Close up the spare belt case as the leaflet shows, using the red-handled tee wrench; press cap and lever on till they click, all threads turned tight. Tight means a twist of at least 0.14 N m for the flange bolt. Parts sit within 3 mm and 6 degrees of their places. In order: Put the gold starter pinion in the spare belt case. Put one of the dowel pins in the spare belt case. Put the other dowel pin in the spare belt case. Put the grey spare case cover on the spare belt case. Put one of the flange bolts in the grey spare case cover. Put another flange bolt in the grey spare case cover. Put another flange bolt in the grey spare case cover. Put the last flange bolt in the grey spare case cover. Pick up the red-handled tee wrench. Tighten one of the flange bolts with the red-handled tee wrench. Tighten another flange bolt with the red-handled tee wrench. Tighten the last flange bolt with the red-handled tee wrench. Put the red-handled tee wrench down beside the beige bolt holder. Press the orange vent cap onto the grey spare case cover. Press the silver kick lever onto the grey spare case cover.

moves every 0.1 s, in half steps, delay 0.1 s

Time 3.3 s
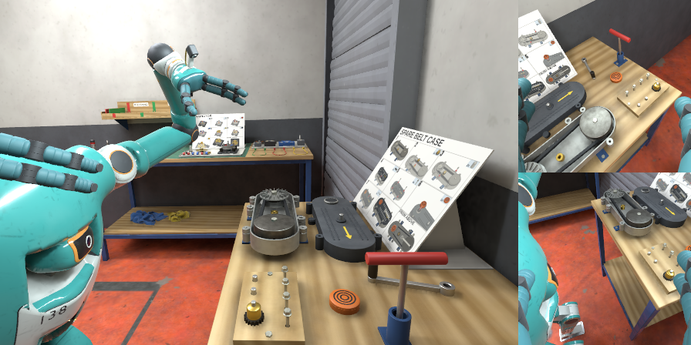C514 R434517336533549581593500462126t500425646i512574647m488574647e377527238 L476500426568550447431518429126t500575645i512426647m488426647e434525509

hold
R500494500 L500494500
R497480500e507490498 L497480500e500482500
R497464500500500497500e508474500 L494462500500500497500e499466499
R497452500e506460500 L497448500e494452500
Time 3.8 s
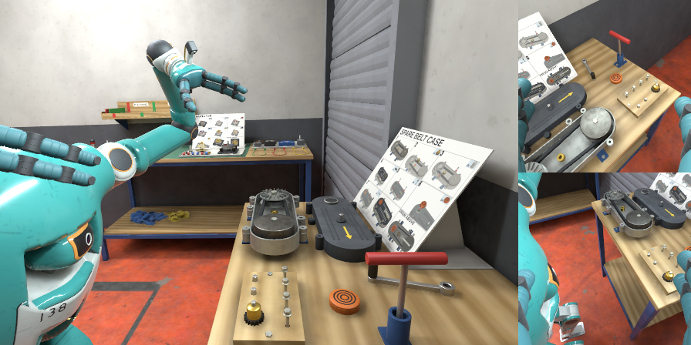C514 R434512336533548581593499462126t500425646i512574647m488574647e378524238 L476495427568550447432518429126t500575645i512426647m488426647e434521509

R497444500e504452501 L497442500e489444500
R497446500e500452503 L497446500e486446503
R500458500e496458502 L499458501e489458503
R500464500e494462500 L500464500e490464502
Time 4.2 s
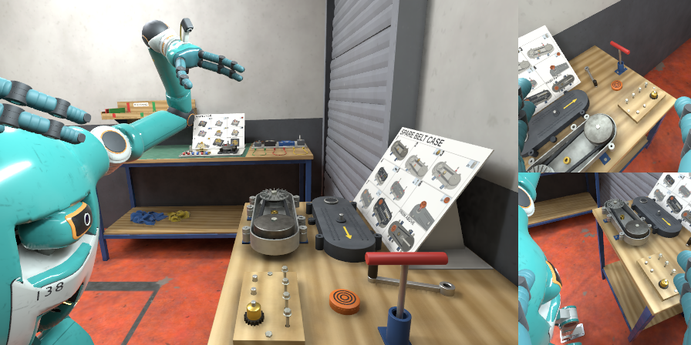C514 R433501336533549581593499463126t500425646i512574647m488574647e379514238 L475483427569550447432519429126t500575645i512426647m488426647e431509509

R500470500e494466500 L501470499e492468503
R501472499e492464500 L503472500e489468503
R504480498e489466500 L506482500e490474504
R507496498500500503500e500488500 L507500498500500503500e494490503
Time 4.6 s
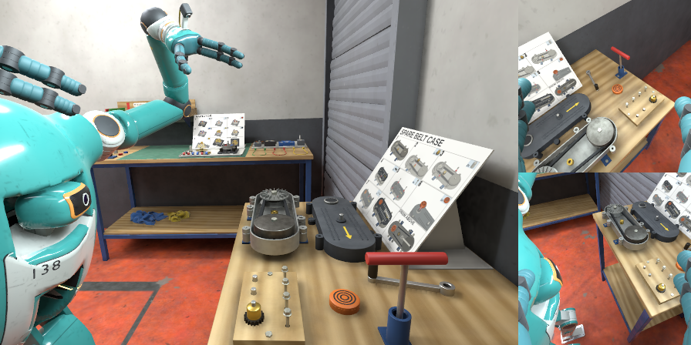C514 R434494336533548581593499463126t500425646i512574647m488574647e377507238 L476477427569550447432519429126t500575645i512426647m488426647e429502510

R506504500 L506506497e501498499
L504506498
hold
hold
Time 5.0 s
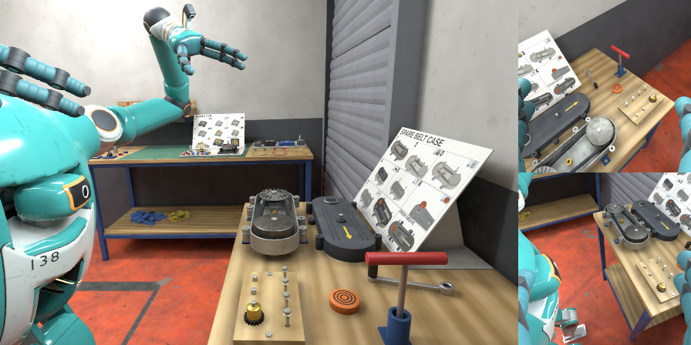C514 R435495336532549581593500463126t500425646i512574647m488574647e377507238 L477479426568551447431518429126t500575645i512426647m488426647e429502510

Rt500504500i500496500m500496500 L500510511499510501500
Rt500512500i500488500m500488500 L503526523494520503500
L508540532492528506500
Rt500510499i500490499m500490499 L509544537492532506500
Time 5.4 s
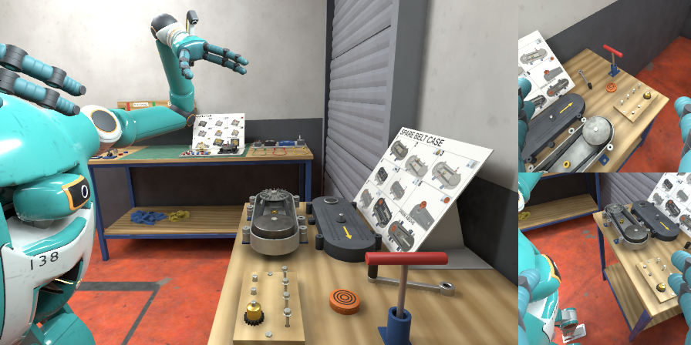C514 R434495336533549581593500463111t500435646i512563647m488563647e377507238 L477483430559550437423514438126t500575645i512426647m488426647e435517508

Rt500507499i500490499m500490499 L508548538492536506500
Rt500506500i500489500m500489500 L507548537492536506500
Rt500506500i500488500m500488500 L508550538492536506500
Rt500506500i500487500m500487500 L508548538492538506500e493556487
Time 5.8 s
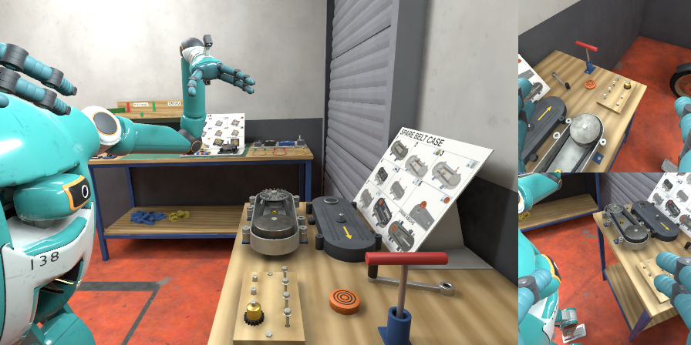C514 R434495336533549581593500463091t500443646i512551647m488551647e377507238 L478494438538547420408506461126t500575645i512426647m488426647e438537503

Rt500508500i500488500m500488500 L508546535493536504500e482536499
Rt500508500i500488500m500488500 L508540532493530504500e476520508
Rt500509500i500488500m500488500 L506532525494524503500e476508510
Rt500509500i500488500m500488500 L505526518497518503500e479498513
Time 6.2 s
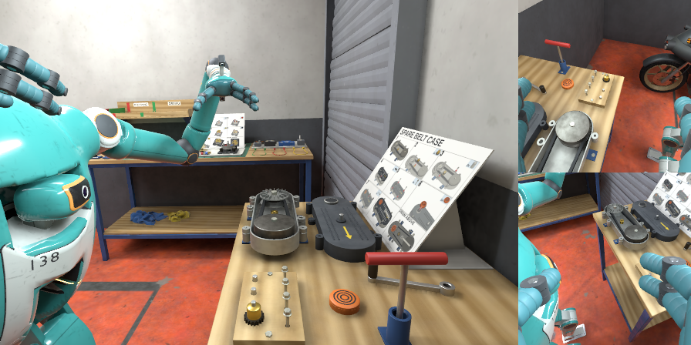C514 R434495336533549581593500463070t500451646i512538647m488538647e377507238 L480502444518544412402502481126t500575645i512426647m488426647e435542503

Rt500509500i500495500m500495500 L503516511497512503500e482492513
Rt500510500i500495500m500495500 L503508506499506501500e488492510
Rt500512500i500496500m500496500 L502502504500502500500e493494504
Rt500508500i500499500m500499500 L500504503500502500500
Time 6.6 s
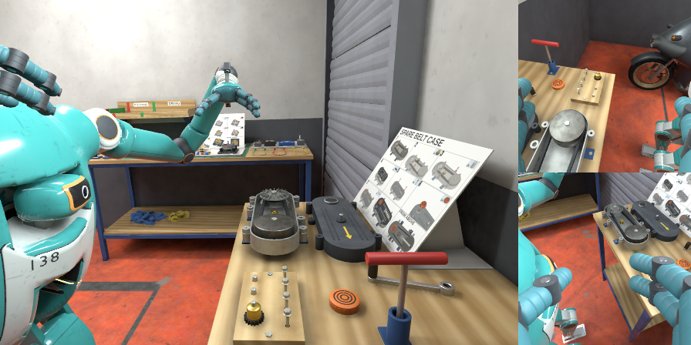C514 R434495336533549581593500463048t500464646i512529647m488529647e377507238 L480505447510542410401500489126t500575645i512426647m488426647e431541506

Rt500508498i500492498m500492498
Rt500503500i500499500m500499500
Rt500508498i500494499m500494499
Rt500518495i500487497m500487497
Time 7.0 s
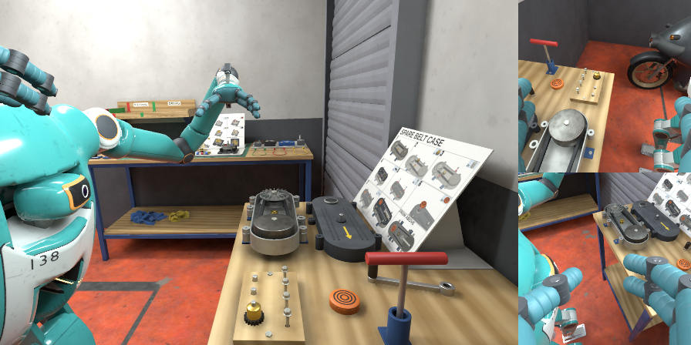C514 R434495336533549581593500463036t500472645i512525646m488525646e377507238 L480506447509542410401500490126t500575645i512426647m488426647e431542505

Rt500500501i500502501m500502501
B501502500
B502505501
B503509502
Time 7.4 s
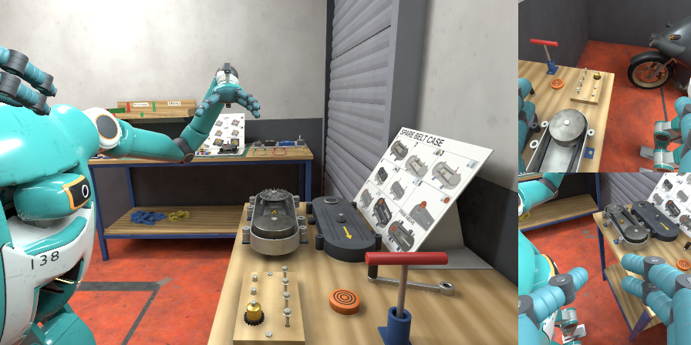C514 R435495337533549581593500463035t500473645i512526647m488526647e378507239 L480506447510543410401500490126t500575645i512426647m488426647e431542506

B504513502
B505517503
B506521503
B508524504
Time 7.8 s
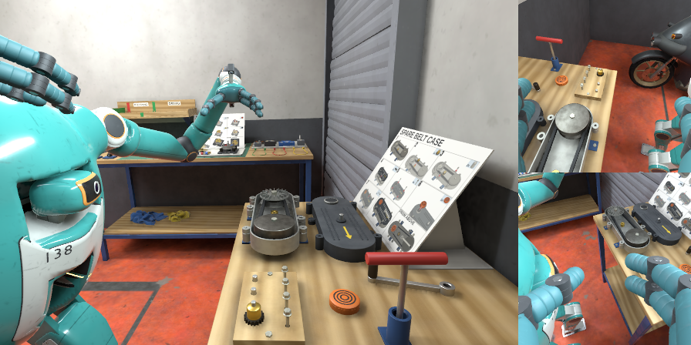C514 R438495343532549581593500464038t500472646i512527647m488527647e381507244 L483506454510543410401500489126t500575645i512426647m488426647e432542511

B509526504
B509529505
B510531505
B511533506
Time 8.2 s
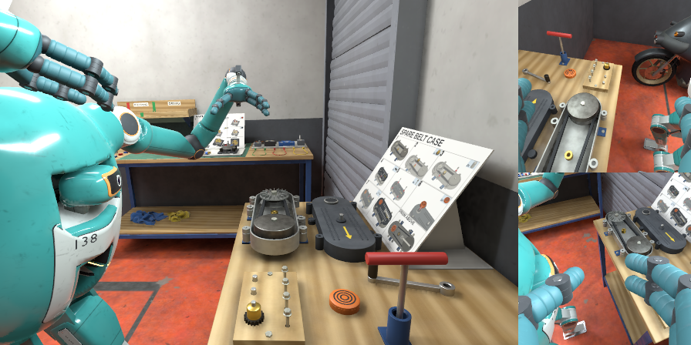C514 R444495355531549582594500465038t500472646i512527647m488527647e388507254 L487506466511543410401500488126t500575645i512426647m488426647e436541522

B511535506
B511537506
B512538506
B513539507
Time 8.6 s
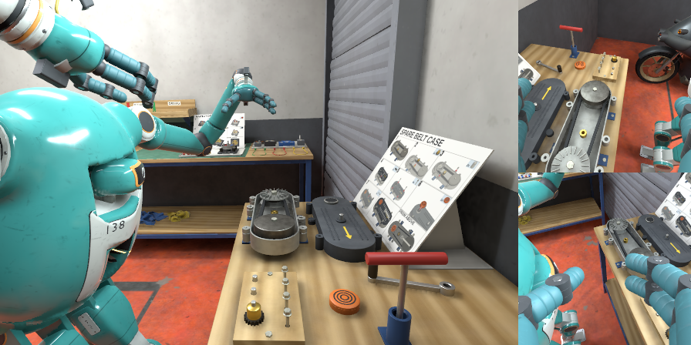C514 R453495373529549582594500467038t500472646i512527647m488527647e400507273 L494506486513542410401500486126t500575645i512426647m488426647e442541542

B513539507
B512538506
B512538506
B512537506
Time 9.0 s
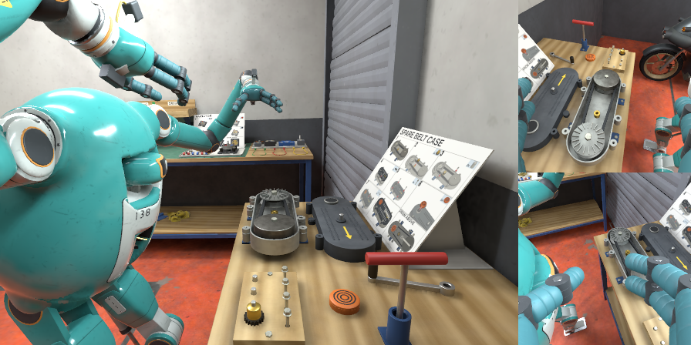C514 R460495388528549583595500468038t500472646i512527647m488527647e408507285 L499506502515542411401500484126t500575645i512426647m488426647e446541555

B511536506
B511534506
B510532506
B509530505
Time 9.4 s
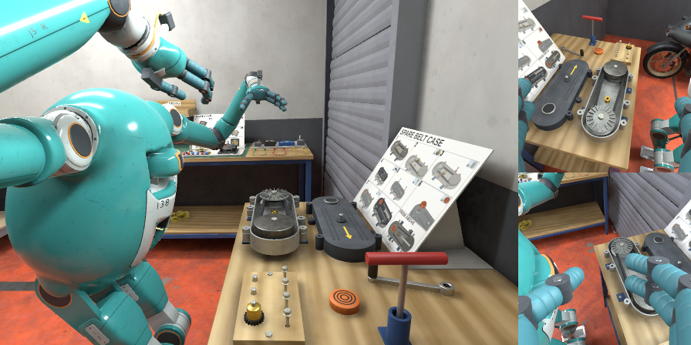C514 R468495406526549583595500470038t500472646i512527647m488527647e419507304 L505506520517542411402500482126t500575645i512426647m488426647e451541574

B509527505
B508524504
B507521503
B506518503
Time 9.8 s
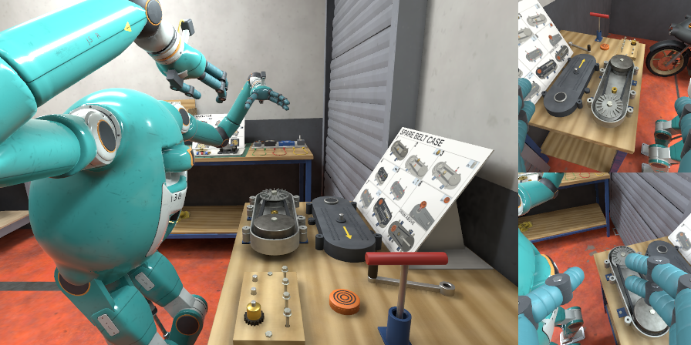C514 R473495418525549584596500471038t500472646i512527647m488527647e425507315 L508506532518542411402500481126t500575645i512426647m488426647e453541586

B505515503
B503511502
B502507501
hold
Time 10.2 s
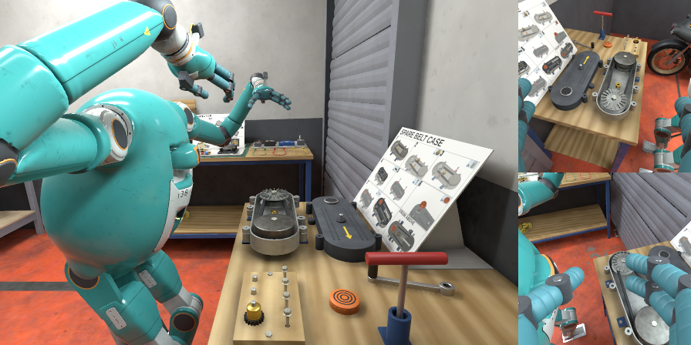C514 R475495423524549584596500472038t500472646i512527647m488527647e428507319 L510506538518542411402500480126t500575645i512426647m488426647e454541590

hold
hold
hold
hold
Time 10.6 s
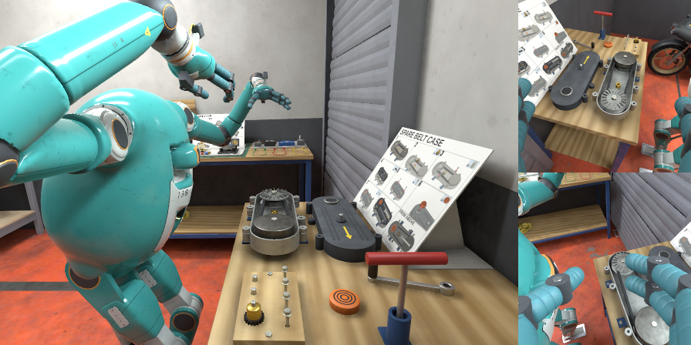C514 R475495423524549584596500472038t500472646i512527647m488527647e428507320 L510506537518542411402500480126t500575645i512426647m488426647e455542591

hold
hold
R506500500500500497500
R514500500500502492500
R520498500498502487500
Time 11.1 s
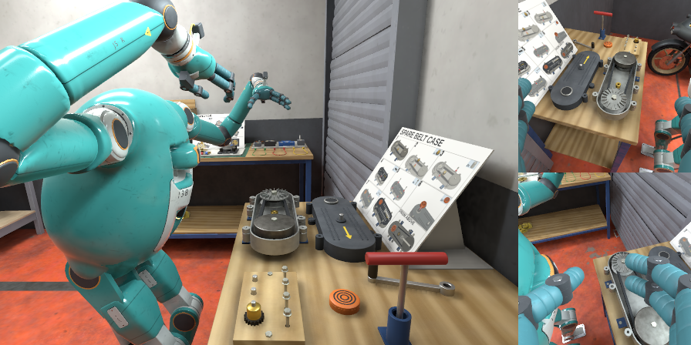C514 R476495423525548584596498472038t500472646i512527647m488527647e428507320 L510506538518542411402500480126t500575645i512426647m488426647e455542591

R525496499498504484500
R532496498498504479500
R540496496497504475500
R545494496495506470500
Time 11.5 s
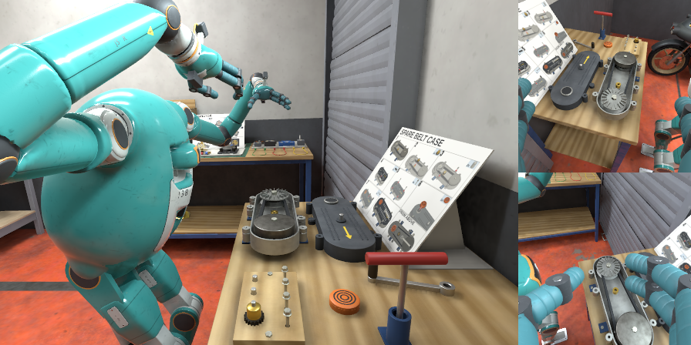C514 R481494423532546582595487470038t500472646i512527647m488527647e428506320 L510506538518542411402500480126t500575645i512426647m488426647e455541591

R551492496495506465500e507500501
R554488493492506459500
R556486490490506455500
R558484492488506452500
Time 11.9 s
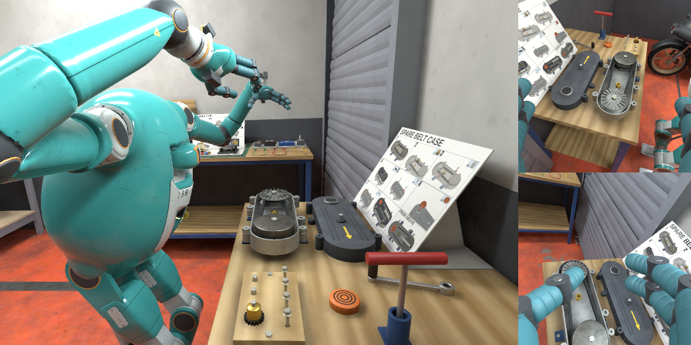C514 R494492421549539578585458468038t500472646i512527647m488527647e429505320 L510506538518542411402500480126t500575645i512426647m488426647e455541591

R558480492485504447500
R556476490482504444500e507496501
R553472487479504441500e507498501
R549470489476504436500e506496503
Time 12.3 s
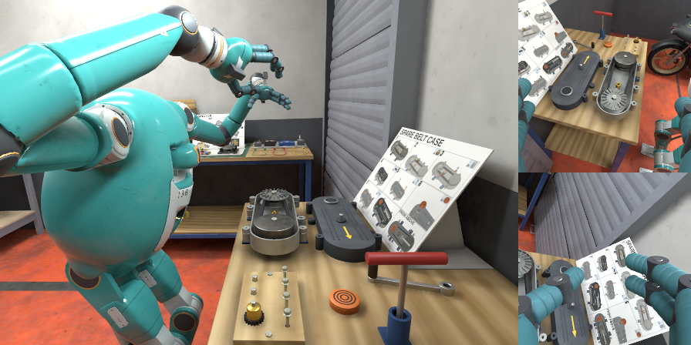C514 R507487419564525573560425473038t500472646i512527647m488527647e430503321 L510506538518542411402500480126t500575645i512426647m488426647e455541591

R544468492471502431500e503496500
R537464493467500430500e504494501
R531464496464500427500e501490501
R523464502460500423500
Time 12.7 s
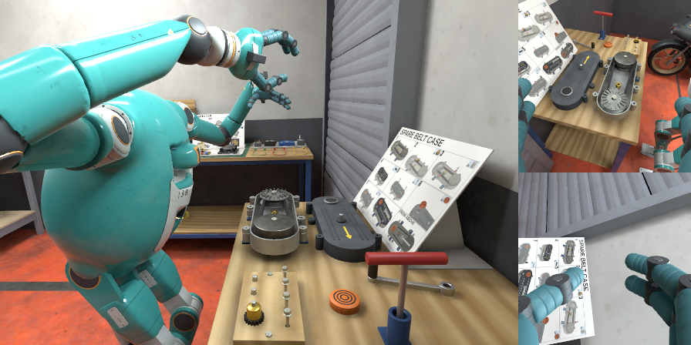C514 R515480417572508569521403490038t500472646i512527647m488527647e431502321 L510506538518542411402500480126t500575645i512426647m488426647e455541591

R513464507457498420500
R503470511454496418500
R495480514451494418500
R486488520447492416500
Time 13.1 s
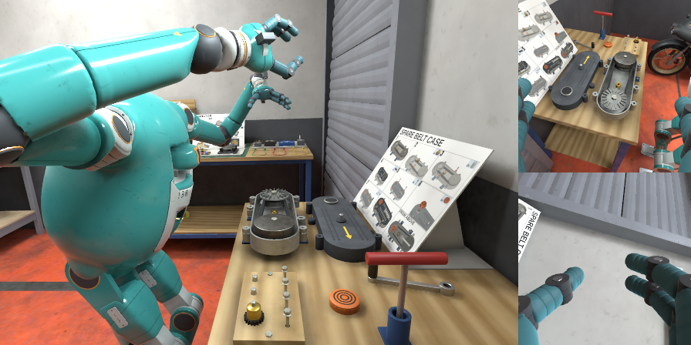C514 R518472419569488571462410522038t500472646i512527647m488527647e432500322 L510506538518542411402500480126t500575645i512426647m488426647e455542591

R479500525444490416500
R474516525441488417500
R471532525440486418500e501492501
R468548522439484419500e501494501
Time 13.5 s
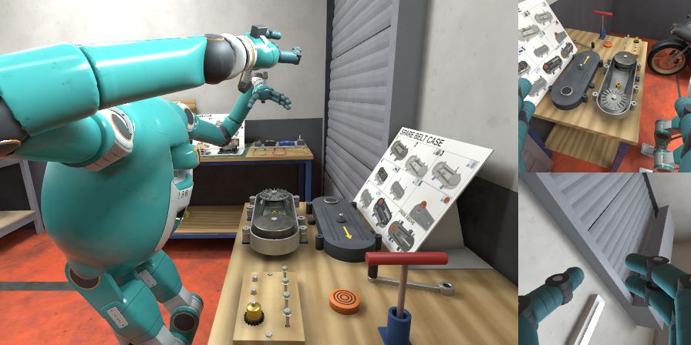C514 R513473425551482584415473545038t500472646i512527647m488527647e432497322 L510506538518542411402500480126t500575645i512426647m488426647e455542591

R469564518436482422500
R469578512436478425500
R470590502435474429500
R474602489435472432500
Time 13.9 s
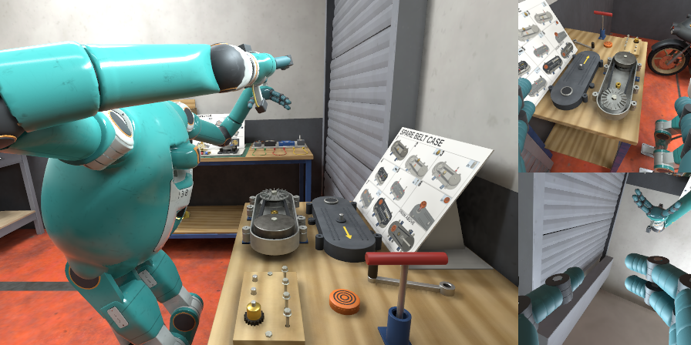C514 R506485428534498594412536532038t500472646i512527647m488527647e432496323 L510506538518542411402500480126t500575645i512426647m488426647e455542591

R478608476435470438500e494484503
R482614464435468444500e494484503
R486612451435466449500e496490502
R489612439435464455500e499494501
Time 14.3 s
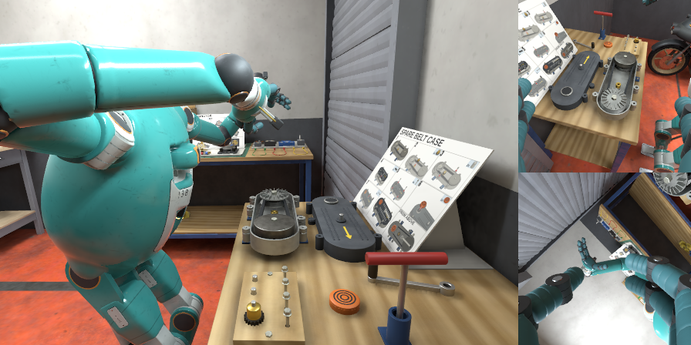C514 R501513423518537591443580479038t500472646i512527647m488527647e431493323 L510506538518542411402500480126t500575645i512426647m488426647e455542591

R491604428437464462500e496490502
R492596418437464468500
R492588412440464473500
R494580408443466479500
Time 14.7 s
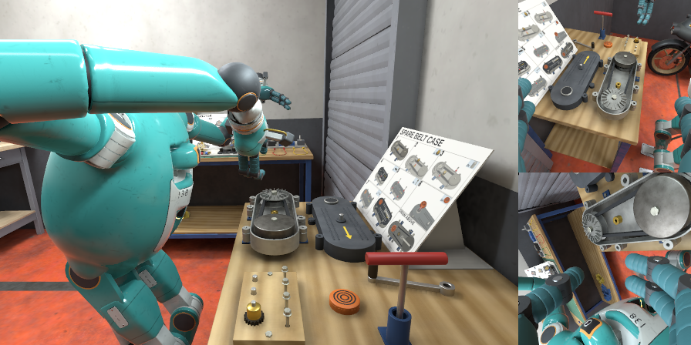C514 R499533408512568573473573437038t500472646i512527647m488527647e430492323 L510506538518542411402500480126t500575645i512426647m488426647e455542591

R496568405447468483500
R496556405450470488500
R495546407452472493500
R495538412457474495500
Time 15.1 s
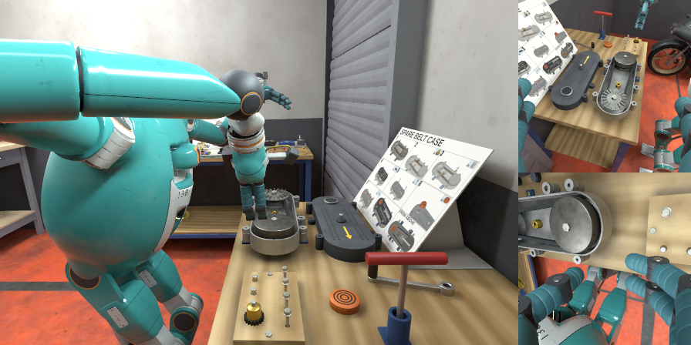C514 R497550385507592539503539408038t500472646i512527647m488527647e429491323 L510506538518542411402500480126t500575645i512426647m488426647e455542591

R495530418460476498500
R494524425465480499500
R494516434469484501500
R494510442473486502500
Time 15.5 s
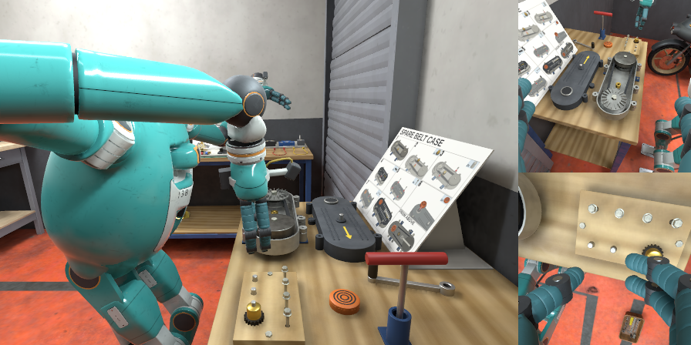C514 R496556368504599516518515403038t500472646i512527647m488527647e428491323 L510506538518542411402500480126t500575645i512426647m488426647e455542591

R495508453477488503500
R495506462482490502500
R496504472487492502500
R498502482493496502500
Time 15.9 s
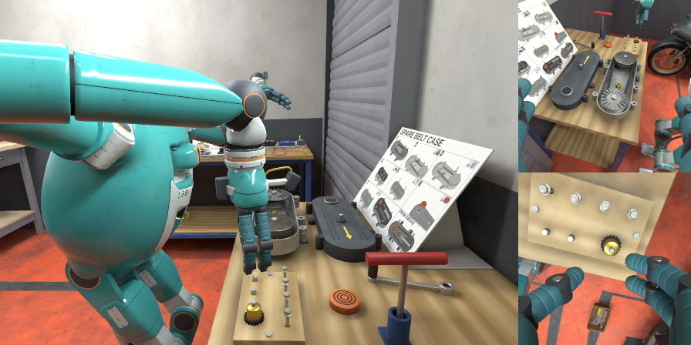C514 R495558357502600499527498404038t500472646i512527647m488527647e428491323 L510506538518542411402500480126t500575645i512426647m488426647e455542591

R500500492496498502500
hold
hold
hold
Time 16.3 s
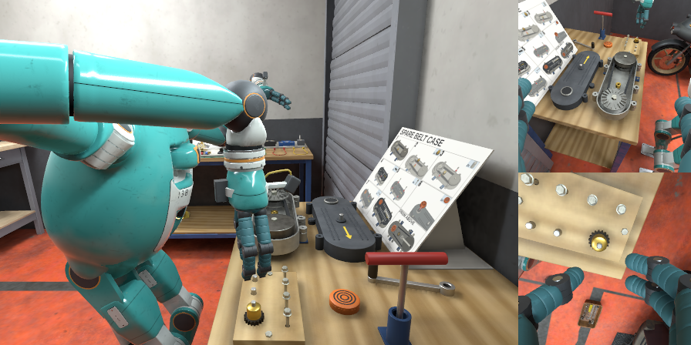C514 R495559354501600495530495405038t500472646i512527647m488527647e428491323 L510506538518542411402500480126t500575645i512426647m488426647e455542591

R501530501t500501500i500499500m500499500
R503558503500500497500
R502564504
R502554504
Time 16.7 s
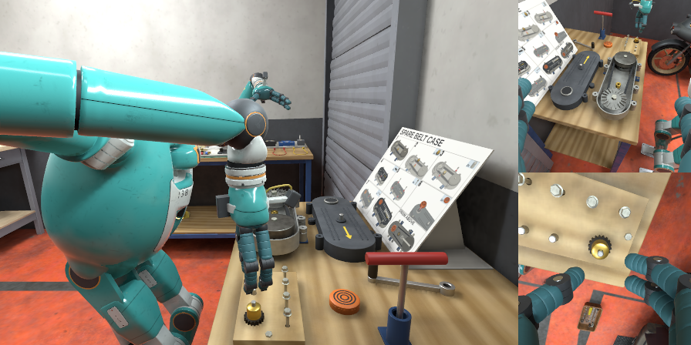C514 R495568355502600495530495405036t500473646i512526647m488526647e430494323 L510506538518542411402500480126t500575645i512426647m488426647e455542591

R502540504
R501524501
R500510500
hold
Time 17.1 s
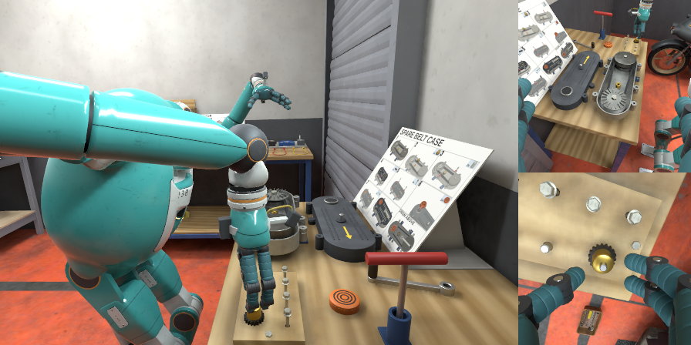C514 R496574356502600495530495405036t500473646i512526647m488526647e431497322 L510506538518542411402500480126t500575645i512426647m488426647e455542591

hold
hold
R500512500500498500500
R500524500
R500528500
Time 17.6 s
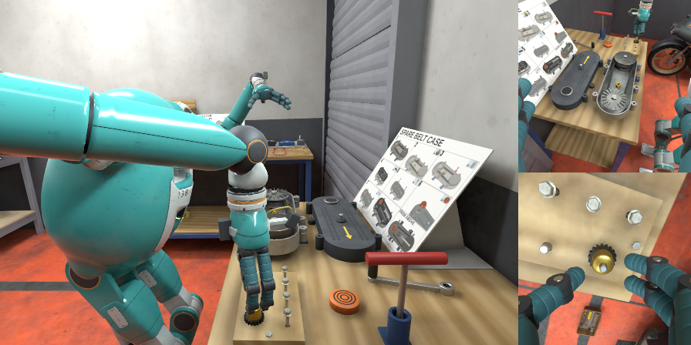C514 R495576356502600495530495405036t500473646i512526647m488526647e432498322 L510506538518542411402500480126t500575645i512426647m488426647e455542591

R500526500
R499522501
R499514501
R500506500
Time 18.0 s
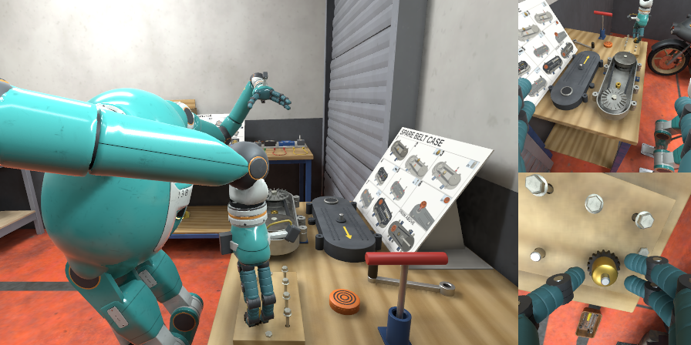C514 R495581356502600495530495405036t500473646i512526647m488526647e432501322 L510506538518542411402500480126t500575645i512426647m488426647e455542591

hold
hold
Rt500505500i500495500m500495500
Ri500494500m500494500
Rt500505500
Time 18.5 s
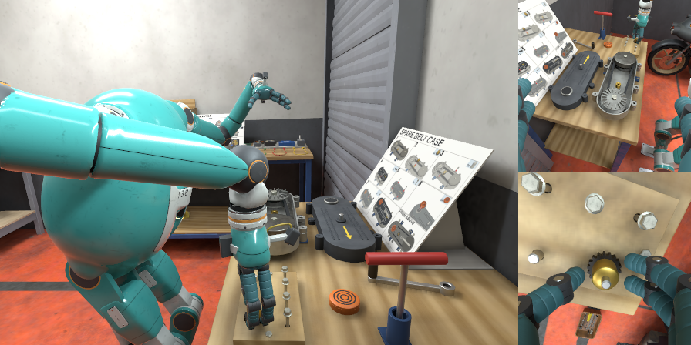C514 R495581356502600495530495405032t500475646i512524647m488524647e432501322 L510506538518542411402500480126t500575645i512426647m488426647e455542591

Rt500505500i500494500m500494500
Rt500505500i500494500m500494500
Rt500505500i500494500m500494500
Rt500506500i500494500m500494500
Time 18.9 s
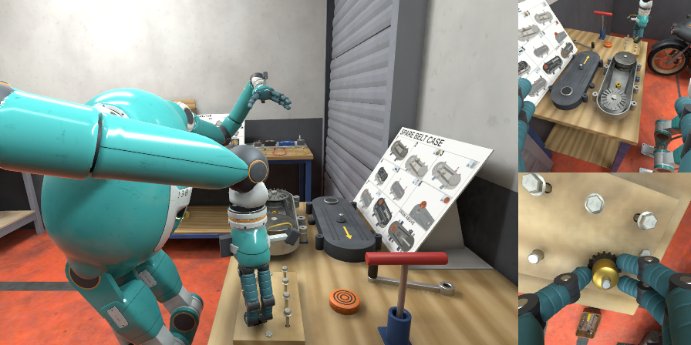C514 R495581356502600495530495405021t500480646i512518647m488518647e432501322 L510506538518542411402500480126t500575645i512426647m488426647e455542591

Rt500502499i500498499m500498499
Rt500505498i500495498m500496498
Rt500509496i500493497m500493497
Rt500511496i500491497m500492497
hold
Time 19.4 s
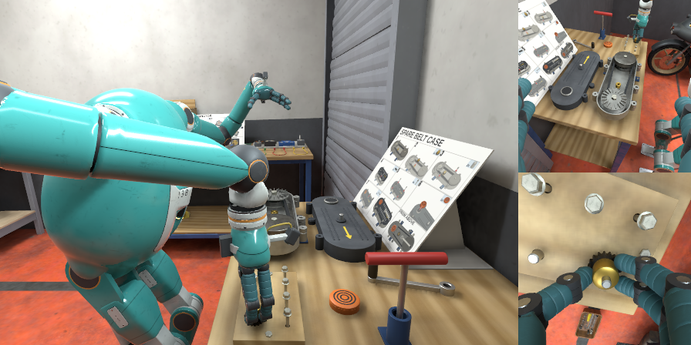C514 R495581356502600495530495405017t500482646i512517647m488516647e432501322 L510506538518542411402500480126t500575645i512426647m488426647e455542591

Rm500491497
Ri500490496
hold
R500498500t500507498i500493498m500493498
R500480500
R501456501
R500434503501502499500t500507497i500493497
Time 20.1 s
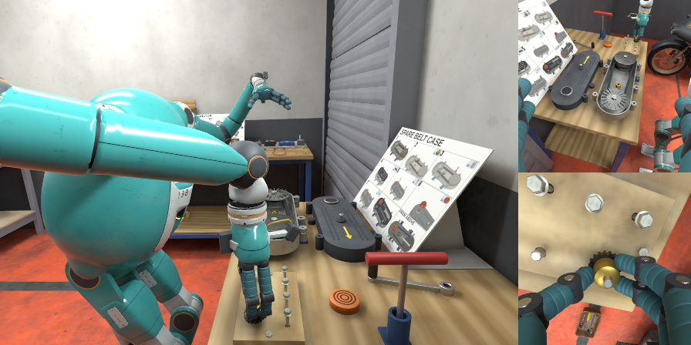C514 R496577356503600495530494405016t500483646i512516647m488514647e432498322 L510506538518542411402500480126t500575645i512426647m488426647e455542591

R500424508
R504426534500504500500t500509497i500492497m500494498
R507442565500506500500t500510496
R512466589m500493497
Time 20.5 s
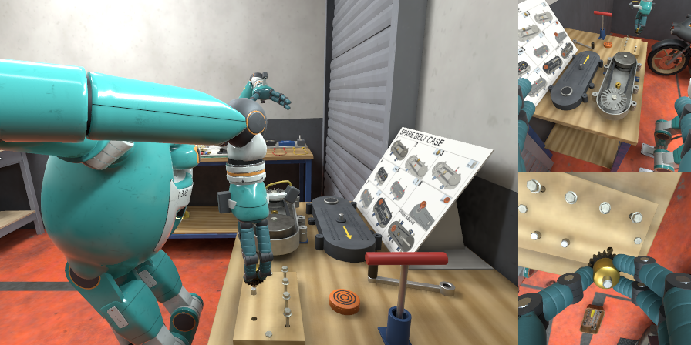C514 R496562363503600495527495404015t500483645i512516647m488514647e433497322 L510506538518542411402500480126t500575645i512426647m488426647e455542591

R514486602500504500500t500510496i500491497e589562513
R514494607500504503500
R514494604501504501500
R512496606501504501500
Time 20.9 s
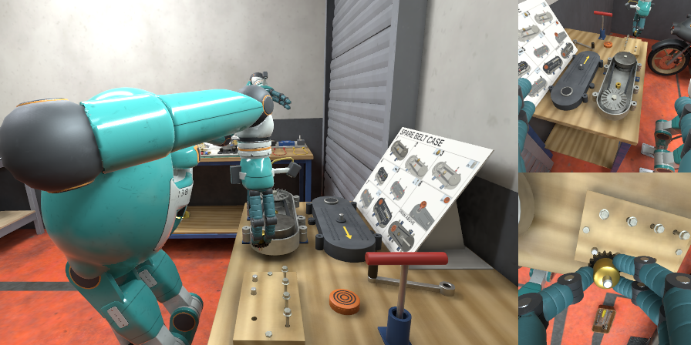C514 R499559383502600495525495403015t500483645i512516647m488514646e449507325 L510506538518542411402500480126t500575645i512426647m488426647e454541591

R514492607500504500500e602526558
R514492607500504500500e596502567
R512492606500504500500e587484571
R512492606501504499500e577474576
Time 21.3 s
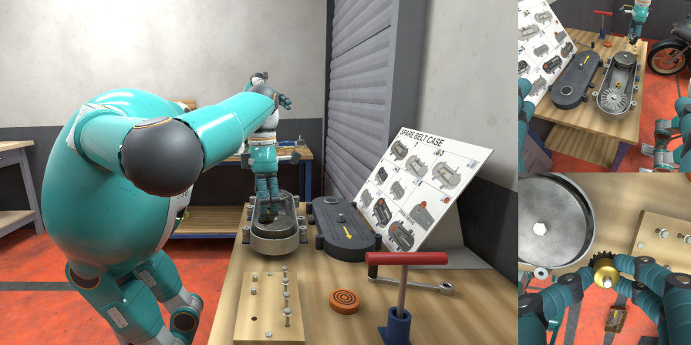C514 R502558406502600495522494403015t500483645i512515647m488514646e471513338 L510506538518543411402500480126t500575645i512426647m488426647e455542591

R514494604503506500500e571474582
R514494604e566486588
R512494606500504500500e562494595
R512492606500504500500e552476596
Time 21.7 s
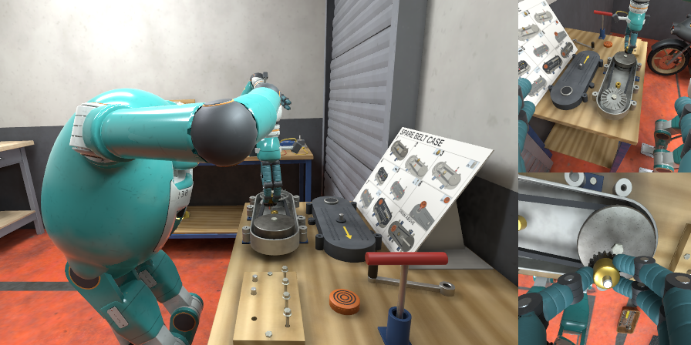C514 R505556429502600495519495402015t500483645i512515647m488514646e488509356 L510506538518542411402500480126t500575645i512426647m488426647e455542591

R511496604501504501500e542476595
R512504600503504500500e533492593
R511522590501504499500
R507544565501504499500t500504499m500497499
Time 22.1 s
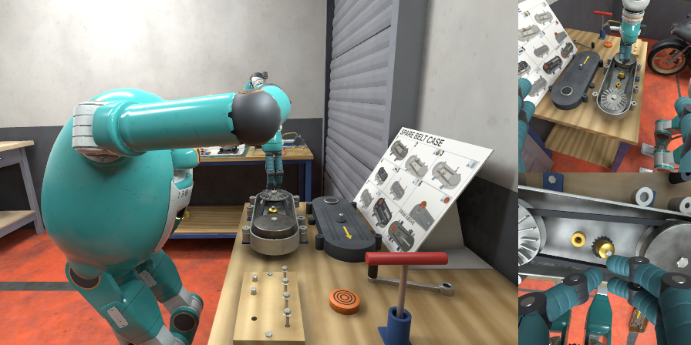C514 R508558453502600495515495401000t500492642i512508644m488508644e499506381 L510506538518542411402500480126t500575645i512426647m488426647e455541591

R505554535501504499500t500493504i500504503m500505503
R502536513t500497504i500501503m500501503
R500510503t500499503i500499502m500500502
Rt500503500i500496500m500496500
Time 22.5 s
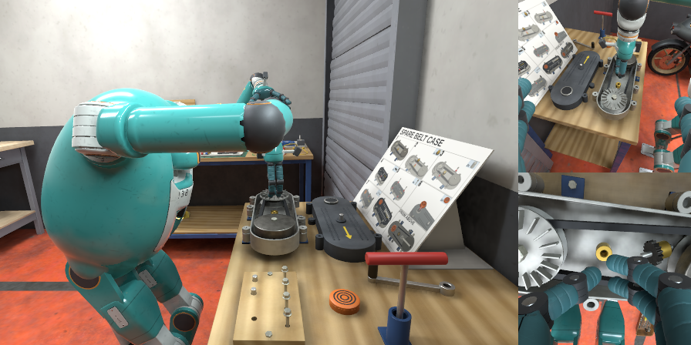C514 R509565458502600495514495401005t500488645i512510647m488510647e500511386 L510506538518542411402500480126t500575645i512426647m488426647e455542591

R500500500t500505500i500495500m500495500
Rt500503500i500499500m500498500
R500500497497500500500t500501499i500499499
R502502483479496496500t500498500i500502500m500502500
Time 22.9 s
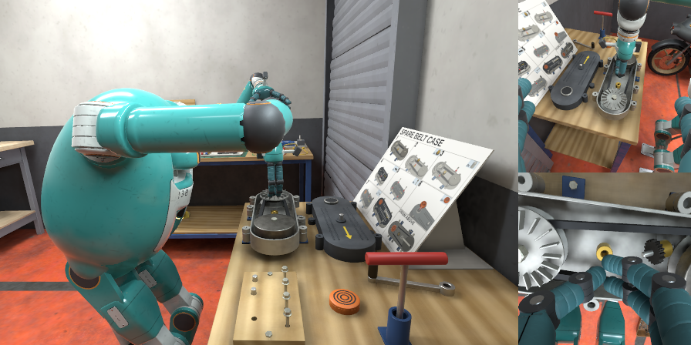C514 R509565458502600495514494401000t500493645i512506646m488506647e500510386 L510506538518542411402500480126t500575645i512426647m488426647e455542591

R503506467460494492500t500494500i500506500m500506500e505460544
R503506459449492490500t500493501i500508501m500507500e503434558
R505506455446492490500t500494500i500507500m500506500e497424567
R505506460455492493500e493436562
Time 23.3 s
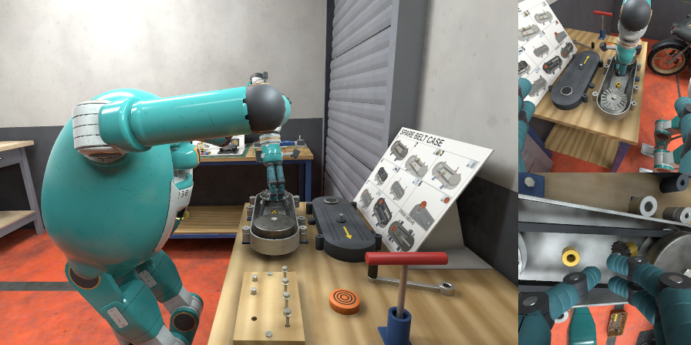C514 R509566450508594466517465408007t500487645i512511647m488511647e501503394 L510506538518542411402500480126t500575645i512426647m488426647e455542591

R504506470464494494500e491456553
R502504480477496495500e494476536
R501502490487498499500e495482523
R501502496
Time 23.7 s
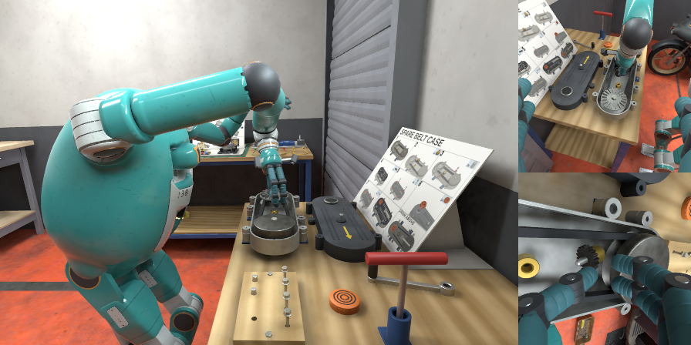C514 R510567443514583445518444419012t500485645i512514646m488514647e499492405 L510506538518542411402500480126t500575645i512426647m488426647e455541591

hold
hold
hold
R500500497
R500504494e499494499
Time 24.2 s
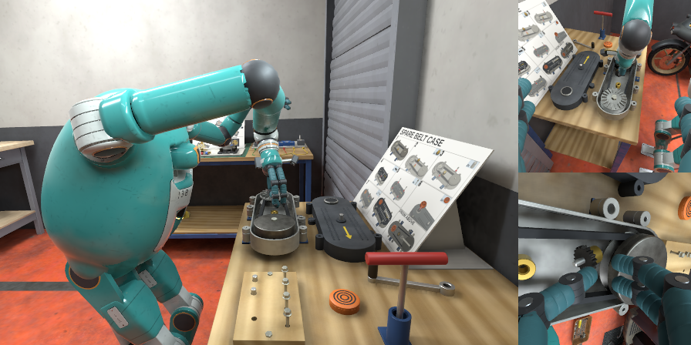C514 R511567443513582444518443420012t500485645i512514646m488514647e499491406 L510506538518542411402500480126t500575645i512426647m488426647e455542591

R500506492e497490500
R500506492499500499500e497488500
R500506492e497490500
R501508493e499494499
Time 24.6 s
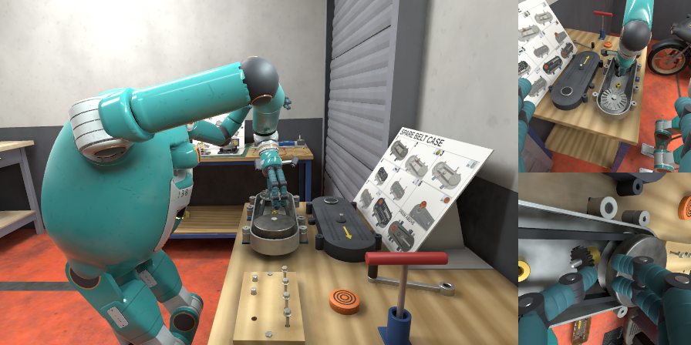C514 R511568441514582444518442420012t500485645i512514646m488514647e499489406 L510506538518542411402500480126t500575645i512426647m488426647e455542591

R501508499
R500512500
R499510501
R499512501
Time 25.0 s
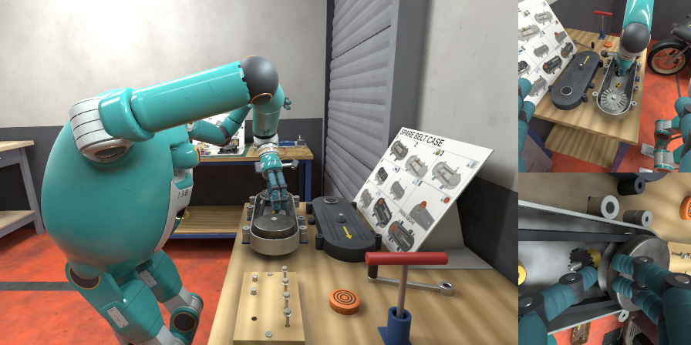C514 R511570440514582444518442420012t500485645i512514646m488514647e499489406 L510506538518542411402500480126t500575645i512426647m488426647e455542591

R500512503
R500510503
R499508501
R500506503
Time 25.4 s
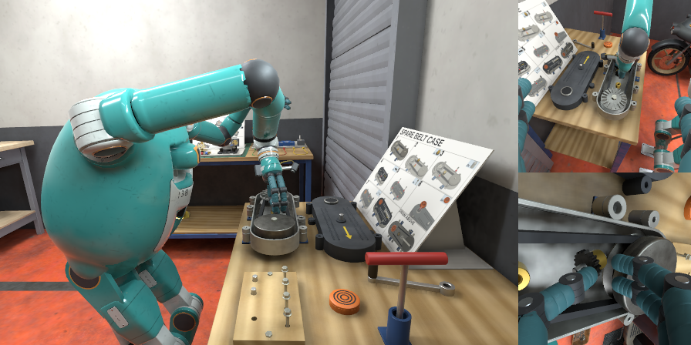C514 R510573441514582444518442420012t500485645i512514646m488514647e499491407 L510506538518542411402500480126t500575645i512426647m488426647e455542591

R499504504
R499502507
R499502507
R499504507
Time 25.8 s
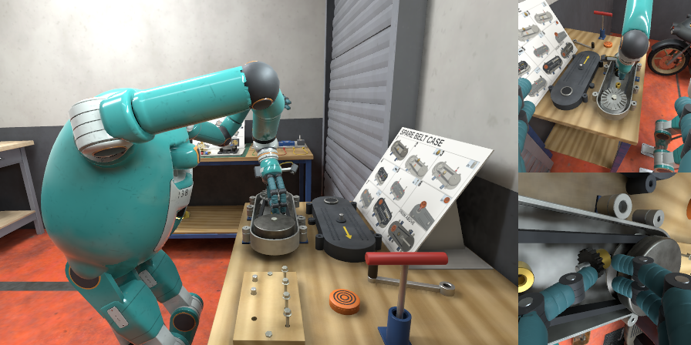C514 R510573442514582444518442420012t500485645i512514646m488514647e499492408 L510506538518542411402500480126t500575645i512426647m488426647e455542591

R499504507
R499504507t500500501
R499504507
R499504507
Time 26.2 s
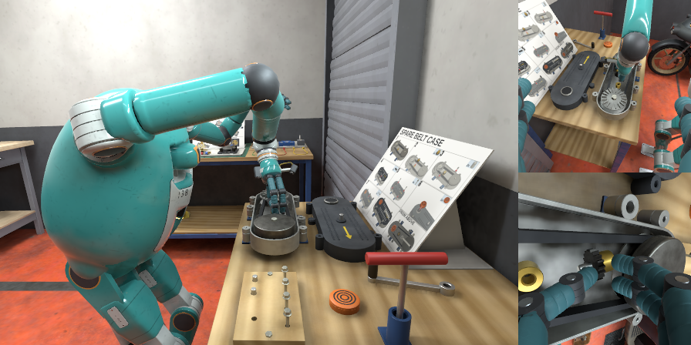C514 R510574443514582444518442420011t500486645i512514646m488514647e499493410 L510506538518542411402500480126t500575645i512426647m488426647e455542591

R497504506t500498501
R497504506
R497504506
R499504504t500497500
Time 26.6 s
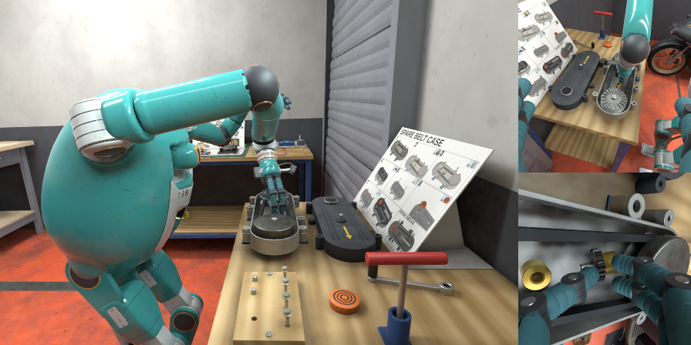C514 R510575445514582444518442420011t500486645i512514646m488514647e499493411 L510506538518542411402500480126t500575645i512426647m488426647e455542591

R499504504
R500504503
Rt500498501
hold
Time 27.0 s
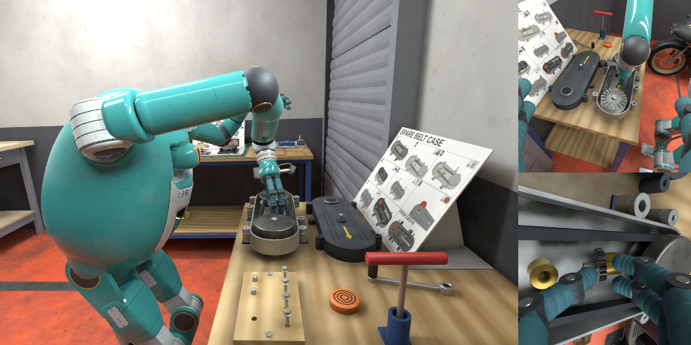C514 R509575446514582444518442420013t500485645i512515647m488514647e499494412 L510506538518542411402500480126t500575645i512426647m488426647e455542591

Ri500499500
hold
R500502497503498497500
R500502497507494493500
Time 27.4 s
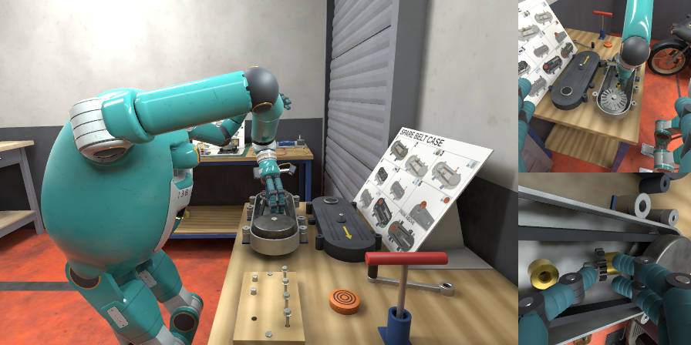C514 R509575446514582444518442420013t500484645i512515646m488514647e499494412 L510506538518542411402500480126t500575645i512426647m488426647e455542591

R500502497510492490500i500498500
R497502497510490487500
R497502497507492490500
R500502497504496496500
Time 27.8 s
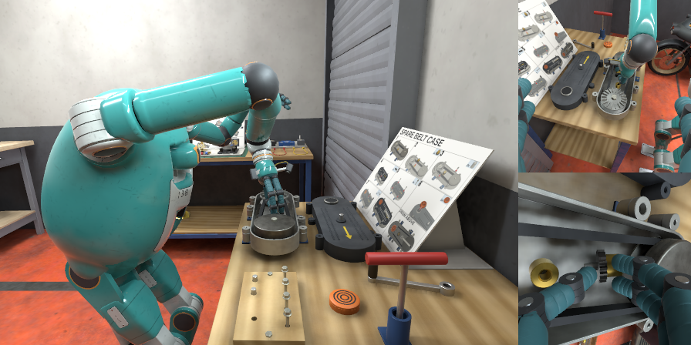C514 R509575446523583450519446418013t500484646i512514647m488514647e499492409 L510506538518542411402500480126t500575645i512426647m488426647e455542591

hold
hold
R500502500t500505500i500495500m500495500
hold
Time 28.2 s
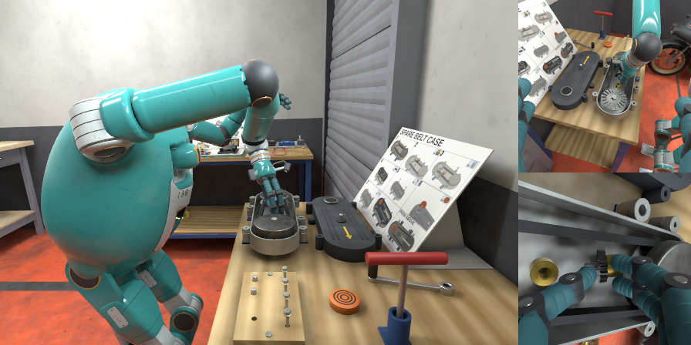C514 R509575446526584452519447418013t500484646i512513647m488514647e499491408 L510506538518542411402500480126t500575645i512426647m488426647e455542591

Rt500505500i500495500m500495500
Rt500505500i500499500m500495500
Rt500505500m500494500
Rt500503500m500494500
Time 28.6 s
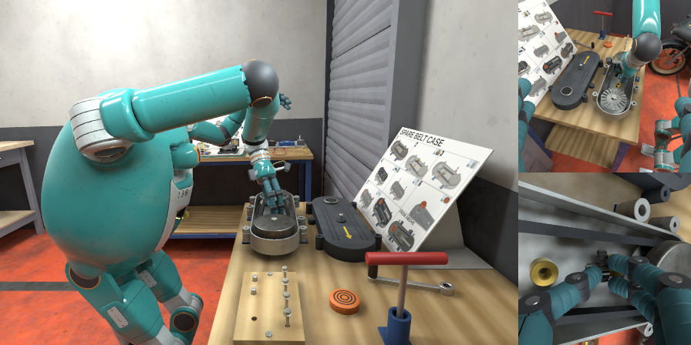C514 R509575445526584452519447418003t500490646i512511647m488510647e499491408 L510506538518542411402500480126t500575645i512426647m488426647e455542591

Rt500504498i500493498m500495498
Rt500504497i500492497m500494496
Rt500506497i500491497m500493496
Ri500493498m500494498
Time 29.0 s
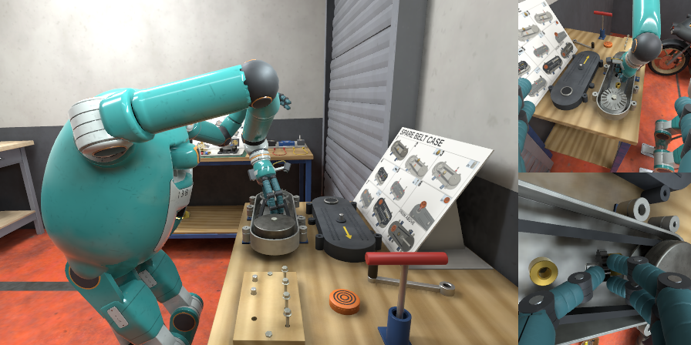C514 R509575445525584451519446418000t500491645i512510647m488508647e499491408 L510506538518542411402500480126t500575645i512426647m488426647e455542591

Rm500496499
hold
hold
R499502501
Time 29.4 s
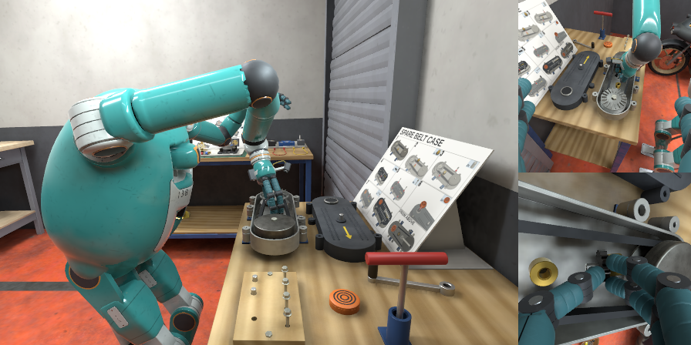C514 R509575445526584451519446418000t500492645i512510647m488508647e499491408 L510506538518542411402500480126t500575645i512426647m488426647e455542591

R497502506
R496502507
R495500509
R495500509
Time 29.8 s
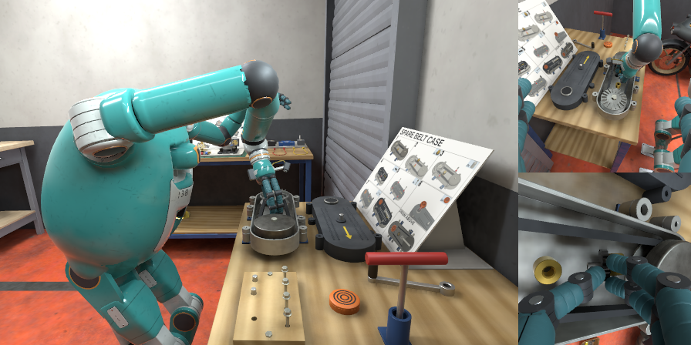C514 R509575447526584452519446418000t500493645i512509647m488507646e499491409 L510506538518542411402500480126t500575645i512426647m488426647e455542591

R495500509
R496500507t500504498m500495498
R499498504i500496498
R499496501t500504498i500496498
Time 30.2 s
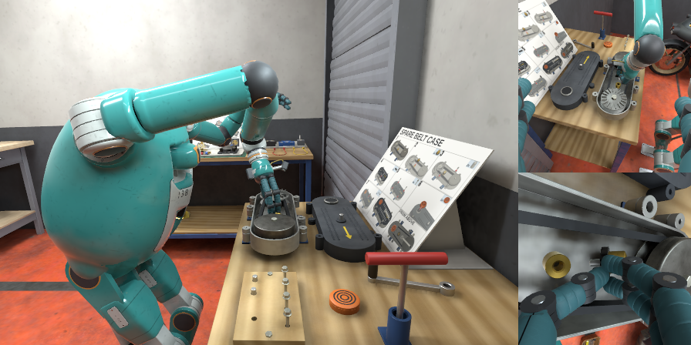C514 R508575448525584452519447418000t500496644i512505646m488505646e499491411 L510506538518542411402500480126t500575645i512426647m488426647e455542591

R500494500t500505498i500496498m500496498
R500492500i500496498m500495498
R500490500t500506498i500495498
R500492500t500507497m500494498
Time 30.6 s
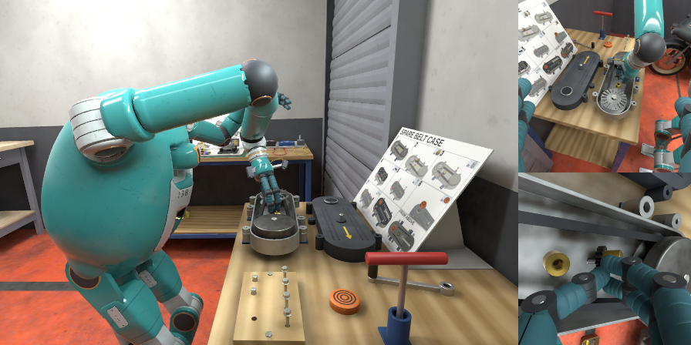C514 R508573448525584452519447418000t500496644i512504645m488504645e499490410 L510506538518542411402500480126t500575645i512426647m488426647e455541591

R500494500i500494497m500494497
Rt500508496i500493497m500493497
Rt500503499i500497499m500497499
Rt500499500i500500501m500500501
Rm500499500
Rm500499499
R500494500t500496501i500503500m500504500
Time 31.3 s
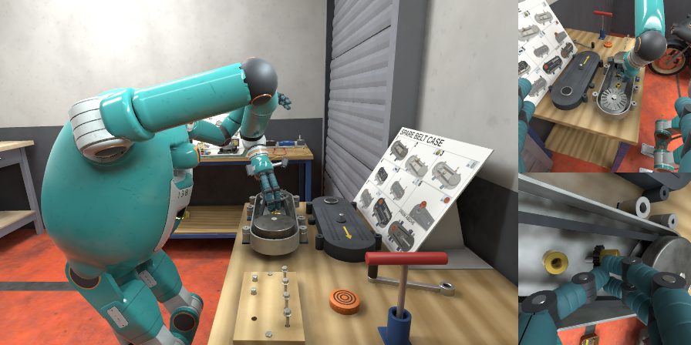C514 R508573448525584452519447418000t500495644i512505646m488505646e498490410 L510506538518542411402500480126t500575645i512426647m488426647e455542591

R501486499t500487501i500512500m500512500
R506484497t500482501i500517500m500517500
R513486493i500515500m500515500
R524490484t500491500
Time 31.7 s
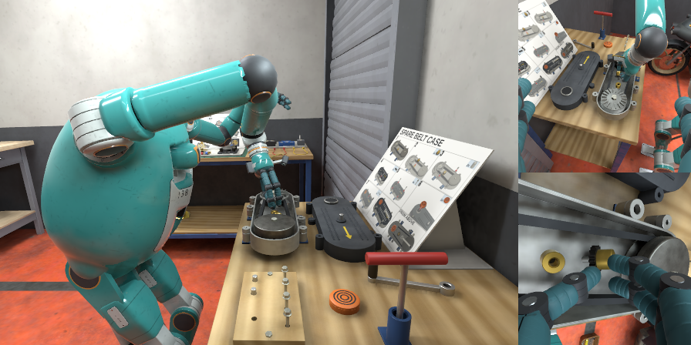C514 R508570448525584452519447418012t500485645i512514646m488514646e498488409 L510506538518542411402500480126t500575645i512426647m488426647e455542591

R532494478
R528502485
R518510498
R510514504
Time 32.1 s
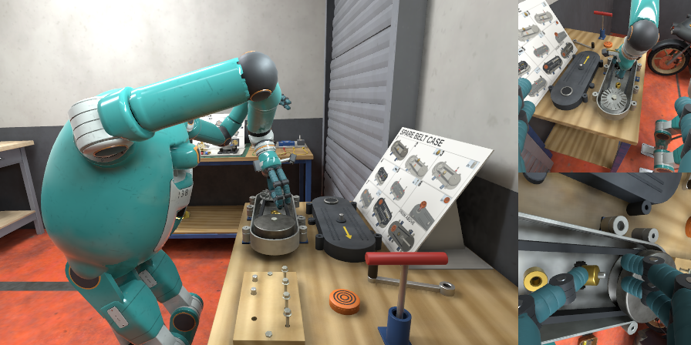C514 R514569445525584452519447418030t500476645i512523646m488523646e498488405 L510506538518542411402500480126t500575645i512426647m488426647e455542591

R504514501
R501514499
R500514500
R499512501
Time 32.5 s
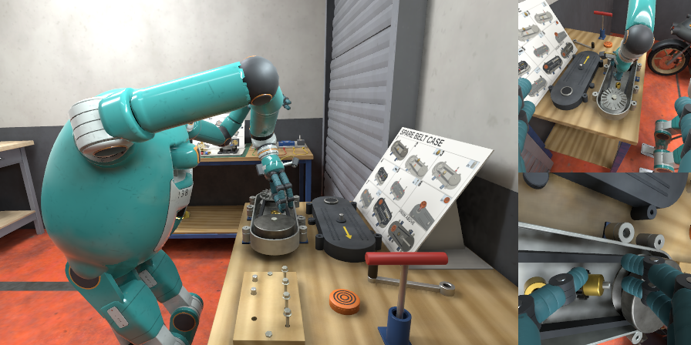C514 R515572445525584452519447418030t500476645i512523646m488523646e499490406 L510506538518542411402500480126t500575645i512426647m488426647e455542591

R497508500
R496504499
R496500499
R496498499
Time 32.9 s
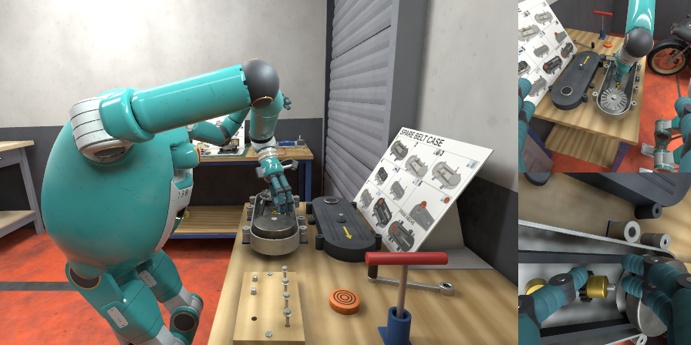C514 R514574445525584452519447418030t500476645i512523646m488523646e499491406 L510506538518542411402500480126t500575645i512426647m488426647e455542591

R493498499
R493498499
R494498500
R496498502
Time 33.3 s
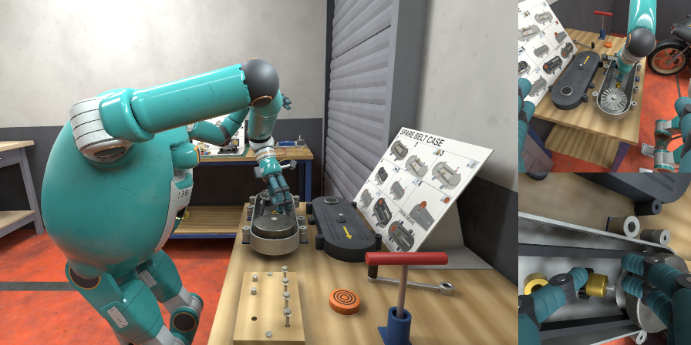C514 R513573445526584452519447418030t500476645i512523646m488523646e499490406 L510506538518542411402500480126t500575645i512426647m488426647e455542591

R496500502
R497500500
hold
hold
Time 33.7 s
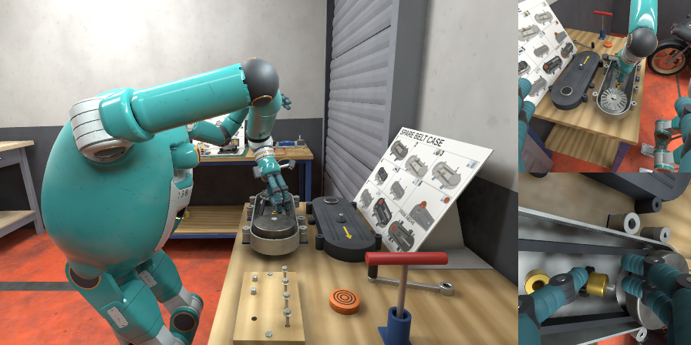C514 R512573445525584452519447418030t500476645i512523646m488523646e499490406 L510506538518542411402500480126t500575645i512426647m488426647e455542591

R500498500
R501494501
R504490501
R503486500
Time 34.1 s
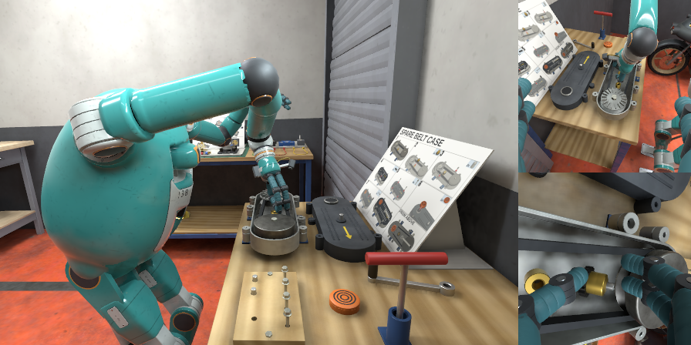C514 R513572445525584452519447418030t500476645i512523646m488523646e499490406 L510506538518542411402500480126t500575645i512426647m488426647e455542591

R503484500e496484502
hold
R500496500
hold
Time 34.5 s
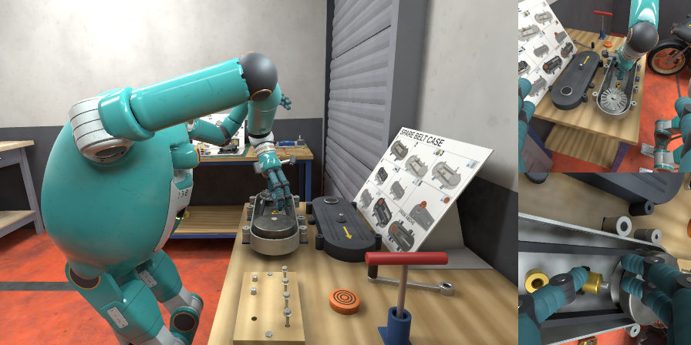C514 R513570445526584452519447418030t500476645i512523646m488523646e498488406 L510506538518542411402500480126t500575645i512426647m488426647e455542591

hold
R500492500504486498500t500503500i500496500m500497500
R499486499508470500500t500504500m500496500
R497486494514456500500t500504500i500496500
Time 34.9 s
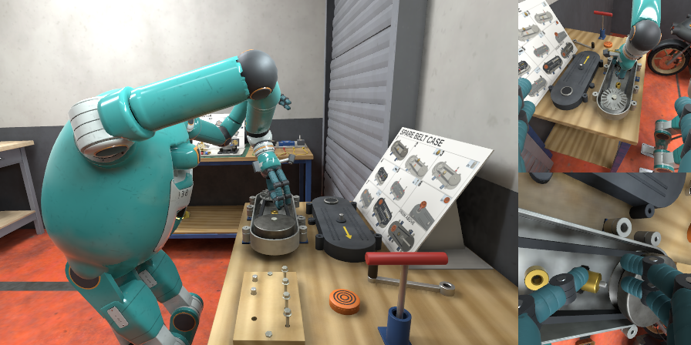C514 R513569445529585455525448418028t500477645i512521646m488522646e498487405 L510506538518542411402500480126t500575645i512426647m488426647e455542591

R494492492514450500500t500502500i500499500m500499500
R493496490516446498500t500506498i500495499m500496499
R491498489517444500500t500502500i500498500m500499500
R491500489516442501500t500507498i500495499m500495499
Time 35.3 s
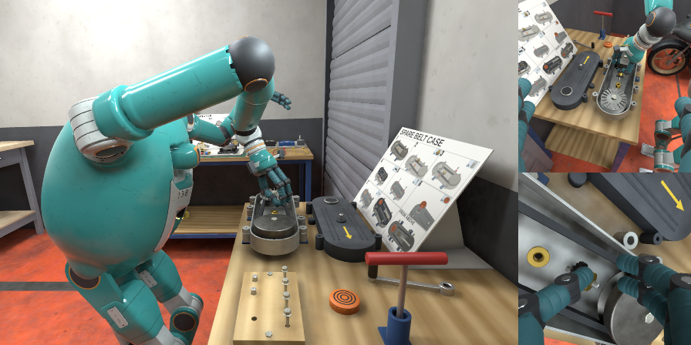C514 R512567444543588482558458431018t500483644i512517646m488518646e495483387 L510506538518542411402500480126t500575645i512426647m488426647e455542591

R491500489516444501500t500498501i500502501m500500501e477498411
R493500487517444500500t500497501m500501501e469504407
R494500489517444500500e464510405
R494502489517444500500i500501500e457508406
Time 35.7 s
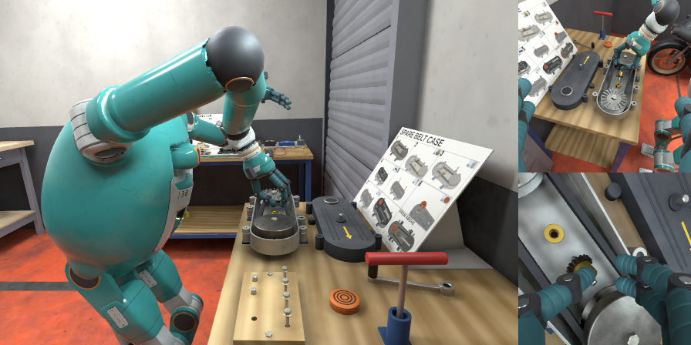C514 R510567442545589509581464453019t500482645i512518647m488518646e491483372 L510506538518542411402500480126t500575645i512426647m488426647e455542591

R495500487517444500500e450506411
R494502489516444501500
R494502489516444501500
R496502490514448500500
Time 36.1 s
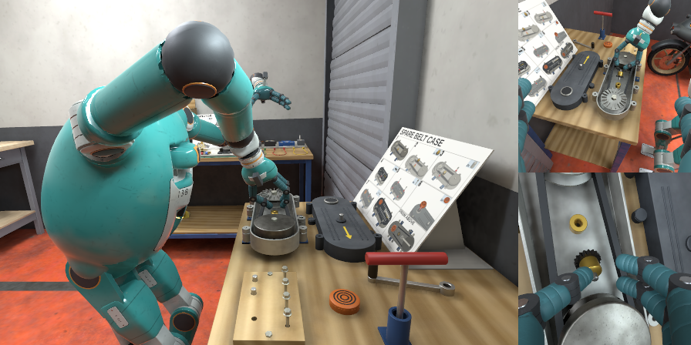C514 R508567441533586539594468491021t500481645i512518647m488518647e478485351 L510506538518542411402500480126t500575645i512426647m488426647e454542591

R496504493514454500500
R498512493511462500500
R501518493508470500500
R501518496504480498500
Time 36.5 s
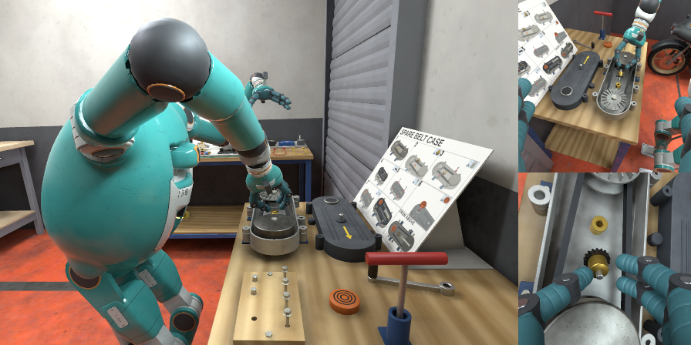C514 R507569439521582553594468513021t500481645i512518647m488518647e474486346 L510506538518542411402500480126t500575645i512426647m488426647e454541591

R500512497501490499500e503502503
R499508499500494500500e503500503
R499506499501496501500e501502501
hold
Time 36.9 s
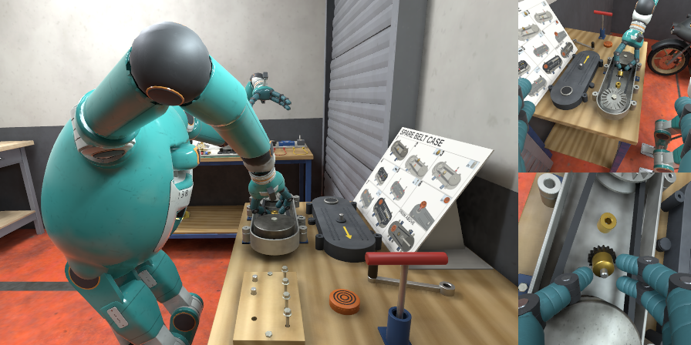C514 R507572439516581556592467520021t500481645i512518647m488518647e474487345 L510506538518542411402500480126t500575645i512426647m488426647e455542591

hold
R500502500
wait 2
R500504500494498500500
R500508503492496500500
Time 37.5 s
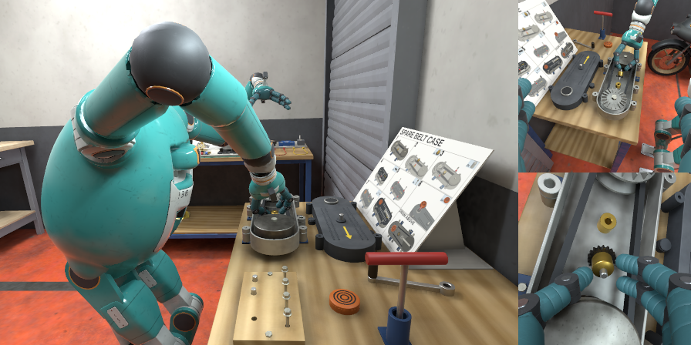C514 R507572439516581556592468521021t500481645i512518647m488518647e475487346 L510506538518542411402500480126t500575645i512426647m488426647e455542591

R500510503493496502500
R500512503493498502500
R500512503
R500510503497500500500
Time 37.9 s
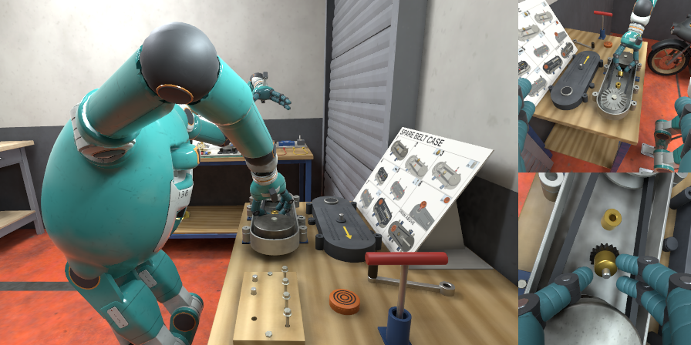C514 R507574439514584552592469525021t500481645i512518647m488518647e477487349 L510506538518542411402500480126t500575645i512426647m488426647e455542591

R500508503
R502508504
R502506504
R502506504
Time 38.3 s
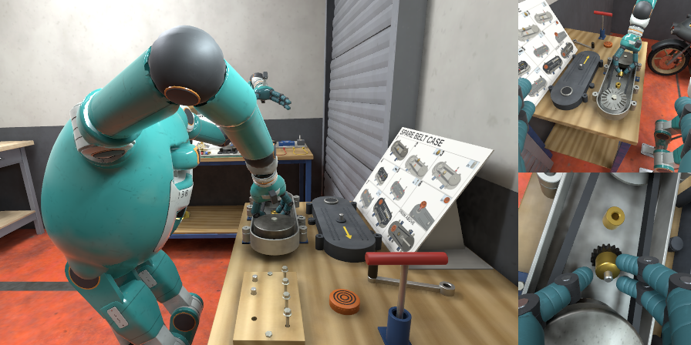C514 R507576440514585551592470525021t500481645i512518647m488518647e478487350 L510506538518542411402500480126t500575645i512426647m488426647e455542591

hold
R500504503
R500504503
hold
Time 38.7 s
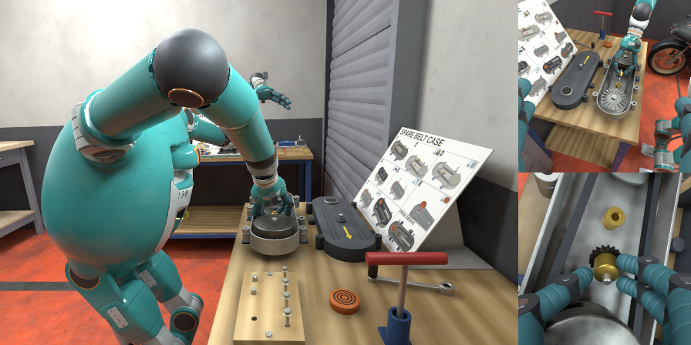C514 R507577441514585551592470525021t500481645i512519647m488518647e479488350 L510506538518542411402500480126t500575645i512426647m488426647e455542591

hold
hold
hold
R501502501
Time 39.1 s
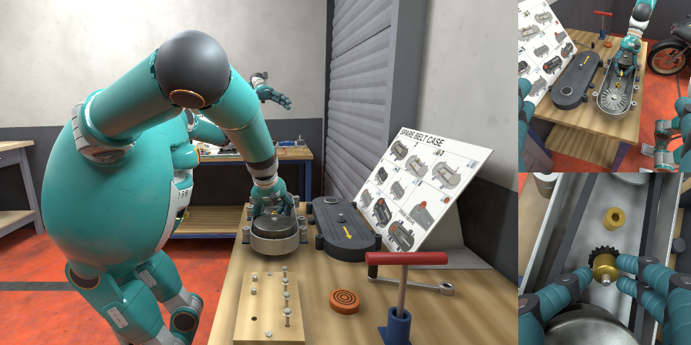C514 R507577441514585551592470525021t500481645i512519647m488518647e480488351 L510506538518542411402500480126t500575645i512426647m488426647e455542591

R501504501t500504500i500496500m500496500
Ri500495500m500495500
Rt500502500i500499500m500495500
Rt500499500i500500499m500495500
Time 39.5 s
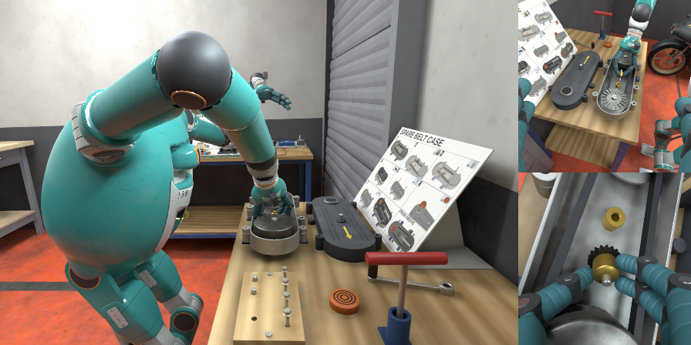C514 R508578441514585551592470525018t500482646i512518647m488516647e480488351 L510506538518542411402500480126t500575645i512426647m488426647e455542591

Rm500495500
Rt500502499i500498499m500499499
Rt500507498i500495499m500498499
Rt500511496i500492498m500495497
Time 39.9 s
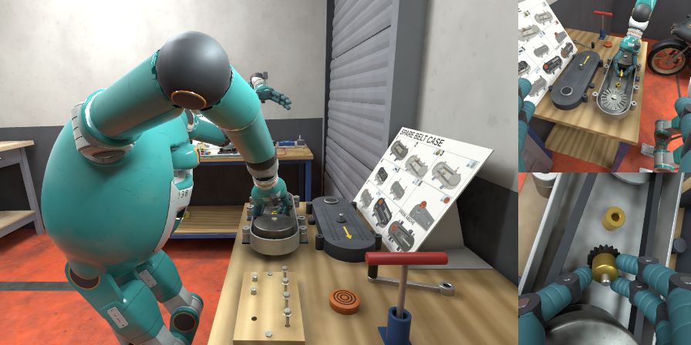C514 R508578441514585551592470525017t500481645i512518646m488512647e480488351 L510506538518542411402500480126t500575645i512426647m488426647e455542591

Rt500511496i500491497m500493497
hold
Ri500490497
hold
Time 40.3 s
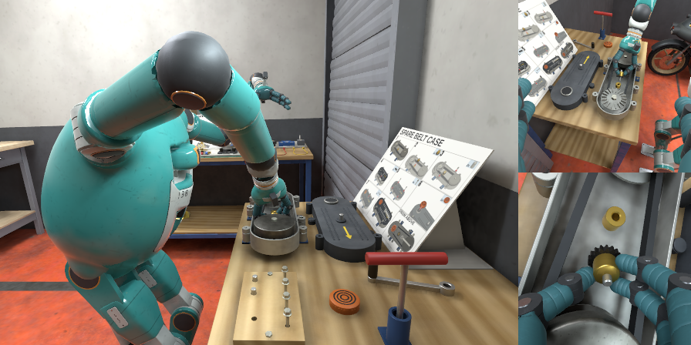C514 R508578441514585551592470525014t500484645i512518646m488512646e480488351 L510506538518542411402500480126t500575645i512426647m488426647e455542591

Rt500510496
Rt500511496
R499492501i500490497m500493497
R499486501499502501500
R499484501497504503500
R499486501494508503500
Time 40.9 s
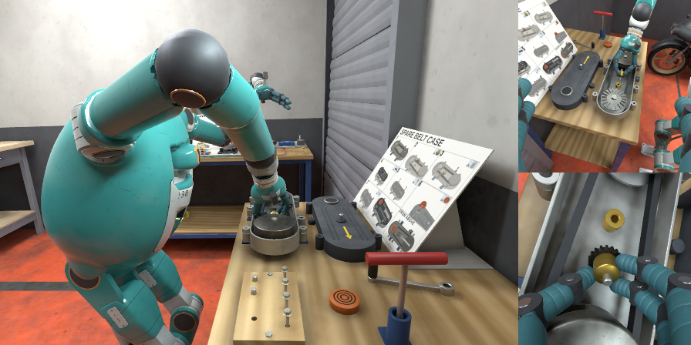C514 R507576441514585551592470524014t500484645i512518647m488511646e479488351 L510506538518542411402500480126t500575645i512426647m488426647e455542591

R499488504494512503500
R500488506493516504500
R499488507490518507500
R496488507489518509500
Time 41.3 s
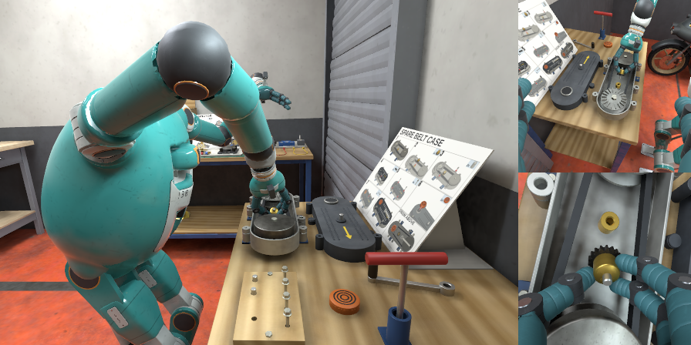C514 R507573442516588544595475516014t500484645i512518647m488511646e481484354 L510506538518542411402500480126t500575645i512426647m488426647e455542591

R497486509489522509500
R496486510489524509500e512474536
R497486511486528512500
R499488513483530512500
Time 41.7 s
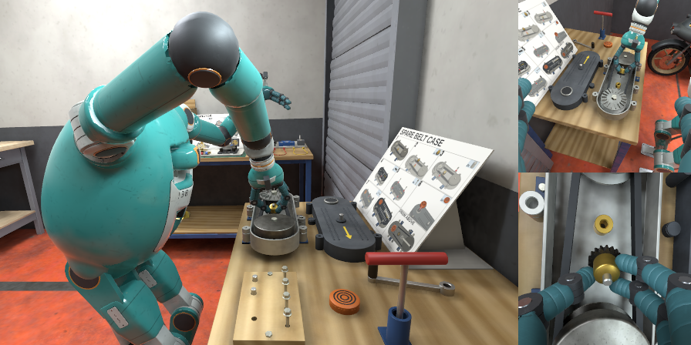C514 R506571443516593534598482501014t500484645i512518647m488511646e483479361 L510505538518542411402501480126t500575645i512426647m488426647e455541591

R500494517483530512500
R500496517483530512500
R502496516485532513500
R502496516485532513500
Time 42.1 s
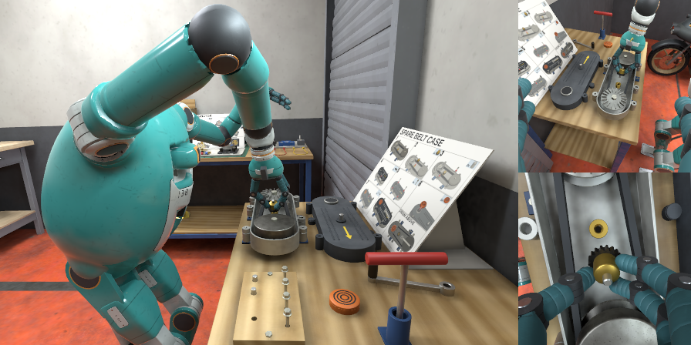C514 R507570446514597520598489483013t500484645i512518647m488511646e487476370 L510506538518542411402500480126t500575645i512426647m488426647e455541591

R503496517483532512500
R503496517483530512500
R502496516483530512500e514490555
R502496516483532512500e510492554
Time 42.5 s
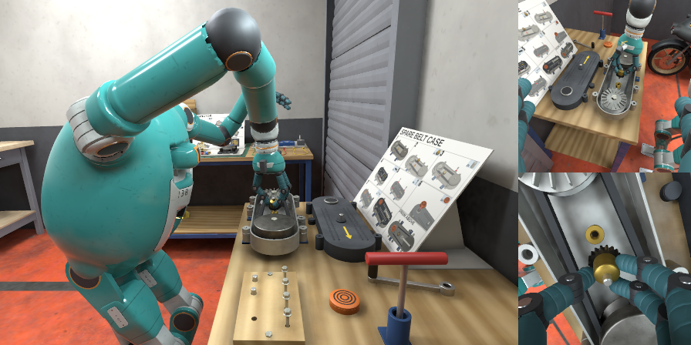C514 R507569449508600505592495461013t500484645i512518647m488511646e491475381 L510506538518542411402500480126t500575645i512426647m488426647e455541591

R502496516483532512500e510498551
R502496516486530512500e508502546
R503496514486526512500
R503496511486524509500i500489496m500494498
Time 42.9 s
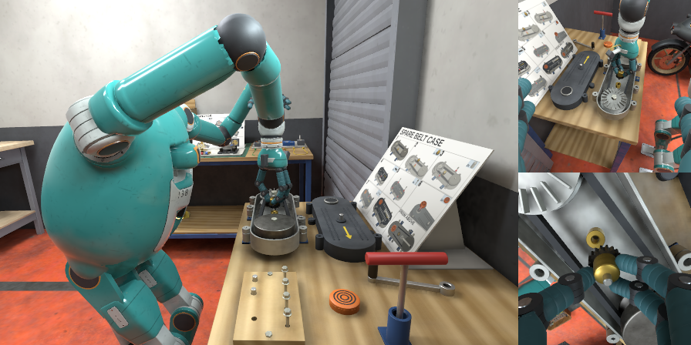C514 R507568452498600491579497438013t500484645i512518647m488511646e493474395 L510506538518542411402500480126t500575645i512426647m488426647e455542591

R500500511489522509500
R502502510489522509500
R503504511490518507500
R503504511492514506500
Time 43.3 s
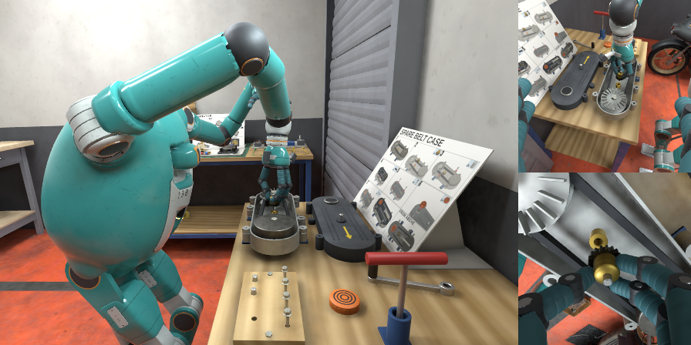C514 R508568454489598484567495426013t500484645i512518647m488511646e495477401 L510506538518542411402500480126t500575645i512426647m488426647e455542591

R502506510493512504500
R502506507494510503500
R502504504497508503500
R502502504
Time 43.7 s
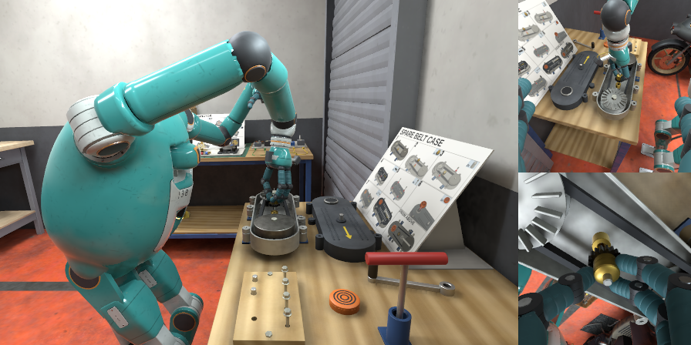C514 R508569456484597480561494421013t500484645i512518647m488511646e495479405 L510506538518542411402500480126t500575645i512426647m488426647e455542591

R500500503499502501500
R500500503
R501500501500502500500
R501500501500502500500
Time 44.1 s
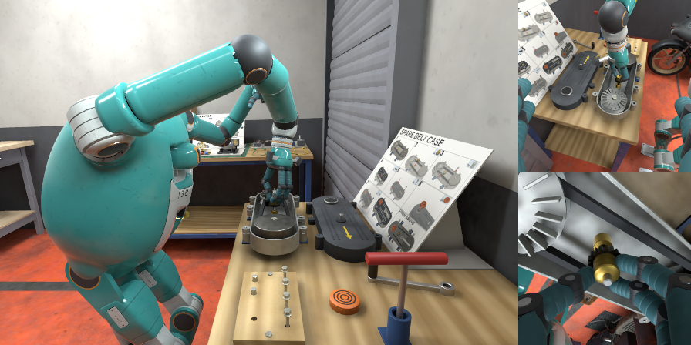C514 R508570457483596480560494420013t500484645i512518647m488511646e496480406 L510506538518542411402500480126t500575645i512426647m488426647e455542591

hold
hold
R500502500
R497506500501500496500
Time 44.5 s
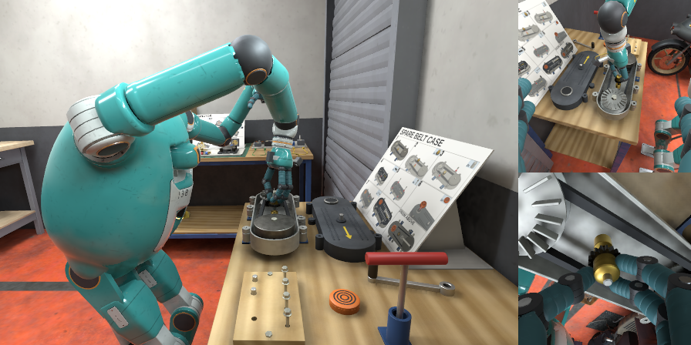C514 R508570457483596480559494420013t500484645i512518647m488511646e496480406 L510506538518542411402500480126t500575645i512426647m488426647e455542591

R497508500503500491500
R499508499
R500510500
R500512500
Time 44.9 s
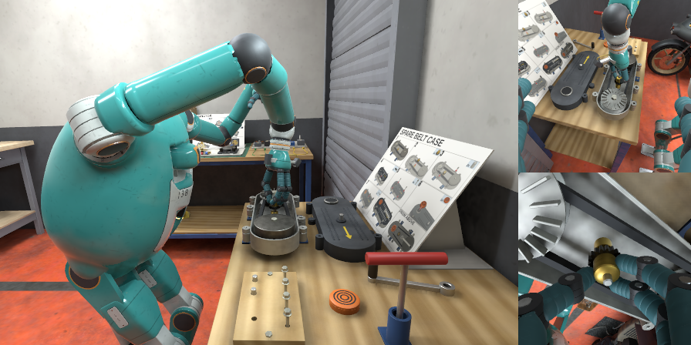C514 R508572457486597481559493419013t500484645i512518647m488511646e496480406 L510506538518542411402500480126t500575645i512426647m488426647e455542591

R500512500501500499500
R500512500
R500510500
R500506500
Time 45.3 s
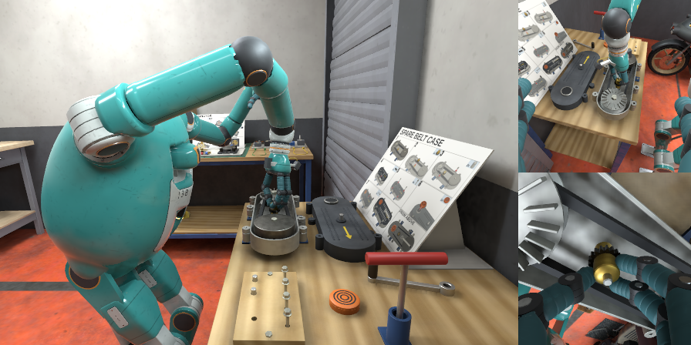C514 R508574457487597482559493419013t500484645i512518647m488511646e496481406 L510506538518542411402500480126t500575645i512426647m488426647e455542591

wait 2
Rt500505498i500494498m500497499
Rt500499500i500499500m500499500
Rt500498500i500502500m500502500
Rt500498500i500503500m500503500
Rt500497500i500504500m500504500
Rt500496500i500504500m500508500
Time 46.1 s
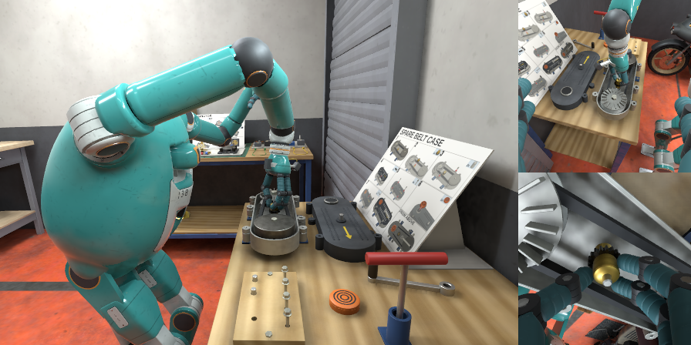C514 R508575457487597482559493419019t500481645i512520647m488514646e496481406 L510506538518542411402500480126t500575645i512426647m488426647e455542591

Ri500502500m500508500
Rm500506500
hold
hold
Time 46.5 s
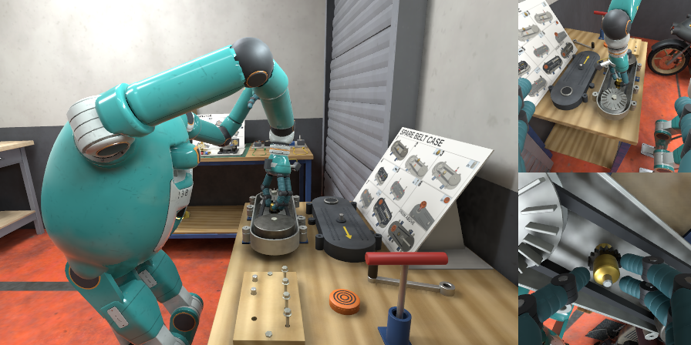C514 R508575457487597482559493419027t500478645i512522647m488522646e496481406 L510506538518542411402500480126t500575645i512426647m488426647e455542591

R500490500
R500470500
R500452497
R498440493e486464486
R497448480e485464475
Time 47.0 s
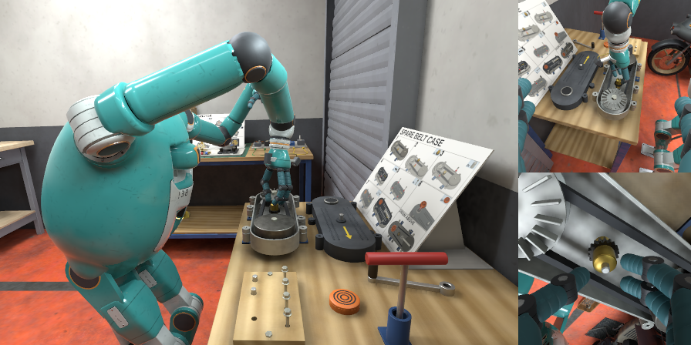C514 R508567456487597482559493419028t500478645i512522647m488522646e494476403 L510506538518542411402500480126t500575645i512426647m488426647e455542591

R495472462e489476462
R493492455e493486458
R496498460e495492468
R496502472e497496477
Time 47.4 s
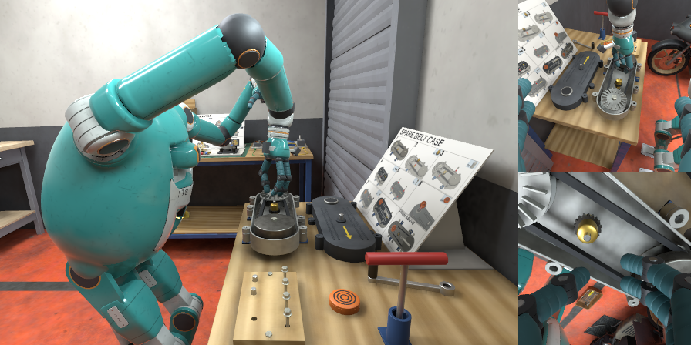C514 R507562450487597482559493419028t500478645i512522647m488522646e492472397 L510506538518542411402500480126t500575645i512426647m488426647e454541591

R498502484e498500490
R498500493e497496494
hold
hold
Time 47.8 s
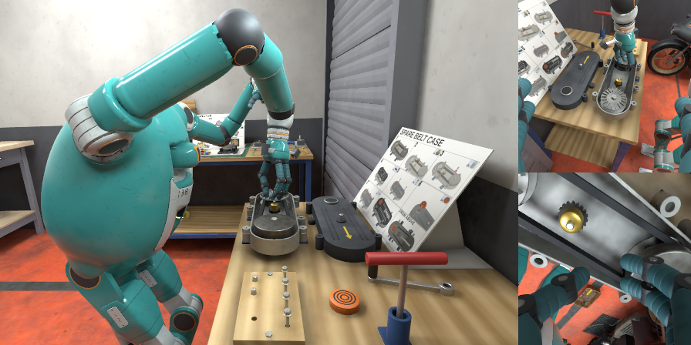C514 R506562446487597482559493419028t500478645i512522647m488522646e491471394 L510506538518542411402500480126t500575645i512426647m488426647e454542591

hold
hold
Rt500497502i500502501m500503502
Rt500484505i500514504m500515504
Rt500468505i500530504m500532504
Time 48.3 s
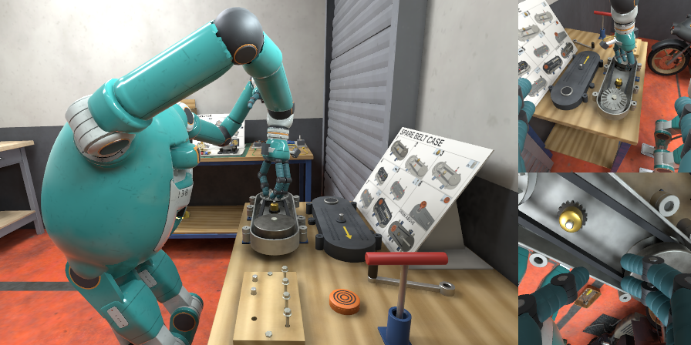C514 R506562446487597482559493419031t500476646i512524647m488524647e491471394 L510506538518542411402500480126t500575645i512426647m488426647e455541591

Rt500456500i500543500m500544500
Rt500465497i500538496m500534497
Rt500477495m500523495
Rt500489496
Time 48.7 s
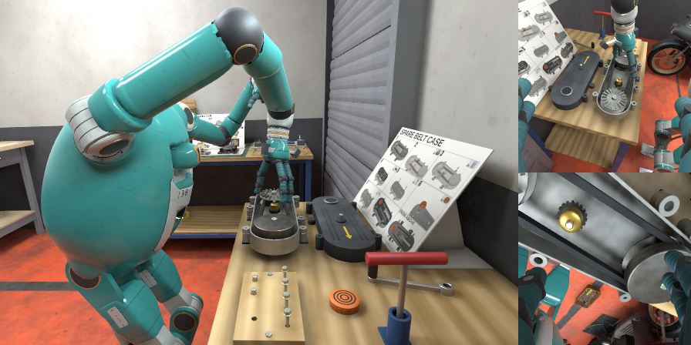C514 R506562446487597482559493419123t500429648i512570648m488569648e491471394 L510506538518542411402500480126t500575645i512426647m488426647e455541591

hold
Rt500498499
R497500489t500508500i500492500m500492500
R495498468501502499500t500513500i500489500m500488500
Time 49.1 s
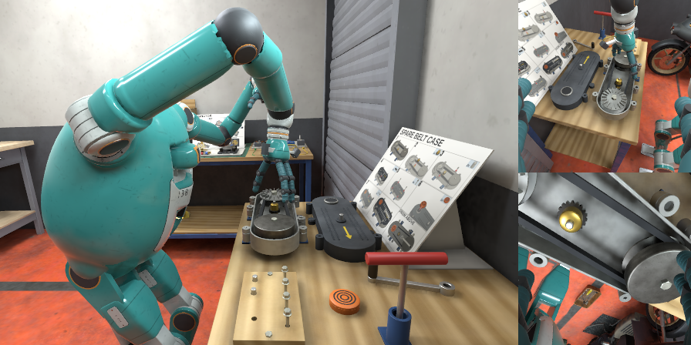C514 R506562445487597482559493419126t500425645i512573647m488574647e491471394 L510506538518542411402500480126t500575645i512426647m488426647e455541591

R492498448503502497500i500489500m500489500
R490500438503502497500t500509499i500490499m500489499
R490504438503504497500t500507500i500490500m500489500
R490506438503504497500t500506500i500489500m500489500
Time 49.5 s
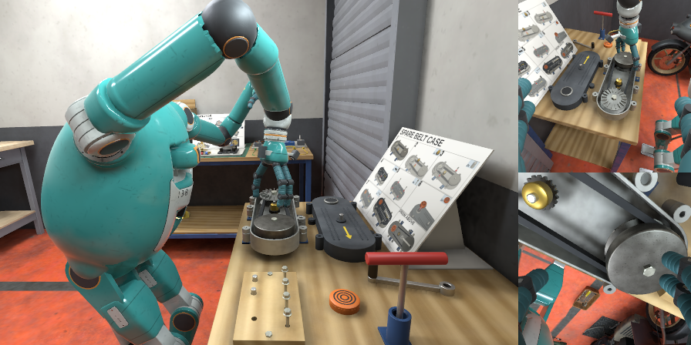C514 R504562433489598484557493418099t500441646i512556647m488556647e487469380 L510506538518542411402500480126t500575645i512426647m488426647e455542591

R491506437503504497500t500506500i500489500m500488500e474496437
R490504438506504497500t500506500i500489498m500488496e469494437
R489504437503504497500t500507500i500489493m500488492e467496439
R489504437503502497500t500508500i500488487m500487485e466500440
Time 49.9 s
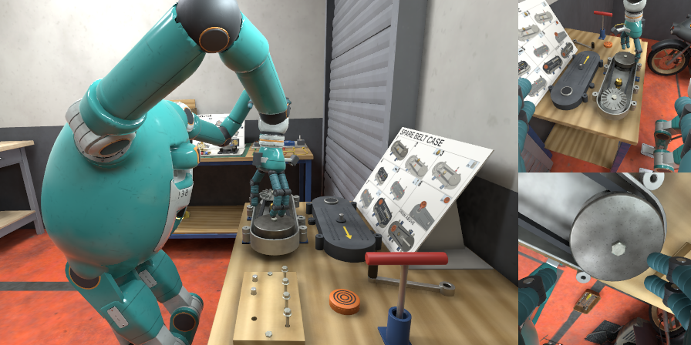C514 R502563419491599488554495416077t500448646i512542645m488541643e481469367 L510506538518542411402500480126t500575645i512426647m488426647e455542591

R491506437503504497500t500509497i500488486m500489487e465504441
R491506437503504497500t500509493i500489490m500490492e462506442
R489506437503504497500t500509490i500490495m500490497e458508440
R489504437503504497500t500512487i500490499m500488500e453508442
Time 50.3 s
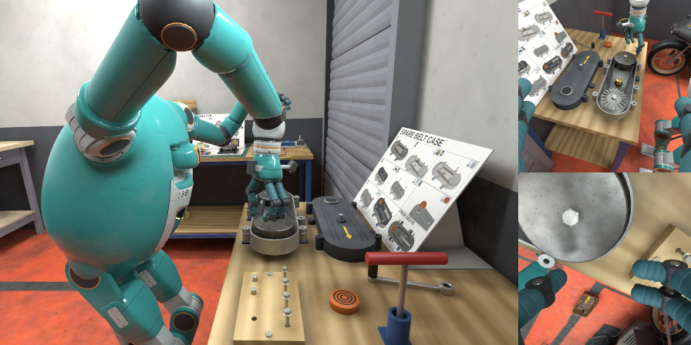C514 R499564405493599491552496415051t500460640i512528631m488527631e472470354 L510506538518542411402500480126t500575645i512426647m488426647e455541591

R489506437503502497500t500511490i500489500m500489500
R490504438503502497500t500509494i500495500m500495500
R491504437503504497500t500506498i500495500m500497500
R490506435503504497500t500505500e445532445
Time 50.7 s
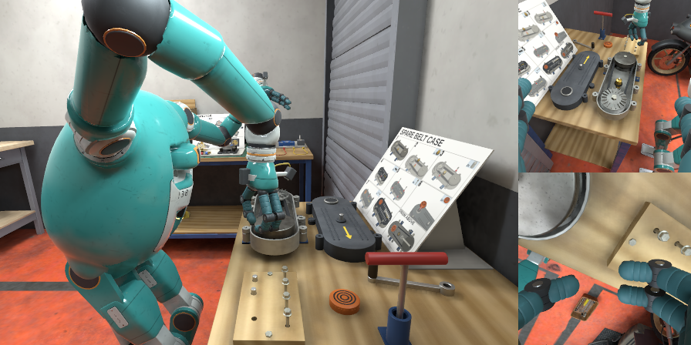C514 R497565392495600494550497413030t500472629i512519631m488518631e461474341 L510506538518542411402500480126t500575645i512426647m488426647e455542591

R489506437503504497500t500505500e442534448
R489506437503504497500t500507500
R489514439503504497500t500506500
R490526444501504496500t500506500e450534466
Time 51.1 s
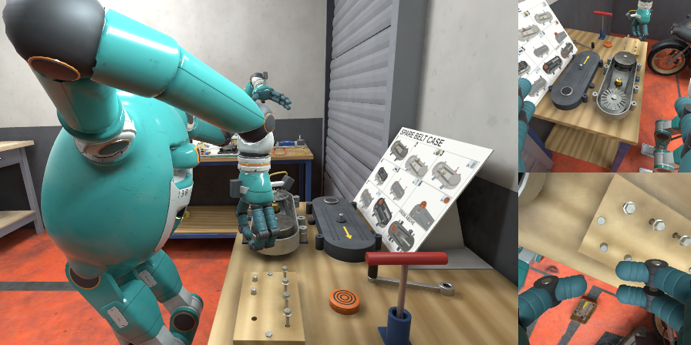C514 R495567378497600497547498412021t500479630i512517631m488517631e448480331 L510506538518542411402500480126t500575645i512426647m488426647e455542591

R493538455501504496500t500501499i500498499m500498499
R495548468503504497500t500502500i500499500m500499500
R498548482504504496500t500501499i500498499m500498499
R498542493503504497500t500501500i500501500m500501500
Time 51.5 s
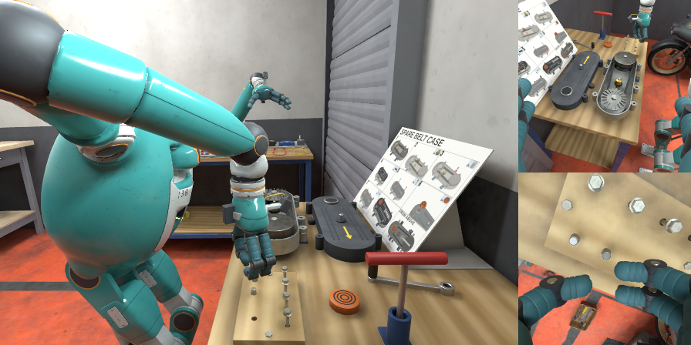C514 R494577371500600499545499411017t500482629i512516630m488516630e443486327 L510506538518542411402500480126t500575645i512426647m488426647e455542591

R499530499i500501500m500501500
R500518500
R500510500501500499500
Re496508496
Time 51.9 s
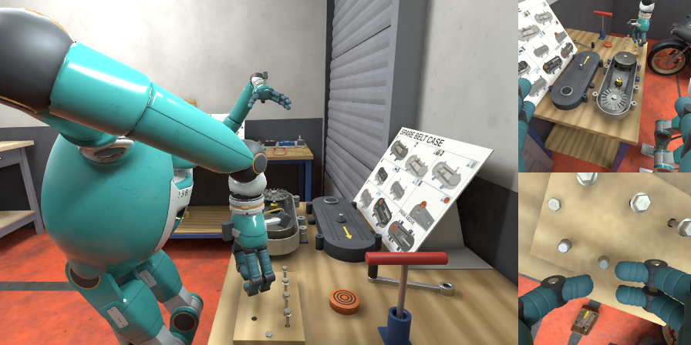C514 R493581371500600500544500410018t500482629i512517630m488517630e444487328 L510506538518542411402500480126t500575645i512426647m488426647e455542591

hold
hold
hold
R500508500
R500518500
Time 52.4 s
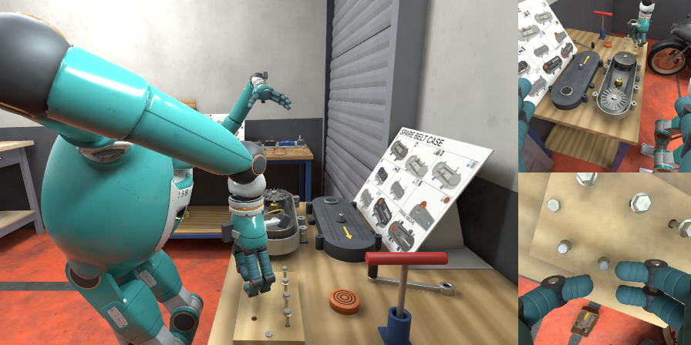C514 R493581371501600500544500410018t500482629i512517630m488517630e444488327 L510506538518542411402500480126t500575645i512426647m488426647e455541591

R500522500
R500520500
R500514500
R500510500
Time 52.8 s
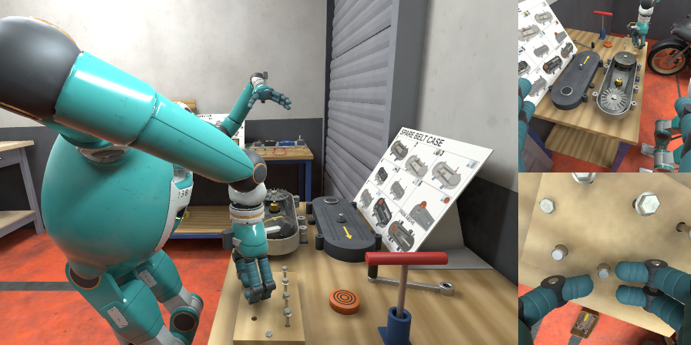C514 R493586371500600500544500410018t500482629i512517630m488517630e446489328 L510506538518542411402500480126t500575645i512426647m488426647e455542591

hold
hold
Rt500504500i500496500m500496500
Rt500505500m500495500
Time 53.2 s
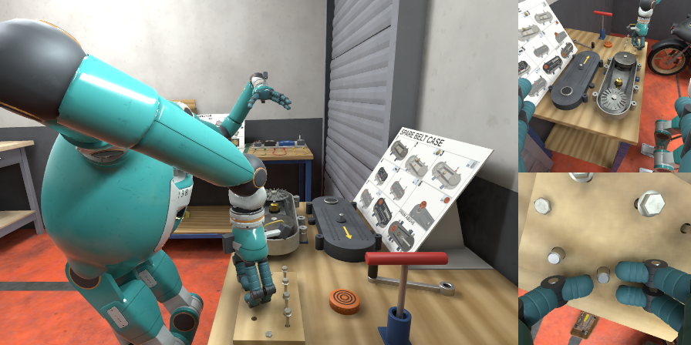C514 R494587371500600500544500410017t500482629i512516630m488517630e446489328 L510506538518542411402500480126t500575645i512426647m488426647e455542591

Ri500495500
Rt500504500i500495500m500495500
Rt500503500i500495500m500495500
Rt500503500i500495500m500495500
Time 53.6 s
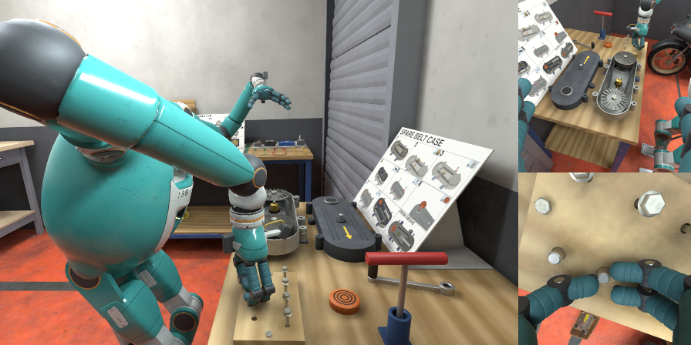C514 R494587371501600500544500410006t500488629i512511630m488511630e446489328 L510506538518542411402500480126t500575645i512426647m488426647e455542591

Rt500499500i500501500m500495500
Ri500499500m500500499
Rt500502498i500498498m500500499
Rt500504497i500496498m500499498
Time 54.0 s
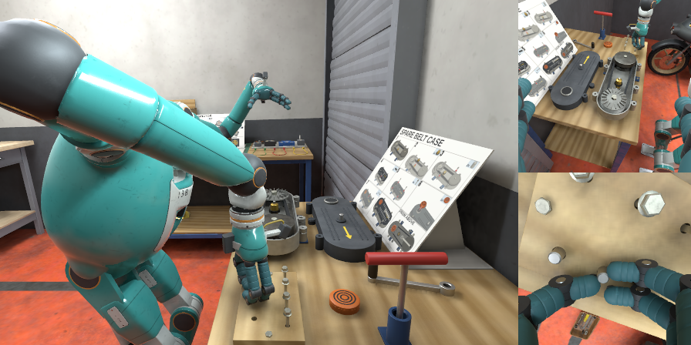C514 R494587371501600500544500410004t500487630i512510631m488507630e446489328 L510506538518542411402500480126t500575645i512426647m488426647e455542591

Rt500505497i500496498m500497499
hold
Ri500495498
Rt500503499i500496498m500500501
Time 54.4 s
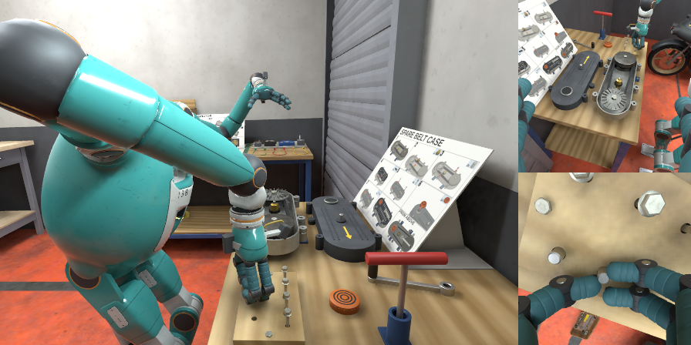C514 R494587371501600500544500410002t500488629i512510630m488505629e446489328 L510506538518542411402500480126t500575645i512426647m488426647e455542591

Rt500502500i500497499m500502501
R500496500
R500474500500502500500
R500448503
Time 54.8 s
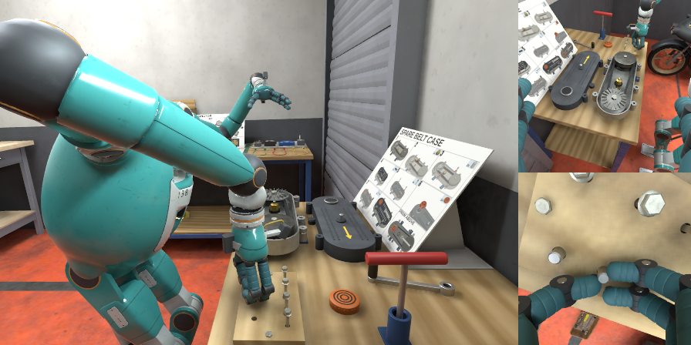C514 R493586371500600500544500410002t500489630i512510631m488506630e445489327 L510506538518542411402500480126t500575645i512426647m488426647e455542591

R499424507500506500500
R499414518499508499500
R498432551499508499500
R496460585500508500500t500502498i500496498m500499499e550474526
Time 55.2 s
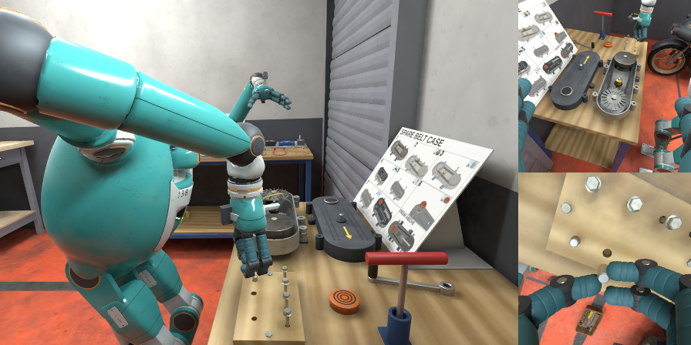C514 R493570374502600499539499408002t500489630i512510631m488507630e441486327 L510506538518542411402500480126t500575645i512426647m488426647e455541591

R495482603500510500500e576470539
R496490609500510500500t500503498i500495498e586466552
R494494610500508500500m500499500
R493496609500508500500
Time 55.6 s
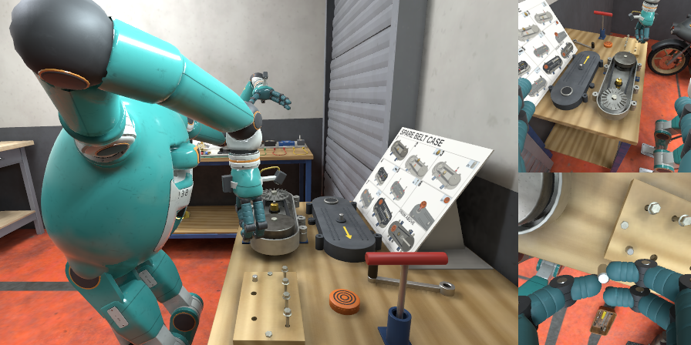C514 R492566396502600499533498406002t500489629i512510631m488506629e460479338 L510506538518542411402500480126t500575645i512426647m488426647e455542591

R494494610501508499500t500502499i500496498
R493496609501510499500e580478590
R493496609501510499500m500501500e572474599
R496494609501508499500
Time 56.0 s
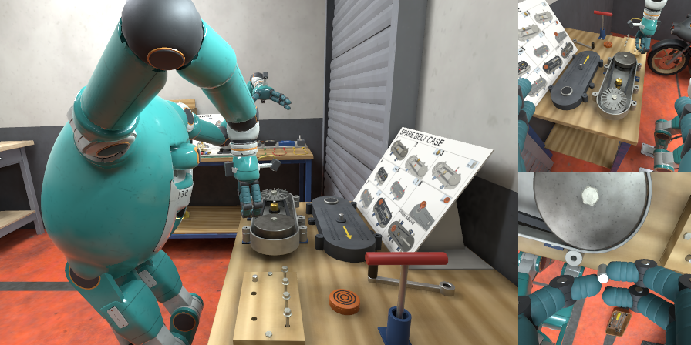C514 R491565420503600498527498404002t500488629i512509631m488505629e478473357 L510506538518543411402500480126t500575645i512426647m488426647e455541591

R496494609500508500500
R494494608500508500500
R493496606501508499500
R493500601501508499500e526494600
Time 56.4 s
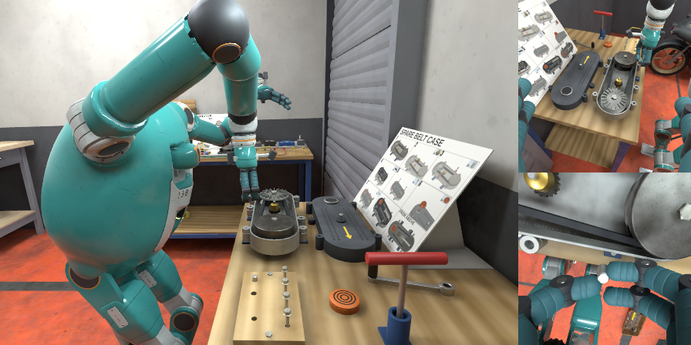C514 R490564440503600497522497402002t500488629i512509631m488506629e487472375 L510506538518542411402500480126t500575645i512426647m488426647e455541591

R494516582501508499500
R497534558500508497500
R499542530500506500500
R500536511500504500500
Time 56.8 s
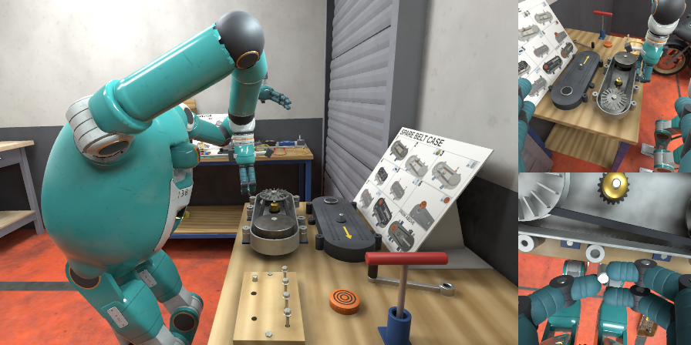C514 R489568459504600497515496401002t500488629i512509631m488506629e493475396 L510506538518542411402500480126t500575645i512426647m488426647e455542591

R500524500501502499500
R499512499
R500506500
R500502500
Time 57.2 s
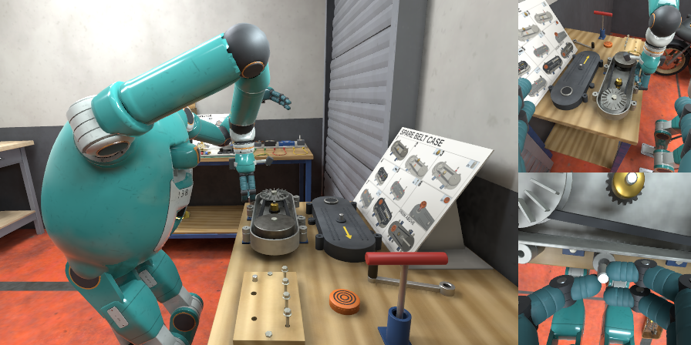C514 R489573460504600497514497401002t500488629i512509631m488506629e494477397 L510506538518542411402500480126t500575645i512426647m488426647e455541591

hold
hold
R500502500500500503500
R501508499500500506500
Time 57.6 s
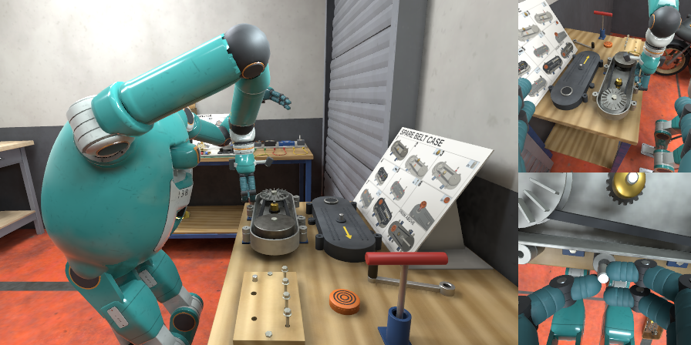C514 R489573460504600497514497401002t500488629i512509631m488506629e494477397 L510506538518542411402500480126t500575645i512426647m488426647e455541591

R501512499502500507500
R501510499
R501508499
R500508500
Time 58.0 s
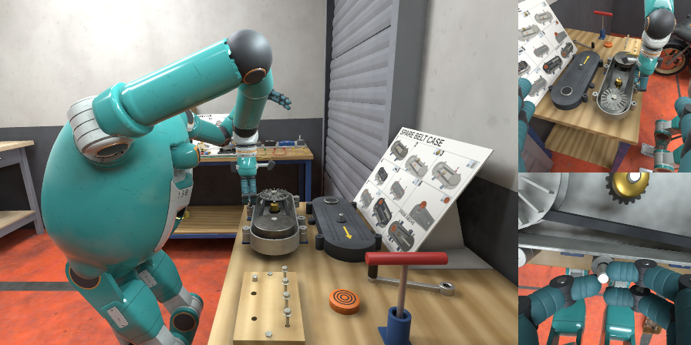C514 R489575460500600498514498401002t500488629i512509631m488506629e495479396 L510506538518542411402500480126t500575645i512426647m488426647e455542591

R500510500
R500510500
R500510500m500499500
hold
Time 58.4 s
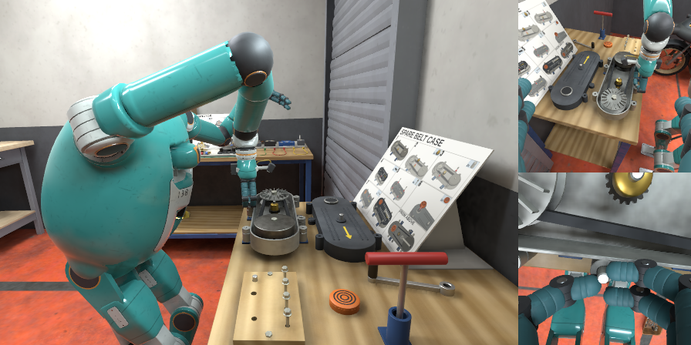C514 R489577460500600498514498401002t500488629i512509631m488506629e496481397 L510506538518542411402500480126t500575645i512426647m488426647e455542591

hold
Rt500503499
hold
hold
hold
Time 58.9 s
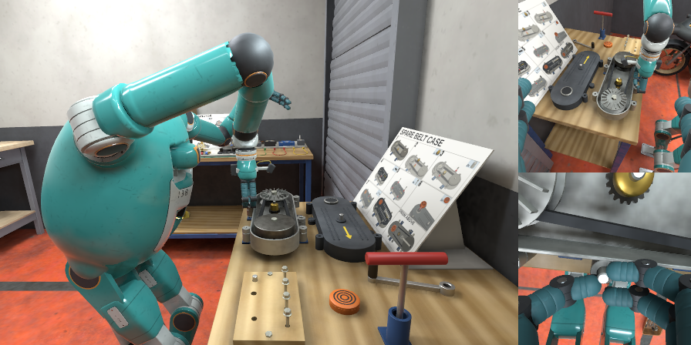C514 R489577460501600498514498401002t500489630i512510631m488505629e496481397 L510506538518542411402500480126t500575645i512426647m488426647e455542591

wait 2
Rt500501499i500498499
Rt500500499i500499500
Rt500498500i500502500m500502500
R500500500t500497500i500503500m500503500
Rt500496500i500505500m500505500
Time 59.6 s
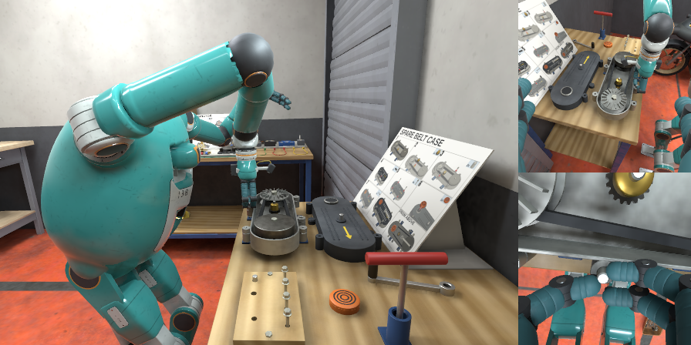C514 R489577460501600498514498401003t500488629i512510631m488505629e496481397 L510506538518542411402500480126t500575645i512426647m488426647e455542591

Rt500494500i500506500m500508500
Rt500496500i500504500m500507501
Rm500506501
Rt500501500m500503501
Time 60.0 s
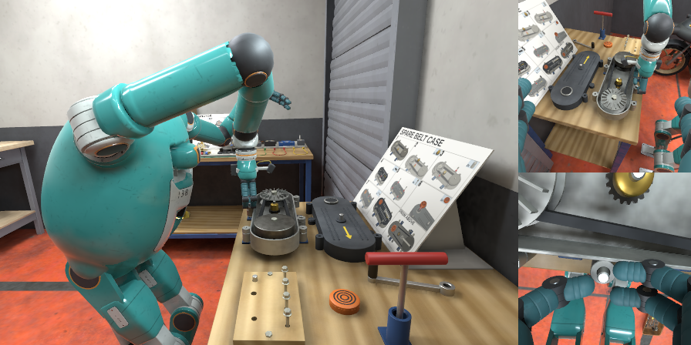C514 R489577460501600498514498401015t500482629i512516631m488513630e496481397 L510506538518542411402500480126t500575645i512426647m488426647e455542591

Rt500501500
hold
hold
R500488500t500499500m500501500
R500468500
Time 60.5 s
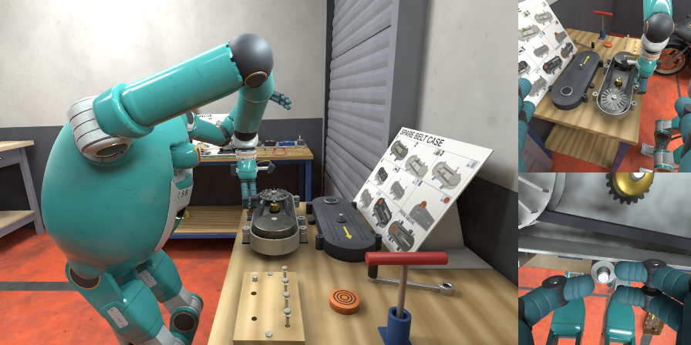C514 R489577460500600498514498401016t500483629i512516631m488515630e496480396 L510506538518542411402500480126t500575645i512426647m488426647e455542591

R501448493499498501500
R502438477499494501500
R506448450500490500500
R508478416500490500500
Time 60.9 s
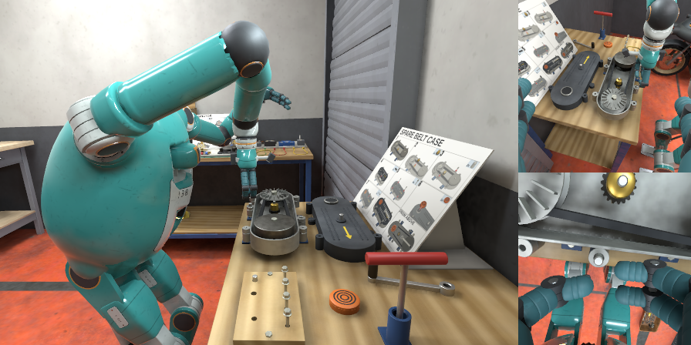C514 R489566456500600498517498401017t500482629i512516631m488516630e492474388 L510506538518542411402500480126t500575645i512426647m488426647e455541591

R507498394501490501500e466496396
R507504388501490501500
R506504390500490500500
R506506390499492499500
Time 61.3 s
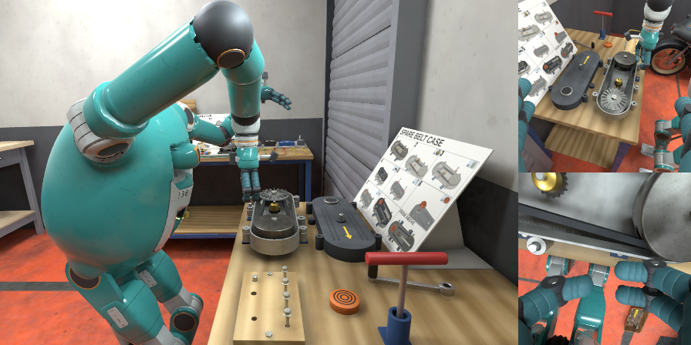C514 R491565434500600499524499403017t500482629i512516631m488516630e483475364 L510506538518542411402500480126t500575645i512426647m488426647e455542591

R507504388500492500500e432512400
R507504388500490500500e423512404
R507504388500490500500e419520414
R506506390499490501500e418522424
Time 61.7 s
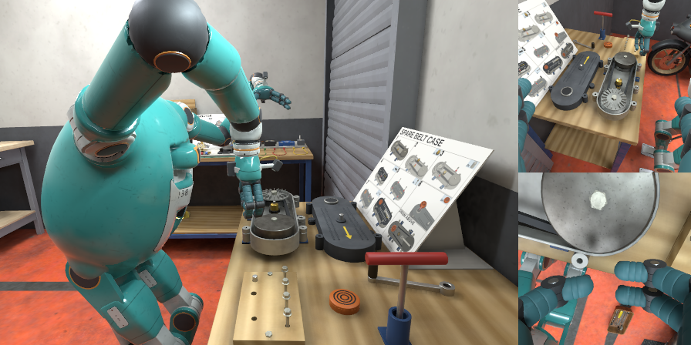C514 R492566410500600500531500405017t500482629i512516631m488516630e466479343 L510506538518542411402500480126t500575645i512426647m488426647e455542591

R507508391499490499500
R506516395500490500500
R505532414499490501500
R504550440497490500500
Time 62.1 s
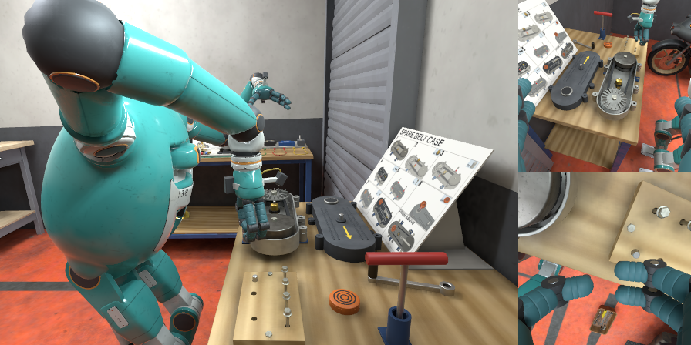C514 R493568387500600500538500407017t500482629i512516631m488516630e450484331 L510506538518542411402500480126t500575645i512426647m488426647e455542591

R502556469499492499500
R503548489500494500500
R500534497
R500518500
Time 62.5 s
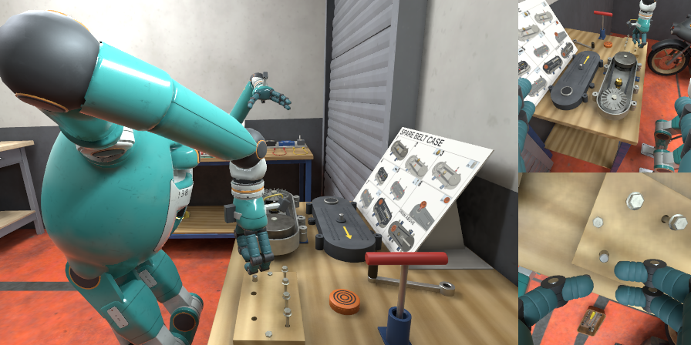C514 R494579381500600500543500410017t500482629i512516631m488516630e451488330 L510506538518542411402500480126t500575645i512426647m488426647e455542591

R501508501
hold
hold
hold
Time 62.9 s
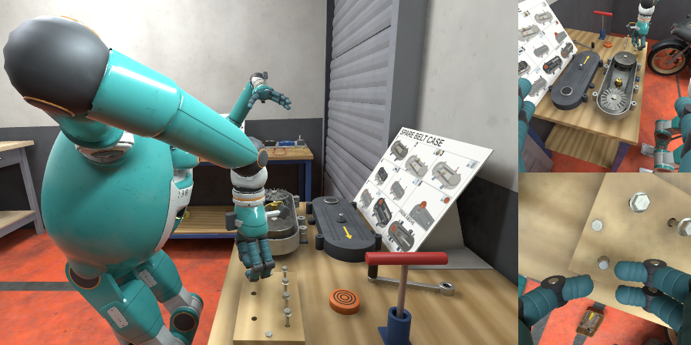C514 R494581381500600500543500410017t500482629i512516631m488516630e451488330 L510506538518542411402500480126t500575645i512426647m488426647e455541591

R500510500
R500518500501498499500e507500504
R500522500
R501520501
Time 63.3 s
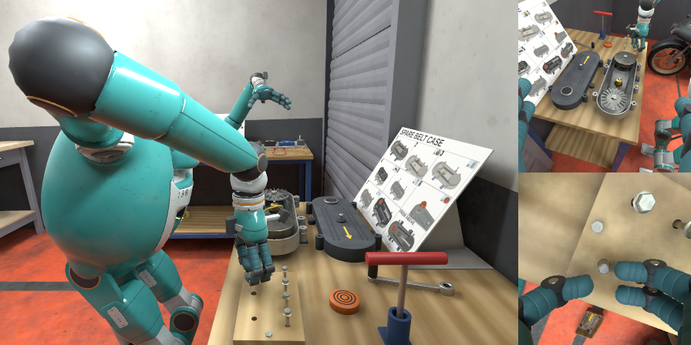C514 R494584381500600500544500410017t500482629i512516631m488516630e452488330 L510506538518542411402500480126t500575645i512426647m488426647e455542591

R500516500
R500510500
R500506500
hold
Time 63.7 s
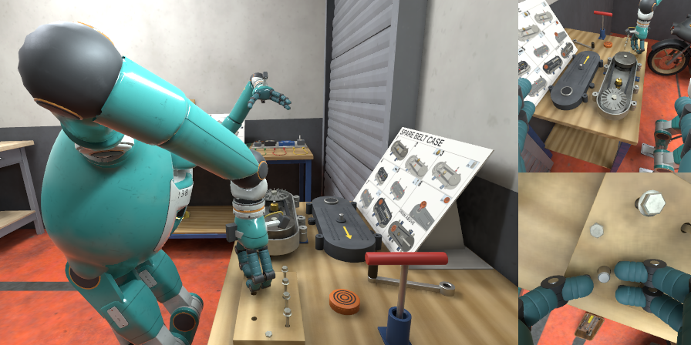C514 R494587381500600500544500410017t500482629i512516631m488516630e454489331 L510506538518542411402500480126t500575645i512426647m488426647e455542591

Ri500501500
Rt500505500i500496500m500496500
Ri500495500
Rt500505500m500495500
Rt500504500i500495500m500495500
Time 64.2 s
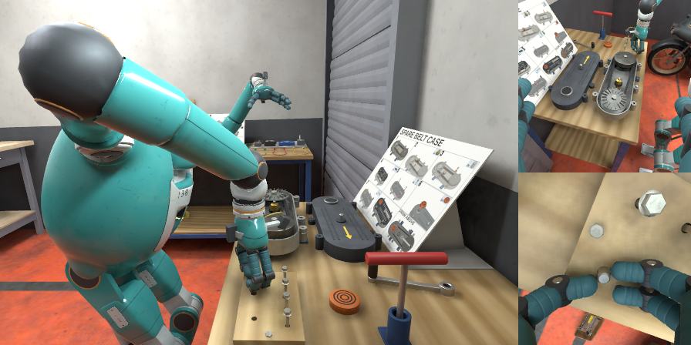C514 R494587381500600500544500410009t500487629i512512630m488513630e454489331 L510506538518542411402500480126t500575645i512426647m488426647e455542591

Ri500495500m500495500
Rt500503500i500495500m500495500
Rt500498500i500501500m500495500
Rt500500499i500499499m500501500
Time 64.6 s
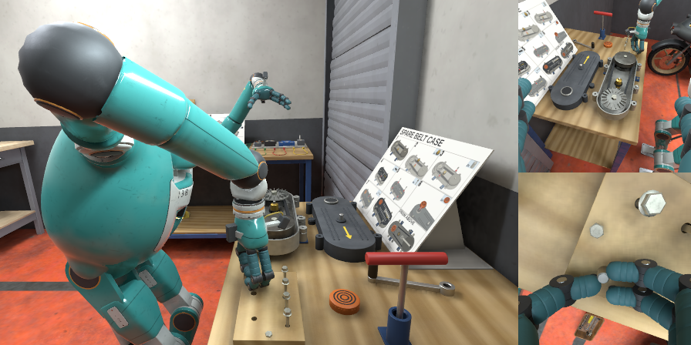C514 R494587381501600500544500410003t500488630i512509631m488508630e454489331 L510506538518542411402500480126t500575645i512426647m488426647e455542591

Rt500502499i500498499m500500499
Rt500504498i500496499m500499499
Rt500505497i500495498m500497498
hold
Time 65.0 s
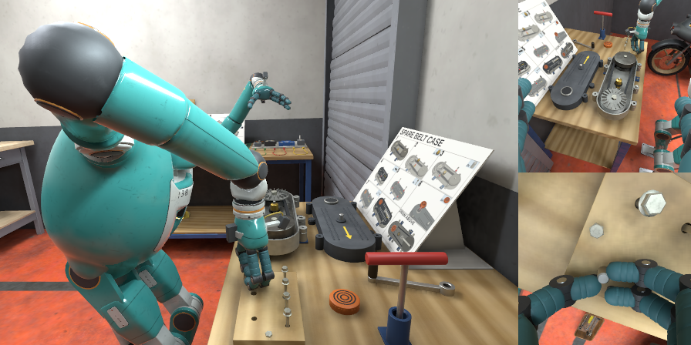C514 R494587381500600500544500410003t500488629i512510631m488507630e454489331 L510506538518542411402500480126t500575645i512426647m488426647e455542591

hold
R500476500t500505498m500499500
R501448501
R503424506500498497500i500494497
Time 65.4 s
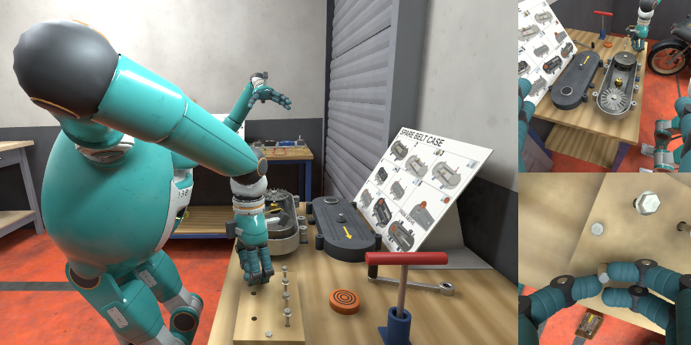C514 R494583381501600500544500410001t500489629i512510631m488505628e453489330 L510506538518542411402500480126t500575645i512426647m488426647e455542591

R506414514
R522430540e522472521
R540456571500498500500e566468544
R549478588
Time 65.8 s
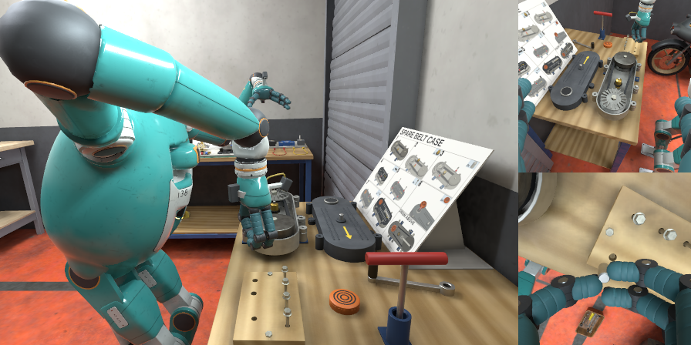C514 R497568387502600500544499410001t500489629i512510631m488504629e450484331 L509506537518542411402500480126t500575645i512426647m488426647e455542591

R552488594
R550492592499500499500
R549492594500498497500
R550492595e570490580
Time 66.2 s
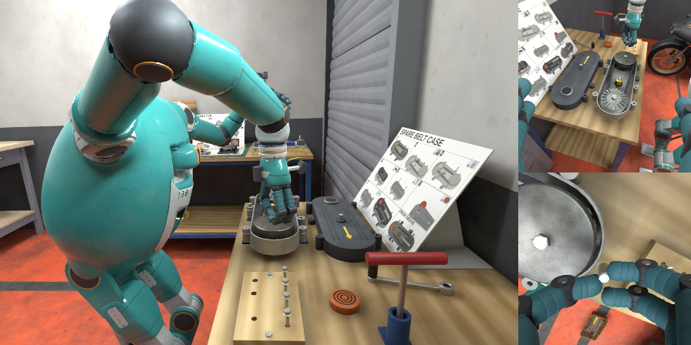C514 R510564409503600499546498411001t500489629i512510631m488504629e474479349 L510506538518542411402500480126t500575645i512426647m488426647e455542591

R552494594e564492583
R549494591
R544498584500498497500
R536518567
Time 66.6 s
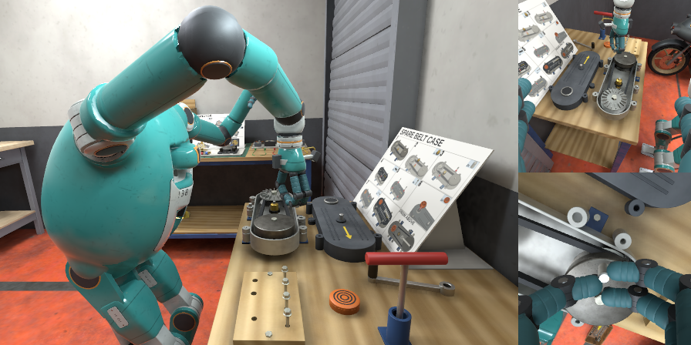C514 R519563427503600499546498411001t500489629i512510631m488504629e484478363 L510506538518542411402500480126t500575645i512426647m488426647e455541591

R527534547
R515538525
R506534508500500497500
R500524500
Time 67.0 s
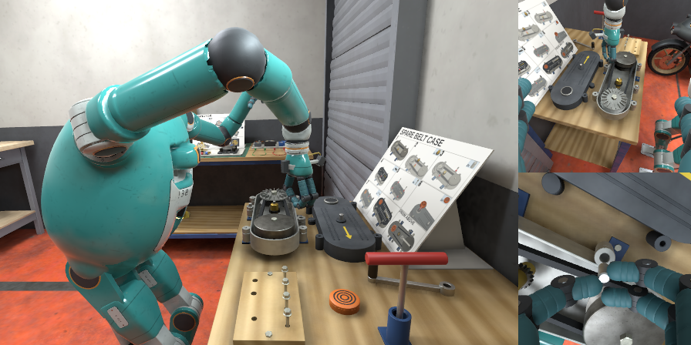C514 R524571436504600498547497412001t500489629i512510631m488504629e492484374 L510506538518542411402500480126t500575645i512426647m488426647e455541591

R499514499
hold
hold
hold
R500502500499500504500i500493496m500499500
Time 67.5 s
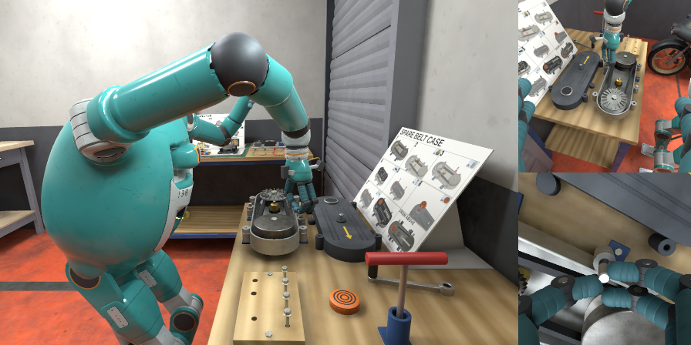C514 R524572436505600499547496412001t500489629i512510631m488504629e492485374 L510506538518542411402500480126t500575645i512426647m488426647e455541591

R500506500496500510500
R501510501496500513500
R500512500496500510500
R500510500
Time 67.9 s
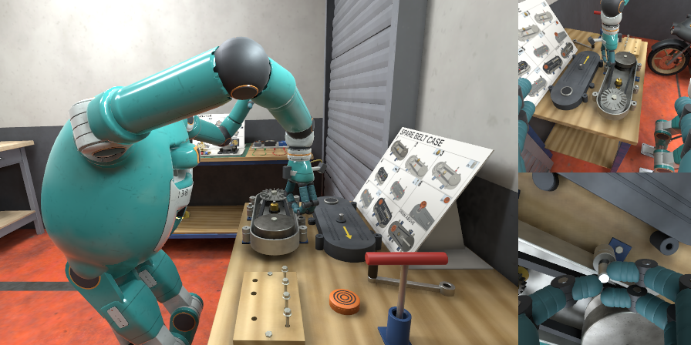C514 R524574436498600496547498412000t500489629i512510631m488504629e494487377 L510506538518542411402500480126t500575645i512426647m488426647e455542591

R500508500e502498507
R501508499
R500508500
R500510500
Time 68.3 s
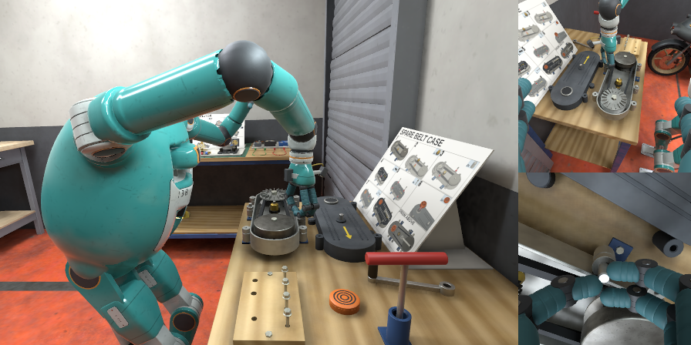C514 R524576435497600495547497412000t500489629i512510631m488503629e494487377 L510506538518542411402500480126t500575645i512426647m488426647e455541591

hold
hold
Rt500504498i500494497
Rt500502499i500497499
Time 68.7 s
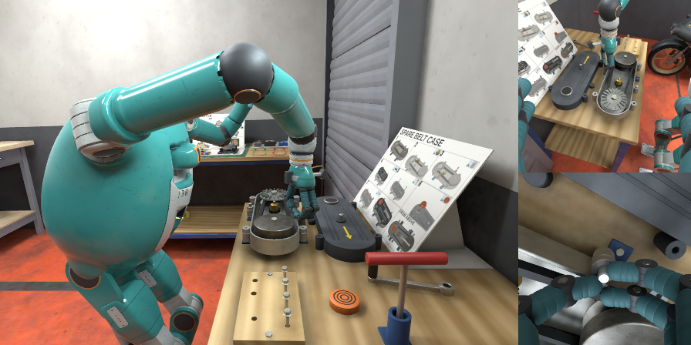C514 R524577435497600495547497412000t500489629i512510631m488503629e495488377 L510506538518542411402500480126t500575645i512426647m488426647e455542591

Rt500499500i500501500
Rt500498500i500502500m500502500
Rt500497500i500503500m500504500
Rt500496500i500504500m500505500
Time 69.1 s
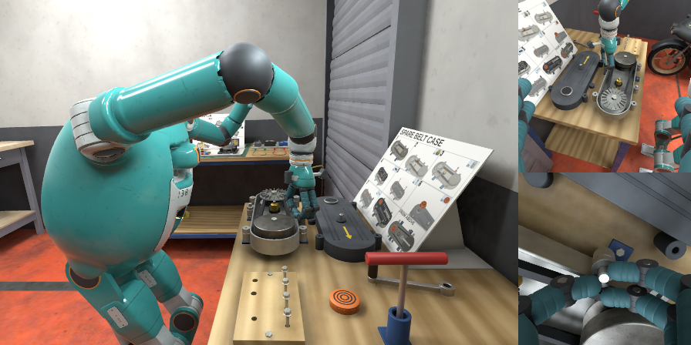C514 R524577435497600496547497412003t500488630i512511631m488504628e495488377 L510506538518542411402500480126t500575645i512426647m488426647e455541591

Rt500495500i500505500m500509501
Ri500503500m500509502
Rt500498500
hold
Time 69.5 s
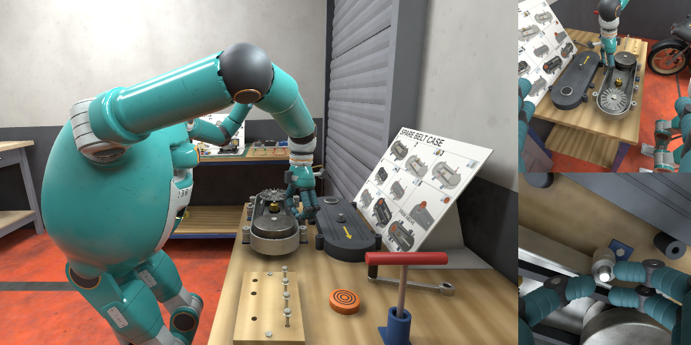C514 R524577435497600496547497412014t500483630i512516631m488513630e495488377 L510506538518542411402500480126t500575645i512426647m488426647e455541591

hold
hold
hold
R500486500501496499500
R500466500506490497500
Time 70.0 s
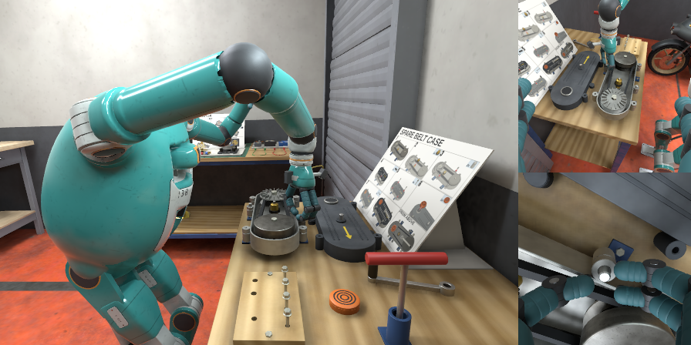C514 R524576435498600496548498412016t500483630i512516631m488515630e494487377 L510506538518542411402500480126t500575645i512426647m488426647e455542591

R501452499515474493500
R501450499525456485500
R510458504533444479500
R522470512539440479500
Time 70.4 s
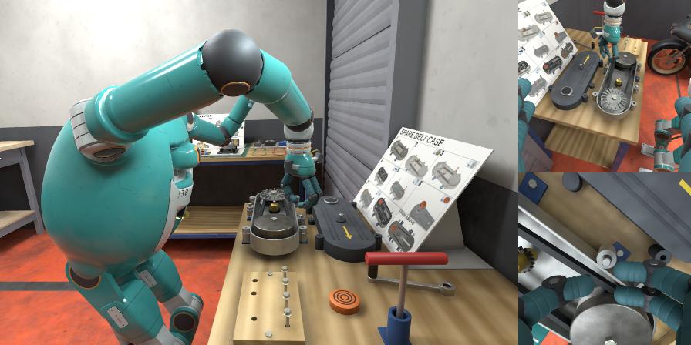C514 R525566436506599513572505430016t500483630i512516631m488515630e488485365 L510506538518542411402500480126t500575645i512426647m488426647e455541591

R533480520539438479500e482532450
R539486526536438479500
R539490526533442479500
R534492522529450481500
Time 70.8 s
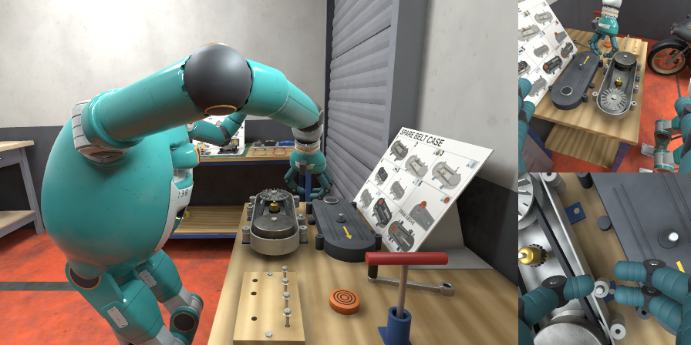C514 R533562442508590543595506471016t500483630i512516631m488515630e486494357 L510506538518542411402500480126t500575645i512426647m488426647e455542591

R526494516525460485500
R519496515518470490500
R513498510511480494500
R506498506507490496500
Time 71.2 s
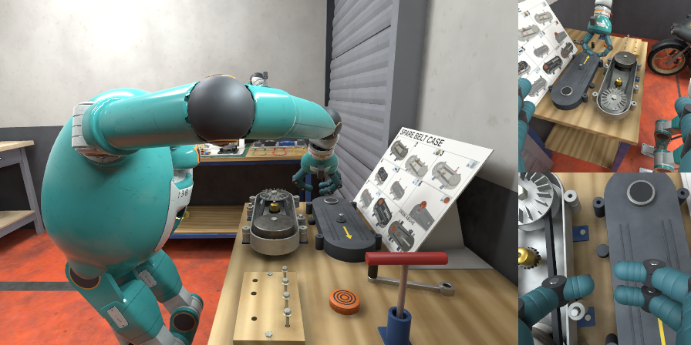C514 R537561446503583556600500495016t500483630i512516631m488515630e487502356 L510506538518542411402500480126t500575645i512426647m488426647e455541591

R501500501503496497500
hold
hold
Rt500499501i500502501m500502502
Rt500485509i500515509m500516510
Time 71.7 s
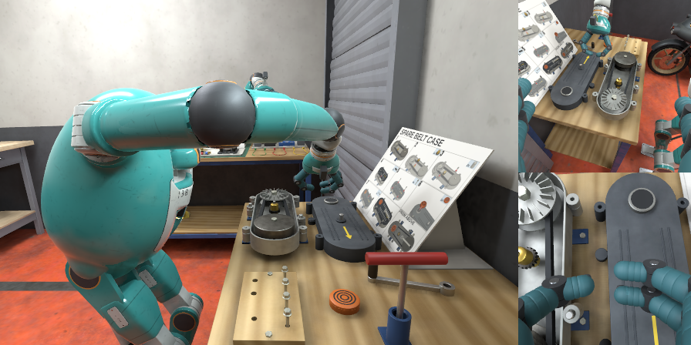C514 R538561446503582557600499496016t500483630i512516631m488515630e487503356 L510506538518542411402500480126t500575645i512426647m488426647e455541591

Rt500455512i500546513m500546514
Rt500433503i500566505m500567505
Rt500434488i500568489m500568489
Ri500544485m500543485
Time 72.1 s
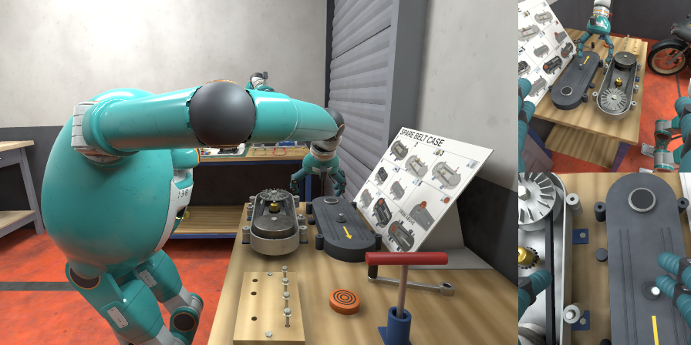C514 R538561446503582557600499496126t500420638i512579642m488579642e487503356 L510506538518542411402500480126t500575645i512426647m488426647e455542591

Rt500478487i500524487m500523487
hold
Ri500504497
R507502501t500506506i500493504m500493504
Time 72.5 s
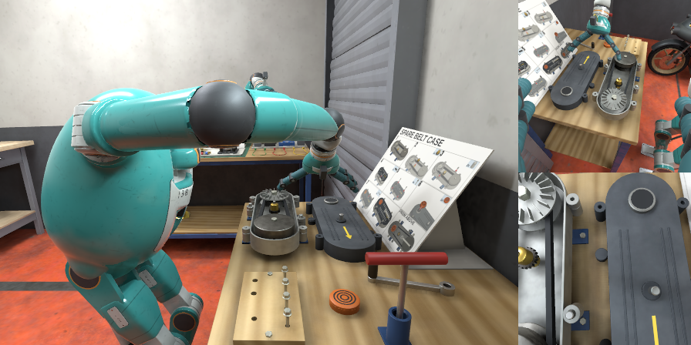C514 R538561446503582557600499496126t500398626i512602629m488602629e487503356 L510506538518542411402500480126t500575645i512426647m488426647e455542591

R526510505t500512510i500486508m500487508
R543520507t500512510i500488507m500488507
R555532509t500514510i500489507m500489507
R555540509t500512508i500488508m500489507
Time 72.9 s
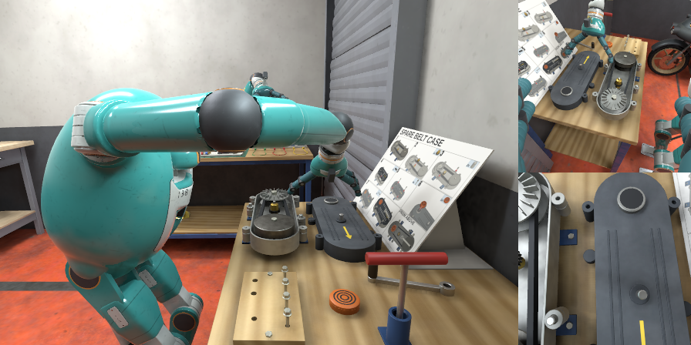C514 R544563447503582557600499496126t500409635i512590636m488590636e490505359 L510506538518542411402500480126t500575645i512426647m488426647e455542591

R541546506t500502501i500498501m500497501
R528542505t500499500i500500501m500499500e513522527
R520536502t500503502i500496502m500497502
R514524502t500504503i500496503m500498502
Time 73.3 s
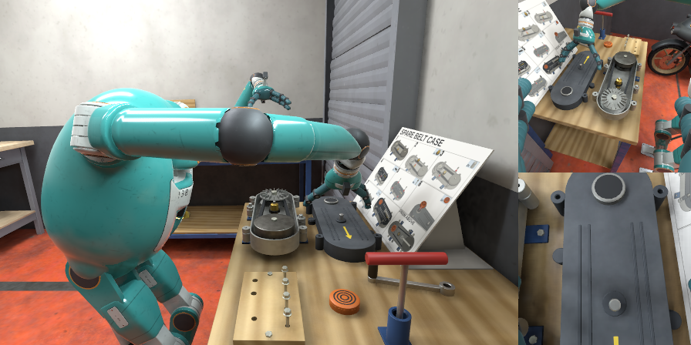C514 R553573448503582557600499497126t500415640i512585640m488584640e494513368 L510506538518542411402500480126t500575645i512426647m488426647e455542591

R507516501t500505503i500494504m500498502
R504508501i500497502m500497502
Rt500503501i500498501m500499501
Rt500500499
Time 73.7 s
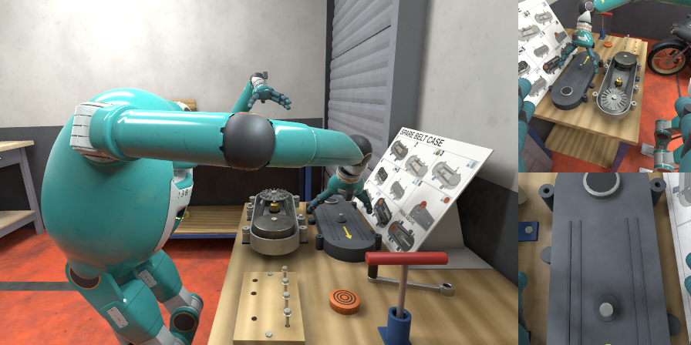C514 R554576449503582557600499496126t500421643i512579644m488581642e495514369 L510506538518542411402500480126t500575645i512426647m488426647e455541591

Rt500501500i500498501m500499500
Rt500503502i500496502m500497502
R499504499t500508504i500492503m500493503
R500512500t500499500i500501500m500499501
R500522500i500504498
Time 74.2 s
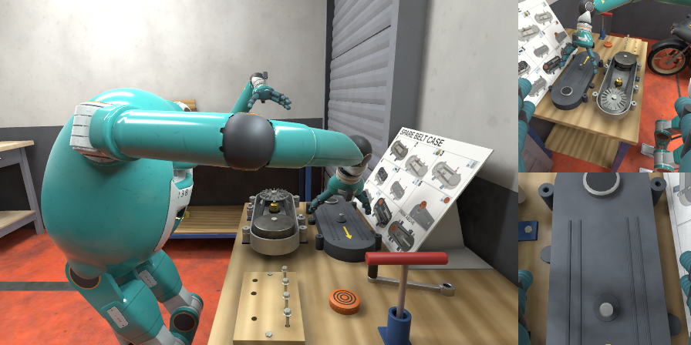C514 R554576448503582557600499496126t500425645i512574646m488577644e495515369 L510506538518542411402500480126t500575645i512426647m488426647e455542591

R500528500i500505498
R500528500
R500524500
R500520500
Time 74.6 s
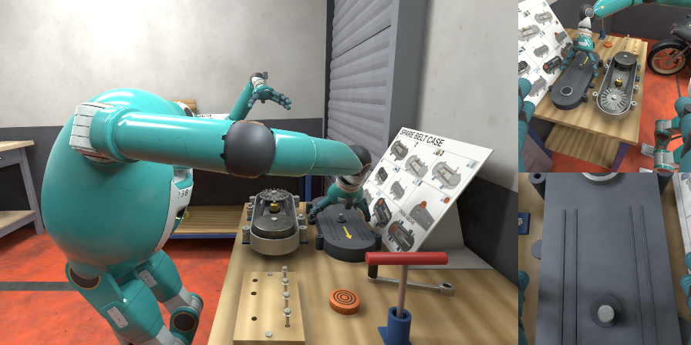C514 R554582448503582557600499496126t500421643i512579644m488579644e495518370 L510506538518542411402500480126t500575645i512426647m488426647e455542591

R499514501
R499510501
hold
hold
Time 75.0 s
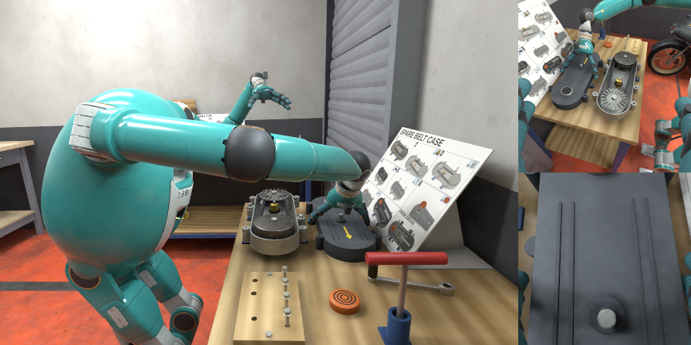C514 R554585449503582557600499496126t500420643i512579644m488579644e495520370 L510506538518542411402500480126t500575645i512426647m488426647e455542591

Rt500503501i500498501m500498501
Rt500510503i500489503m500490503
Rt500513502i500487502m500488502
Rm500497500
Rt500504500i500497500m500506498
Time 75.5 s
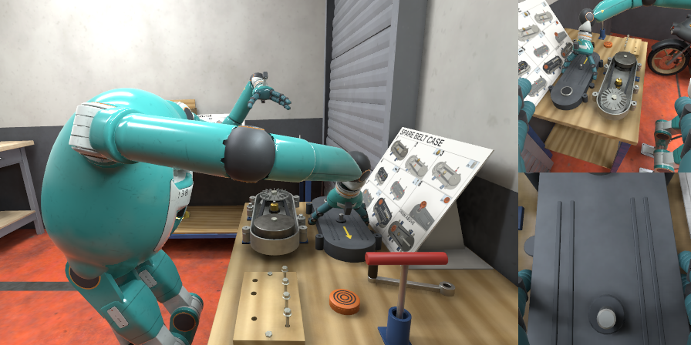C514 R554585449503582557600499496122t500430645i512569646m488571646e495520370 L510506538518542411402500480126t500575645i512426647m488426647e455542591

Rt500504504i500489503m500487503
Rt500521507i500475504m500473505
Rt500538506i500463503m500462504
Rt500543505i500464503m500468504
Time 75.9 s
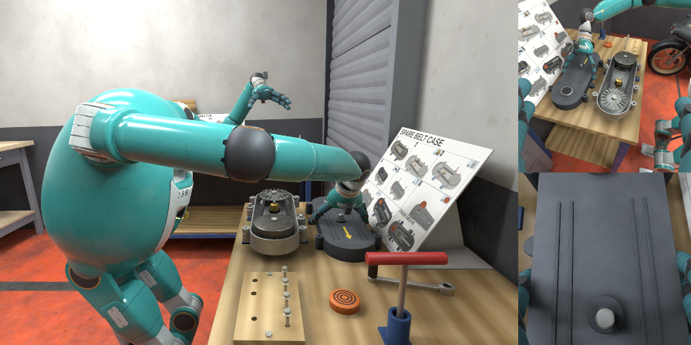C514 R554584449503582557600499496120t500430647i512567646m488567646e495520370 L510506538518542411402500480126t500575645i512426647m488426647e455541591

Rt500544504i500463502m500468503
Ri500462502
Rt500541504m500467503
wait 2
R501482499
R501454499
R503418503
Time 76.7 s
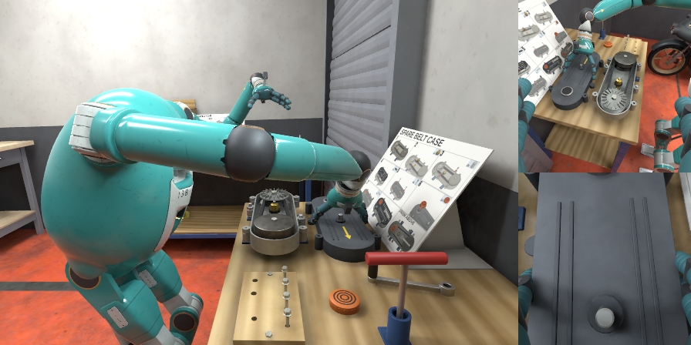C514 R554583448502582556600500496118t500431647i512567646m488567646e495518369 L510506538518542411402500480126t500575645i512426647m488426647e455542591

R500392503
R483394500e494438483
R463404501e485438472
R435434502e476452458
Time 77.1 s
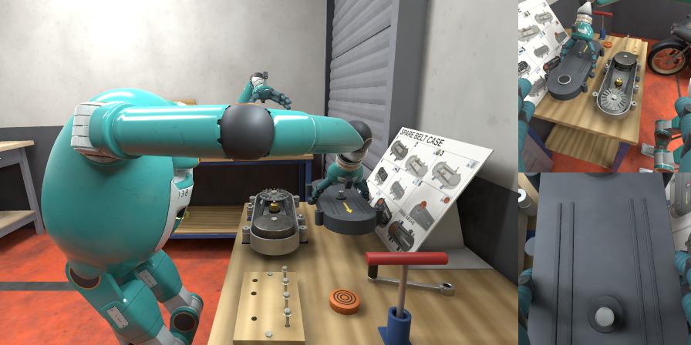C514 R552563449503582557600499496118t500431647i512567646m488567646e493505365 L510506538518542411402500480126t500575645i512426647m488426647e455542591

R411464501e468464447
R397488501e465474447
R395492503e465476453
R397496504e466474460
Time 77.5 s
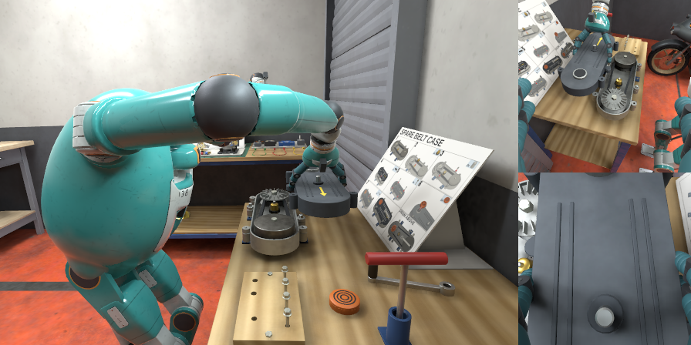C514 R535557449503582557600499496118t500431647i512567646m488567646e487500357 L510506538518542411402500480126t500575645i512426647m488426647e455542591

R398498502i500461502m500468503e471476470
R412500502e477482478
R429510502e484492485
R456518500e493502493
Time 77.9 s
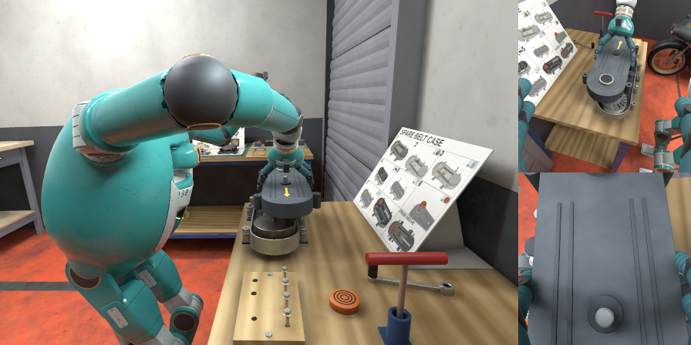C514 R514557450503582557600499496118t500431647i512567646m488567646e481495350 L510506538518542411402500480126t500575645i512426647m488426647e455542591

R479526499e498508496
R493522499e503508503
R497510500
R500502500
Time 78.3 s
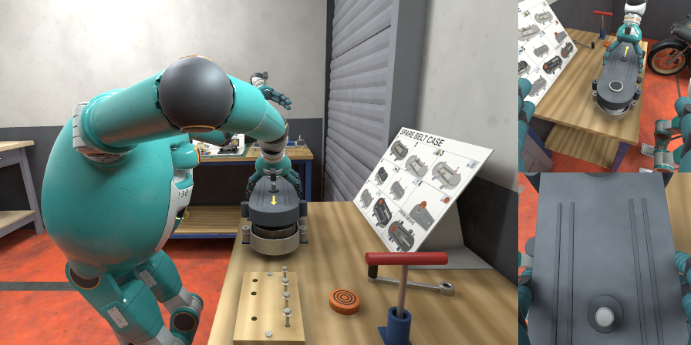C514 R508563450503582557600499496118t500431647i512567646m488567646e480496349 L510506538518542411402500480126t500575645i512426647m488426647e455542591

hold
hold
R499496499i500460502
R499500499
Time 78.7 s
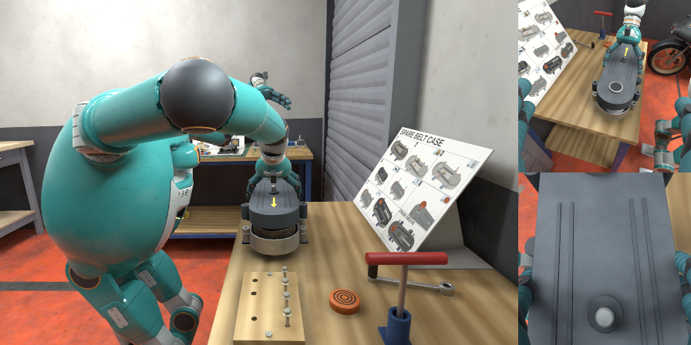C514 R508563450503582557600499496118t500431647i512567646m488567646e481496349 L510506538518542411402500480126t500575645i512426647m488426647e455541591

R499504499501500501500
R499506499
R500506500501500501500
R500504500
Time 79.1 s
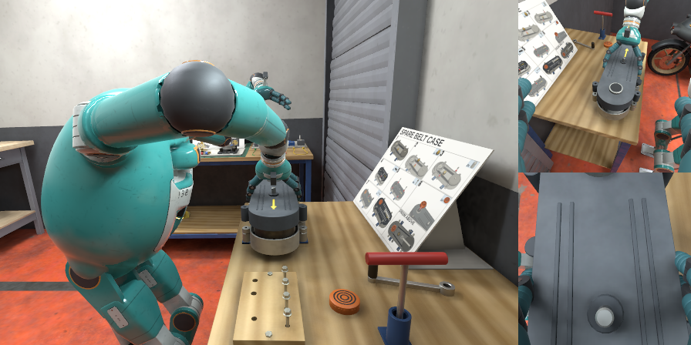C514 R508565450502582558600500496118t500431647i512567646m488567646e481497349 L510506538518542411402500480126t500575645i512426647m488426647e455542591

R500504500
R499506499
R499506499
R499506499
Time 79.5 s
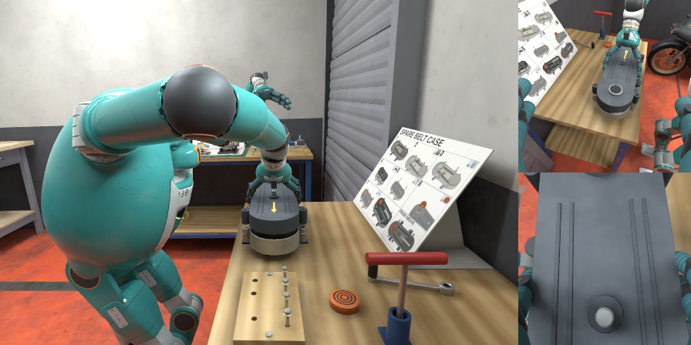C514 R508567450502582558600500496118t500431647i512567646m488567646e481499349 L510506538518542411402500480126t500575645i512426647m488426647e455542591

R501506499
R500506497
R499506499t500540504i500459502
R499504499
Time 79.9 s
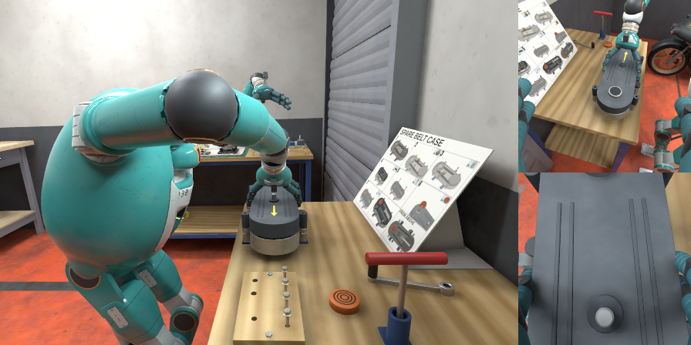C514 R508569450502582558600500496118t500431647i512567646m488567646e481500349 L510506538518542411402500480126t500575645i512426647m488426647e455542591

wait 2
R500504500t500531504i500466502m500476503
Rt500527505i500475504m500482503
Rt500511504i500492504m500493504
Rt500499501i500501502m500503502
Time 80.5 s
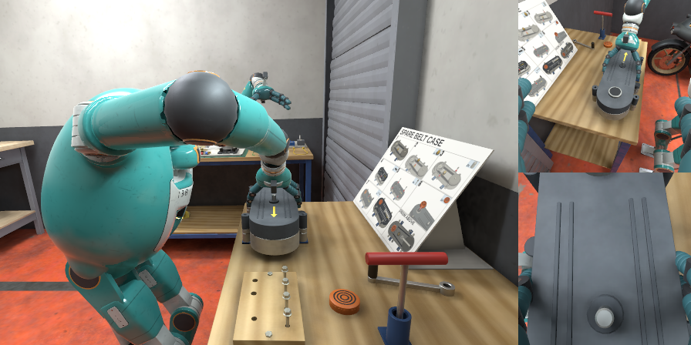C514 R508570450502581558600500496120t500431647i512568647m488568646e482500349 L510506538518542411402500480126t500575645i512426647m488426647e455542591

R500504500t500496499i500506500
Rt500496499m500502501
Ri500504499m500501500
hold
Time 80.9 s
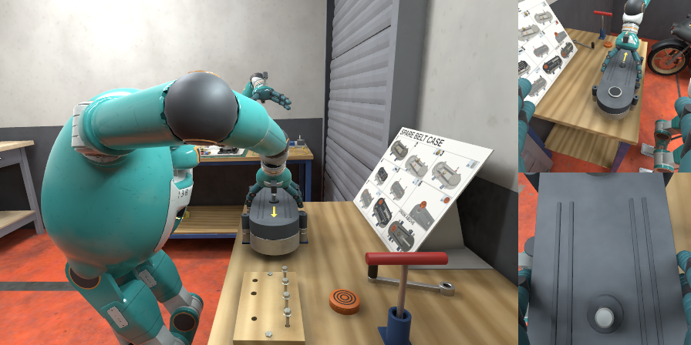C514 R508570450502581558600500496126t500424645i512574647m488576646e482500349 L510506538518542411402500480126t500575645i512426647m488426647e455542591

Rm500499501
R499492499m500498501
R500472500m500497501
R500454497499504501500m500496501
R498444490494510503500m500499500
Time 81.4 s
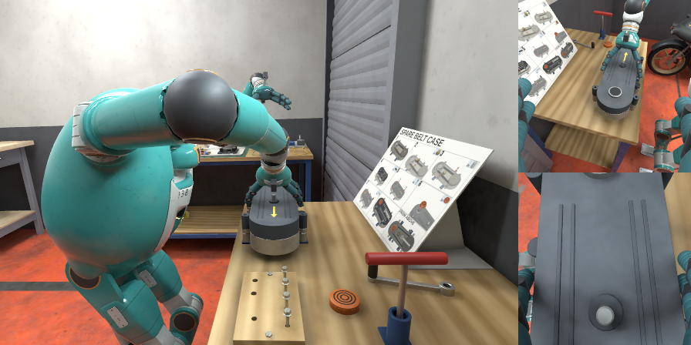C514 R508566450502582558600501496126t500425646i512574646m488574647e481498348 L510506538518542411402500480126t500575645i512426647m488426647e455542591

R498454473490514504500t500508500i500492500m500493500
R500478448489518506500t500512500i500488500m500488500e468470475
R501498429489520506500t500511500i500488500m500489500e460478467
R501506424489518506500t500509499i500489499m500490499e457486464
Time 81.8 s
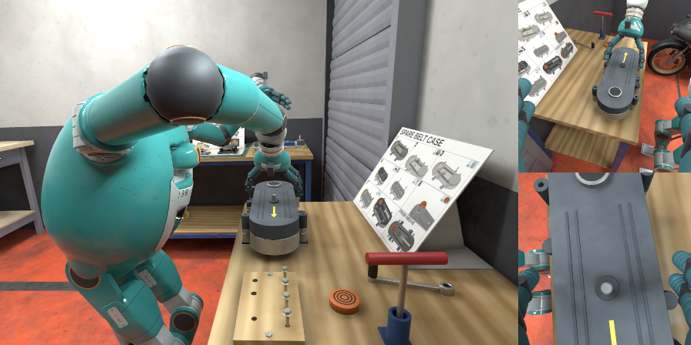C514 R508559442506586551599503484113t500434646i512564647m488564647e474491343 L510506538518542411402500480126t500575645i512426647m488426647e455542591

R500506425489518506500t500507500i500489500m500490500
R500506425489520506500t500506500i500488500m500489500
R500506425487520505500t500506500i500487500m500488500
R501504424487518505500t500507499i500488495m500489497
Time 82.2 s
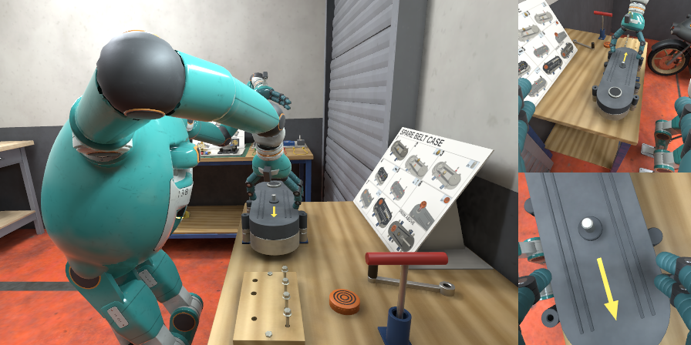C514 R508560427508589545596505471094t500442646i512553647m488553647e466490338 L510506538518542411402500480126t500575645i512426647m488426647e454541591

R501504424489518506500t500508499i500488490m500489492
R501506424489520506500t500508500i500487485m500487486
R500506425487520505500t500509498i500489489m500488487
R500506425487518505500t500509493i500489493m500489491e461490485
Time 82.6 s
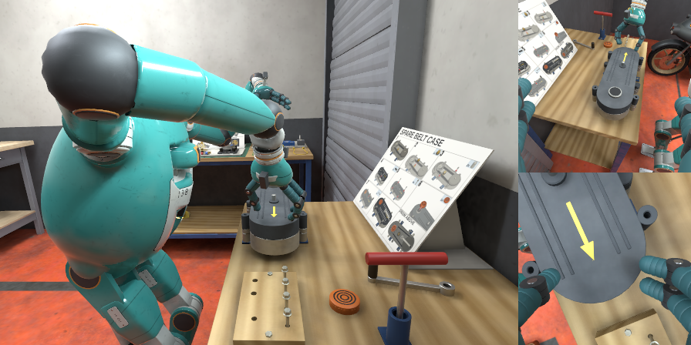C514 R508562408511593534589506455065t500452645i512533635m488535636e454490331 L510506538518542411402500480126t500575645i512426647m488426647e454541591

R500504425489518506500t500509490i500490498m500490497
R502504425489520506500t500513486i500488499m500490499
R502504425489520506500t500511490i500493500m500489500
R500506425487518505500t500509494i500495500m500495500
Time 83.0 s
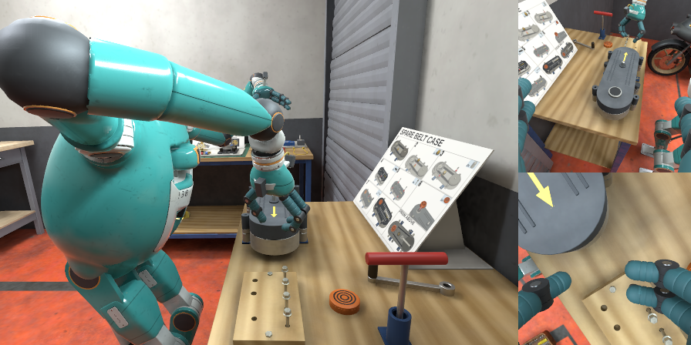C514 R508563391511596525582505443038t500467633i512521631m488523631e446489328 L510506538518542411402500480126t500575645i512426647m488426647e455542591

R500506425487518505500t500506499i500496500m500495500
R502506425489520506500t500505500
R502506425487520507500t500508500
R501504426486518506500
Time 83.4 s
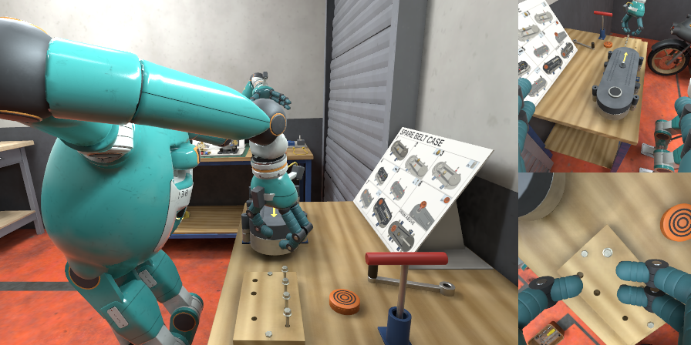C514 R508564375510598515572503431025t500475630i512516631m488517631e441489326 L510506538518542411402500480126t500575645i512426647m488426647e455542591

R500504425487518505500t500506500
R501506424489520506500t500502500
R501514429489520506500t500502499i500497499m500497499
R501528441486522506500t500502500i500501500m500499500
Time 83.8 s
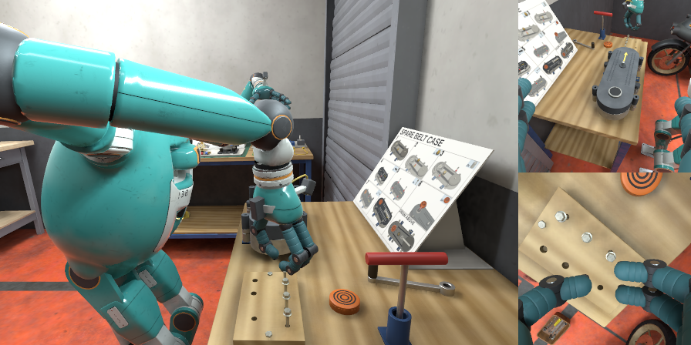C514 R508565358507600505561500421018t500481630i512516630m488516631e437490325 L510506538518542411402500480126t500575645i512426647m488426647e455542591

R502540458487520505500i500501500m500501500e516500504
R501542479490516504500m500501500
R501532493493510502500
R500522500496506502500
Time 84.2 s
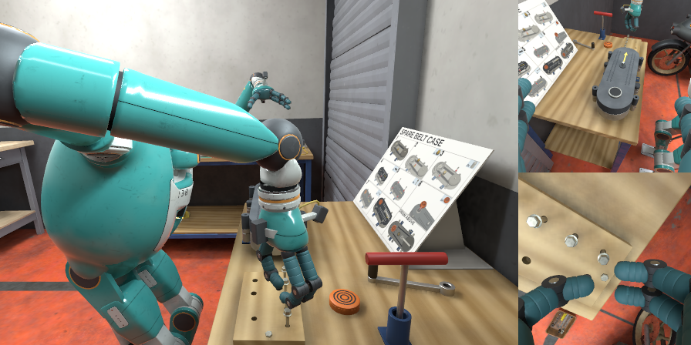C514 R508572350504600497551496414016t500483630i512516630m488516631e440490325 L510506538518542411402501480126t500575645i512426647m488426647e455541591

R499510501
hold
hold
hold
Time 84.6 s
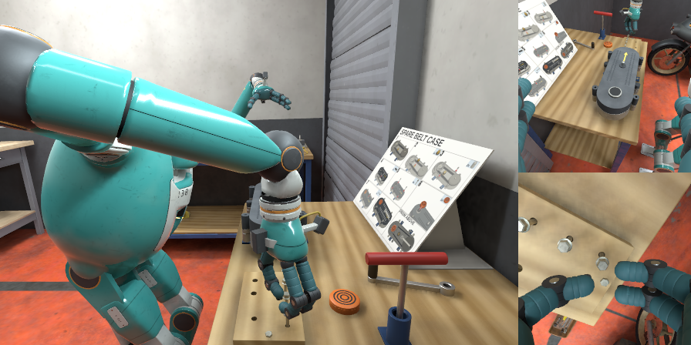C514 R508576350503600496549495413016t500483630i512516630m488516631e441491326 L510506538518542411402500480126t500575645i512426647m488426647e455541591

R500510500500502500500
R500520500
R500524500500504500500
R500524503500504500500
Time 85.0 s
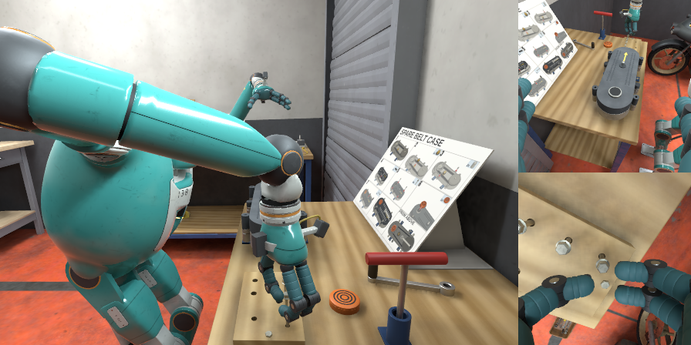C514 R508578350503600496548495412016t500483630i512516630m488516631e442492326 L510506538518542411402500480126t500575645i512426647m488426647e455541591

R499518501
R500512500500502500500
hold
hold
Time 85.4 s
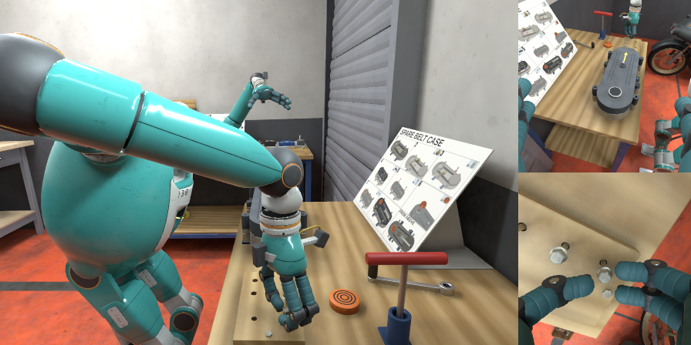C514 R508582351503600496546495411016t500483630i512516630m488516631e444493326 L510506538518542411402500480126t500575645i512426647m488426647e455541591

Rt500504500i500496500m500496500
Rt500505500i500495500m500495500
Rt500505500m500495500
Rt500504500i500495500m500495500
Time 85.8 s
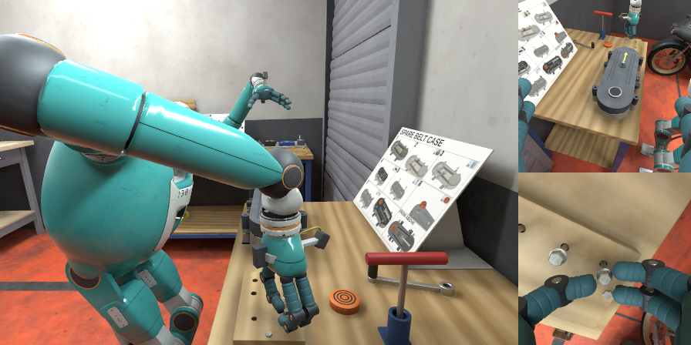C514 R508582351503600496546495411009t500486630i512513630m488512631e444493326 L510506538518542411402500480126t500575645i512426647m488426647e455541591

Rt500503500i500495500m500495500
Rt500498500i500501500m500495500
Ri500501499m500495500
Rt500502498i500498498m500500499
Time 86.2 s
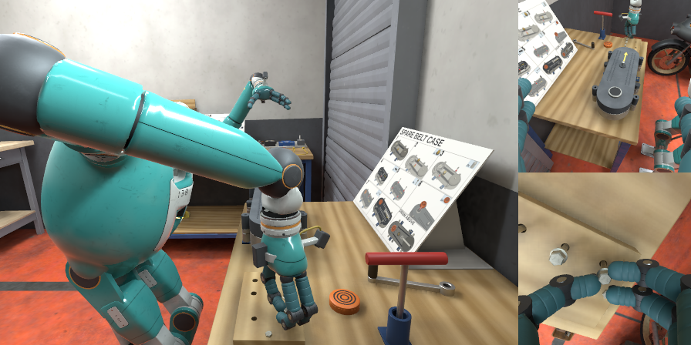C514 R508582351503600496546495411005t500487630i512511631m488507631e444493326 L510506538518542411402500480126t500575645i512426647m488426647e455541591

Rt500505498i500496499m500500499
Rt500505498i500495499m500500499
Rt500503499i500496499
hold
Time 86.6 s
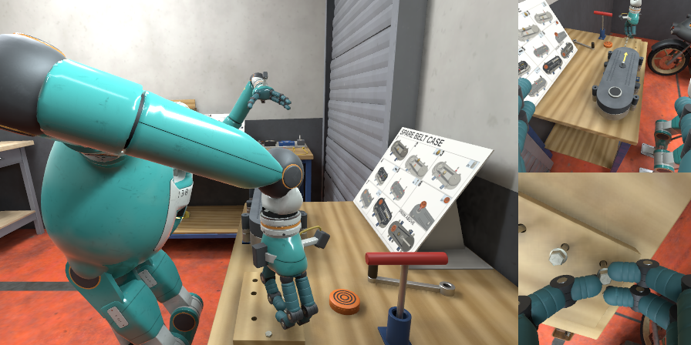C514 R508581351503600496546495411002t500489629i512511631m488506630e443493326 L510506538518542411402500480126t500575645i512426647m488426647e455541591

hold
R500482500
R500460500
R500440500
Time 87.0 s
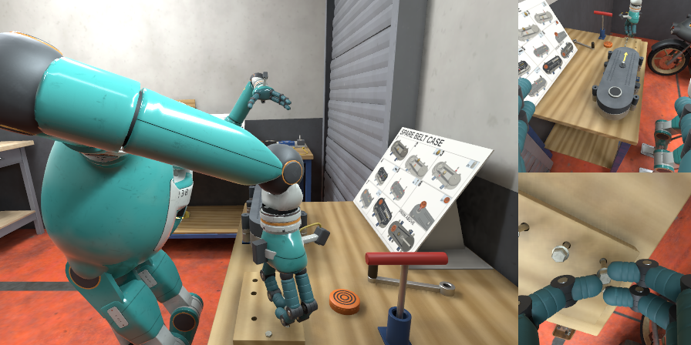C514 R508577351503600495546495411002t500489629i512510631m488506630e442492326 L510506538518542411402500480126t500575645i512426647m488426647e455542591

R502428504
R505424524
R507426548
R510452576
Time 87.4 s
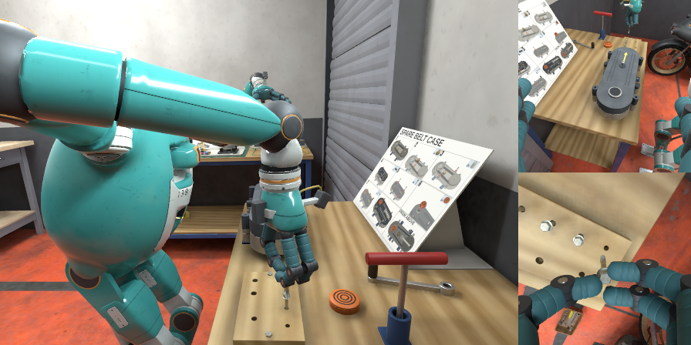C514 R509563354503600495546494411002t500489629i512510631m488506630e440489326 L510506538518542411402500480126t500575645i512426647m488426647e455541591

R514478596e556488523
R517492604e566484530
R515492606
R514492607
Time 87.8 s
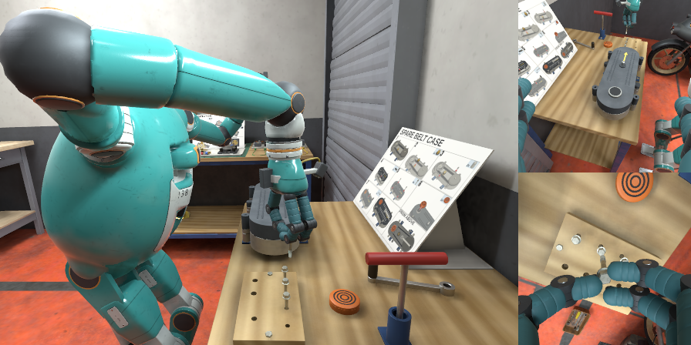C514 R512558377503600495546494411002t500489629i512510631m488506630e454486332 L510506538518542411402500480126t500575645i512426647m488426647e455541591

R514494604
R515492606
R515492606
R515492606500498500500i500495498e568488565
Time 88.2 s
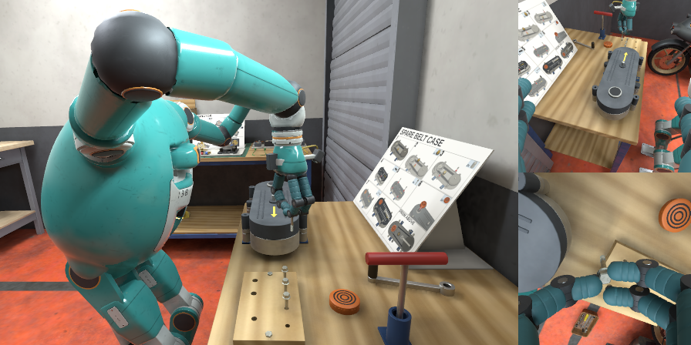C514 R515556397503600495546494411002t500489629i512510631m488506630e467485340 L510506538518542411402500480126t500575645i512426647m488426647e455541591

R514492604t500501500i500496498m500501500e564486572
R514492604e560490576
R514494604e556494581
R515492606t500501500e549492582
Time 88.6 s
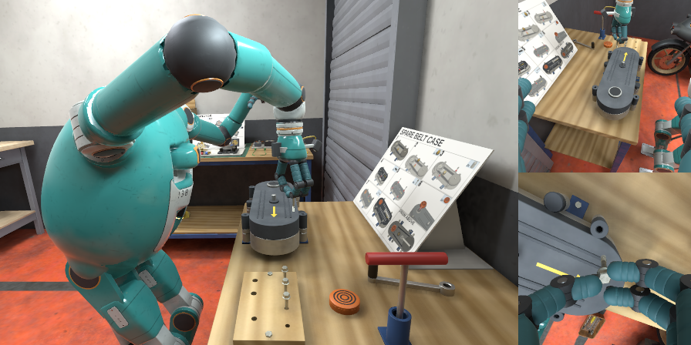C514 R518555423503600494546493412002t500489629i512510631m488507630e484482360 L510506538518542411402501480126t500575645i512426647m488426647e455541591

R514492604
R514492604
R512490606
R514494604
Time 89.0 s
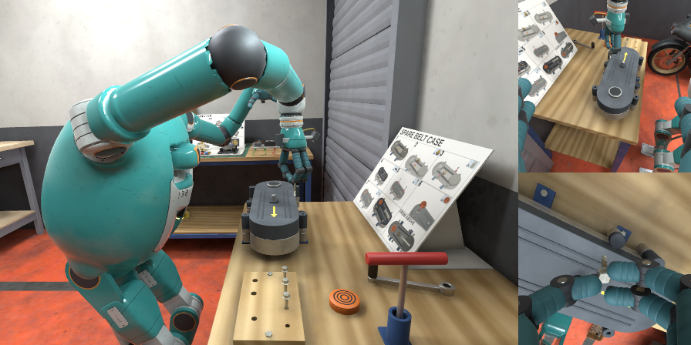C514 R521553443503600494546494412003t500489630i512510631m488507630e492482375 L510506538518542411402500480126t500575645i512426647m488426647e455542591

R515492603
R514492602
R512494597e507504597
R511500585e501506583
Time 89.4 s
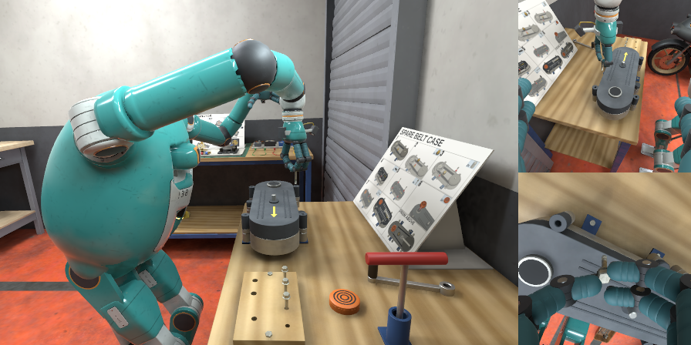C514 R525551468503600494546493412003t500489630i512510631m488507630e497484402 L510506538518542411402500480126t500575645i512426647m488426647e455541591

R509506569e499512568
R505516544e501518542
R502524518e502514518
R502522504e502508504
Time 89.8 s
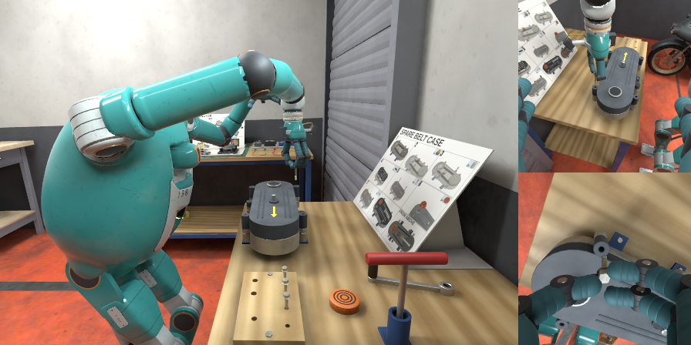C514 R526554478503600494546493412003t500489630i512510631m488507630e497486412 L510506538518542411402500480126t500575645i512426647m488426647e455541591

R500514500
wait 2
R501500499
hold
R500500500501500501500
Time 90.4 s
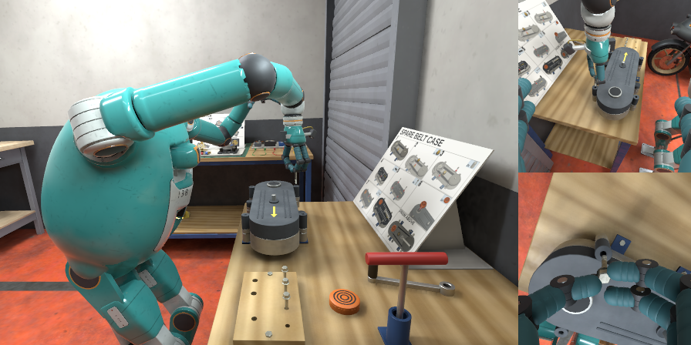C514 R526556478504600494546493412003t500489630i512510631m488507630e498488412 L510506538518542411402500480126t500575645i512426647m488426647e455542591

R499502499504500501500
R499506499508500500500
R499510499
R501510499
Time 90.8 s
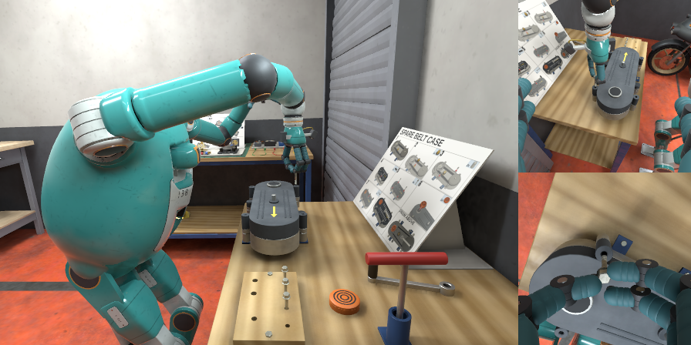C514 R526557478503600498547497412003t500489630i512510631m488507630e498488410 L510506538518542411402500480126t500575645i512426647m488426647e455542591

R500510500
R499510501
R499512501
R500512500
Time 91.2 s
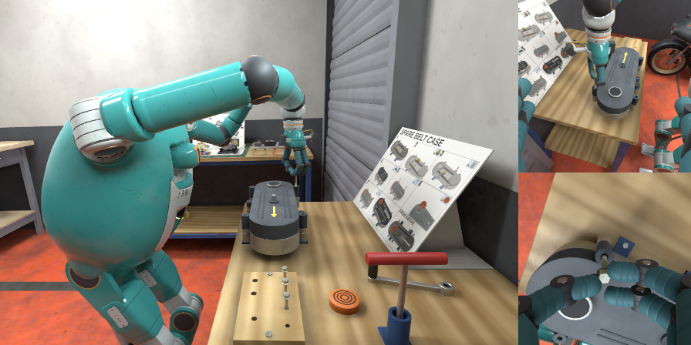C514 R526559478503600499547497412003t500489630i512510631m488507630e498490410 L510506538518542411402500480126t500575645i512426647m488426647e455542591

R501512499
R500510500
R500510500
R500510500
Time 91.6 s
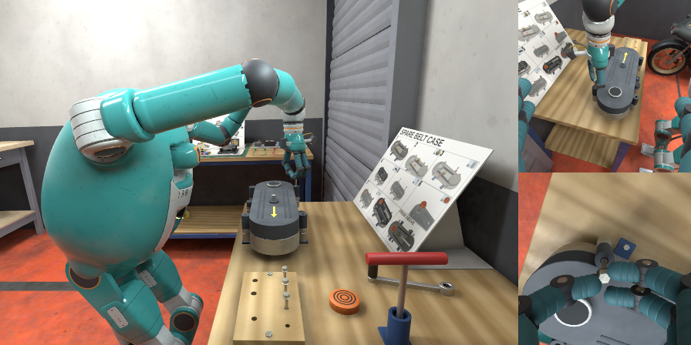C514 R526562478503600499547497412003t500489630i512510631m488507630e499491410 L510506538518542411402500480126t500575645i512426647m488426647e455542591

R500512500
R500512500
R500510500
R500510500
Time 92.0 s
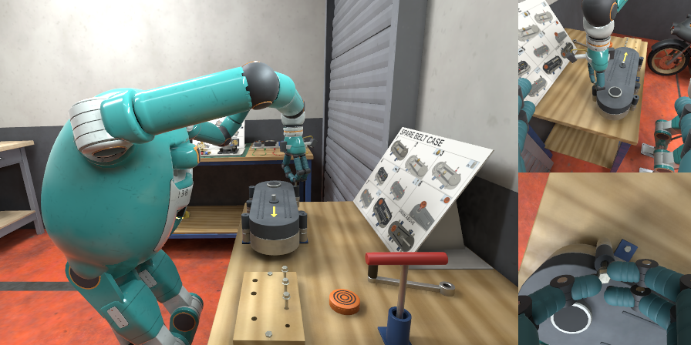C514 R526564478503600498547497412003t500489630i512510631m488507630e499492410 L510506538518542411402500480126t500575645i512426647m488426647e455542591

R500512500
R500512500
R500510500
R500510500
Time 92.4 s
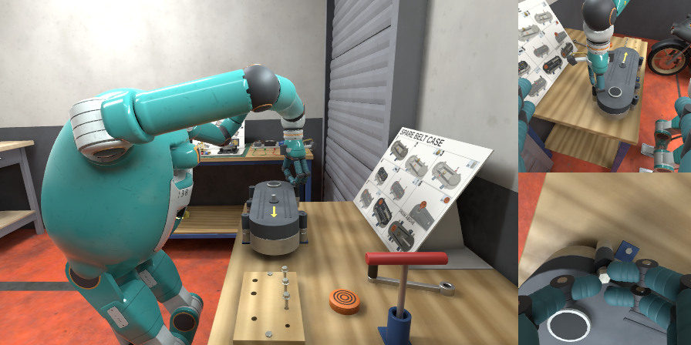C514 R526567478503600499547497412003t500489630i512510631m488507630e499494410 L510506538518542411402500480126t500575645i512426647m488426647e455542591

hold
R500500500i500496497
Rm500499499
hold
Ri500495497m500499500
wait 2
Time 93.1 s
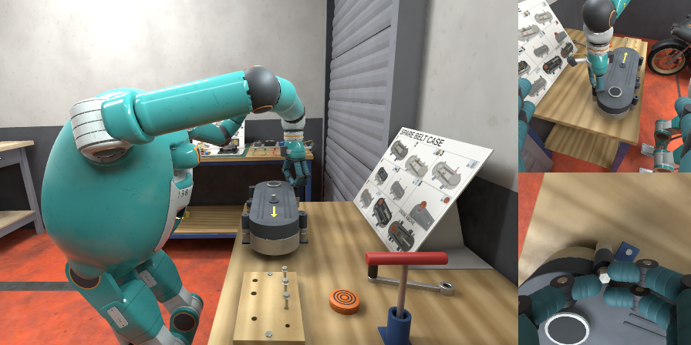C514 R526567478503600499546497412002t500489630i512511631m488506629e499494410 L510506538518542411402500480126t500575645i512426647m488426647e455542591

Ri500496498
R499500501i500499500
Rt500499500i500501500m500501500
Rt500497500i500502500m500503500
Rt500496500i500504500m500504500
Rt500495500i500505500m500505500
Ri500505500m500507501
Ri500502500m500506501
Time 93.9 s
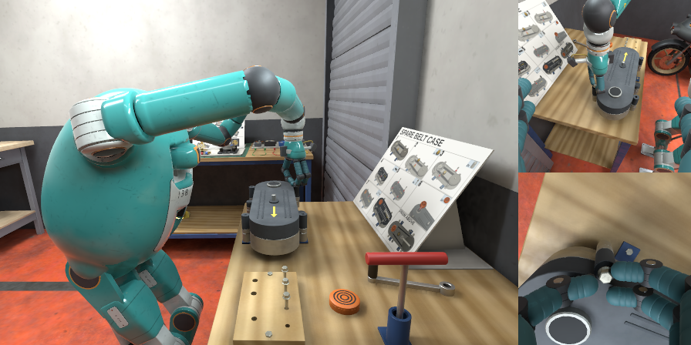C514 R526567478503600499547497412011t500484630i512515631m488510629e499494410 L510506538518542411402500480126t500575645i512426647m488426647e455542591

hold
hold
Rm500501500
Rm500501500
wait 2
R500478497
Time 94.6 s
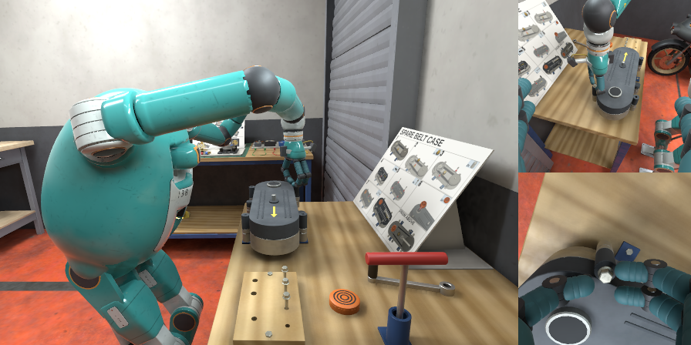C514 R526567478503600499547497412016t500483630i512516631m488516631e499494410 L510506538518542411402500480126t500575645i512426647m488426647e455542591

R498460490
R495468459500498500500
R490492424
R488502403
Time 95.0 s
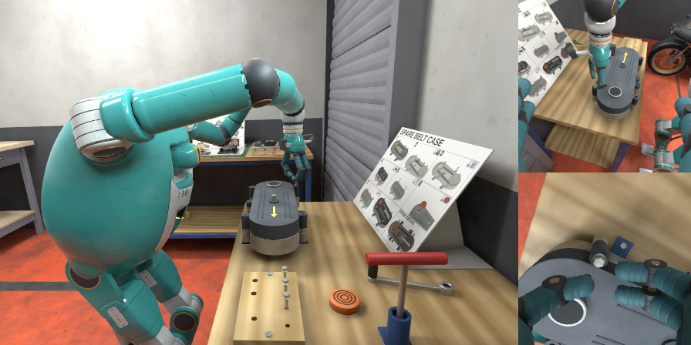C514 R525562472504600499547497412016t500483630i512516631m488516631e499490401 L510506538518542411402500480126t500575645i512426647m488426647e455542591

R486504396499500501500
R486504396
R486504396e475488404
R486504396e470488410
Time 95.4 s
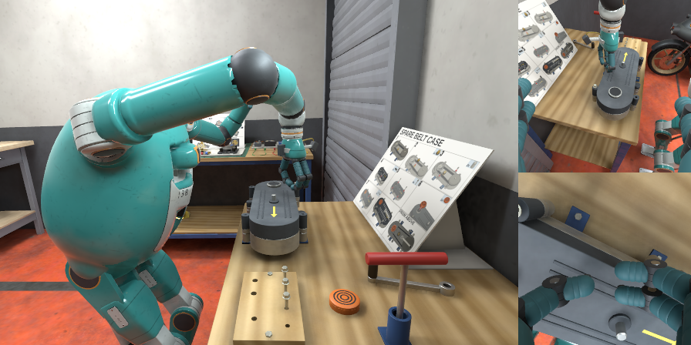C514 R522562450503600498547497412016t500483630i512516631m488516631e495488379 L510506538518542411402500480126t500575645i512426647m488426647e455542591

R486504396497500500500
R485504394
R485504394
R486504396499498501500
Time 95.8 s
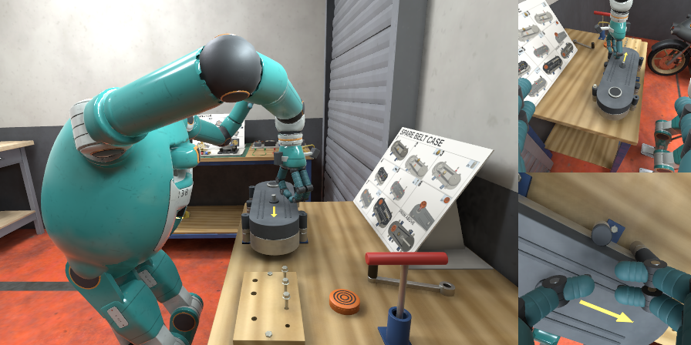C514 R519563427503600498547497412016t500483630i512516631m488516631e486487359 L510506538518542411402500480126t500575645i512426647m488426647e455542591

R486504396e442496422
R486504396497500500500
R486502396
R486502393
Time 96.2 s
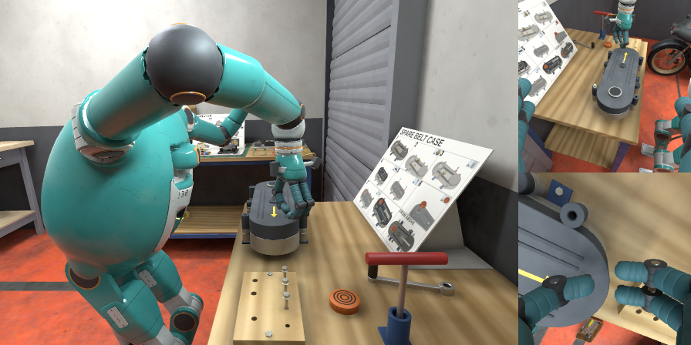C514 R515564404503600497548496412016t500483630i512516631m488516631e472487343 L510506538518542411402500480126t500575645i512426647m488426647e455542591

R485504394
R486504396499498501500e428500451
R486504396497498500500
R486504398
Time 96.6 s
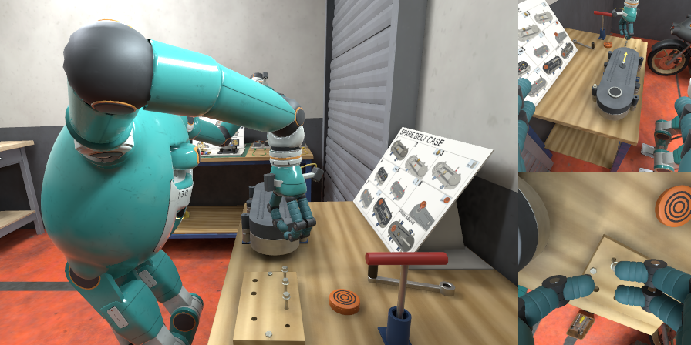C514 R512565381503600497549496413016t500483630i512516631m488516631e456488332 L510505538518542411402501480126t500575645i512426647m488426647e454541591

R485510403
R490520421
R493536446
R496542472
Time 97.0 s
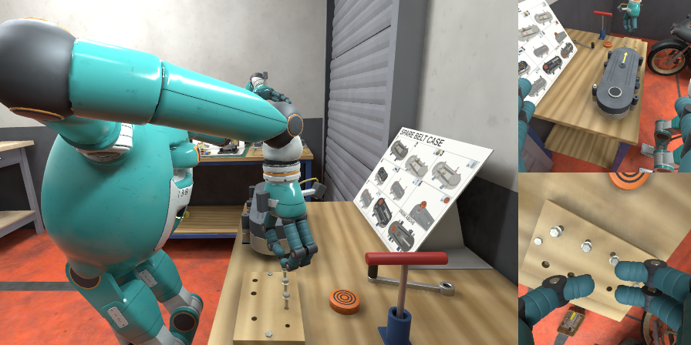C514 R509568362503600496549495413016t500483630i512516631m488516631e445490327 L510506538518542411402500480126t500575645i512426647m488426647e454541591

R500536492
R500524500
R500512500
hold
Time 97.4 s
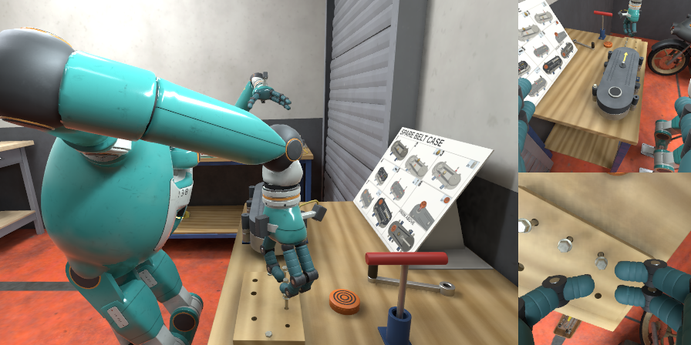C514 R509575360503600496549495413016t500483630i512516631m488516631e446491327 L510506538518542411402500480126t500575645i512426647m488426647e454541591

hold
hold
R499510501
R499520501499502501500
R500526500499504501500
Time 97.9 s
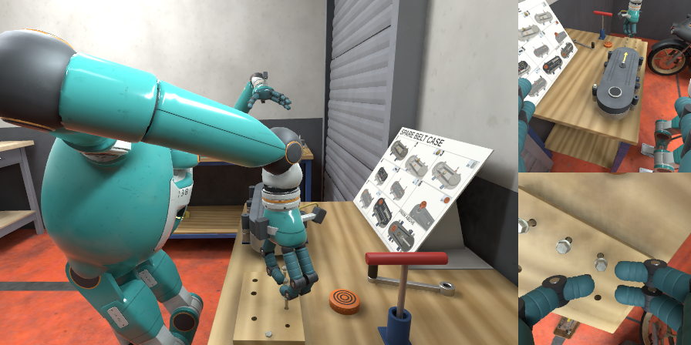C514 R509577360503600496549495413016t500483630i512516631m488516631e447492327 L510506538518542411402500480126t500575645i512426647m488426647e454541591

R500524500500504500500
R500518500
R500510500499502499500
R500506500
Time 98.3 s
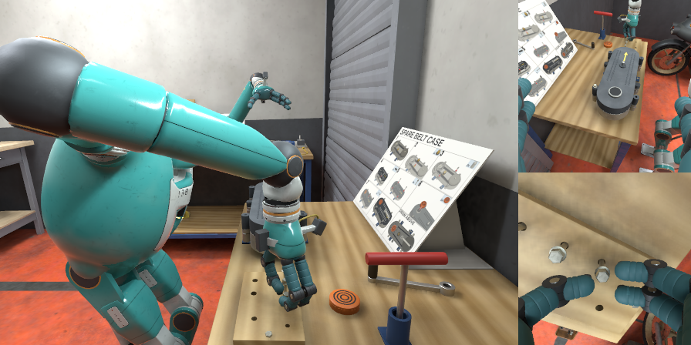C514 R509581360502600495547495412016t500483630i512516631m488516631e448493327 L510506538518542411402500480126t500575645i512426647m488426647e454541591

hold
hold
Rt500504500i500496500m500496500
Rt500505500i500495500m500495500
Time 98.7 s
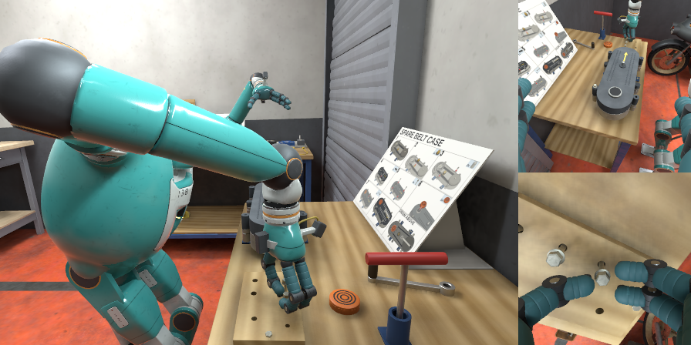C514 R509582360503600495546494411015t500484630i512516631m488515631e448494327 L510506538518542411402500480126t500575645i512426647m488426647e454541591

Rt500505500i500495500m500495500
Rt500504500i500495500m500495500
Rt500503500i500495500m500495500
Rt500498500i500500499m500495500
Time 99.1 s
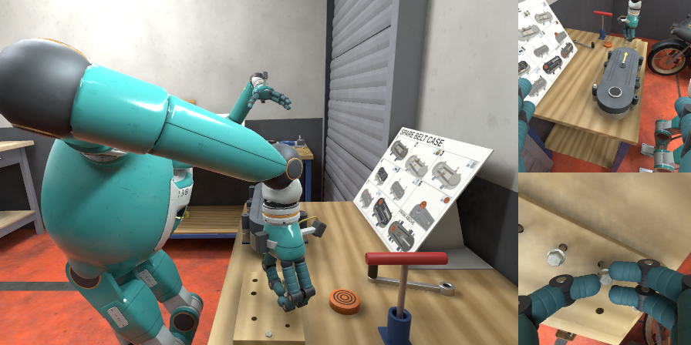C514 R509582360503600495546494412005t500488630i512511631m488509631e448494327 L510506538518542411402500480126t500575645i512426647m488426647e454541591

Ri500500499m500495500
Rt500502498i500497498m500500499
Rt500505498i500496499m500500499
Ri500496499
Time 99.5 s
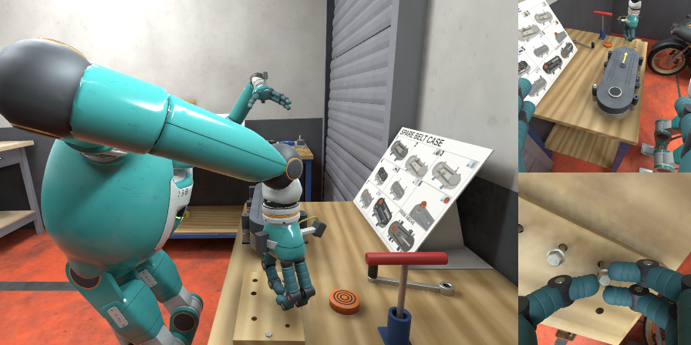C514 R509582360503600495546494412003t500488629i512510630m488506630e448494327 L510506538518542411402500480126t500575645i512426647m488426647e454541591

Rt500503499
hold
Ri500496498
R500498500
R500480500
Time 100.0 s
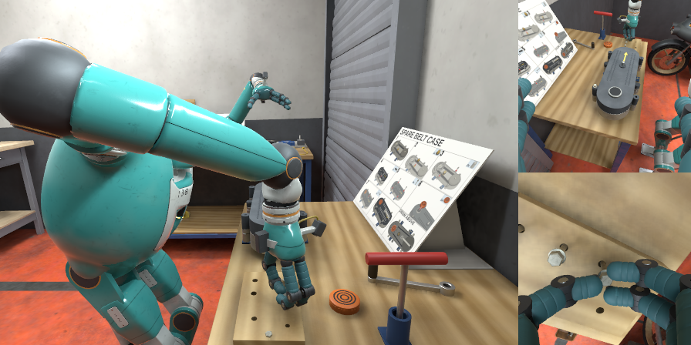C514 R509581360503600495546494412001t500490629i512510631m488506630e448494327 L510506538518542411402500480126t500575645i512426647m488426647e454541591

R501458499
R500438500e483478500
R500428506e483476500
R496424527e492480503
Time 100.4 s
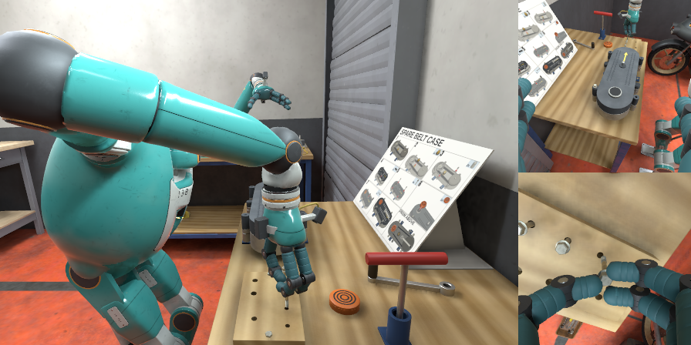C514 R509571360503600495546494412001t500489629i512510631m488506630e445490327 L510506538518542411402500480126t500575645i512426647m488426647e455542591

R493428551501500501500t500501500e504480507
R488452580i500497498
R485478599
R484492606
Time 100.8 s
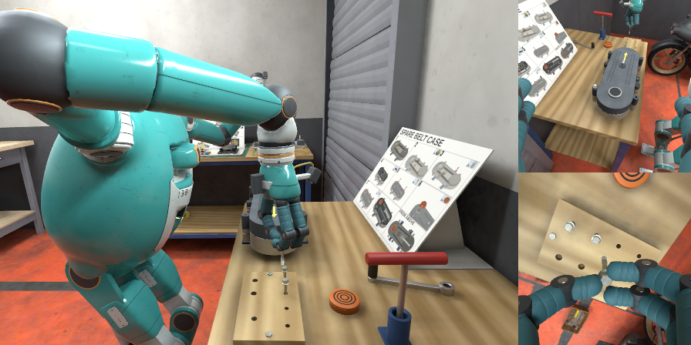C514 R507559371503600495546495411002t500489629i512510631m488506630e447487329 L510505538518542411402501480126t500575645i512426647m488426647e455541591

R484492606e562484537
R483492608
R483490608
R484490606
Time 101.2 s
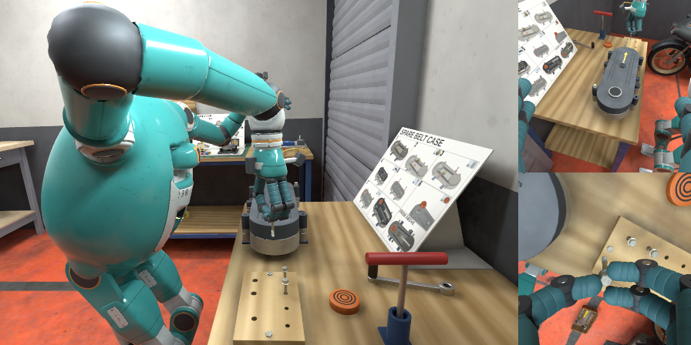C514 R504557394503600495546494411002t500489629i512510631m488506630e461484336 L510506538518542411402500480126t500575645i512426647m488426647e455542591

R484492606
R481492607e567482572
R483490608e563478582
R483490608e557480588
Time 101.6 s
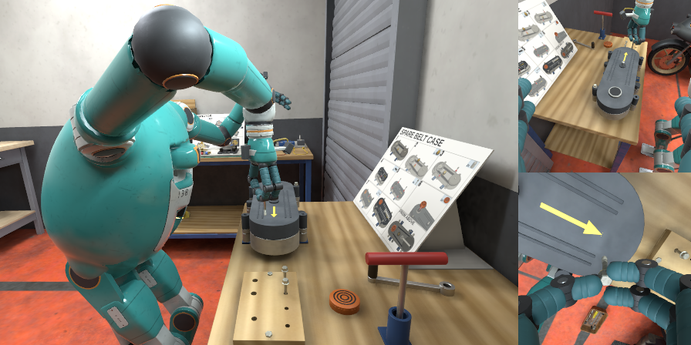C514 R499555420503600495546494412002t500489629i512510631m488506630e480480355 L510506538518542411402501480126t500575645i512426647m488426647e455541591

R483492608e553488592
R484490606501498499500e543484594
R483492605
R481490607
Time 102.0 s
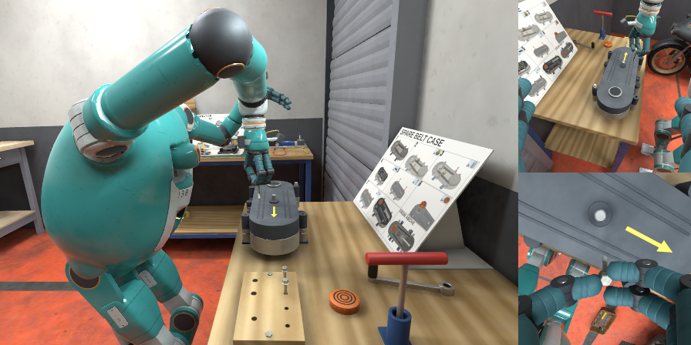C514 R496553440503600495547494412002t500489629i512510631m488506630e488477371 L510506538518542411402500480126t500575645i512426647m488426647e455541591

R481490607501500501500
R484490604
R484492601e507494600
R485498588
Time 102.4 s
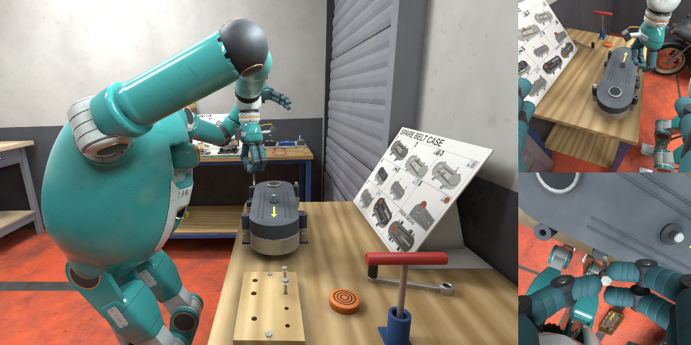C514 R493551463503600495547494412002t500489629i512510631m488506630e494476393 L510506538518542411402500480126t500575645i512426647m488426647e455541591

R488506571
R493518543
R496526518
R499524504
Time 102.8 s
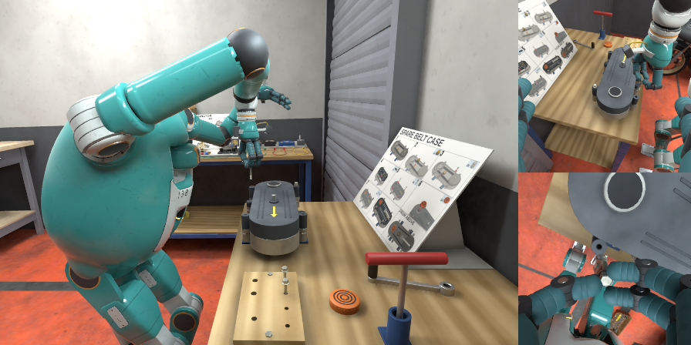C514 R490554479503600495547494412002t500489629i512510631m488506630e495478410 L510506538518542411402500480126t500575645i512426647m488426647e455542591

R500514500
hold
hold
hold
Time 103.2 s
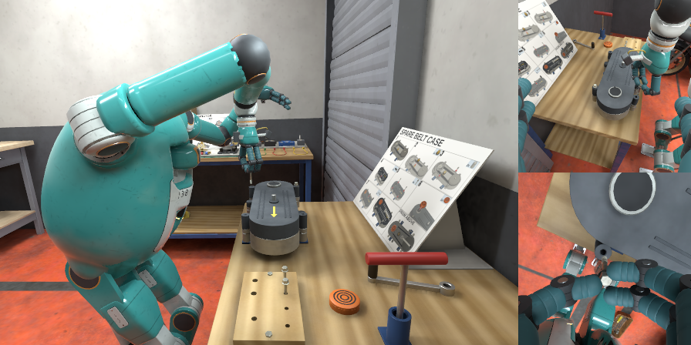C514 R490556479503600495547494412002t500489629i512510631m488506630e495479410 L510506538518542411402500480126t500575645i512426647m488426647e455542591

R503502500
R504506501502500504500
R506508503
R503510503500500503500
R500510500
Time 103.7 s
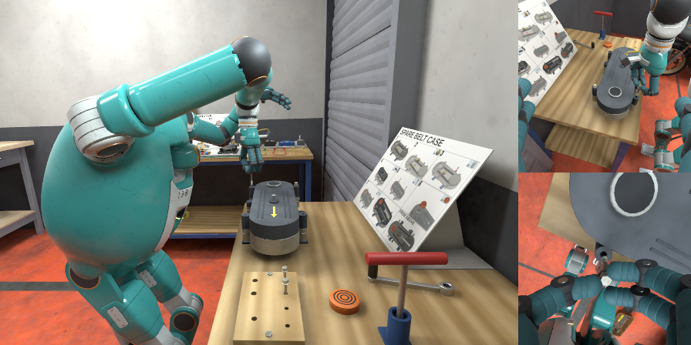C514 R491557480501600496547496412002t500489629i512510631m488506630e496481410 L510506538518542411402500480126t500575645i512426647m488426647e455542591

R500510500
R500510500
R500512500
R500512500
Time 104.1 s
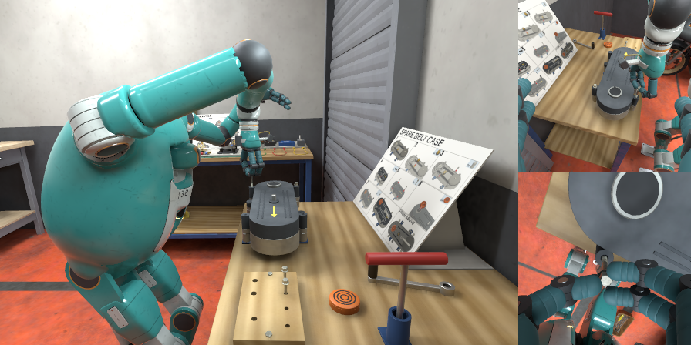C514 R491560480500600496547496412002t500489629i512510631m488506630e496482410 L510506538518542411402500480126t500575645i512426647m488426647e455542591

R500512500
R500512500
R500510500
R500510500
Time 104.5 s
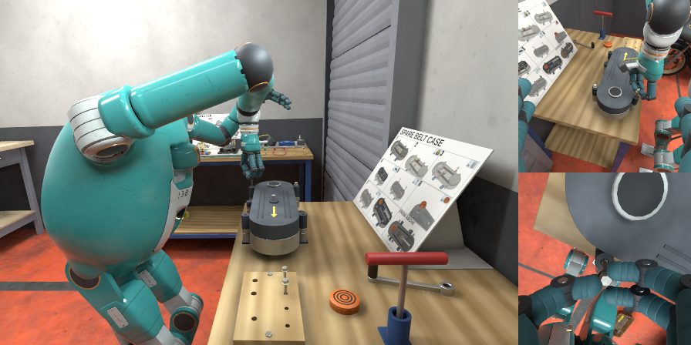C514 R491562480500600496547496412002t500489629i512510631m488506630e496483410 L510506538518542411402500480126t500575645i512426647m488426647e455542591

R500510500
R500512500
R500512500
R500510500
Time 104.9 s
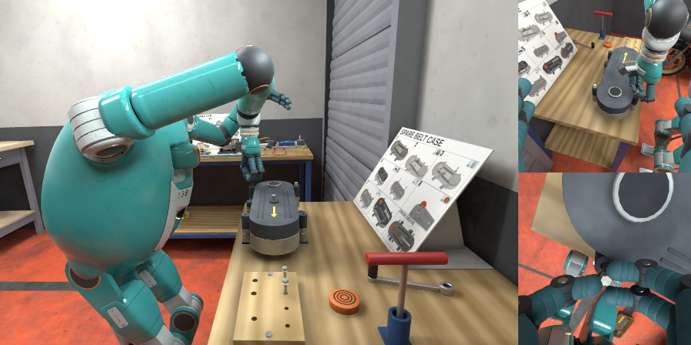C514 R491564480500600496547496412002t500489629i512510631m488506630e497484411 L510506538518542411402500480126t500575645i512426647m488426647e455542591

R500510500
R500512500
R500512500
R500508500
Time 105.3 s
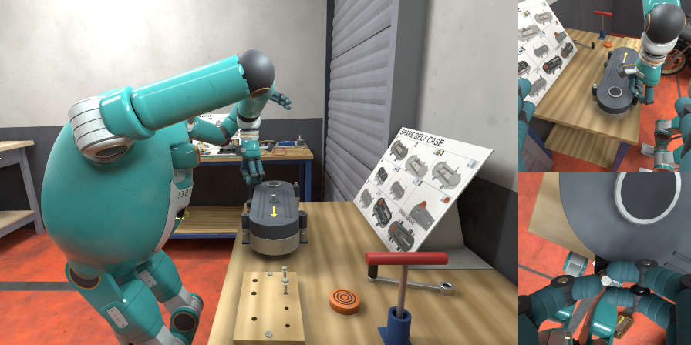C514 R491567480500600496547496412002t500489629i512510631m488506630e497486411 L510506538518542411402500480126t500575645i512426647m488426647e455542591

hold
Rt500501500i500496498
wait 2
Rt500501500i500498499
Rt500500499i500499500
Rt500498500i500502500m500502500
Rt500497500i500503500m500503500
Rt500496500i500505500m500505500
Rt500495500i500505500m500508500
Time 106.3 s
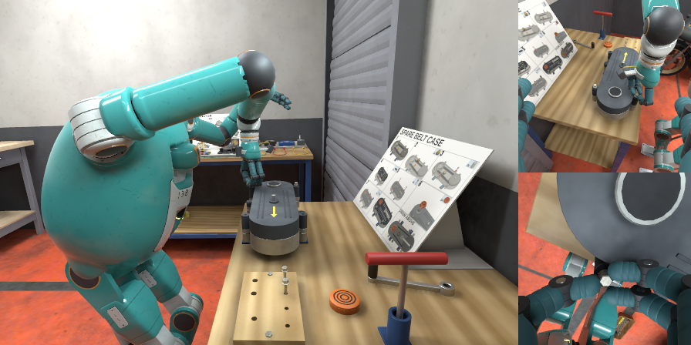C514 R491568480500600496547496412005t500487629i512511631m488508630e497486411 L510506538518542411402500480126t500575645i512426647m488426647e455542591

Rt500497500
Rm500505501
hold
hold
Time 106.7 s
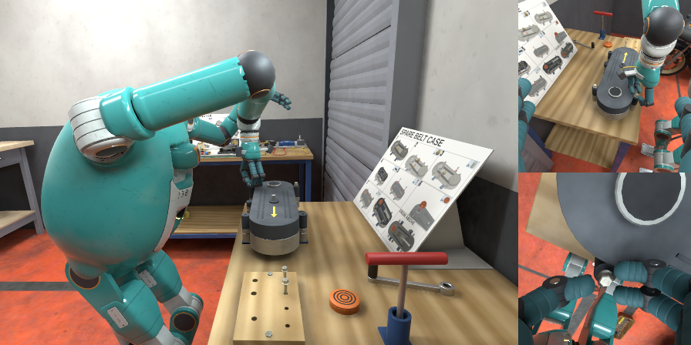C514 R491568480500600496547496412016t500483629i512516631m488516631e497486411 L510506538518542411402500480126t500575645i512426647m488426647e455542591

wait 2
R501478499
R501458490
R507468457e495472456
R512490423
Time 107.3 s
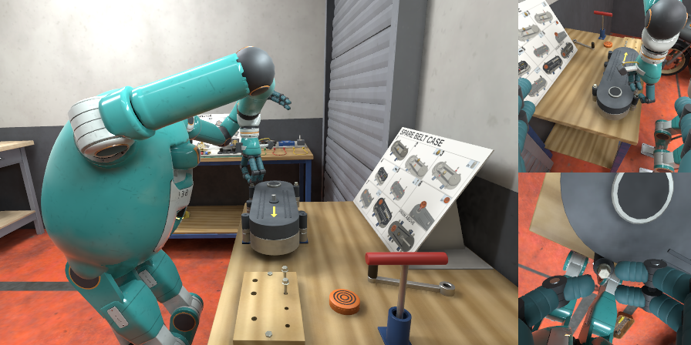C514 R491562478501600496547496412016t500483629i512516631m488516631e497482407 L510506538518542411402500480126t500575645i512426647m488426647e455542591

R517500401499500499500
R519504393
R519506393
R519506393e476498397
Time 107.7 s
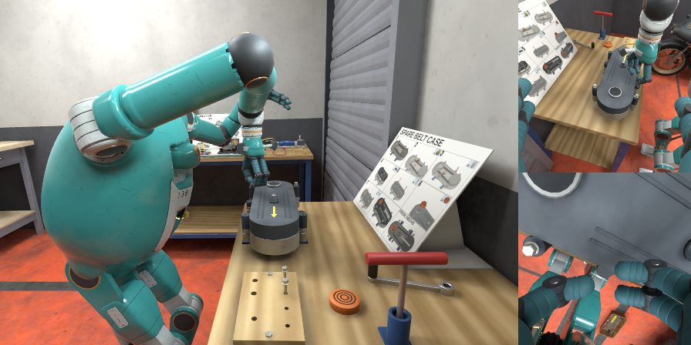C514 R495562457501600496547495412016t500483629i512516631m488516631e495482385 L510506538518542411402500480126t500575645i512426647m488426647e455542591

R519506391e468498398
R519504393499498499500e461500399
R519504393e455506405
R519504393e448508406
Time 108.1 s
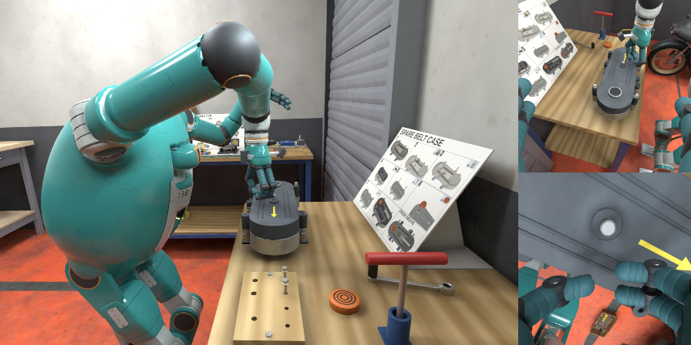C514 R499563433502600496548495412016t500483629i512516631m488516631e486482363 L510506538518542411402500480126t500575645i512426647m488426647e455541591

R519506393e443508412
R517506392e437508418
R519504393e433508425
R519504393499500499500e430510431
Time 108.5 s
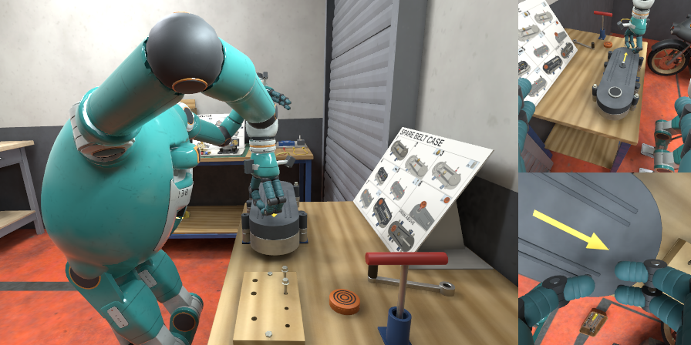C514 R502564410502600496548495412016t500483629i512516631m488516631e472484345 L510506538518542411402500480126t500575645i512426647m488426647e455542591

R519502393e431512439
R517504392e432510449
R519504393499498499500e435508458
R519508399e443510465
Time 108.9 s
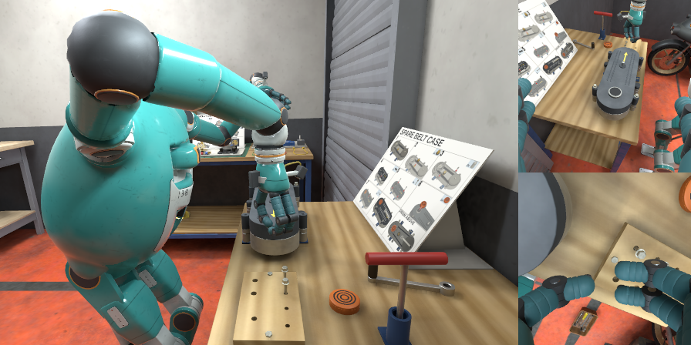C514 R506565390502600495548495412016t500483629i512516631m488516631e460486335 L510506538518542411402500480126t500575645i512426647m488426647e455541591

R514522419e461510477
R508534442
R505540469
R503536489
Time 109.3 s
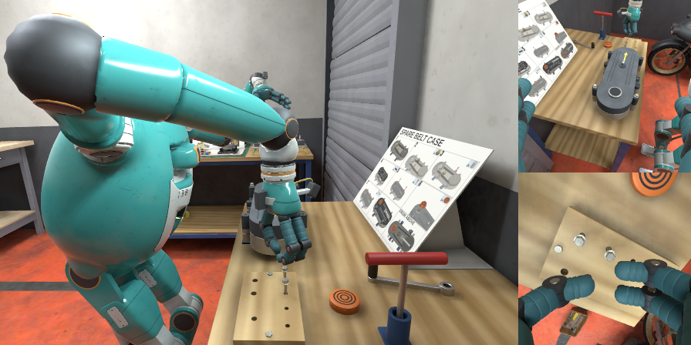C514 R509569372503600495549495413016t500483629i512516631m488516631e451488330 L510506538518542411402500480126t500575645i512426647m488426647e455542591

R501524499
R501514501
hold
R500502500
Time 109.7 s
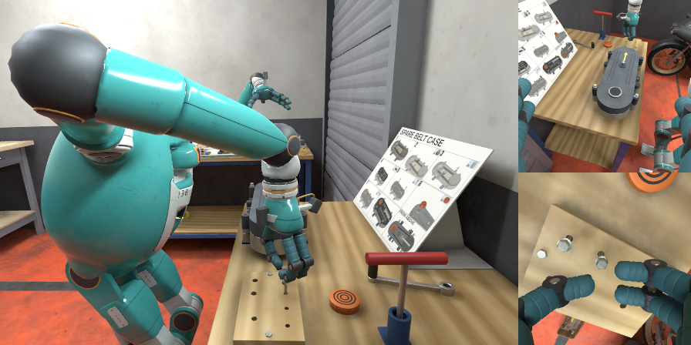C514 R509575370503600495549494413016t500483629i512516631m488516631e452490330 L510506538518542411402500480126t500575645i512426647m488426647e455542591

hold
hold
R500510500501502499500
R499520501
R497524500500504500500
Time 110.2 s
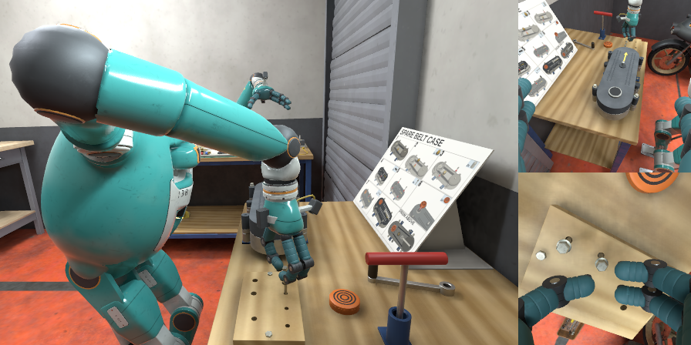C514 R509577370503600496548495412016t500483629i512516631m488516631e453491330 L510506538518542411402500480126t500575645i512426647m488426647e455542591

R500522500
R500518500500504500500
R500512500
hold
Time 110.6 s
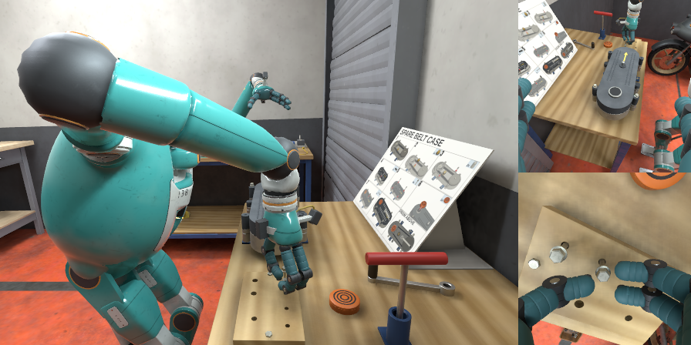C514 R509581370503600495546495411016t500483629i512516631m488516631e454492330 L510506538518542411402500480126t500575645i512426647m488426647e455542591

hold
R500500500t500505500i500496500m500496500
Rt500506500i500495500m500495500
Ri500495500m500495500
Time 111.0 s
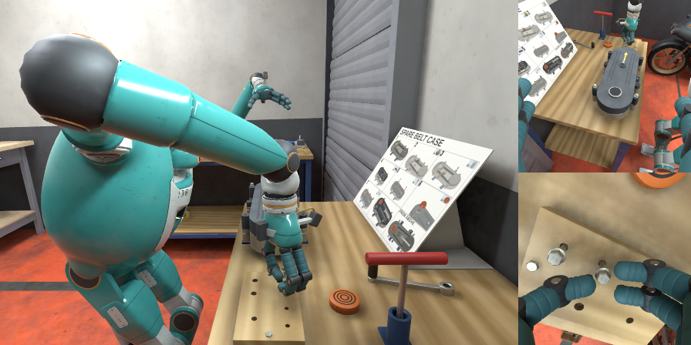C514 R509581370503600495546495411010t500487629i512514631m488513631e454492330 L510506538518542411402500480126t500575645i512426647m488426647e455541591

Rt500504500i500495500m500495500
Rt500501500i500498500m500495500
Rt500498500i500500499m500495500
Rt500499500i500499499m500498500
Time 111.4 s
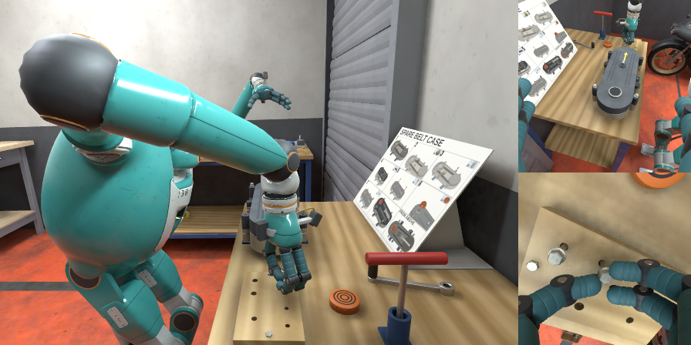C514 R509581370503600495546495411004t500489630i512512631m488508631e454492330 L510506538518542411402500480126t500575645i512426647m488426647e455541591

Rt500502499i500497499m500500499
Rt500504497i500496498m500499498
Rt500504498i500496499
hold
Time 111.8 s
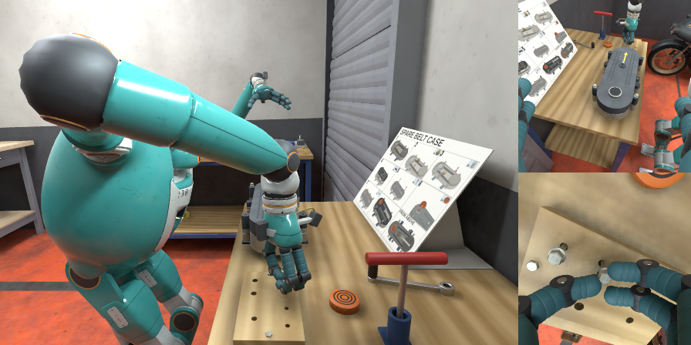C514 R509581370503600495546495411002t500489629i512511630m488506629e454492330 L510506538518542411402500480126t500575645i512426647m488426647e455542591

hold
R500482500i500496498
R500462500t500502499
R500442500
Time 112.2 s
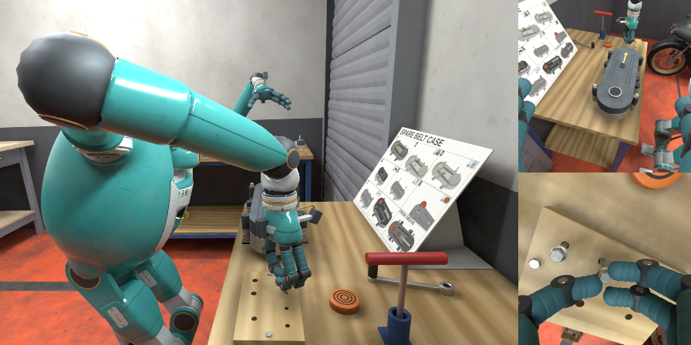C514 R509579370503600495546494411002t500489629i512511631m488506629e453492330 L510506538518542411402500480126t500575645i512426647m488426647e455542591

R500432503
R505420513
R508416527e505470513
R515436553e532472525
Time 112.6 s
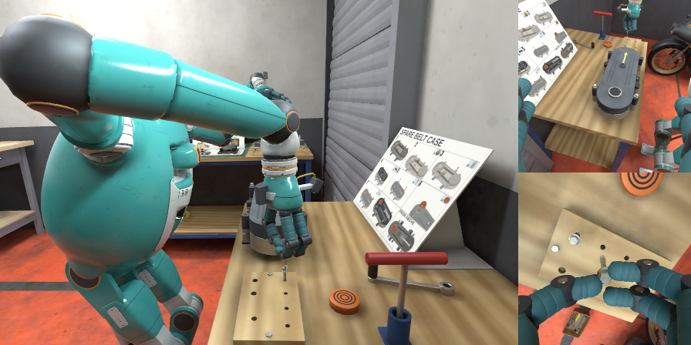C514 R510561373503600495546494411002t500489629i512511631m488506629e450486330 L510506538518542411402500480126t500575645i512426647m488426647e455542591

R523460580
R528478596499498501500
R531484598
R528486598
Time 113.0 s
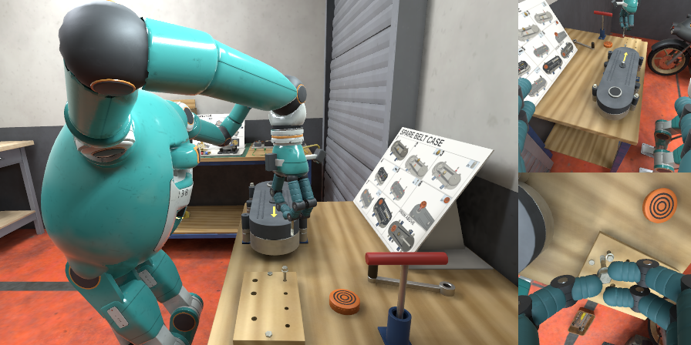C514 R515554392503600494546494412002t500489629i512511631m488506629e465483340 L510506538518542411402500480126t500575645i512426647m488426647e455541591

R526486597e568488565
R526488594e560486565
R526490588e554488565
R522496576e544494558
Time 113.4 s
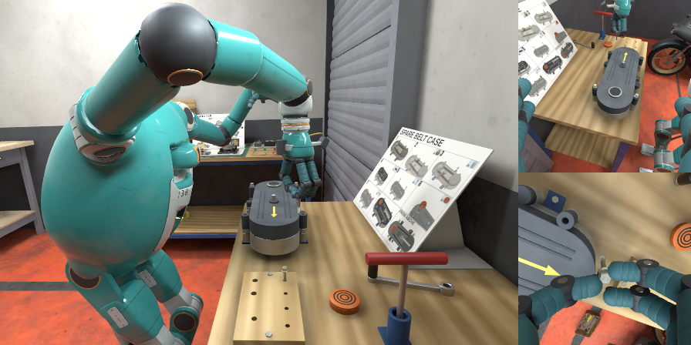C514 R520552410503600494546493412002t500489629i512511631m488506629e476481350 L510506538518543411402500480126t500575645i512426647m488426647e455541591

R517504560
R511516535
R503522514
R500520503
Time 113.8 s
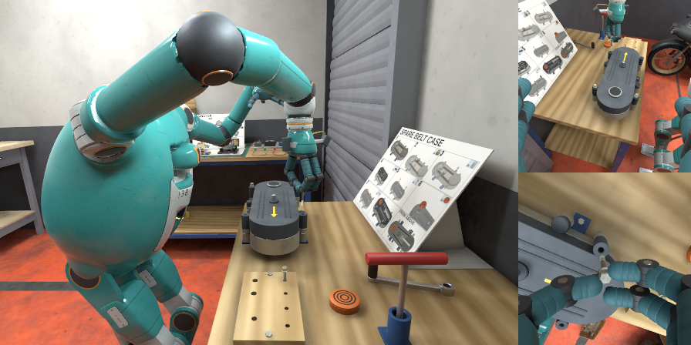C514 R524554421503600494546493412002t500489629i512511631m488506629e484481361 L510506538518542411402500480126t500575645i512426647m488426647e455542591

R500512500
R500506500
Rt500502500i500495497
hold
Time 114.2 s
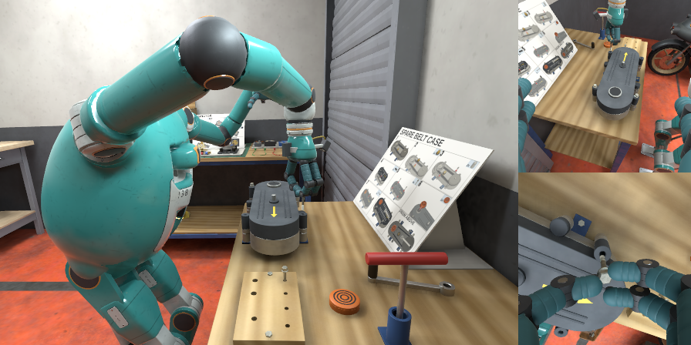C514 R524556421503600494546494412002t500489629i512511631m488506629e485482361 L510506538518542411402500480126t500575645i512426647m488426647e455542591

hold
R500500500
R500504500498498496500
R500508500
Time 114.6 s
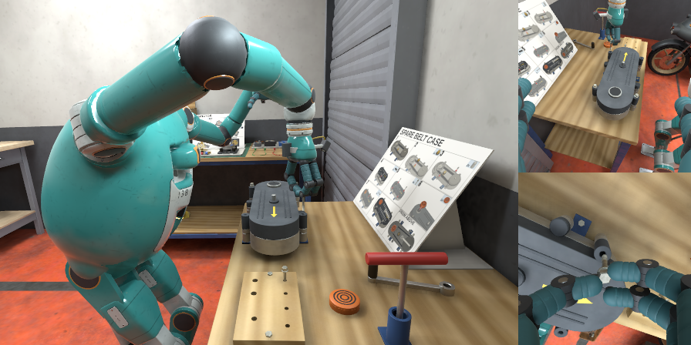C514 R524556421504600494547493412002t500489630i512511631m488506629e485482361 L510506538518542411402500480126t500575645i512426647m488426647e455542591

R500510500499500499500
R500510500
R500512500
R500512500
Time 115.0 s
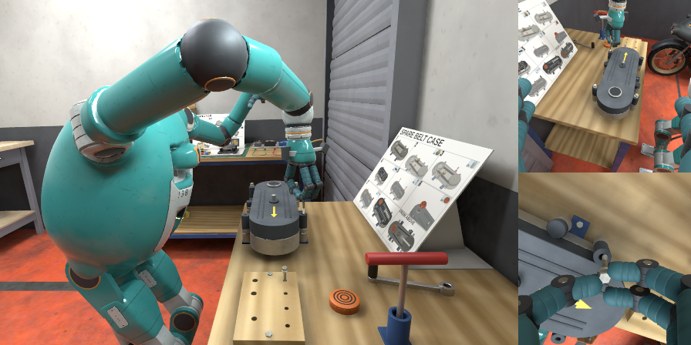C514 R524558421505600493547492412002t500489630i512511631m488506629e485483361 L510506538518542411402500480126t500575645i512426647m488426647e455542591

R500500500
hold
hold
hold
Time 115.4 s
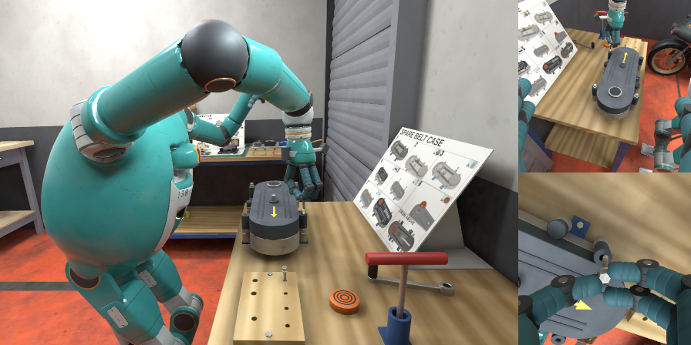C514 R524558421505600493547492412002t500489629i512511630m488506629e485483361 L510506538518542411402500480126t500575645i512426647m488426647e455542591

hold
hold
hold
R499502499
R499504499
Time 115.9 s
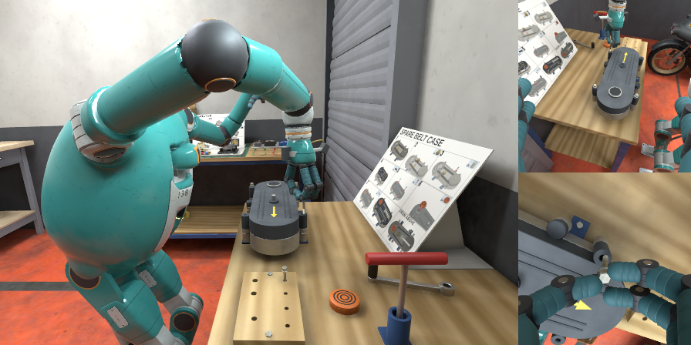C514 R524558421505600493547492412002t500489629i512511630m488506629e485483361 L510506538518542411402500480126t500575645i512426647m488426647e455542591

R499508499
R500514500
R500500500
hold
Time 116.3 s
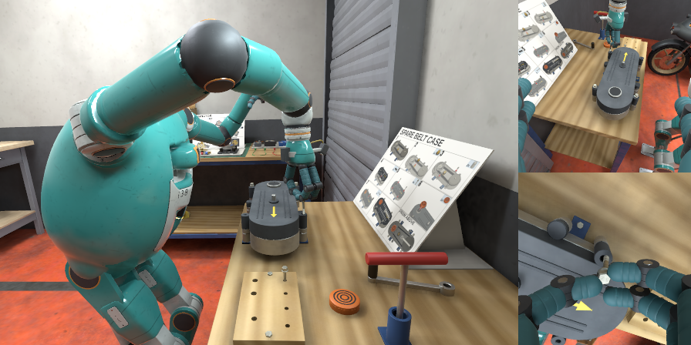C514 R524559421505600494547492412002t500489629i512511630m488506629e485483361 L509506538518542411402500480126t500575645i512426647m488426647e455542591

R501500499
hold
hold
hold
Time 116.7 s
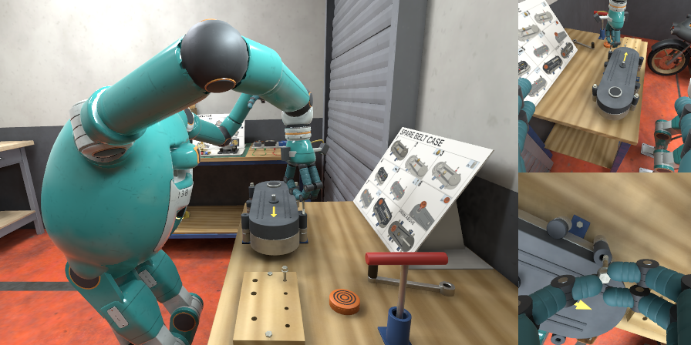C514 R524558421505600493547492412002t500489629i512511630m488506629e485483361 L510506538518542411402500480126t500575645i512426647m488426647e455542591

R500498500
R500494500
R500492500506500503500
R500494497511500505500
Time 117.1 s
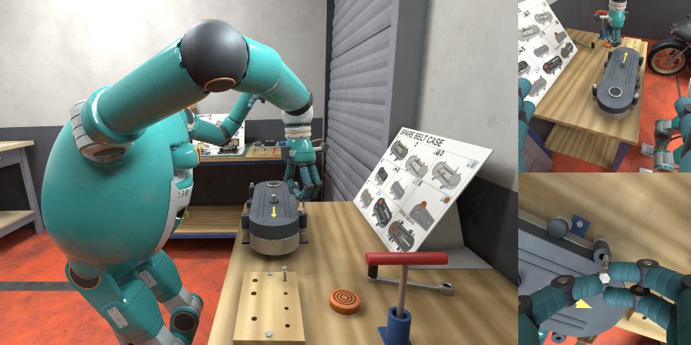C514 R524558421505600494547492412002t500489630i512511630m488506629e485483361 L510506538518542411402500480126t500575645i512426647m488426647e455542591

R498498496511500505500
R500500497510500504500
hold
hold
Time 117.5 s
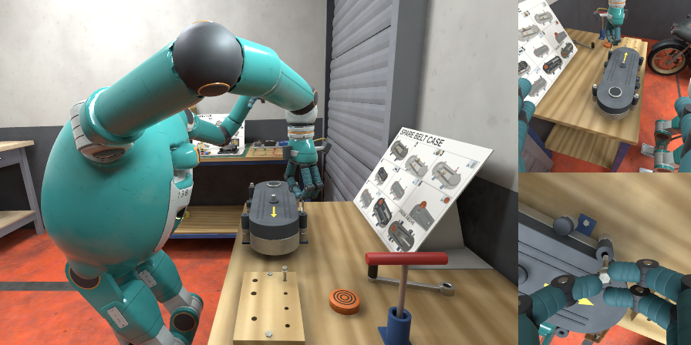C514 R523557421501600502547501412002t500489630i512511630m488506629e483484357 L510506538518542411402500480126t500575645i512426647m488426647e455542591

R500502503
R499502504
R497504503
hold
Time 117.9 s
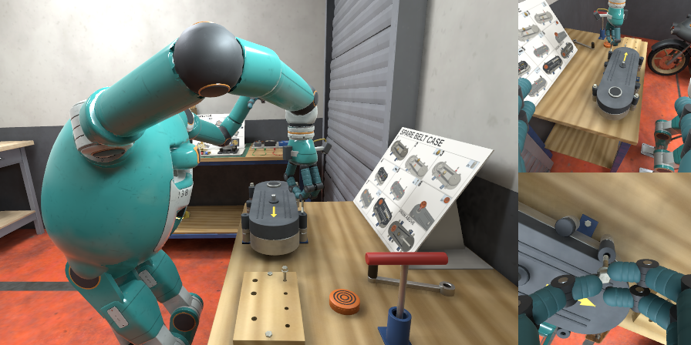C514 R523558421501600502547501412002t500489630i512511630m488506629e484485358 L510506538518542411402500480126t500575645i512426647m488426647e455542591

R500502500
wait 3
R501500499
hold
R503500497
hold
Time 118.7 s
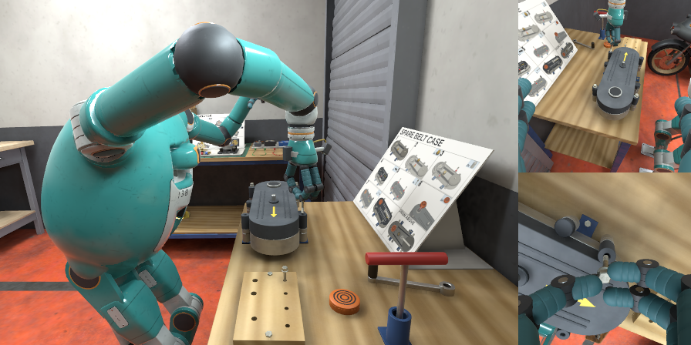C514 R523558421501600502547501412002t500489630i512511630m488506629e484485358 L510506538518542411402500480126t500575645i512426647m488426647e455542591

R500502500
R500504500
R500506500
R500506500
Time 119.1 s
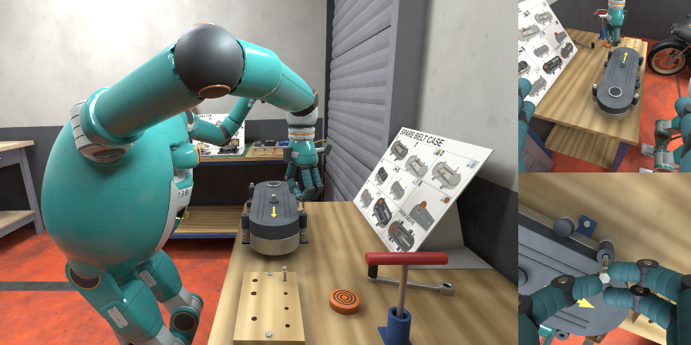C514 R524558421501600502547501412002t500489630i512511630m488506629e484485358 L510506538518542411402500480126t500575645i512426647m488426647e455542591

R500508500
R500510500
R500510500
R499510501
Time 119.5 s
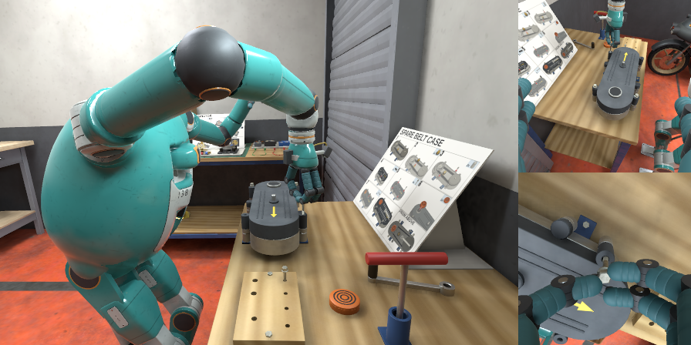C514 R524560421501600502547501412002t500489630i512511630m488506629e484486358 L510506538518542411402500480126t500575645i512426647m488426647e455542591

R499510501
R500512500
R500512500
R500510500
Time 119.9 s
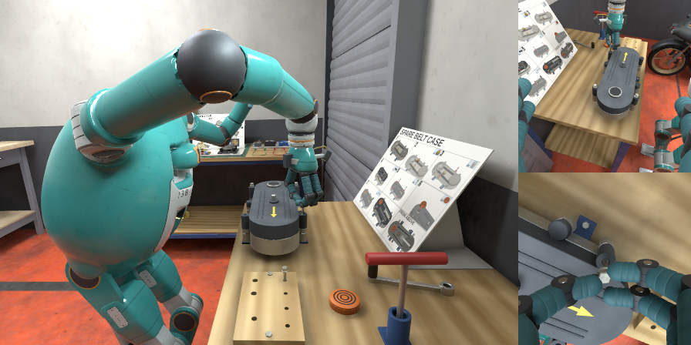C514 R524563421501600502547501412002t500489630i512511630m488506629e485487358 L510506538518542411402500480126t500575645i512426647m488426647e455542591

R500510500
R500510500
R500510500
R500510500
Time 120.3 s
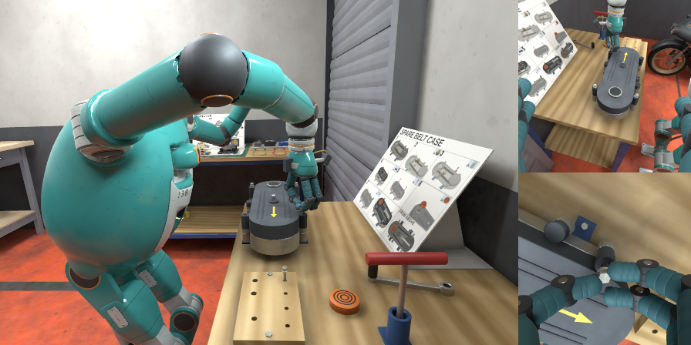C514 R524565421501600502547501412002t500489630i512511630m488506629e485488358 L510506538518542411402500480126t500575645i512426647m488426647e455542591

R500512500
R500512500
R499508499
hold
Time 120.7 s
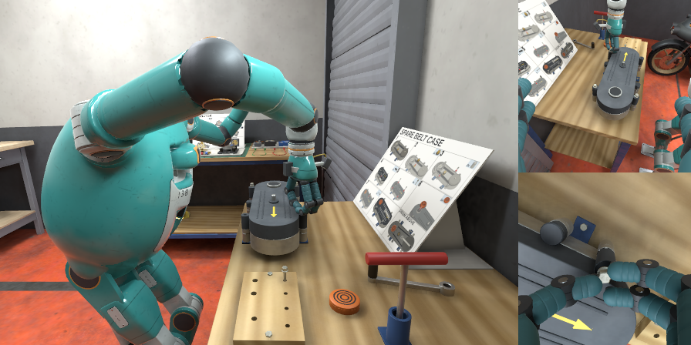C514 R524567421501600502547501412002t500489630i512511630m488506629e485489358 L510506538518542411402500480126t500575645i512426647m488426647e455542591

hold
Rt500501500i500498499
Rt500499500i500499500
Rt500498500i500502500m500502500
Rt500497500i500503500m500503500
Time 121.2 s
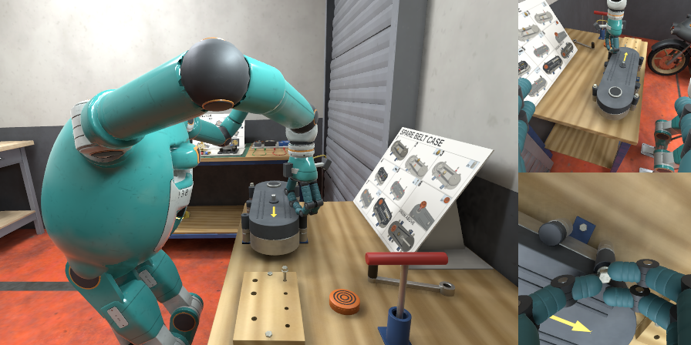C514 R524567421501600502547501412003t500489630i512511631m488506629e485489358 L510506538518542411402500480126t500575645i512426647m488426647e455542591

Rt500496500i500505500m500505500
Rt500495500i500506500m500507501
Ri500503500m500507501
Ri500501500m500505501
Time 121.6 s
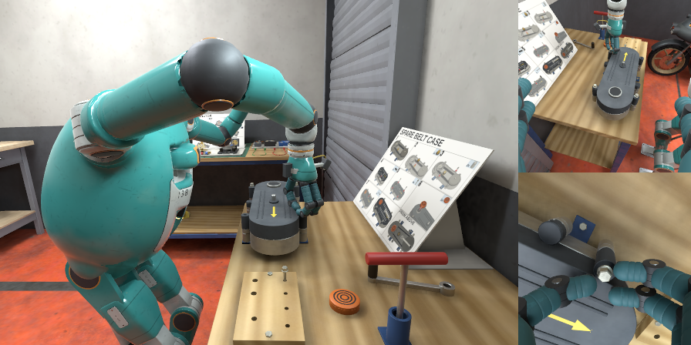C514 R523567421501600502547501412014t500483630i512517631m488513630e485489358 L510506538518542411402500480126t500575645i512426647m488426647e455542591

Rm500503501
hold
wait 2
R500480500
R500464494
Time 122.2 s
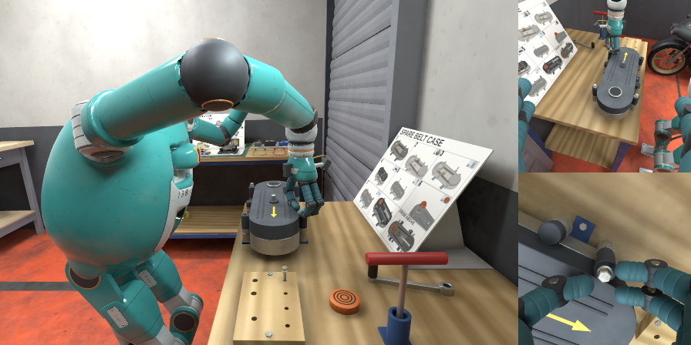C514 R523567421501600502547501412016t500483630i512517631m488516630e485489357 L510506538518542411402500480126t500575645i512426647m488426647e455542591

R491472469e477480478
R479492438497500500500
R471504417496500499500
R468512409
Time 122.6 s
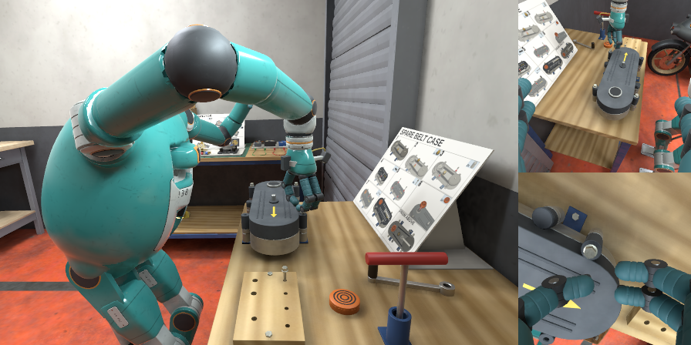C514 R520562412501600501547500412016t500483630i512517631m488516630e477486349 L510506538518542411402500480126t500575645i512426647m488426647e455542591

R468510406496498499500
R467510407
R470512413496498499500
R473516421e440498462
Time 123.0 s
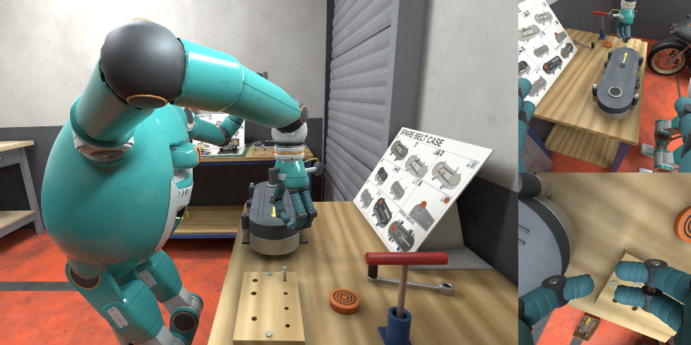C514 R513565392502600499548498412016t500483630i512517631m488516630e463488336 L510506538518542411402500480126t500575645i512426647m488426647e455542591

R479528441497500500500e460500476
R486538465497500500500e483512486
R494538483
R498532493497500500500
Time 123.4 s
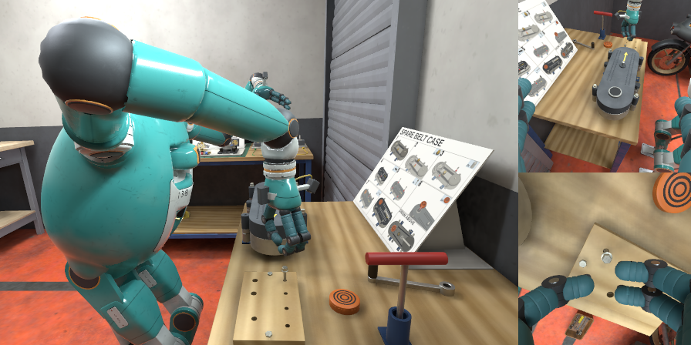C514 R509570381503600497548496412016t500483630i512517631m488516630e457489333 L510506538518542411402500480126t500575645i512426647m488426647e455542591

R500520500 L500500500
R500510500
R500504500
hold
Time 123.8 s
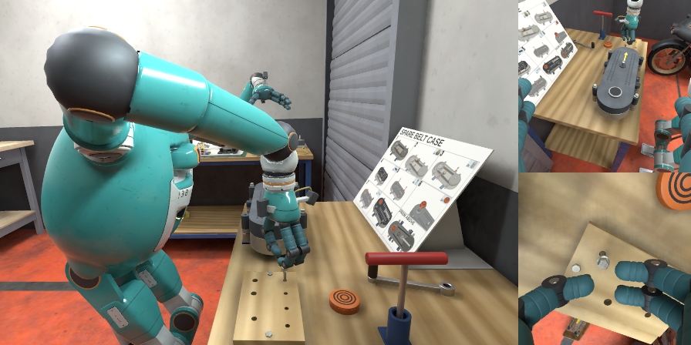C514 R509575380503600496548495412016t500483630i512517631m488516630e458490333 L510506538518542411402500480126t500575645i512426647m488426647e455542591

hold
R500510500
R500520500500502500500
R500526500500504500500
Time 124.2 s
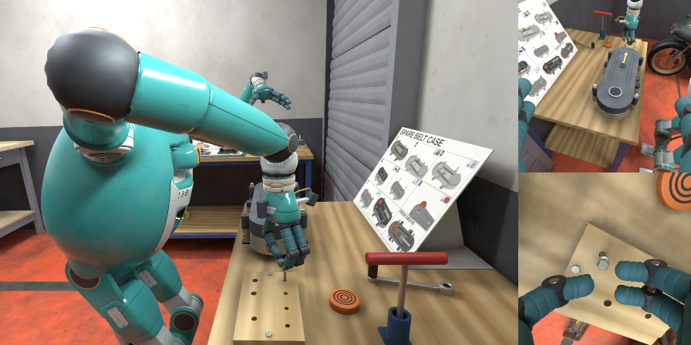C514 R509576380503600496548495412016t500483630i512517631m488516630e459491333 L510506538518542411402500480126t500575645i512426647m488426647e455542591

R500524500499504499500
R499518501
R499512501500502500500
hold
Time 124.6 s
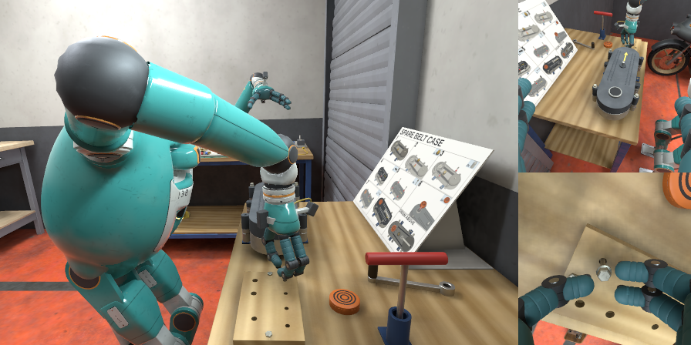C514 R509581380503600495546494411016t500483630i512517631m488516630e460493333 L510506538518542411402500480126t500575645i512426647m488426647e455542591

hold
Rt500505500i500496500m500496500
Rt500506500i500495500m500495500
Ri500495500m500495500
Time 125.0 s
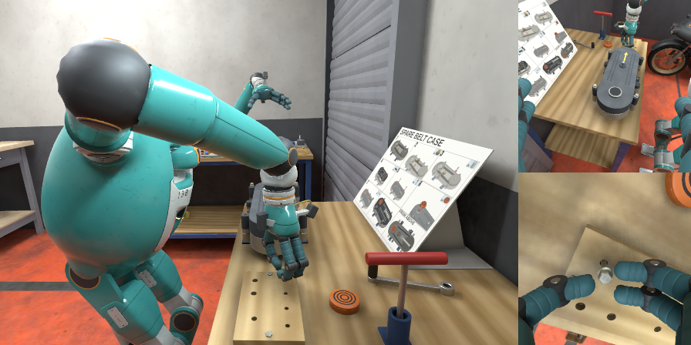C514 R509582380503600495545495411010t500486630i512514631m488513631e460493333 L510506538518542411402500480126t500575645i512426647m488426647e455542591

Rt500504500i500495500m500495500
Rt500503500i500495500m500495500
Rt500498500i500500499m500495500
Rt500500499i500499499m500498500
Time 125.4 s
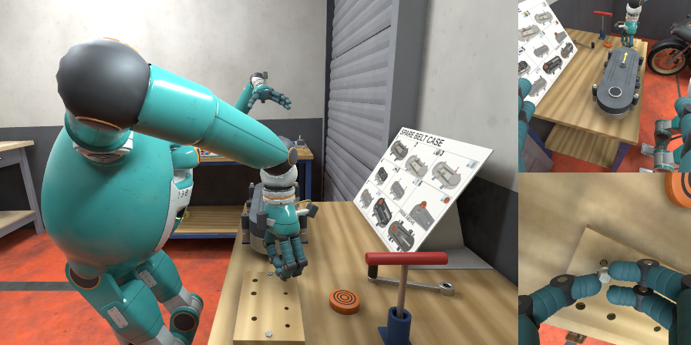C514 R509581380503600495545495411004t500488630i512511631m488507631e460493333 L510506538518542411402500480126t500575645i512426647m488426647e455542591

Rt500502498i500497498m500500499
Rt500504498i500496499m500499499
Ri500497499m500500499
Ri500497499m500499499
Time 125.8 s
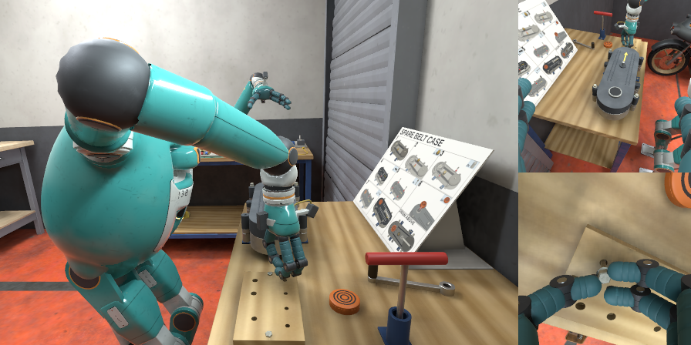C514 R509581380503600495545495411002t500489629i512511631m488506630e460493333 L510506538518542411402500480126t500575645i512426647m488426647e455542591

hold
hold
R500482500
R500458500
R501438499
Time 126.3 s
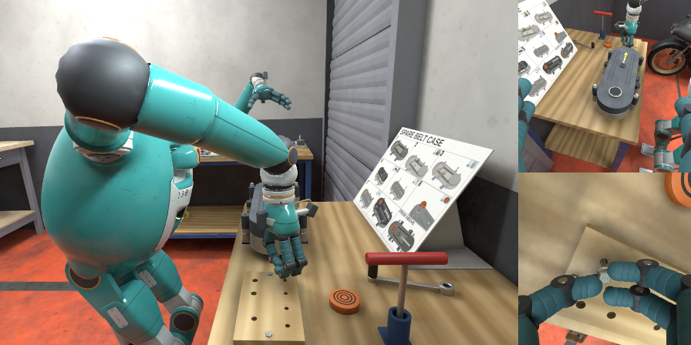C514 R509579380503600495545495411002t500489629i512511631m488506629e459491333 L510506538518542411402500480126t500575645i512426647m488426647e455542591

R500426503
R493416516e484468502
R484414534e492468506
R470436560e510474515
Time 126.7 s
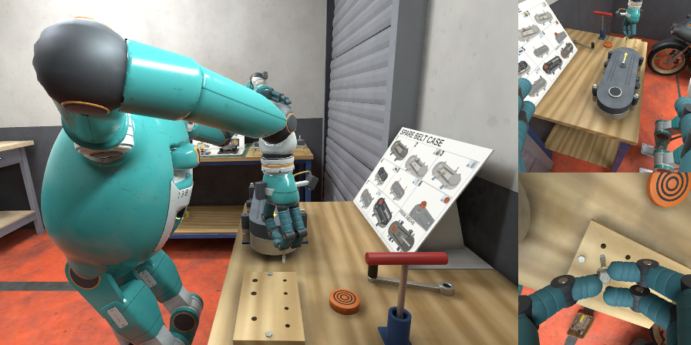C514 R508564382503600495545494411002t500489629i512511631m488506629e456487332 L510506538518542411402500480126t500575645i512426647m488426647e455541591

R458464582e527478523
R454478594e540476533
R453482596501498501500e546476541
R453484593
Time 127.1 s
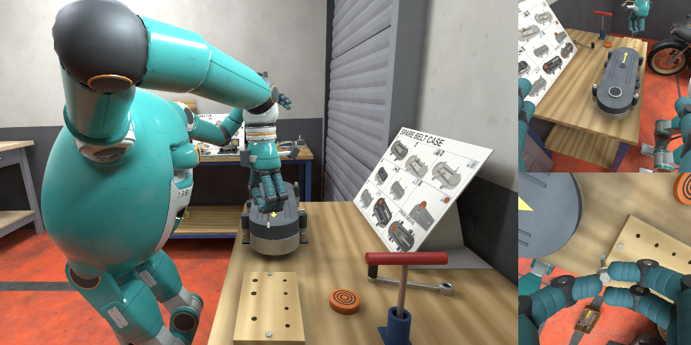C514 R500554398503600495545494411002t500489629i512511631m488506629e461482337 L510506538518542411402500480126t500575645i512426647m488426647e455541591

R454486589
R460492580
R466500564
R481514540
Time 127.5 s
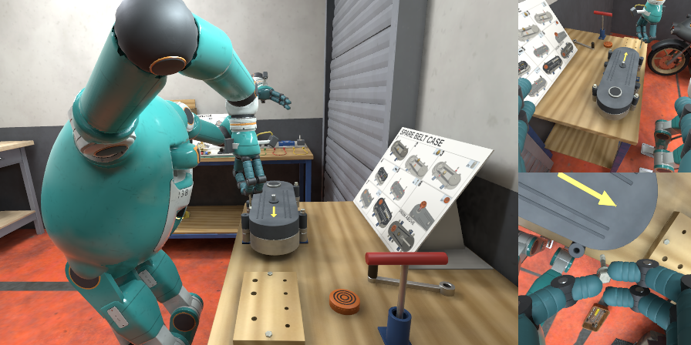C514 R490552419503600495546494411002t500489629i512511631m488506629e474476351 L510506538518542411402500480126t500575645i512426647m488426647e455541591

R492524517e518502522
R497522506
R499512501500498500500
R501506499
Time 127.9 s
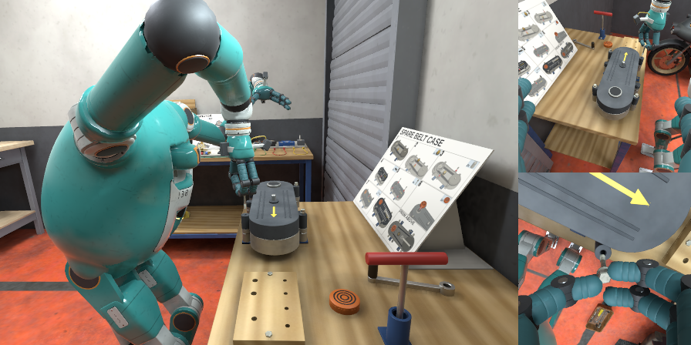C514 R488555422503600495546495411002t500489629i512511631m488506629e477477354 L510506538518542411402500480126t500575645i512426647m488426647e455542591

hold
hold
R500500500i500496498
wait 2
R499502499
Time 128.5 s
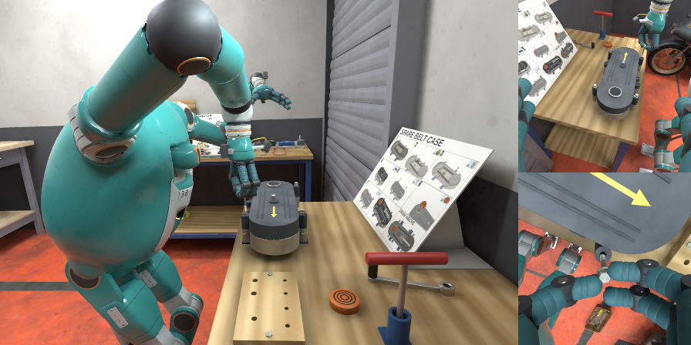C514 R488556422503600495547494412002t500489629i512511631m488506629e477477354 L510506538518542411402500480126t500575645i512426647m488426647e455542591

R499504499
R499506499
R499510499
R499512499
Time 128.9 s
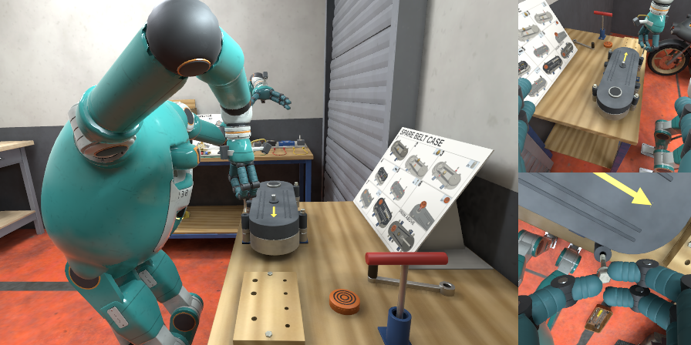C514 R488558422503600495547494412002t500489629i512511631m488506629e477478353 L510506538518542411402500480126t500575645i512426647m488426647e455542591

R500510500
R500510500
R500512500
R500512500
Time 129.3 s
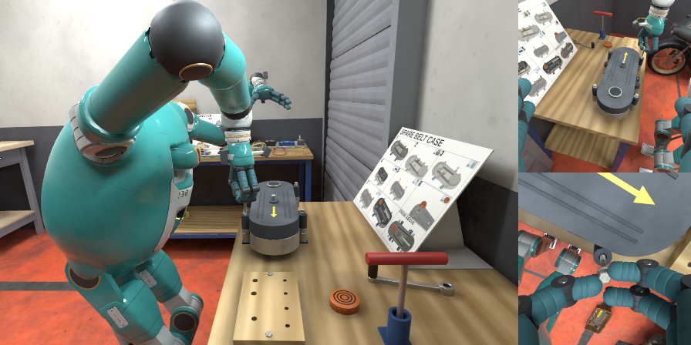C514 R488560422503600495547494412002t500489629i512511631m488506629e478479354 L510506538518542411402500480126t500575645i512426647m488426647e455542591

R500510500
R500510500
R500510500
R500512500
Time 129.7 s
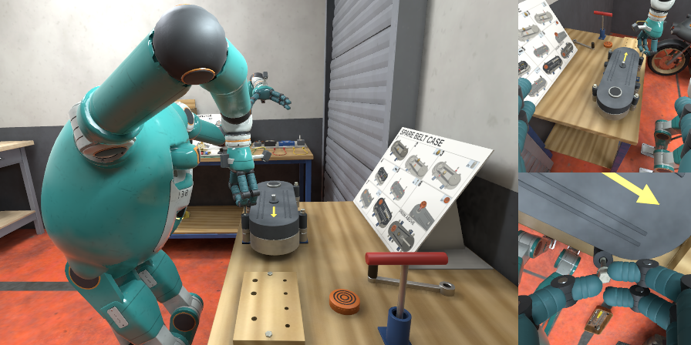C514 R488562422503600495547494412002t500489629i512511631m488506629e479480354 L510506538518542411402500480126t500575645i512426647m488426647e455542591

R500512500
R500512500
R500510500
R500510500
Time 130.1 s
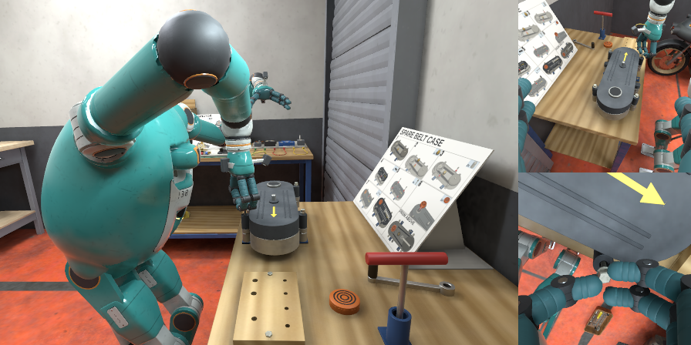C514 R487565422503600495547494412002t500489629i512511631m488506629e480482354 L510506538518542411402500480126t500575645i512426647m488426647e455542591

R500510500
R500512500
R500512500
R500508500
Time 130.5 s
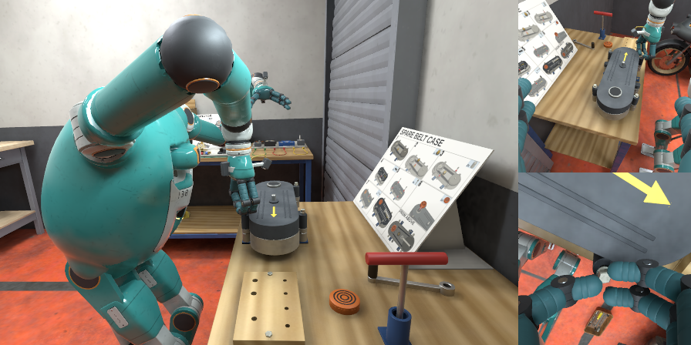C514 R487567422503600495547495412002t500489629i512511631m488506629e481483354 L510506538518542411402500480126t500575645i512426647m488426647e455542591

hold
Rt500501500
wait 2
Ri500498499
Rt500500499i500499500
Rt500498500i500502500m500502500
Rt500497500i500503500m500503500
Rt500496500i500505500m500505500
Rt500495500i500505500m500507501
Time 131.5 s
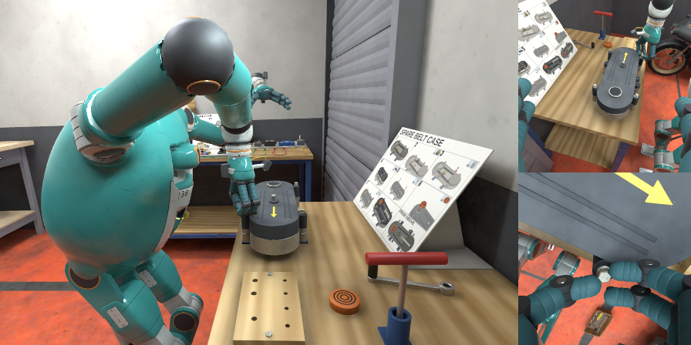C514 R488568422503600495547495412006t500487629i512513631m488508629e481484354 L510506538518542411402500480126t500575645i512426647m488426647e455542591

Ri500503500m500507501
Ri500501500
hold
hold
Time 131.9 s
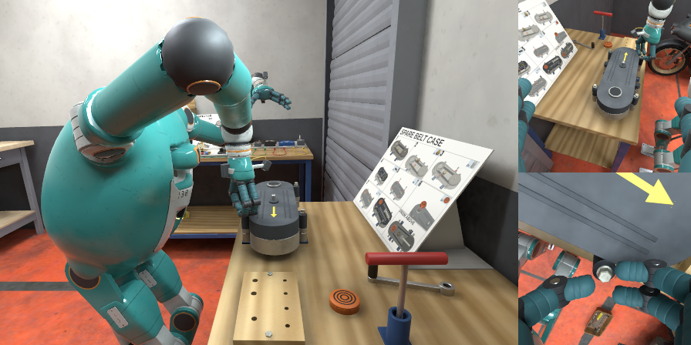C514 R487568422503600495547495412016t500483629i512516631m488515630e481484354 L510506538518542411402500480126t500575645i512426647m488426647e455542591

hold
hold
R500480500
R501460499
R504444496e479468493
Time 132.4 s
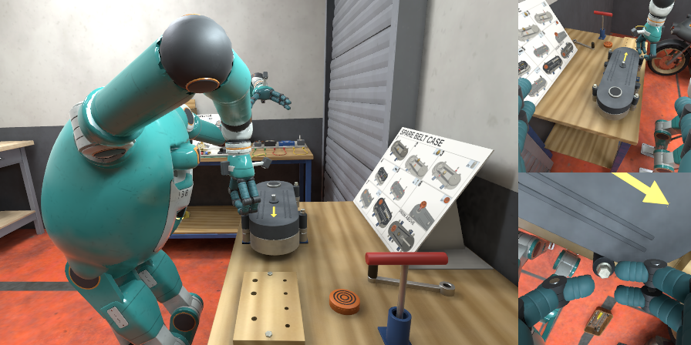C514 R488563422503600495547494412016t500483629i512516631m488515630e479482354 L510506538518542411402500480126t500575645i512426647m488426647e455542591

R508442491e473468491
R518460478
R527486465499500501500
R529494467
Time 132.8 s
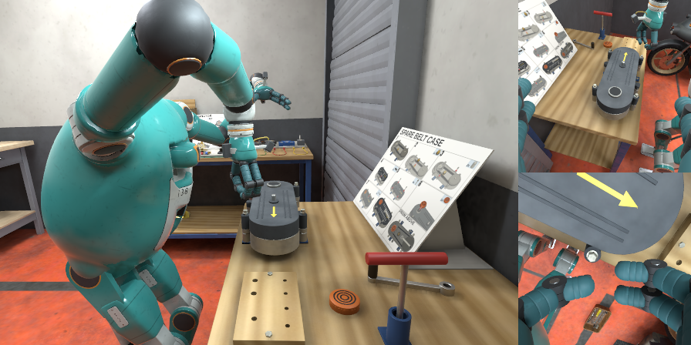C514 R491555417503600495547494412016t500483629i512516631m488515630e474478349 L510506538518542411402500480126t500575645i512426647m488426647e454541591

R522498474
R512500484
R505502491
hold
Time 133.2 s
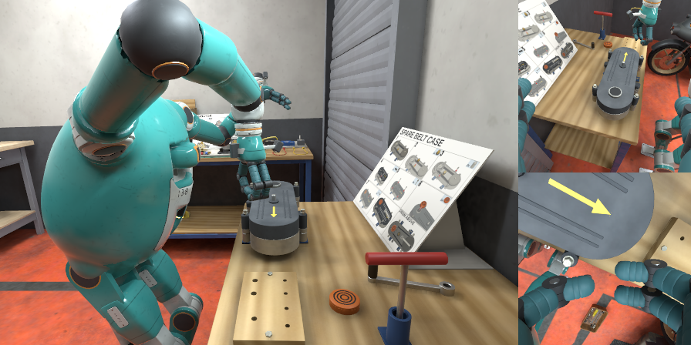C514 R495555414503600495547494412016t500483629i512516631m488515630e472479347 L510506538518542411402500480126t500575645i512426647m488426647e454541591

R501500499
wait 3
Rt500498503i500502502m500503503
Rt500486512i500514511m500515512
Rt500466518i500535517m500536518
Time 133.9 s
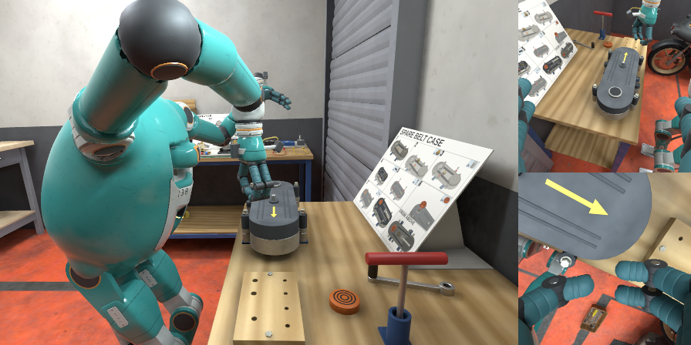C514 R495555413503600495547494412019t500482631i512518632m488517632e472479347 L510506538518542411402500480126t500575645i512426647m488426647e454541591

Rt500452514i500547514m500547514
Rt500459505i500542505m500542505
Rt500473498m500525498
Ri500512497m500512497
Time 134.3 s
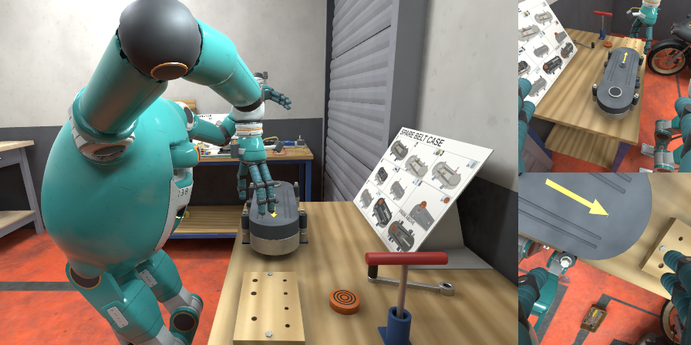C514 R495555413503600495547494412122t500430647i512569648m488569648e472479347 L510506538518542411402500480126t500575645i512426647m488426647e454541591

hold
Ri500502499
R511498488503504500500t500509500i500492500m500492500
R528492468506510500500t500512500i500488500m500488500
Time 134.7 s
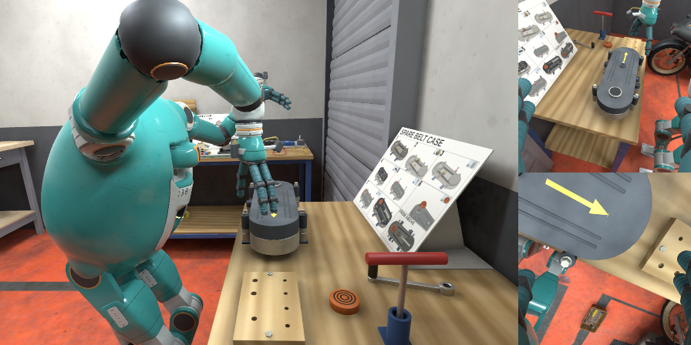C514 R495555413503600495547494412126t500426646i512573646m488573647e472479347 L510506538518542411402500480126t500575645i512426647m488426647e454541591

R544486445509516503500t500511500i500488500m500488500
R556482429513520504500t500508499i500489499m500489499
R565480421514522502500t500506500i500489500m500489500
R567478418514524502500t500506500i500488500m500488500
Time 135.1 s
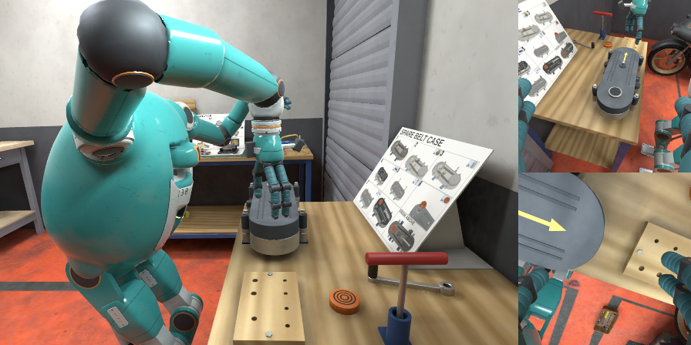C514 R505551401501600503535502406101t500440646i512557647m488557647e464481339 L510506538518542411402500480126t500575645i512426647m488426647e454541591

R569478419514524502500t500506500i500488500m500488500
R567478421514524502500t500507500i500488500m500488500e483504489
R566478419514524502500t500508500i500488500m500488500e491502495
R567478418514524502500t500508500i500488500m500488500
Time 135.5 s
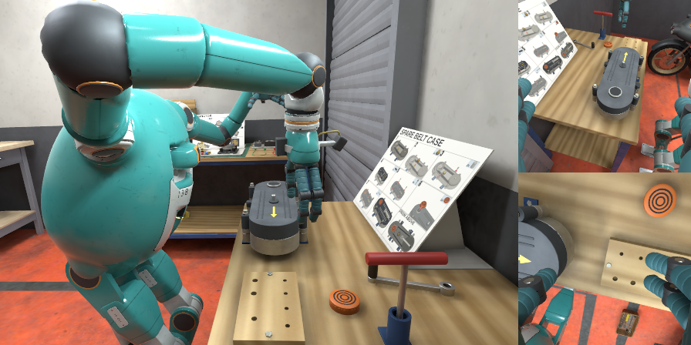C514 R522546381500599515515515402076t500448646i512542647m488541647e457484334 L510506538518542411402500480126t500575645i512426647m488426647e455542591

R567478418513522501500t500509500i500488500m500488500
R569486419511520503500t500509500i500489500m500489500
R570492420510518501500t500509500i500495500m500495500
R567500421507514501500t500511500i500496500m500496500
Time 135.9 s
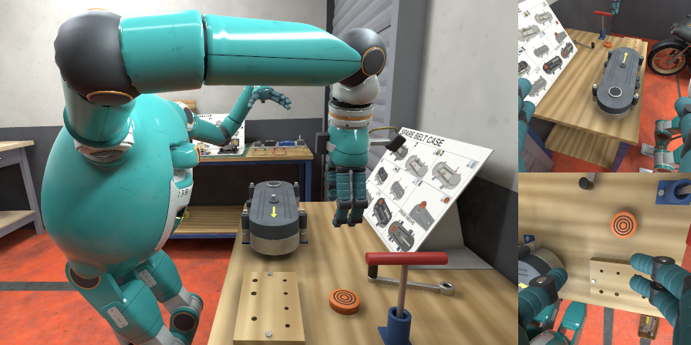C514 R535542366501597524501524403055t500458646i512530647m488530647e460486335 L510506538518542411402500480126t500575645i512426647m488426647e455541591

R559504426503508500500t500512500
R552508436t500501500i500497500m500497500
R543510449500502500500t500504499i500495499m500495499
R532508464i500499500m500499500
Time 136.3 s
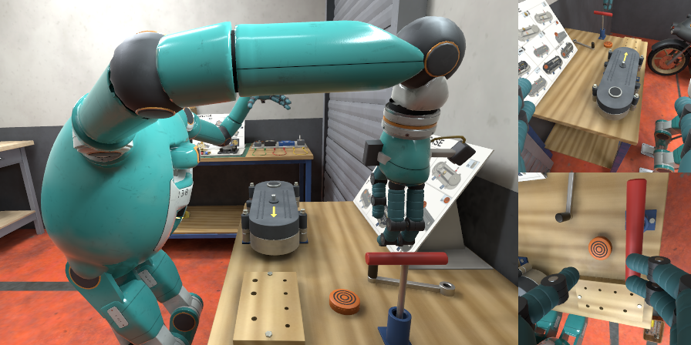C514 R548544350501596527496527404043t500466646i512526647m488526647e473491343 L510506538518542411402500480126t500575645i512426647m488426647e455541591

R521506475t500507499i500498500m500498500
R511502486t500503500i500502500m500502500
R507500493499500499500
R503500497
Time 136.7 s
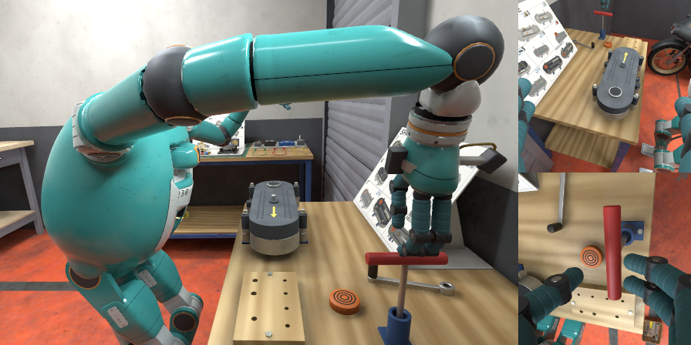C514 R551544346501596527496527404038t500472645i512526646m488526646e477493346 L510506538518542411402500480126t500575645i512426647m488426647e455541591

hold
hold
R500514500t500504500i500496500m500496500
R501526501
R503532500t500505500i500496500m500496500
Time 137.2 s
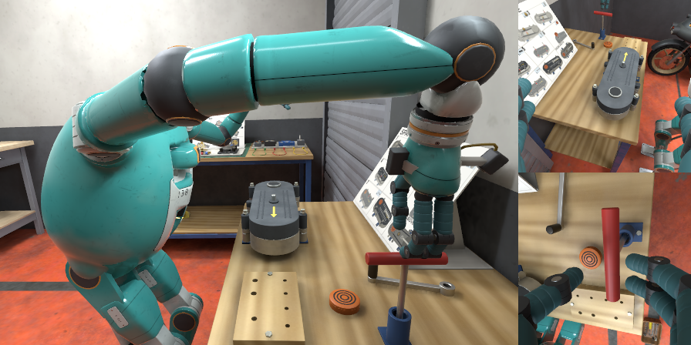C514 R551546346502596527496527404035t500473645i512525646m488525646e477495346 L510506538518542411402500480126t500575645i512426647m488426647e455541591

R503530500t500504499m500497499
R500524500t500513496i500490497m500490497
R500516500t500504499i500497499m500497499
R500508500t500509497i500492498m500493498
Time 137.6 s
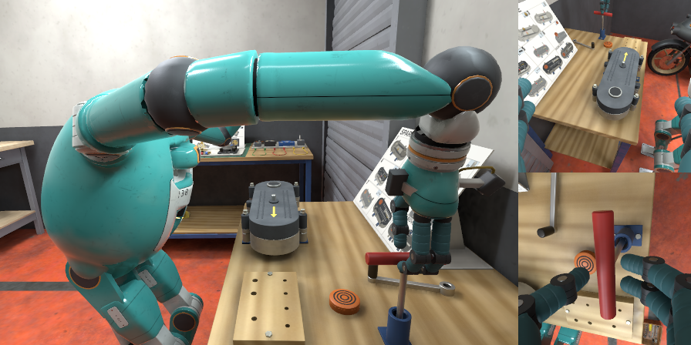C514 R551552346502596527496527404019t500482643i512519645m488518645e477497345 L510506538518542411402500480126t500575645i512426647m488426647e455541591

Rt500494503i500504502m500504502
hold
Rt500494503i500504502m500500502
Rt500498501m500497501
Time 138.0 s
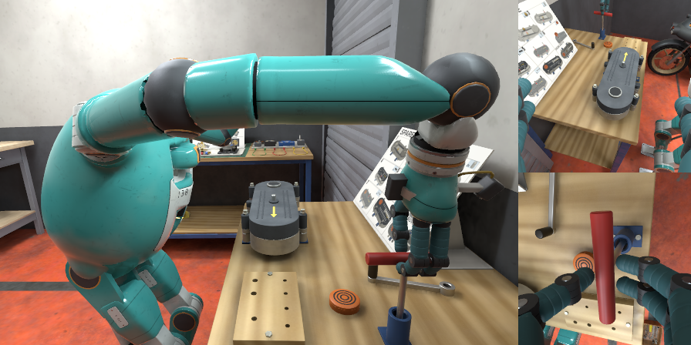C514 R552553346502596527496527404024t500479645i512520646m488520646e477497345 L510506538518542411402500480126t500575645i512426647m488426647e455541591

Rm500496500
Rm500495500
Rm500495500
Rm500495500
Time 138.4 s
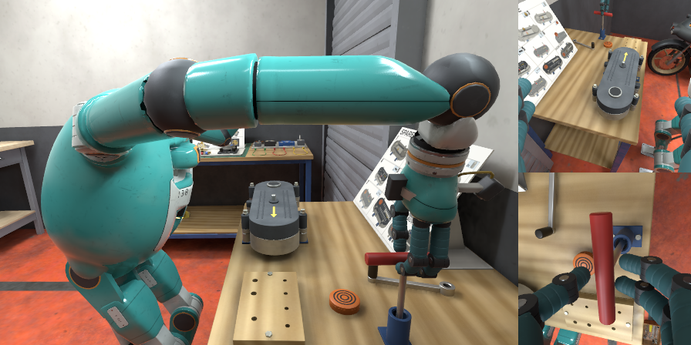C514 R551553346502596527496527404023t500478646i512521647m488516647e477497345 L510506538518542411402500480126t500575645i512426647m488426647e455541591

Rm500495500
Rm500495500
Rm500495500
Rt500507498i500495499m500495498
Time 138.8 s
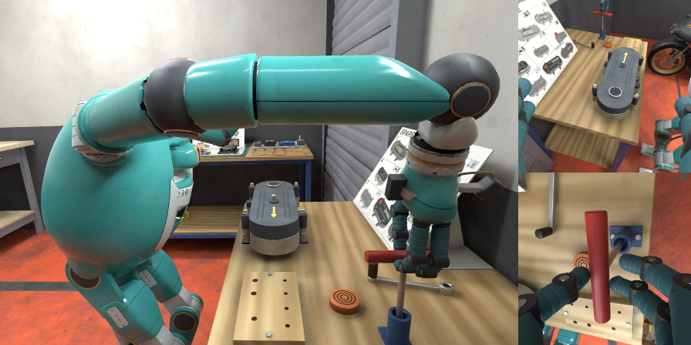C514 R551553346502596527496527404021t500478646i512521647m488511647e477497345 L510506538518542411402500480126t500575645i512426647m488426647e455541591

Rt500522491i500484494m500486493
Rt500533483i500475489m500477487
Rt500533481i500477489m500472484
Ri500478490m500470483
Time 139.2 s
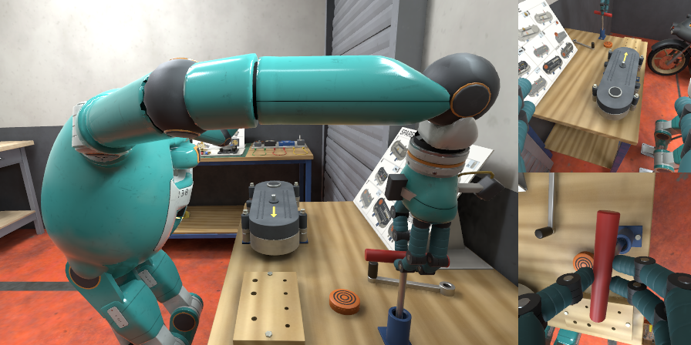C514 R551553346502596527496527404012t500483644i512514644m488510647e477497345 L510506538518542411402500480126t500575645i512426647m488426647e455541591

hold
hold
R500472500
R501442501
R501422501
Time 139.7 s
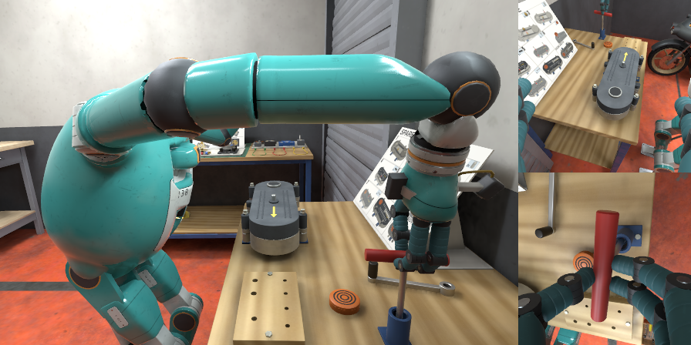C514 R552549346502596527496527404011t500484644i512513645m488510647e477495346 L510506538518542411402500480126t500575645i512426647m488426647e455541591

R500418503
R496416510e506460520
R492424523e495458511
R481442551m500469482e473460488
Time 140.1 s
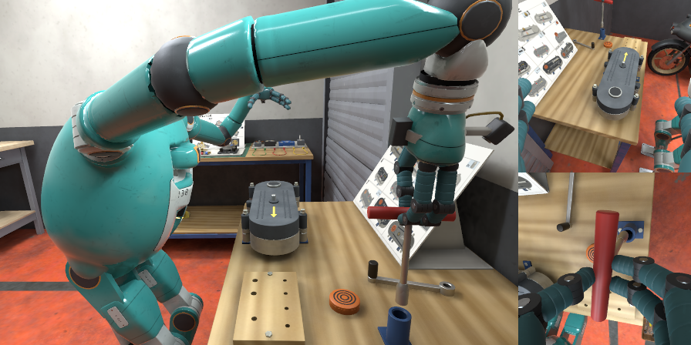C514 R551531348502596526496527404011t500484644i512513645m488510647e478487349 L510506538518542411402500480126t500575645i512426647m488426647e455541591

R472460578500504500500
R466472594500508500500
R463486597501510501500
R464494598503510500500
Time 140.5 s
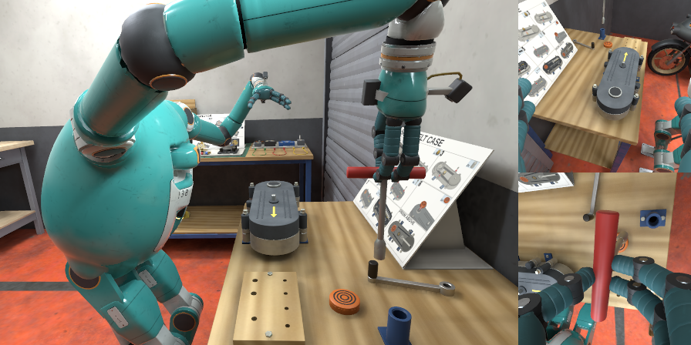C514 R545524365503597526492526404011t500484644i512513645m488510647e469481344 L510506538518542411402500480126t500575645i512426647m488426647e455541591

R466494600503512500500
R463494600501512501500e487482499
R463492600500512500500e490478504
R464492598501510499500e497480509
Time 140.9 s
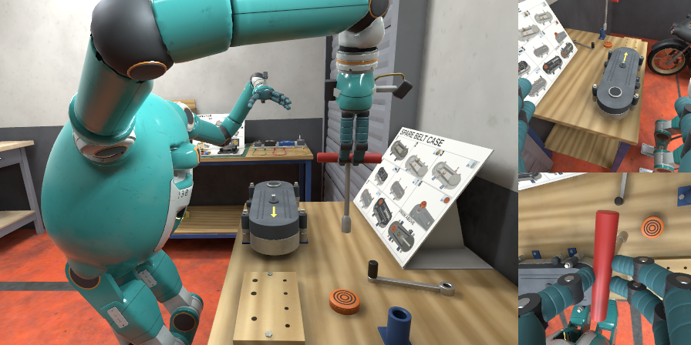C514 R537523386505596526484527405011t500484644i512513645m488510647e465477343 L510506538518542411402500480126t500575645i512426647m488426647e455542591

R466494597503510500500e502480513
R466494594503512500500e507484515
R465494591501512501500e513484521
R471496580500508500500e513482524
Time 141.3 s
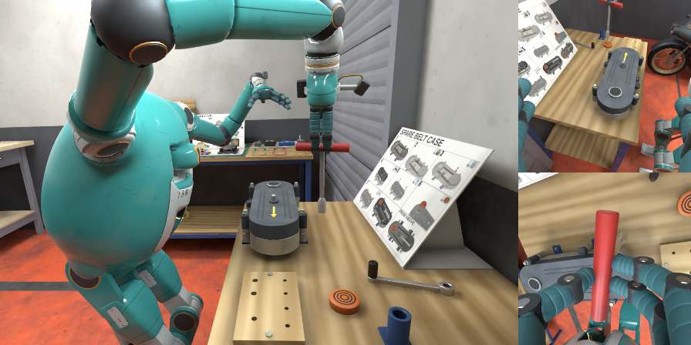C514 R531522405508596527477528407011t500484644i512513645m488510647e466474345 L510506538518542411402500480126t500575645i512426647m488426647e455541591

R478500564501506499500
R485514541501506501500
R492520520
R497520506
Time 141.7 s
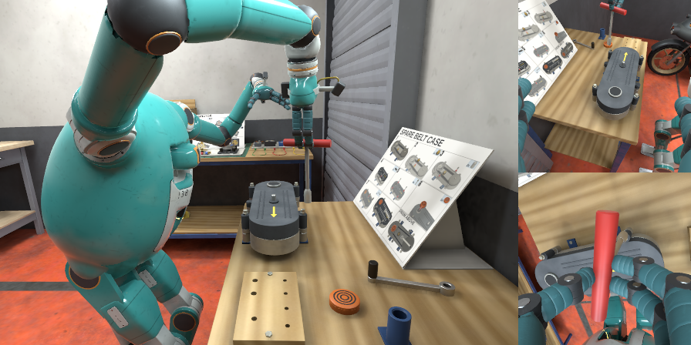C514 R526522419510596526472528408011t500484644i512513645m488510647e469471349 L510506538518542411402500480126t500575645i512426647m488426647e455542591

R500510500
R500504500
Rt500530483m500469481
hold
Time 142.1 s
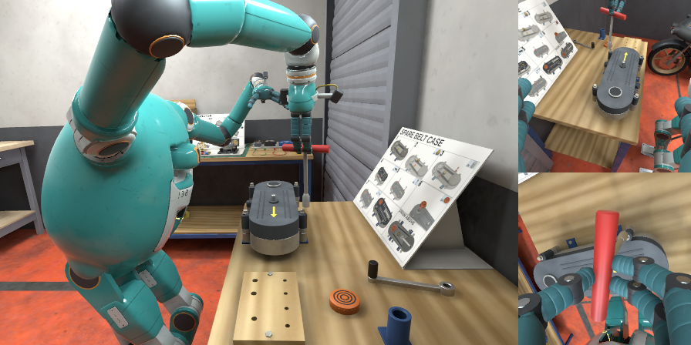C514 R525526420509596526472528408011t500484644i512513645m488510647e469472349 L510506538518542411402500480126t500575645i512426647m488426647e455542591

hold
R499500501
R494502503497500503500
R493504502494500503500
R496506502
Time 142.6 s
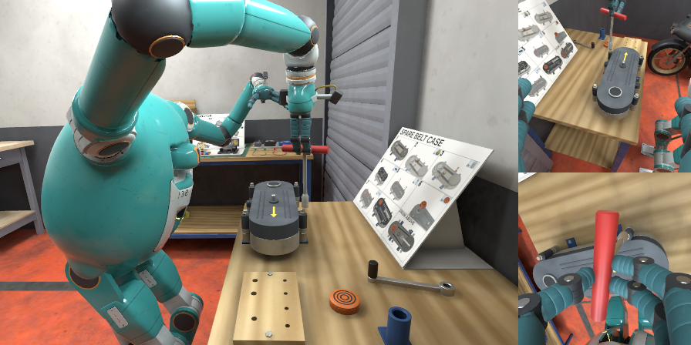C514 R525526420508596526472527408011t500484644i512513645m488510647e470472349 L510506538518542411402500480126t500575645i512426647m488426647e455542591

R499510501
R500510500
R500510500
R500510500
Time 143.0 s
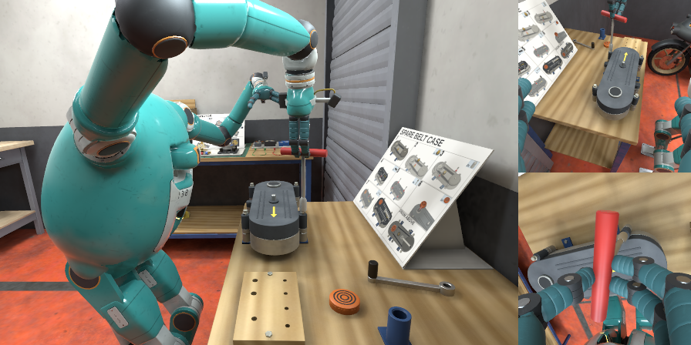C514 R524528420508597524471526408011t500484644i512513645m488510647e470473350 L510506538518542411402500480126t500575645i512426647m488426647e455542591

R500510500
R500500500
hold
R500500500
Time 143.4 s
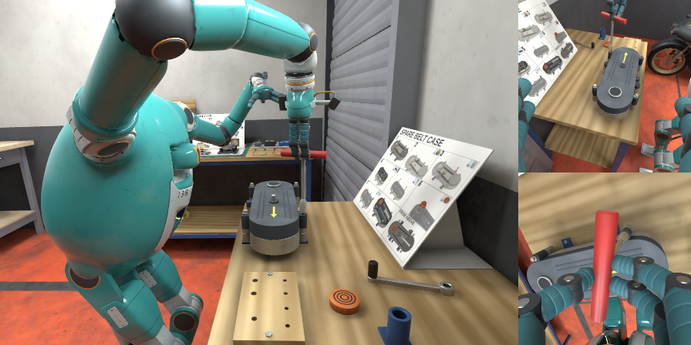C514 R524529421508597524471526408011t500484644i512513645m488510646e470473350 L510506538518542411402500480126t500575645i512426647m488426647e455542591

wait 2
Rt500530484m500468480
Rt500523489i500484493m500475486
Rt500508497i500494498m500491496
Rt500499500i500501500m500501500
Rt500498500i500502500m500502500
Rt500498500i500503500m500503500
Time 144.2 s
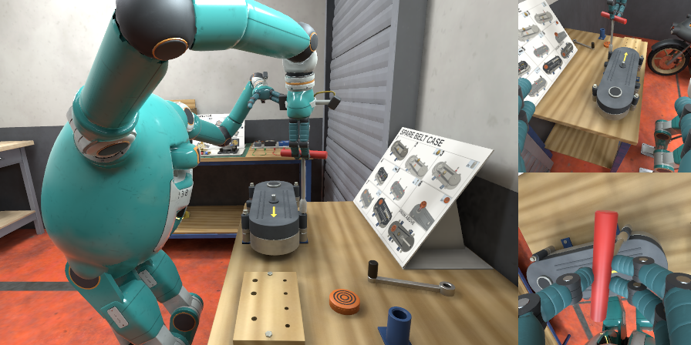C514 R524529421508597524471526408015t500481645i512514645m488511647e470473350 L510506538518542411402500480126t500575645i512426647m488426647e455542591

Rt500497500i500504500m500503500
Ri500503500m500503500
Rm500504500
Rt500500501i500502501m500507500
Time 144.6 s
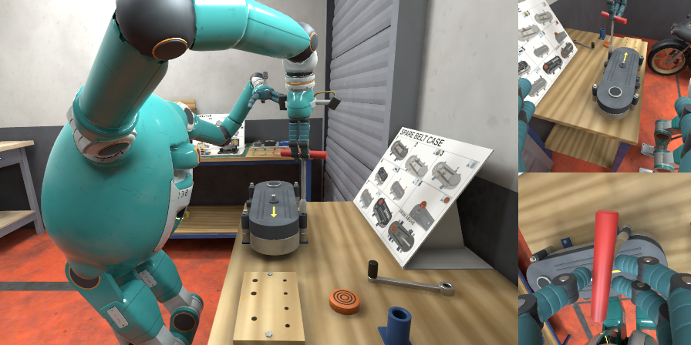C514 R524529420508597524471526408021t500478645i512518645m488515647e470473350 L510506538518542411402500480126t500575645i512426647m488426647e455542591

Ri500502501
R499496499t500500501i500503501
R497480494t500499500
R497464489499502501500t500504500i500497501m500495500
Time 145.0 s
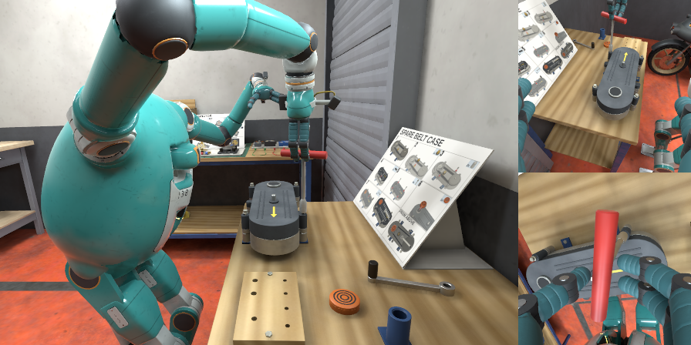C514 R524528420508597524471525408025t500478646i512520646m488521647e470472349 L510506538518542411402500480126t500575645i512426647m488426647e455542591

R494468475490506504500t500506500
R489484462479512508500i500496500m500494500
R482502455475514509500t500505500i500495500m500494500
R475518460475514509500t500505500i500495500m500494500
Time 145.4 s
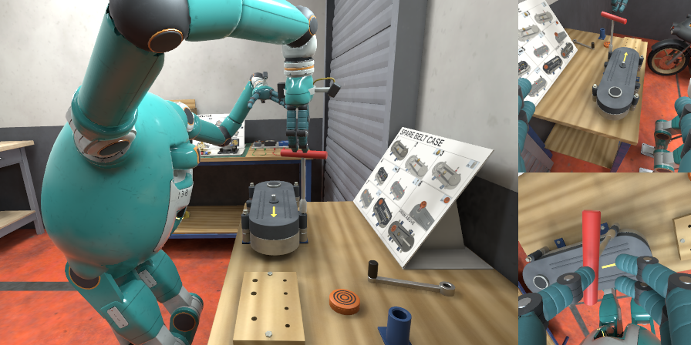C514 R523523415506598516466518407017t500483646i512518647m488516647e469470350 L510506538518542411402500480126t500575645i512426647m488426647e455542591

R468532478479512508500t500505500i500495500m500494500
R466540504485508507500t500505500i500495500m500494500
R468528536492496503500t500505500i500495500m500494500e515488525
R476512566497486500500t500505500i500495500m500494500
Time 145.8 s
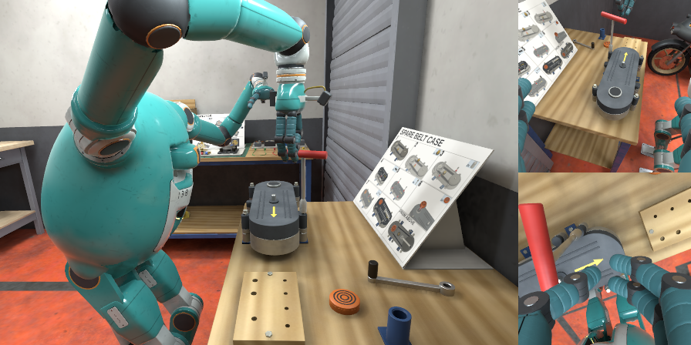C514 R515530411500600500458500409004t500489646i512511647m488509647e470468352 L510506538518542411402500480126t500575645i512426647m488426647e455542591

R499502585500482500500t500505500i500494500
R528502590500482500500t500501499i500499499m500498499
R560502568500482500500t500504498i500496498m500496498
R579500536501482501500t500507497i500495498m500494497
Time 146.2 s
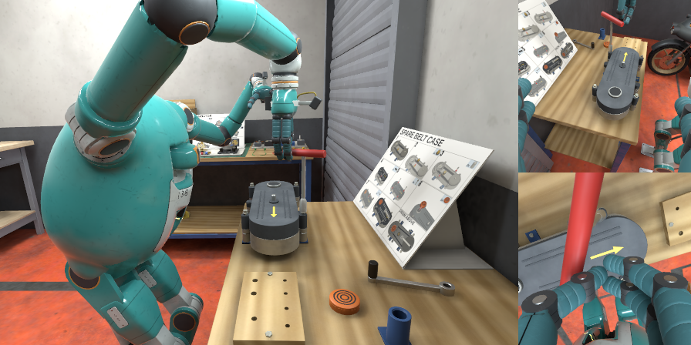C514 R516530426501600499469499405000t500494646i512507647m488505647e477467362 L510506538518542411402500480126t500575645i512426647m488426647e455542591

R582500495501482501500t500509497i500494498m500493497e529520530
R571500460501482499500t500505498i500496499m500496498e511516503
R541502431500482497500t500501499i500499500m500498499e492512470
R508500416500482497500e476508447
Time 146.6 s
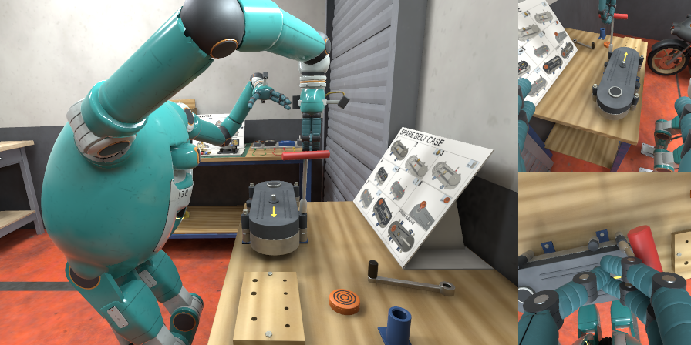C514 R532530427500600500482500402000t500496645i512505646m488504646e484471370 L510506538518542411402500480126t500575645i512426647m488426647e455542591

R466500426500480500500t500502499
R436500448500480500500
R420500488500482500500
R421500525500482500500
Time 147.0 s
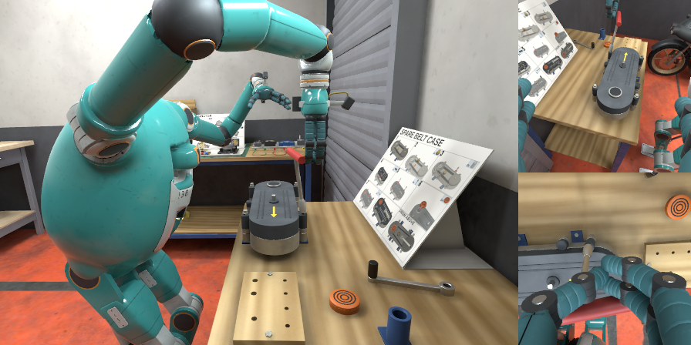C514 R525530412501600500498500400000t500495645i512505646m488504646e474472355 L510506538518542411402500480126t500575645i512426647m488426647e455542591

R446500559500482500500e503484517
R478500578499482501500e528484549
R519500579499482501500e544496564
R551502565501482501500e547506567
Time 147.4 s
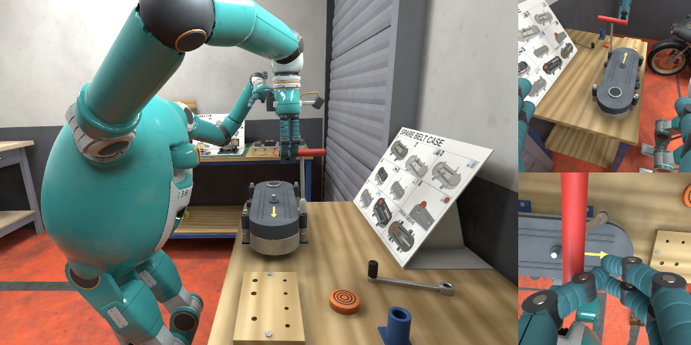C514 R516531425501600499512499401000t500495645i512505646m488504646e479469363 L510506538518542411402500480126t500575645i512426647m488426647e455542591

R574500529501482501500e535510550
R580500491500482500500
R565502452501482499500
R539504427501482499500
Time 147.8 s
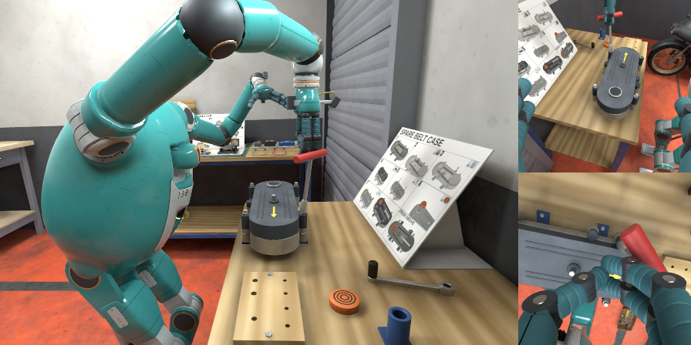C514 R531530428500600499525499403000t500495645i512505646m488504646e485473369 L510506538518542411402500480126t500575645i512426647m488426647e455542591

R499500419501482499500
R461498427500482500500
R432498458499482499500
R419500492500480500500
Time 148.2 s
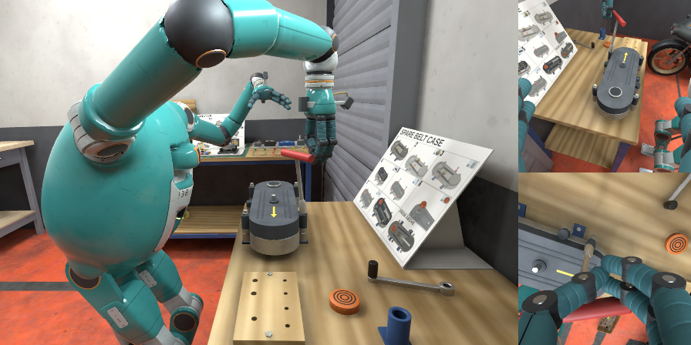C514 R529531412501600500538500408000t500495645i512505646m488504646e477474356 L510506538518542411402500480126t500575645i512426647m488426647e455542591

R427500533500480500500e483484492
R448500564499482501500
R485500580499482501500
R522500579501482501500
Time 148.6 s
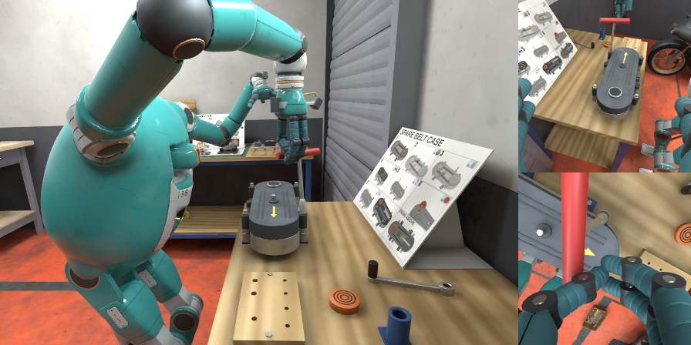C514 R516531419501600499550499413000t500495645i512505646m488504646e475472356 L510506538518542411402500480126t500575645i512426647m488426647e455542591

R558502555501482501500
R578500525500482500500
R579502484500482500500e520516522
R565502449501482499500e504514493
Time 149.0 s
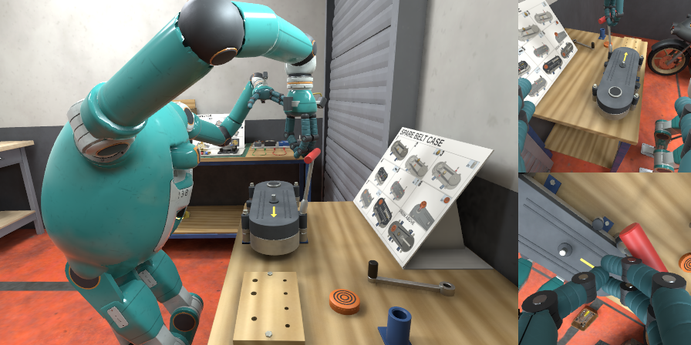C514 R526531431500600499561499421000t500495645i512505646m488504646e485474368 L510506538518542411402500480126t500575645i512426647m488426647e455542591

R529500423501482499500e485510461
R492502415500482500500e467506439
R456498433499482499500
R430500461500482500500
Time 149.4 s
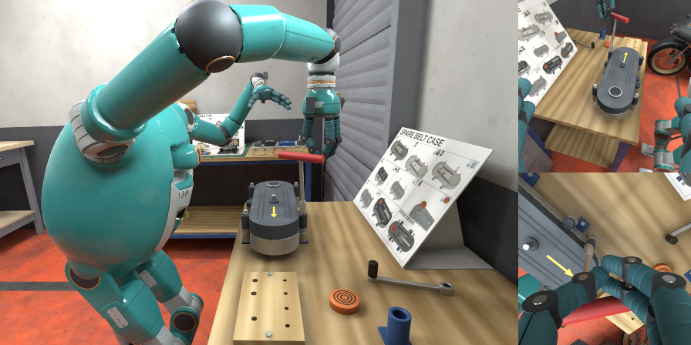C514 R533531417500600500571500430000t500495645i512505646m488504646e482476361 L510506538518542411402500480126t500575645i512426647m488426647e455542591

R419502501500482500500
R426500537500482500500
R455500568
R491500582e534486554
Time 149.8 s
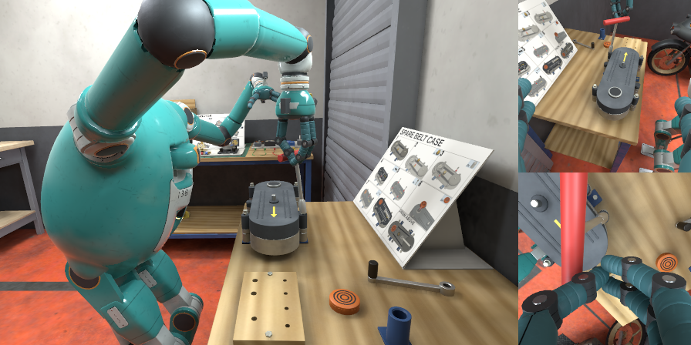C514 R516531417501600500581499441000t500495645i512505646m488504646e477474355 L510506538518542411402500480126t500575645i512426647m488426647e455542591

R532500574e543492568
R562500554e541500567
R578502516
R579498478
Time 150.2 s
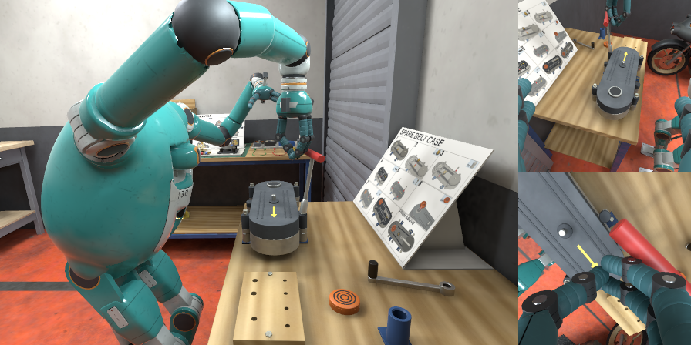C514 R524531431500600499581499441000t500495645i512505646m488504646e485474368 L510506538518542411402500480126t500575645i512426647m488426647e455542591

R558502442
R526502420
R485500420
R452500435
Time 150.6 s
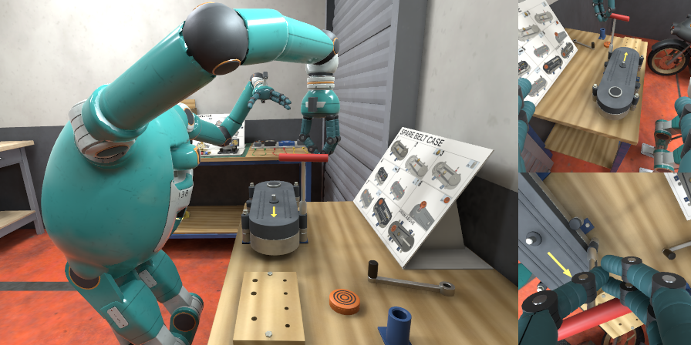C514 R534531420500600500581500441000t500495645i512505646m488504646e484477364 L510506538518542411402500480126t500575645i512426647m488426647e455542591

R440500462500498500500
R443500487e467490465
R458500504t500505498i500497498m500496498
R473496508t500507497i500495498m500494498
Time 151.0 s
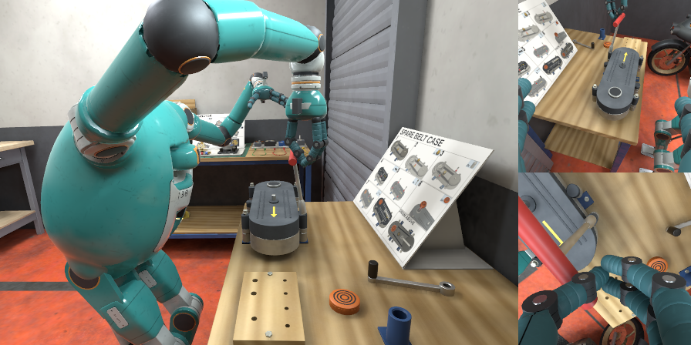C514 R522531411501600500582499442000t500495645i512505646m488504646e475476352 L510505538518542411402501480126t500575645i512426647m488426647e455541591

R493476504499500501500t500507497i500495498
R507452504i500496498
R510454521504500504500t500499499i500502500m500501499
R505468538510500512500t500485501i500514501m500514500
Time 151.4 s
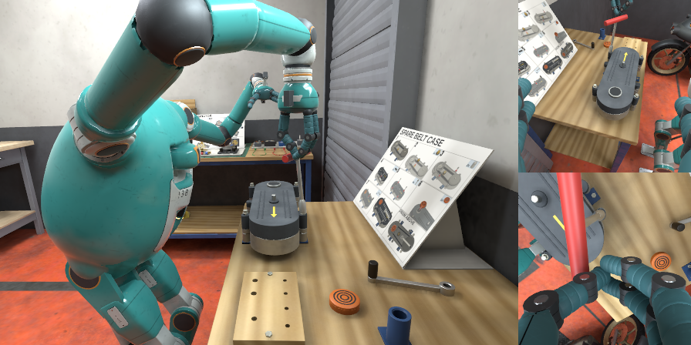C514 R521524413500600500581500442000t500497644i512504646m488503647e475473355 L510506538518542411402500480126t500575645i512426647m488426647e455542591

R505484544512500517500t500477501i500521501m500520500
R507494542510500515500t500479501i500520501m500521501
R504500531507500513500t500487500
R500502520504500507500m500507500
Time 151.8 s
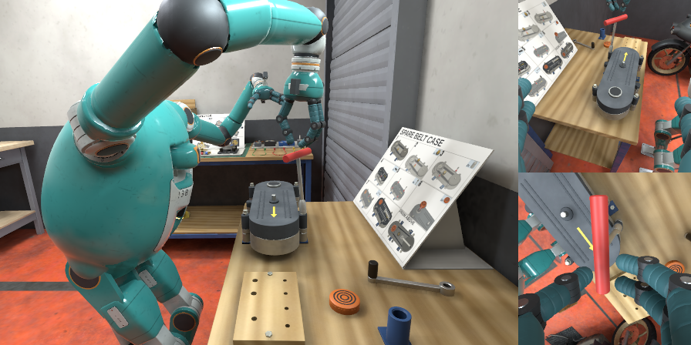C514 R522521422489599508581513442031t500475645i512524647m488522647e481474361 L510506538518542411402500480126t500575645i512426647m488426647e455542591

Ri500502500e499494504
hold
hold
hold
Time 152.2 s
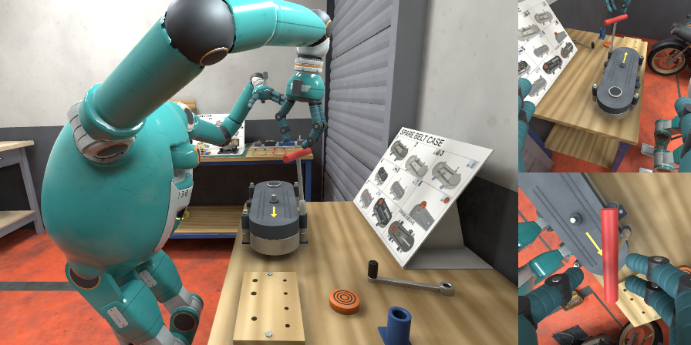C514 R522522424487599509580515443038t500472645i512527647m488527647e481474362 L510506538518542411402500480126t500575645i512426647m488426647e455542591

R500512500t500504500i500495500m500496500
R500524500501502501500m500495500
R501530499t500504500
R501530499499502501500t500508498i500493498m500494498
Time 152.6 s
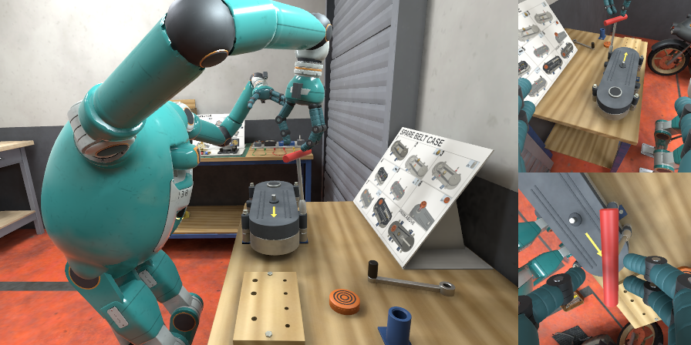C514 R522525424487599510580516442031t500475645i512523647m488523647e481476361 L510506538518542411402500480126t500575645i512426647m488426647e455542591

R501524499t500501500i500499500m500499500
R501516501
Rt500498501
hold
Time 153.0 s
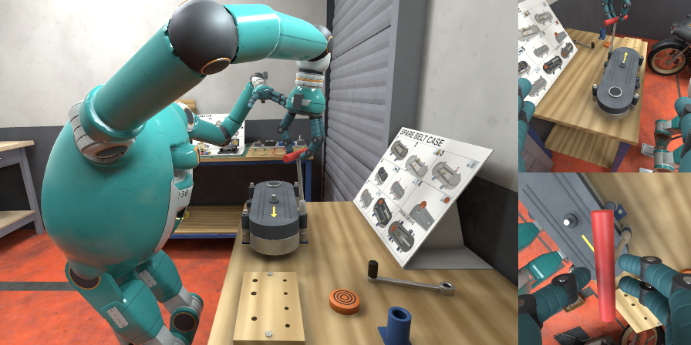C514 R522529424486599509579516442027t500477645i512521647m488521646e482477361 L510506538518542411402500480126t500575645i512426647m488426647e455542591

Rt500503500i500496500m500496500
Rt500504500i500495500m500495500
Rt500504500i500494500m500495500
Rt500504500i500495500m500495500
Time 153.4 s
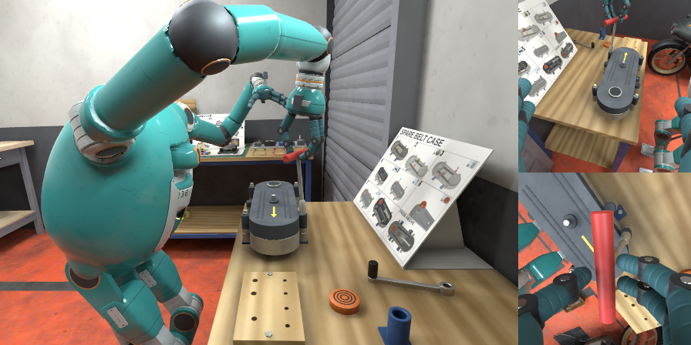C514 R522529424486599509580516442020t500481645i512517647m488518647e482477361 L510506538518542411402500480126t500575645i512426647m488426647e455542591

Rt500504500i500494500m500495500
Rt500504500i500494500m500495500
Rt500499500i500499499m500498500
Rt500513494i500490495m500491496
Rt500526486i500480490m500481491
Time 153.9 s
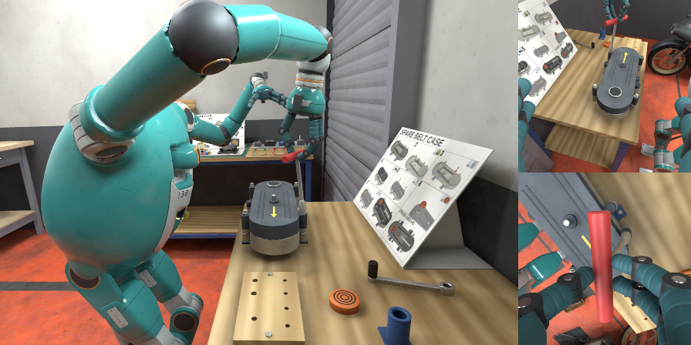C514 R522529423487599509579516442014t500483645i512513647m488514647e482477361 L510506538518542411402500480126t500575645i512426647m488426647e455542591

Rt500535479i500473486m500474486
Rt500533480
Rt500531481
Ri500473486
hold
Rm500474486
R501500499503506503500
R512502487510530510500
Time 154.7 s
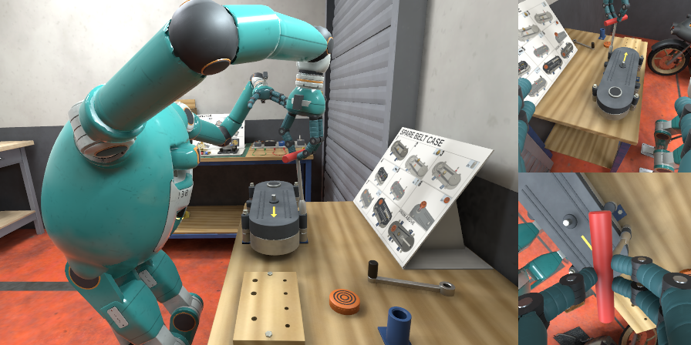C514 R522529423487599509580516441010t500486644i512513646m488513646e482477361 L510506538518542411402500480126t500575645i512426647m488426647e455542591

R524502478516554515500
R517502483512566511500
R504502493504570504500e472490471
R496500499500570500500e468482472
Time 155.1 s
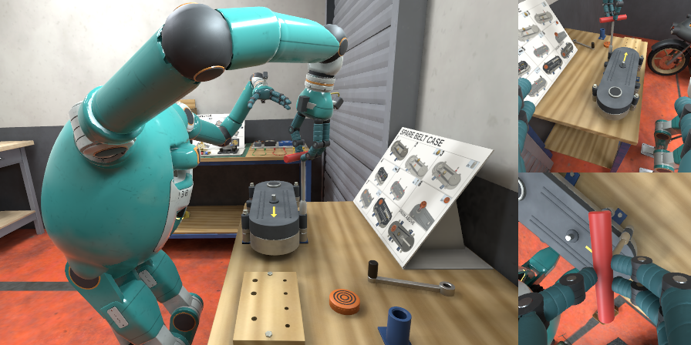C514 R525529421486596523549527417010t500485644i512513646m488513646e478478355 L510506537518542411402500480126t500575645i512426647m488426647e455541591

R494500500500568500500
R497502500500560500500
R499500499500552500500
R497500500500544500500
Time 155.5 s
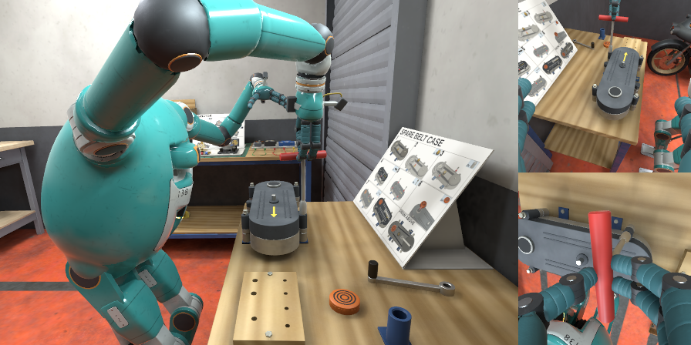C514 R525529421499596527505527404010t500486644i512513646m488513646e473476350 L510506538518542411402500480126t500575645i512426647m488426647e455541591

R497500500500538500500e484488493
R497500500500536500500
R497500500500536500500
R499500501500536500500
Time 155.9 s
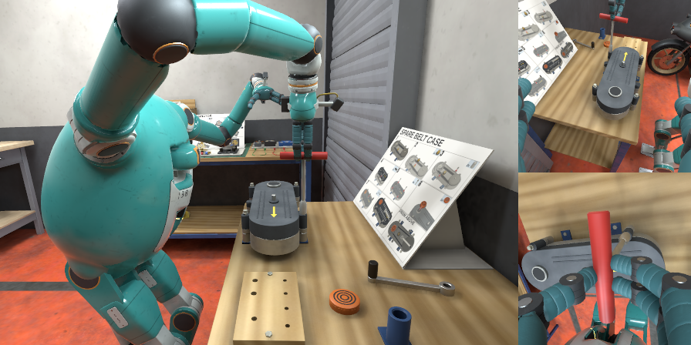C514 R524529421507596527477528407010t500485644i512512646m488513646e470473349 L510506538518542411402500480126t500575645i512426647m488426647e455542591

R499500501500534500500
R499500501500530500500
R499500501500528500500
R500500500500528500500e492484503
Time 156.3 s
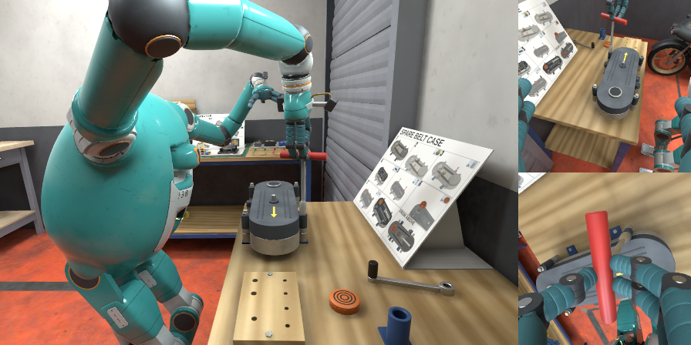C514 R524529421514596524456528415010t500485644i512512646m488513646e468472349 L510506538518542411402500480126t500575645i512426647m488426647e455542591

R500500500500524500500
R499500501500518500500
R500500500501512501500
R500500500500510500500
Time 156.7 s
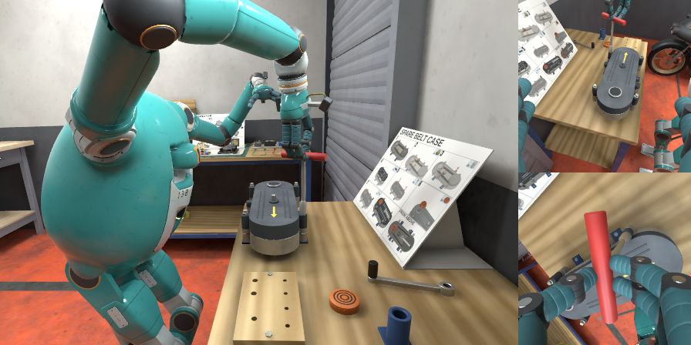C514 R524529421517596522444528422010t500485644i512512646m488513646e467470349 L510506538518542411402500480126t500575645i512426647m488426647e455542591

R500500500500500500500i500475487
hold
hold
hold
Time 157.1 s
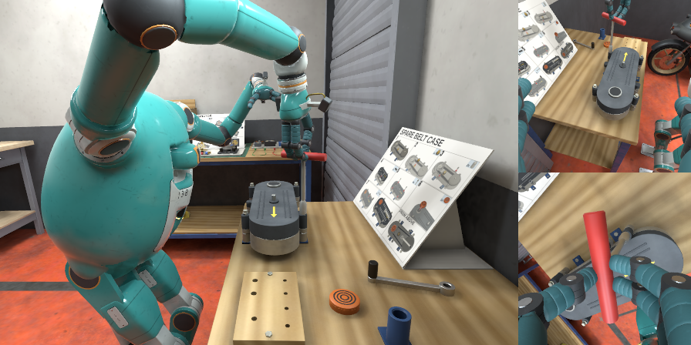C514 R524529421517596522444528422010t500485644i512511646m488513646e468470349 L510506538518542411402500480126t500575645i512426647m488426647e455542591

hold
R500500500500500500500
R500500500500494500500
R500498500500486500500
R500492500500486500500
R501484501501490499500
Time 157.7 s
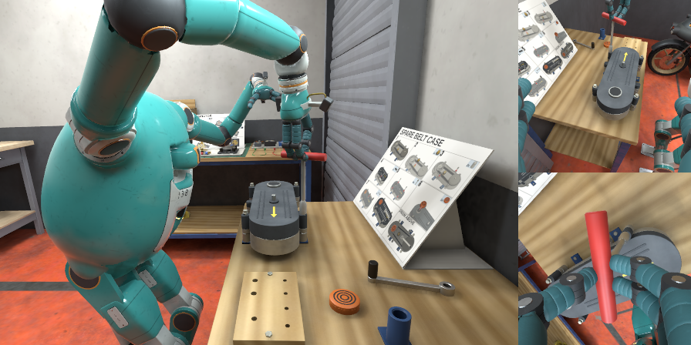C514 R524529421515596523448528419010t500486644i512512646m488513646e468470349 L510506538518542411402500480126t500575645i512426647m488426647e455542591

R502462504501494499500
R500450514
R503462549500498500500
R506482583e537476560
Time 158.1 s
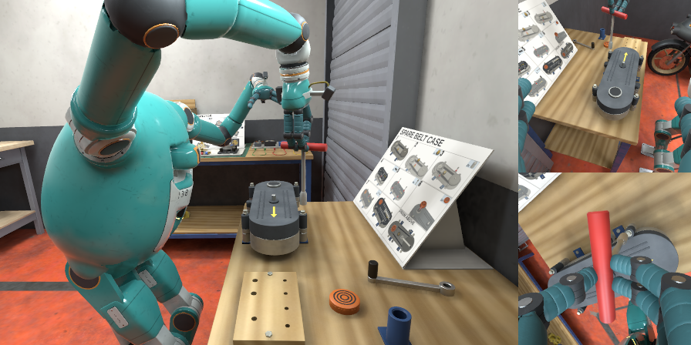C514 R524521423515596524453528417010t500486644i512512646m488513646e470468353 L510506538518542411402500480126t500575645i512426647m488426647e455541591

R508496604500496500500e544476575
R507498609e544482581
R505500607500496500500e543488585
R507500609501496499500e537492585
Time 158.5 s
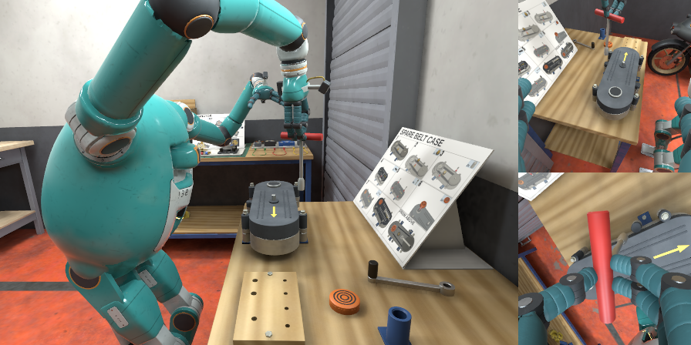C514 R526521445514596524455527415010t500486644i512512646m488513646e479464370 L510506538518542411402500480126t500575645i512426647m488426647e455542591

R507500609501496499500e532494588
R507500603500496500500e528498590
R505498590
R505504573501498499500
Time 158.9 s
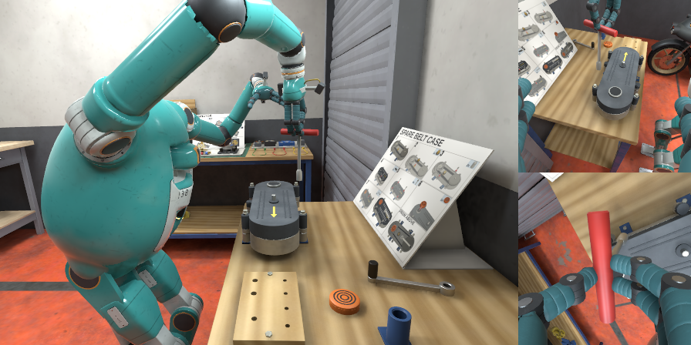C514 R528520468513596524457527414010t500486644i512512646m488513646e486463389 L510506538518542411402501480126t500575645i512426647m488426647e455541591

R503518547
R502524524
R502520507
R500510500
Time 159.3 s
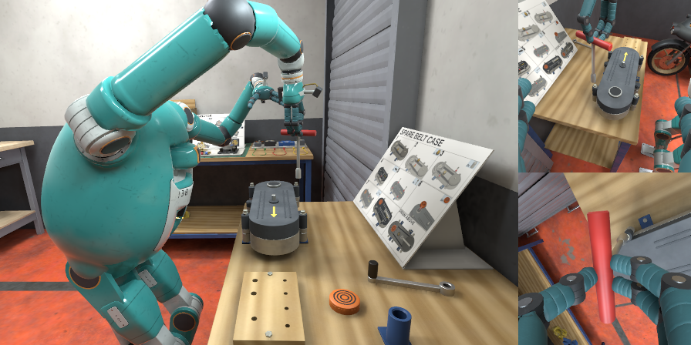C514 R528524477514596525458528414010t500486644i512512646m488513646e488465395 L510506538518542411402500480126t500575645i512426647m488426647e455541591

R499504499
hold
R500500500
Rt500530482m500473485
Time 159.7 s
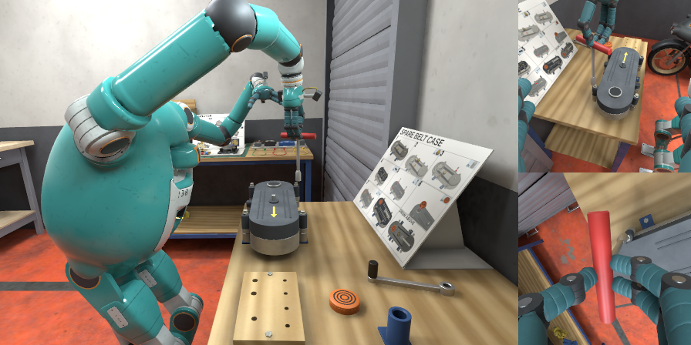C514 R528525477514596525458528414010t500486644i512512646m488513646e488465395 L510506538518542411402500480126t500575645i512426647m488426647e455541591

hold
hold
R499500501499500501500
R494502503496500502500
R490502504494502500500
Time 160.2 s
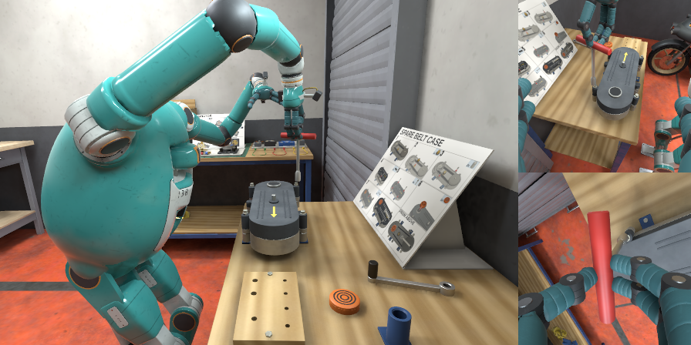C514 R528526477513596524458527414010t500486644i512512646m488513646e488465395 L510506538518542411402500480126t500575645i512426647m488426647e455541591

R492504503494502500500
R496508502
R500510500
R500512500
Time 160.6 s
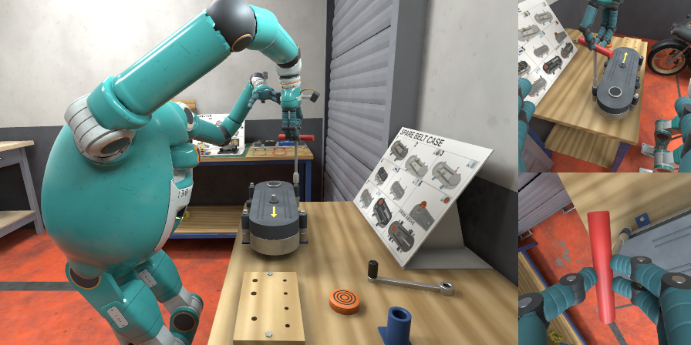C514 R527527478513597521457525413010t500486644i512512646m488513646e488465398 L510506538518542411402500480126t500575645i512426647m488426647e455541591

R500512500
R500510500
R500500500
hold
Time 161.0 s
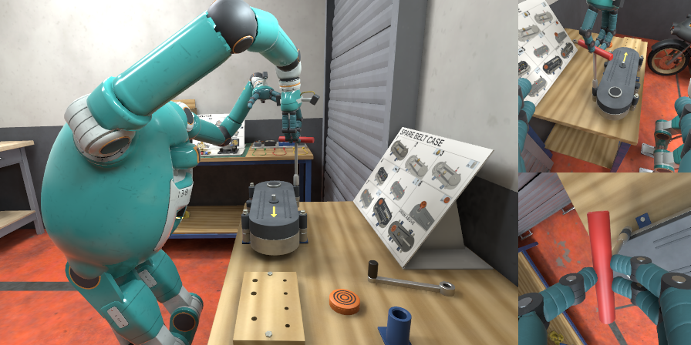C514 R527528478513597521457525413010t500485644i512512646m488513646e489466397 L510506538518542411402500480126t500575645i512426647m488426647e455541591

R500500500
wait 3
Rt500522489i500481491m500480491
Rt500507498i500494498m500494498
Rt500499500i500501500m500501500
Rt500498500i500502500m500502500
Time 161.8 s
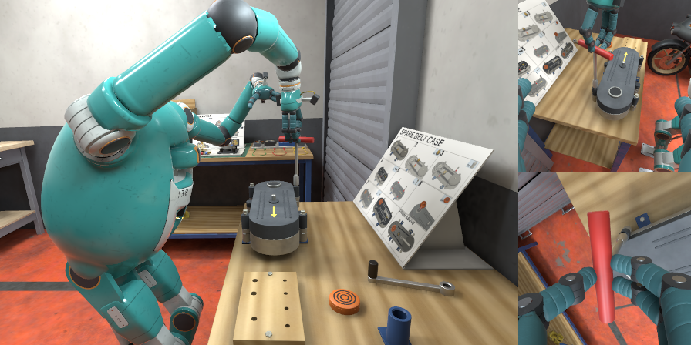C514 R527528478513597521457525413013t500484645i512513647m488514646e489466397 L510506538518542411402500480126t500575645i512426647m488426647e455541591

Rt500497500i500503500m500503500
Rt500496500i500505500m500505500
Rt500494500i500507500m500505500
Rt500496500m500504500
Rt500498501m500503500
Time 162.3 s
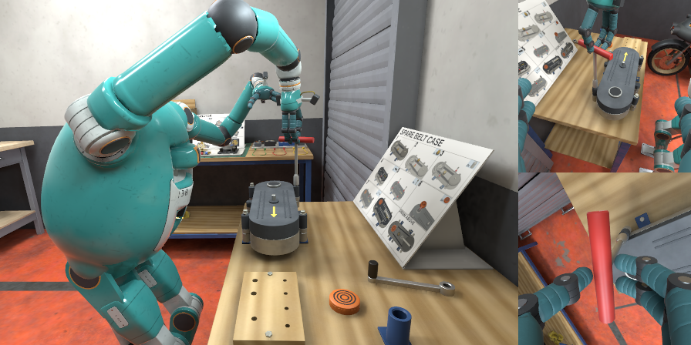C514 R527528478513597521457525413024t500478645i512519647m488519646e489466397 L510506538518542411402500480126t500575645i512426647m488426647e455541591

hold
R500496500
R497478494
R495464487499500501500t500505500i500495500m500496500
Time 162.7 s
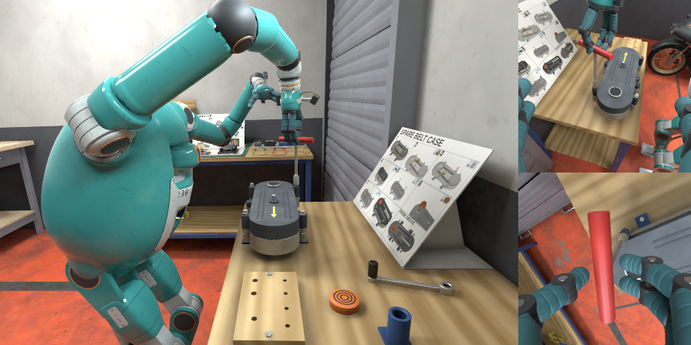C514 R527528478513597521457525413027t500477646i512522647m488521646e488466397 L510506538518542411402500480126t500575645i512426647m488426647e455541591

R492472470489500506500
R489490456480498509500t500505500i500495500m500496500
R483506454478496512500t500505500i500495500m500496500
R475518460478498512500t500505500i500495500m500496500
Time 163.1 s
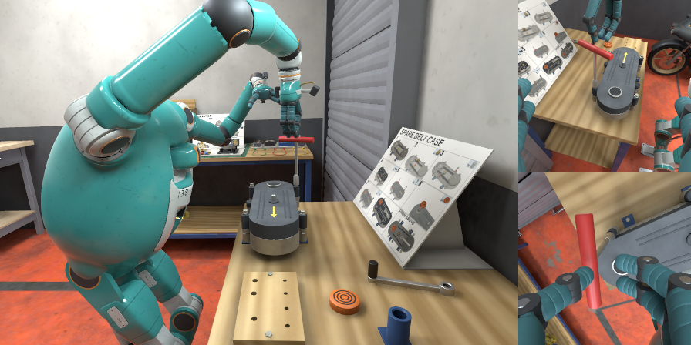C514 R524523471509599512457514411018t500482646i512517647m488517646e487463396 L510506538518542411402500480126t500575645i512426647m488426647e455541591

R470534480480500512500t500505500i500495500m500496500
R465540508486498509500t500505500i500495500m500495500
R467528540493490504500t500505500i500495500m500495500
R478510567499484501500t500505500i500495500m500495500
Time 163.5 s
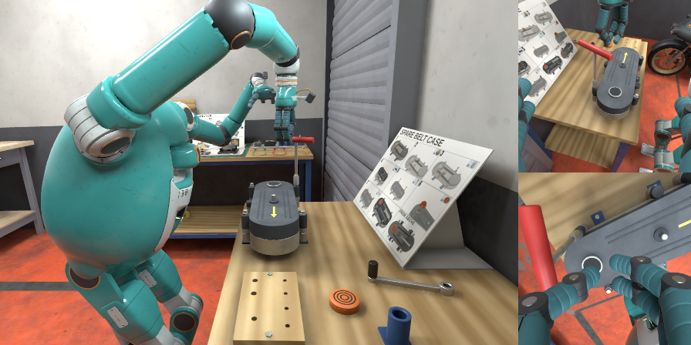C514 R518529467501600500457501410008t500488646i512512647m488513646e488464399 L510506538518542411402500480126t500575645i512426647m488426647e455541591

R502502585500482500500t500505500i500495500m500495500e502514582
R530502587500482500500t500504500i500495500m500495500
R561500566500482500500m500495500
R580500535501482499500t500503499i500497499m500498499
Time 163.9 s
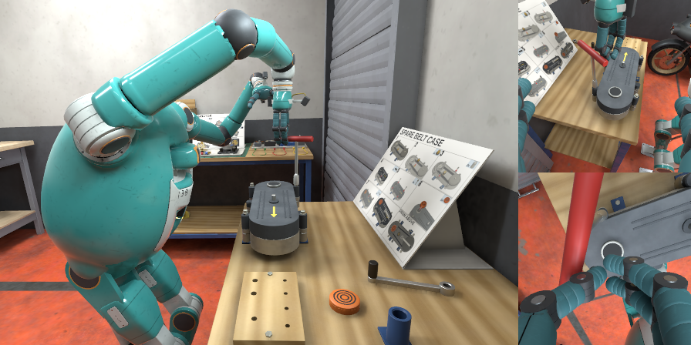C514 R519530484501600499469499405000t500494645i512506647m488508647e489468416 L510506538518542411402500480126t500575645i512426647m488426647e455541591

R582502492501482499500t500506497i500495497m500496498
R570500456501482499500t500507497i500494497m500496498
R541500428501482499500t500505498i500496498m500497499
R505500416501482499500t500502499i500498499m500499499
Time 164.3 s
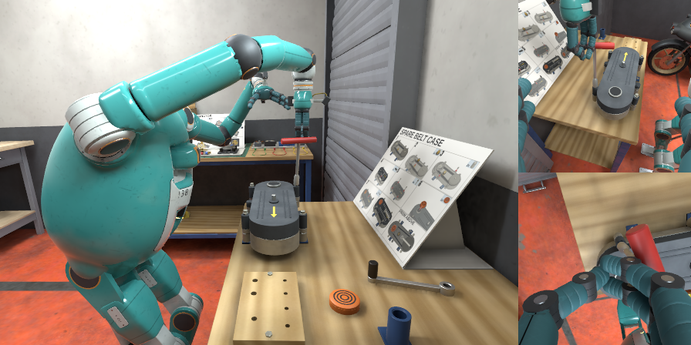C514 R536530482501600499484499401000t500496645i512504646m488505646e492476419 L510506538518542411402500480126t500575645i512426647m488426647e455541591

R464500427499482499500m500499500
R435500452500482500500m500499500e490464418
R421498491500482500500
R423498529500482500500
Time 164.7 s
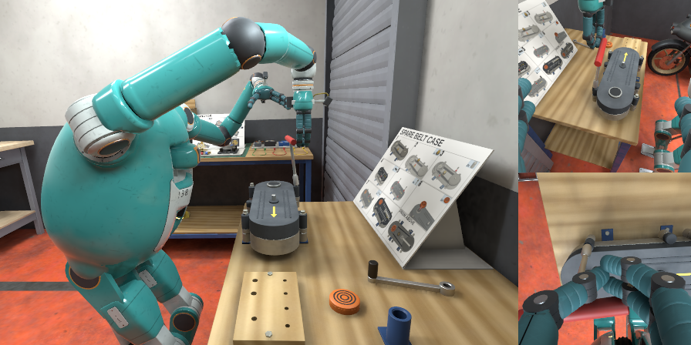C514 R527531469502600500498500400000t500496645i512504646m488505646e491469402 L510506538518542411402500480126t500575645i512426647m488426647e455541591

R446500562499480501500
R479500580499480501500
R522502579500482500500
R555502561500482500500
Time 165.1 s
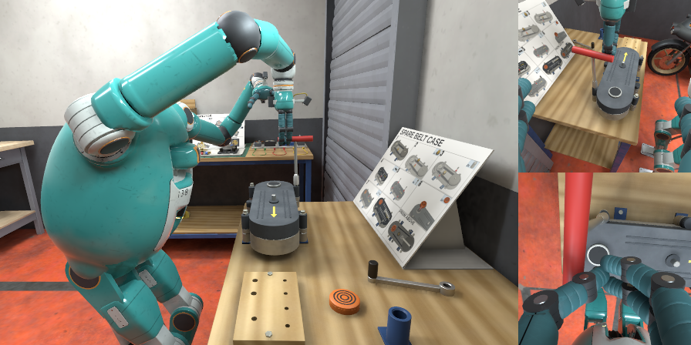C514 R519531482502600499513499401000t500496645i512504646m488505646e490471415 L510506538518542411402500480126t500575645i512426647m488426647e455541591

R576502525501482501500
R580500488500482500500i500497499
R565502449501482499500
R536502427501482499500
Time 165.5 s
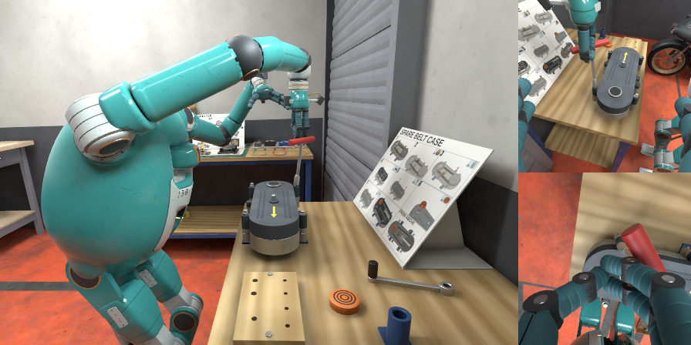C514 R534531485501600499526499403000t500496645i512504646m488505646e492478422 L510506538518542411402500480126t500575645i512426647m488426647e455541591

R495500418501482499500e511474411
R459498430500482500500e499468402
R431498459500482500500e494470422
R419500495500482500500
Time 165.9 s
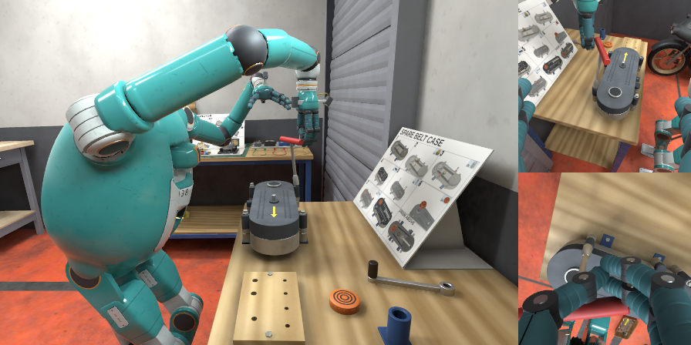C514 R531531470501600500539499408000t500496645i512504646m488505646e493473403 L510506538518542411402500480126t500575645i512426647m488426647e455541591

R427500536499482501500
R449500565499480501500
R489502581500480500500
R527500579500482500500
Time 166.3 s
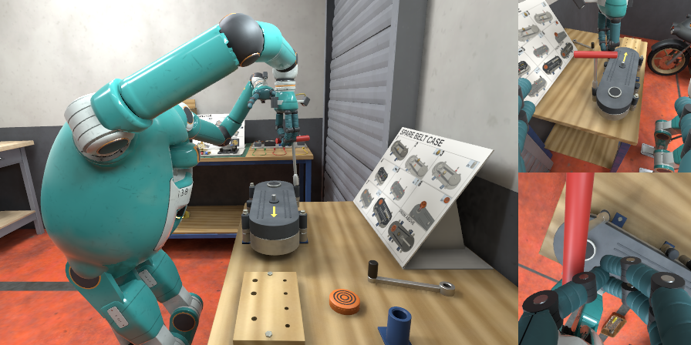C514 R518531479501600499552499415000t500496645i512504646m488505646e492472411 L510506538518542411402500480126t500575645i512426647m488426647e454541591

R559500554500482500500
R577500521500482500500i500497499
R577502480500482500500
R562502446501482499500
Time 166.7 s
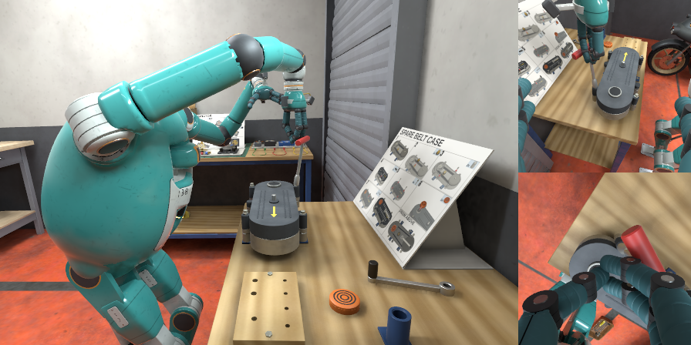C514 R531531488501600499563499422000t500496645i512504646m488505646e492479424 L510506538518542411402500480126t500575645i512426647m488426647e454541591

R529500423501482499500
R491502417500482500500
R453500436500482500500e499470405
R427500464500482500500
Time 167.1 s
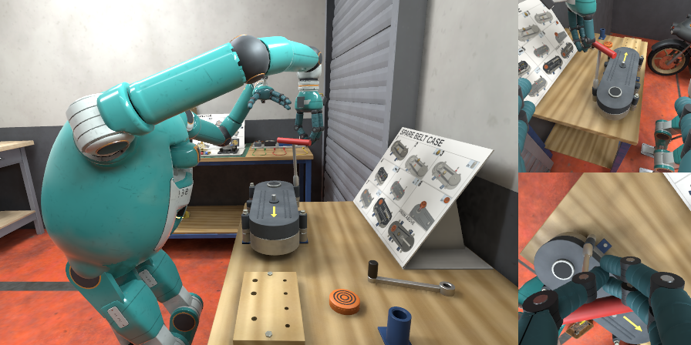C514 R534531472501600500573499432000t500496645i512504646m488505646e494476406 L510506538518542411402500480126t500575645i512426647m488426647e455541591

R419498503500482500500
R427498541500482500500
R458502570
R494502582
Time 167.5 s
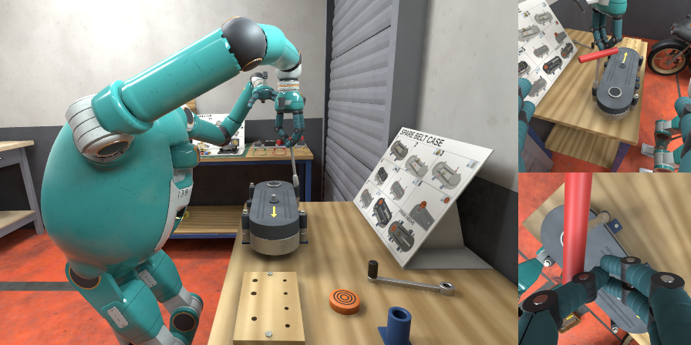C514 R518531475502600500581498442000t500496645i512504646m488505646e493473406 L510506538518542411402500480126t500575645i512426647m488426647e455541591

R534500574
R562500551
R580502512
R580502474
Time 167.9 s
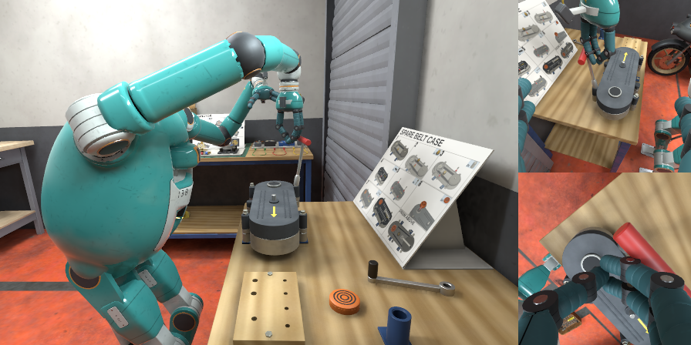C514 R527531488501600499581499442000t500496645i512504646m488505646e492479423 L510506538518542411402500480126t500575645i512426647m488426647e455541591

R555500439
R524500420
R482500420
R450500436e498468407
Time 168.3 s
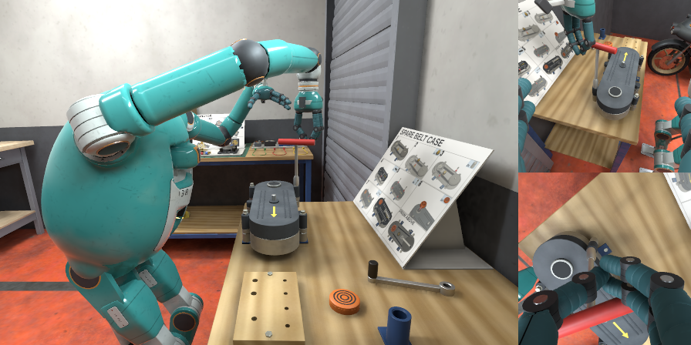C514 R536531475502600500581498442000t500496645i512504646m488505646e495478409 L510506538518542411402500480126t500575645i512426647m488426647e455541591

R440500465e493472438
R443500490499500501500
R459500505
R476494508
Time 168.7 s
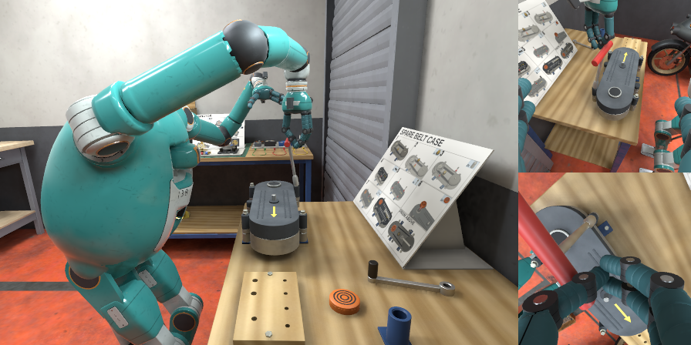C514 R525531469502600500581498442000t500496645i512504646m488505646e493474400 L510506538518542411402500480126t500575645i512426647m488426647e455542591

R493472504500498500500
R506452506t500502499i500498499m500500499
R510454521504500507500t500495500i500505500m500506500
R505472538509500514500t500484501i500516501m500515501
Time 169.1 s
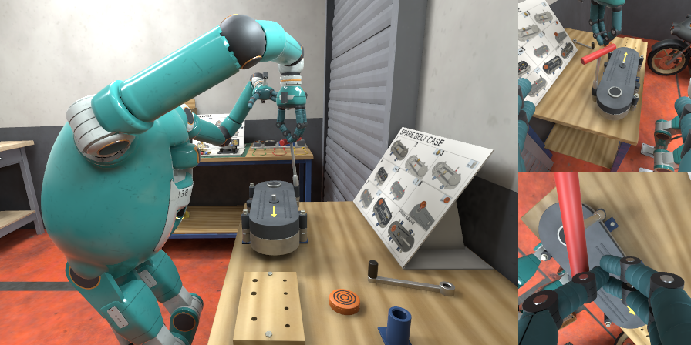C514 R523524470501600500582499443000t500495645i512504646m488505646e492472403 L510506538518542411402500480126t500575645i512426647m488426647e455541591

R505488544512500517500t500478501i500521501m500520501
R505494541510500515500t500481500i500518500m500517500
R502498530506502511500
R502500518504502507500t500496500
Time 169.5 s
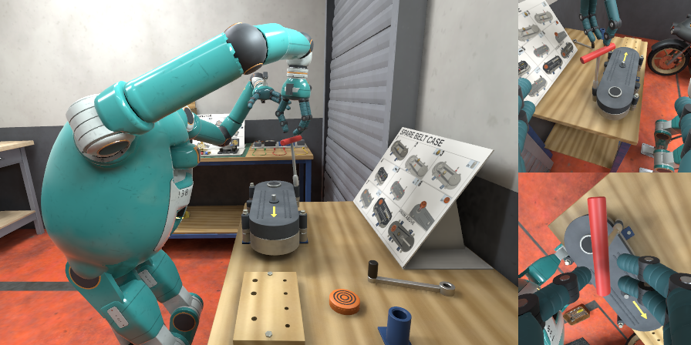C514 R524522479490599507581513443033t500474646i512524647m488524647e493475411 L510506538518542411402500480126t500575645i512426647m488426647e455541591

R502502507503500503500
Ri500501500
hold
hold
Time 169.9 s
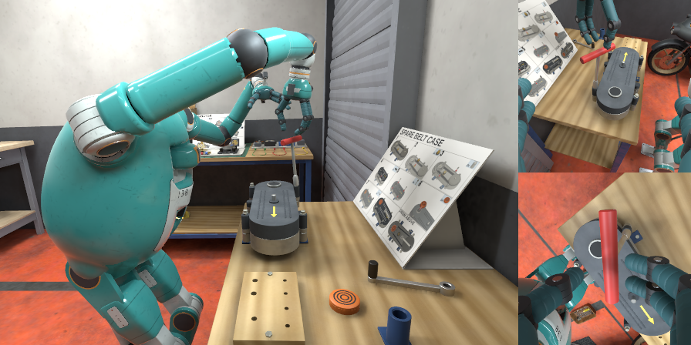C514 R524522481488599509581515443038t500472646i512527647m488527646e493476412 L510506538518542411402500480126t500575645i512426647m488426647e455541591

R500512500t500505500i500495500m500496500
R500526500
R500532500500498500500i500496500m500496500
R501528499501498499500t500507498i500495499m500495499
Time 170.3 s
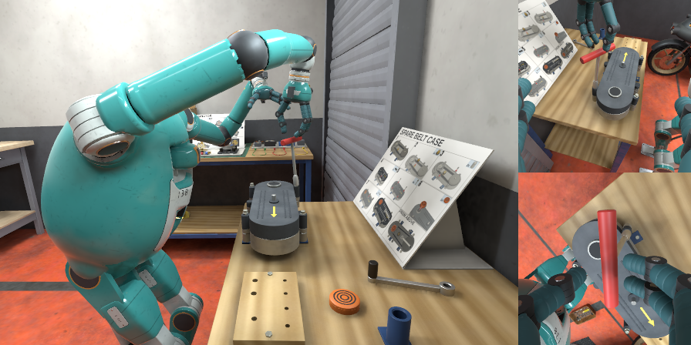C514 R524524481488599509581515443032t500475646i512524647m488525646e494477411 L510506538518542411402500480126t500575645i512426647m488426647e455542591

R499522499t500501500i500499500m500498500
R500514500t500499500
R500506500
R500502500500498500500i500501500
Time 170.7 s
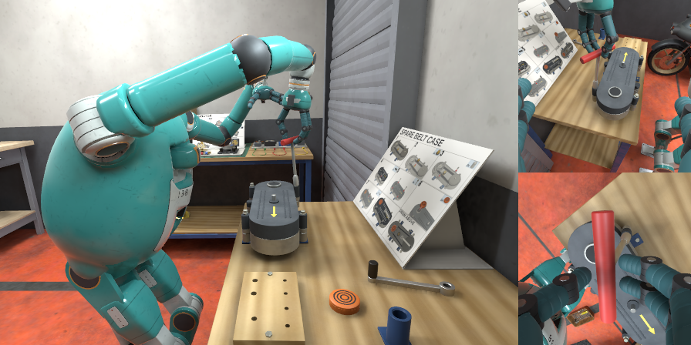C514 R524529481488599509581515444026t500478645i512521646m488522646e495479410 L510506538518542411402500480126t500575645i512426647m488426647e455542591

Rt500504500i500496500m500497500
Rm500496500
Rt500505500i500496500m500496500
Rt500504500i500495500m500496500
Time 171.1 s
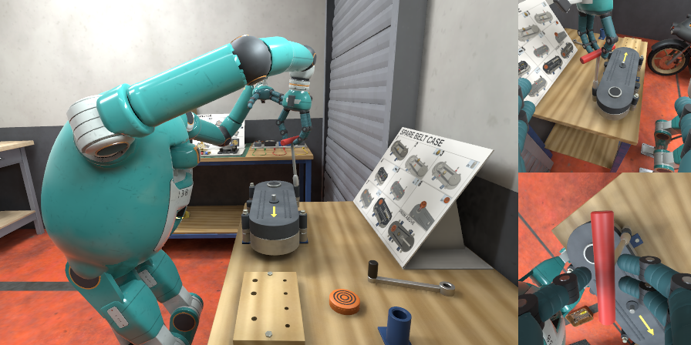C514 R524530481488599509582515444021t500481645i512518646m488519646e495479410 L510506538518542411402500480126t500575645i512426647m488426647e455542591

Rt500504500m500496500
Rt500504500i500495500m500496500
Rt500499500i500501500m500496500
Rt500507497i500495498m500496498
Rt500520490i500484493m500486494
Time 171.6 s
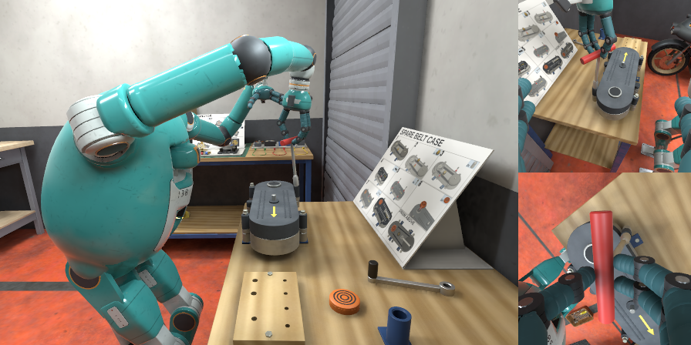C514 R524529481488599509582515444015t500483646i512516647m488515647e495479410 L510506538518542411402500480126t500575645i512426647m488426647e455542591

Rt500532482i500475488m500478489
Rt500533479i500473486m500474487
Rt500532480
Rt500531481i500473486
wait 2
R512502490507530510500
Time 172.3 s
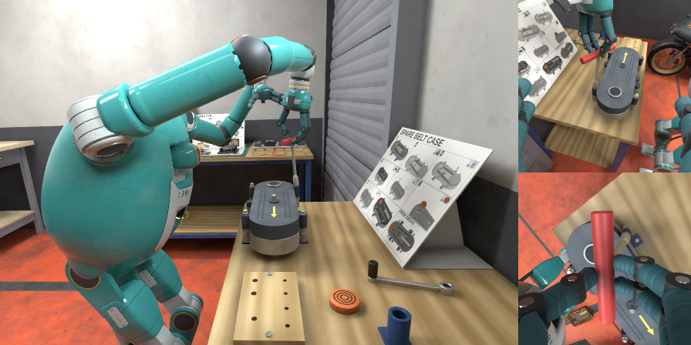C514 R524530481488599509582515444011t500486644i512514646m488514646e495479410 L510506538518542411402500480126t500575645i512426647m488426647e455542591

R524502481516560518500e507506455
R519504483513572512500
R505502491506572503500
R497502500500572500500
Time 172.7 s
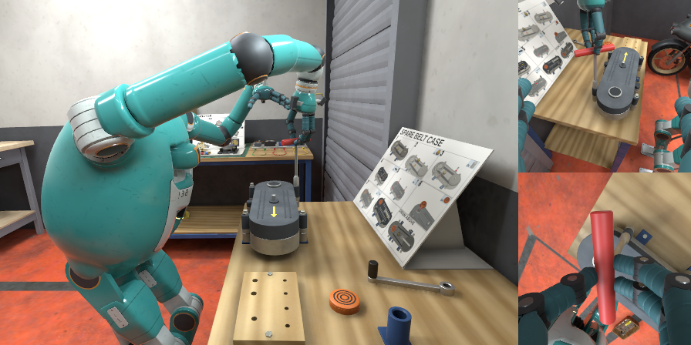C514 R527530478489596524545526415011t500486644i512514646m488514646e495478400 L510506537518542411402500480126t500575645i512426647m488426647e455542591

R496502502500572500500
R497502500500562500500
R499502499500552500500
R499502499500544500500
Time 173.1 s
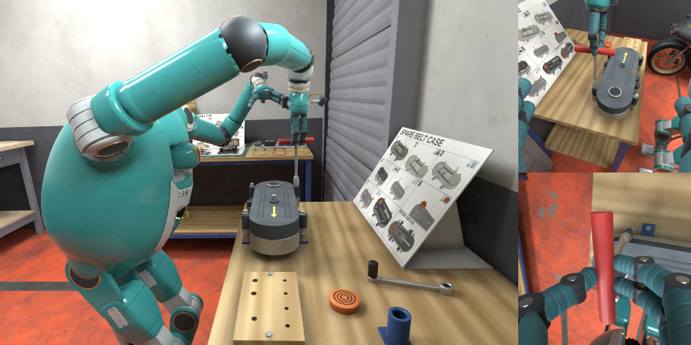C514 R527530478502596527502527404011t500486644i512514646m488514646e492473395 L510506538518542411402500480126t500575645i512426647m488426647e455542591

R499502501500538500500
R499502501500536500500e487476502
R499502501500536500500
R499502501500536500500
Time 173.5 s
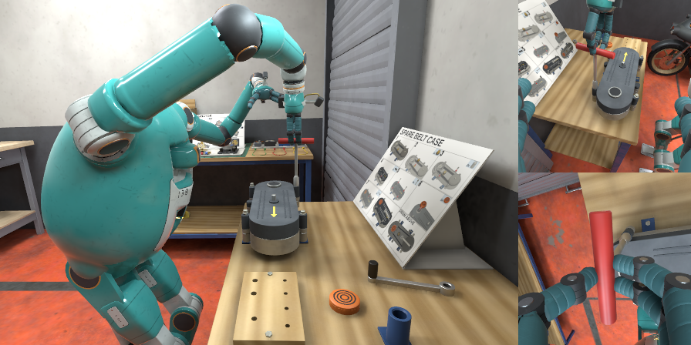C514 R527530478510596526475528407011t500486644i512514646m488515646e490468395 L510505538518542411402501480126t500575645i512426647m488426647e454541591

R499502501500534500500
R500502500500532500500
R500502500500528500500
R499502501500526500500
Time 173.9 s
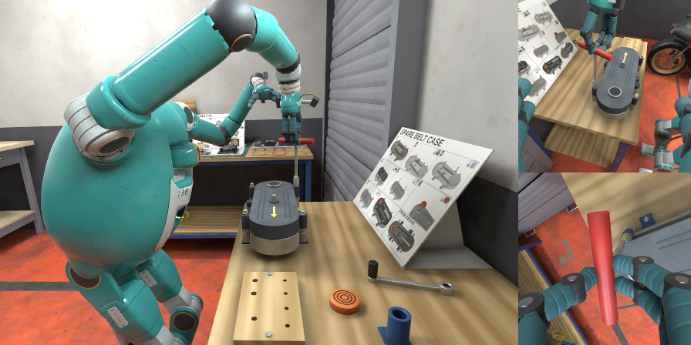C514 R527530478515596524456528415011t500486644i512514646m488515646e488465396 L510506538518542411402500480126t500575645i512426647m488426647e454541591

R499502501500524500500
R500502500499518501500
R500502500499512501500
R499502501500510500500
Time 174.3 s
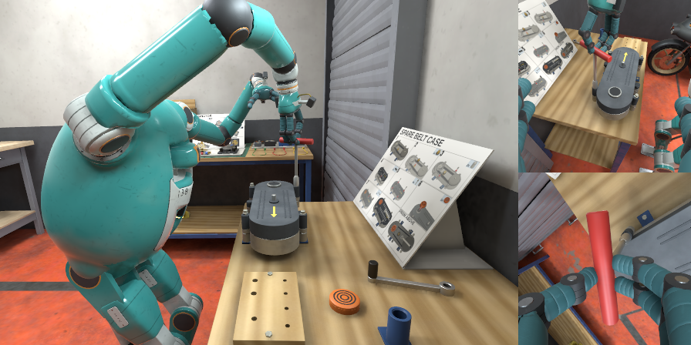C514 R527530478518596521444528422011t500486644i512513646m488515646e487463398 L510506538518542411402500480126t500575645i512426647m488426647e454541591

R499502501500508500500i500474487m500473486
R501500499500498500500
hold
hold
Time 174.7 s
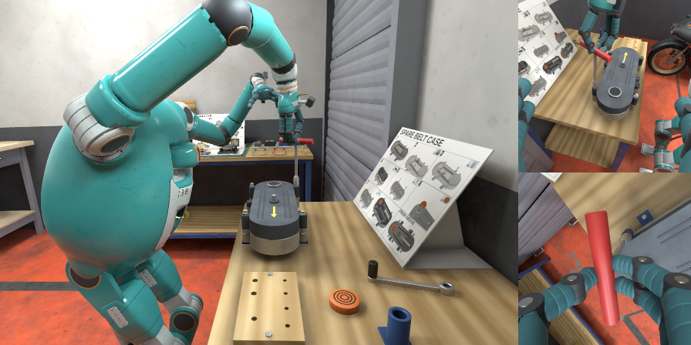C514 R527530478519596521444528422011t500486644i512513646m488515646e487463398 L510506538518542411402500480126t500575645i512426647m488426647e454541591

hold
hold
R500500500500494500500
R500498500500486500500
R500496500500484500500
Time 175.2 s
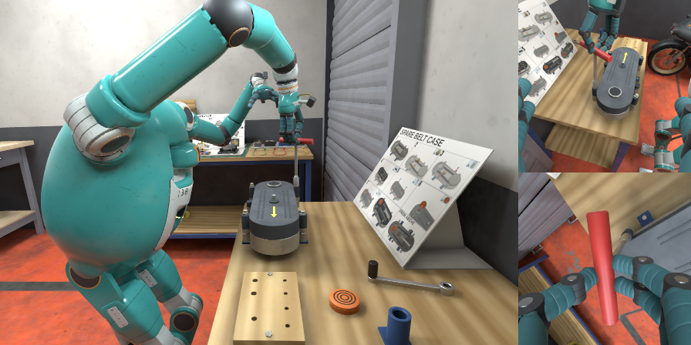C514 R527530478517596522448528419011t500486644i512514646m488515646e487463397 L510506538518542411402500480126t500575645i512426647m488426647e454541591

R501492501500486500500
R501478501
R497466500
R477462501
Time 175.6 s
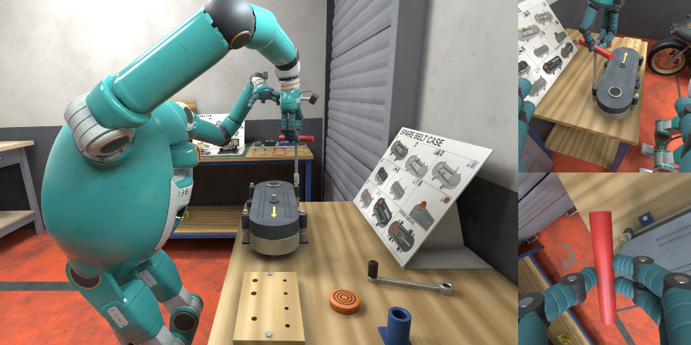C514 R527526478516596523453528416011t500486644i512514646m488514646e487463397 L510506538518542411402500480126t500575645i512426647m488426647e454541591

R453464500
R426476502
R408492504e470464485
R401500502e469464487
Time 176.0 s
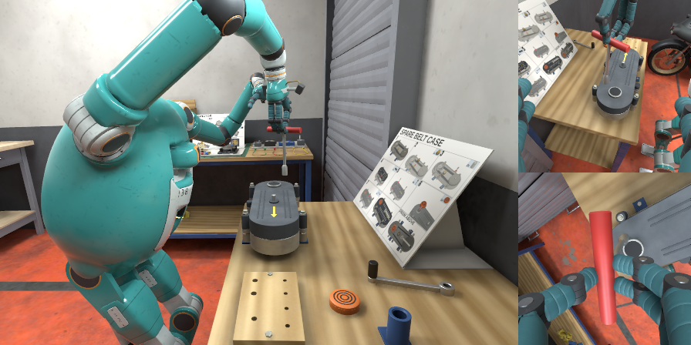C514 R512521479516596523453528416011t500486644i512514646m488514646e482456394 L510506538518542411402500480126t500575645i512426647m488426647e454541591

R407500502500500503500e472468492
R421502502
R436508503t500530482i500473486
R459516502
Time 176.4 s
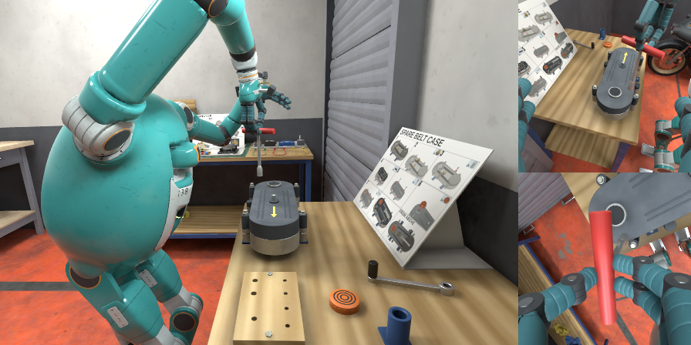C514 R495522479515596523453528416011t500486644i512514646m488514646e476451393 L510506538518542411402500480126t500575645i512426647m488426647e454541591

R480520500
R494518500
R500512500
hold
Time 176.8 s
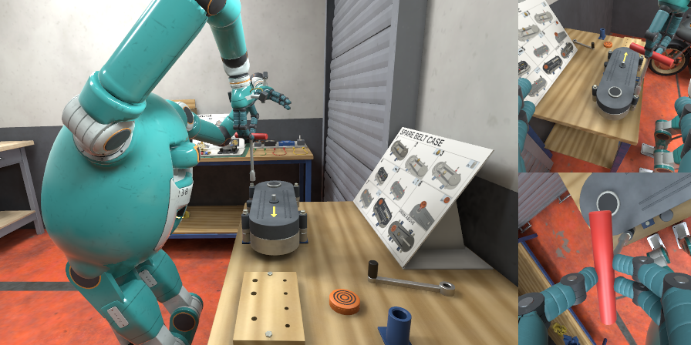C514 R492526479515596523453527416011t500486644i512514646m488514646e477451393 L510506538518542411402500480126t500575645i512426647m488426647e454541591

hold
hold
R497502500499502499500
R496504502497506500500
R494506503497506500500
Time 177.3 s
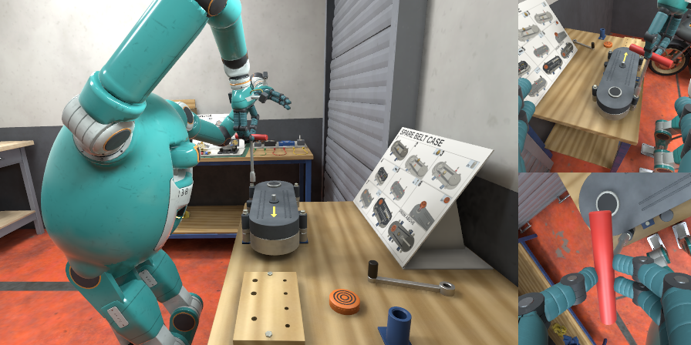C514 R492526479515596522452527417011t500486644i512514646m488514646e476450395 L510506538518542411402500480126t500575645i512426647m488426647e454541591

R497508500
R499510499
R500512500
R500512500
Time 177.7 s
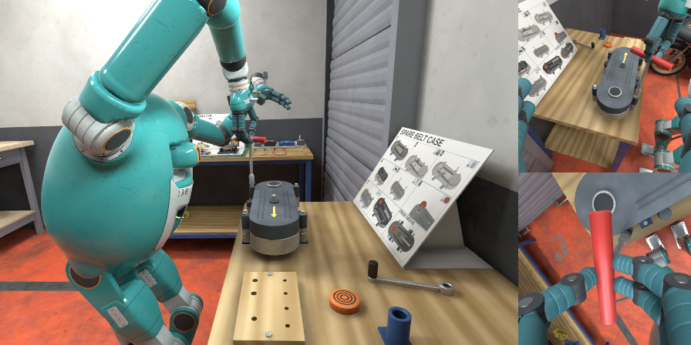C514 R491528479516596521450526418011t500486644i512514646m488514646e477451396 L510506538518542411402500480126t500575645i512426647m488426647e454541591

R500510500
R500500500
hold
R500500500
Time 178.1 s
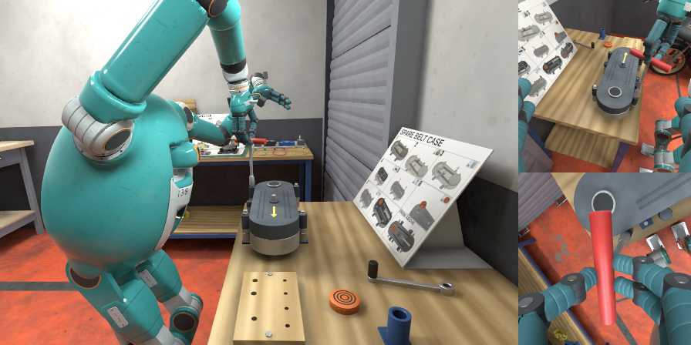C514 R491529480516596521450526418011t500486644i512514646m488514645e477451396 L510506538518542411402500480126t500575645i512426647m488426647e454541591

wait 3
Rt500523488i500479490m500479490
Rt500508497i500492498m500493498
Rt500499500i500501500m500501500
Rt500498500i500502500m500502500
Rt500498500i500503500m500503500
Rt500497500i500504500m500504500
hold
Rt500498500i500504500m500502500
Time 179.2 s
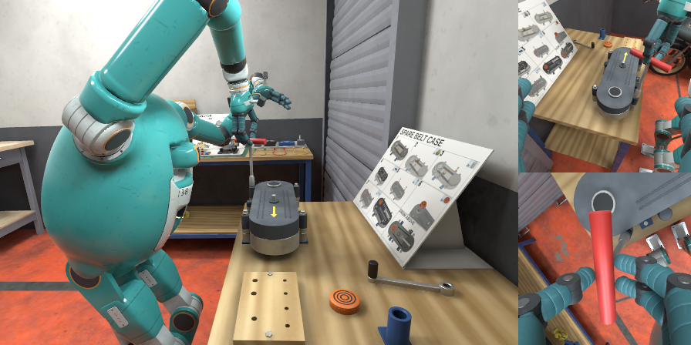C514 R491529480516596521450526417018t500482645i512517647m488518646e477451396 L510506538518542411402500480126t500575645i512426647m488426647e454541591

Rt500498500m500502500
Rt500497501
R499498499
R496480496
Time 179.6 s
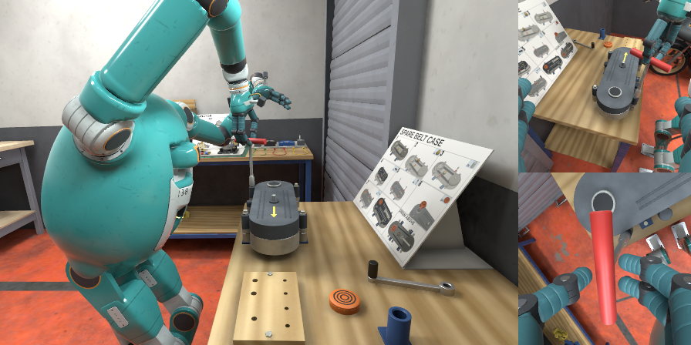C514 R491529480516596521450526417025t500479645i512521647m488521646e477451396 L510506538518542411402500480126t500575645i512426647m488426647e454541591

R494464489497500500500t500504500i500496500m500497501
R489470473489498506500t500505500i500495500m500496501
R486486459480496512500t500506500i500495500
R479502455478496515500t500505500i500495500m500494500
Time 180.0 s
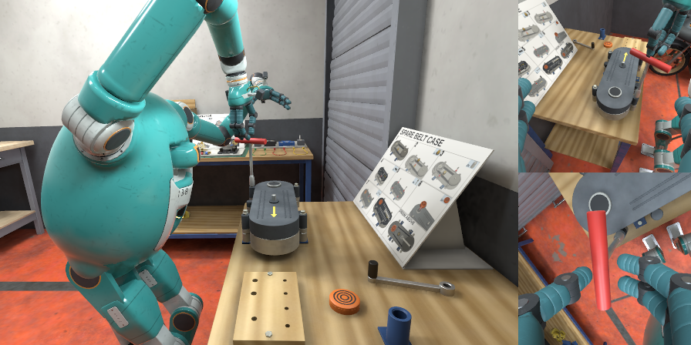C514 R490524476514597517450522416021t500481646i512518647m488519647e475449394 L510506538518542411402500480126t500575645i512426647m488426647e454541591

R472516460478498515500t500505500i500495500m500494500
R467532480480498512500t500505500i500495500m500494500
R468542505486498509500t500505500i500495500m500494500
R471530539492492506500t500505500i500495500m500494500e507504559
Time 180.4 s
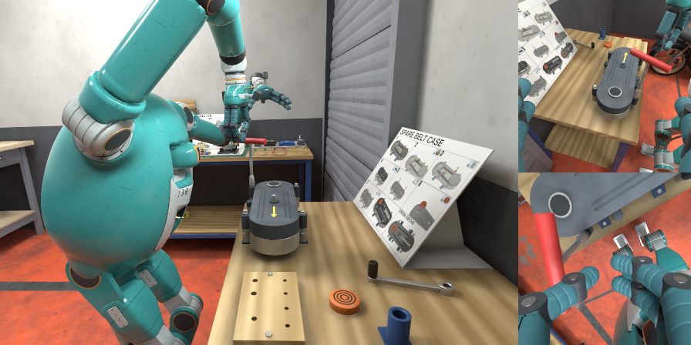C514 R484527468504600502450504413009t500487646i512513647m488513647e476450394 L510506538518542411402500480126t500575645i512426647m488426647e454541591

R480512567497486503500t500505500i500495500m500494500
R505502585500482500500t500505500i500494500m500494500
R533502587500482500500t500502499i500498499m500497499
R564502564500482500500t500505498i500495498m500495498
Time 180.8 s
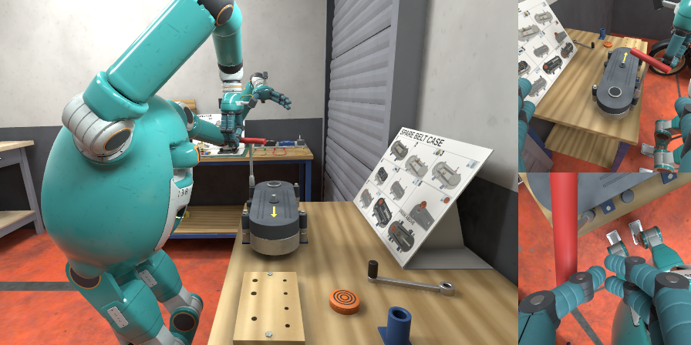C514 R482531483502600498460499408000t500494646i512506647m488506647e480455414 L509506538518542411402500480126t500575645i512426647m488426647e454541591

R581500531501480499500t500508497i500494498m500493497
R583500488501480499500t500509497i500493498m500493497
R568500454501482499500e519514460
R538500428500482500500t500504498i500497498m500496498e510500432
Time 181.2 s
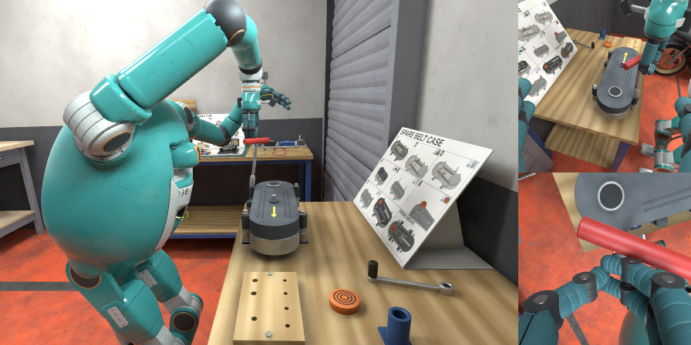C514 R496531488502600498472499404000t500496645i512504646m488504646e484461416 L510506538518542411402500480126t500575645i512426647m488426647e454541591

R501500418500482500500t500503499i500498499m500497499e502492419
R462500430500482500500i500497499e494486425
R432498455500482500500t500504498m500496499e486480448
R419502492500482500500t500503498i500497499m500497499e484480490
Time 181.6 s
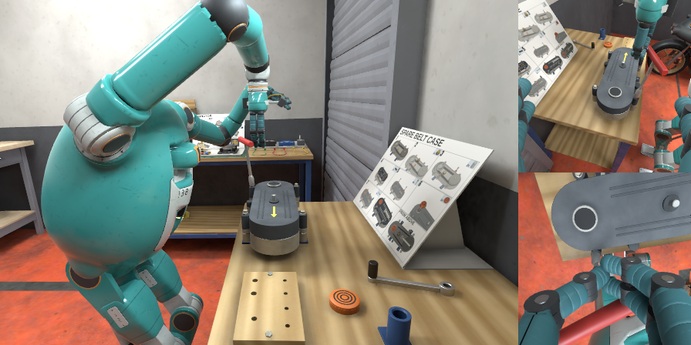C514 R495531471502600499487499401000t500496645i512504646m488504647e484458398 L510505538518542411402501480126t500575645i512426647m488426647e454541591

R424502530499482501500t500500499i500499500m500499500
R449500562499482501500
R481500581500482500500t500501499m500498499
R523502577500482500500t500502500i500498499
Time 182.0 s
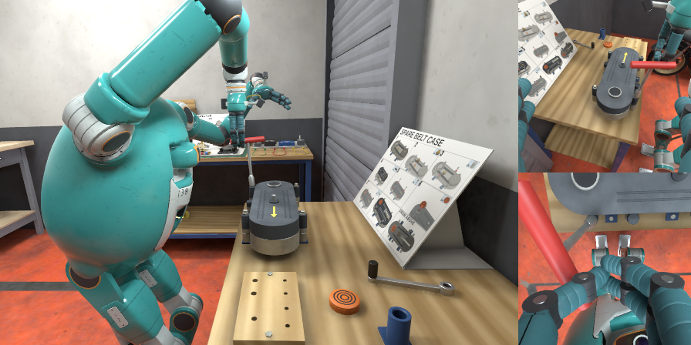C514 R482531479502600499501499400000t500495645i512505647m488504647e483457409 L510506538518542411402500480126t500575645i512426647m488426647e454541591

R557500559500480500500
R577500524501482501500
R580500485501482501500i500499499m500499499
R564502448500482500500t500501499e516512452
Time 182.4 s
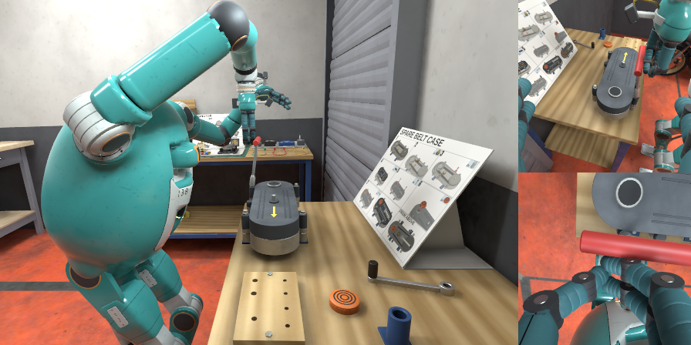C514 R492531489501600499513498401000t500495646i512504647m488504647e486463416 L510506538518542411402500480126t500575645i512426647m488426647e454541591

R535500426501482499500e508498428
R492498421501482499500t500502499
R457500429500482500500t500503499i500498499m500498499
R430500461499482499500
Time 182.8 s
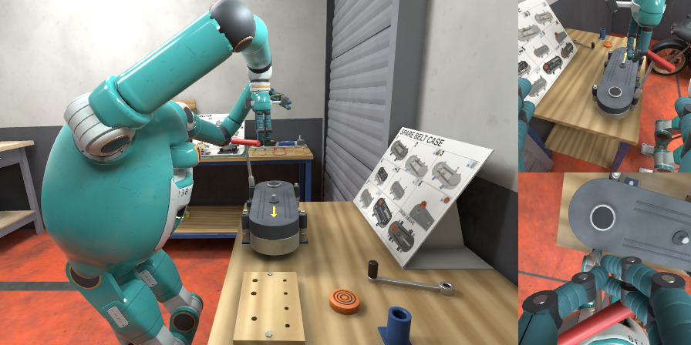C514 R498531474502600499528499404000t500495645i512505646m488504646e487463398 L510506538518542411402500480126t500575645i512426647m488426647e454541591

R418500499499482501500
R427502539499482501500t500502499
R452502568499482501500e495492567
R491500579500480500500
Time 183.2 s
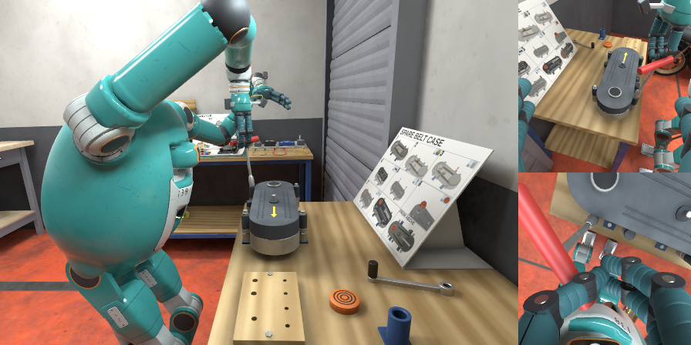C514 R484531474502600499540499408000t500496645i512505646m488504646e486461400 L510506538518542411402500480126t500575645i512426647m488426647e454541591

R529500577500480500500
R561502552500482500500
R580500521500482500500
R577500477500482500500
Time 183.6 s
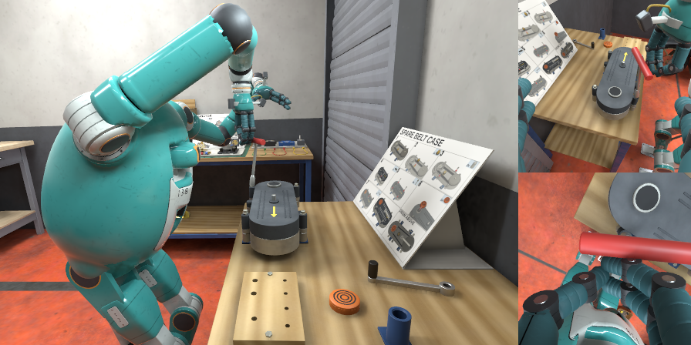C514 R491531489502600498554498416000t500496645i512505646m488504646e488466416 L510506538518542411402500480126t500575645i512426647m488426647e454541591

R559502443500482500500
R526500423501482499500e508500422
R490500418501482499500e498488418
R450498436500482500500
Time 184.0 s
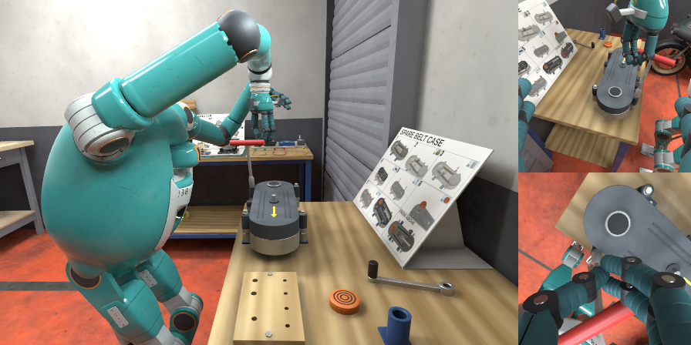C514 R500532477502600499565498424000t500496645i512505646m488504646e490468401 L510506538518542411402500480126t500575645i512426647m488426647e455542591

R424498466500482500500
R420506506499482501500
R430500544499482501500
R461500570
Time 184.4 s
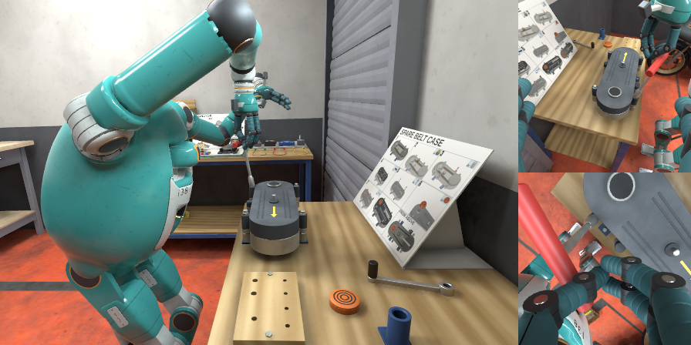C514 R485532473502600499575498434000t500496645i512505646m488504646e488465401 L510506537518542411402500480126t500575645i512426647m488426647e454541591

R495500581500496500500e494500582
R534502571
R565500551
R581498511
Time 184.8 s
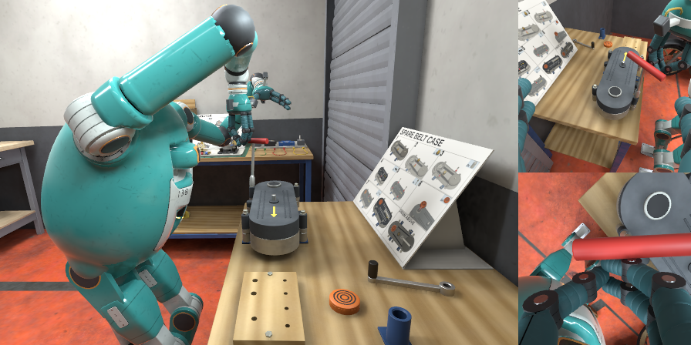C514 R487532488502600499577498436000t500496645i512505646m488504646e488467415 L510506538518542411402500480126t500575645i512426647m488426647e455541591

R577502471
R554500438
R522500419
R480500423e497488419
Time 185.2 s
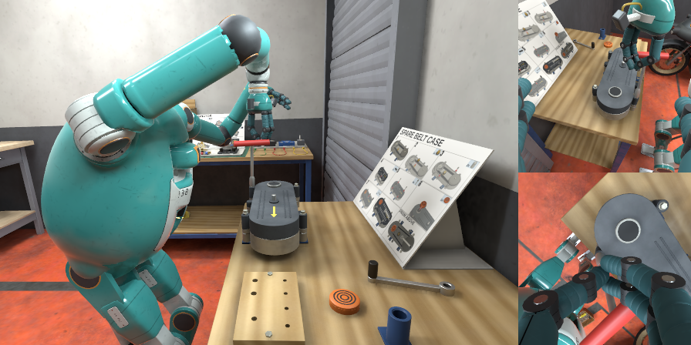C514 R500532483502600499577498436000t500496645i512504646m488504646e491470409 L510506538518542411402500480126t500575645i512426647m488426647e455541591

R448500439e487478438
R437500468e485476466
R442500492
R459502505t500505498i500496499m500496499
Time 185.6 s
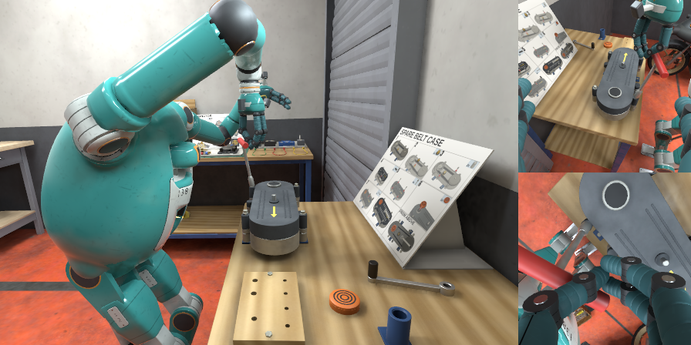C514 R492532470502600499577498436000t500496645i512504646m488504646e489466396 L510505538518542411402501480126t500575645i512426647m488426647e454541591

R475496509t500507497i500494498m500494498
R492474506t500506497i500495498
R504452504t500504498i500497498m500496498
R510454518504500504500t500497500i500503500m500503500
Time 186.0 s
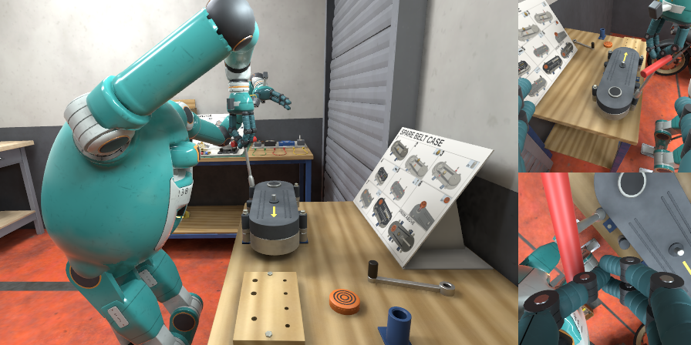C514 R486530471502600499577498436000t500496645i512504646m488503646e488464397 L510506538518542411402500480126t500575645i512426647m488426647e454541591

R509468537510500512500t500485501i500515501m500515501
R510484545512500517500t500477501i500521501m500520500
R510494542512500517500t500480500i500519500m500520500
R506500531509500511500i500512500
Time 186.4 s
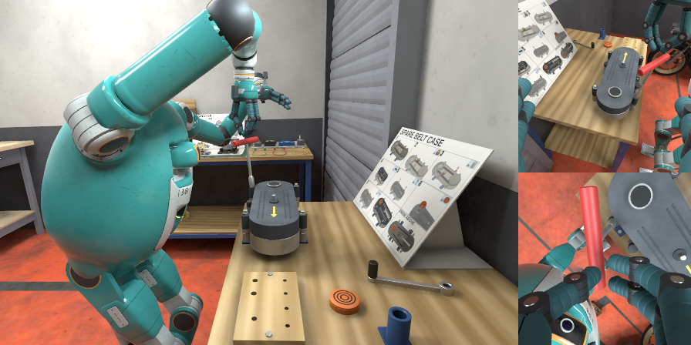C514 R488522478495600505577507436014t500484646i512515647m488514647e488465400 L510506538518542411402500480126t500575645i512426647m488426647e454541591

R502500518506500506500
Rt500498500
hold
hold
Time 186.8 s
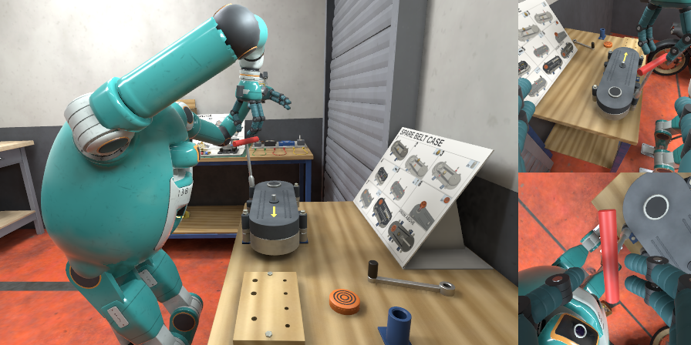C514 R488522483489599509576514437037t500472645i512526647m488527647e490468402 L510506538518542411402500480126t500575645i512426647m488426647e454541591

R500514500t500504500i500496500m500495500
R500526500501498501500
R500532500501496501500i500497499m500498499
R500530500t500514496i500489497m500490497e503506497
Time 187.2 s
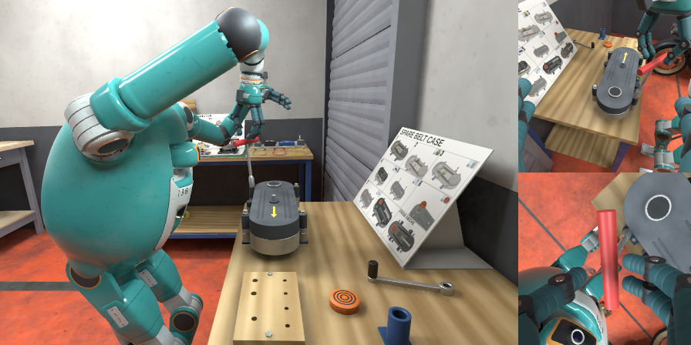C514 R488526483488599510577515438030t500476645i512523646m488523646e491470402 L510506538518542411402500480126t500575645i512426647m488426647e454541591

R500524500501498499500t500504499i500496499m500496499e501502499
R500514500t500511496i500491498m500490498
R500506500t500494502i500504502m500504502
hold
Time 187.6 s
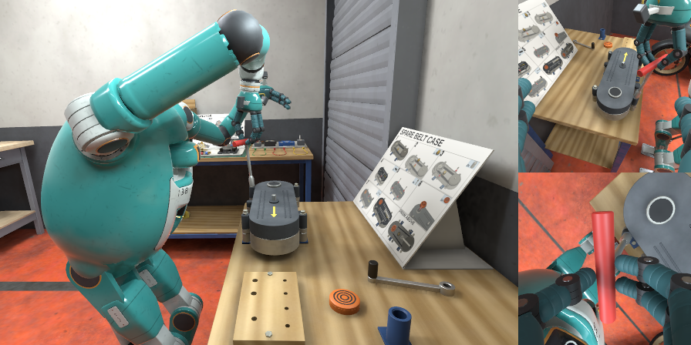C514 R488530483489599510578515439015t500484643i512516645m488516645e492471401 L510506538518542411402500480126t500575645i512426647m488426647e454541591

Rt500491503i500506502m500507502
Rt500501501i500497500m500497500
Rt500504500i500495500m500495500
Rt500505500
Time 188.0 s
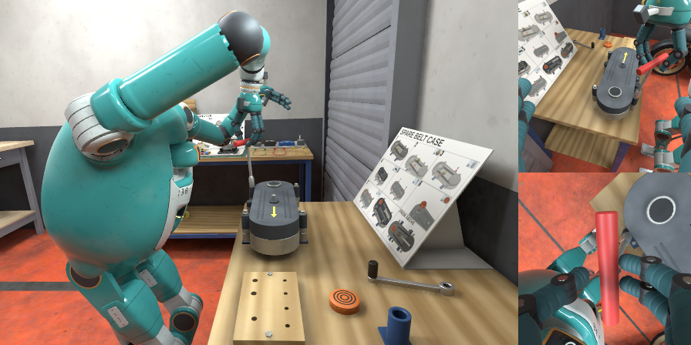C514 R488530483489599510578515439024t500478645i512520647m488520647e492471401 L510506538518542411402500480126t500575645i512426647m488426647e454541591

Rt500505500i500495500m500495500
Rt500504500i500495500m500495500
Rt500505500i500494500m500495500
Rt500506498i500495498m500495498
Rt500520490i500485493m500485493
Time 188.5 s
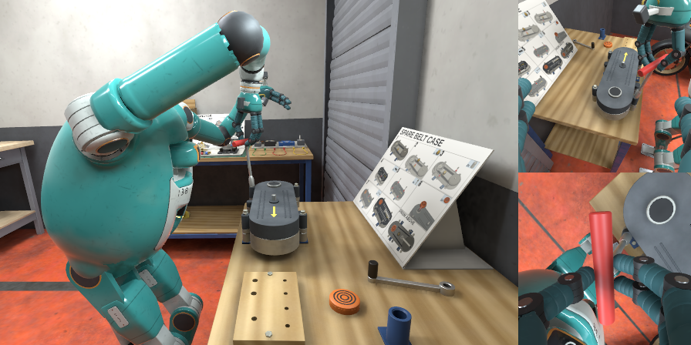C514 R488530483489599510578515439015t500483646i512515648m488515647e492471401 L510506538518542411402500480126t500575645i512426647m488426647e454541591

Rt500531481i500476487m500476487
Rt500533479i500473486m500474486
Rt500533480i500472486m500473486
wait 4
R500496500
hold
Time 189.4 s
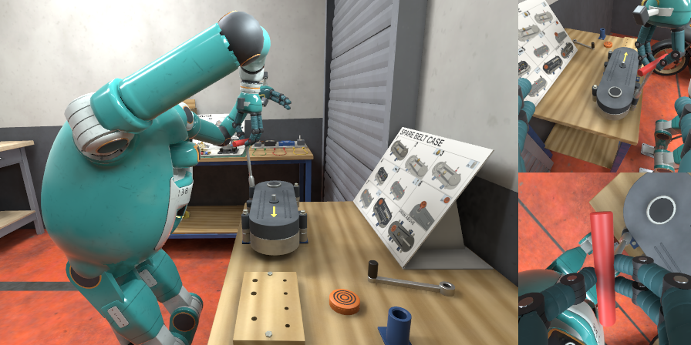C514 R488530483489599510578515439011t500486644i512514646m488514646e492471401 L510506538518542411402500480126t500575645i512426647m488426647e454541591

hold
R515500490506530511500
R529504481512562520500
R524504481512574514500
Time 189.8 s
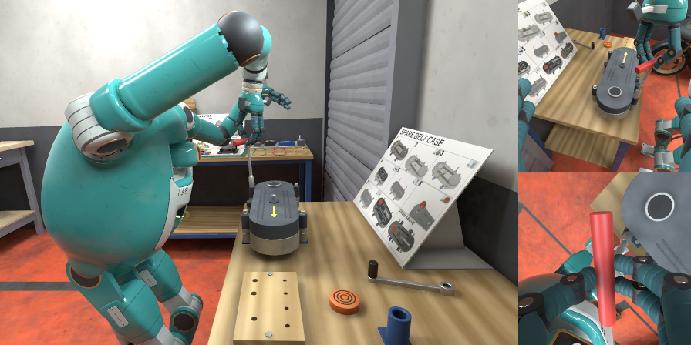C514 R491530481485597518561523424011t500486644i512514646m488514646e492472396 L510506538518542411402500480126t500575645i512426647m488426647e454541591

R505502491504574504500
R496500499500574500500e474458481
R497500500500572500500
R499500499500562500500
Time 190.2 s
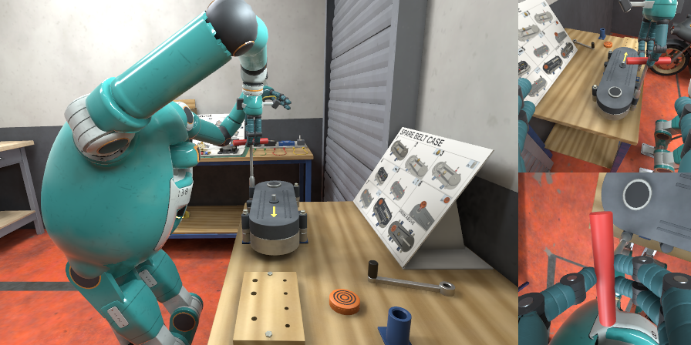C514 R492531480494596526518527405011t500486644i512514646m488514646e489468391 L510506538518542411402500480126t500575645i512426647m488426647e454541591

R500500497500552500500
R499500499500544500500
R497500500500538500500e478468509
R499500499500536500500
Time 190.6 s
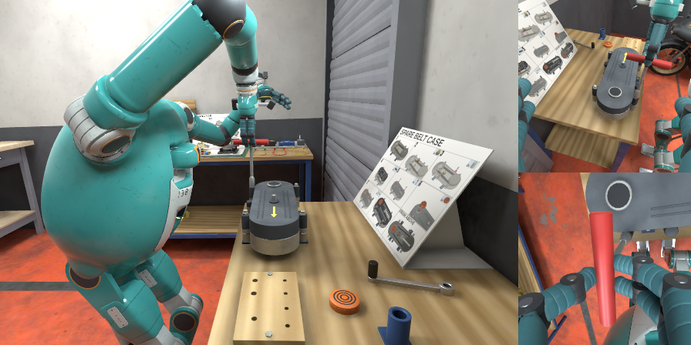C514 R492531480506596527479527406011t500486644i512514646m488514646e483459391 L510506538518542411402500480126t500575645i512426647m488426647e455541591

R499500499500536500500
R499500499500536500500
R499500499499534501500
R497500500499532501500
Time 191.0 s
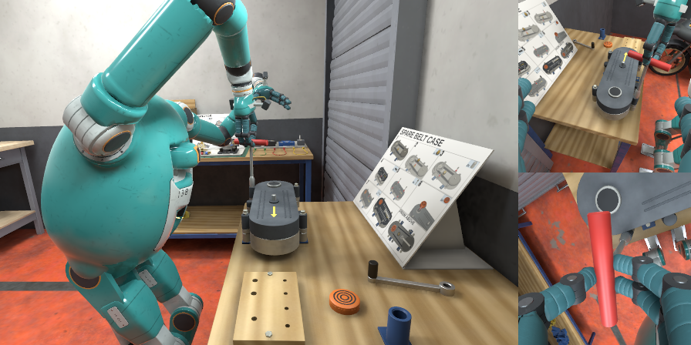C514 R492531479512596524456527415011t500486644i512513646m488514646e479454393 L510506538518542411402500480126t500575645i512426647m488426647e455541591

R499498501500530500500
R500498500500526500500
R500500500500524500500
R499500499500518500500
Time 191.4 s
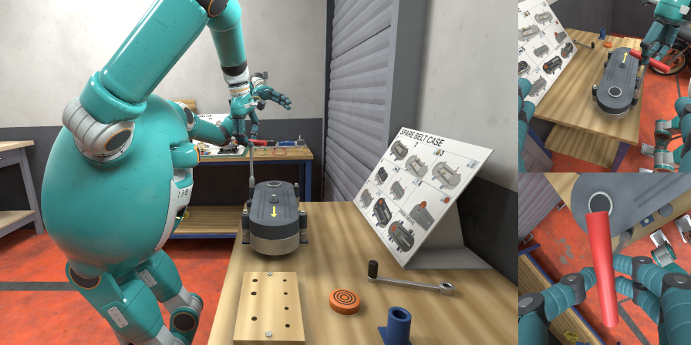C514 R492531479517596521440527425011t500486644i512513646m488514646e476450396 L510506538518542411402500480126t500575645i512426647m488426647e455541591

R499500499500512500500
R500500500501510501500
R500498500500508500500
R500500500500498500500
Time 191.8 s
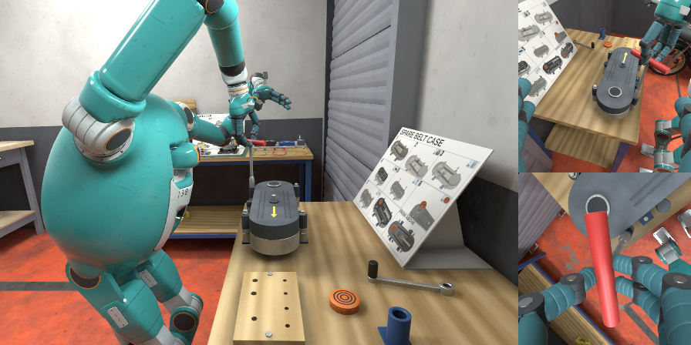C514 R492531479518596520435527429011t500486644i512513646m488515646e475449397 L510506538518542411402500480126t500575645i512426647m488426647e455541591

hold
hold
hold
hold
R500500500500494500500
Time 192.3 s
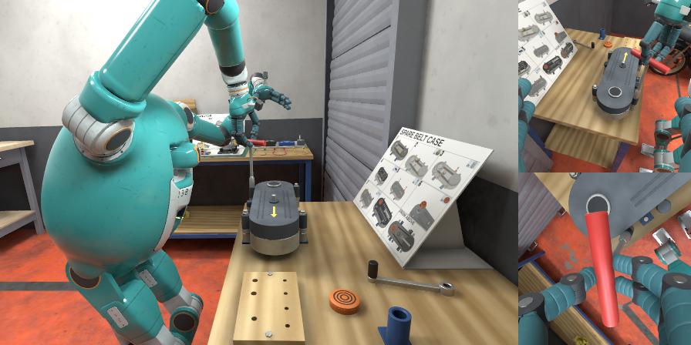C514 R492531479518596521437527428011t500486644i512513646m488514646e476449397 L510506538518542411402500480126t500575645i512426647m488426647e455541591

R501498499500486500500
R501494499500486500500
R500488500500490500500
R500476500500494500500t500531481i500472485m500472485
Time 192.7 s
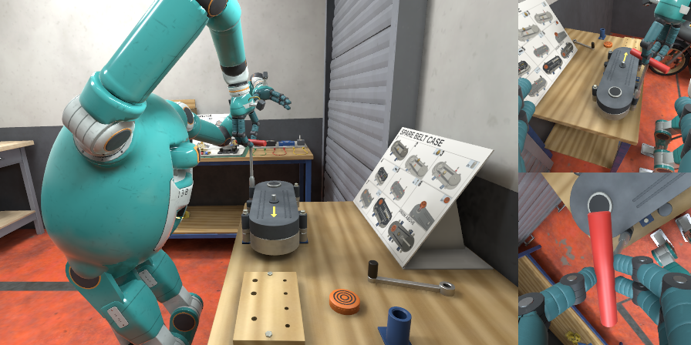C514 R492531479516596522443527423011t500486644i512514647m488514646e477451395 L510506538518542411402500480126t500575645i512426647m488426647e455541591

R498468496
R499464477500498500500
R500464453
R500478425500496500500
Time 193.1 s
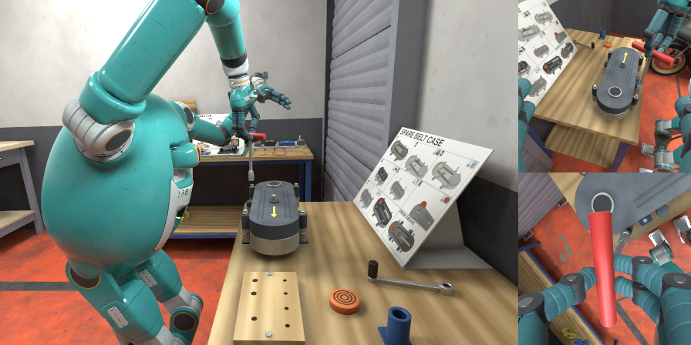C514 R492523476515596522445527421011t500486644i512513646m488514646e475450388 L510506538518542411402500480126t500575645i512426647m488426647e455541591

R496492405500494500500e475508404
R496500397500494500500e469516399
R496498397500496500500e464522399
R499500397499496501500e461530402
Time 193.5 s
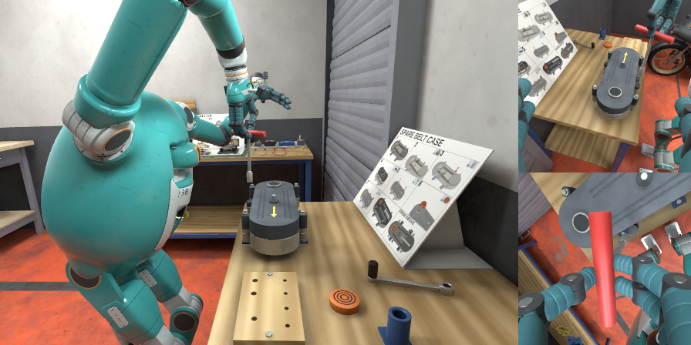C514 R491521458515596524448528419011t500486644i512513646m488514646e470452372 L510506538518542411402500480126t500575645i512426647m488426647e455541591

R498498398499496501500e454534406
R498500401499494501500e451538415
R496500405
R498502418499496499500
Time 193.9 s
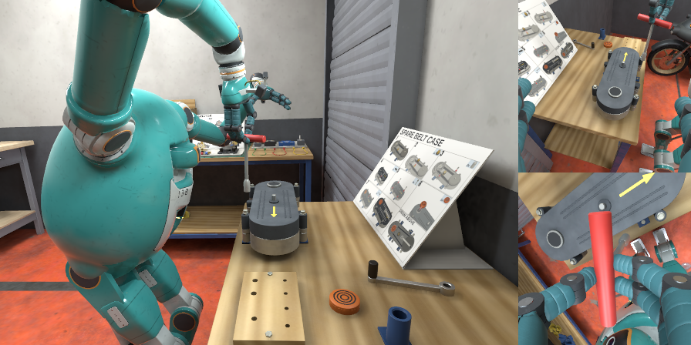C514 R490521434513596524451527417011t500486644i512513646m488514646e457462347 L510506538518542411402500480126t500575645i512426647m488426647e455541591

R498506435
R499514460499498501500
R501520482
R501518496
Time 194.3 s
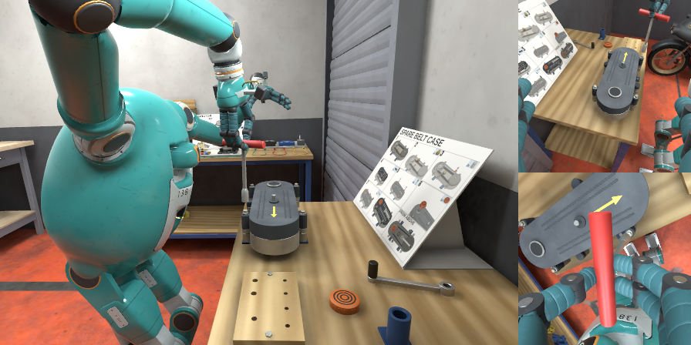C514 R489524422513596524453527416011t500486644i512513646m488514646e451468339 L510506538518542411402500480126t500575645i512426647m488426647e455541591

R500510500
R500504500499500499500
R500502500
hold
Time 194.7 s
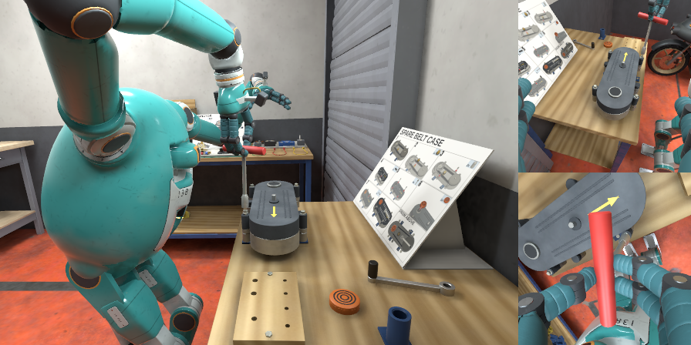C514 R490526421513596524453527416011t500486644i512513646m488514646e452468339 L510506538518542411402500480126t500575645i512426647m488426647e455541591

hold
hold
hold
R500500500
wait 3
R499502501
R496504504500500497500
R493506507
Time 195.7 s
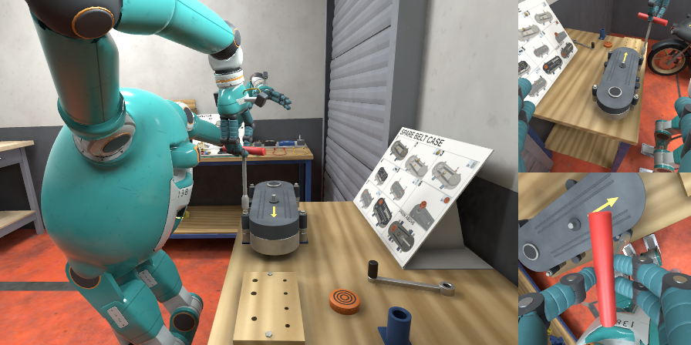C514 R489526422513596523453527416011t500486644i512513646m488514646e452468339 L510506538518542411402500480126t500575645i512426647m488426647e455541591

R494506506499500499500
R499508504499500499500
R500510500
R500510500
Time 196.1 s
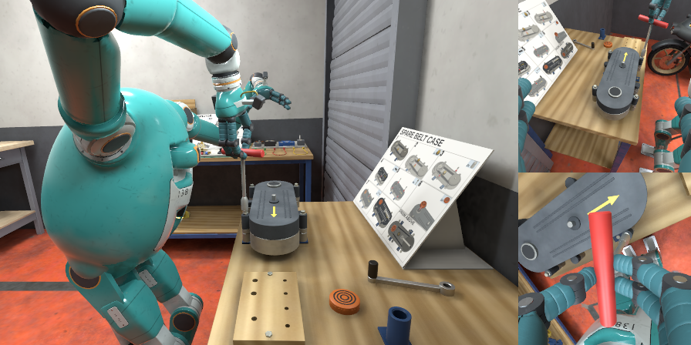C514 R489528423515596523453527416011t500486644i512513646m488514646e453468340 L510506538518542411402500480126t500575645i512426647m488426647e455541591

R500510500
R500512500
R500500500
hold
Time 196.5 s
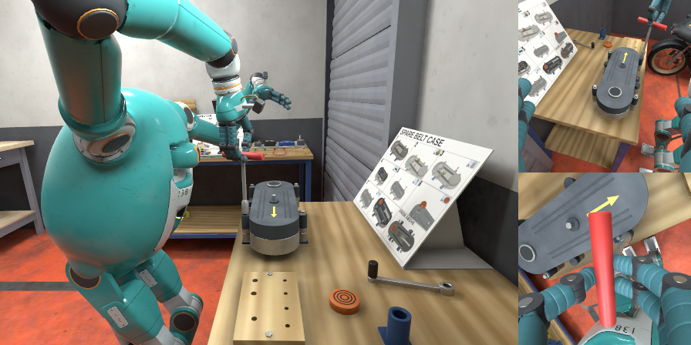C514 R489530423515596523453527416011t500486644i512513646m488513645e453468340 L510506538518542411402500480126t500575645i512426647m488426647e455541591

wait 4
Rt500530483i500473486m500474488
Rt500515493i500486494m500487495
Rt500499500i500500501m500499500
Rt500498500i500501500m500501500
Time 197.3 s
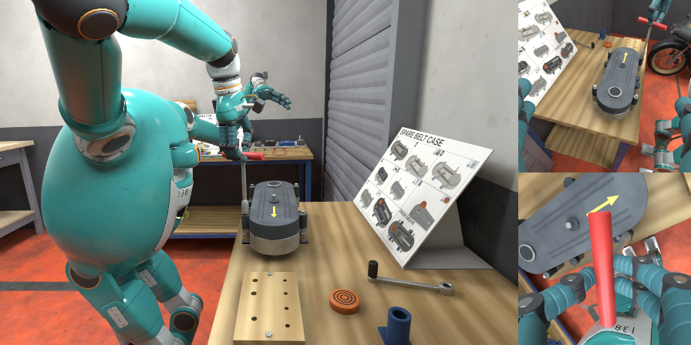C514 R489530423515596523453527416011t500485644i512513646m488514646e453468340 L510506538518542411402500480126t500575645i512426647m488426647e455541591

Rt500498500i500503500m500503500
Rt500498499i500504499m500504499
Rt500496500i500506500m500505500
hold
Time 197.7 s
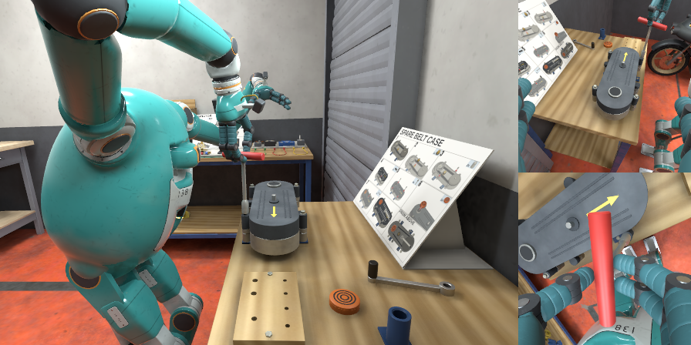C514 R489530423515596523453527416018t500482645i512516646m488517646e453468340 L510506538518542411402500480126t500575645i512426647m488426647e455541591

Rt500497501m500503501
R497488497
R494468492i500499500m500500501
R491464478494500503500t500504500i500495500m500495500
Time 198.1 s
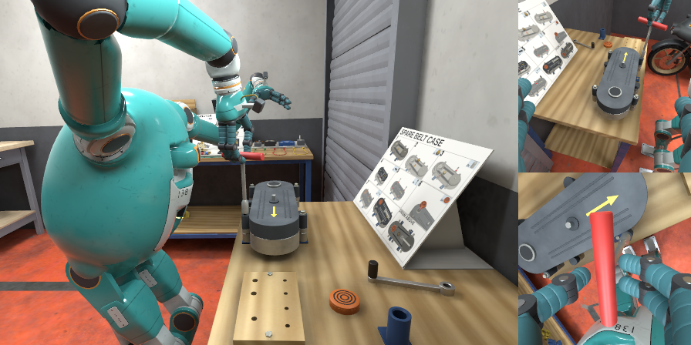C514 R488528422515596523453527416026t500478645i512521647m488521647e451468339 L510506538518542411402500480126t500575645i512426647m488426647e455541591

R486474462483500509500
R480490454476498513500t500505500i500495500m500494500
R476508455475498515500t500504500i500495500m500495500
R470526471476500513500t500504500i500495500m500495500
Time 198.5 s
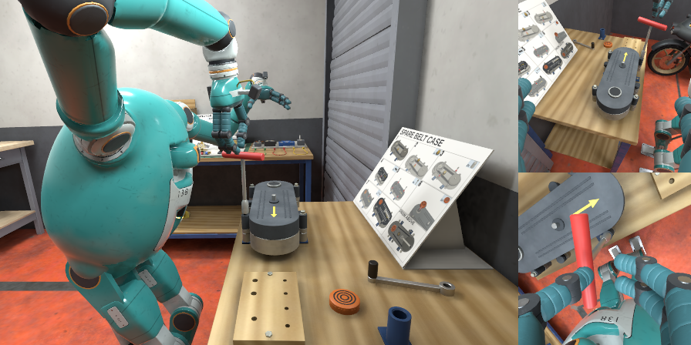C514 R485523414508599511452513413016t500482645i512516647m488515647e450467339 L510506538518542411402500480126t500575645i512426647m488426647e455541591

R466540495482500510500t500504500i500495500m500494500
R470534526490494507500t500504500i500495500m500495500e529480530
R474518556497488503500t500504500i500495500m500495500e539470549
R492504578500484500500t500504500i500495500m500494500e554466568
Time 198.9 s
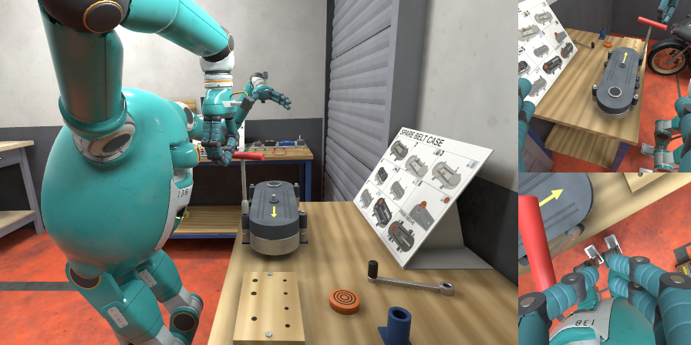C514 R479530413501600500453501412007t500487645i512511647m488510647e454465343 L510506538518542411402500480126t500575645i512426647m488426647e455541591

R521500589500482500500t500504500i500495500e567470583
R553500575500482500500t500504501e564486575
R576502548500482500500t500504501e551504551
R582502506500482500500t500502499i500497499m500497499e530518515
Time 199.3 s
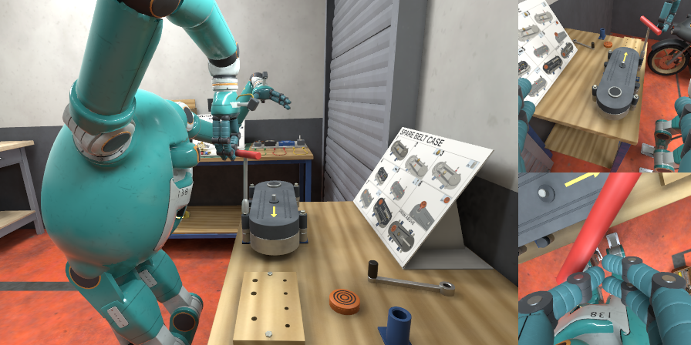C514 R485530432501600499467499406000t500492646i512505647m488504647e470460361 L510506538518542411402500480126t500575645i512426647m488426647e455541591

R576500467501480499500t500504498i500495498m500496498e508526483
R551500438501480499500t500505497m500496498e483524454
R518502418501482499500t500508496i500494497m500494497
R478500421500482500500t500502499i500499499m500499499
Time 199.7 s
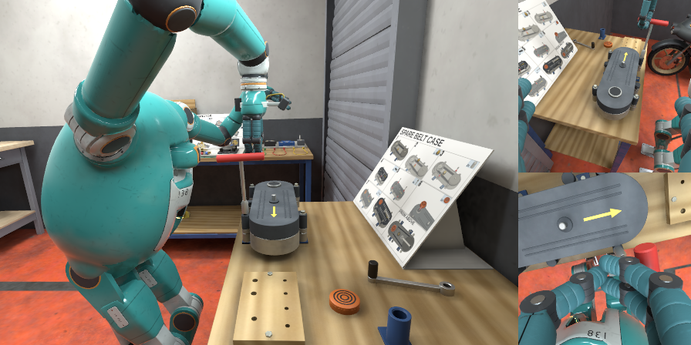C514 R498531426501600499479499402000t500494645i512503646m488503646e470464356 L510506538518542411402500480126t500575645i512426647m488426647e455541591

R443500441500482500500m500499500
R423498476500482500500
R420500515500482500500
R438502551499482501500e513474529
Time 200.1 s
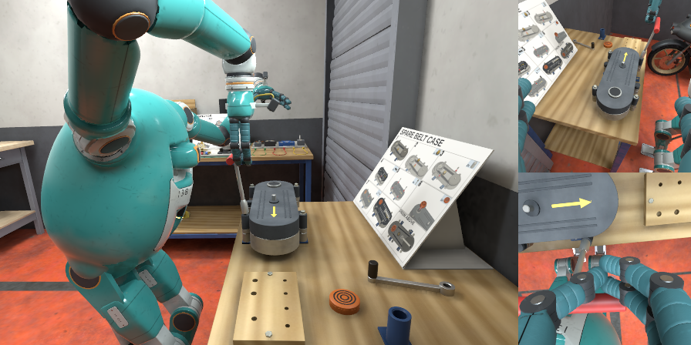C514 R486531414501600500494500400000t500494645i512503646m488503646e459467344 L510506537518542411402500480126t500575645i512426647m488426647e455541591

R466502576499482501500e541464561
R506500580500482500500
R544498570500482500500
R569500538500482500500
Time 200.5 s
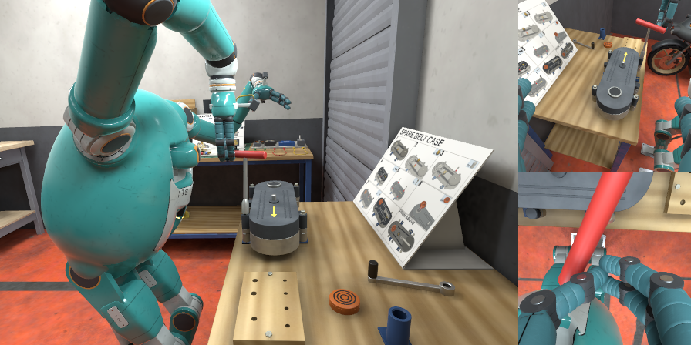C514 R481531427501600499506499400000t500494645i512503646m488503646e466462354 L510506538518542411402500480126t500575645i512426647m488426647e455541591

R582502504501482501500
R573502464503482500500e501522479
R549502431500480500500
R511498419500480497500
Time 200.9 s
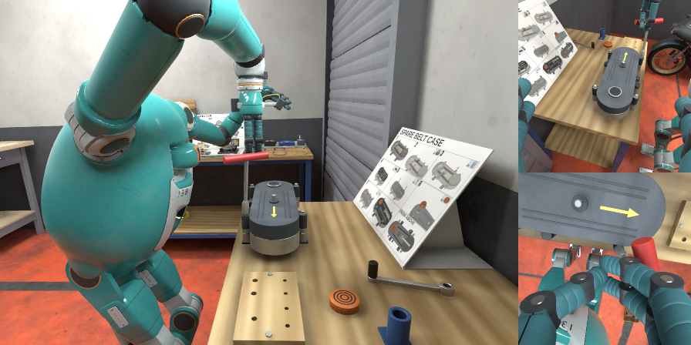C514 R496531429500600500520500402000t500494645i512503646m488503646e473465358 L510506538518542411402500480126t500575645i512426647m488426647e454541591

R470500422499482499500m500499499
R439500448500482500500
R419500481500482500500
R423500523500482500500e484484499
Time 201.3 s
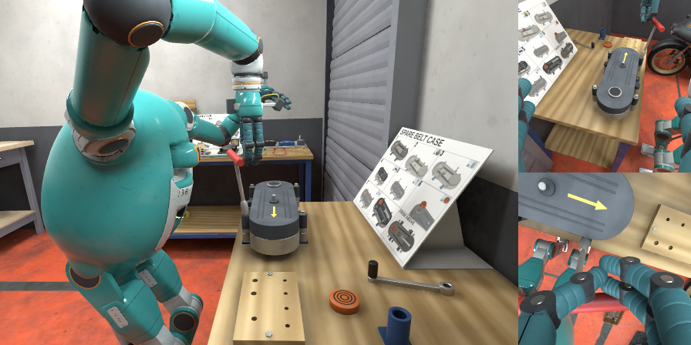C514 R489531413501600500536500407000t500494645i512503646m488503646e460470343 L510506538518542411402500480126t500575645i512426647m488426647e454541591

R441500557499482501500e519470535
R475502576499482501500e547470561
R513500582500482500500
R548500565501482501500
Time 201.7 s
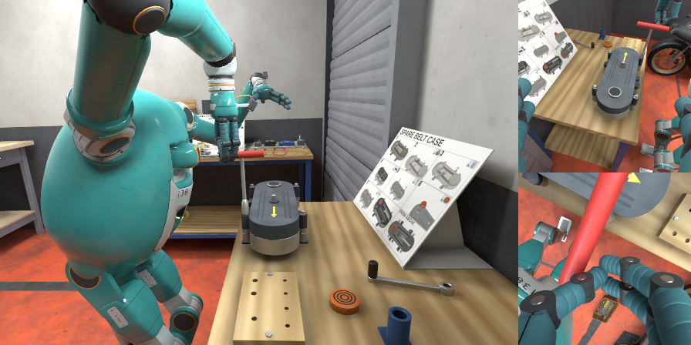C514 R480531426502600499548499412000t500494645i512503646m488503646e468464355 L510506538518542411402500480126t500575645i512426647m488426647e455541591

R573500536501482501500
R579502495500482500500
R571502457500482500500e498524473
R541500428501482499500e472522448
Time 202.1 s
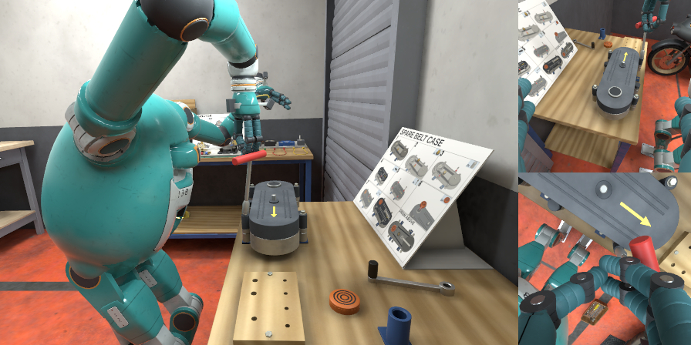C514 R495531430500600499560499420000t500494645i512503646m488503646e474468357 L510506538518542411402500480126t500575645i512426647m488426647e455541591

R504500415501482499500e450518433
R464500427499480499500
R434500451499480499500
R422500489500482500500
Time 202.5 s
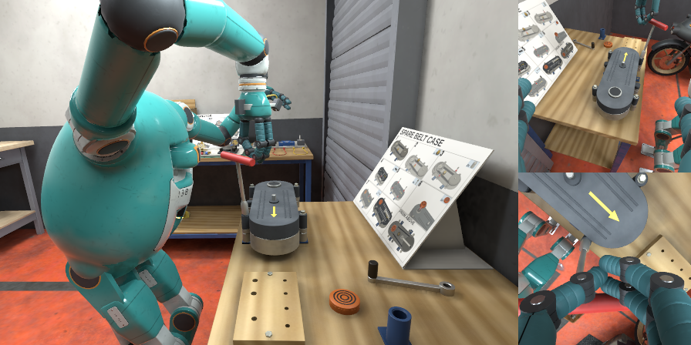C514 R493531414501600500571499429000t500494645i512503646m488503646e463471344 L510506538518542411402500480126t500575645i512426647m488426647e455541591

R423500529500482500500
R446500559499486501500e528472540
R479502580e551468568
R520500580e558478572
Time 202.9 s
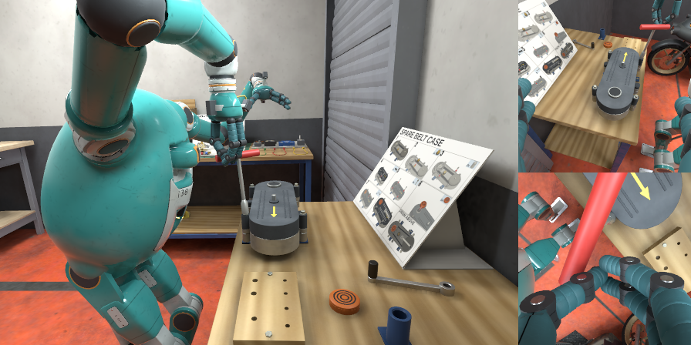C514 R480531420502600500578498437000t500494645i512503646m488503646e464468347 L510506537518542411402500480126t500575645i512426647m488426647e455541591

R554500562e552496558
R576498528e533508532
R582504487e516522498
R565502452e491522466
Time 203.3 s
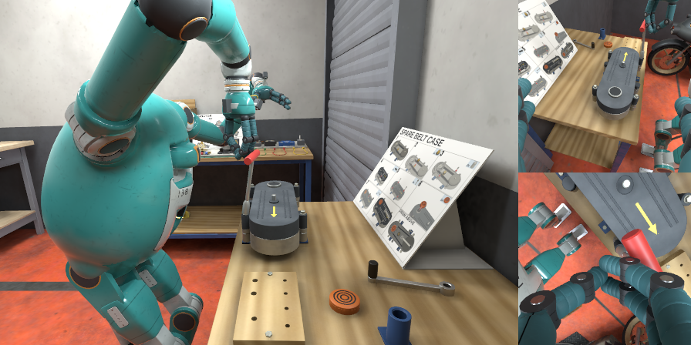C514 R492531432500600499578499438000t500494645i512503646m488503646e475468359 L510506538518542411402500480126t500575645i512426647m488426647e455542591

R536500424e466518446
R497500419
R457500429
R439500453
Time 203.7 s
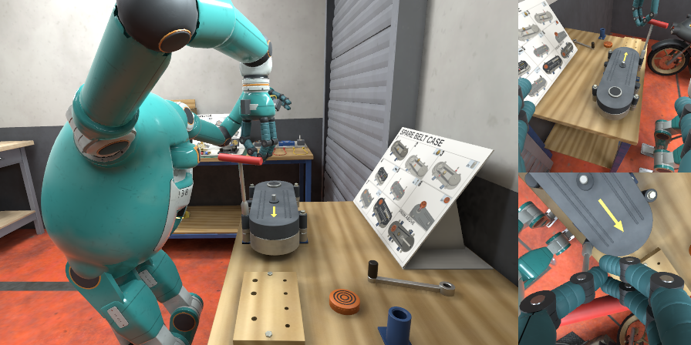C514 R496531417501600500578499438000t500494645i512503646m488503646e465471346 L510506538518542411402500480126t500575645i512426647m488426647e455542591

R440502482
R452500501t500504499i500497499m500497499
R468498508t500507497i500495498m500495498
R486484509500500500500i500494498m500494498
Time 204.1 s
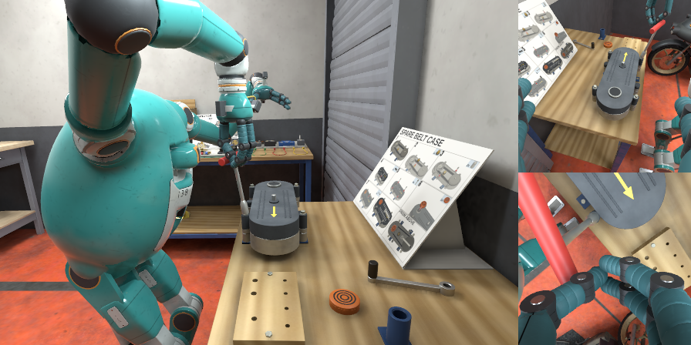C514 R484531413501600500578499438000t500495645i512503646m488503646e460471342 L510506538518542411402500480126t500575645i512426647m488426647e455541591

R502460504500498500500e493482507
R510452512503498503500t500503498i500498499m500498499
R509462531507500510500t500492500i500510500m500510500
R508478541510500515500t500480501i500520501m500520501
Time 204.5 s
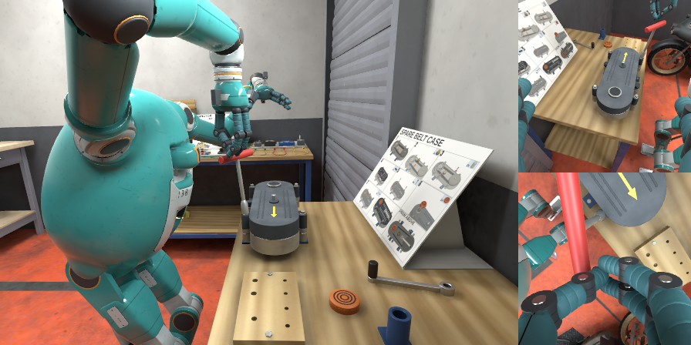C514 R484525415501600500579500438000t500495645i512502646m488502646e460469344 L510506538518542411402500480126t500575645i512426647m488426647e455542591

R508490544512502517500t500478501i500521501m500523501
R505498535510502512500i500517501
R503500523507500507500
R502500513504500504500
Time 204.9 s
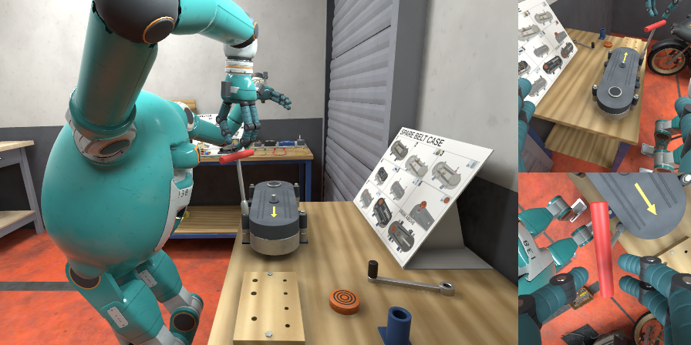C514 R486522424489599508577513438034t500473645i512524647m488525647e466468349 L510506538518542411402500480126t500575645i512426647m488426647e455541591

hold
hold
R500504500i500498499m500498499
R499514499500498500500t500505500i500495499m500495499
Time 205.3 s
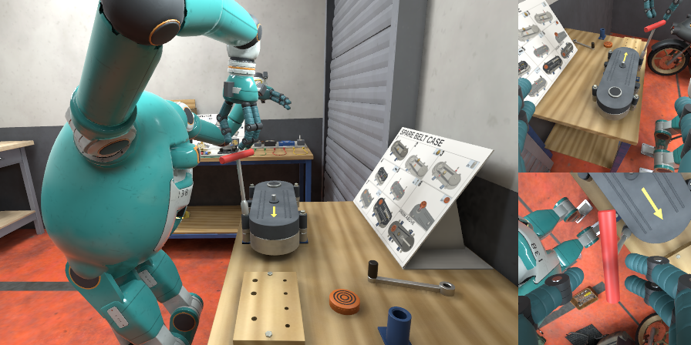C514 R486522425488599510577515438038t500472645i512527647m488527647e467469349 L510506538518542411402500480126t500575645i512426647m488426647e455541591

R499524499m500496500
R501530499500496500500t500501500i500499500m500499500e504506498
R500530500t500508498i500494499m500494499e504506498
R500524500500496500500t500501500i500499500m500499500e503504500
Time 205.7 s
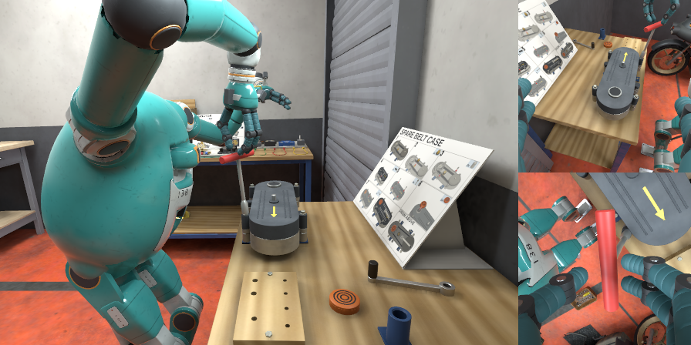C514 R486526425488599510578515439030t500476645i512523646m488523646e467470349 L510506538518542411402500480126t500575645i512426647m488426647e455541591

R500518500t500507498i500496499m500495499
Rt500498501i500501501m500502501
hold
Rt500501502i500498501m500497501
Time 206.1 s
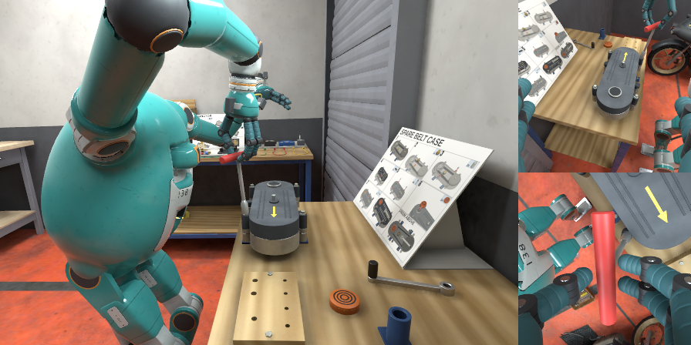C514 R486530425488599509579515441024t500480645i512521646m488520646e468471349 L510506538518542411402500480126t500575645i512426647m488426647e455541591

Rt500504500i500495500m500495500
Rt500505500m500494500
Rt500506500i500495500m500494500
Ri500495500m500495500
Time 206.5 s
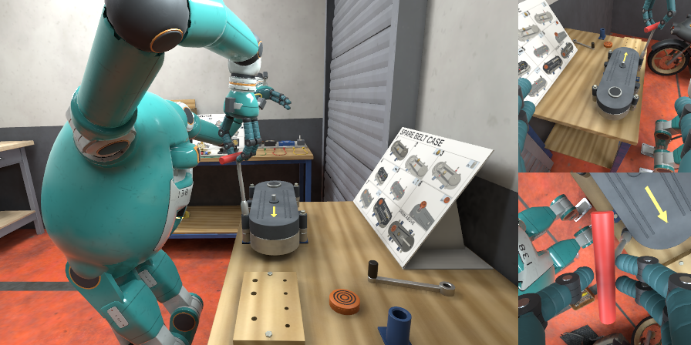C514 R486530425488599509579515441017t500482645i512517647m488516647e468471349 L510506538518542411402500480126t500575645i512426647m488426647e455541591

Rt500499500i500495500m500499500
Rt500508497i500495498m500493497
Rt500522489i500486493m500483492
Rt500533480i500477488m500475487
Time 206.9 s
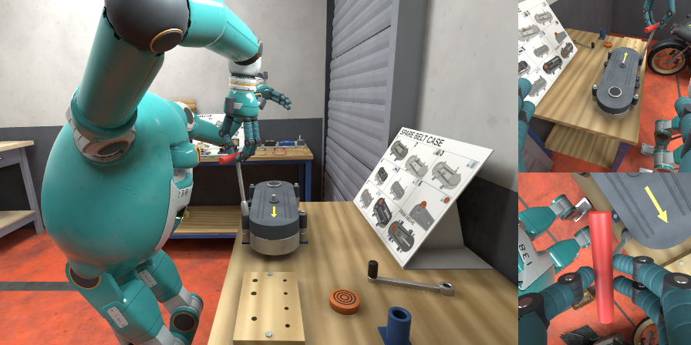C514 R486530425488599509579515441013t500484645i512514646m488514647e468471349 L510506538518542411402500480126t500575645i512426647m488426647e455541591

Rt500534478i500474486m500473486
Rt500533479i500474487
Rt500532480m500472486
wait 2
R514502488509530508500
R524504478517562517500
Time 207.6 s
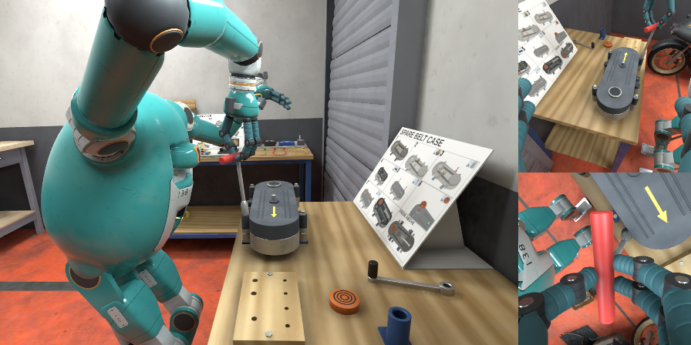C514 R487530425487598513574518435011t500486644i512514646m488514646e467472347 L510506538518542411402500480126t500575645i512426647m488426647e455541591

R518504481513574512500
R505504491504574504500e464498474
R497502500500574500500e464488482
R496502502500572500500
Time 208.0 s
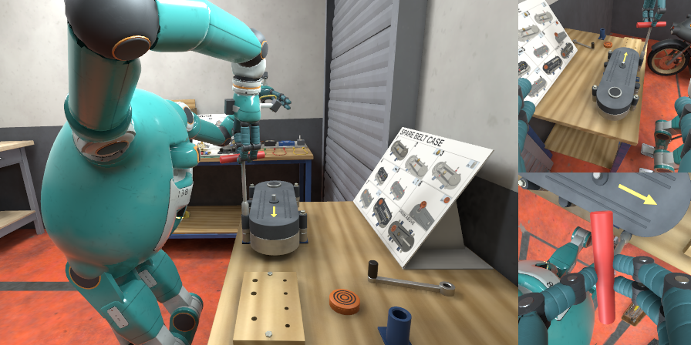C514 R489530422493596526528527408011t500486644i512514646m488514646e459472341 L510506538518542411402501480126t500575645i512426647m488426647e454541591

R496502499500562500500
R497502497500552500500
R499502499500544500500
R499502501500540500500
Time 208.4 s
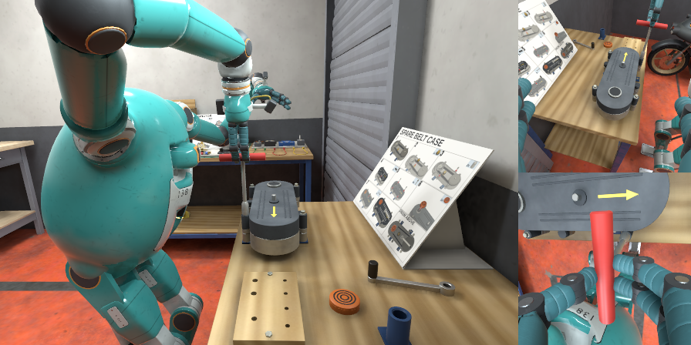C514 R489530422503596527493527404011t500486644i512514646m488514646e455472339 L510506538518542411402500480126t500575645i512426647m488426647e455541591

R499502501500538500500
R497502500500536500500e490488502
R497502500500534500500
R499502501500532500500
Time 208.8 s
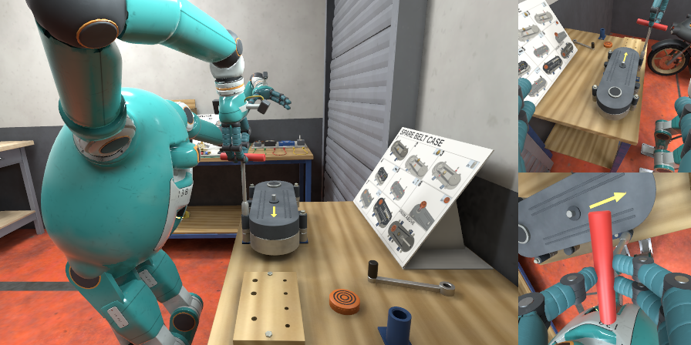C514 R488530422511596525467528410011t500486644i512514646m488514646e453470339 L510506538518542411402500480126t500575645i512426647m488426647e455541591

R500502500500532500500
R500502500500528500500
R499502501499520501500
R499502501499512501500
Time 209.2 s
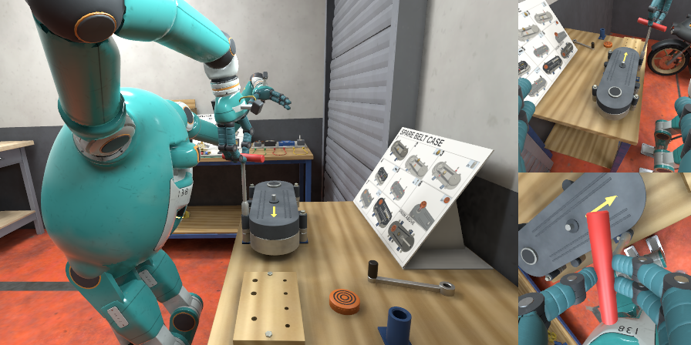C514 R488530422516596523449528419011t500486644i512513646m488514646e452469339 L510506538518542411402500480126t500575645i512426647m488426647e454541591

R500502500500510500500
R499502499500510500500
R499502499501508501500
R500502500501508501500
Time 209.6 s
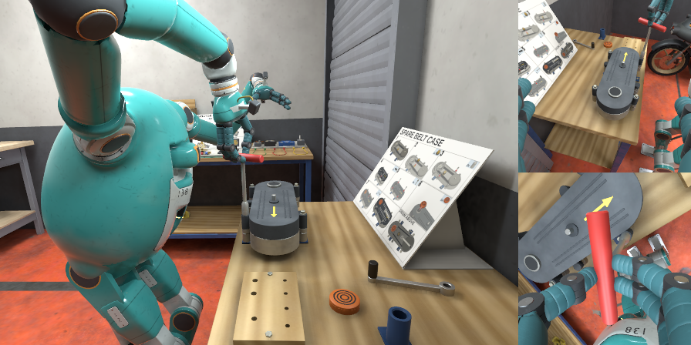C514 R488530423517596522443528423011t500486644i512513646m488514647e453468339 L510506538518542411402500480126t500575645i512426647m488426647e454541591

R500502500500510500500
R500502500500508500500
R500502500499508501500
R500500500500498500500
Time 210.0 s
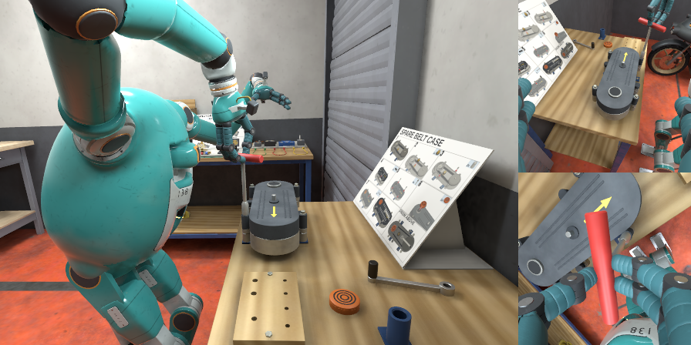C514 R488530423518596521439528426011t500486644i512513646m488515647e453468340 L510506538518542411402500480126t500575645i512426647m488426647e454541591

hold
hold
hold
hold
R500500500500494500500
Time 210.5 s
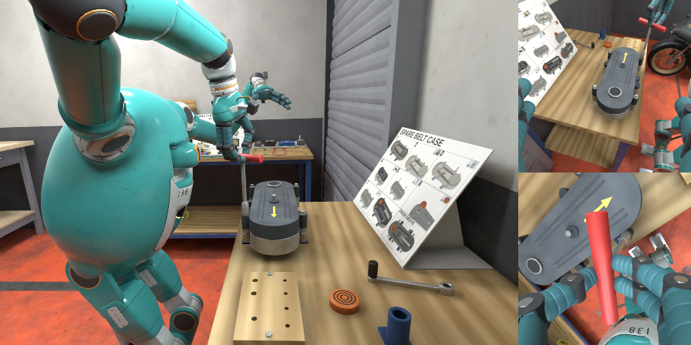C514 R488530423518596522441528425011t500486644i512513646m488515647e453468339 L510506538518542411402500480126t500575645i512426647m488426647e454541591

R500498500500486500500
R501494499500484500500
R501486499500488500500
R500468500501494499500
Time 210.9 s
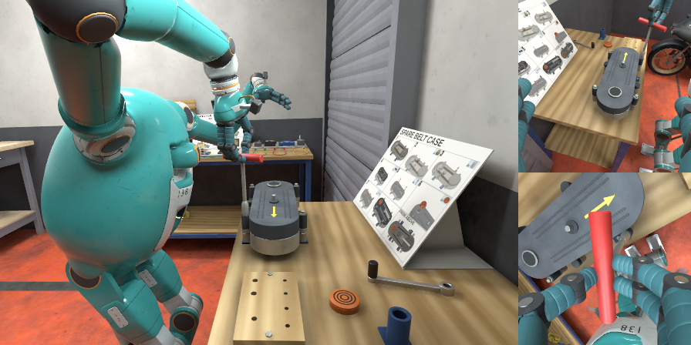C514 R488529422515596523449528419011t500486644i512514646m488514647e452469339 L510506538518542411402500480126t500575645i512426647m488426647e454541591

R504456496
R526464470500496500500
R551480441500490500500
R565494421499488501500
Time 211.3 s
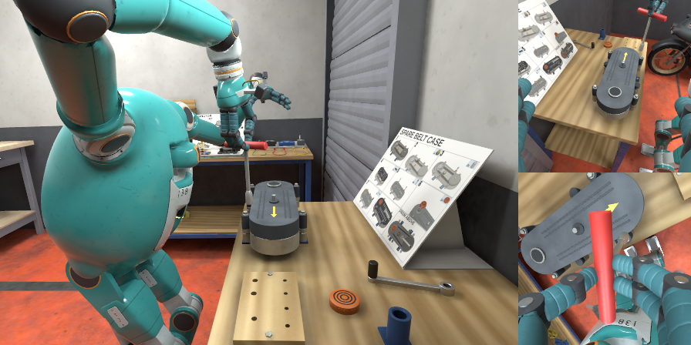C514 R494522416515596524452528417011t500486644i512514646m488514647e449471336 L510506538518542411402500480126t500575645i512426647m488426647e454541591

R569500413500488500500e481524479
R570504412500486500500e487520485
R570504412499486499500t500531481i500474486m500472485e496516490
R571504413499488499500e506512497
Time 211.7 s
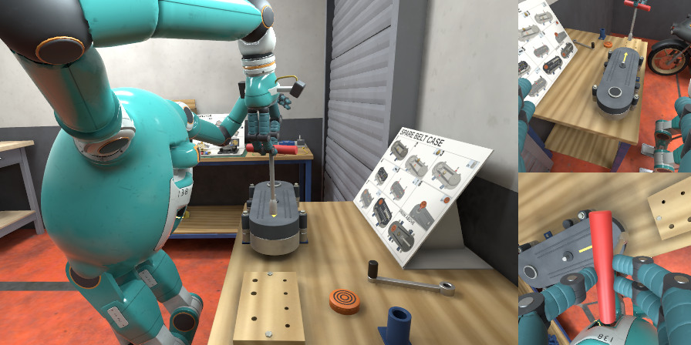C514 R509522397512596525461528412011t500486644i512514646m488514647e447476333 L510506538518542411402500480126t500575645i512426647m488426647e454541591

R571502413499488499500
R571506413499486499500
R570504415499486499500
R570504415499486499500
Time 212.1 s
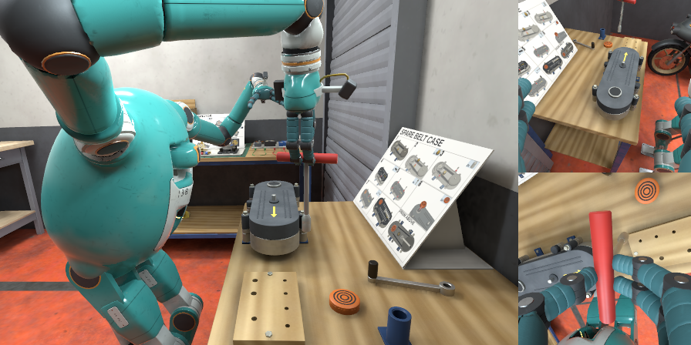C514 R522523380510596526468528409011t500486644i512514646m488514646e449478333 L510506538518542411402500480126t500575645i512426647m488426647e454541591

R570504415499486499500
R571504413499488499500
R572504416499488499500
R565504423499488499500
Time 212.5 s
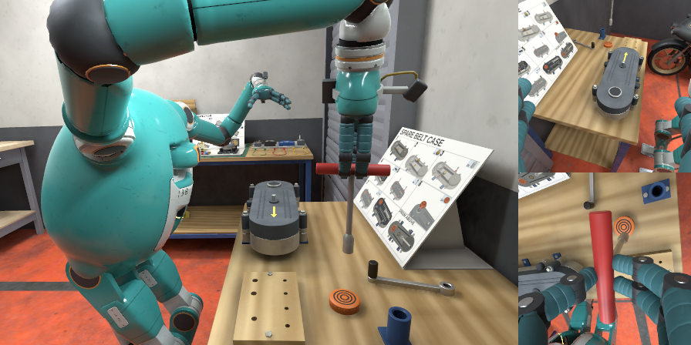C514 R539524359507596527478527406011t500486644i512514646m488514646e462481338 L510506538518542411402500480126t500575645i512426647m488426647e454541591

R558504434497488500500
R547516445499492499500
R532542464499494499500
R518556478
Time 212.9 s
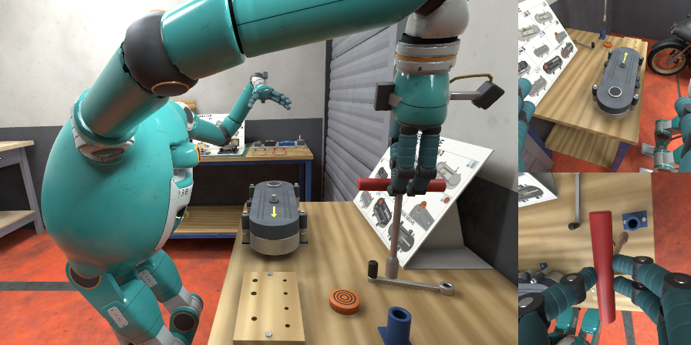C514 R549528347505596526485527405011t500486644i512514646m488514646e474486346 L510506538518542411402500480126t500575645i512426647m488426647e454541591

R508550491e506516497
R503536497e497506494
R500520500500500500500
R499508501
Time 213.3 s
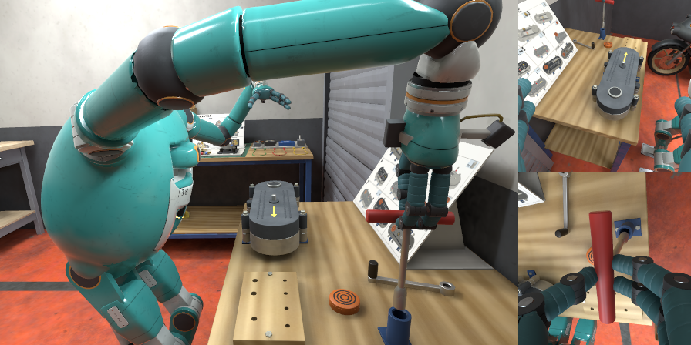C514 R550537345505596526485526405011t500486644i512514646m488514646e475488346 L510506538518542411402500480126t500575645i512426647m488426647e454541591

R500502503
R500500500
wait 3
R501500501
R504504504499500501500
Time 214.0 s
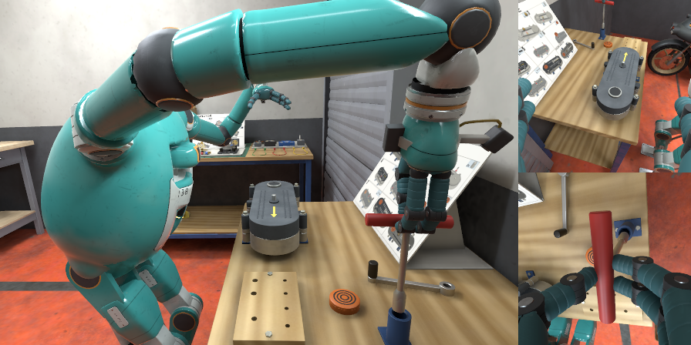C514 R550538345504596526485526405011t500486644i512514646m488514646e475489346 L510506538518542411402500480126t500575645i512426647m488426647e454541591

R506506506
R503508503497500500500
R501510501
R501510499
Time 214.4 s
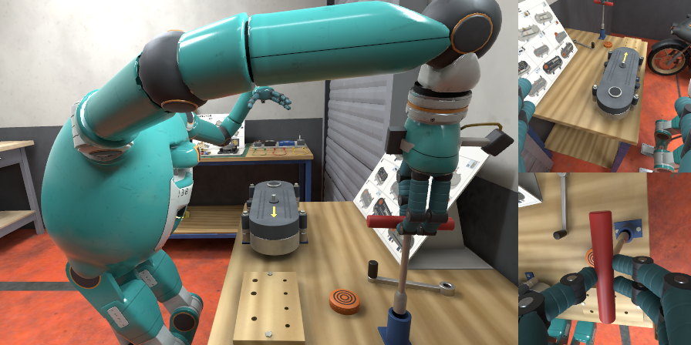C514 R551539346504597525485525404011t500486644i512514646m488514646e476489346 L510506538518542411402500480126t500575645i512426647m488426647e454541591

R500510500
R500510500
R499510499
R499510499
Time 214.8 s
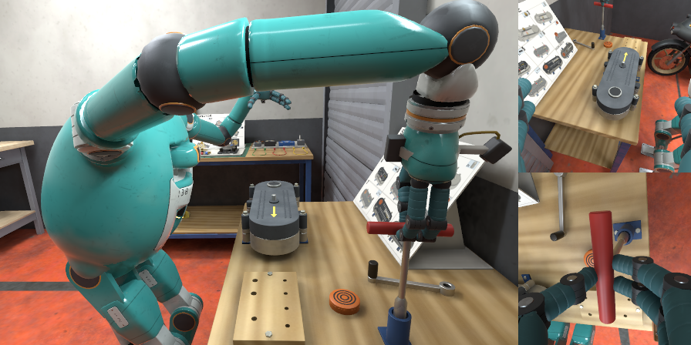C514 R551541346504597525485525404011t500486644i512514646m488514646e476490346 L510506538518542411402500480126t500575645i512426647m488426647e454541591

R500512500
R500510500
R500510500
R500510500
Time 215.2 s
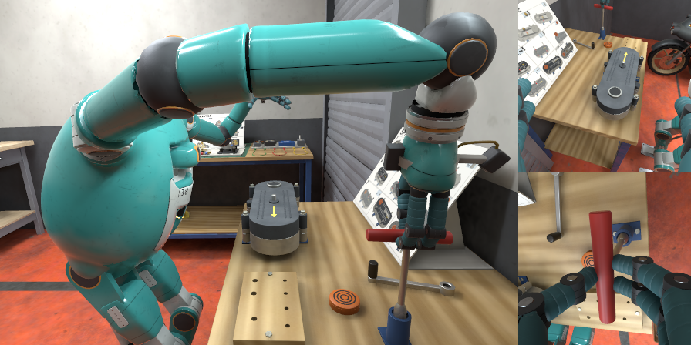C514 R551544346504597525485525404011t500486644i512514646m488514646e475491345 L510506538518542411402500480126t500575645i512426647m488426647e454541591

R500510500
R500510500t500531482i500473485m500471484
R500510500
R500510500
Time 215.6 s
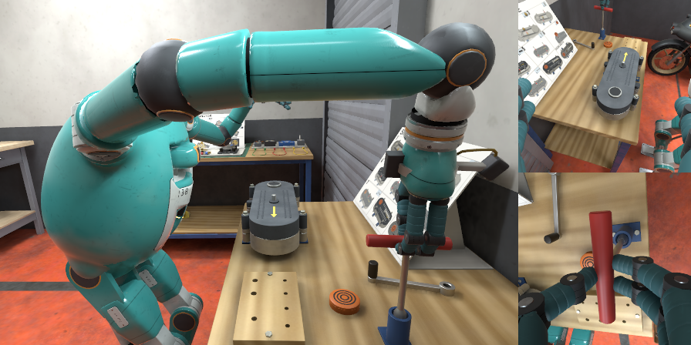C514 R551547346504597525485525404011t500486644i512513646m488514646e475492345 L510506538518542411402500480126t500575645i512426647m488426647e454541591

R500510500
R500510500
R500510500
R500510500
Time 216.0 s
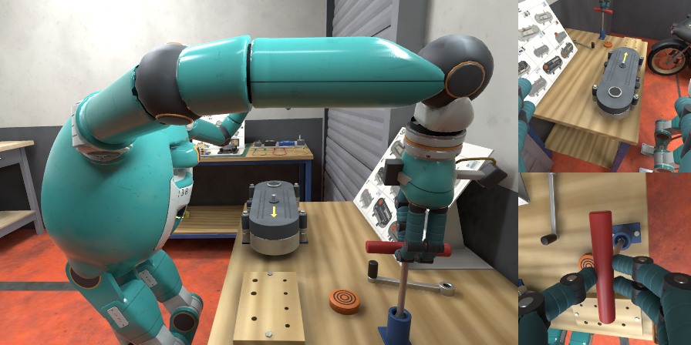C514 R551549346504597525485525404011t500486644i512513646m488514646e475493344 L510506538518542411402500480126t500575645i512426647m488426647e454541591

R499510499
R499510499
R500510500
R500508500
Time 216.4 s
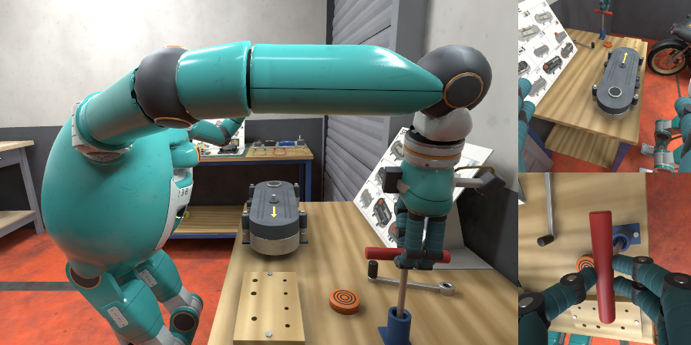C514 R551552346504597525485525404011t500486644i512513646m488514646e475494344 L510506538518542411402500480126t500575645i512426647m488426647e454541591

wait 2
Rt500527486i500477488m500475488
Rt500512495i500490496m500489496
Rt500499500i500501500m500501500
Rt500498500i500502500m500502500
Rt500498500i500503500m500503500
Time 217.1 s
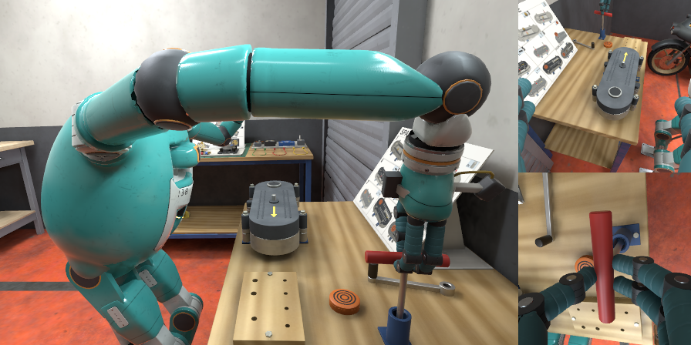C514 R551552346504597525485525404014t500484645i512515646m488515647e475494344 L510506538518542411402500480126t500575645i512426647m488426647e454541591

Rt500497500i500503500m500503500
Rt500491500i500508500m500509500
Rt500492500
Ri500506500
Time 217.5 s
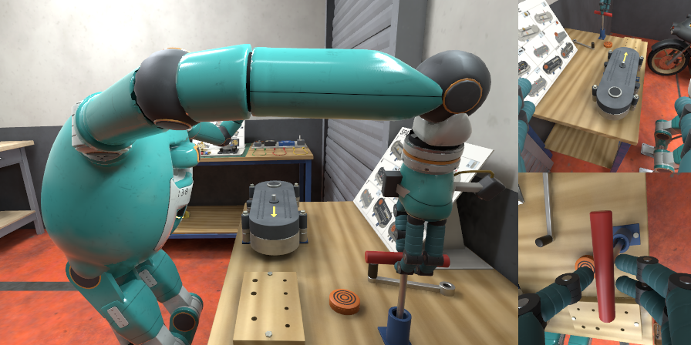C514 R551552346504597525485525404026t500478645i512521647m488521647e475494344 L510506538518542411402500480126t500575645i512426647m488426647e454541591

hold
hold
hold
R500498503t500497500i500503500m500502500
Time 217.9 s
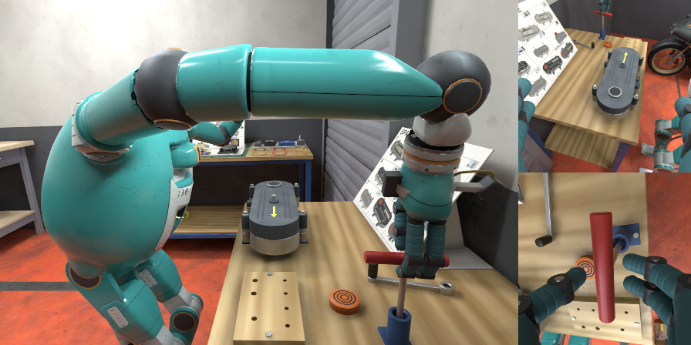C514 R551552346504597525485525404034t500474645i512525647m488525647e475494344 L510506538518542411402500480126t500575645i512426647m488426647e454541591

R500484503t500489500i500511500m500511500
R499466501t500483500i500517500m500516500
R492458512497498500500
R481462526496492499500t500492500
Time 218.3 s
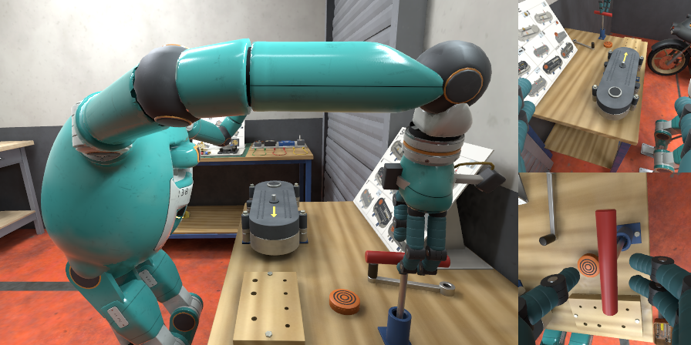C514 R551547346504597524485525404057t500462645i512536647m488536647e474491344 L510506538518542411402500480126t500575645i512426647m488426647e454541591

R463470548491488497500
R449482568489486497500
R444502576487482496500e454472476 Le500502500
R445524575486480495500e464478482
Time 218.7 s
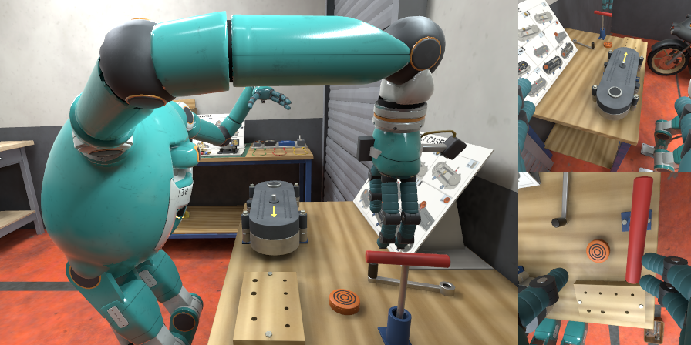C514 R542542358504598518495518402067t500457645i512542647m488541647e464485338 L510506538518542411402500480126t500575645i512426647m488426647e454541591

R458556556484480496500e481498488
R477582533486480498500e500516494
R490598516489482497500e513524498
R497596506490484496500
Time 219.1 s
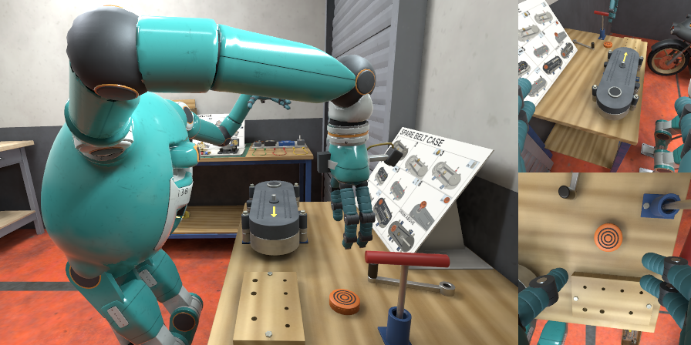C514 R535554368505600508508507401067t500457645i512542647m488541647e463485337 L510506538518542411402500480126t500575645i512426647m488426647e454541591

R499584501490486496500
R497572500491488497500
R500552500494492497500
R500538500496494499500
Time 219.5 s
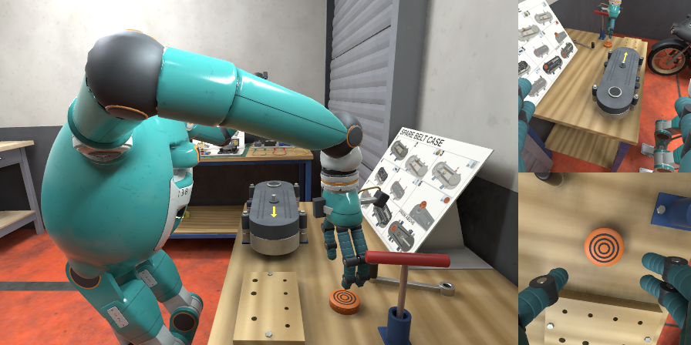C514 R535573368507600501520499402067t500457645i512542647m488541647e466492337 L510506538518542411402500480126t500575645i512426647m488426647e455541591

R500524500496496499500
R500512500
R500504500
R500502500
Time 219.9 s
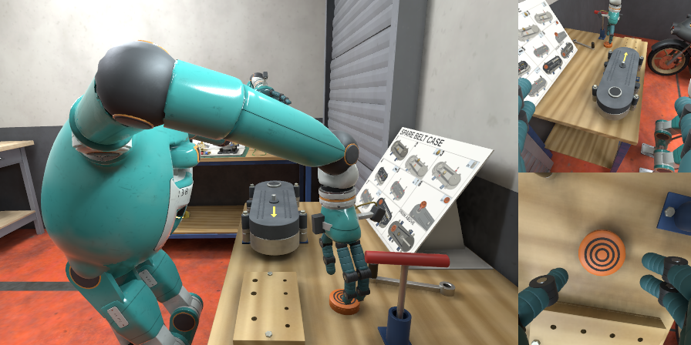C514 R535578368508600499522497403067t500457645i512542647m488541647e467493338 L510506538518542411402500480126t500575645i512426647m488426647e455541591

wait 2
R500500500
R501502501
R506510503
R510520504
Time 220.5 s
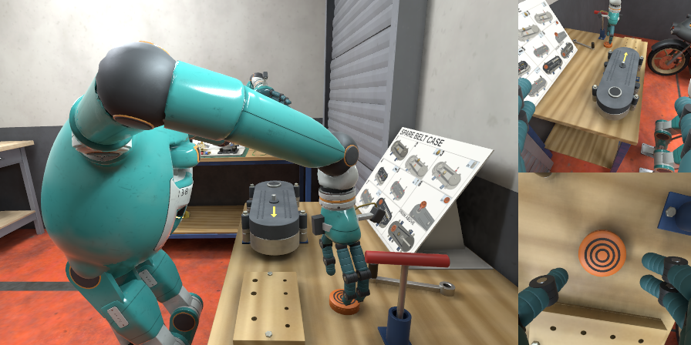C514 R535579369508600499522497402067t500457645i512542647m488541647e468494338 L510506538518542411402500480126t500575645i512426647m488426647e455541591

R510528504
R507532504
R503530503
R500524500e509506505
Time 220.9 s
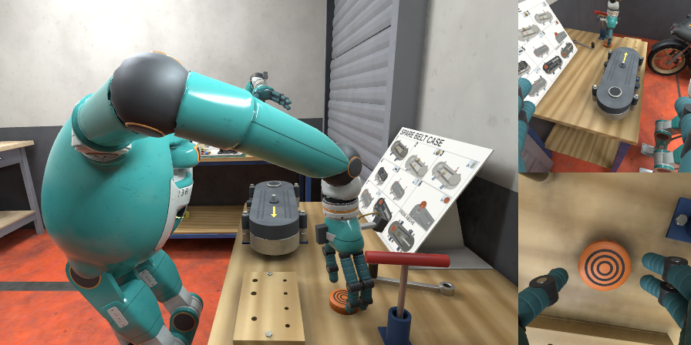C514 R537584369508600499522497403067t500457645i512542647m488541647e470496339 L510506538518542411402500480126t500575645i512426647m488426647e455541591

R499516499e504500504
R500508500
R500504500
hold
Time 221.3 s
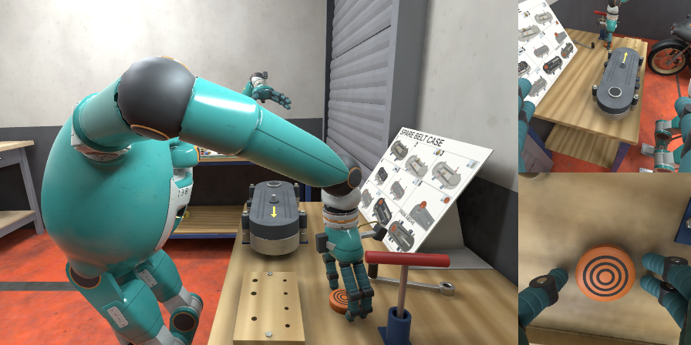C514 R537588369508600499522497403067t500457645i512542647m488541647e472497340 L510506538518542411402500480126t500575645i512426647m488426647e454541591

hold
Rt500506500i500494500m500494500
Rt500504500i500497500m500498500
Rt500506500i500496500m500496500
Rt500510499i500493499m500493499
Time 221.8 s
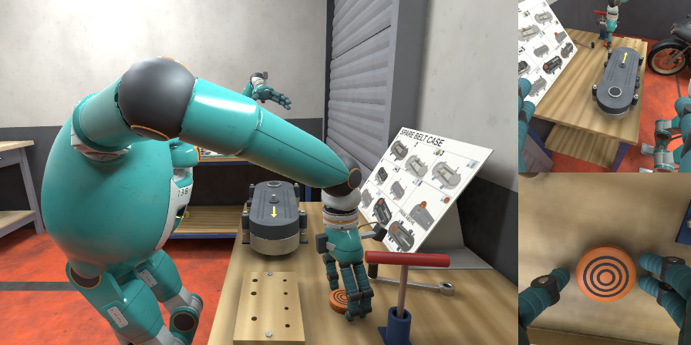C514 R537588369508600499522497402062t500460645i512539647m488539647e472497340 L510506538518542411402500480126t500575645i512426647m488426647e454541591

Rt500512499i500491499m500490499
Rt500512498i500491499m500490498
Rt500511498i500491499m500491499
Rm500491499
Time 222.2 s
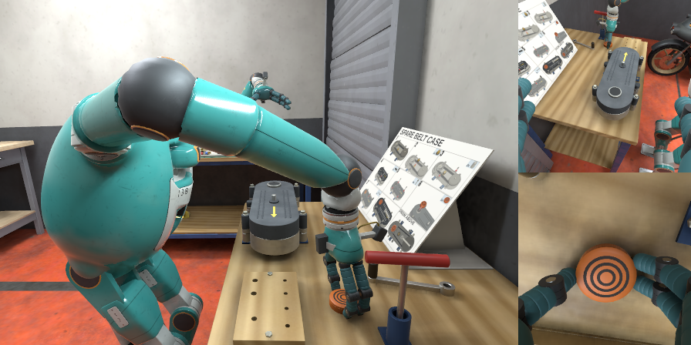C514 R537588369508600499522497402049t500467645i512533646m488533646e472497340 L510506538518542411402500480126t500575645i512426647m488426647e454541591

Rt500511498
R500496500
R500476500
R501450501500498500500
R501426501
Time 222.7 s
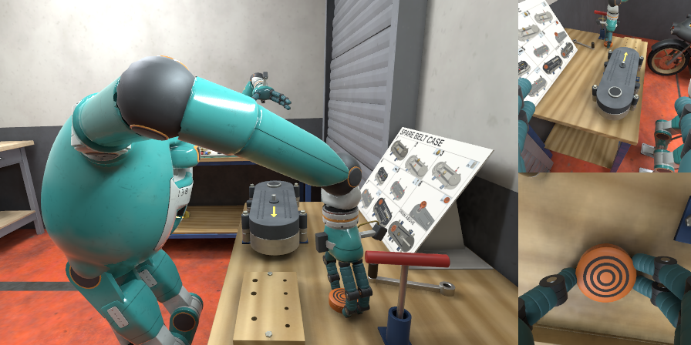C514 R537584369508600499522497403048t500467645i512532646m488533646e470495340 L510506538518542411402500480126t500575645i512426647m488426647e454541591

R500410503500496500500
R499400507500496500500
R495402523500496500500
R487418551500496500500e497462511
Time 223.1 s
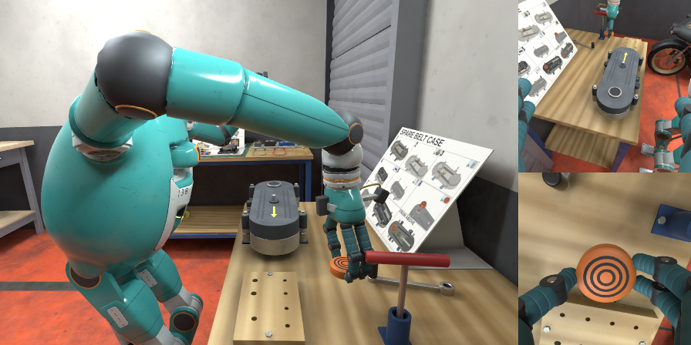C514 R537567370508600499524497403048t500467645i512532646m488533646e467489339 L510506538518542411402500480126t500575645i512426647m488426647e454541591

R481442578500496500500e510466521
R477470597500496500500e522476526
R474494605500496503500e533488532
R474498608501496501500e538490536
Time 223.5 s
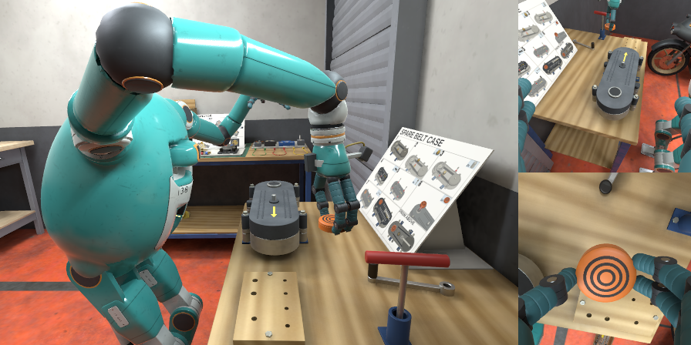C514 R533554385509600499527497404048t500467645i512532646m488533646e468483342 L510506538518542411402500480126t500575645i512426647m488426647e454541590

R473496607500496500500e538488542
R471496608500496500500e539484549
R473498607500496500500e541482556
R473498607501496501500
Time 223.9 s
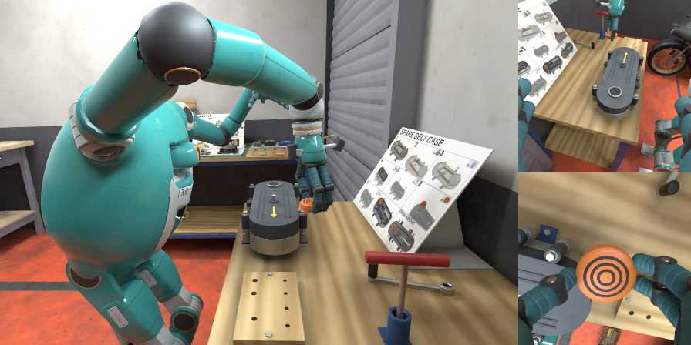C514 R527554409508600499530496405048t500467645i512532646m488533646e477480352 L510506538518542411402500480126t500575645i512426647m488426647e455541591

R473498607501496501500
R473496607500496500500
R473496607501496499500
R473498607e529486580
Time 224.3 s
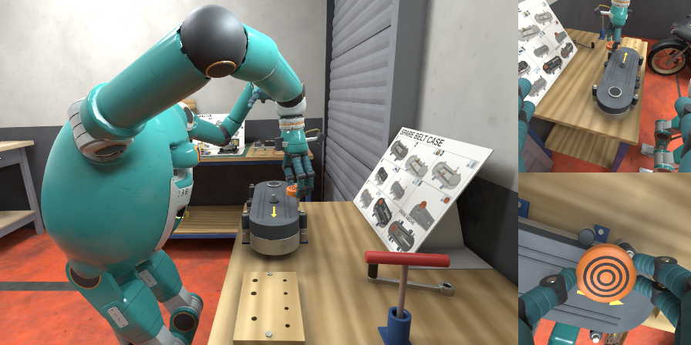C514 R521553432508600499533496406048t500467645i512532646m488533646e486478366 L510506538518542411402500480126t500575645i512426647m488426647e455541591

R473498607501496501500
R473498607
R471496605500496500500
R471496605501496499500
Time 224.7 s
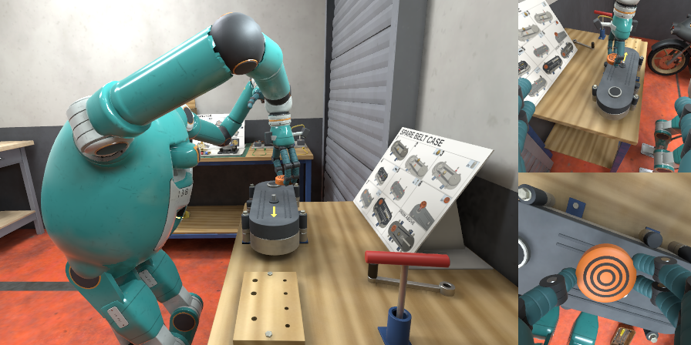C514 R515553458508600499535496406048t500467645i512532646m488533646e493476390 L510506538518542411402500480126t500575645i512426647m488426647e455541591

R476500598501496499500
R478512581500496500500e503506578
R483524561e501510559
R491532533e504516537
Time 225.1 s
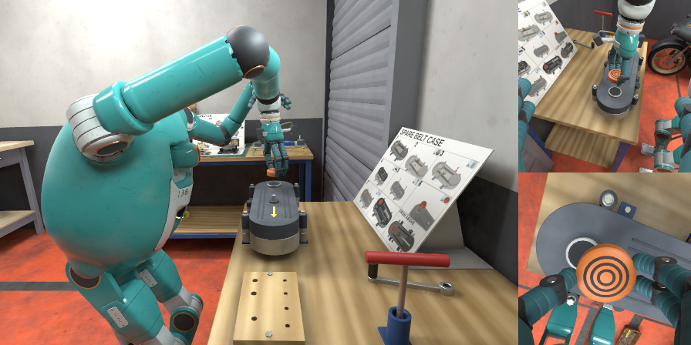C514 R510553476509600499538496408048t500467645i512532646m488533646e494477405 L510506538518542411402500480126t500575645i512426647m488426647e455541591

R496532513503498500500e506518514
R500524503e506514500
R501512499e503506500
hold
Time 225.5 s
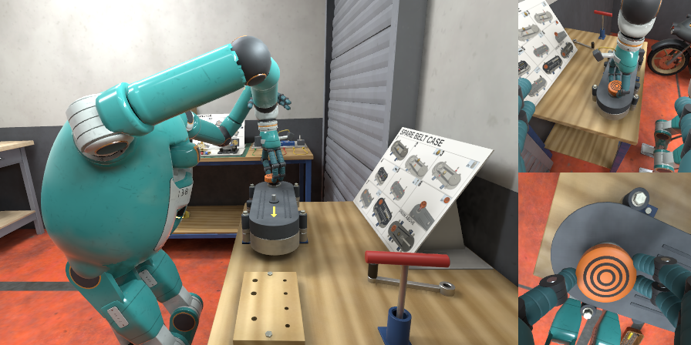C514 R509560481508600500539497408048t500467645i512532646m488533646e495480409 L510506538518542411402500480126t500575645i512426647m488426647e455542591

R500500500
hold
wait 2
R500504500499500499500
R501508501498500496500
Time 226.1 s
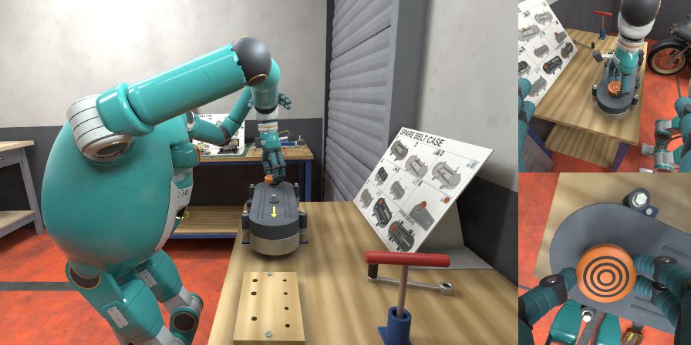C514 R509560481509600500539497408048t500467645i512532646m488533646e495480410 L510506538518542411402500480126t500575645i512426647m488426647e455541591

R501508501
R500508500
R499510499
R500510500
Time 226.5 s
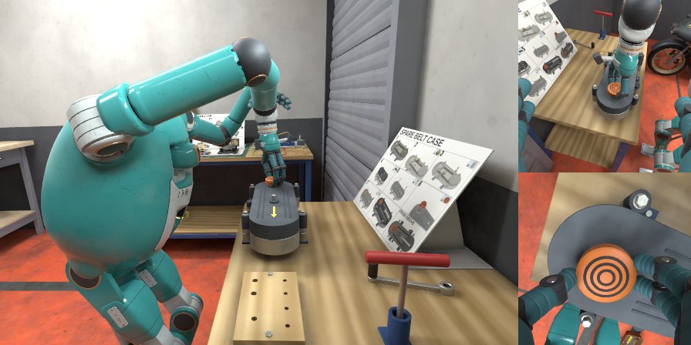C514 R509562481510599500539496408048t500467645i512532646m488533646e496481410 L510506538518542411402500480126t500575645i512426647m488426647e455542591

R500508500
R500510500
hold
hold
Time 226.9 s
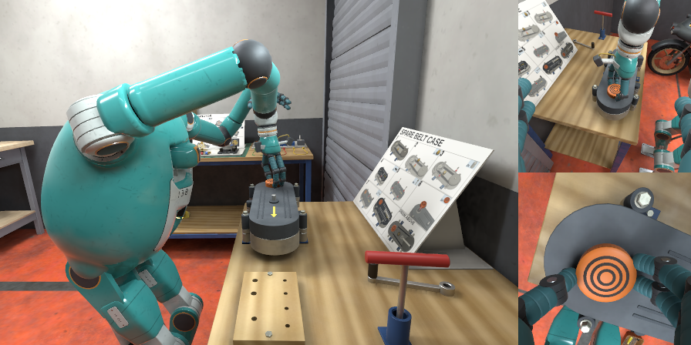C514 R509564481511599500539496408048t500468645i512533646m488533647e496481410 L510506538518542411402500480126t500575645i512426647m488426647e455541591

R500500500
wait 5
Rt500506499i500495499m500495499
Rt500501500i500499500m500499500
Rt500499500i500501500m500501500
Rt500497500i500503500m500503500
Rt500496500i500504500m500504500
Rt500494500i500506500m500506500
Rt500495500
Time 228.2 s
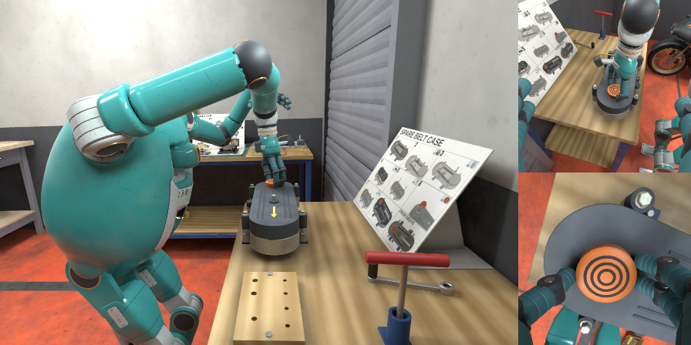C514 R509564481510599500539496408055t500464645i512536646m488536647e496482410 L510506538518542411402500480126t500575645i512426647m488426647e455542591

Ri500503500m500503500
hold
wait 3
R500492500
R500478500
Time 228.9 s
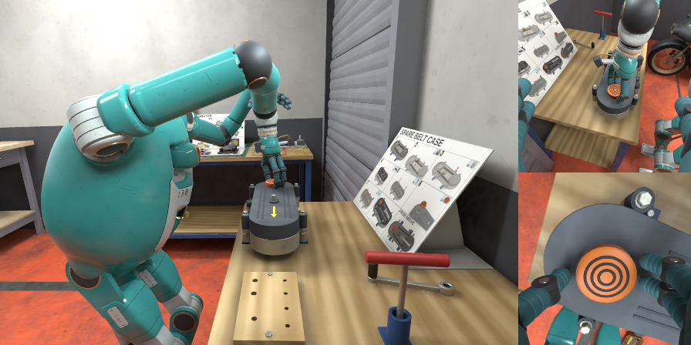C514 R509564481510599500539496408063t500460645i512540646m488540647e496481410 L510506538518542411402500480126t500575645i512426647m488426647e455542591

R499470501500500503500
R497474506499500507500
R496486510499500510500t500508500i500493500m500492500
R496496513500500511500t500512500i500488500m500488500
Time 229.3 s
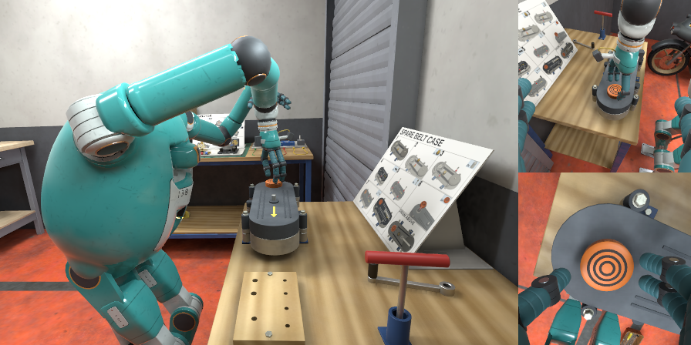C514 R509558482507600499539497408063t500460645i512540646m488540647e495480411 L510506538518542411402500480126t500575645i512426647m488426647e455541591

R497500511500500508500t500512500i500488500m500488500
R497502506500500506500t500511500i500488500m500488500
R499502501t500510500i500489500m500489500
Rt500503500i500498500m500497500
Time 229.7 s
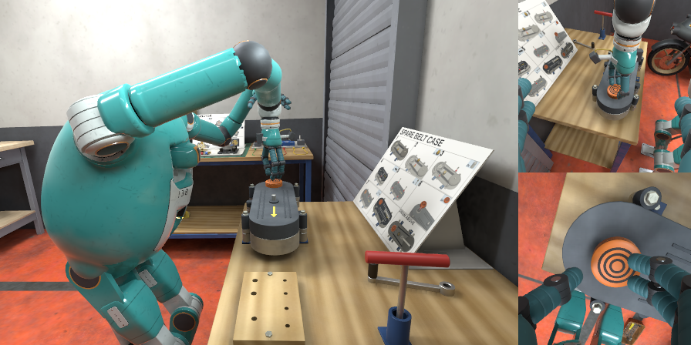C514 R508558483501600499539499408034t500474645i512526646m488526647e496482412 L510506538518542411402500480126t500575645i512426647m488426647e455542591

Rt500501500i500498500m500498500
Rt500501500i500499500m500498500
Rt500506499i500495499m500494499
Rt500501500i500499500m500499500
Rt500503499i500497499m500497499
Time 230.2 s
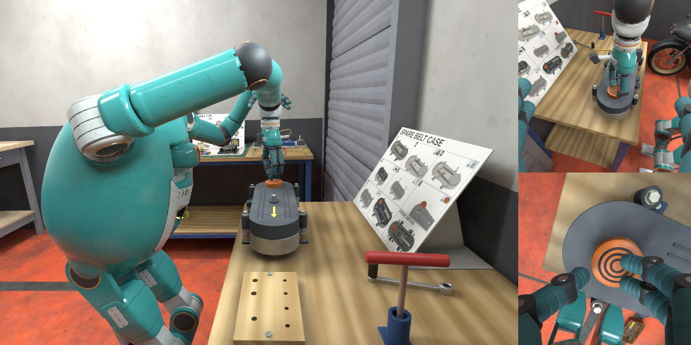C514 R508558483501600500539499408023t500480645i512521646m488520646e496482412 L510506538518542411402500480126t500575645i512426647m488426647e455542591

Rt500499500i500501500m500499500
R500504500t500504499i500497499m500496499
R500508500t500507498i500495499m500494498
R500510500t500509497i500493498m500493498
R500510500t500497502i500501501m500503501
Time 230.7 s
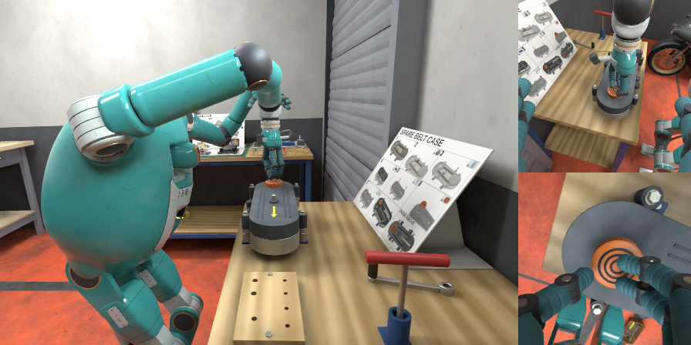C514 R508559483501600500539499408014t500485643i512517645m488515645e496483412 L510506538518542411402500480126t500575645i512426647m488426647e455542591

R500510500
R500512500i500504502
R500516500i500504502m500506502
R501520499t500499500i500505503m500507503
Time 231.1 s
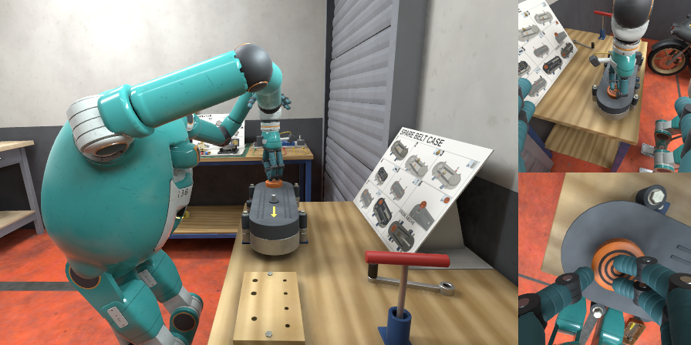C514 R508560484502600500539499408018t500481646i512516645m488514645e496483412 L509506538518542411402501480126t500575645i512426647m488426647e455541591

R501526499m500508503
R500528500i500506504m500509504
R500532500m500510504
R503502500500500500500i500507504m500511504
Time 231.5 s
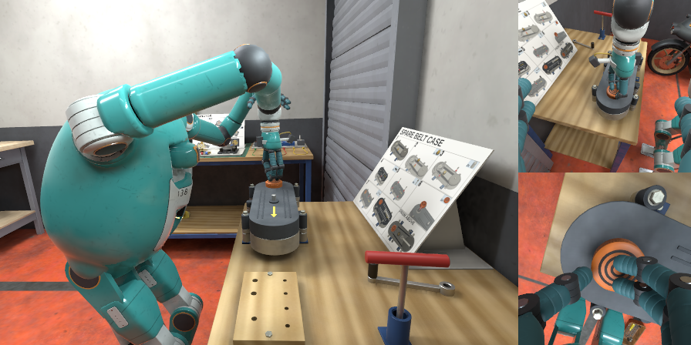C514 R508561484502600499539498408018t500480645i512516645m488515644e496483413 L509506537518542411402500480126t500575645i512426647m488426647e455542591

R501502499500500503500i500508504m500512505
R501504499i500508503 L501498501
hold
Rm500507502
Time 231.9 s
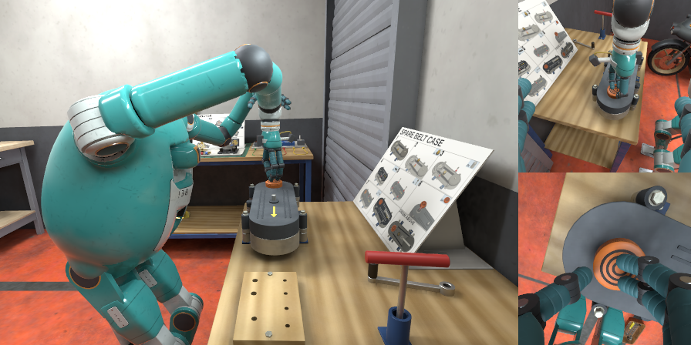C514 R508560484502600499539499408023t500480645i512519647m488520647e496483413 L510506538518542411402500480126t500575645i512426647m488426647e455542591

R501508496500500500500
R501506496
R501490496
R503472494m500506501
R511468483i500499499m500499499
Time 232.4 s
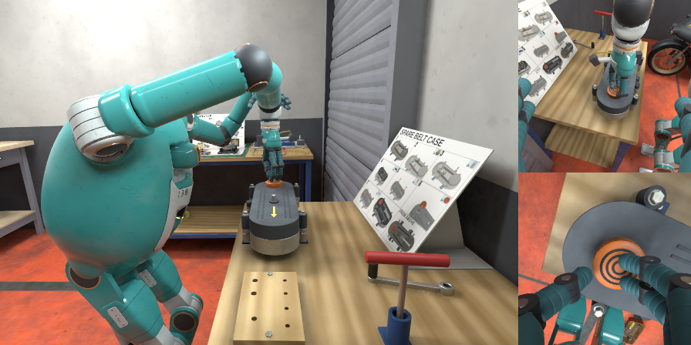C514 R508559484502600499539498408026t500480645i512522648m488524648e496483412 L510506538518542411402500480126t500575645i512426647m488426647e455542591

R520480467i500496498m500494498
R523492461i500496498
R523498464i500497499m500496499
R516502474
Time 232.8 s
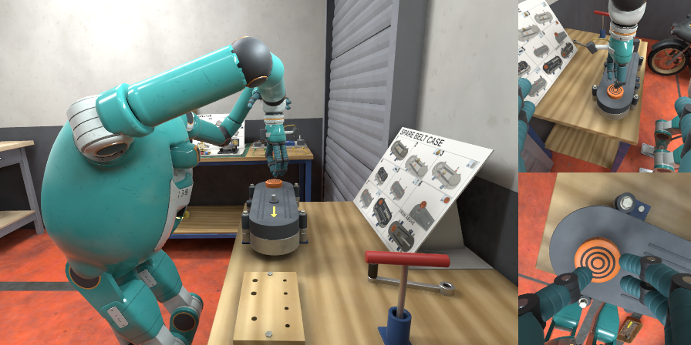C514 R512554477502600499539499408023t500480645i512520647m488521647e496481405 L510506538518542411402500480126t500575645i512426647m488426647e455542591

R508502486
R503500494
R501500499
hold
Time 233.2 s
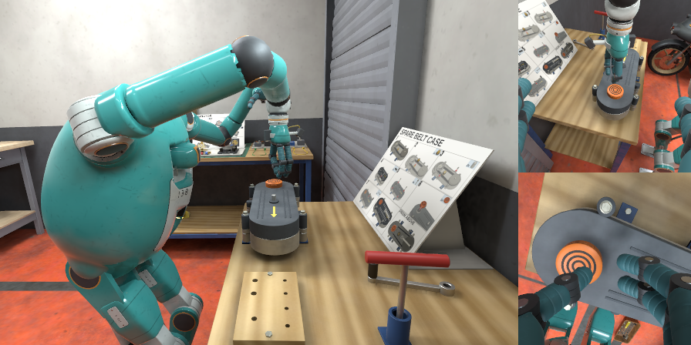C514 R514554474502600499539499408022t500480645i512519647m488520647e496481403 L510506538518542411402500480126t500575645i512426647m488426647e455542591

hold
R500500500
Rt500494502i500505502m500505502
Rt500480505i500518504m500518504
Rt500462504i500537503m500537503
Rt500456499i500539500m500539500
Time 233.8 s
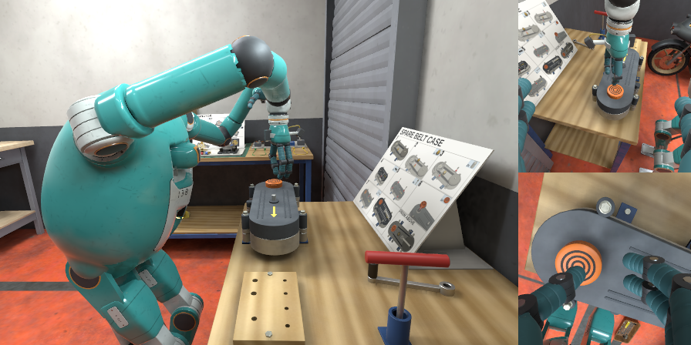C514 R514554474502600499539499408058t500461650i512536651m488537651e496481403 L510506538518542411402500480126t500575645i512426647m488426647e455542591

Rt500465496i500535497m500535497
Ri500523496m500522496
Rt500491497i500513497m500513497
Rt500496498
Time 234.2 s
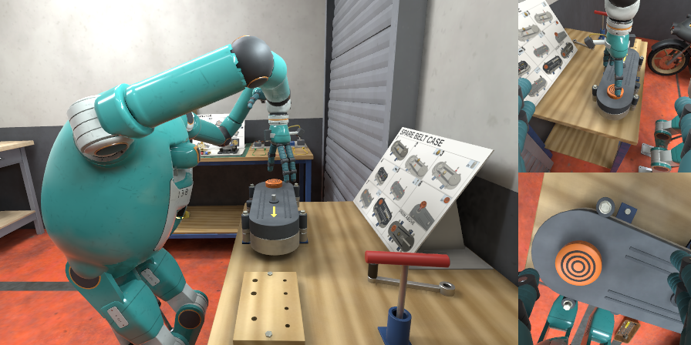C514 R514554474502600499539499408126t500428647i512570648m488570648e496481403 L510506538518542411402500480126t500575645i512426647m488426647e455542591

Rm500502499
B506497502
B515491505
B522488507
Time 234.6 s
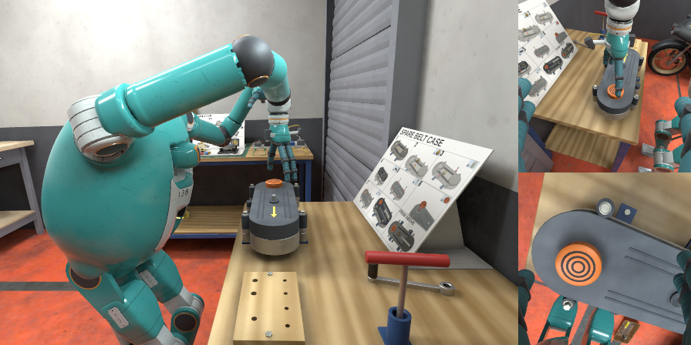C514 R516554474502600499539498408126t500425645i512573647m488574647e499481402 L511506537519542411402501479126t500575645i512426647m488426647e456542589

B519489506
hold
R493498504500500500500
hold
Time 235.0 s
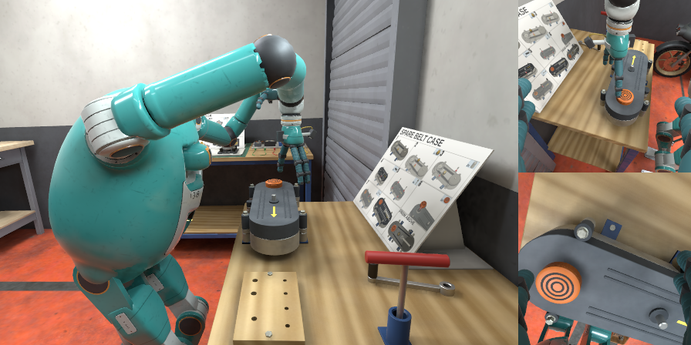C514 R522555470501600499540499408126t500424645i512573647m488574647e505481399 L517506534520543412402500478126t500575645i512426647m488426647e460542586

hold
hold
hold
hold
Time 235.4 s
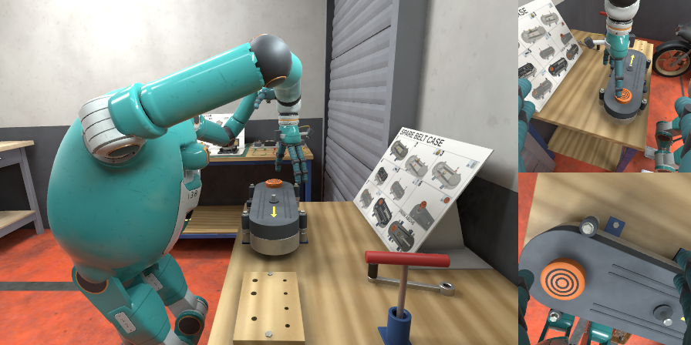C514 R521555471501600499540499408126t500424645i512573647m488574647e504481400 L516506535520542412402500478126t500575645i512426647m488426647e460542587

hold
hold
hold
R507496479500520500500t500507501i500495500m500494500
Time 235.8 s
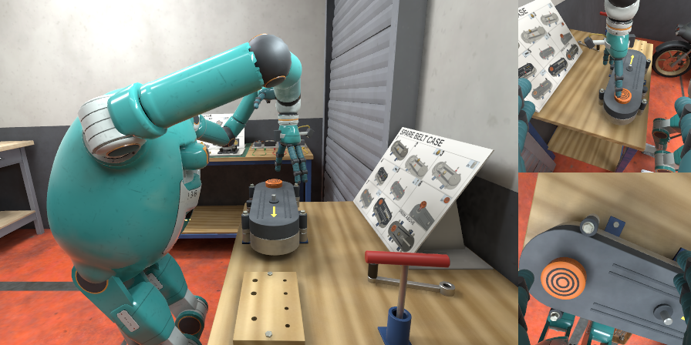C514 R521555471501600499540499408126t500424645i512573647m488574647e504481400 L516506535520542412402500478126t500575645i512426647m488426647e460542587

R513492457500542500500t500513501i500489500m500488500
R518488440500560500500t500512500i500489499
R521488429500570500500t500509499i500490499m500490499
R522486424500576500500t500506499i500490499m500490499
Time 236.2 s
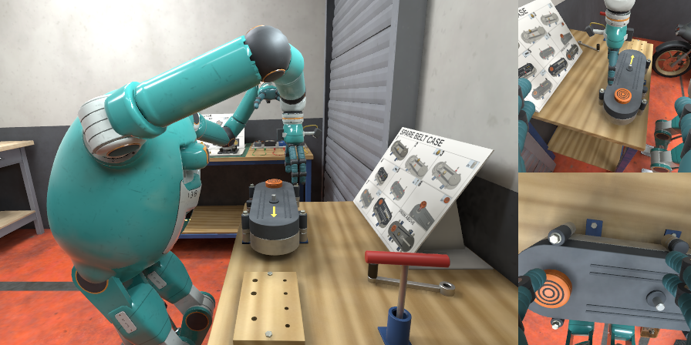C514 R524552459501600500500500400106t500438646i512561647m488561647e503478389 L516506535520542412402500478126t500575645i512426647m488426647e460542587

R524486423500576500500t500505500i500488500m500489500e480474442
R524486423500576500500t500506500i500488500m500488500
R524486423499578499500t500507500i500488497m500488497
R524488423499578501500t500508500i500488492m500488493
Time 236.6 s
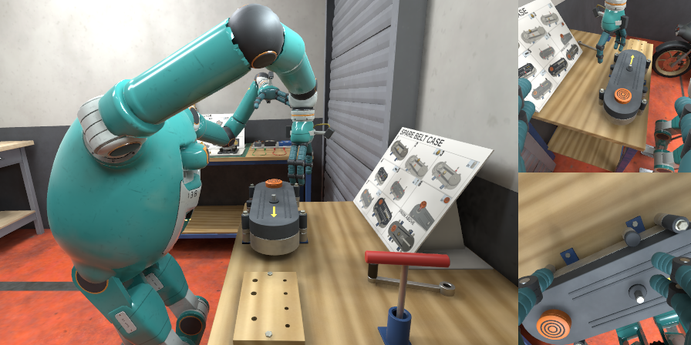C514 R529550444502600500451501413088t500444646i512548646m488549647e499474379 L515506535520542412402500478126t500575645i512426647m488426647e460542587

R525488424499576501500t500508500i500487486m500487486
R526492426500576500500t500508498i500488487m500488487
R527494429499576499500t500509495i500489492m500489491e476486464
R528500430500578500500t500509491i500489497m500490497e478488468
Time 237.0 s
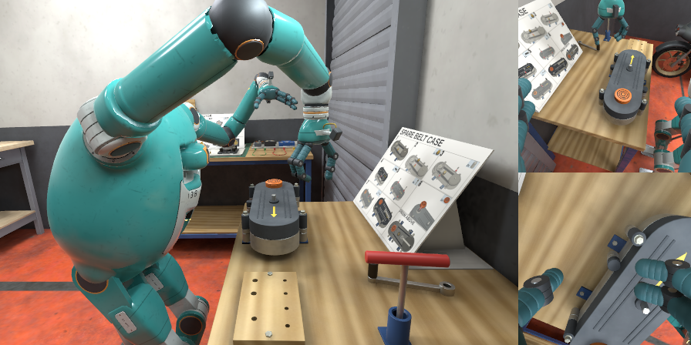C514 R534547428501600500411501454061t500454645i512532632m488532633e494472368 L516506535520542412402500478126t500575645i512426647m488426647e460542587

R531502433500578500500t500511488i500494499m500494499
R534506433500576500500t500512489i500494500m500495500
R534512433499576501500t500510493i500495500m500495500
R534512436500576500500t500507497
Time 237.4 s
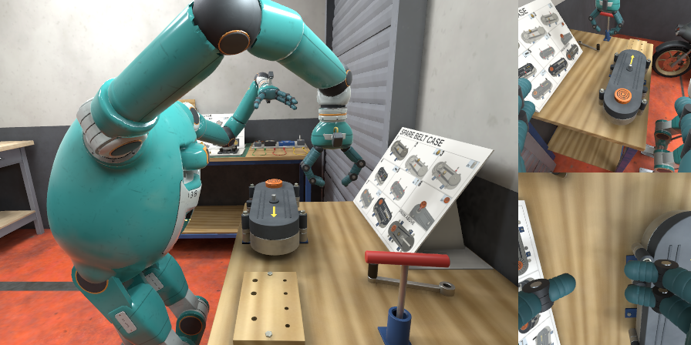C514 R542548411501600499402501518036t500470631i512522631m488523631e490471361 L516506535520542412402500478126t500575645i512426647m488426647e460542587

R535512437499578499500t500505499
R535514437499578499500t500505500e494500492
R535514434500576500500t500504499i500499499m500499499
R535512437500576500500t500505499i500498499m500498499
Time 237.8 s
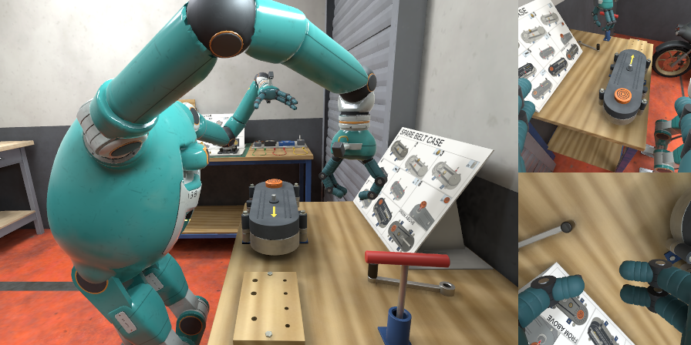C514 R548551399501600499423501564028t500475630i512520631m488520631e489472358 L516506535520542412402500478126t500575645i512426647m488426647e460542587

R535516437500576500500t500500499i500499500m500499500
R540528444500576500500t500502499i500498499m500498499
R547542451499576499500t500501500i500501500m500501500
R553560465499574499500t500501501
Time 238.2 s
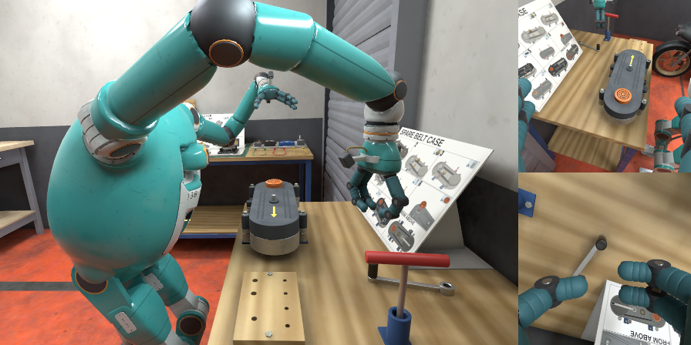C514 R558557385501600499478501597023t500478629i512518630m488519630e492477358 L515506535520542412402500478126t500575645i512426647m488426647e460542587

R556574476500568500500
R551576487500556500500
R542568496499542499500
R533552501499530499500
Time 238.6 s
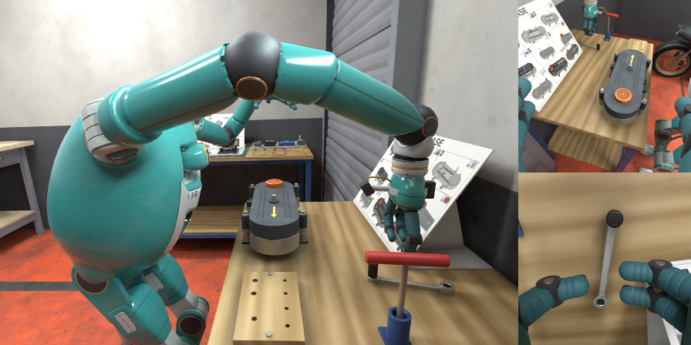C514 R569572381500600499520501598024t500478630i512520630m488520630e500490365 L516506535520542412402500478126t500575645i512426647m488426647e460542587

R523536502500520497500
R514522502501512499500
R506512500500506500500
R503504500
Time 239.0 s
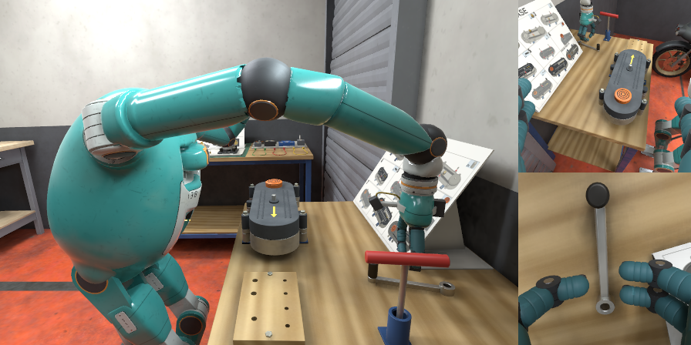C514 R573578381500600499531500595024t500478630i512520630m488520630e503495368 L516506535520542412402500478126t500575645i512426647m488426647e460542587

hold
hold
hold
R500514497
R499528499
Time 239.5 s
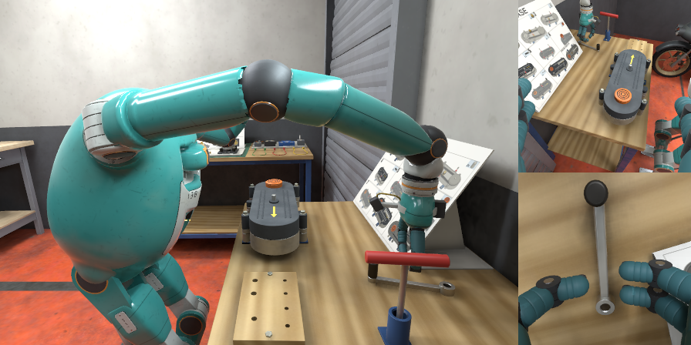C514 R573578381501600499531501595024t500478630i512520630m488520630e503496369 L516506535520542412402500478126t500575645i512426647m488426647e460542587

R499540499
R500542500
R499540499
R499532499501498499500
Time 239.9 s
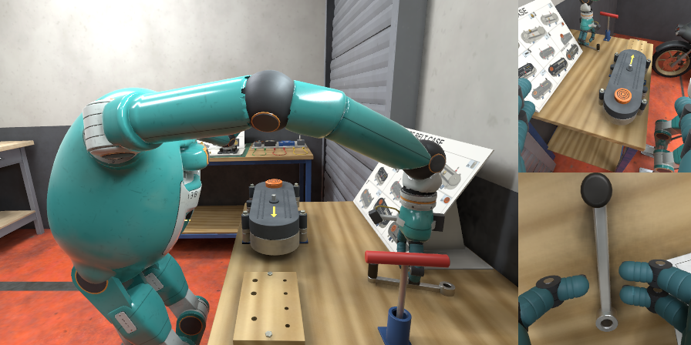C514 R573587381500600499531501595024t500478630i512520630m488520630e504501369 L516506535520542412402500478126t500575645i512426647m488426647e460542587

R499524499
R499514499
R500506500
hold
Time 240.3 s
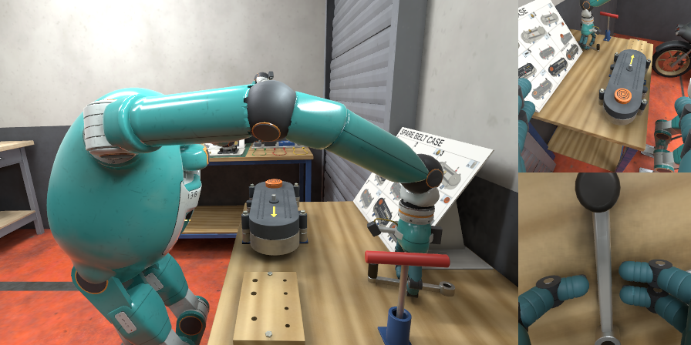C514 R572591381501600500530500595024t500478630i512520630m488520630e504503369 L516506535520542412402500478126t500575645i512426647m488426647e460542587

hold
Rt500505500i500496501m500496501
hold
Rt500505500i500495500m500495500
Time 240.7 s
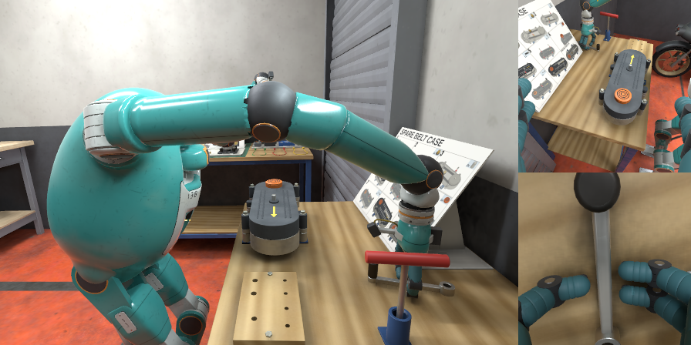C514 R572591381501600500530500595021t500481630i512518631m488519631e505503369 L516506535520542412402500478126t500575645i512426647m488426647e460542587

Rt500503500i500495500m500495500
Rt500503500i500495500m500495500
Rt500503500i500495500m500495500
Rt500503500i500497500m500495500
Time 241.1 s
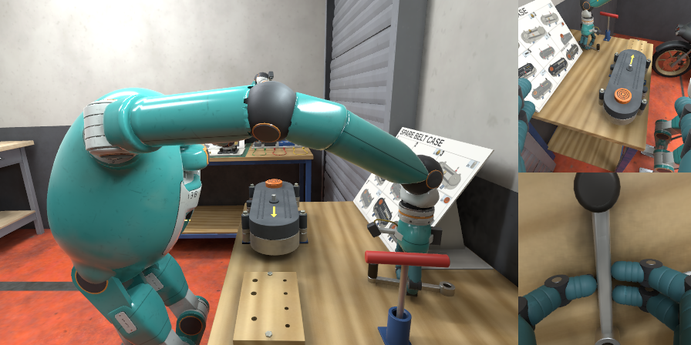C514 R572591381501600500530500595010t500485630i512512631m488512631e505503369 L516506535520542412402500478126t500575645i512426647m488426647e460542587

Rt500499499i500499499m500499499
Rt500506495i500494496m500495496
Rt500513491i500489493m500490493
Rt500517488i500486491m500486491
hold
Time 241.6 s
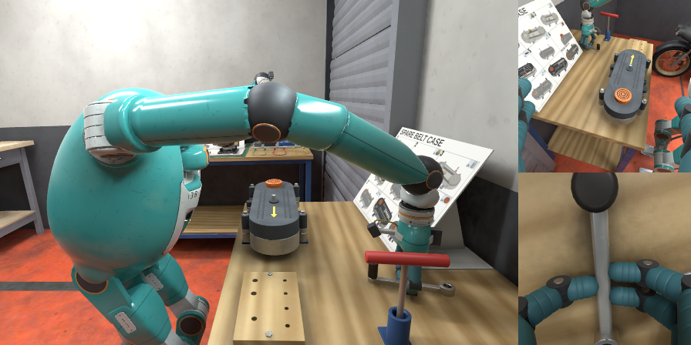C514 R572592381501600500530500595007t500487628i512511630m488511630e505503369 L516506535520542412402500478126t500575645i512426647m488426647e460542587

Rt500517489i500485492m500486492
hold
hold
R496478502500498500500
R487456502500492500500
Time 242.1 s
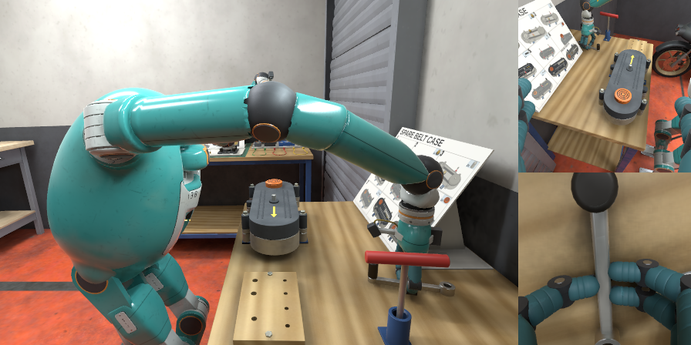C514 R572590381501600500529500596006t500487629i512511631m488511630e504502368 L516506535520542412402500478126t500575645i512426647m488426647e460542587

R472434501500482500500e480434478
R455424504500470500500
R444414507500460500500
R434418512499454501500
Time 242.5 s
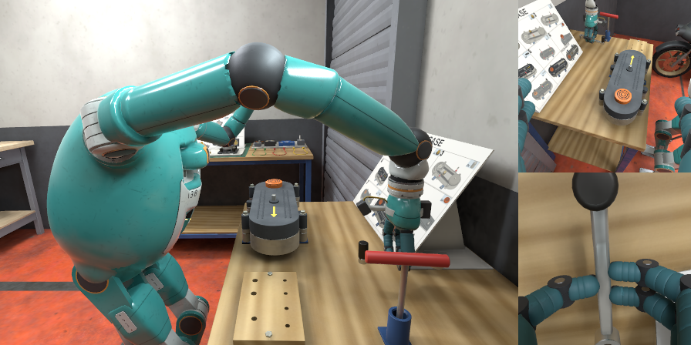C514 R563575382501600500509500600006t500487629i512511631m488511630e497486361 L516506535520542412402500478126t500575645i512426647m488426647e460542587

R427422524499448501500
R420436540500440503500
R419456556500436503500
R420472567500434500500
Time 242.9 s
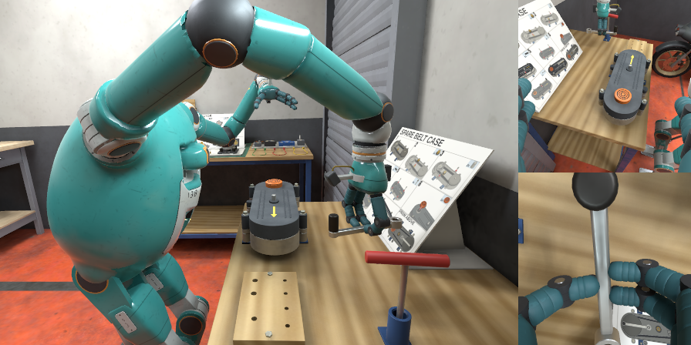C514 R546561390501600499466501594006t500487629i512511631m488511630e487474354 L515506535520542412402500478126t500575645i512426647m488426647e460542587

R417482573500432500500
R418486574500432503500
R418488574500434503500e495480511
R418488574500434503500e499480518
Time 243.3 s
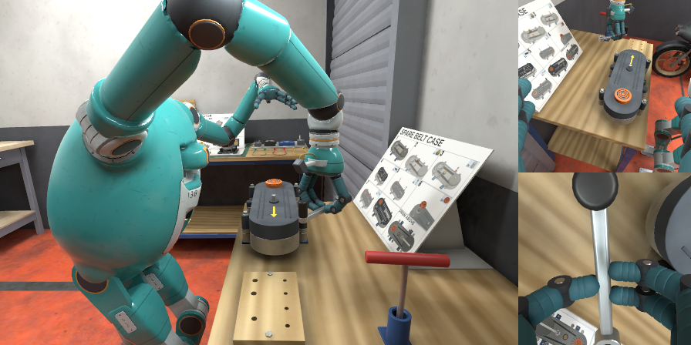C514 R529559406501600499425501566006t500487629i512511631m488511630e484469354 L516506535520542412402500478126t500575645i512426647m488426647e460542587

R420488573501434501500e501480523
R424488571501436501500
R431492564500444500500
R442498552500452500500
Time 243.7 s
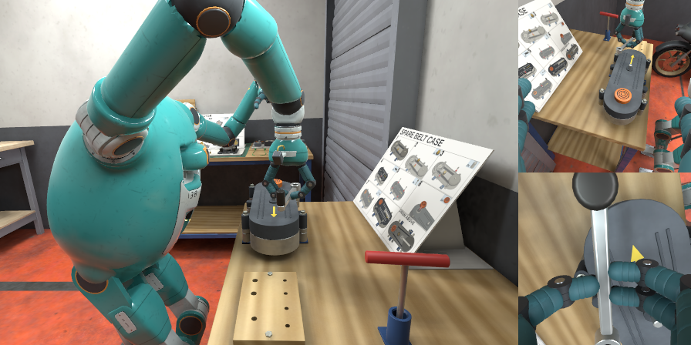C514 R512557421501600499403501524006t500487629i512511631m488511630e485465360 L516506535520542412402500478126t500575645i512426647m488426647e460542587

R463512533500464503500
R483524517500478503500
R494522506500488500500
R500512500
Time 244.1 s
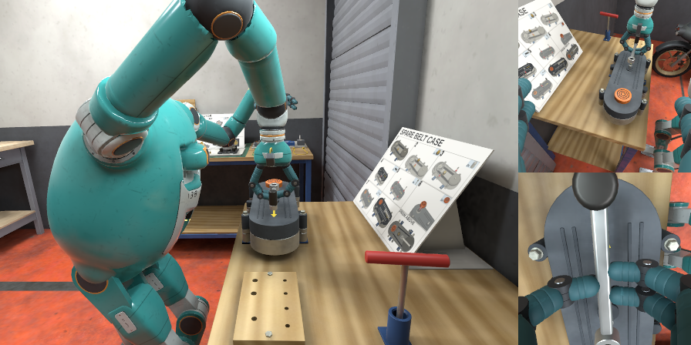C514 R507561426501600499400501504006t500487629i512511631m488511630e488466363 L516506535520542412402500478126t500575645i512426647m488426647e460542587

hold
R500500500t500516489i500485490
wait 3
R500500500499498501500
R501502501496498504500
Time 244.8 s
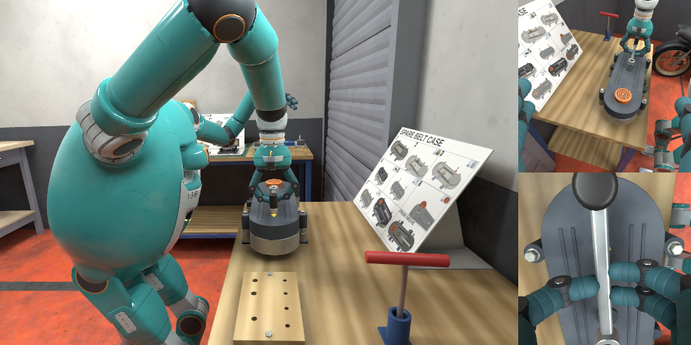C514 R507561426501600499400501504006t500487629i512511631m488511630e489466364 L516506535520542412402500478126t500575645i512426647m488426647e460542587

R501506501496500504500
R500508500
R500510500
R500510500
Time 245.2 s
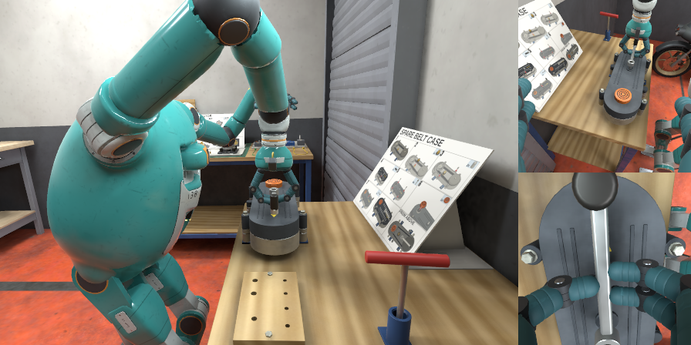C514 R507563426498600497400498504006t500487629i512511631m488511630e490467365 L516506535520542412402500478126t500575645i512426647m488426647e460542587

R500508500
R500508500
R500510500
R500510500
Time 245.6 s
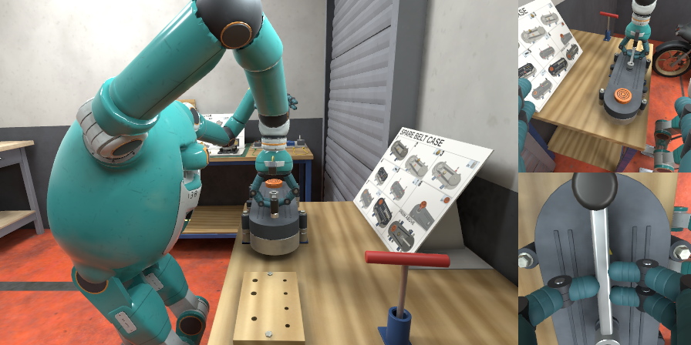C514 R507565426498600497400499504006t500487629i512511631m488511630e491469366 L516506535520542412402500478126t500575645i512426647m488426647e460542587

R500506500
R500502500
R500498500
hold
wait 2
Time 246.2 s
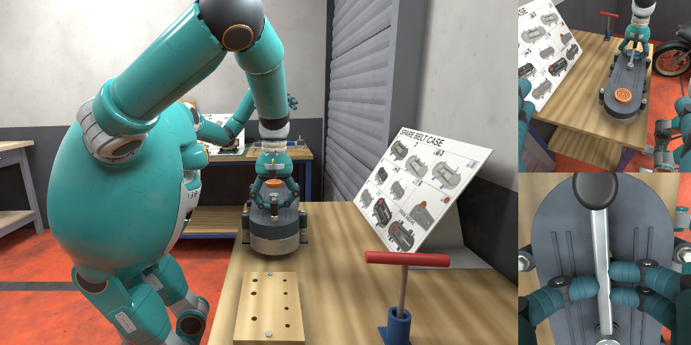C514 R507566426499600497400499504006t500487629i512511631m488511630e491469366 L516506535520542412402500478126t500575645i512426647m488426647e460542587

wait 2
R500500500t500509495i500491495m500492496
Rt500501500i500499500m500499500
Rt500499500i500501500m500501500
Rt500497500i500503500m500503500
Rt500496499i500504499m500504499
Rt500493500i500508500m500507500
Ri500507500m500507500
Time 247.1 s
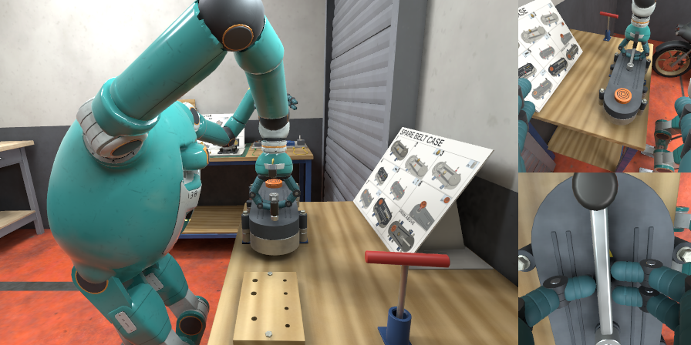C514 R507566426498600497400499504014t500483629i512514631m488514630e491469366 L516506535520542412402500478126t500575645i512426647m488426647e460542587

Rt500497500
Rt500499500m500502500
hold
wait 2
R499490501
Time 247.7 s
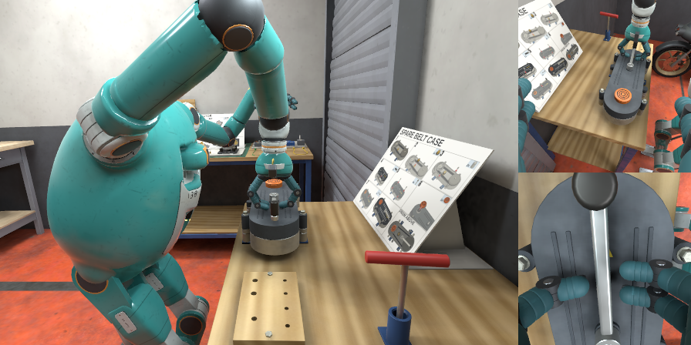C514 R507566426498600497400499504024t500479629i512520631m488520630e491469366 L516506535520542412402500478126t500575645i512426647m488426647e460542587

R499474501
R499466510
R501474531501500499500
R503490552t500506500i500495499m500495500
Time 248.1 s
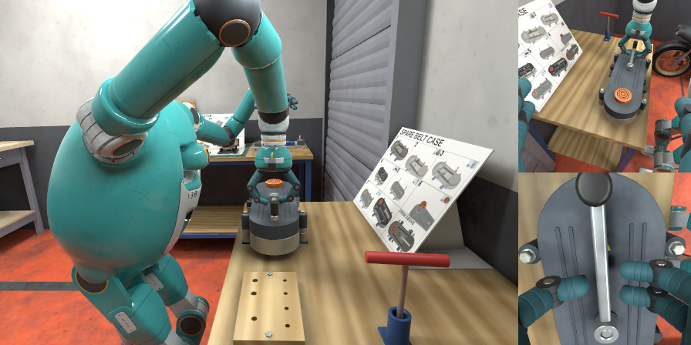C514 R507562427499600497400499504024t500479629i512520631m488520630e490467365 L516506535520542412402500478126t500575645i512426647m488426647e460542587

R503500564501500499500
R502504562503500497500i500495500m500495500
R500502550t500503500i500495500m500495500
R499502533i500495500m500495500
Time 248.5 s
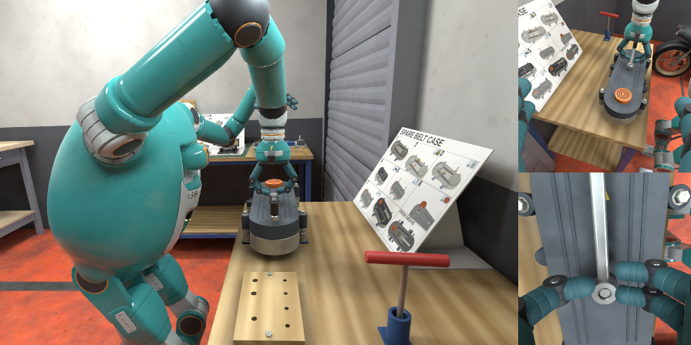C514 R507561439500600499400500504015t500484629i512516630m488515630e494467376 L516506535520542412402500478126t500575645i512426647m488426647e460542587

R500502520t500502500i500495500m500495500
R502500510t500503500i500495500m500495500
Rt500504500i500495500m500495500
R500500500t500504500i500495500m500495500
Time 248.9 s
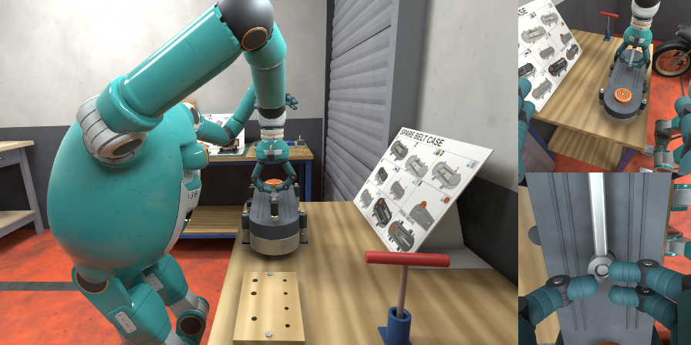C514 R508561444501600499400501504006t500487629i512510631m488509630e496467380 L516506535520542412402500478126t500575645i512426647m488426647e460542587

Rt500504500i500495500m500496500
Rt500504500m500497500
Rt500504500
Rt500501499
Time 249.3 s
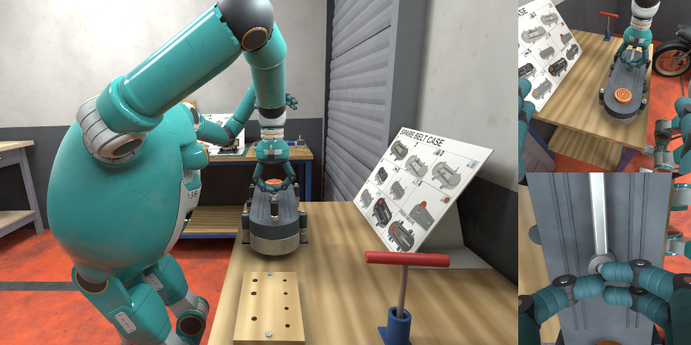C514 R508561444501600499400501504000t500492629i512505631m488505631e496467380 L516506535520542412402500478126t500575645i512426647m488426647e460542587

Rt500506496i500494497m500494497
R500504500t500512491i500489493m500489493
R500508500t500516487i500486490m500486490
R500510500t500511492i500491494m500491494e500498506
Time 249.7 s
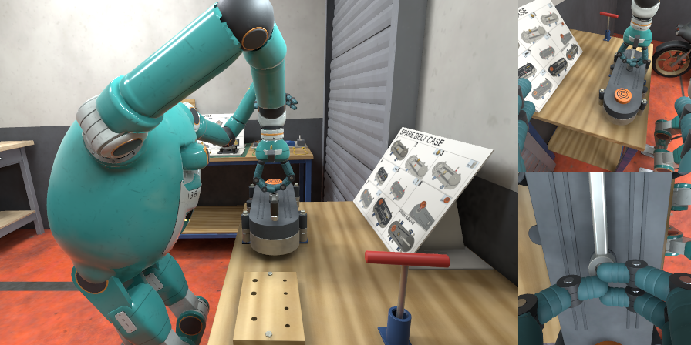C514 R508561444501600499400501504000t500495627i512502629m488502629e496467380 L516506535520542412402500478126t500575645i512426647m488426647e460542587

R500510500t500505498i500496498m500496498
R499510501t500501500i500499500m500499500
R500510500t500498501i500502501m500502501
R500514500
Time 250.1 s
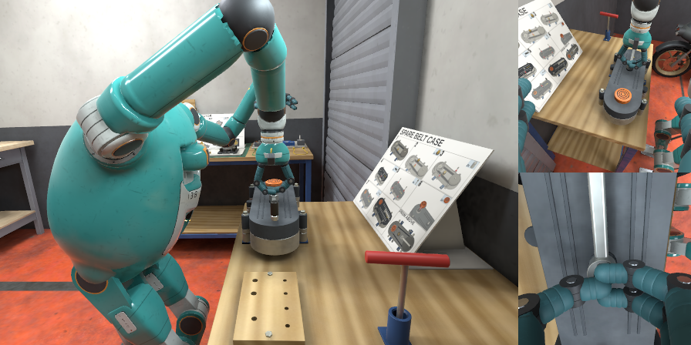C514 R508563444501600499400501504000t500496627i512501628m488501628e496467381 L515506535520542412402500478126t500575645i512426647m488426647e460542587

R500520500t500507496i500496498m500496497
R500522500t500513492i500491495m500490494
R499526499t500514492i500489495m500489494
R501528499i500490496
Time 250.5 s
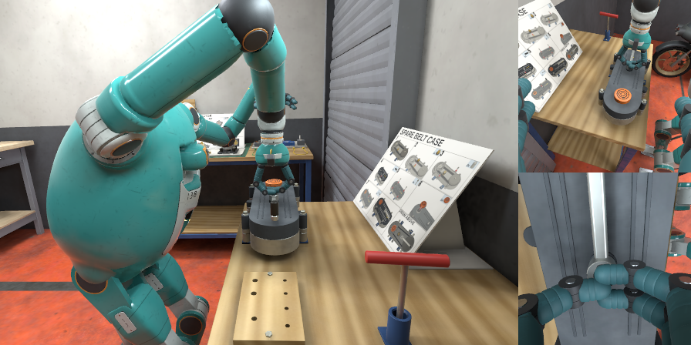C514 R507564444501600499400501504000t500498624i512500625m488500627e496468382 L515506535520542412402500478126t500575645i512426647m488426647e460542587

R501530499501500501500t500511494
R503500500500500500500
Ri500491498
Ri500491496
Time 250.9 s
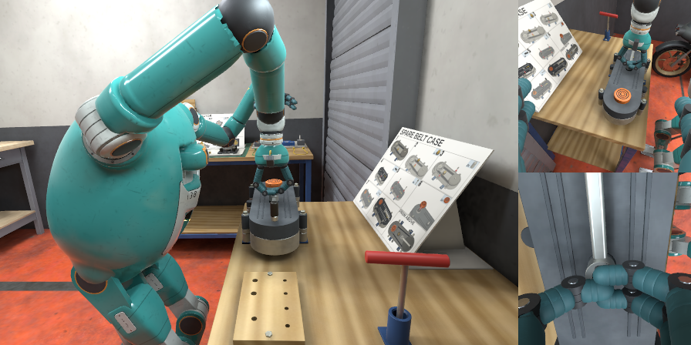C514 R508564444501600499400501504000t500499625i512500627m488500627e496468382 L516506535520542412402500478126t500575645i512426647m488426647e460542587

Rt500507496i500494498m500493496
Rt500506497i500495498m500494497 L500500500
Rm500495497
R501502499501500501500t500505497i500496498
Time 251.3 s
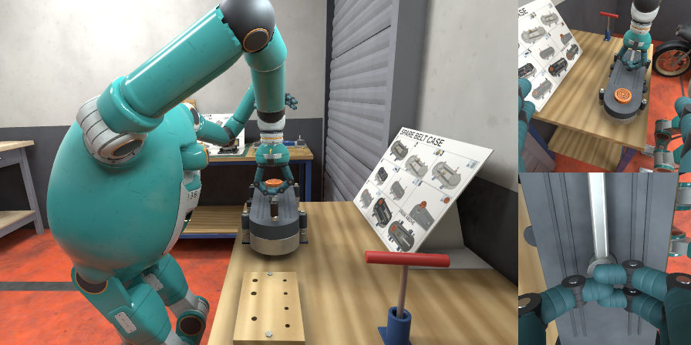C514 R508564445501600499400502504000t500498626i512500627m488500628e496467382 L515506535520542412402501478126t500575645i512426647m488426647e460542587

R500484497m500495497
R500462497t500505497i500496498
R500450500497492497500t500494509i500507509m500507508
R500448503493484496500t500465522i500540522m500540521
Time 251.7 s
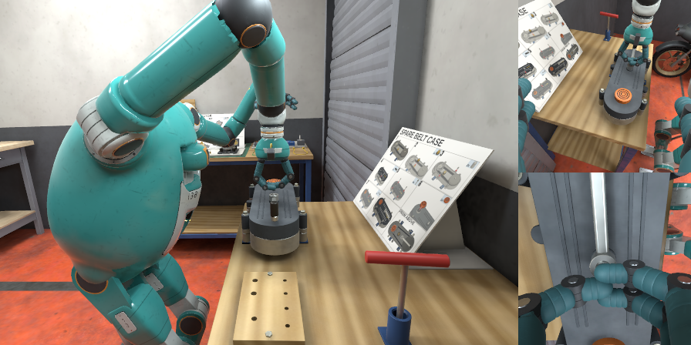C514 R508557444502600499400502502000t500497628i512501630m488502630e494465379 L516506535520542412402500478126t500575645i512426647m488426647e460542587

R500450500487478493500t500435519i500566518m500562519
R503452497486472492500t500439510i500559509m500559509
R505460489484468490500
R508468480484468490500t500482496i500518496m500520496
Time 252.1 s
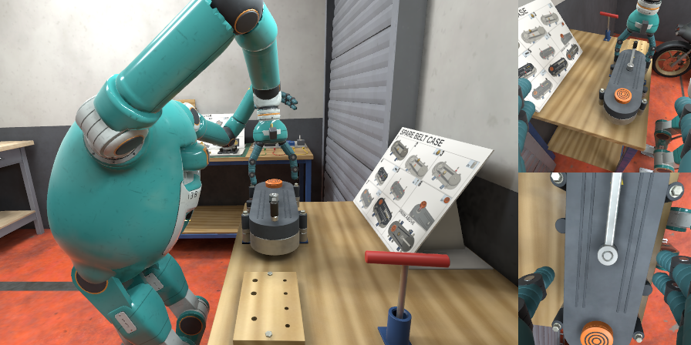C514 R508547443509599490402507481115t500432648i512565649m488564649e491459381 L516506535520542412402500478126t500575645i512426647m488426647e460542587

R515478470484468490500e484482496
R519488463486468489500
R520492458486470489500
R520492456484470490500
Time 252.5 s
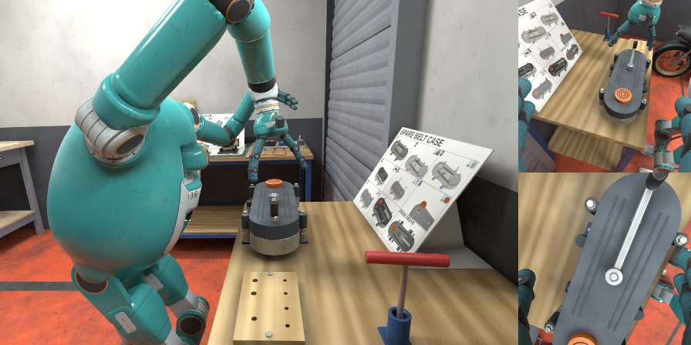C514 R512543436518597483409510460126t500425646i512574647m488574647e488457380 L516506535520542412402500478126t500575645i512426647m488426647e460542587

R520492456483468489500
R519492457483468489500
R520490458484470490500
R522490457484470490500
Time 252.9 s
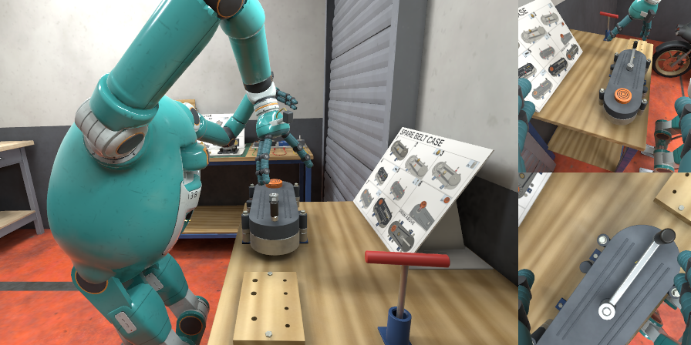C514 R517541426532592476423510437126t500425646i512574647m488574647e485456373 L516506535520542412402500478126t500575645i512426647m488426647e460542587

R520492456484468490500e481494471
R520492456486468489500
R519492457486470489500
R519492457484472490500
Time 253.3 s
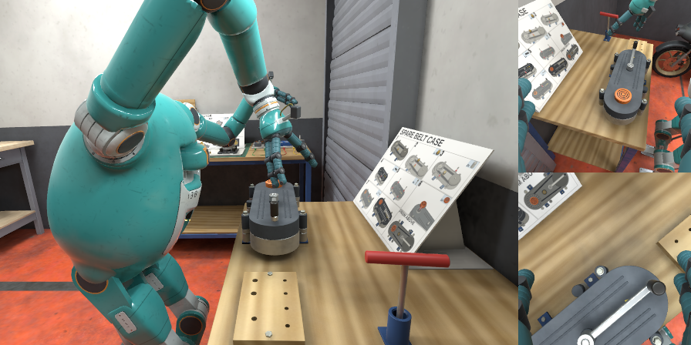C514 R521539416544586475441507419126t500425646i512574647m488574647e481456365 L516506535520542412402500478126t500575645i512426647m488426647e460542587

R519492460486474492500
R516494466488476492500
R512496476490482493500
R508496483493488496500
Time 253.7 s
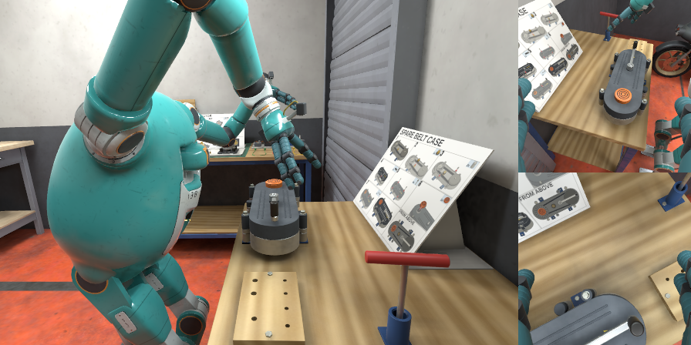C514 R525537409553582476455502410126t500425646i512574647m488574647e478457359 L516506535520542412402500478126t500575645i512426647m488426647e460542587

R505498489496492496500
R503498494
R501500496499498499500
R503498497
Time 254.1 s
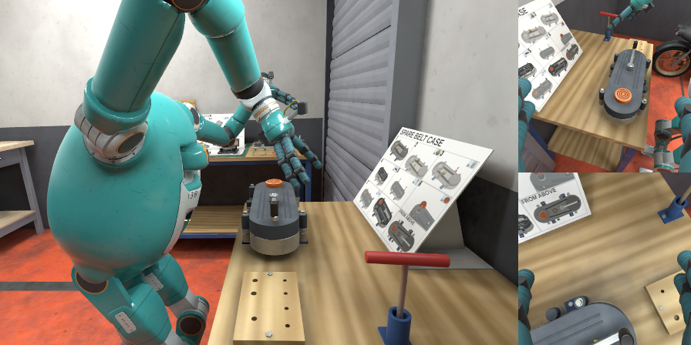C514 R526537407556580476460501408126t500425646i512574647m488574647e476458356 L516506535520542412402500478126t500575645i512426647m488426647e460542587

R501500499500498500500
hold
hold
hold
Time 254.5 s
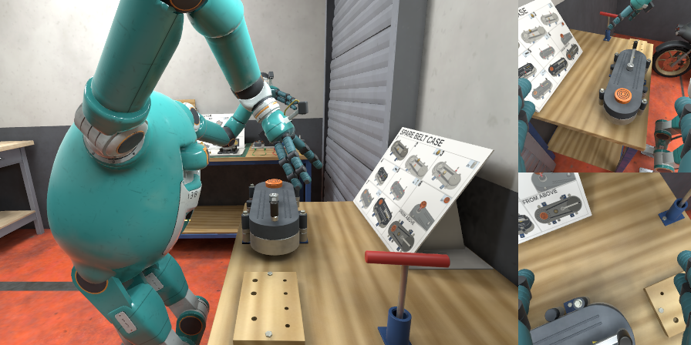C514 R526537407556579477461501408126t500425646i512574647m488574647e476458355 L516506535520542412402500478126t500575645i512426647m488426647e460542587

hold
hold
hold
hold
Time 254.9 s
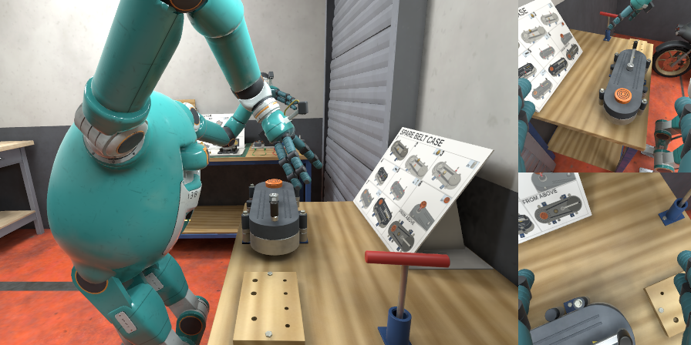C514 R526537407556579477461501408126t500425646i512574647m488574647e476458355 L516506535520542412402500478126t500575645i512426647m488426647e460542587

hold
hold
hold
hold
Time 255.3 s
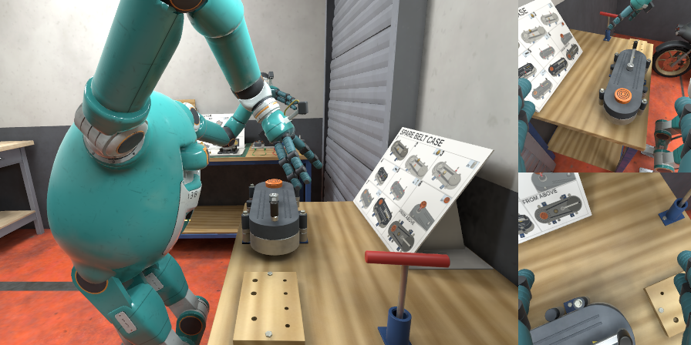C514 R526537407556579477461501408126t500425646i512574647m488574647e476458355 L516506535520542412402500478126t500575645i512426647m488426647e460542587

done
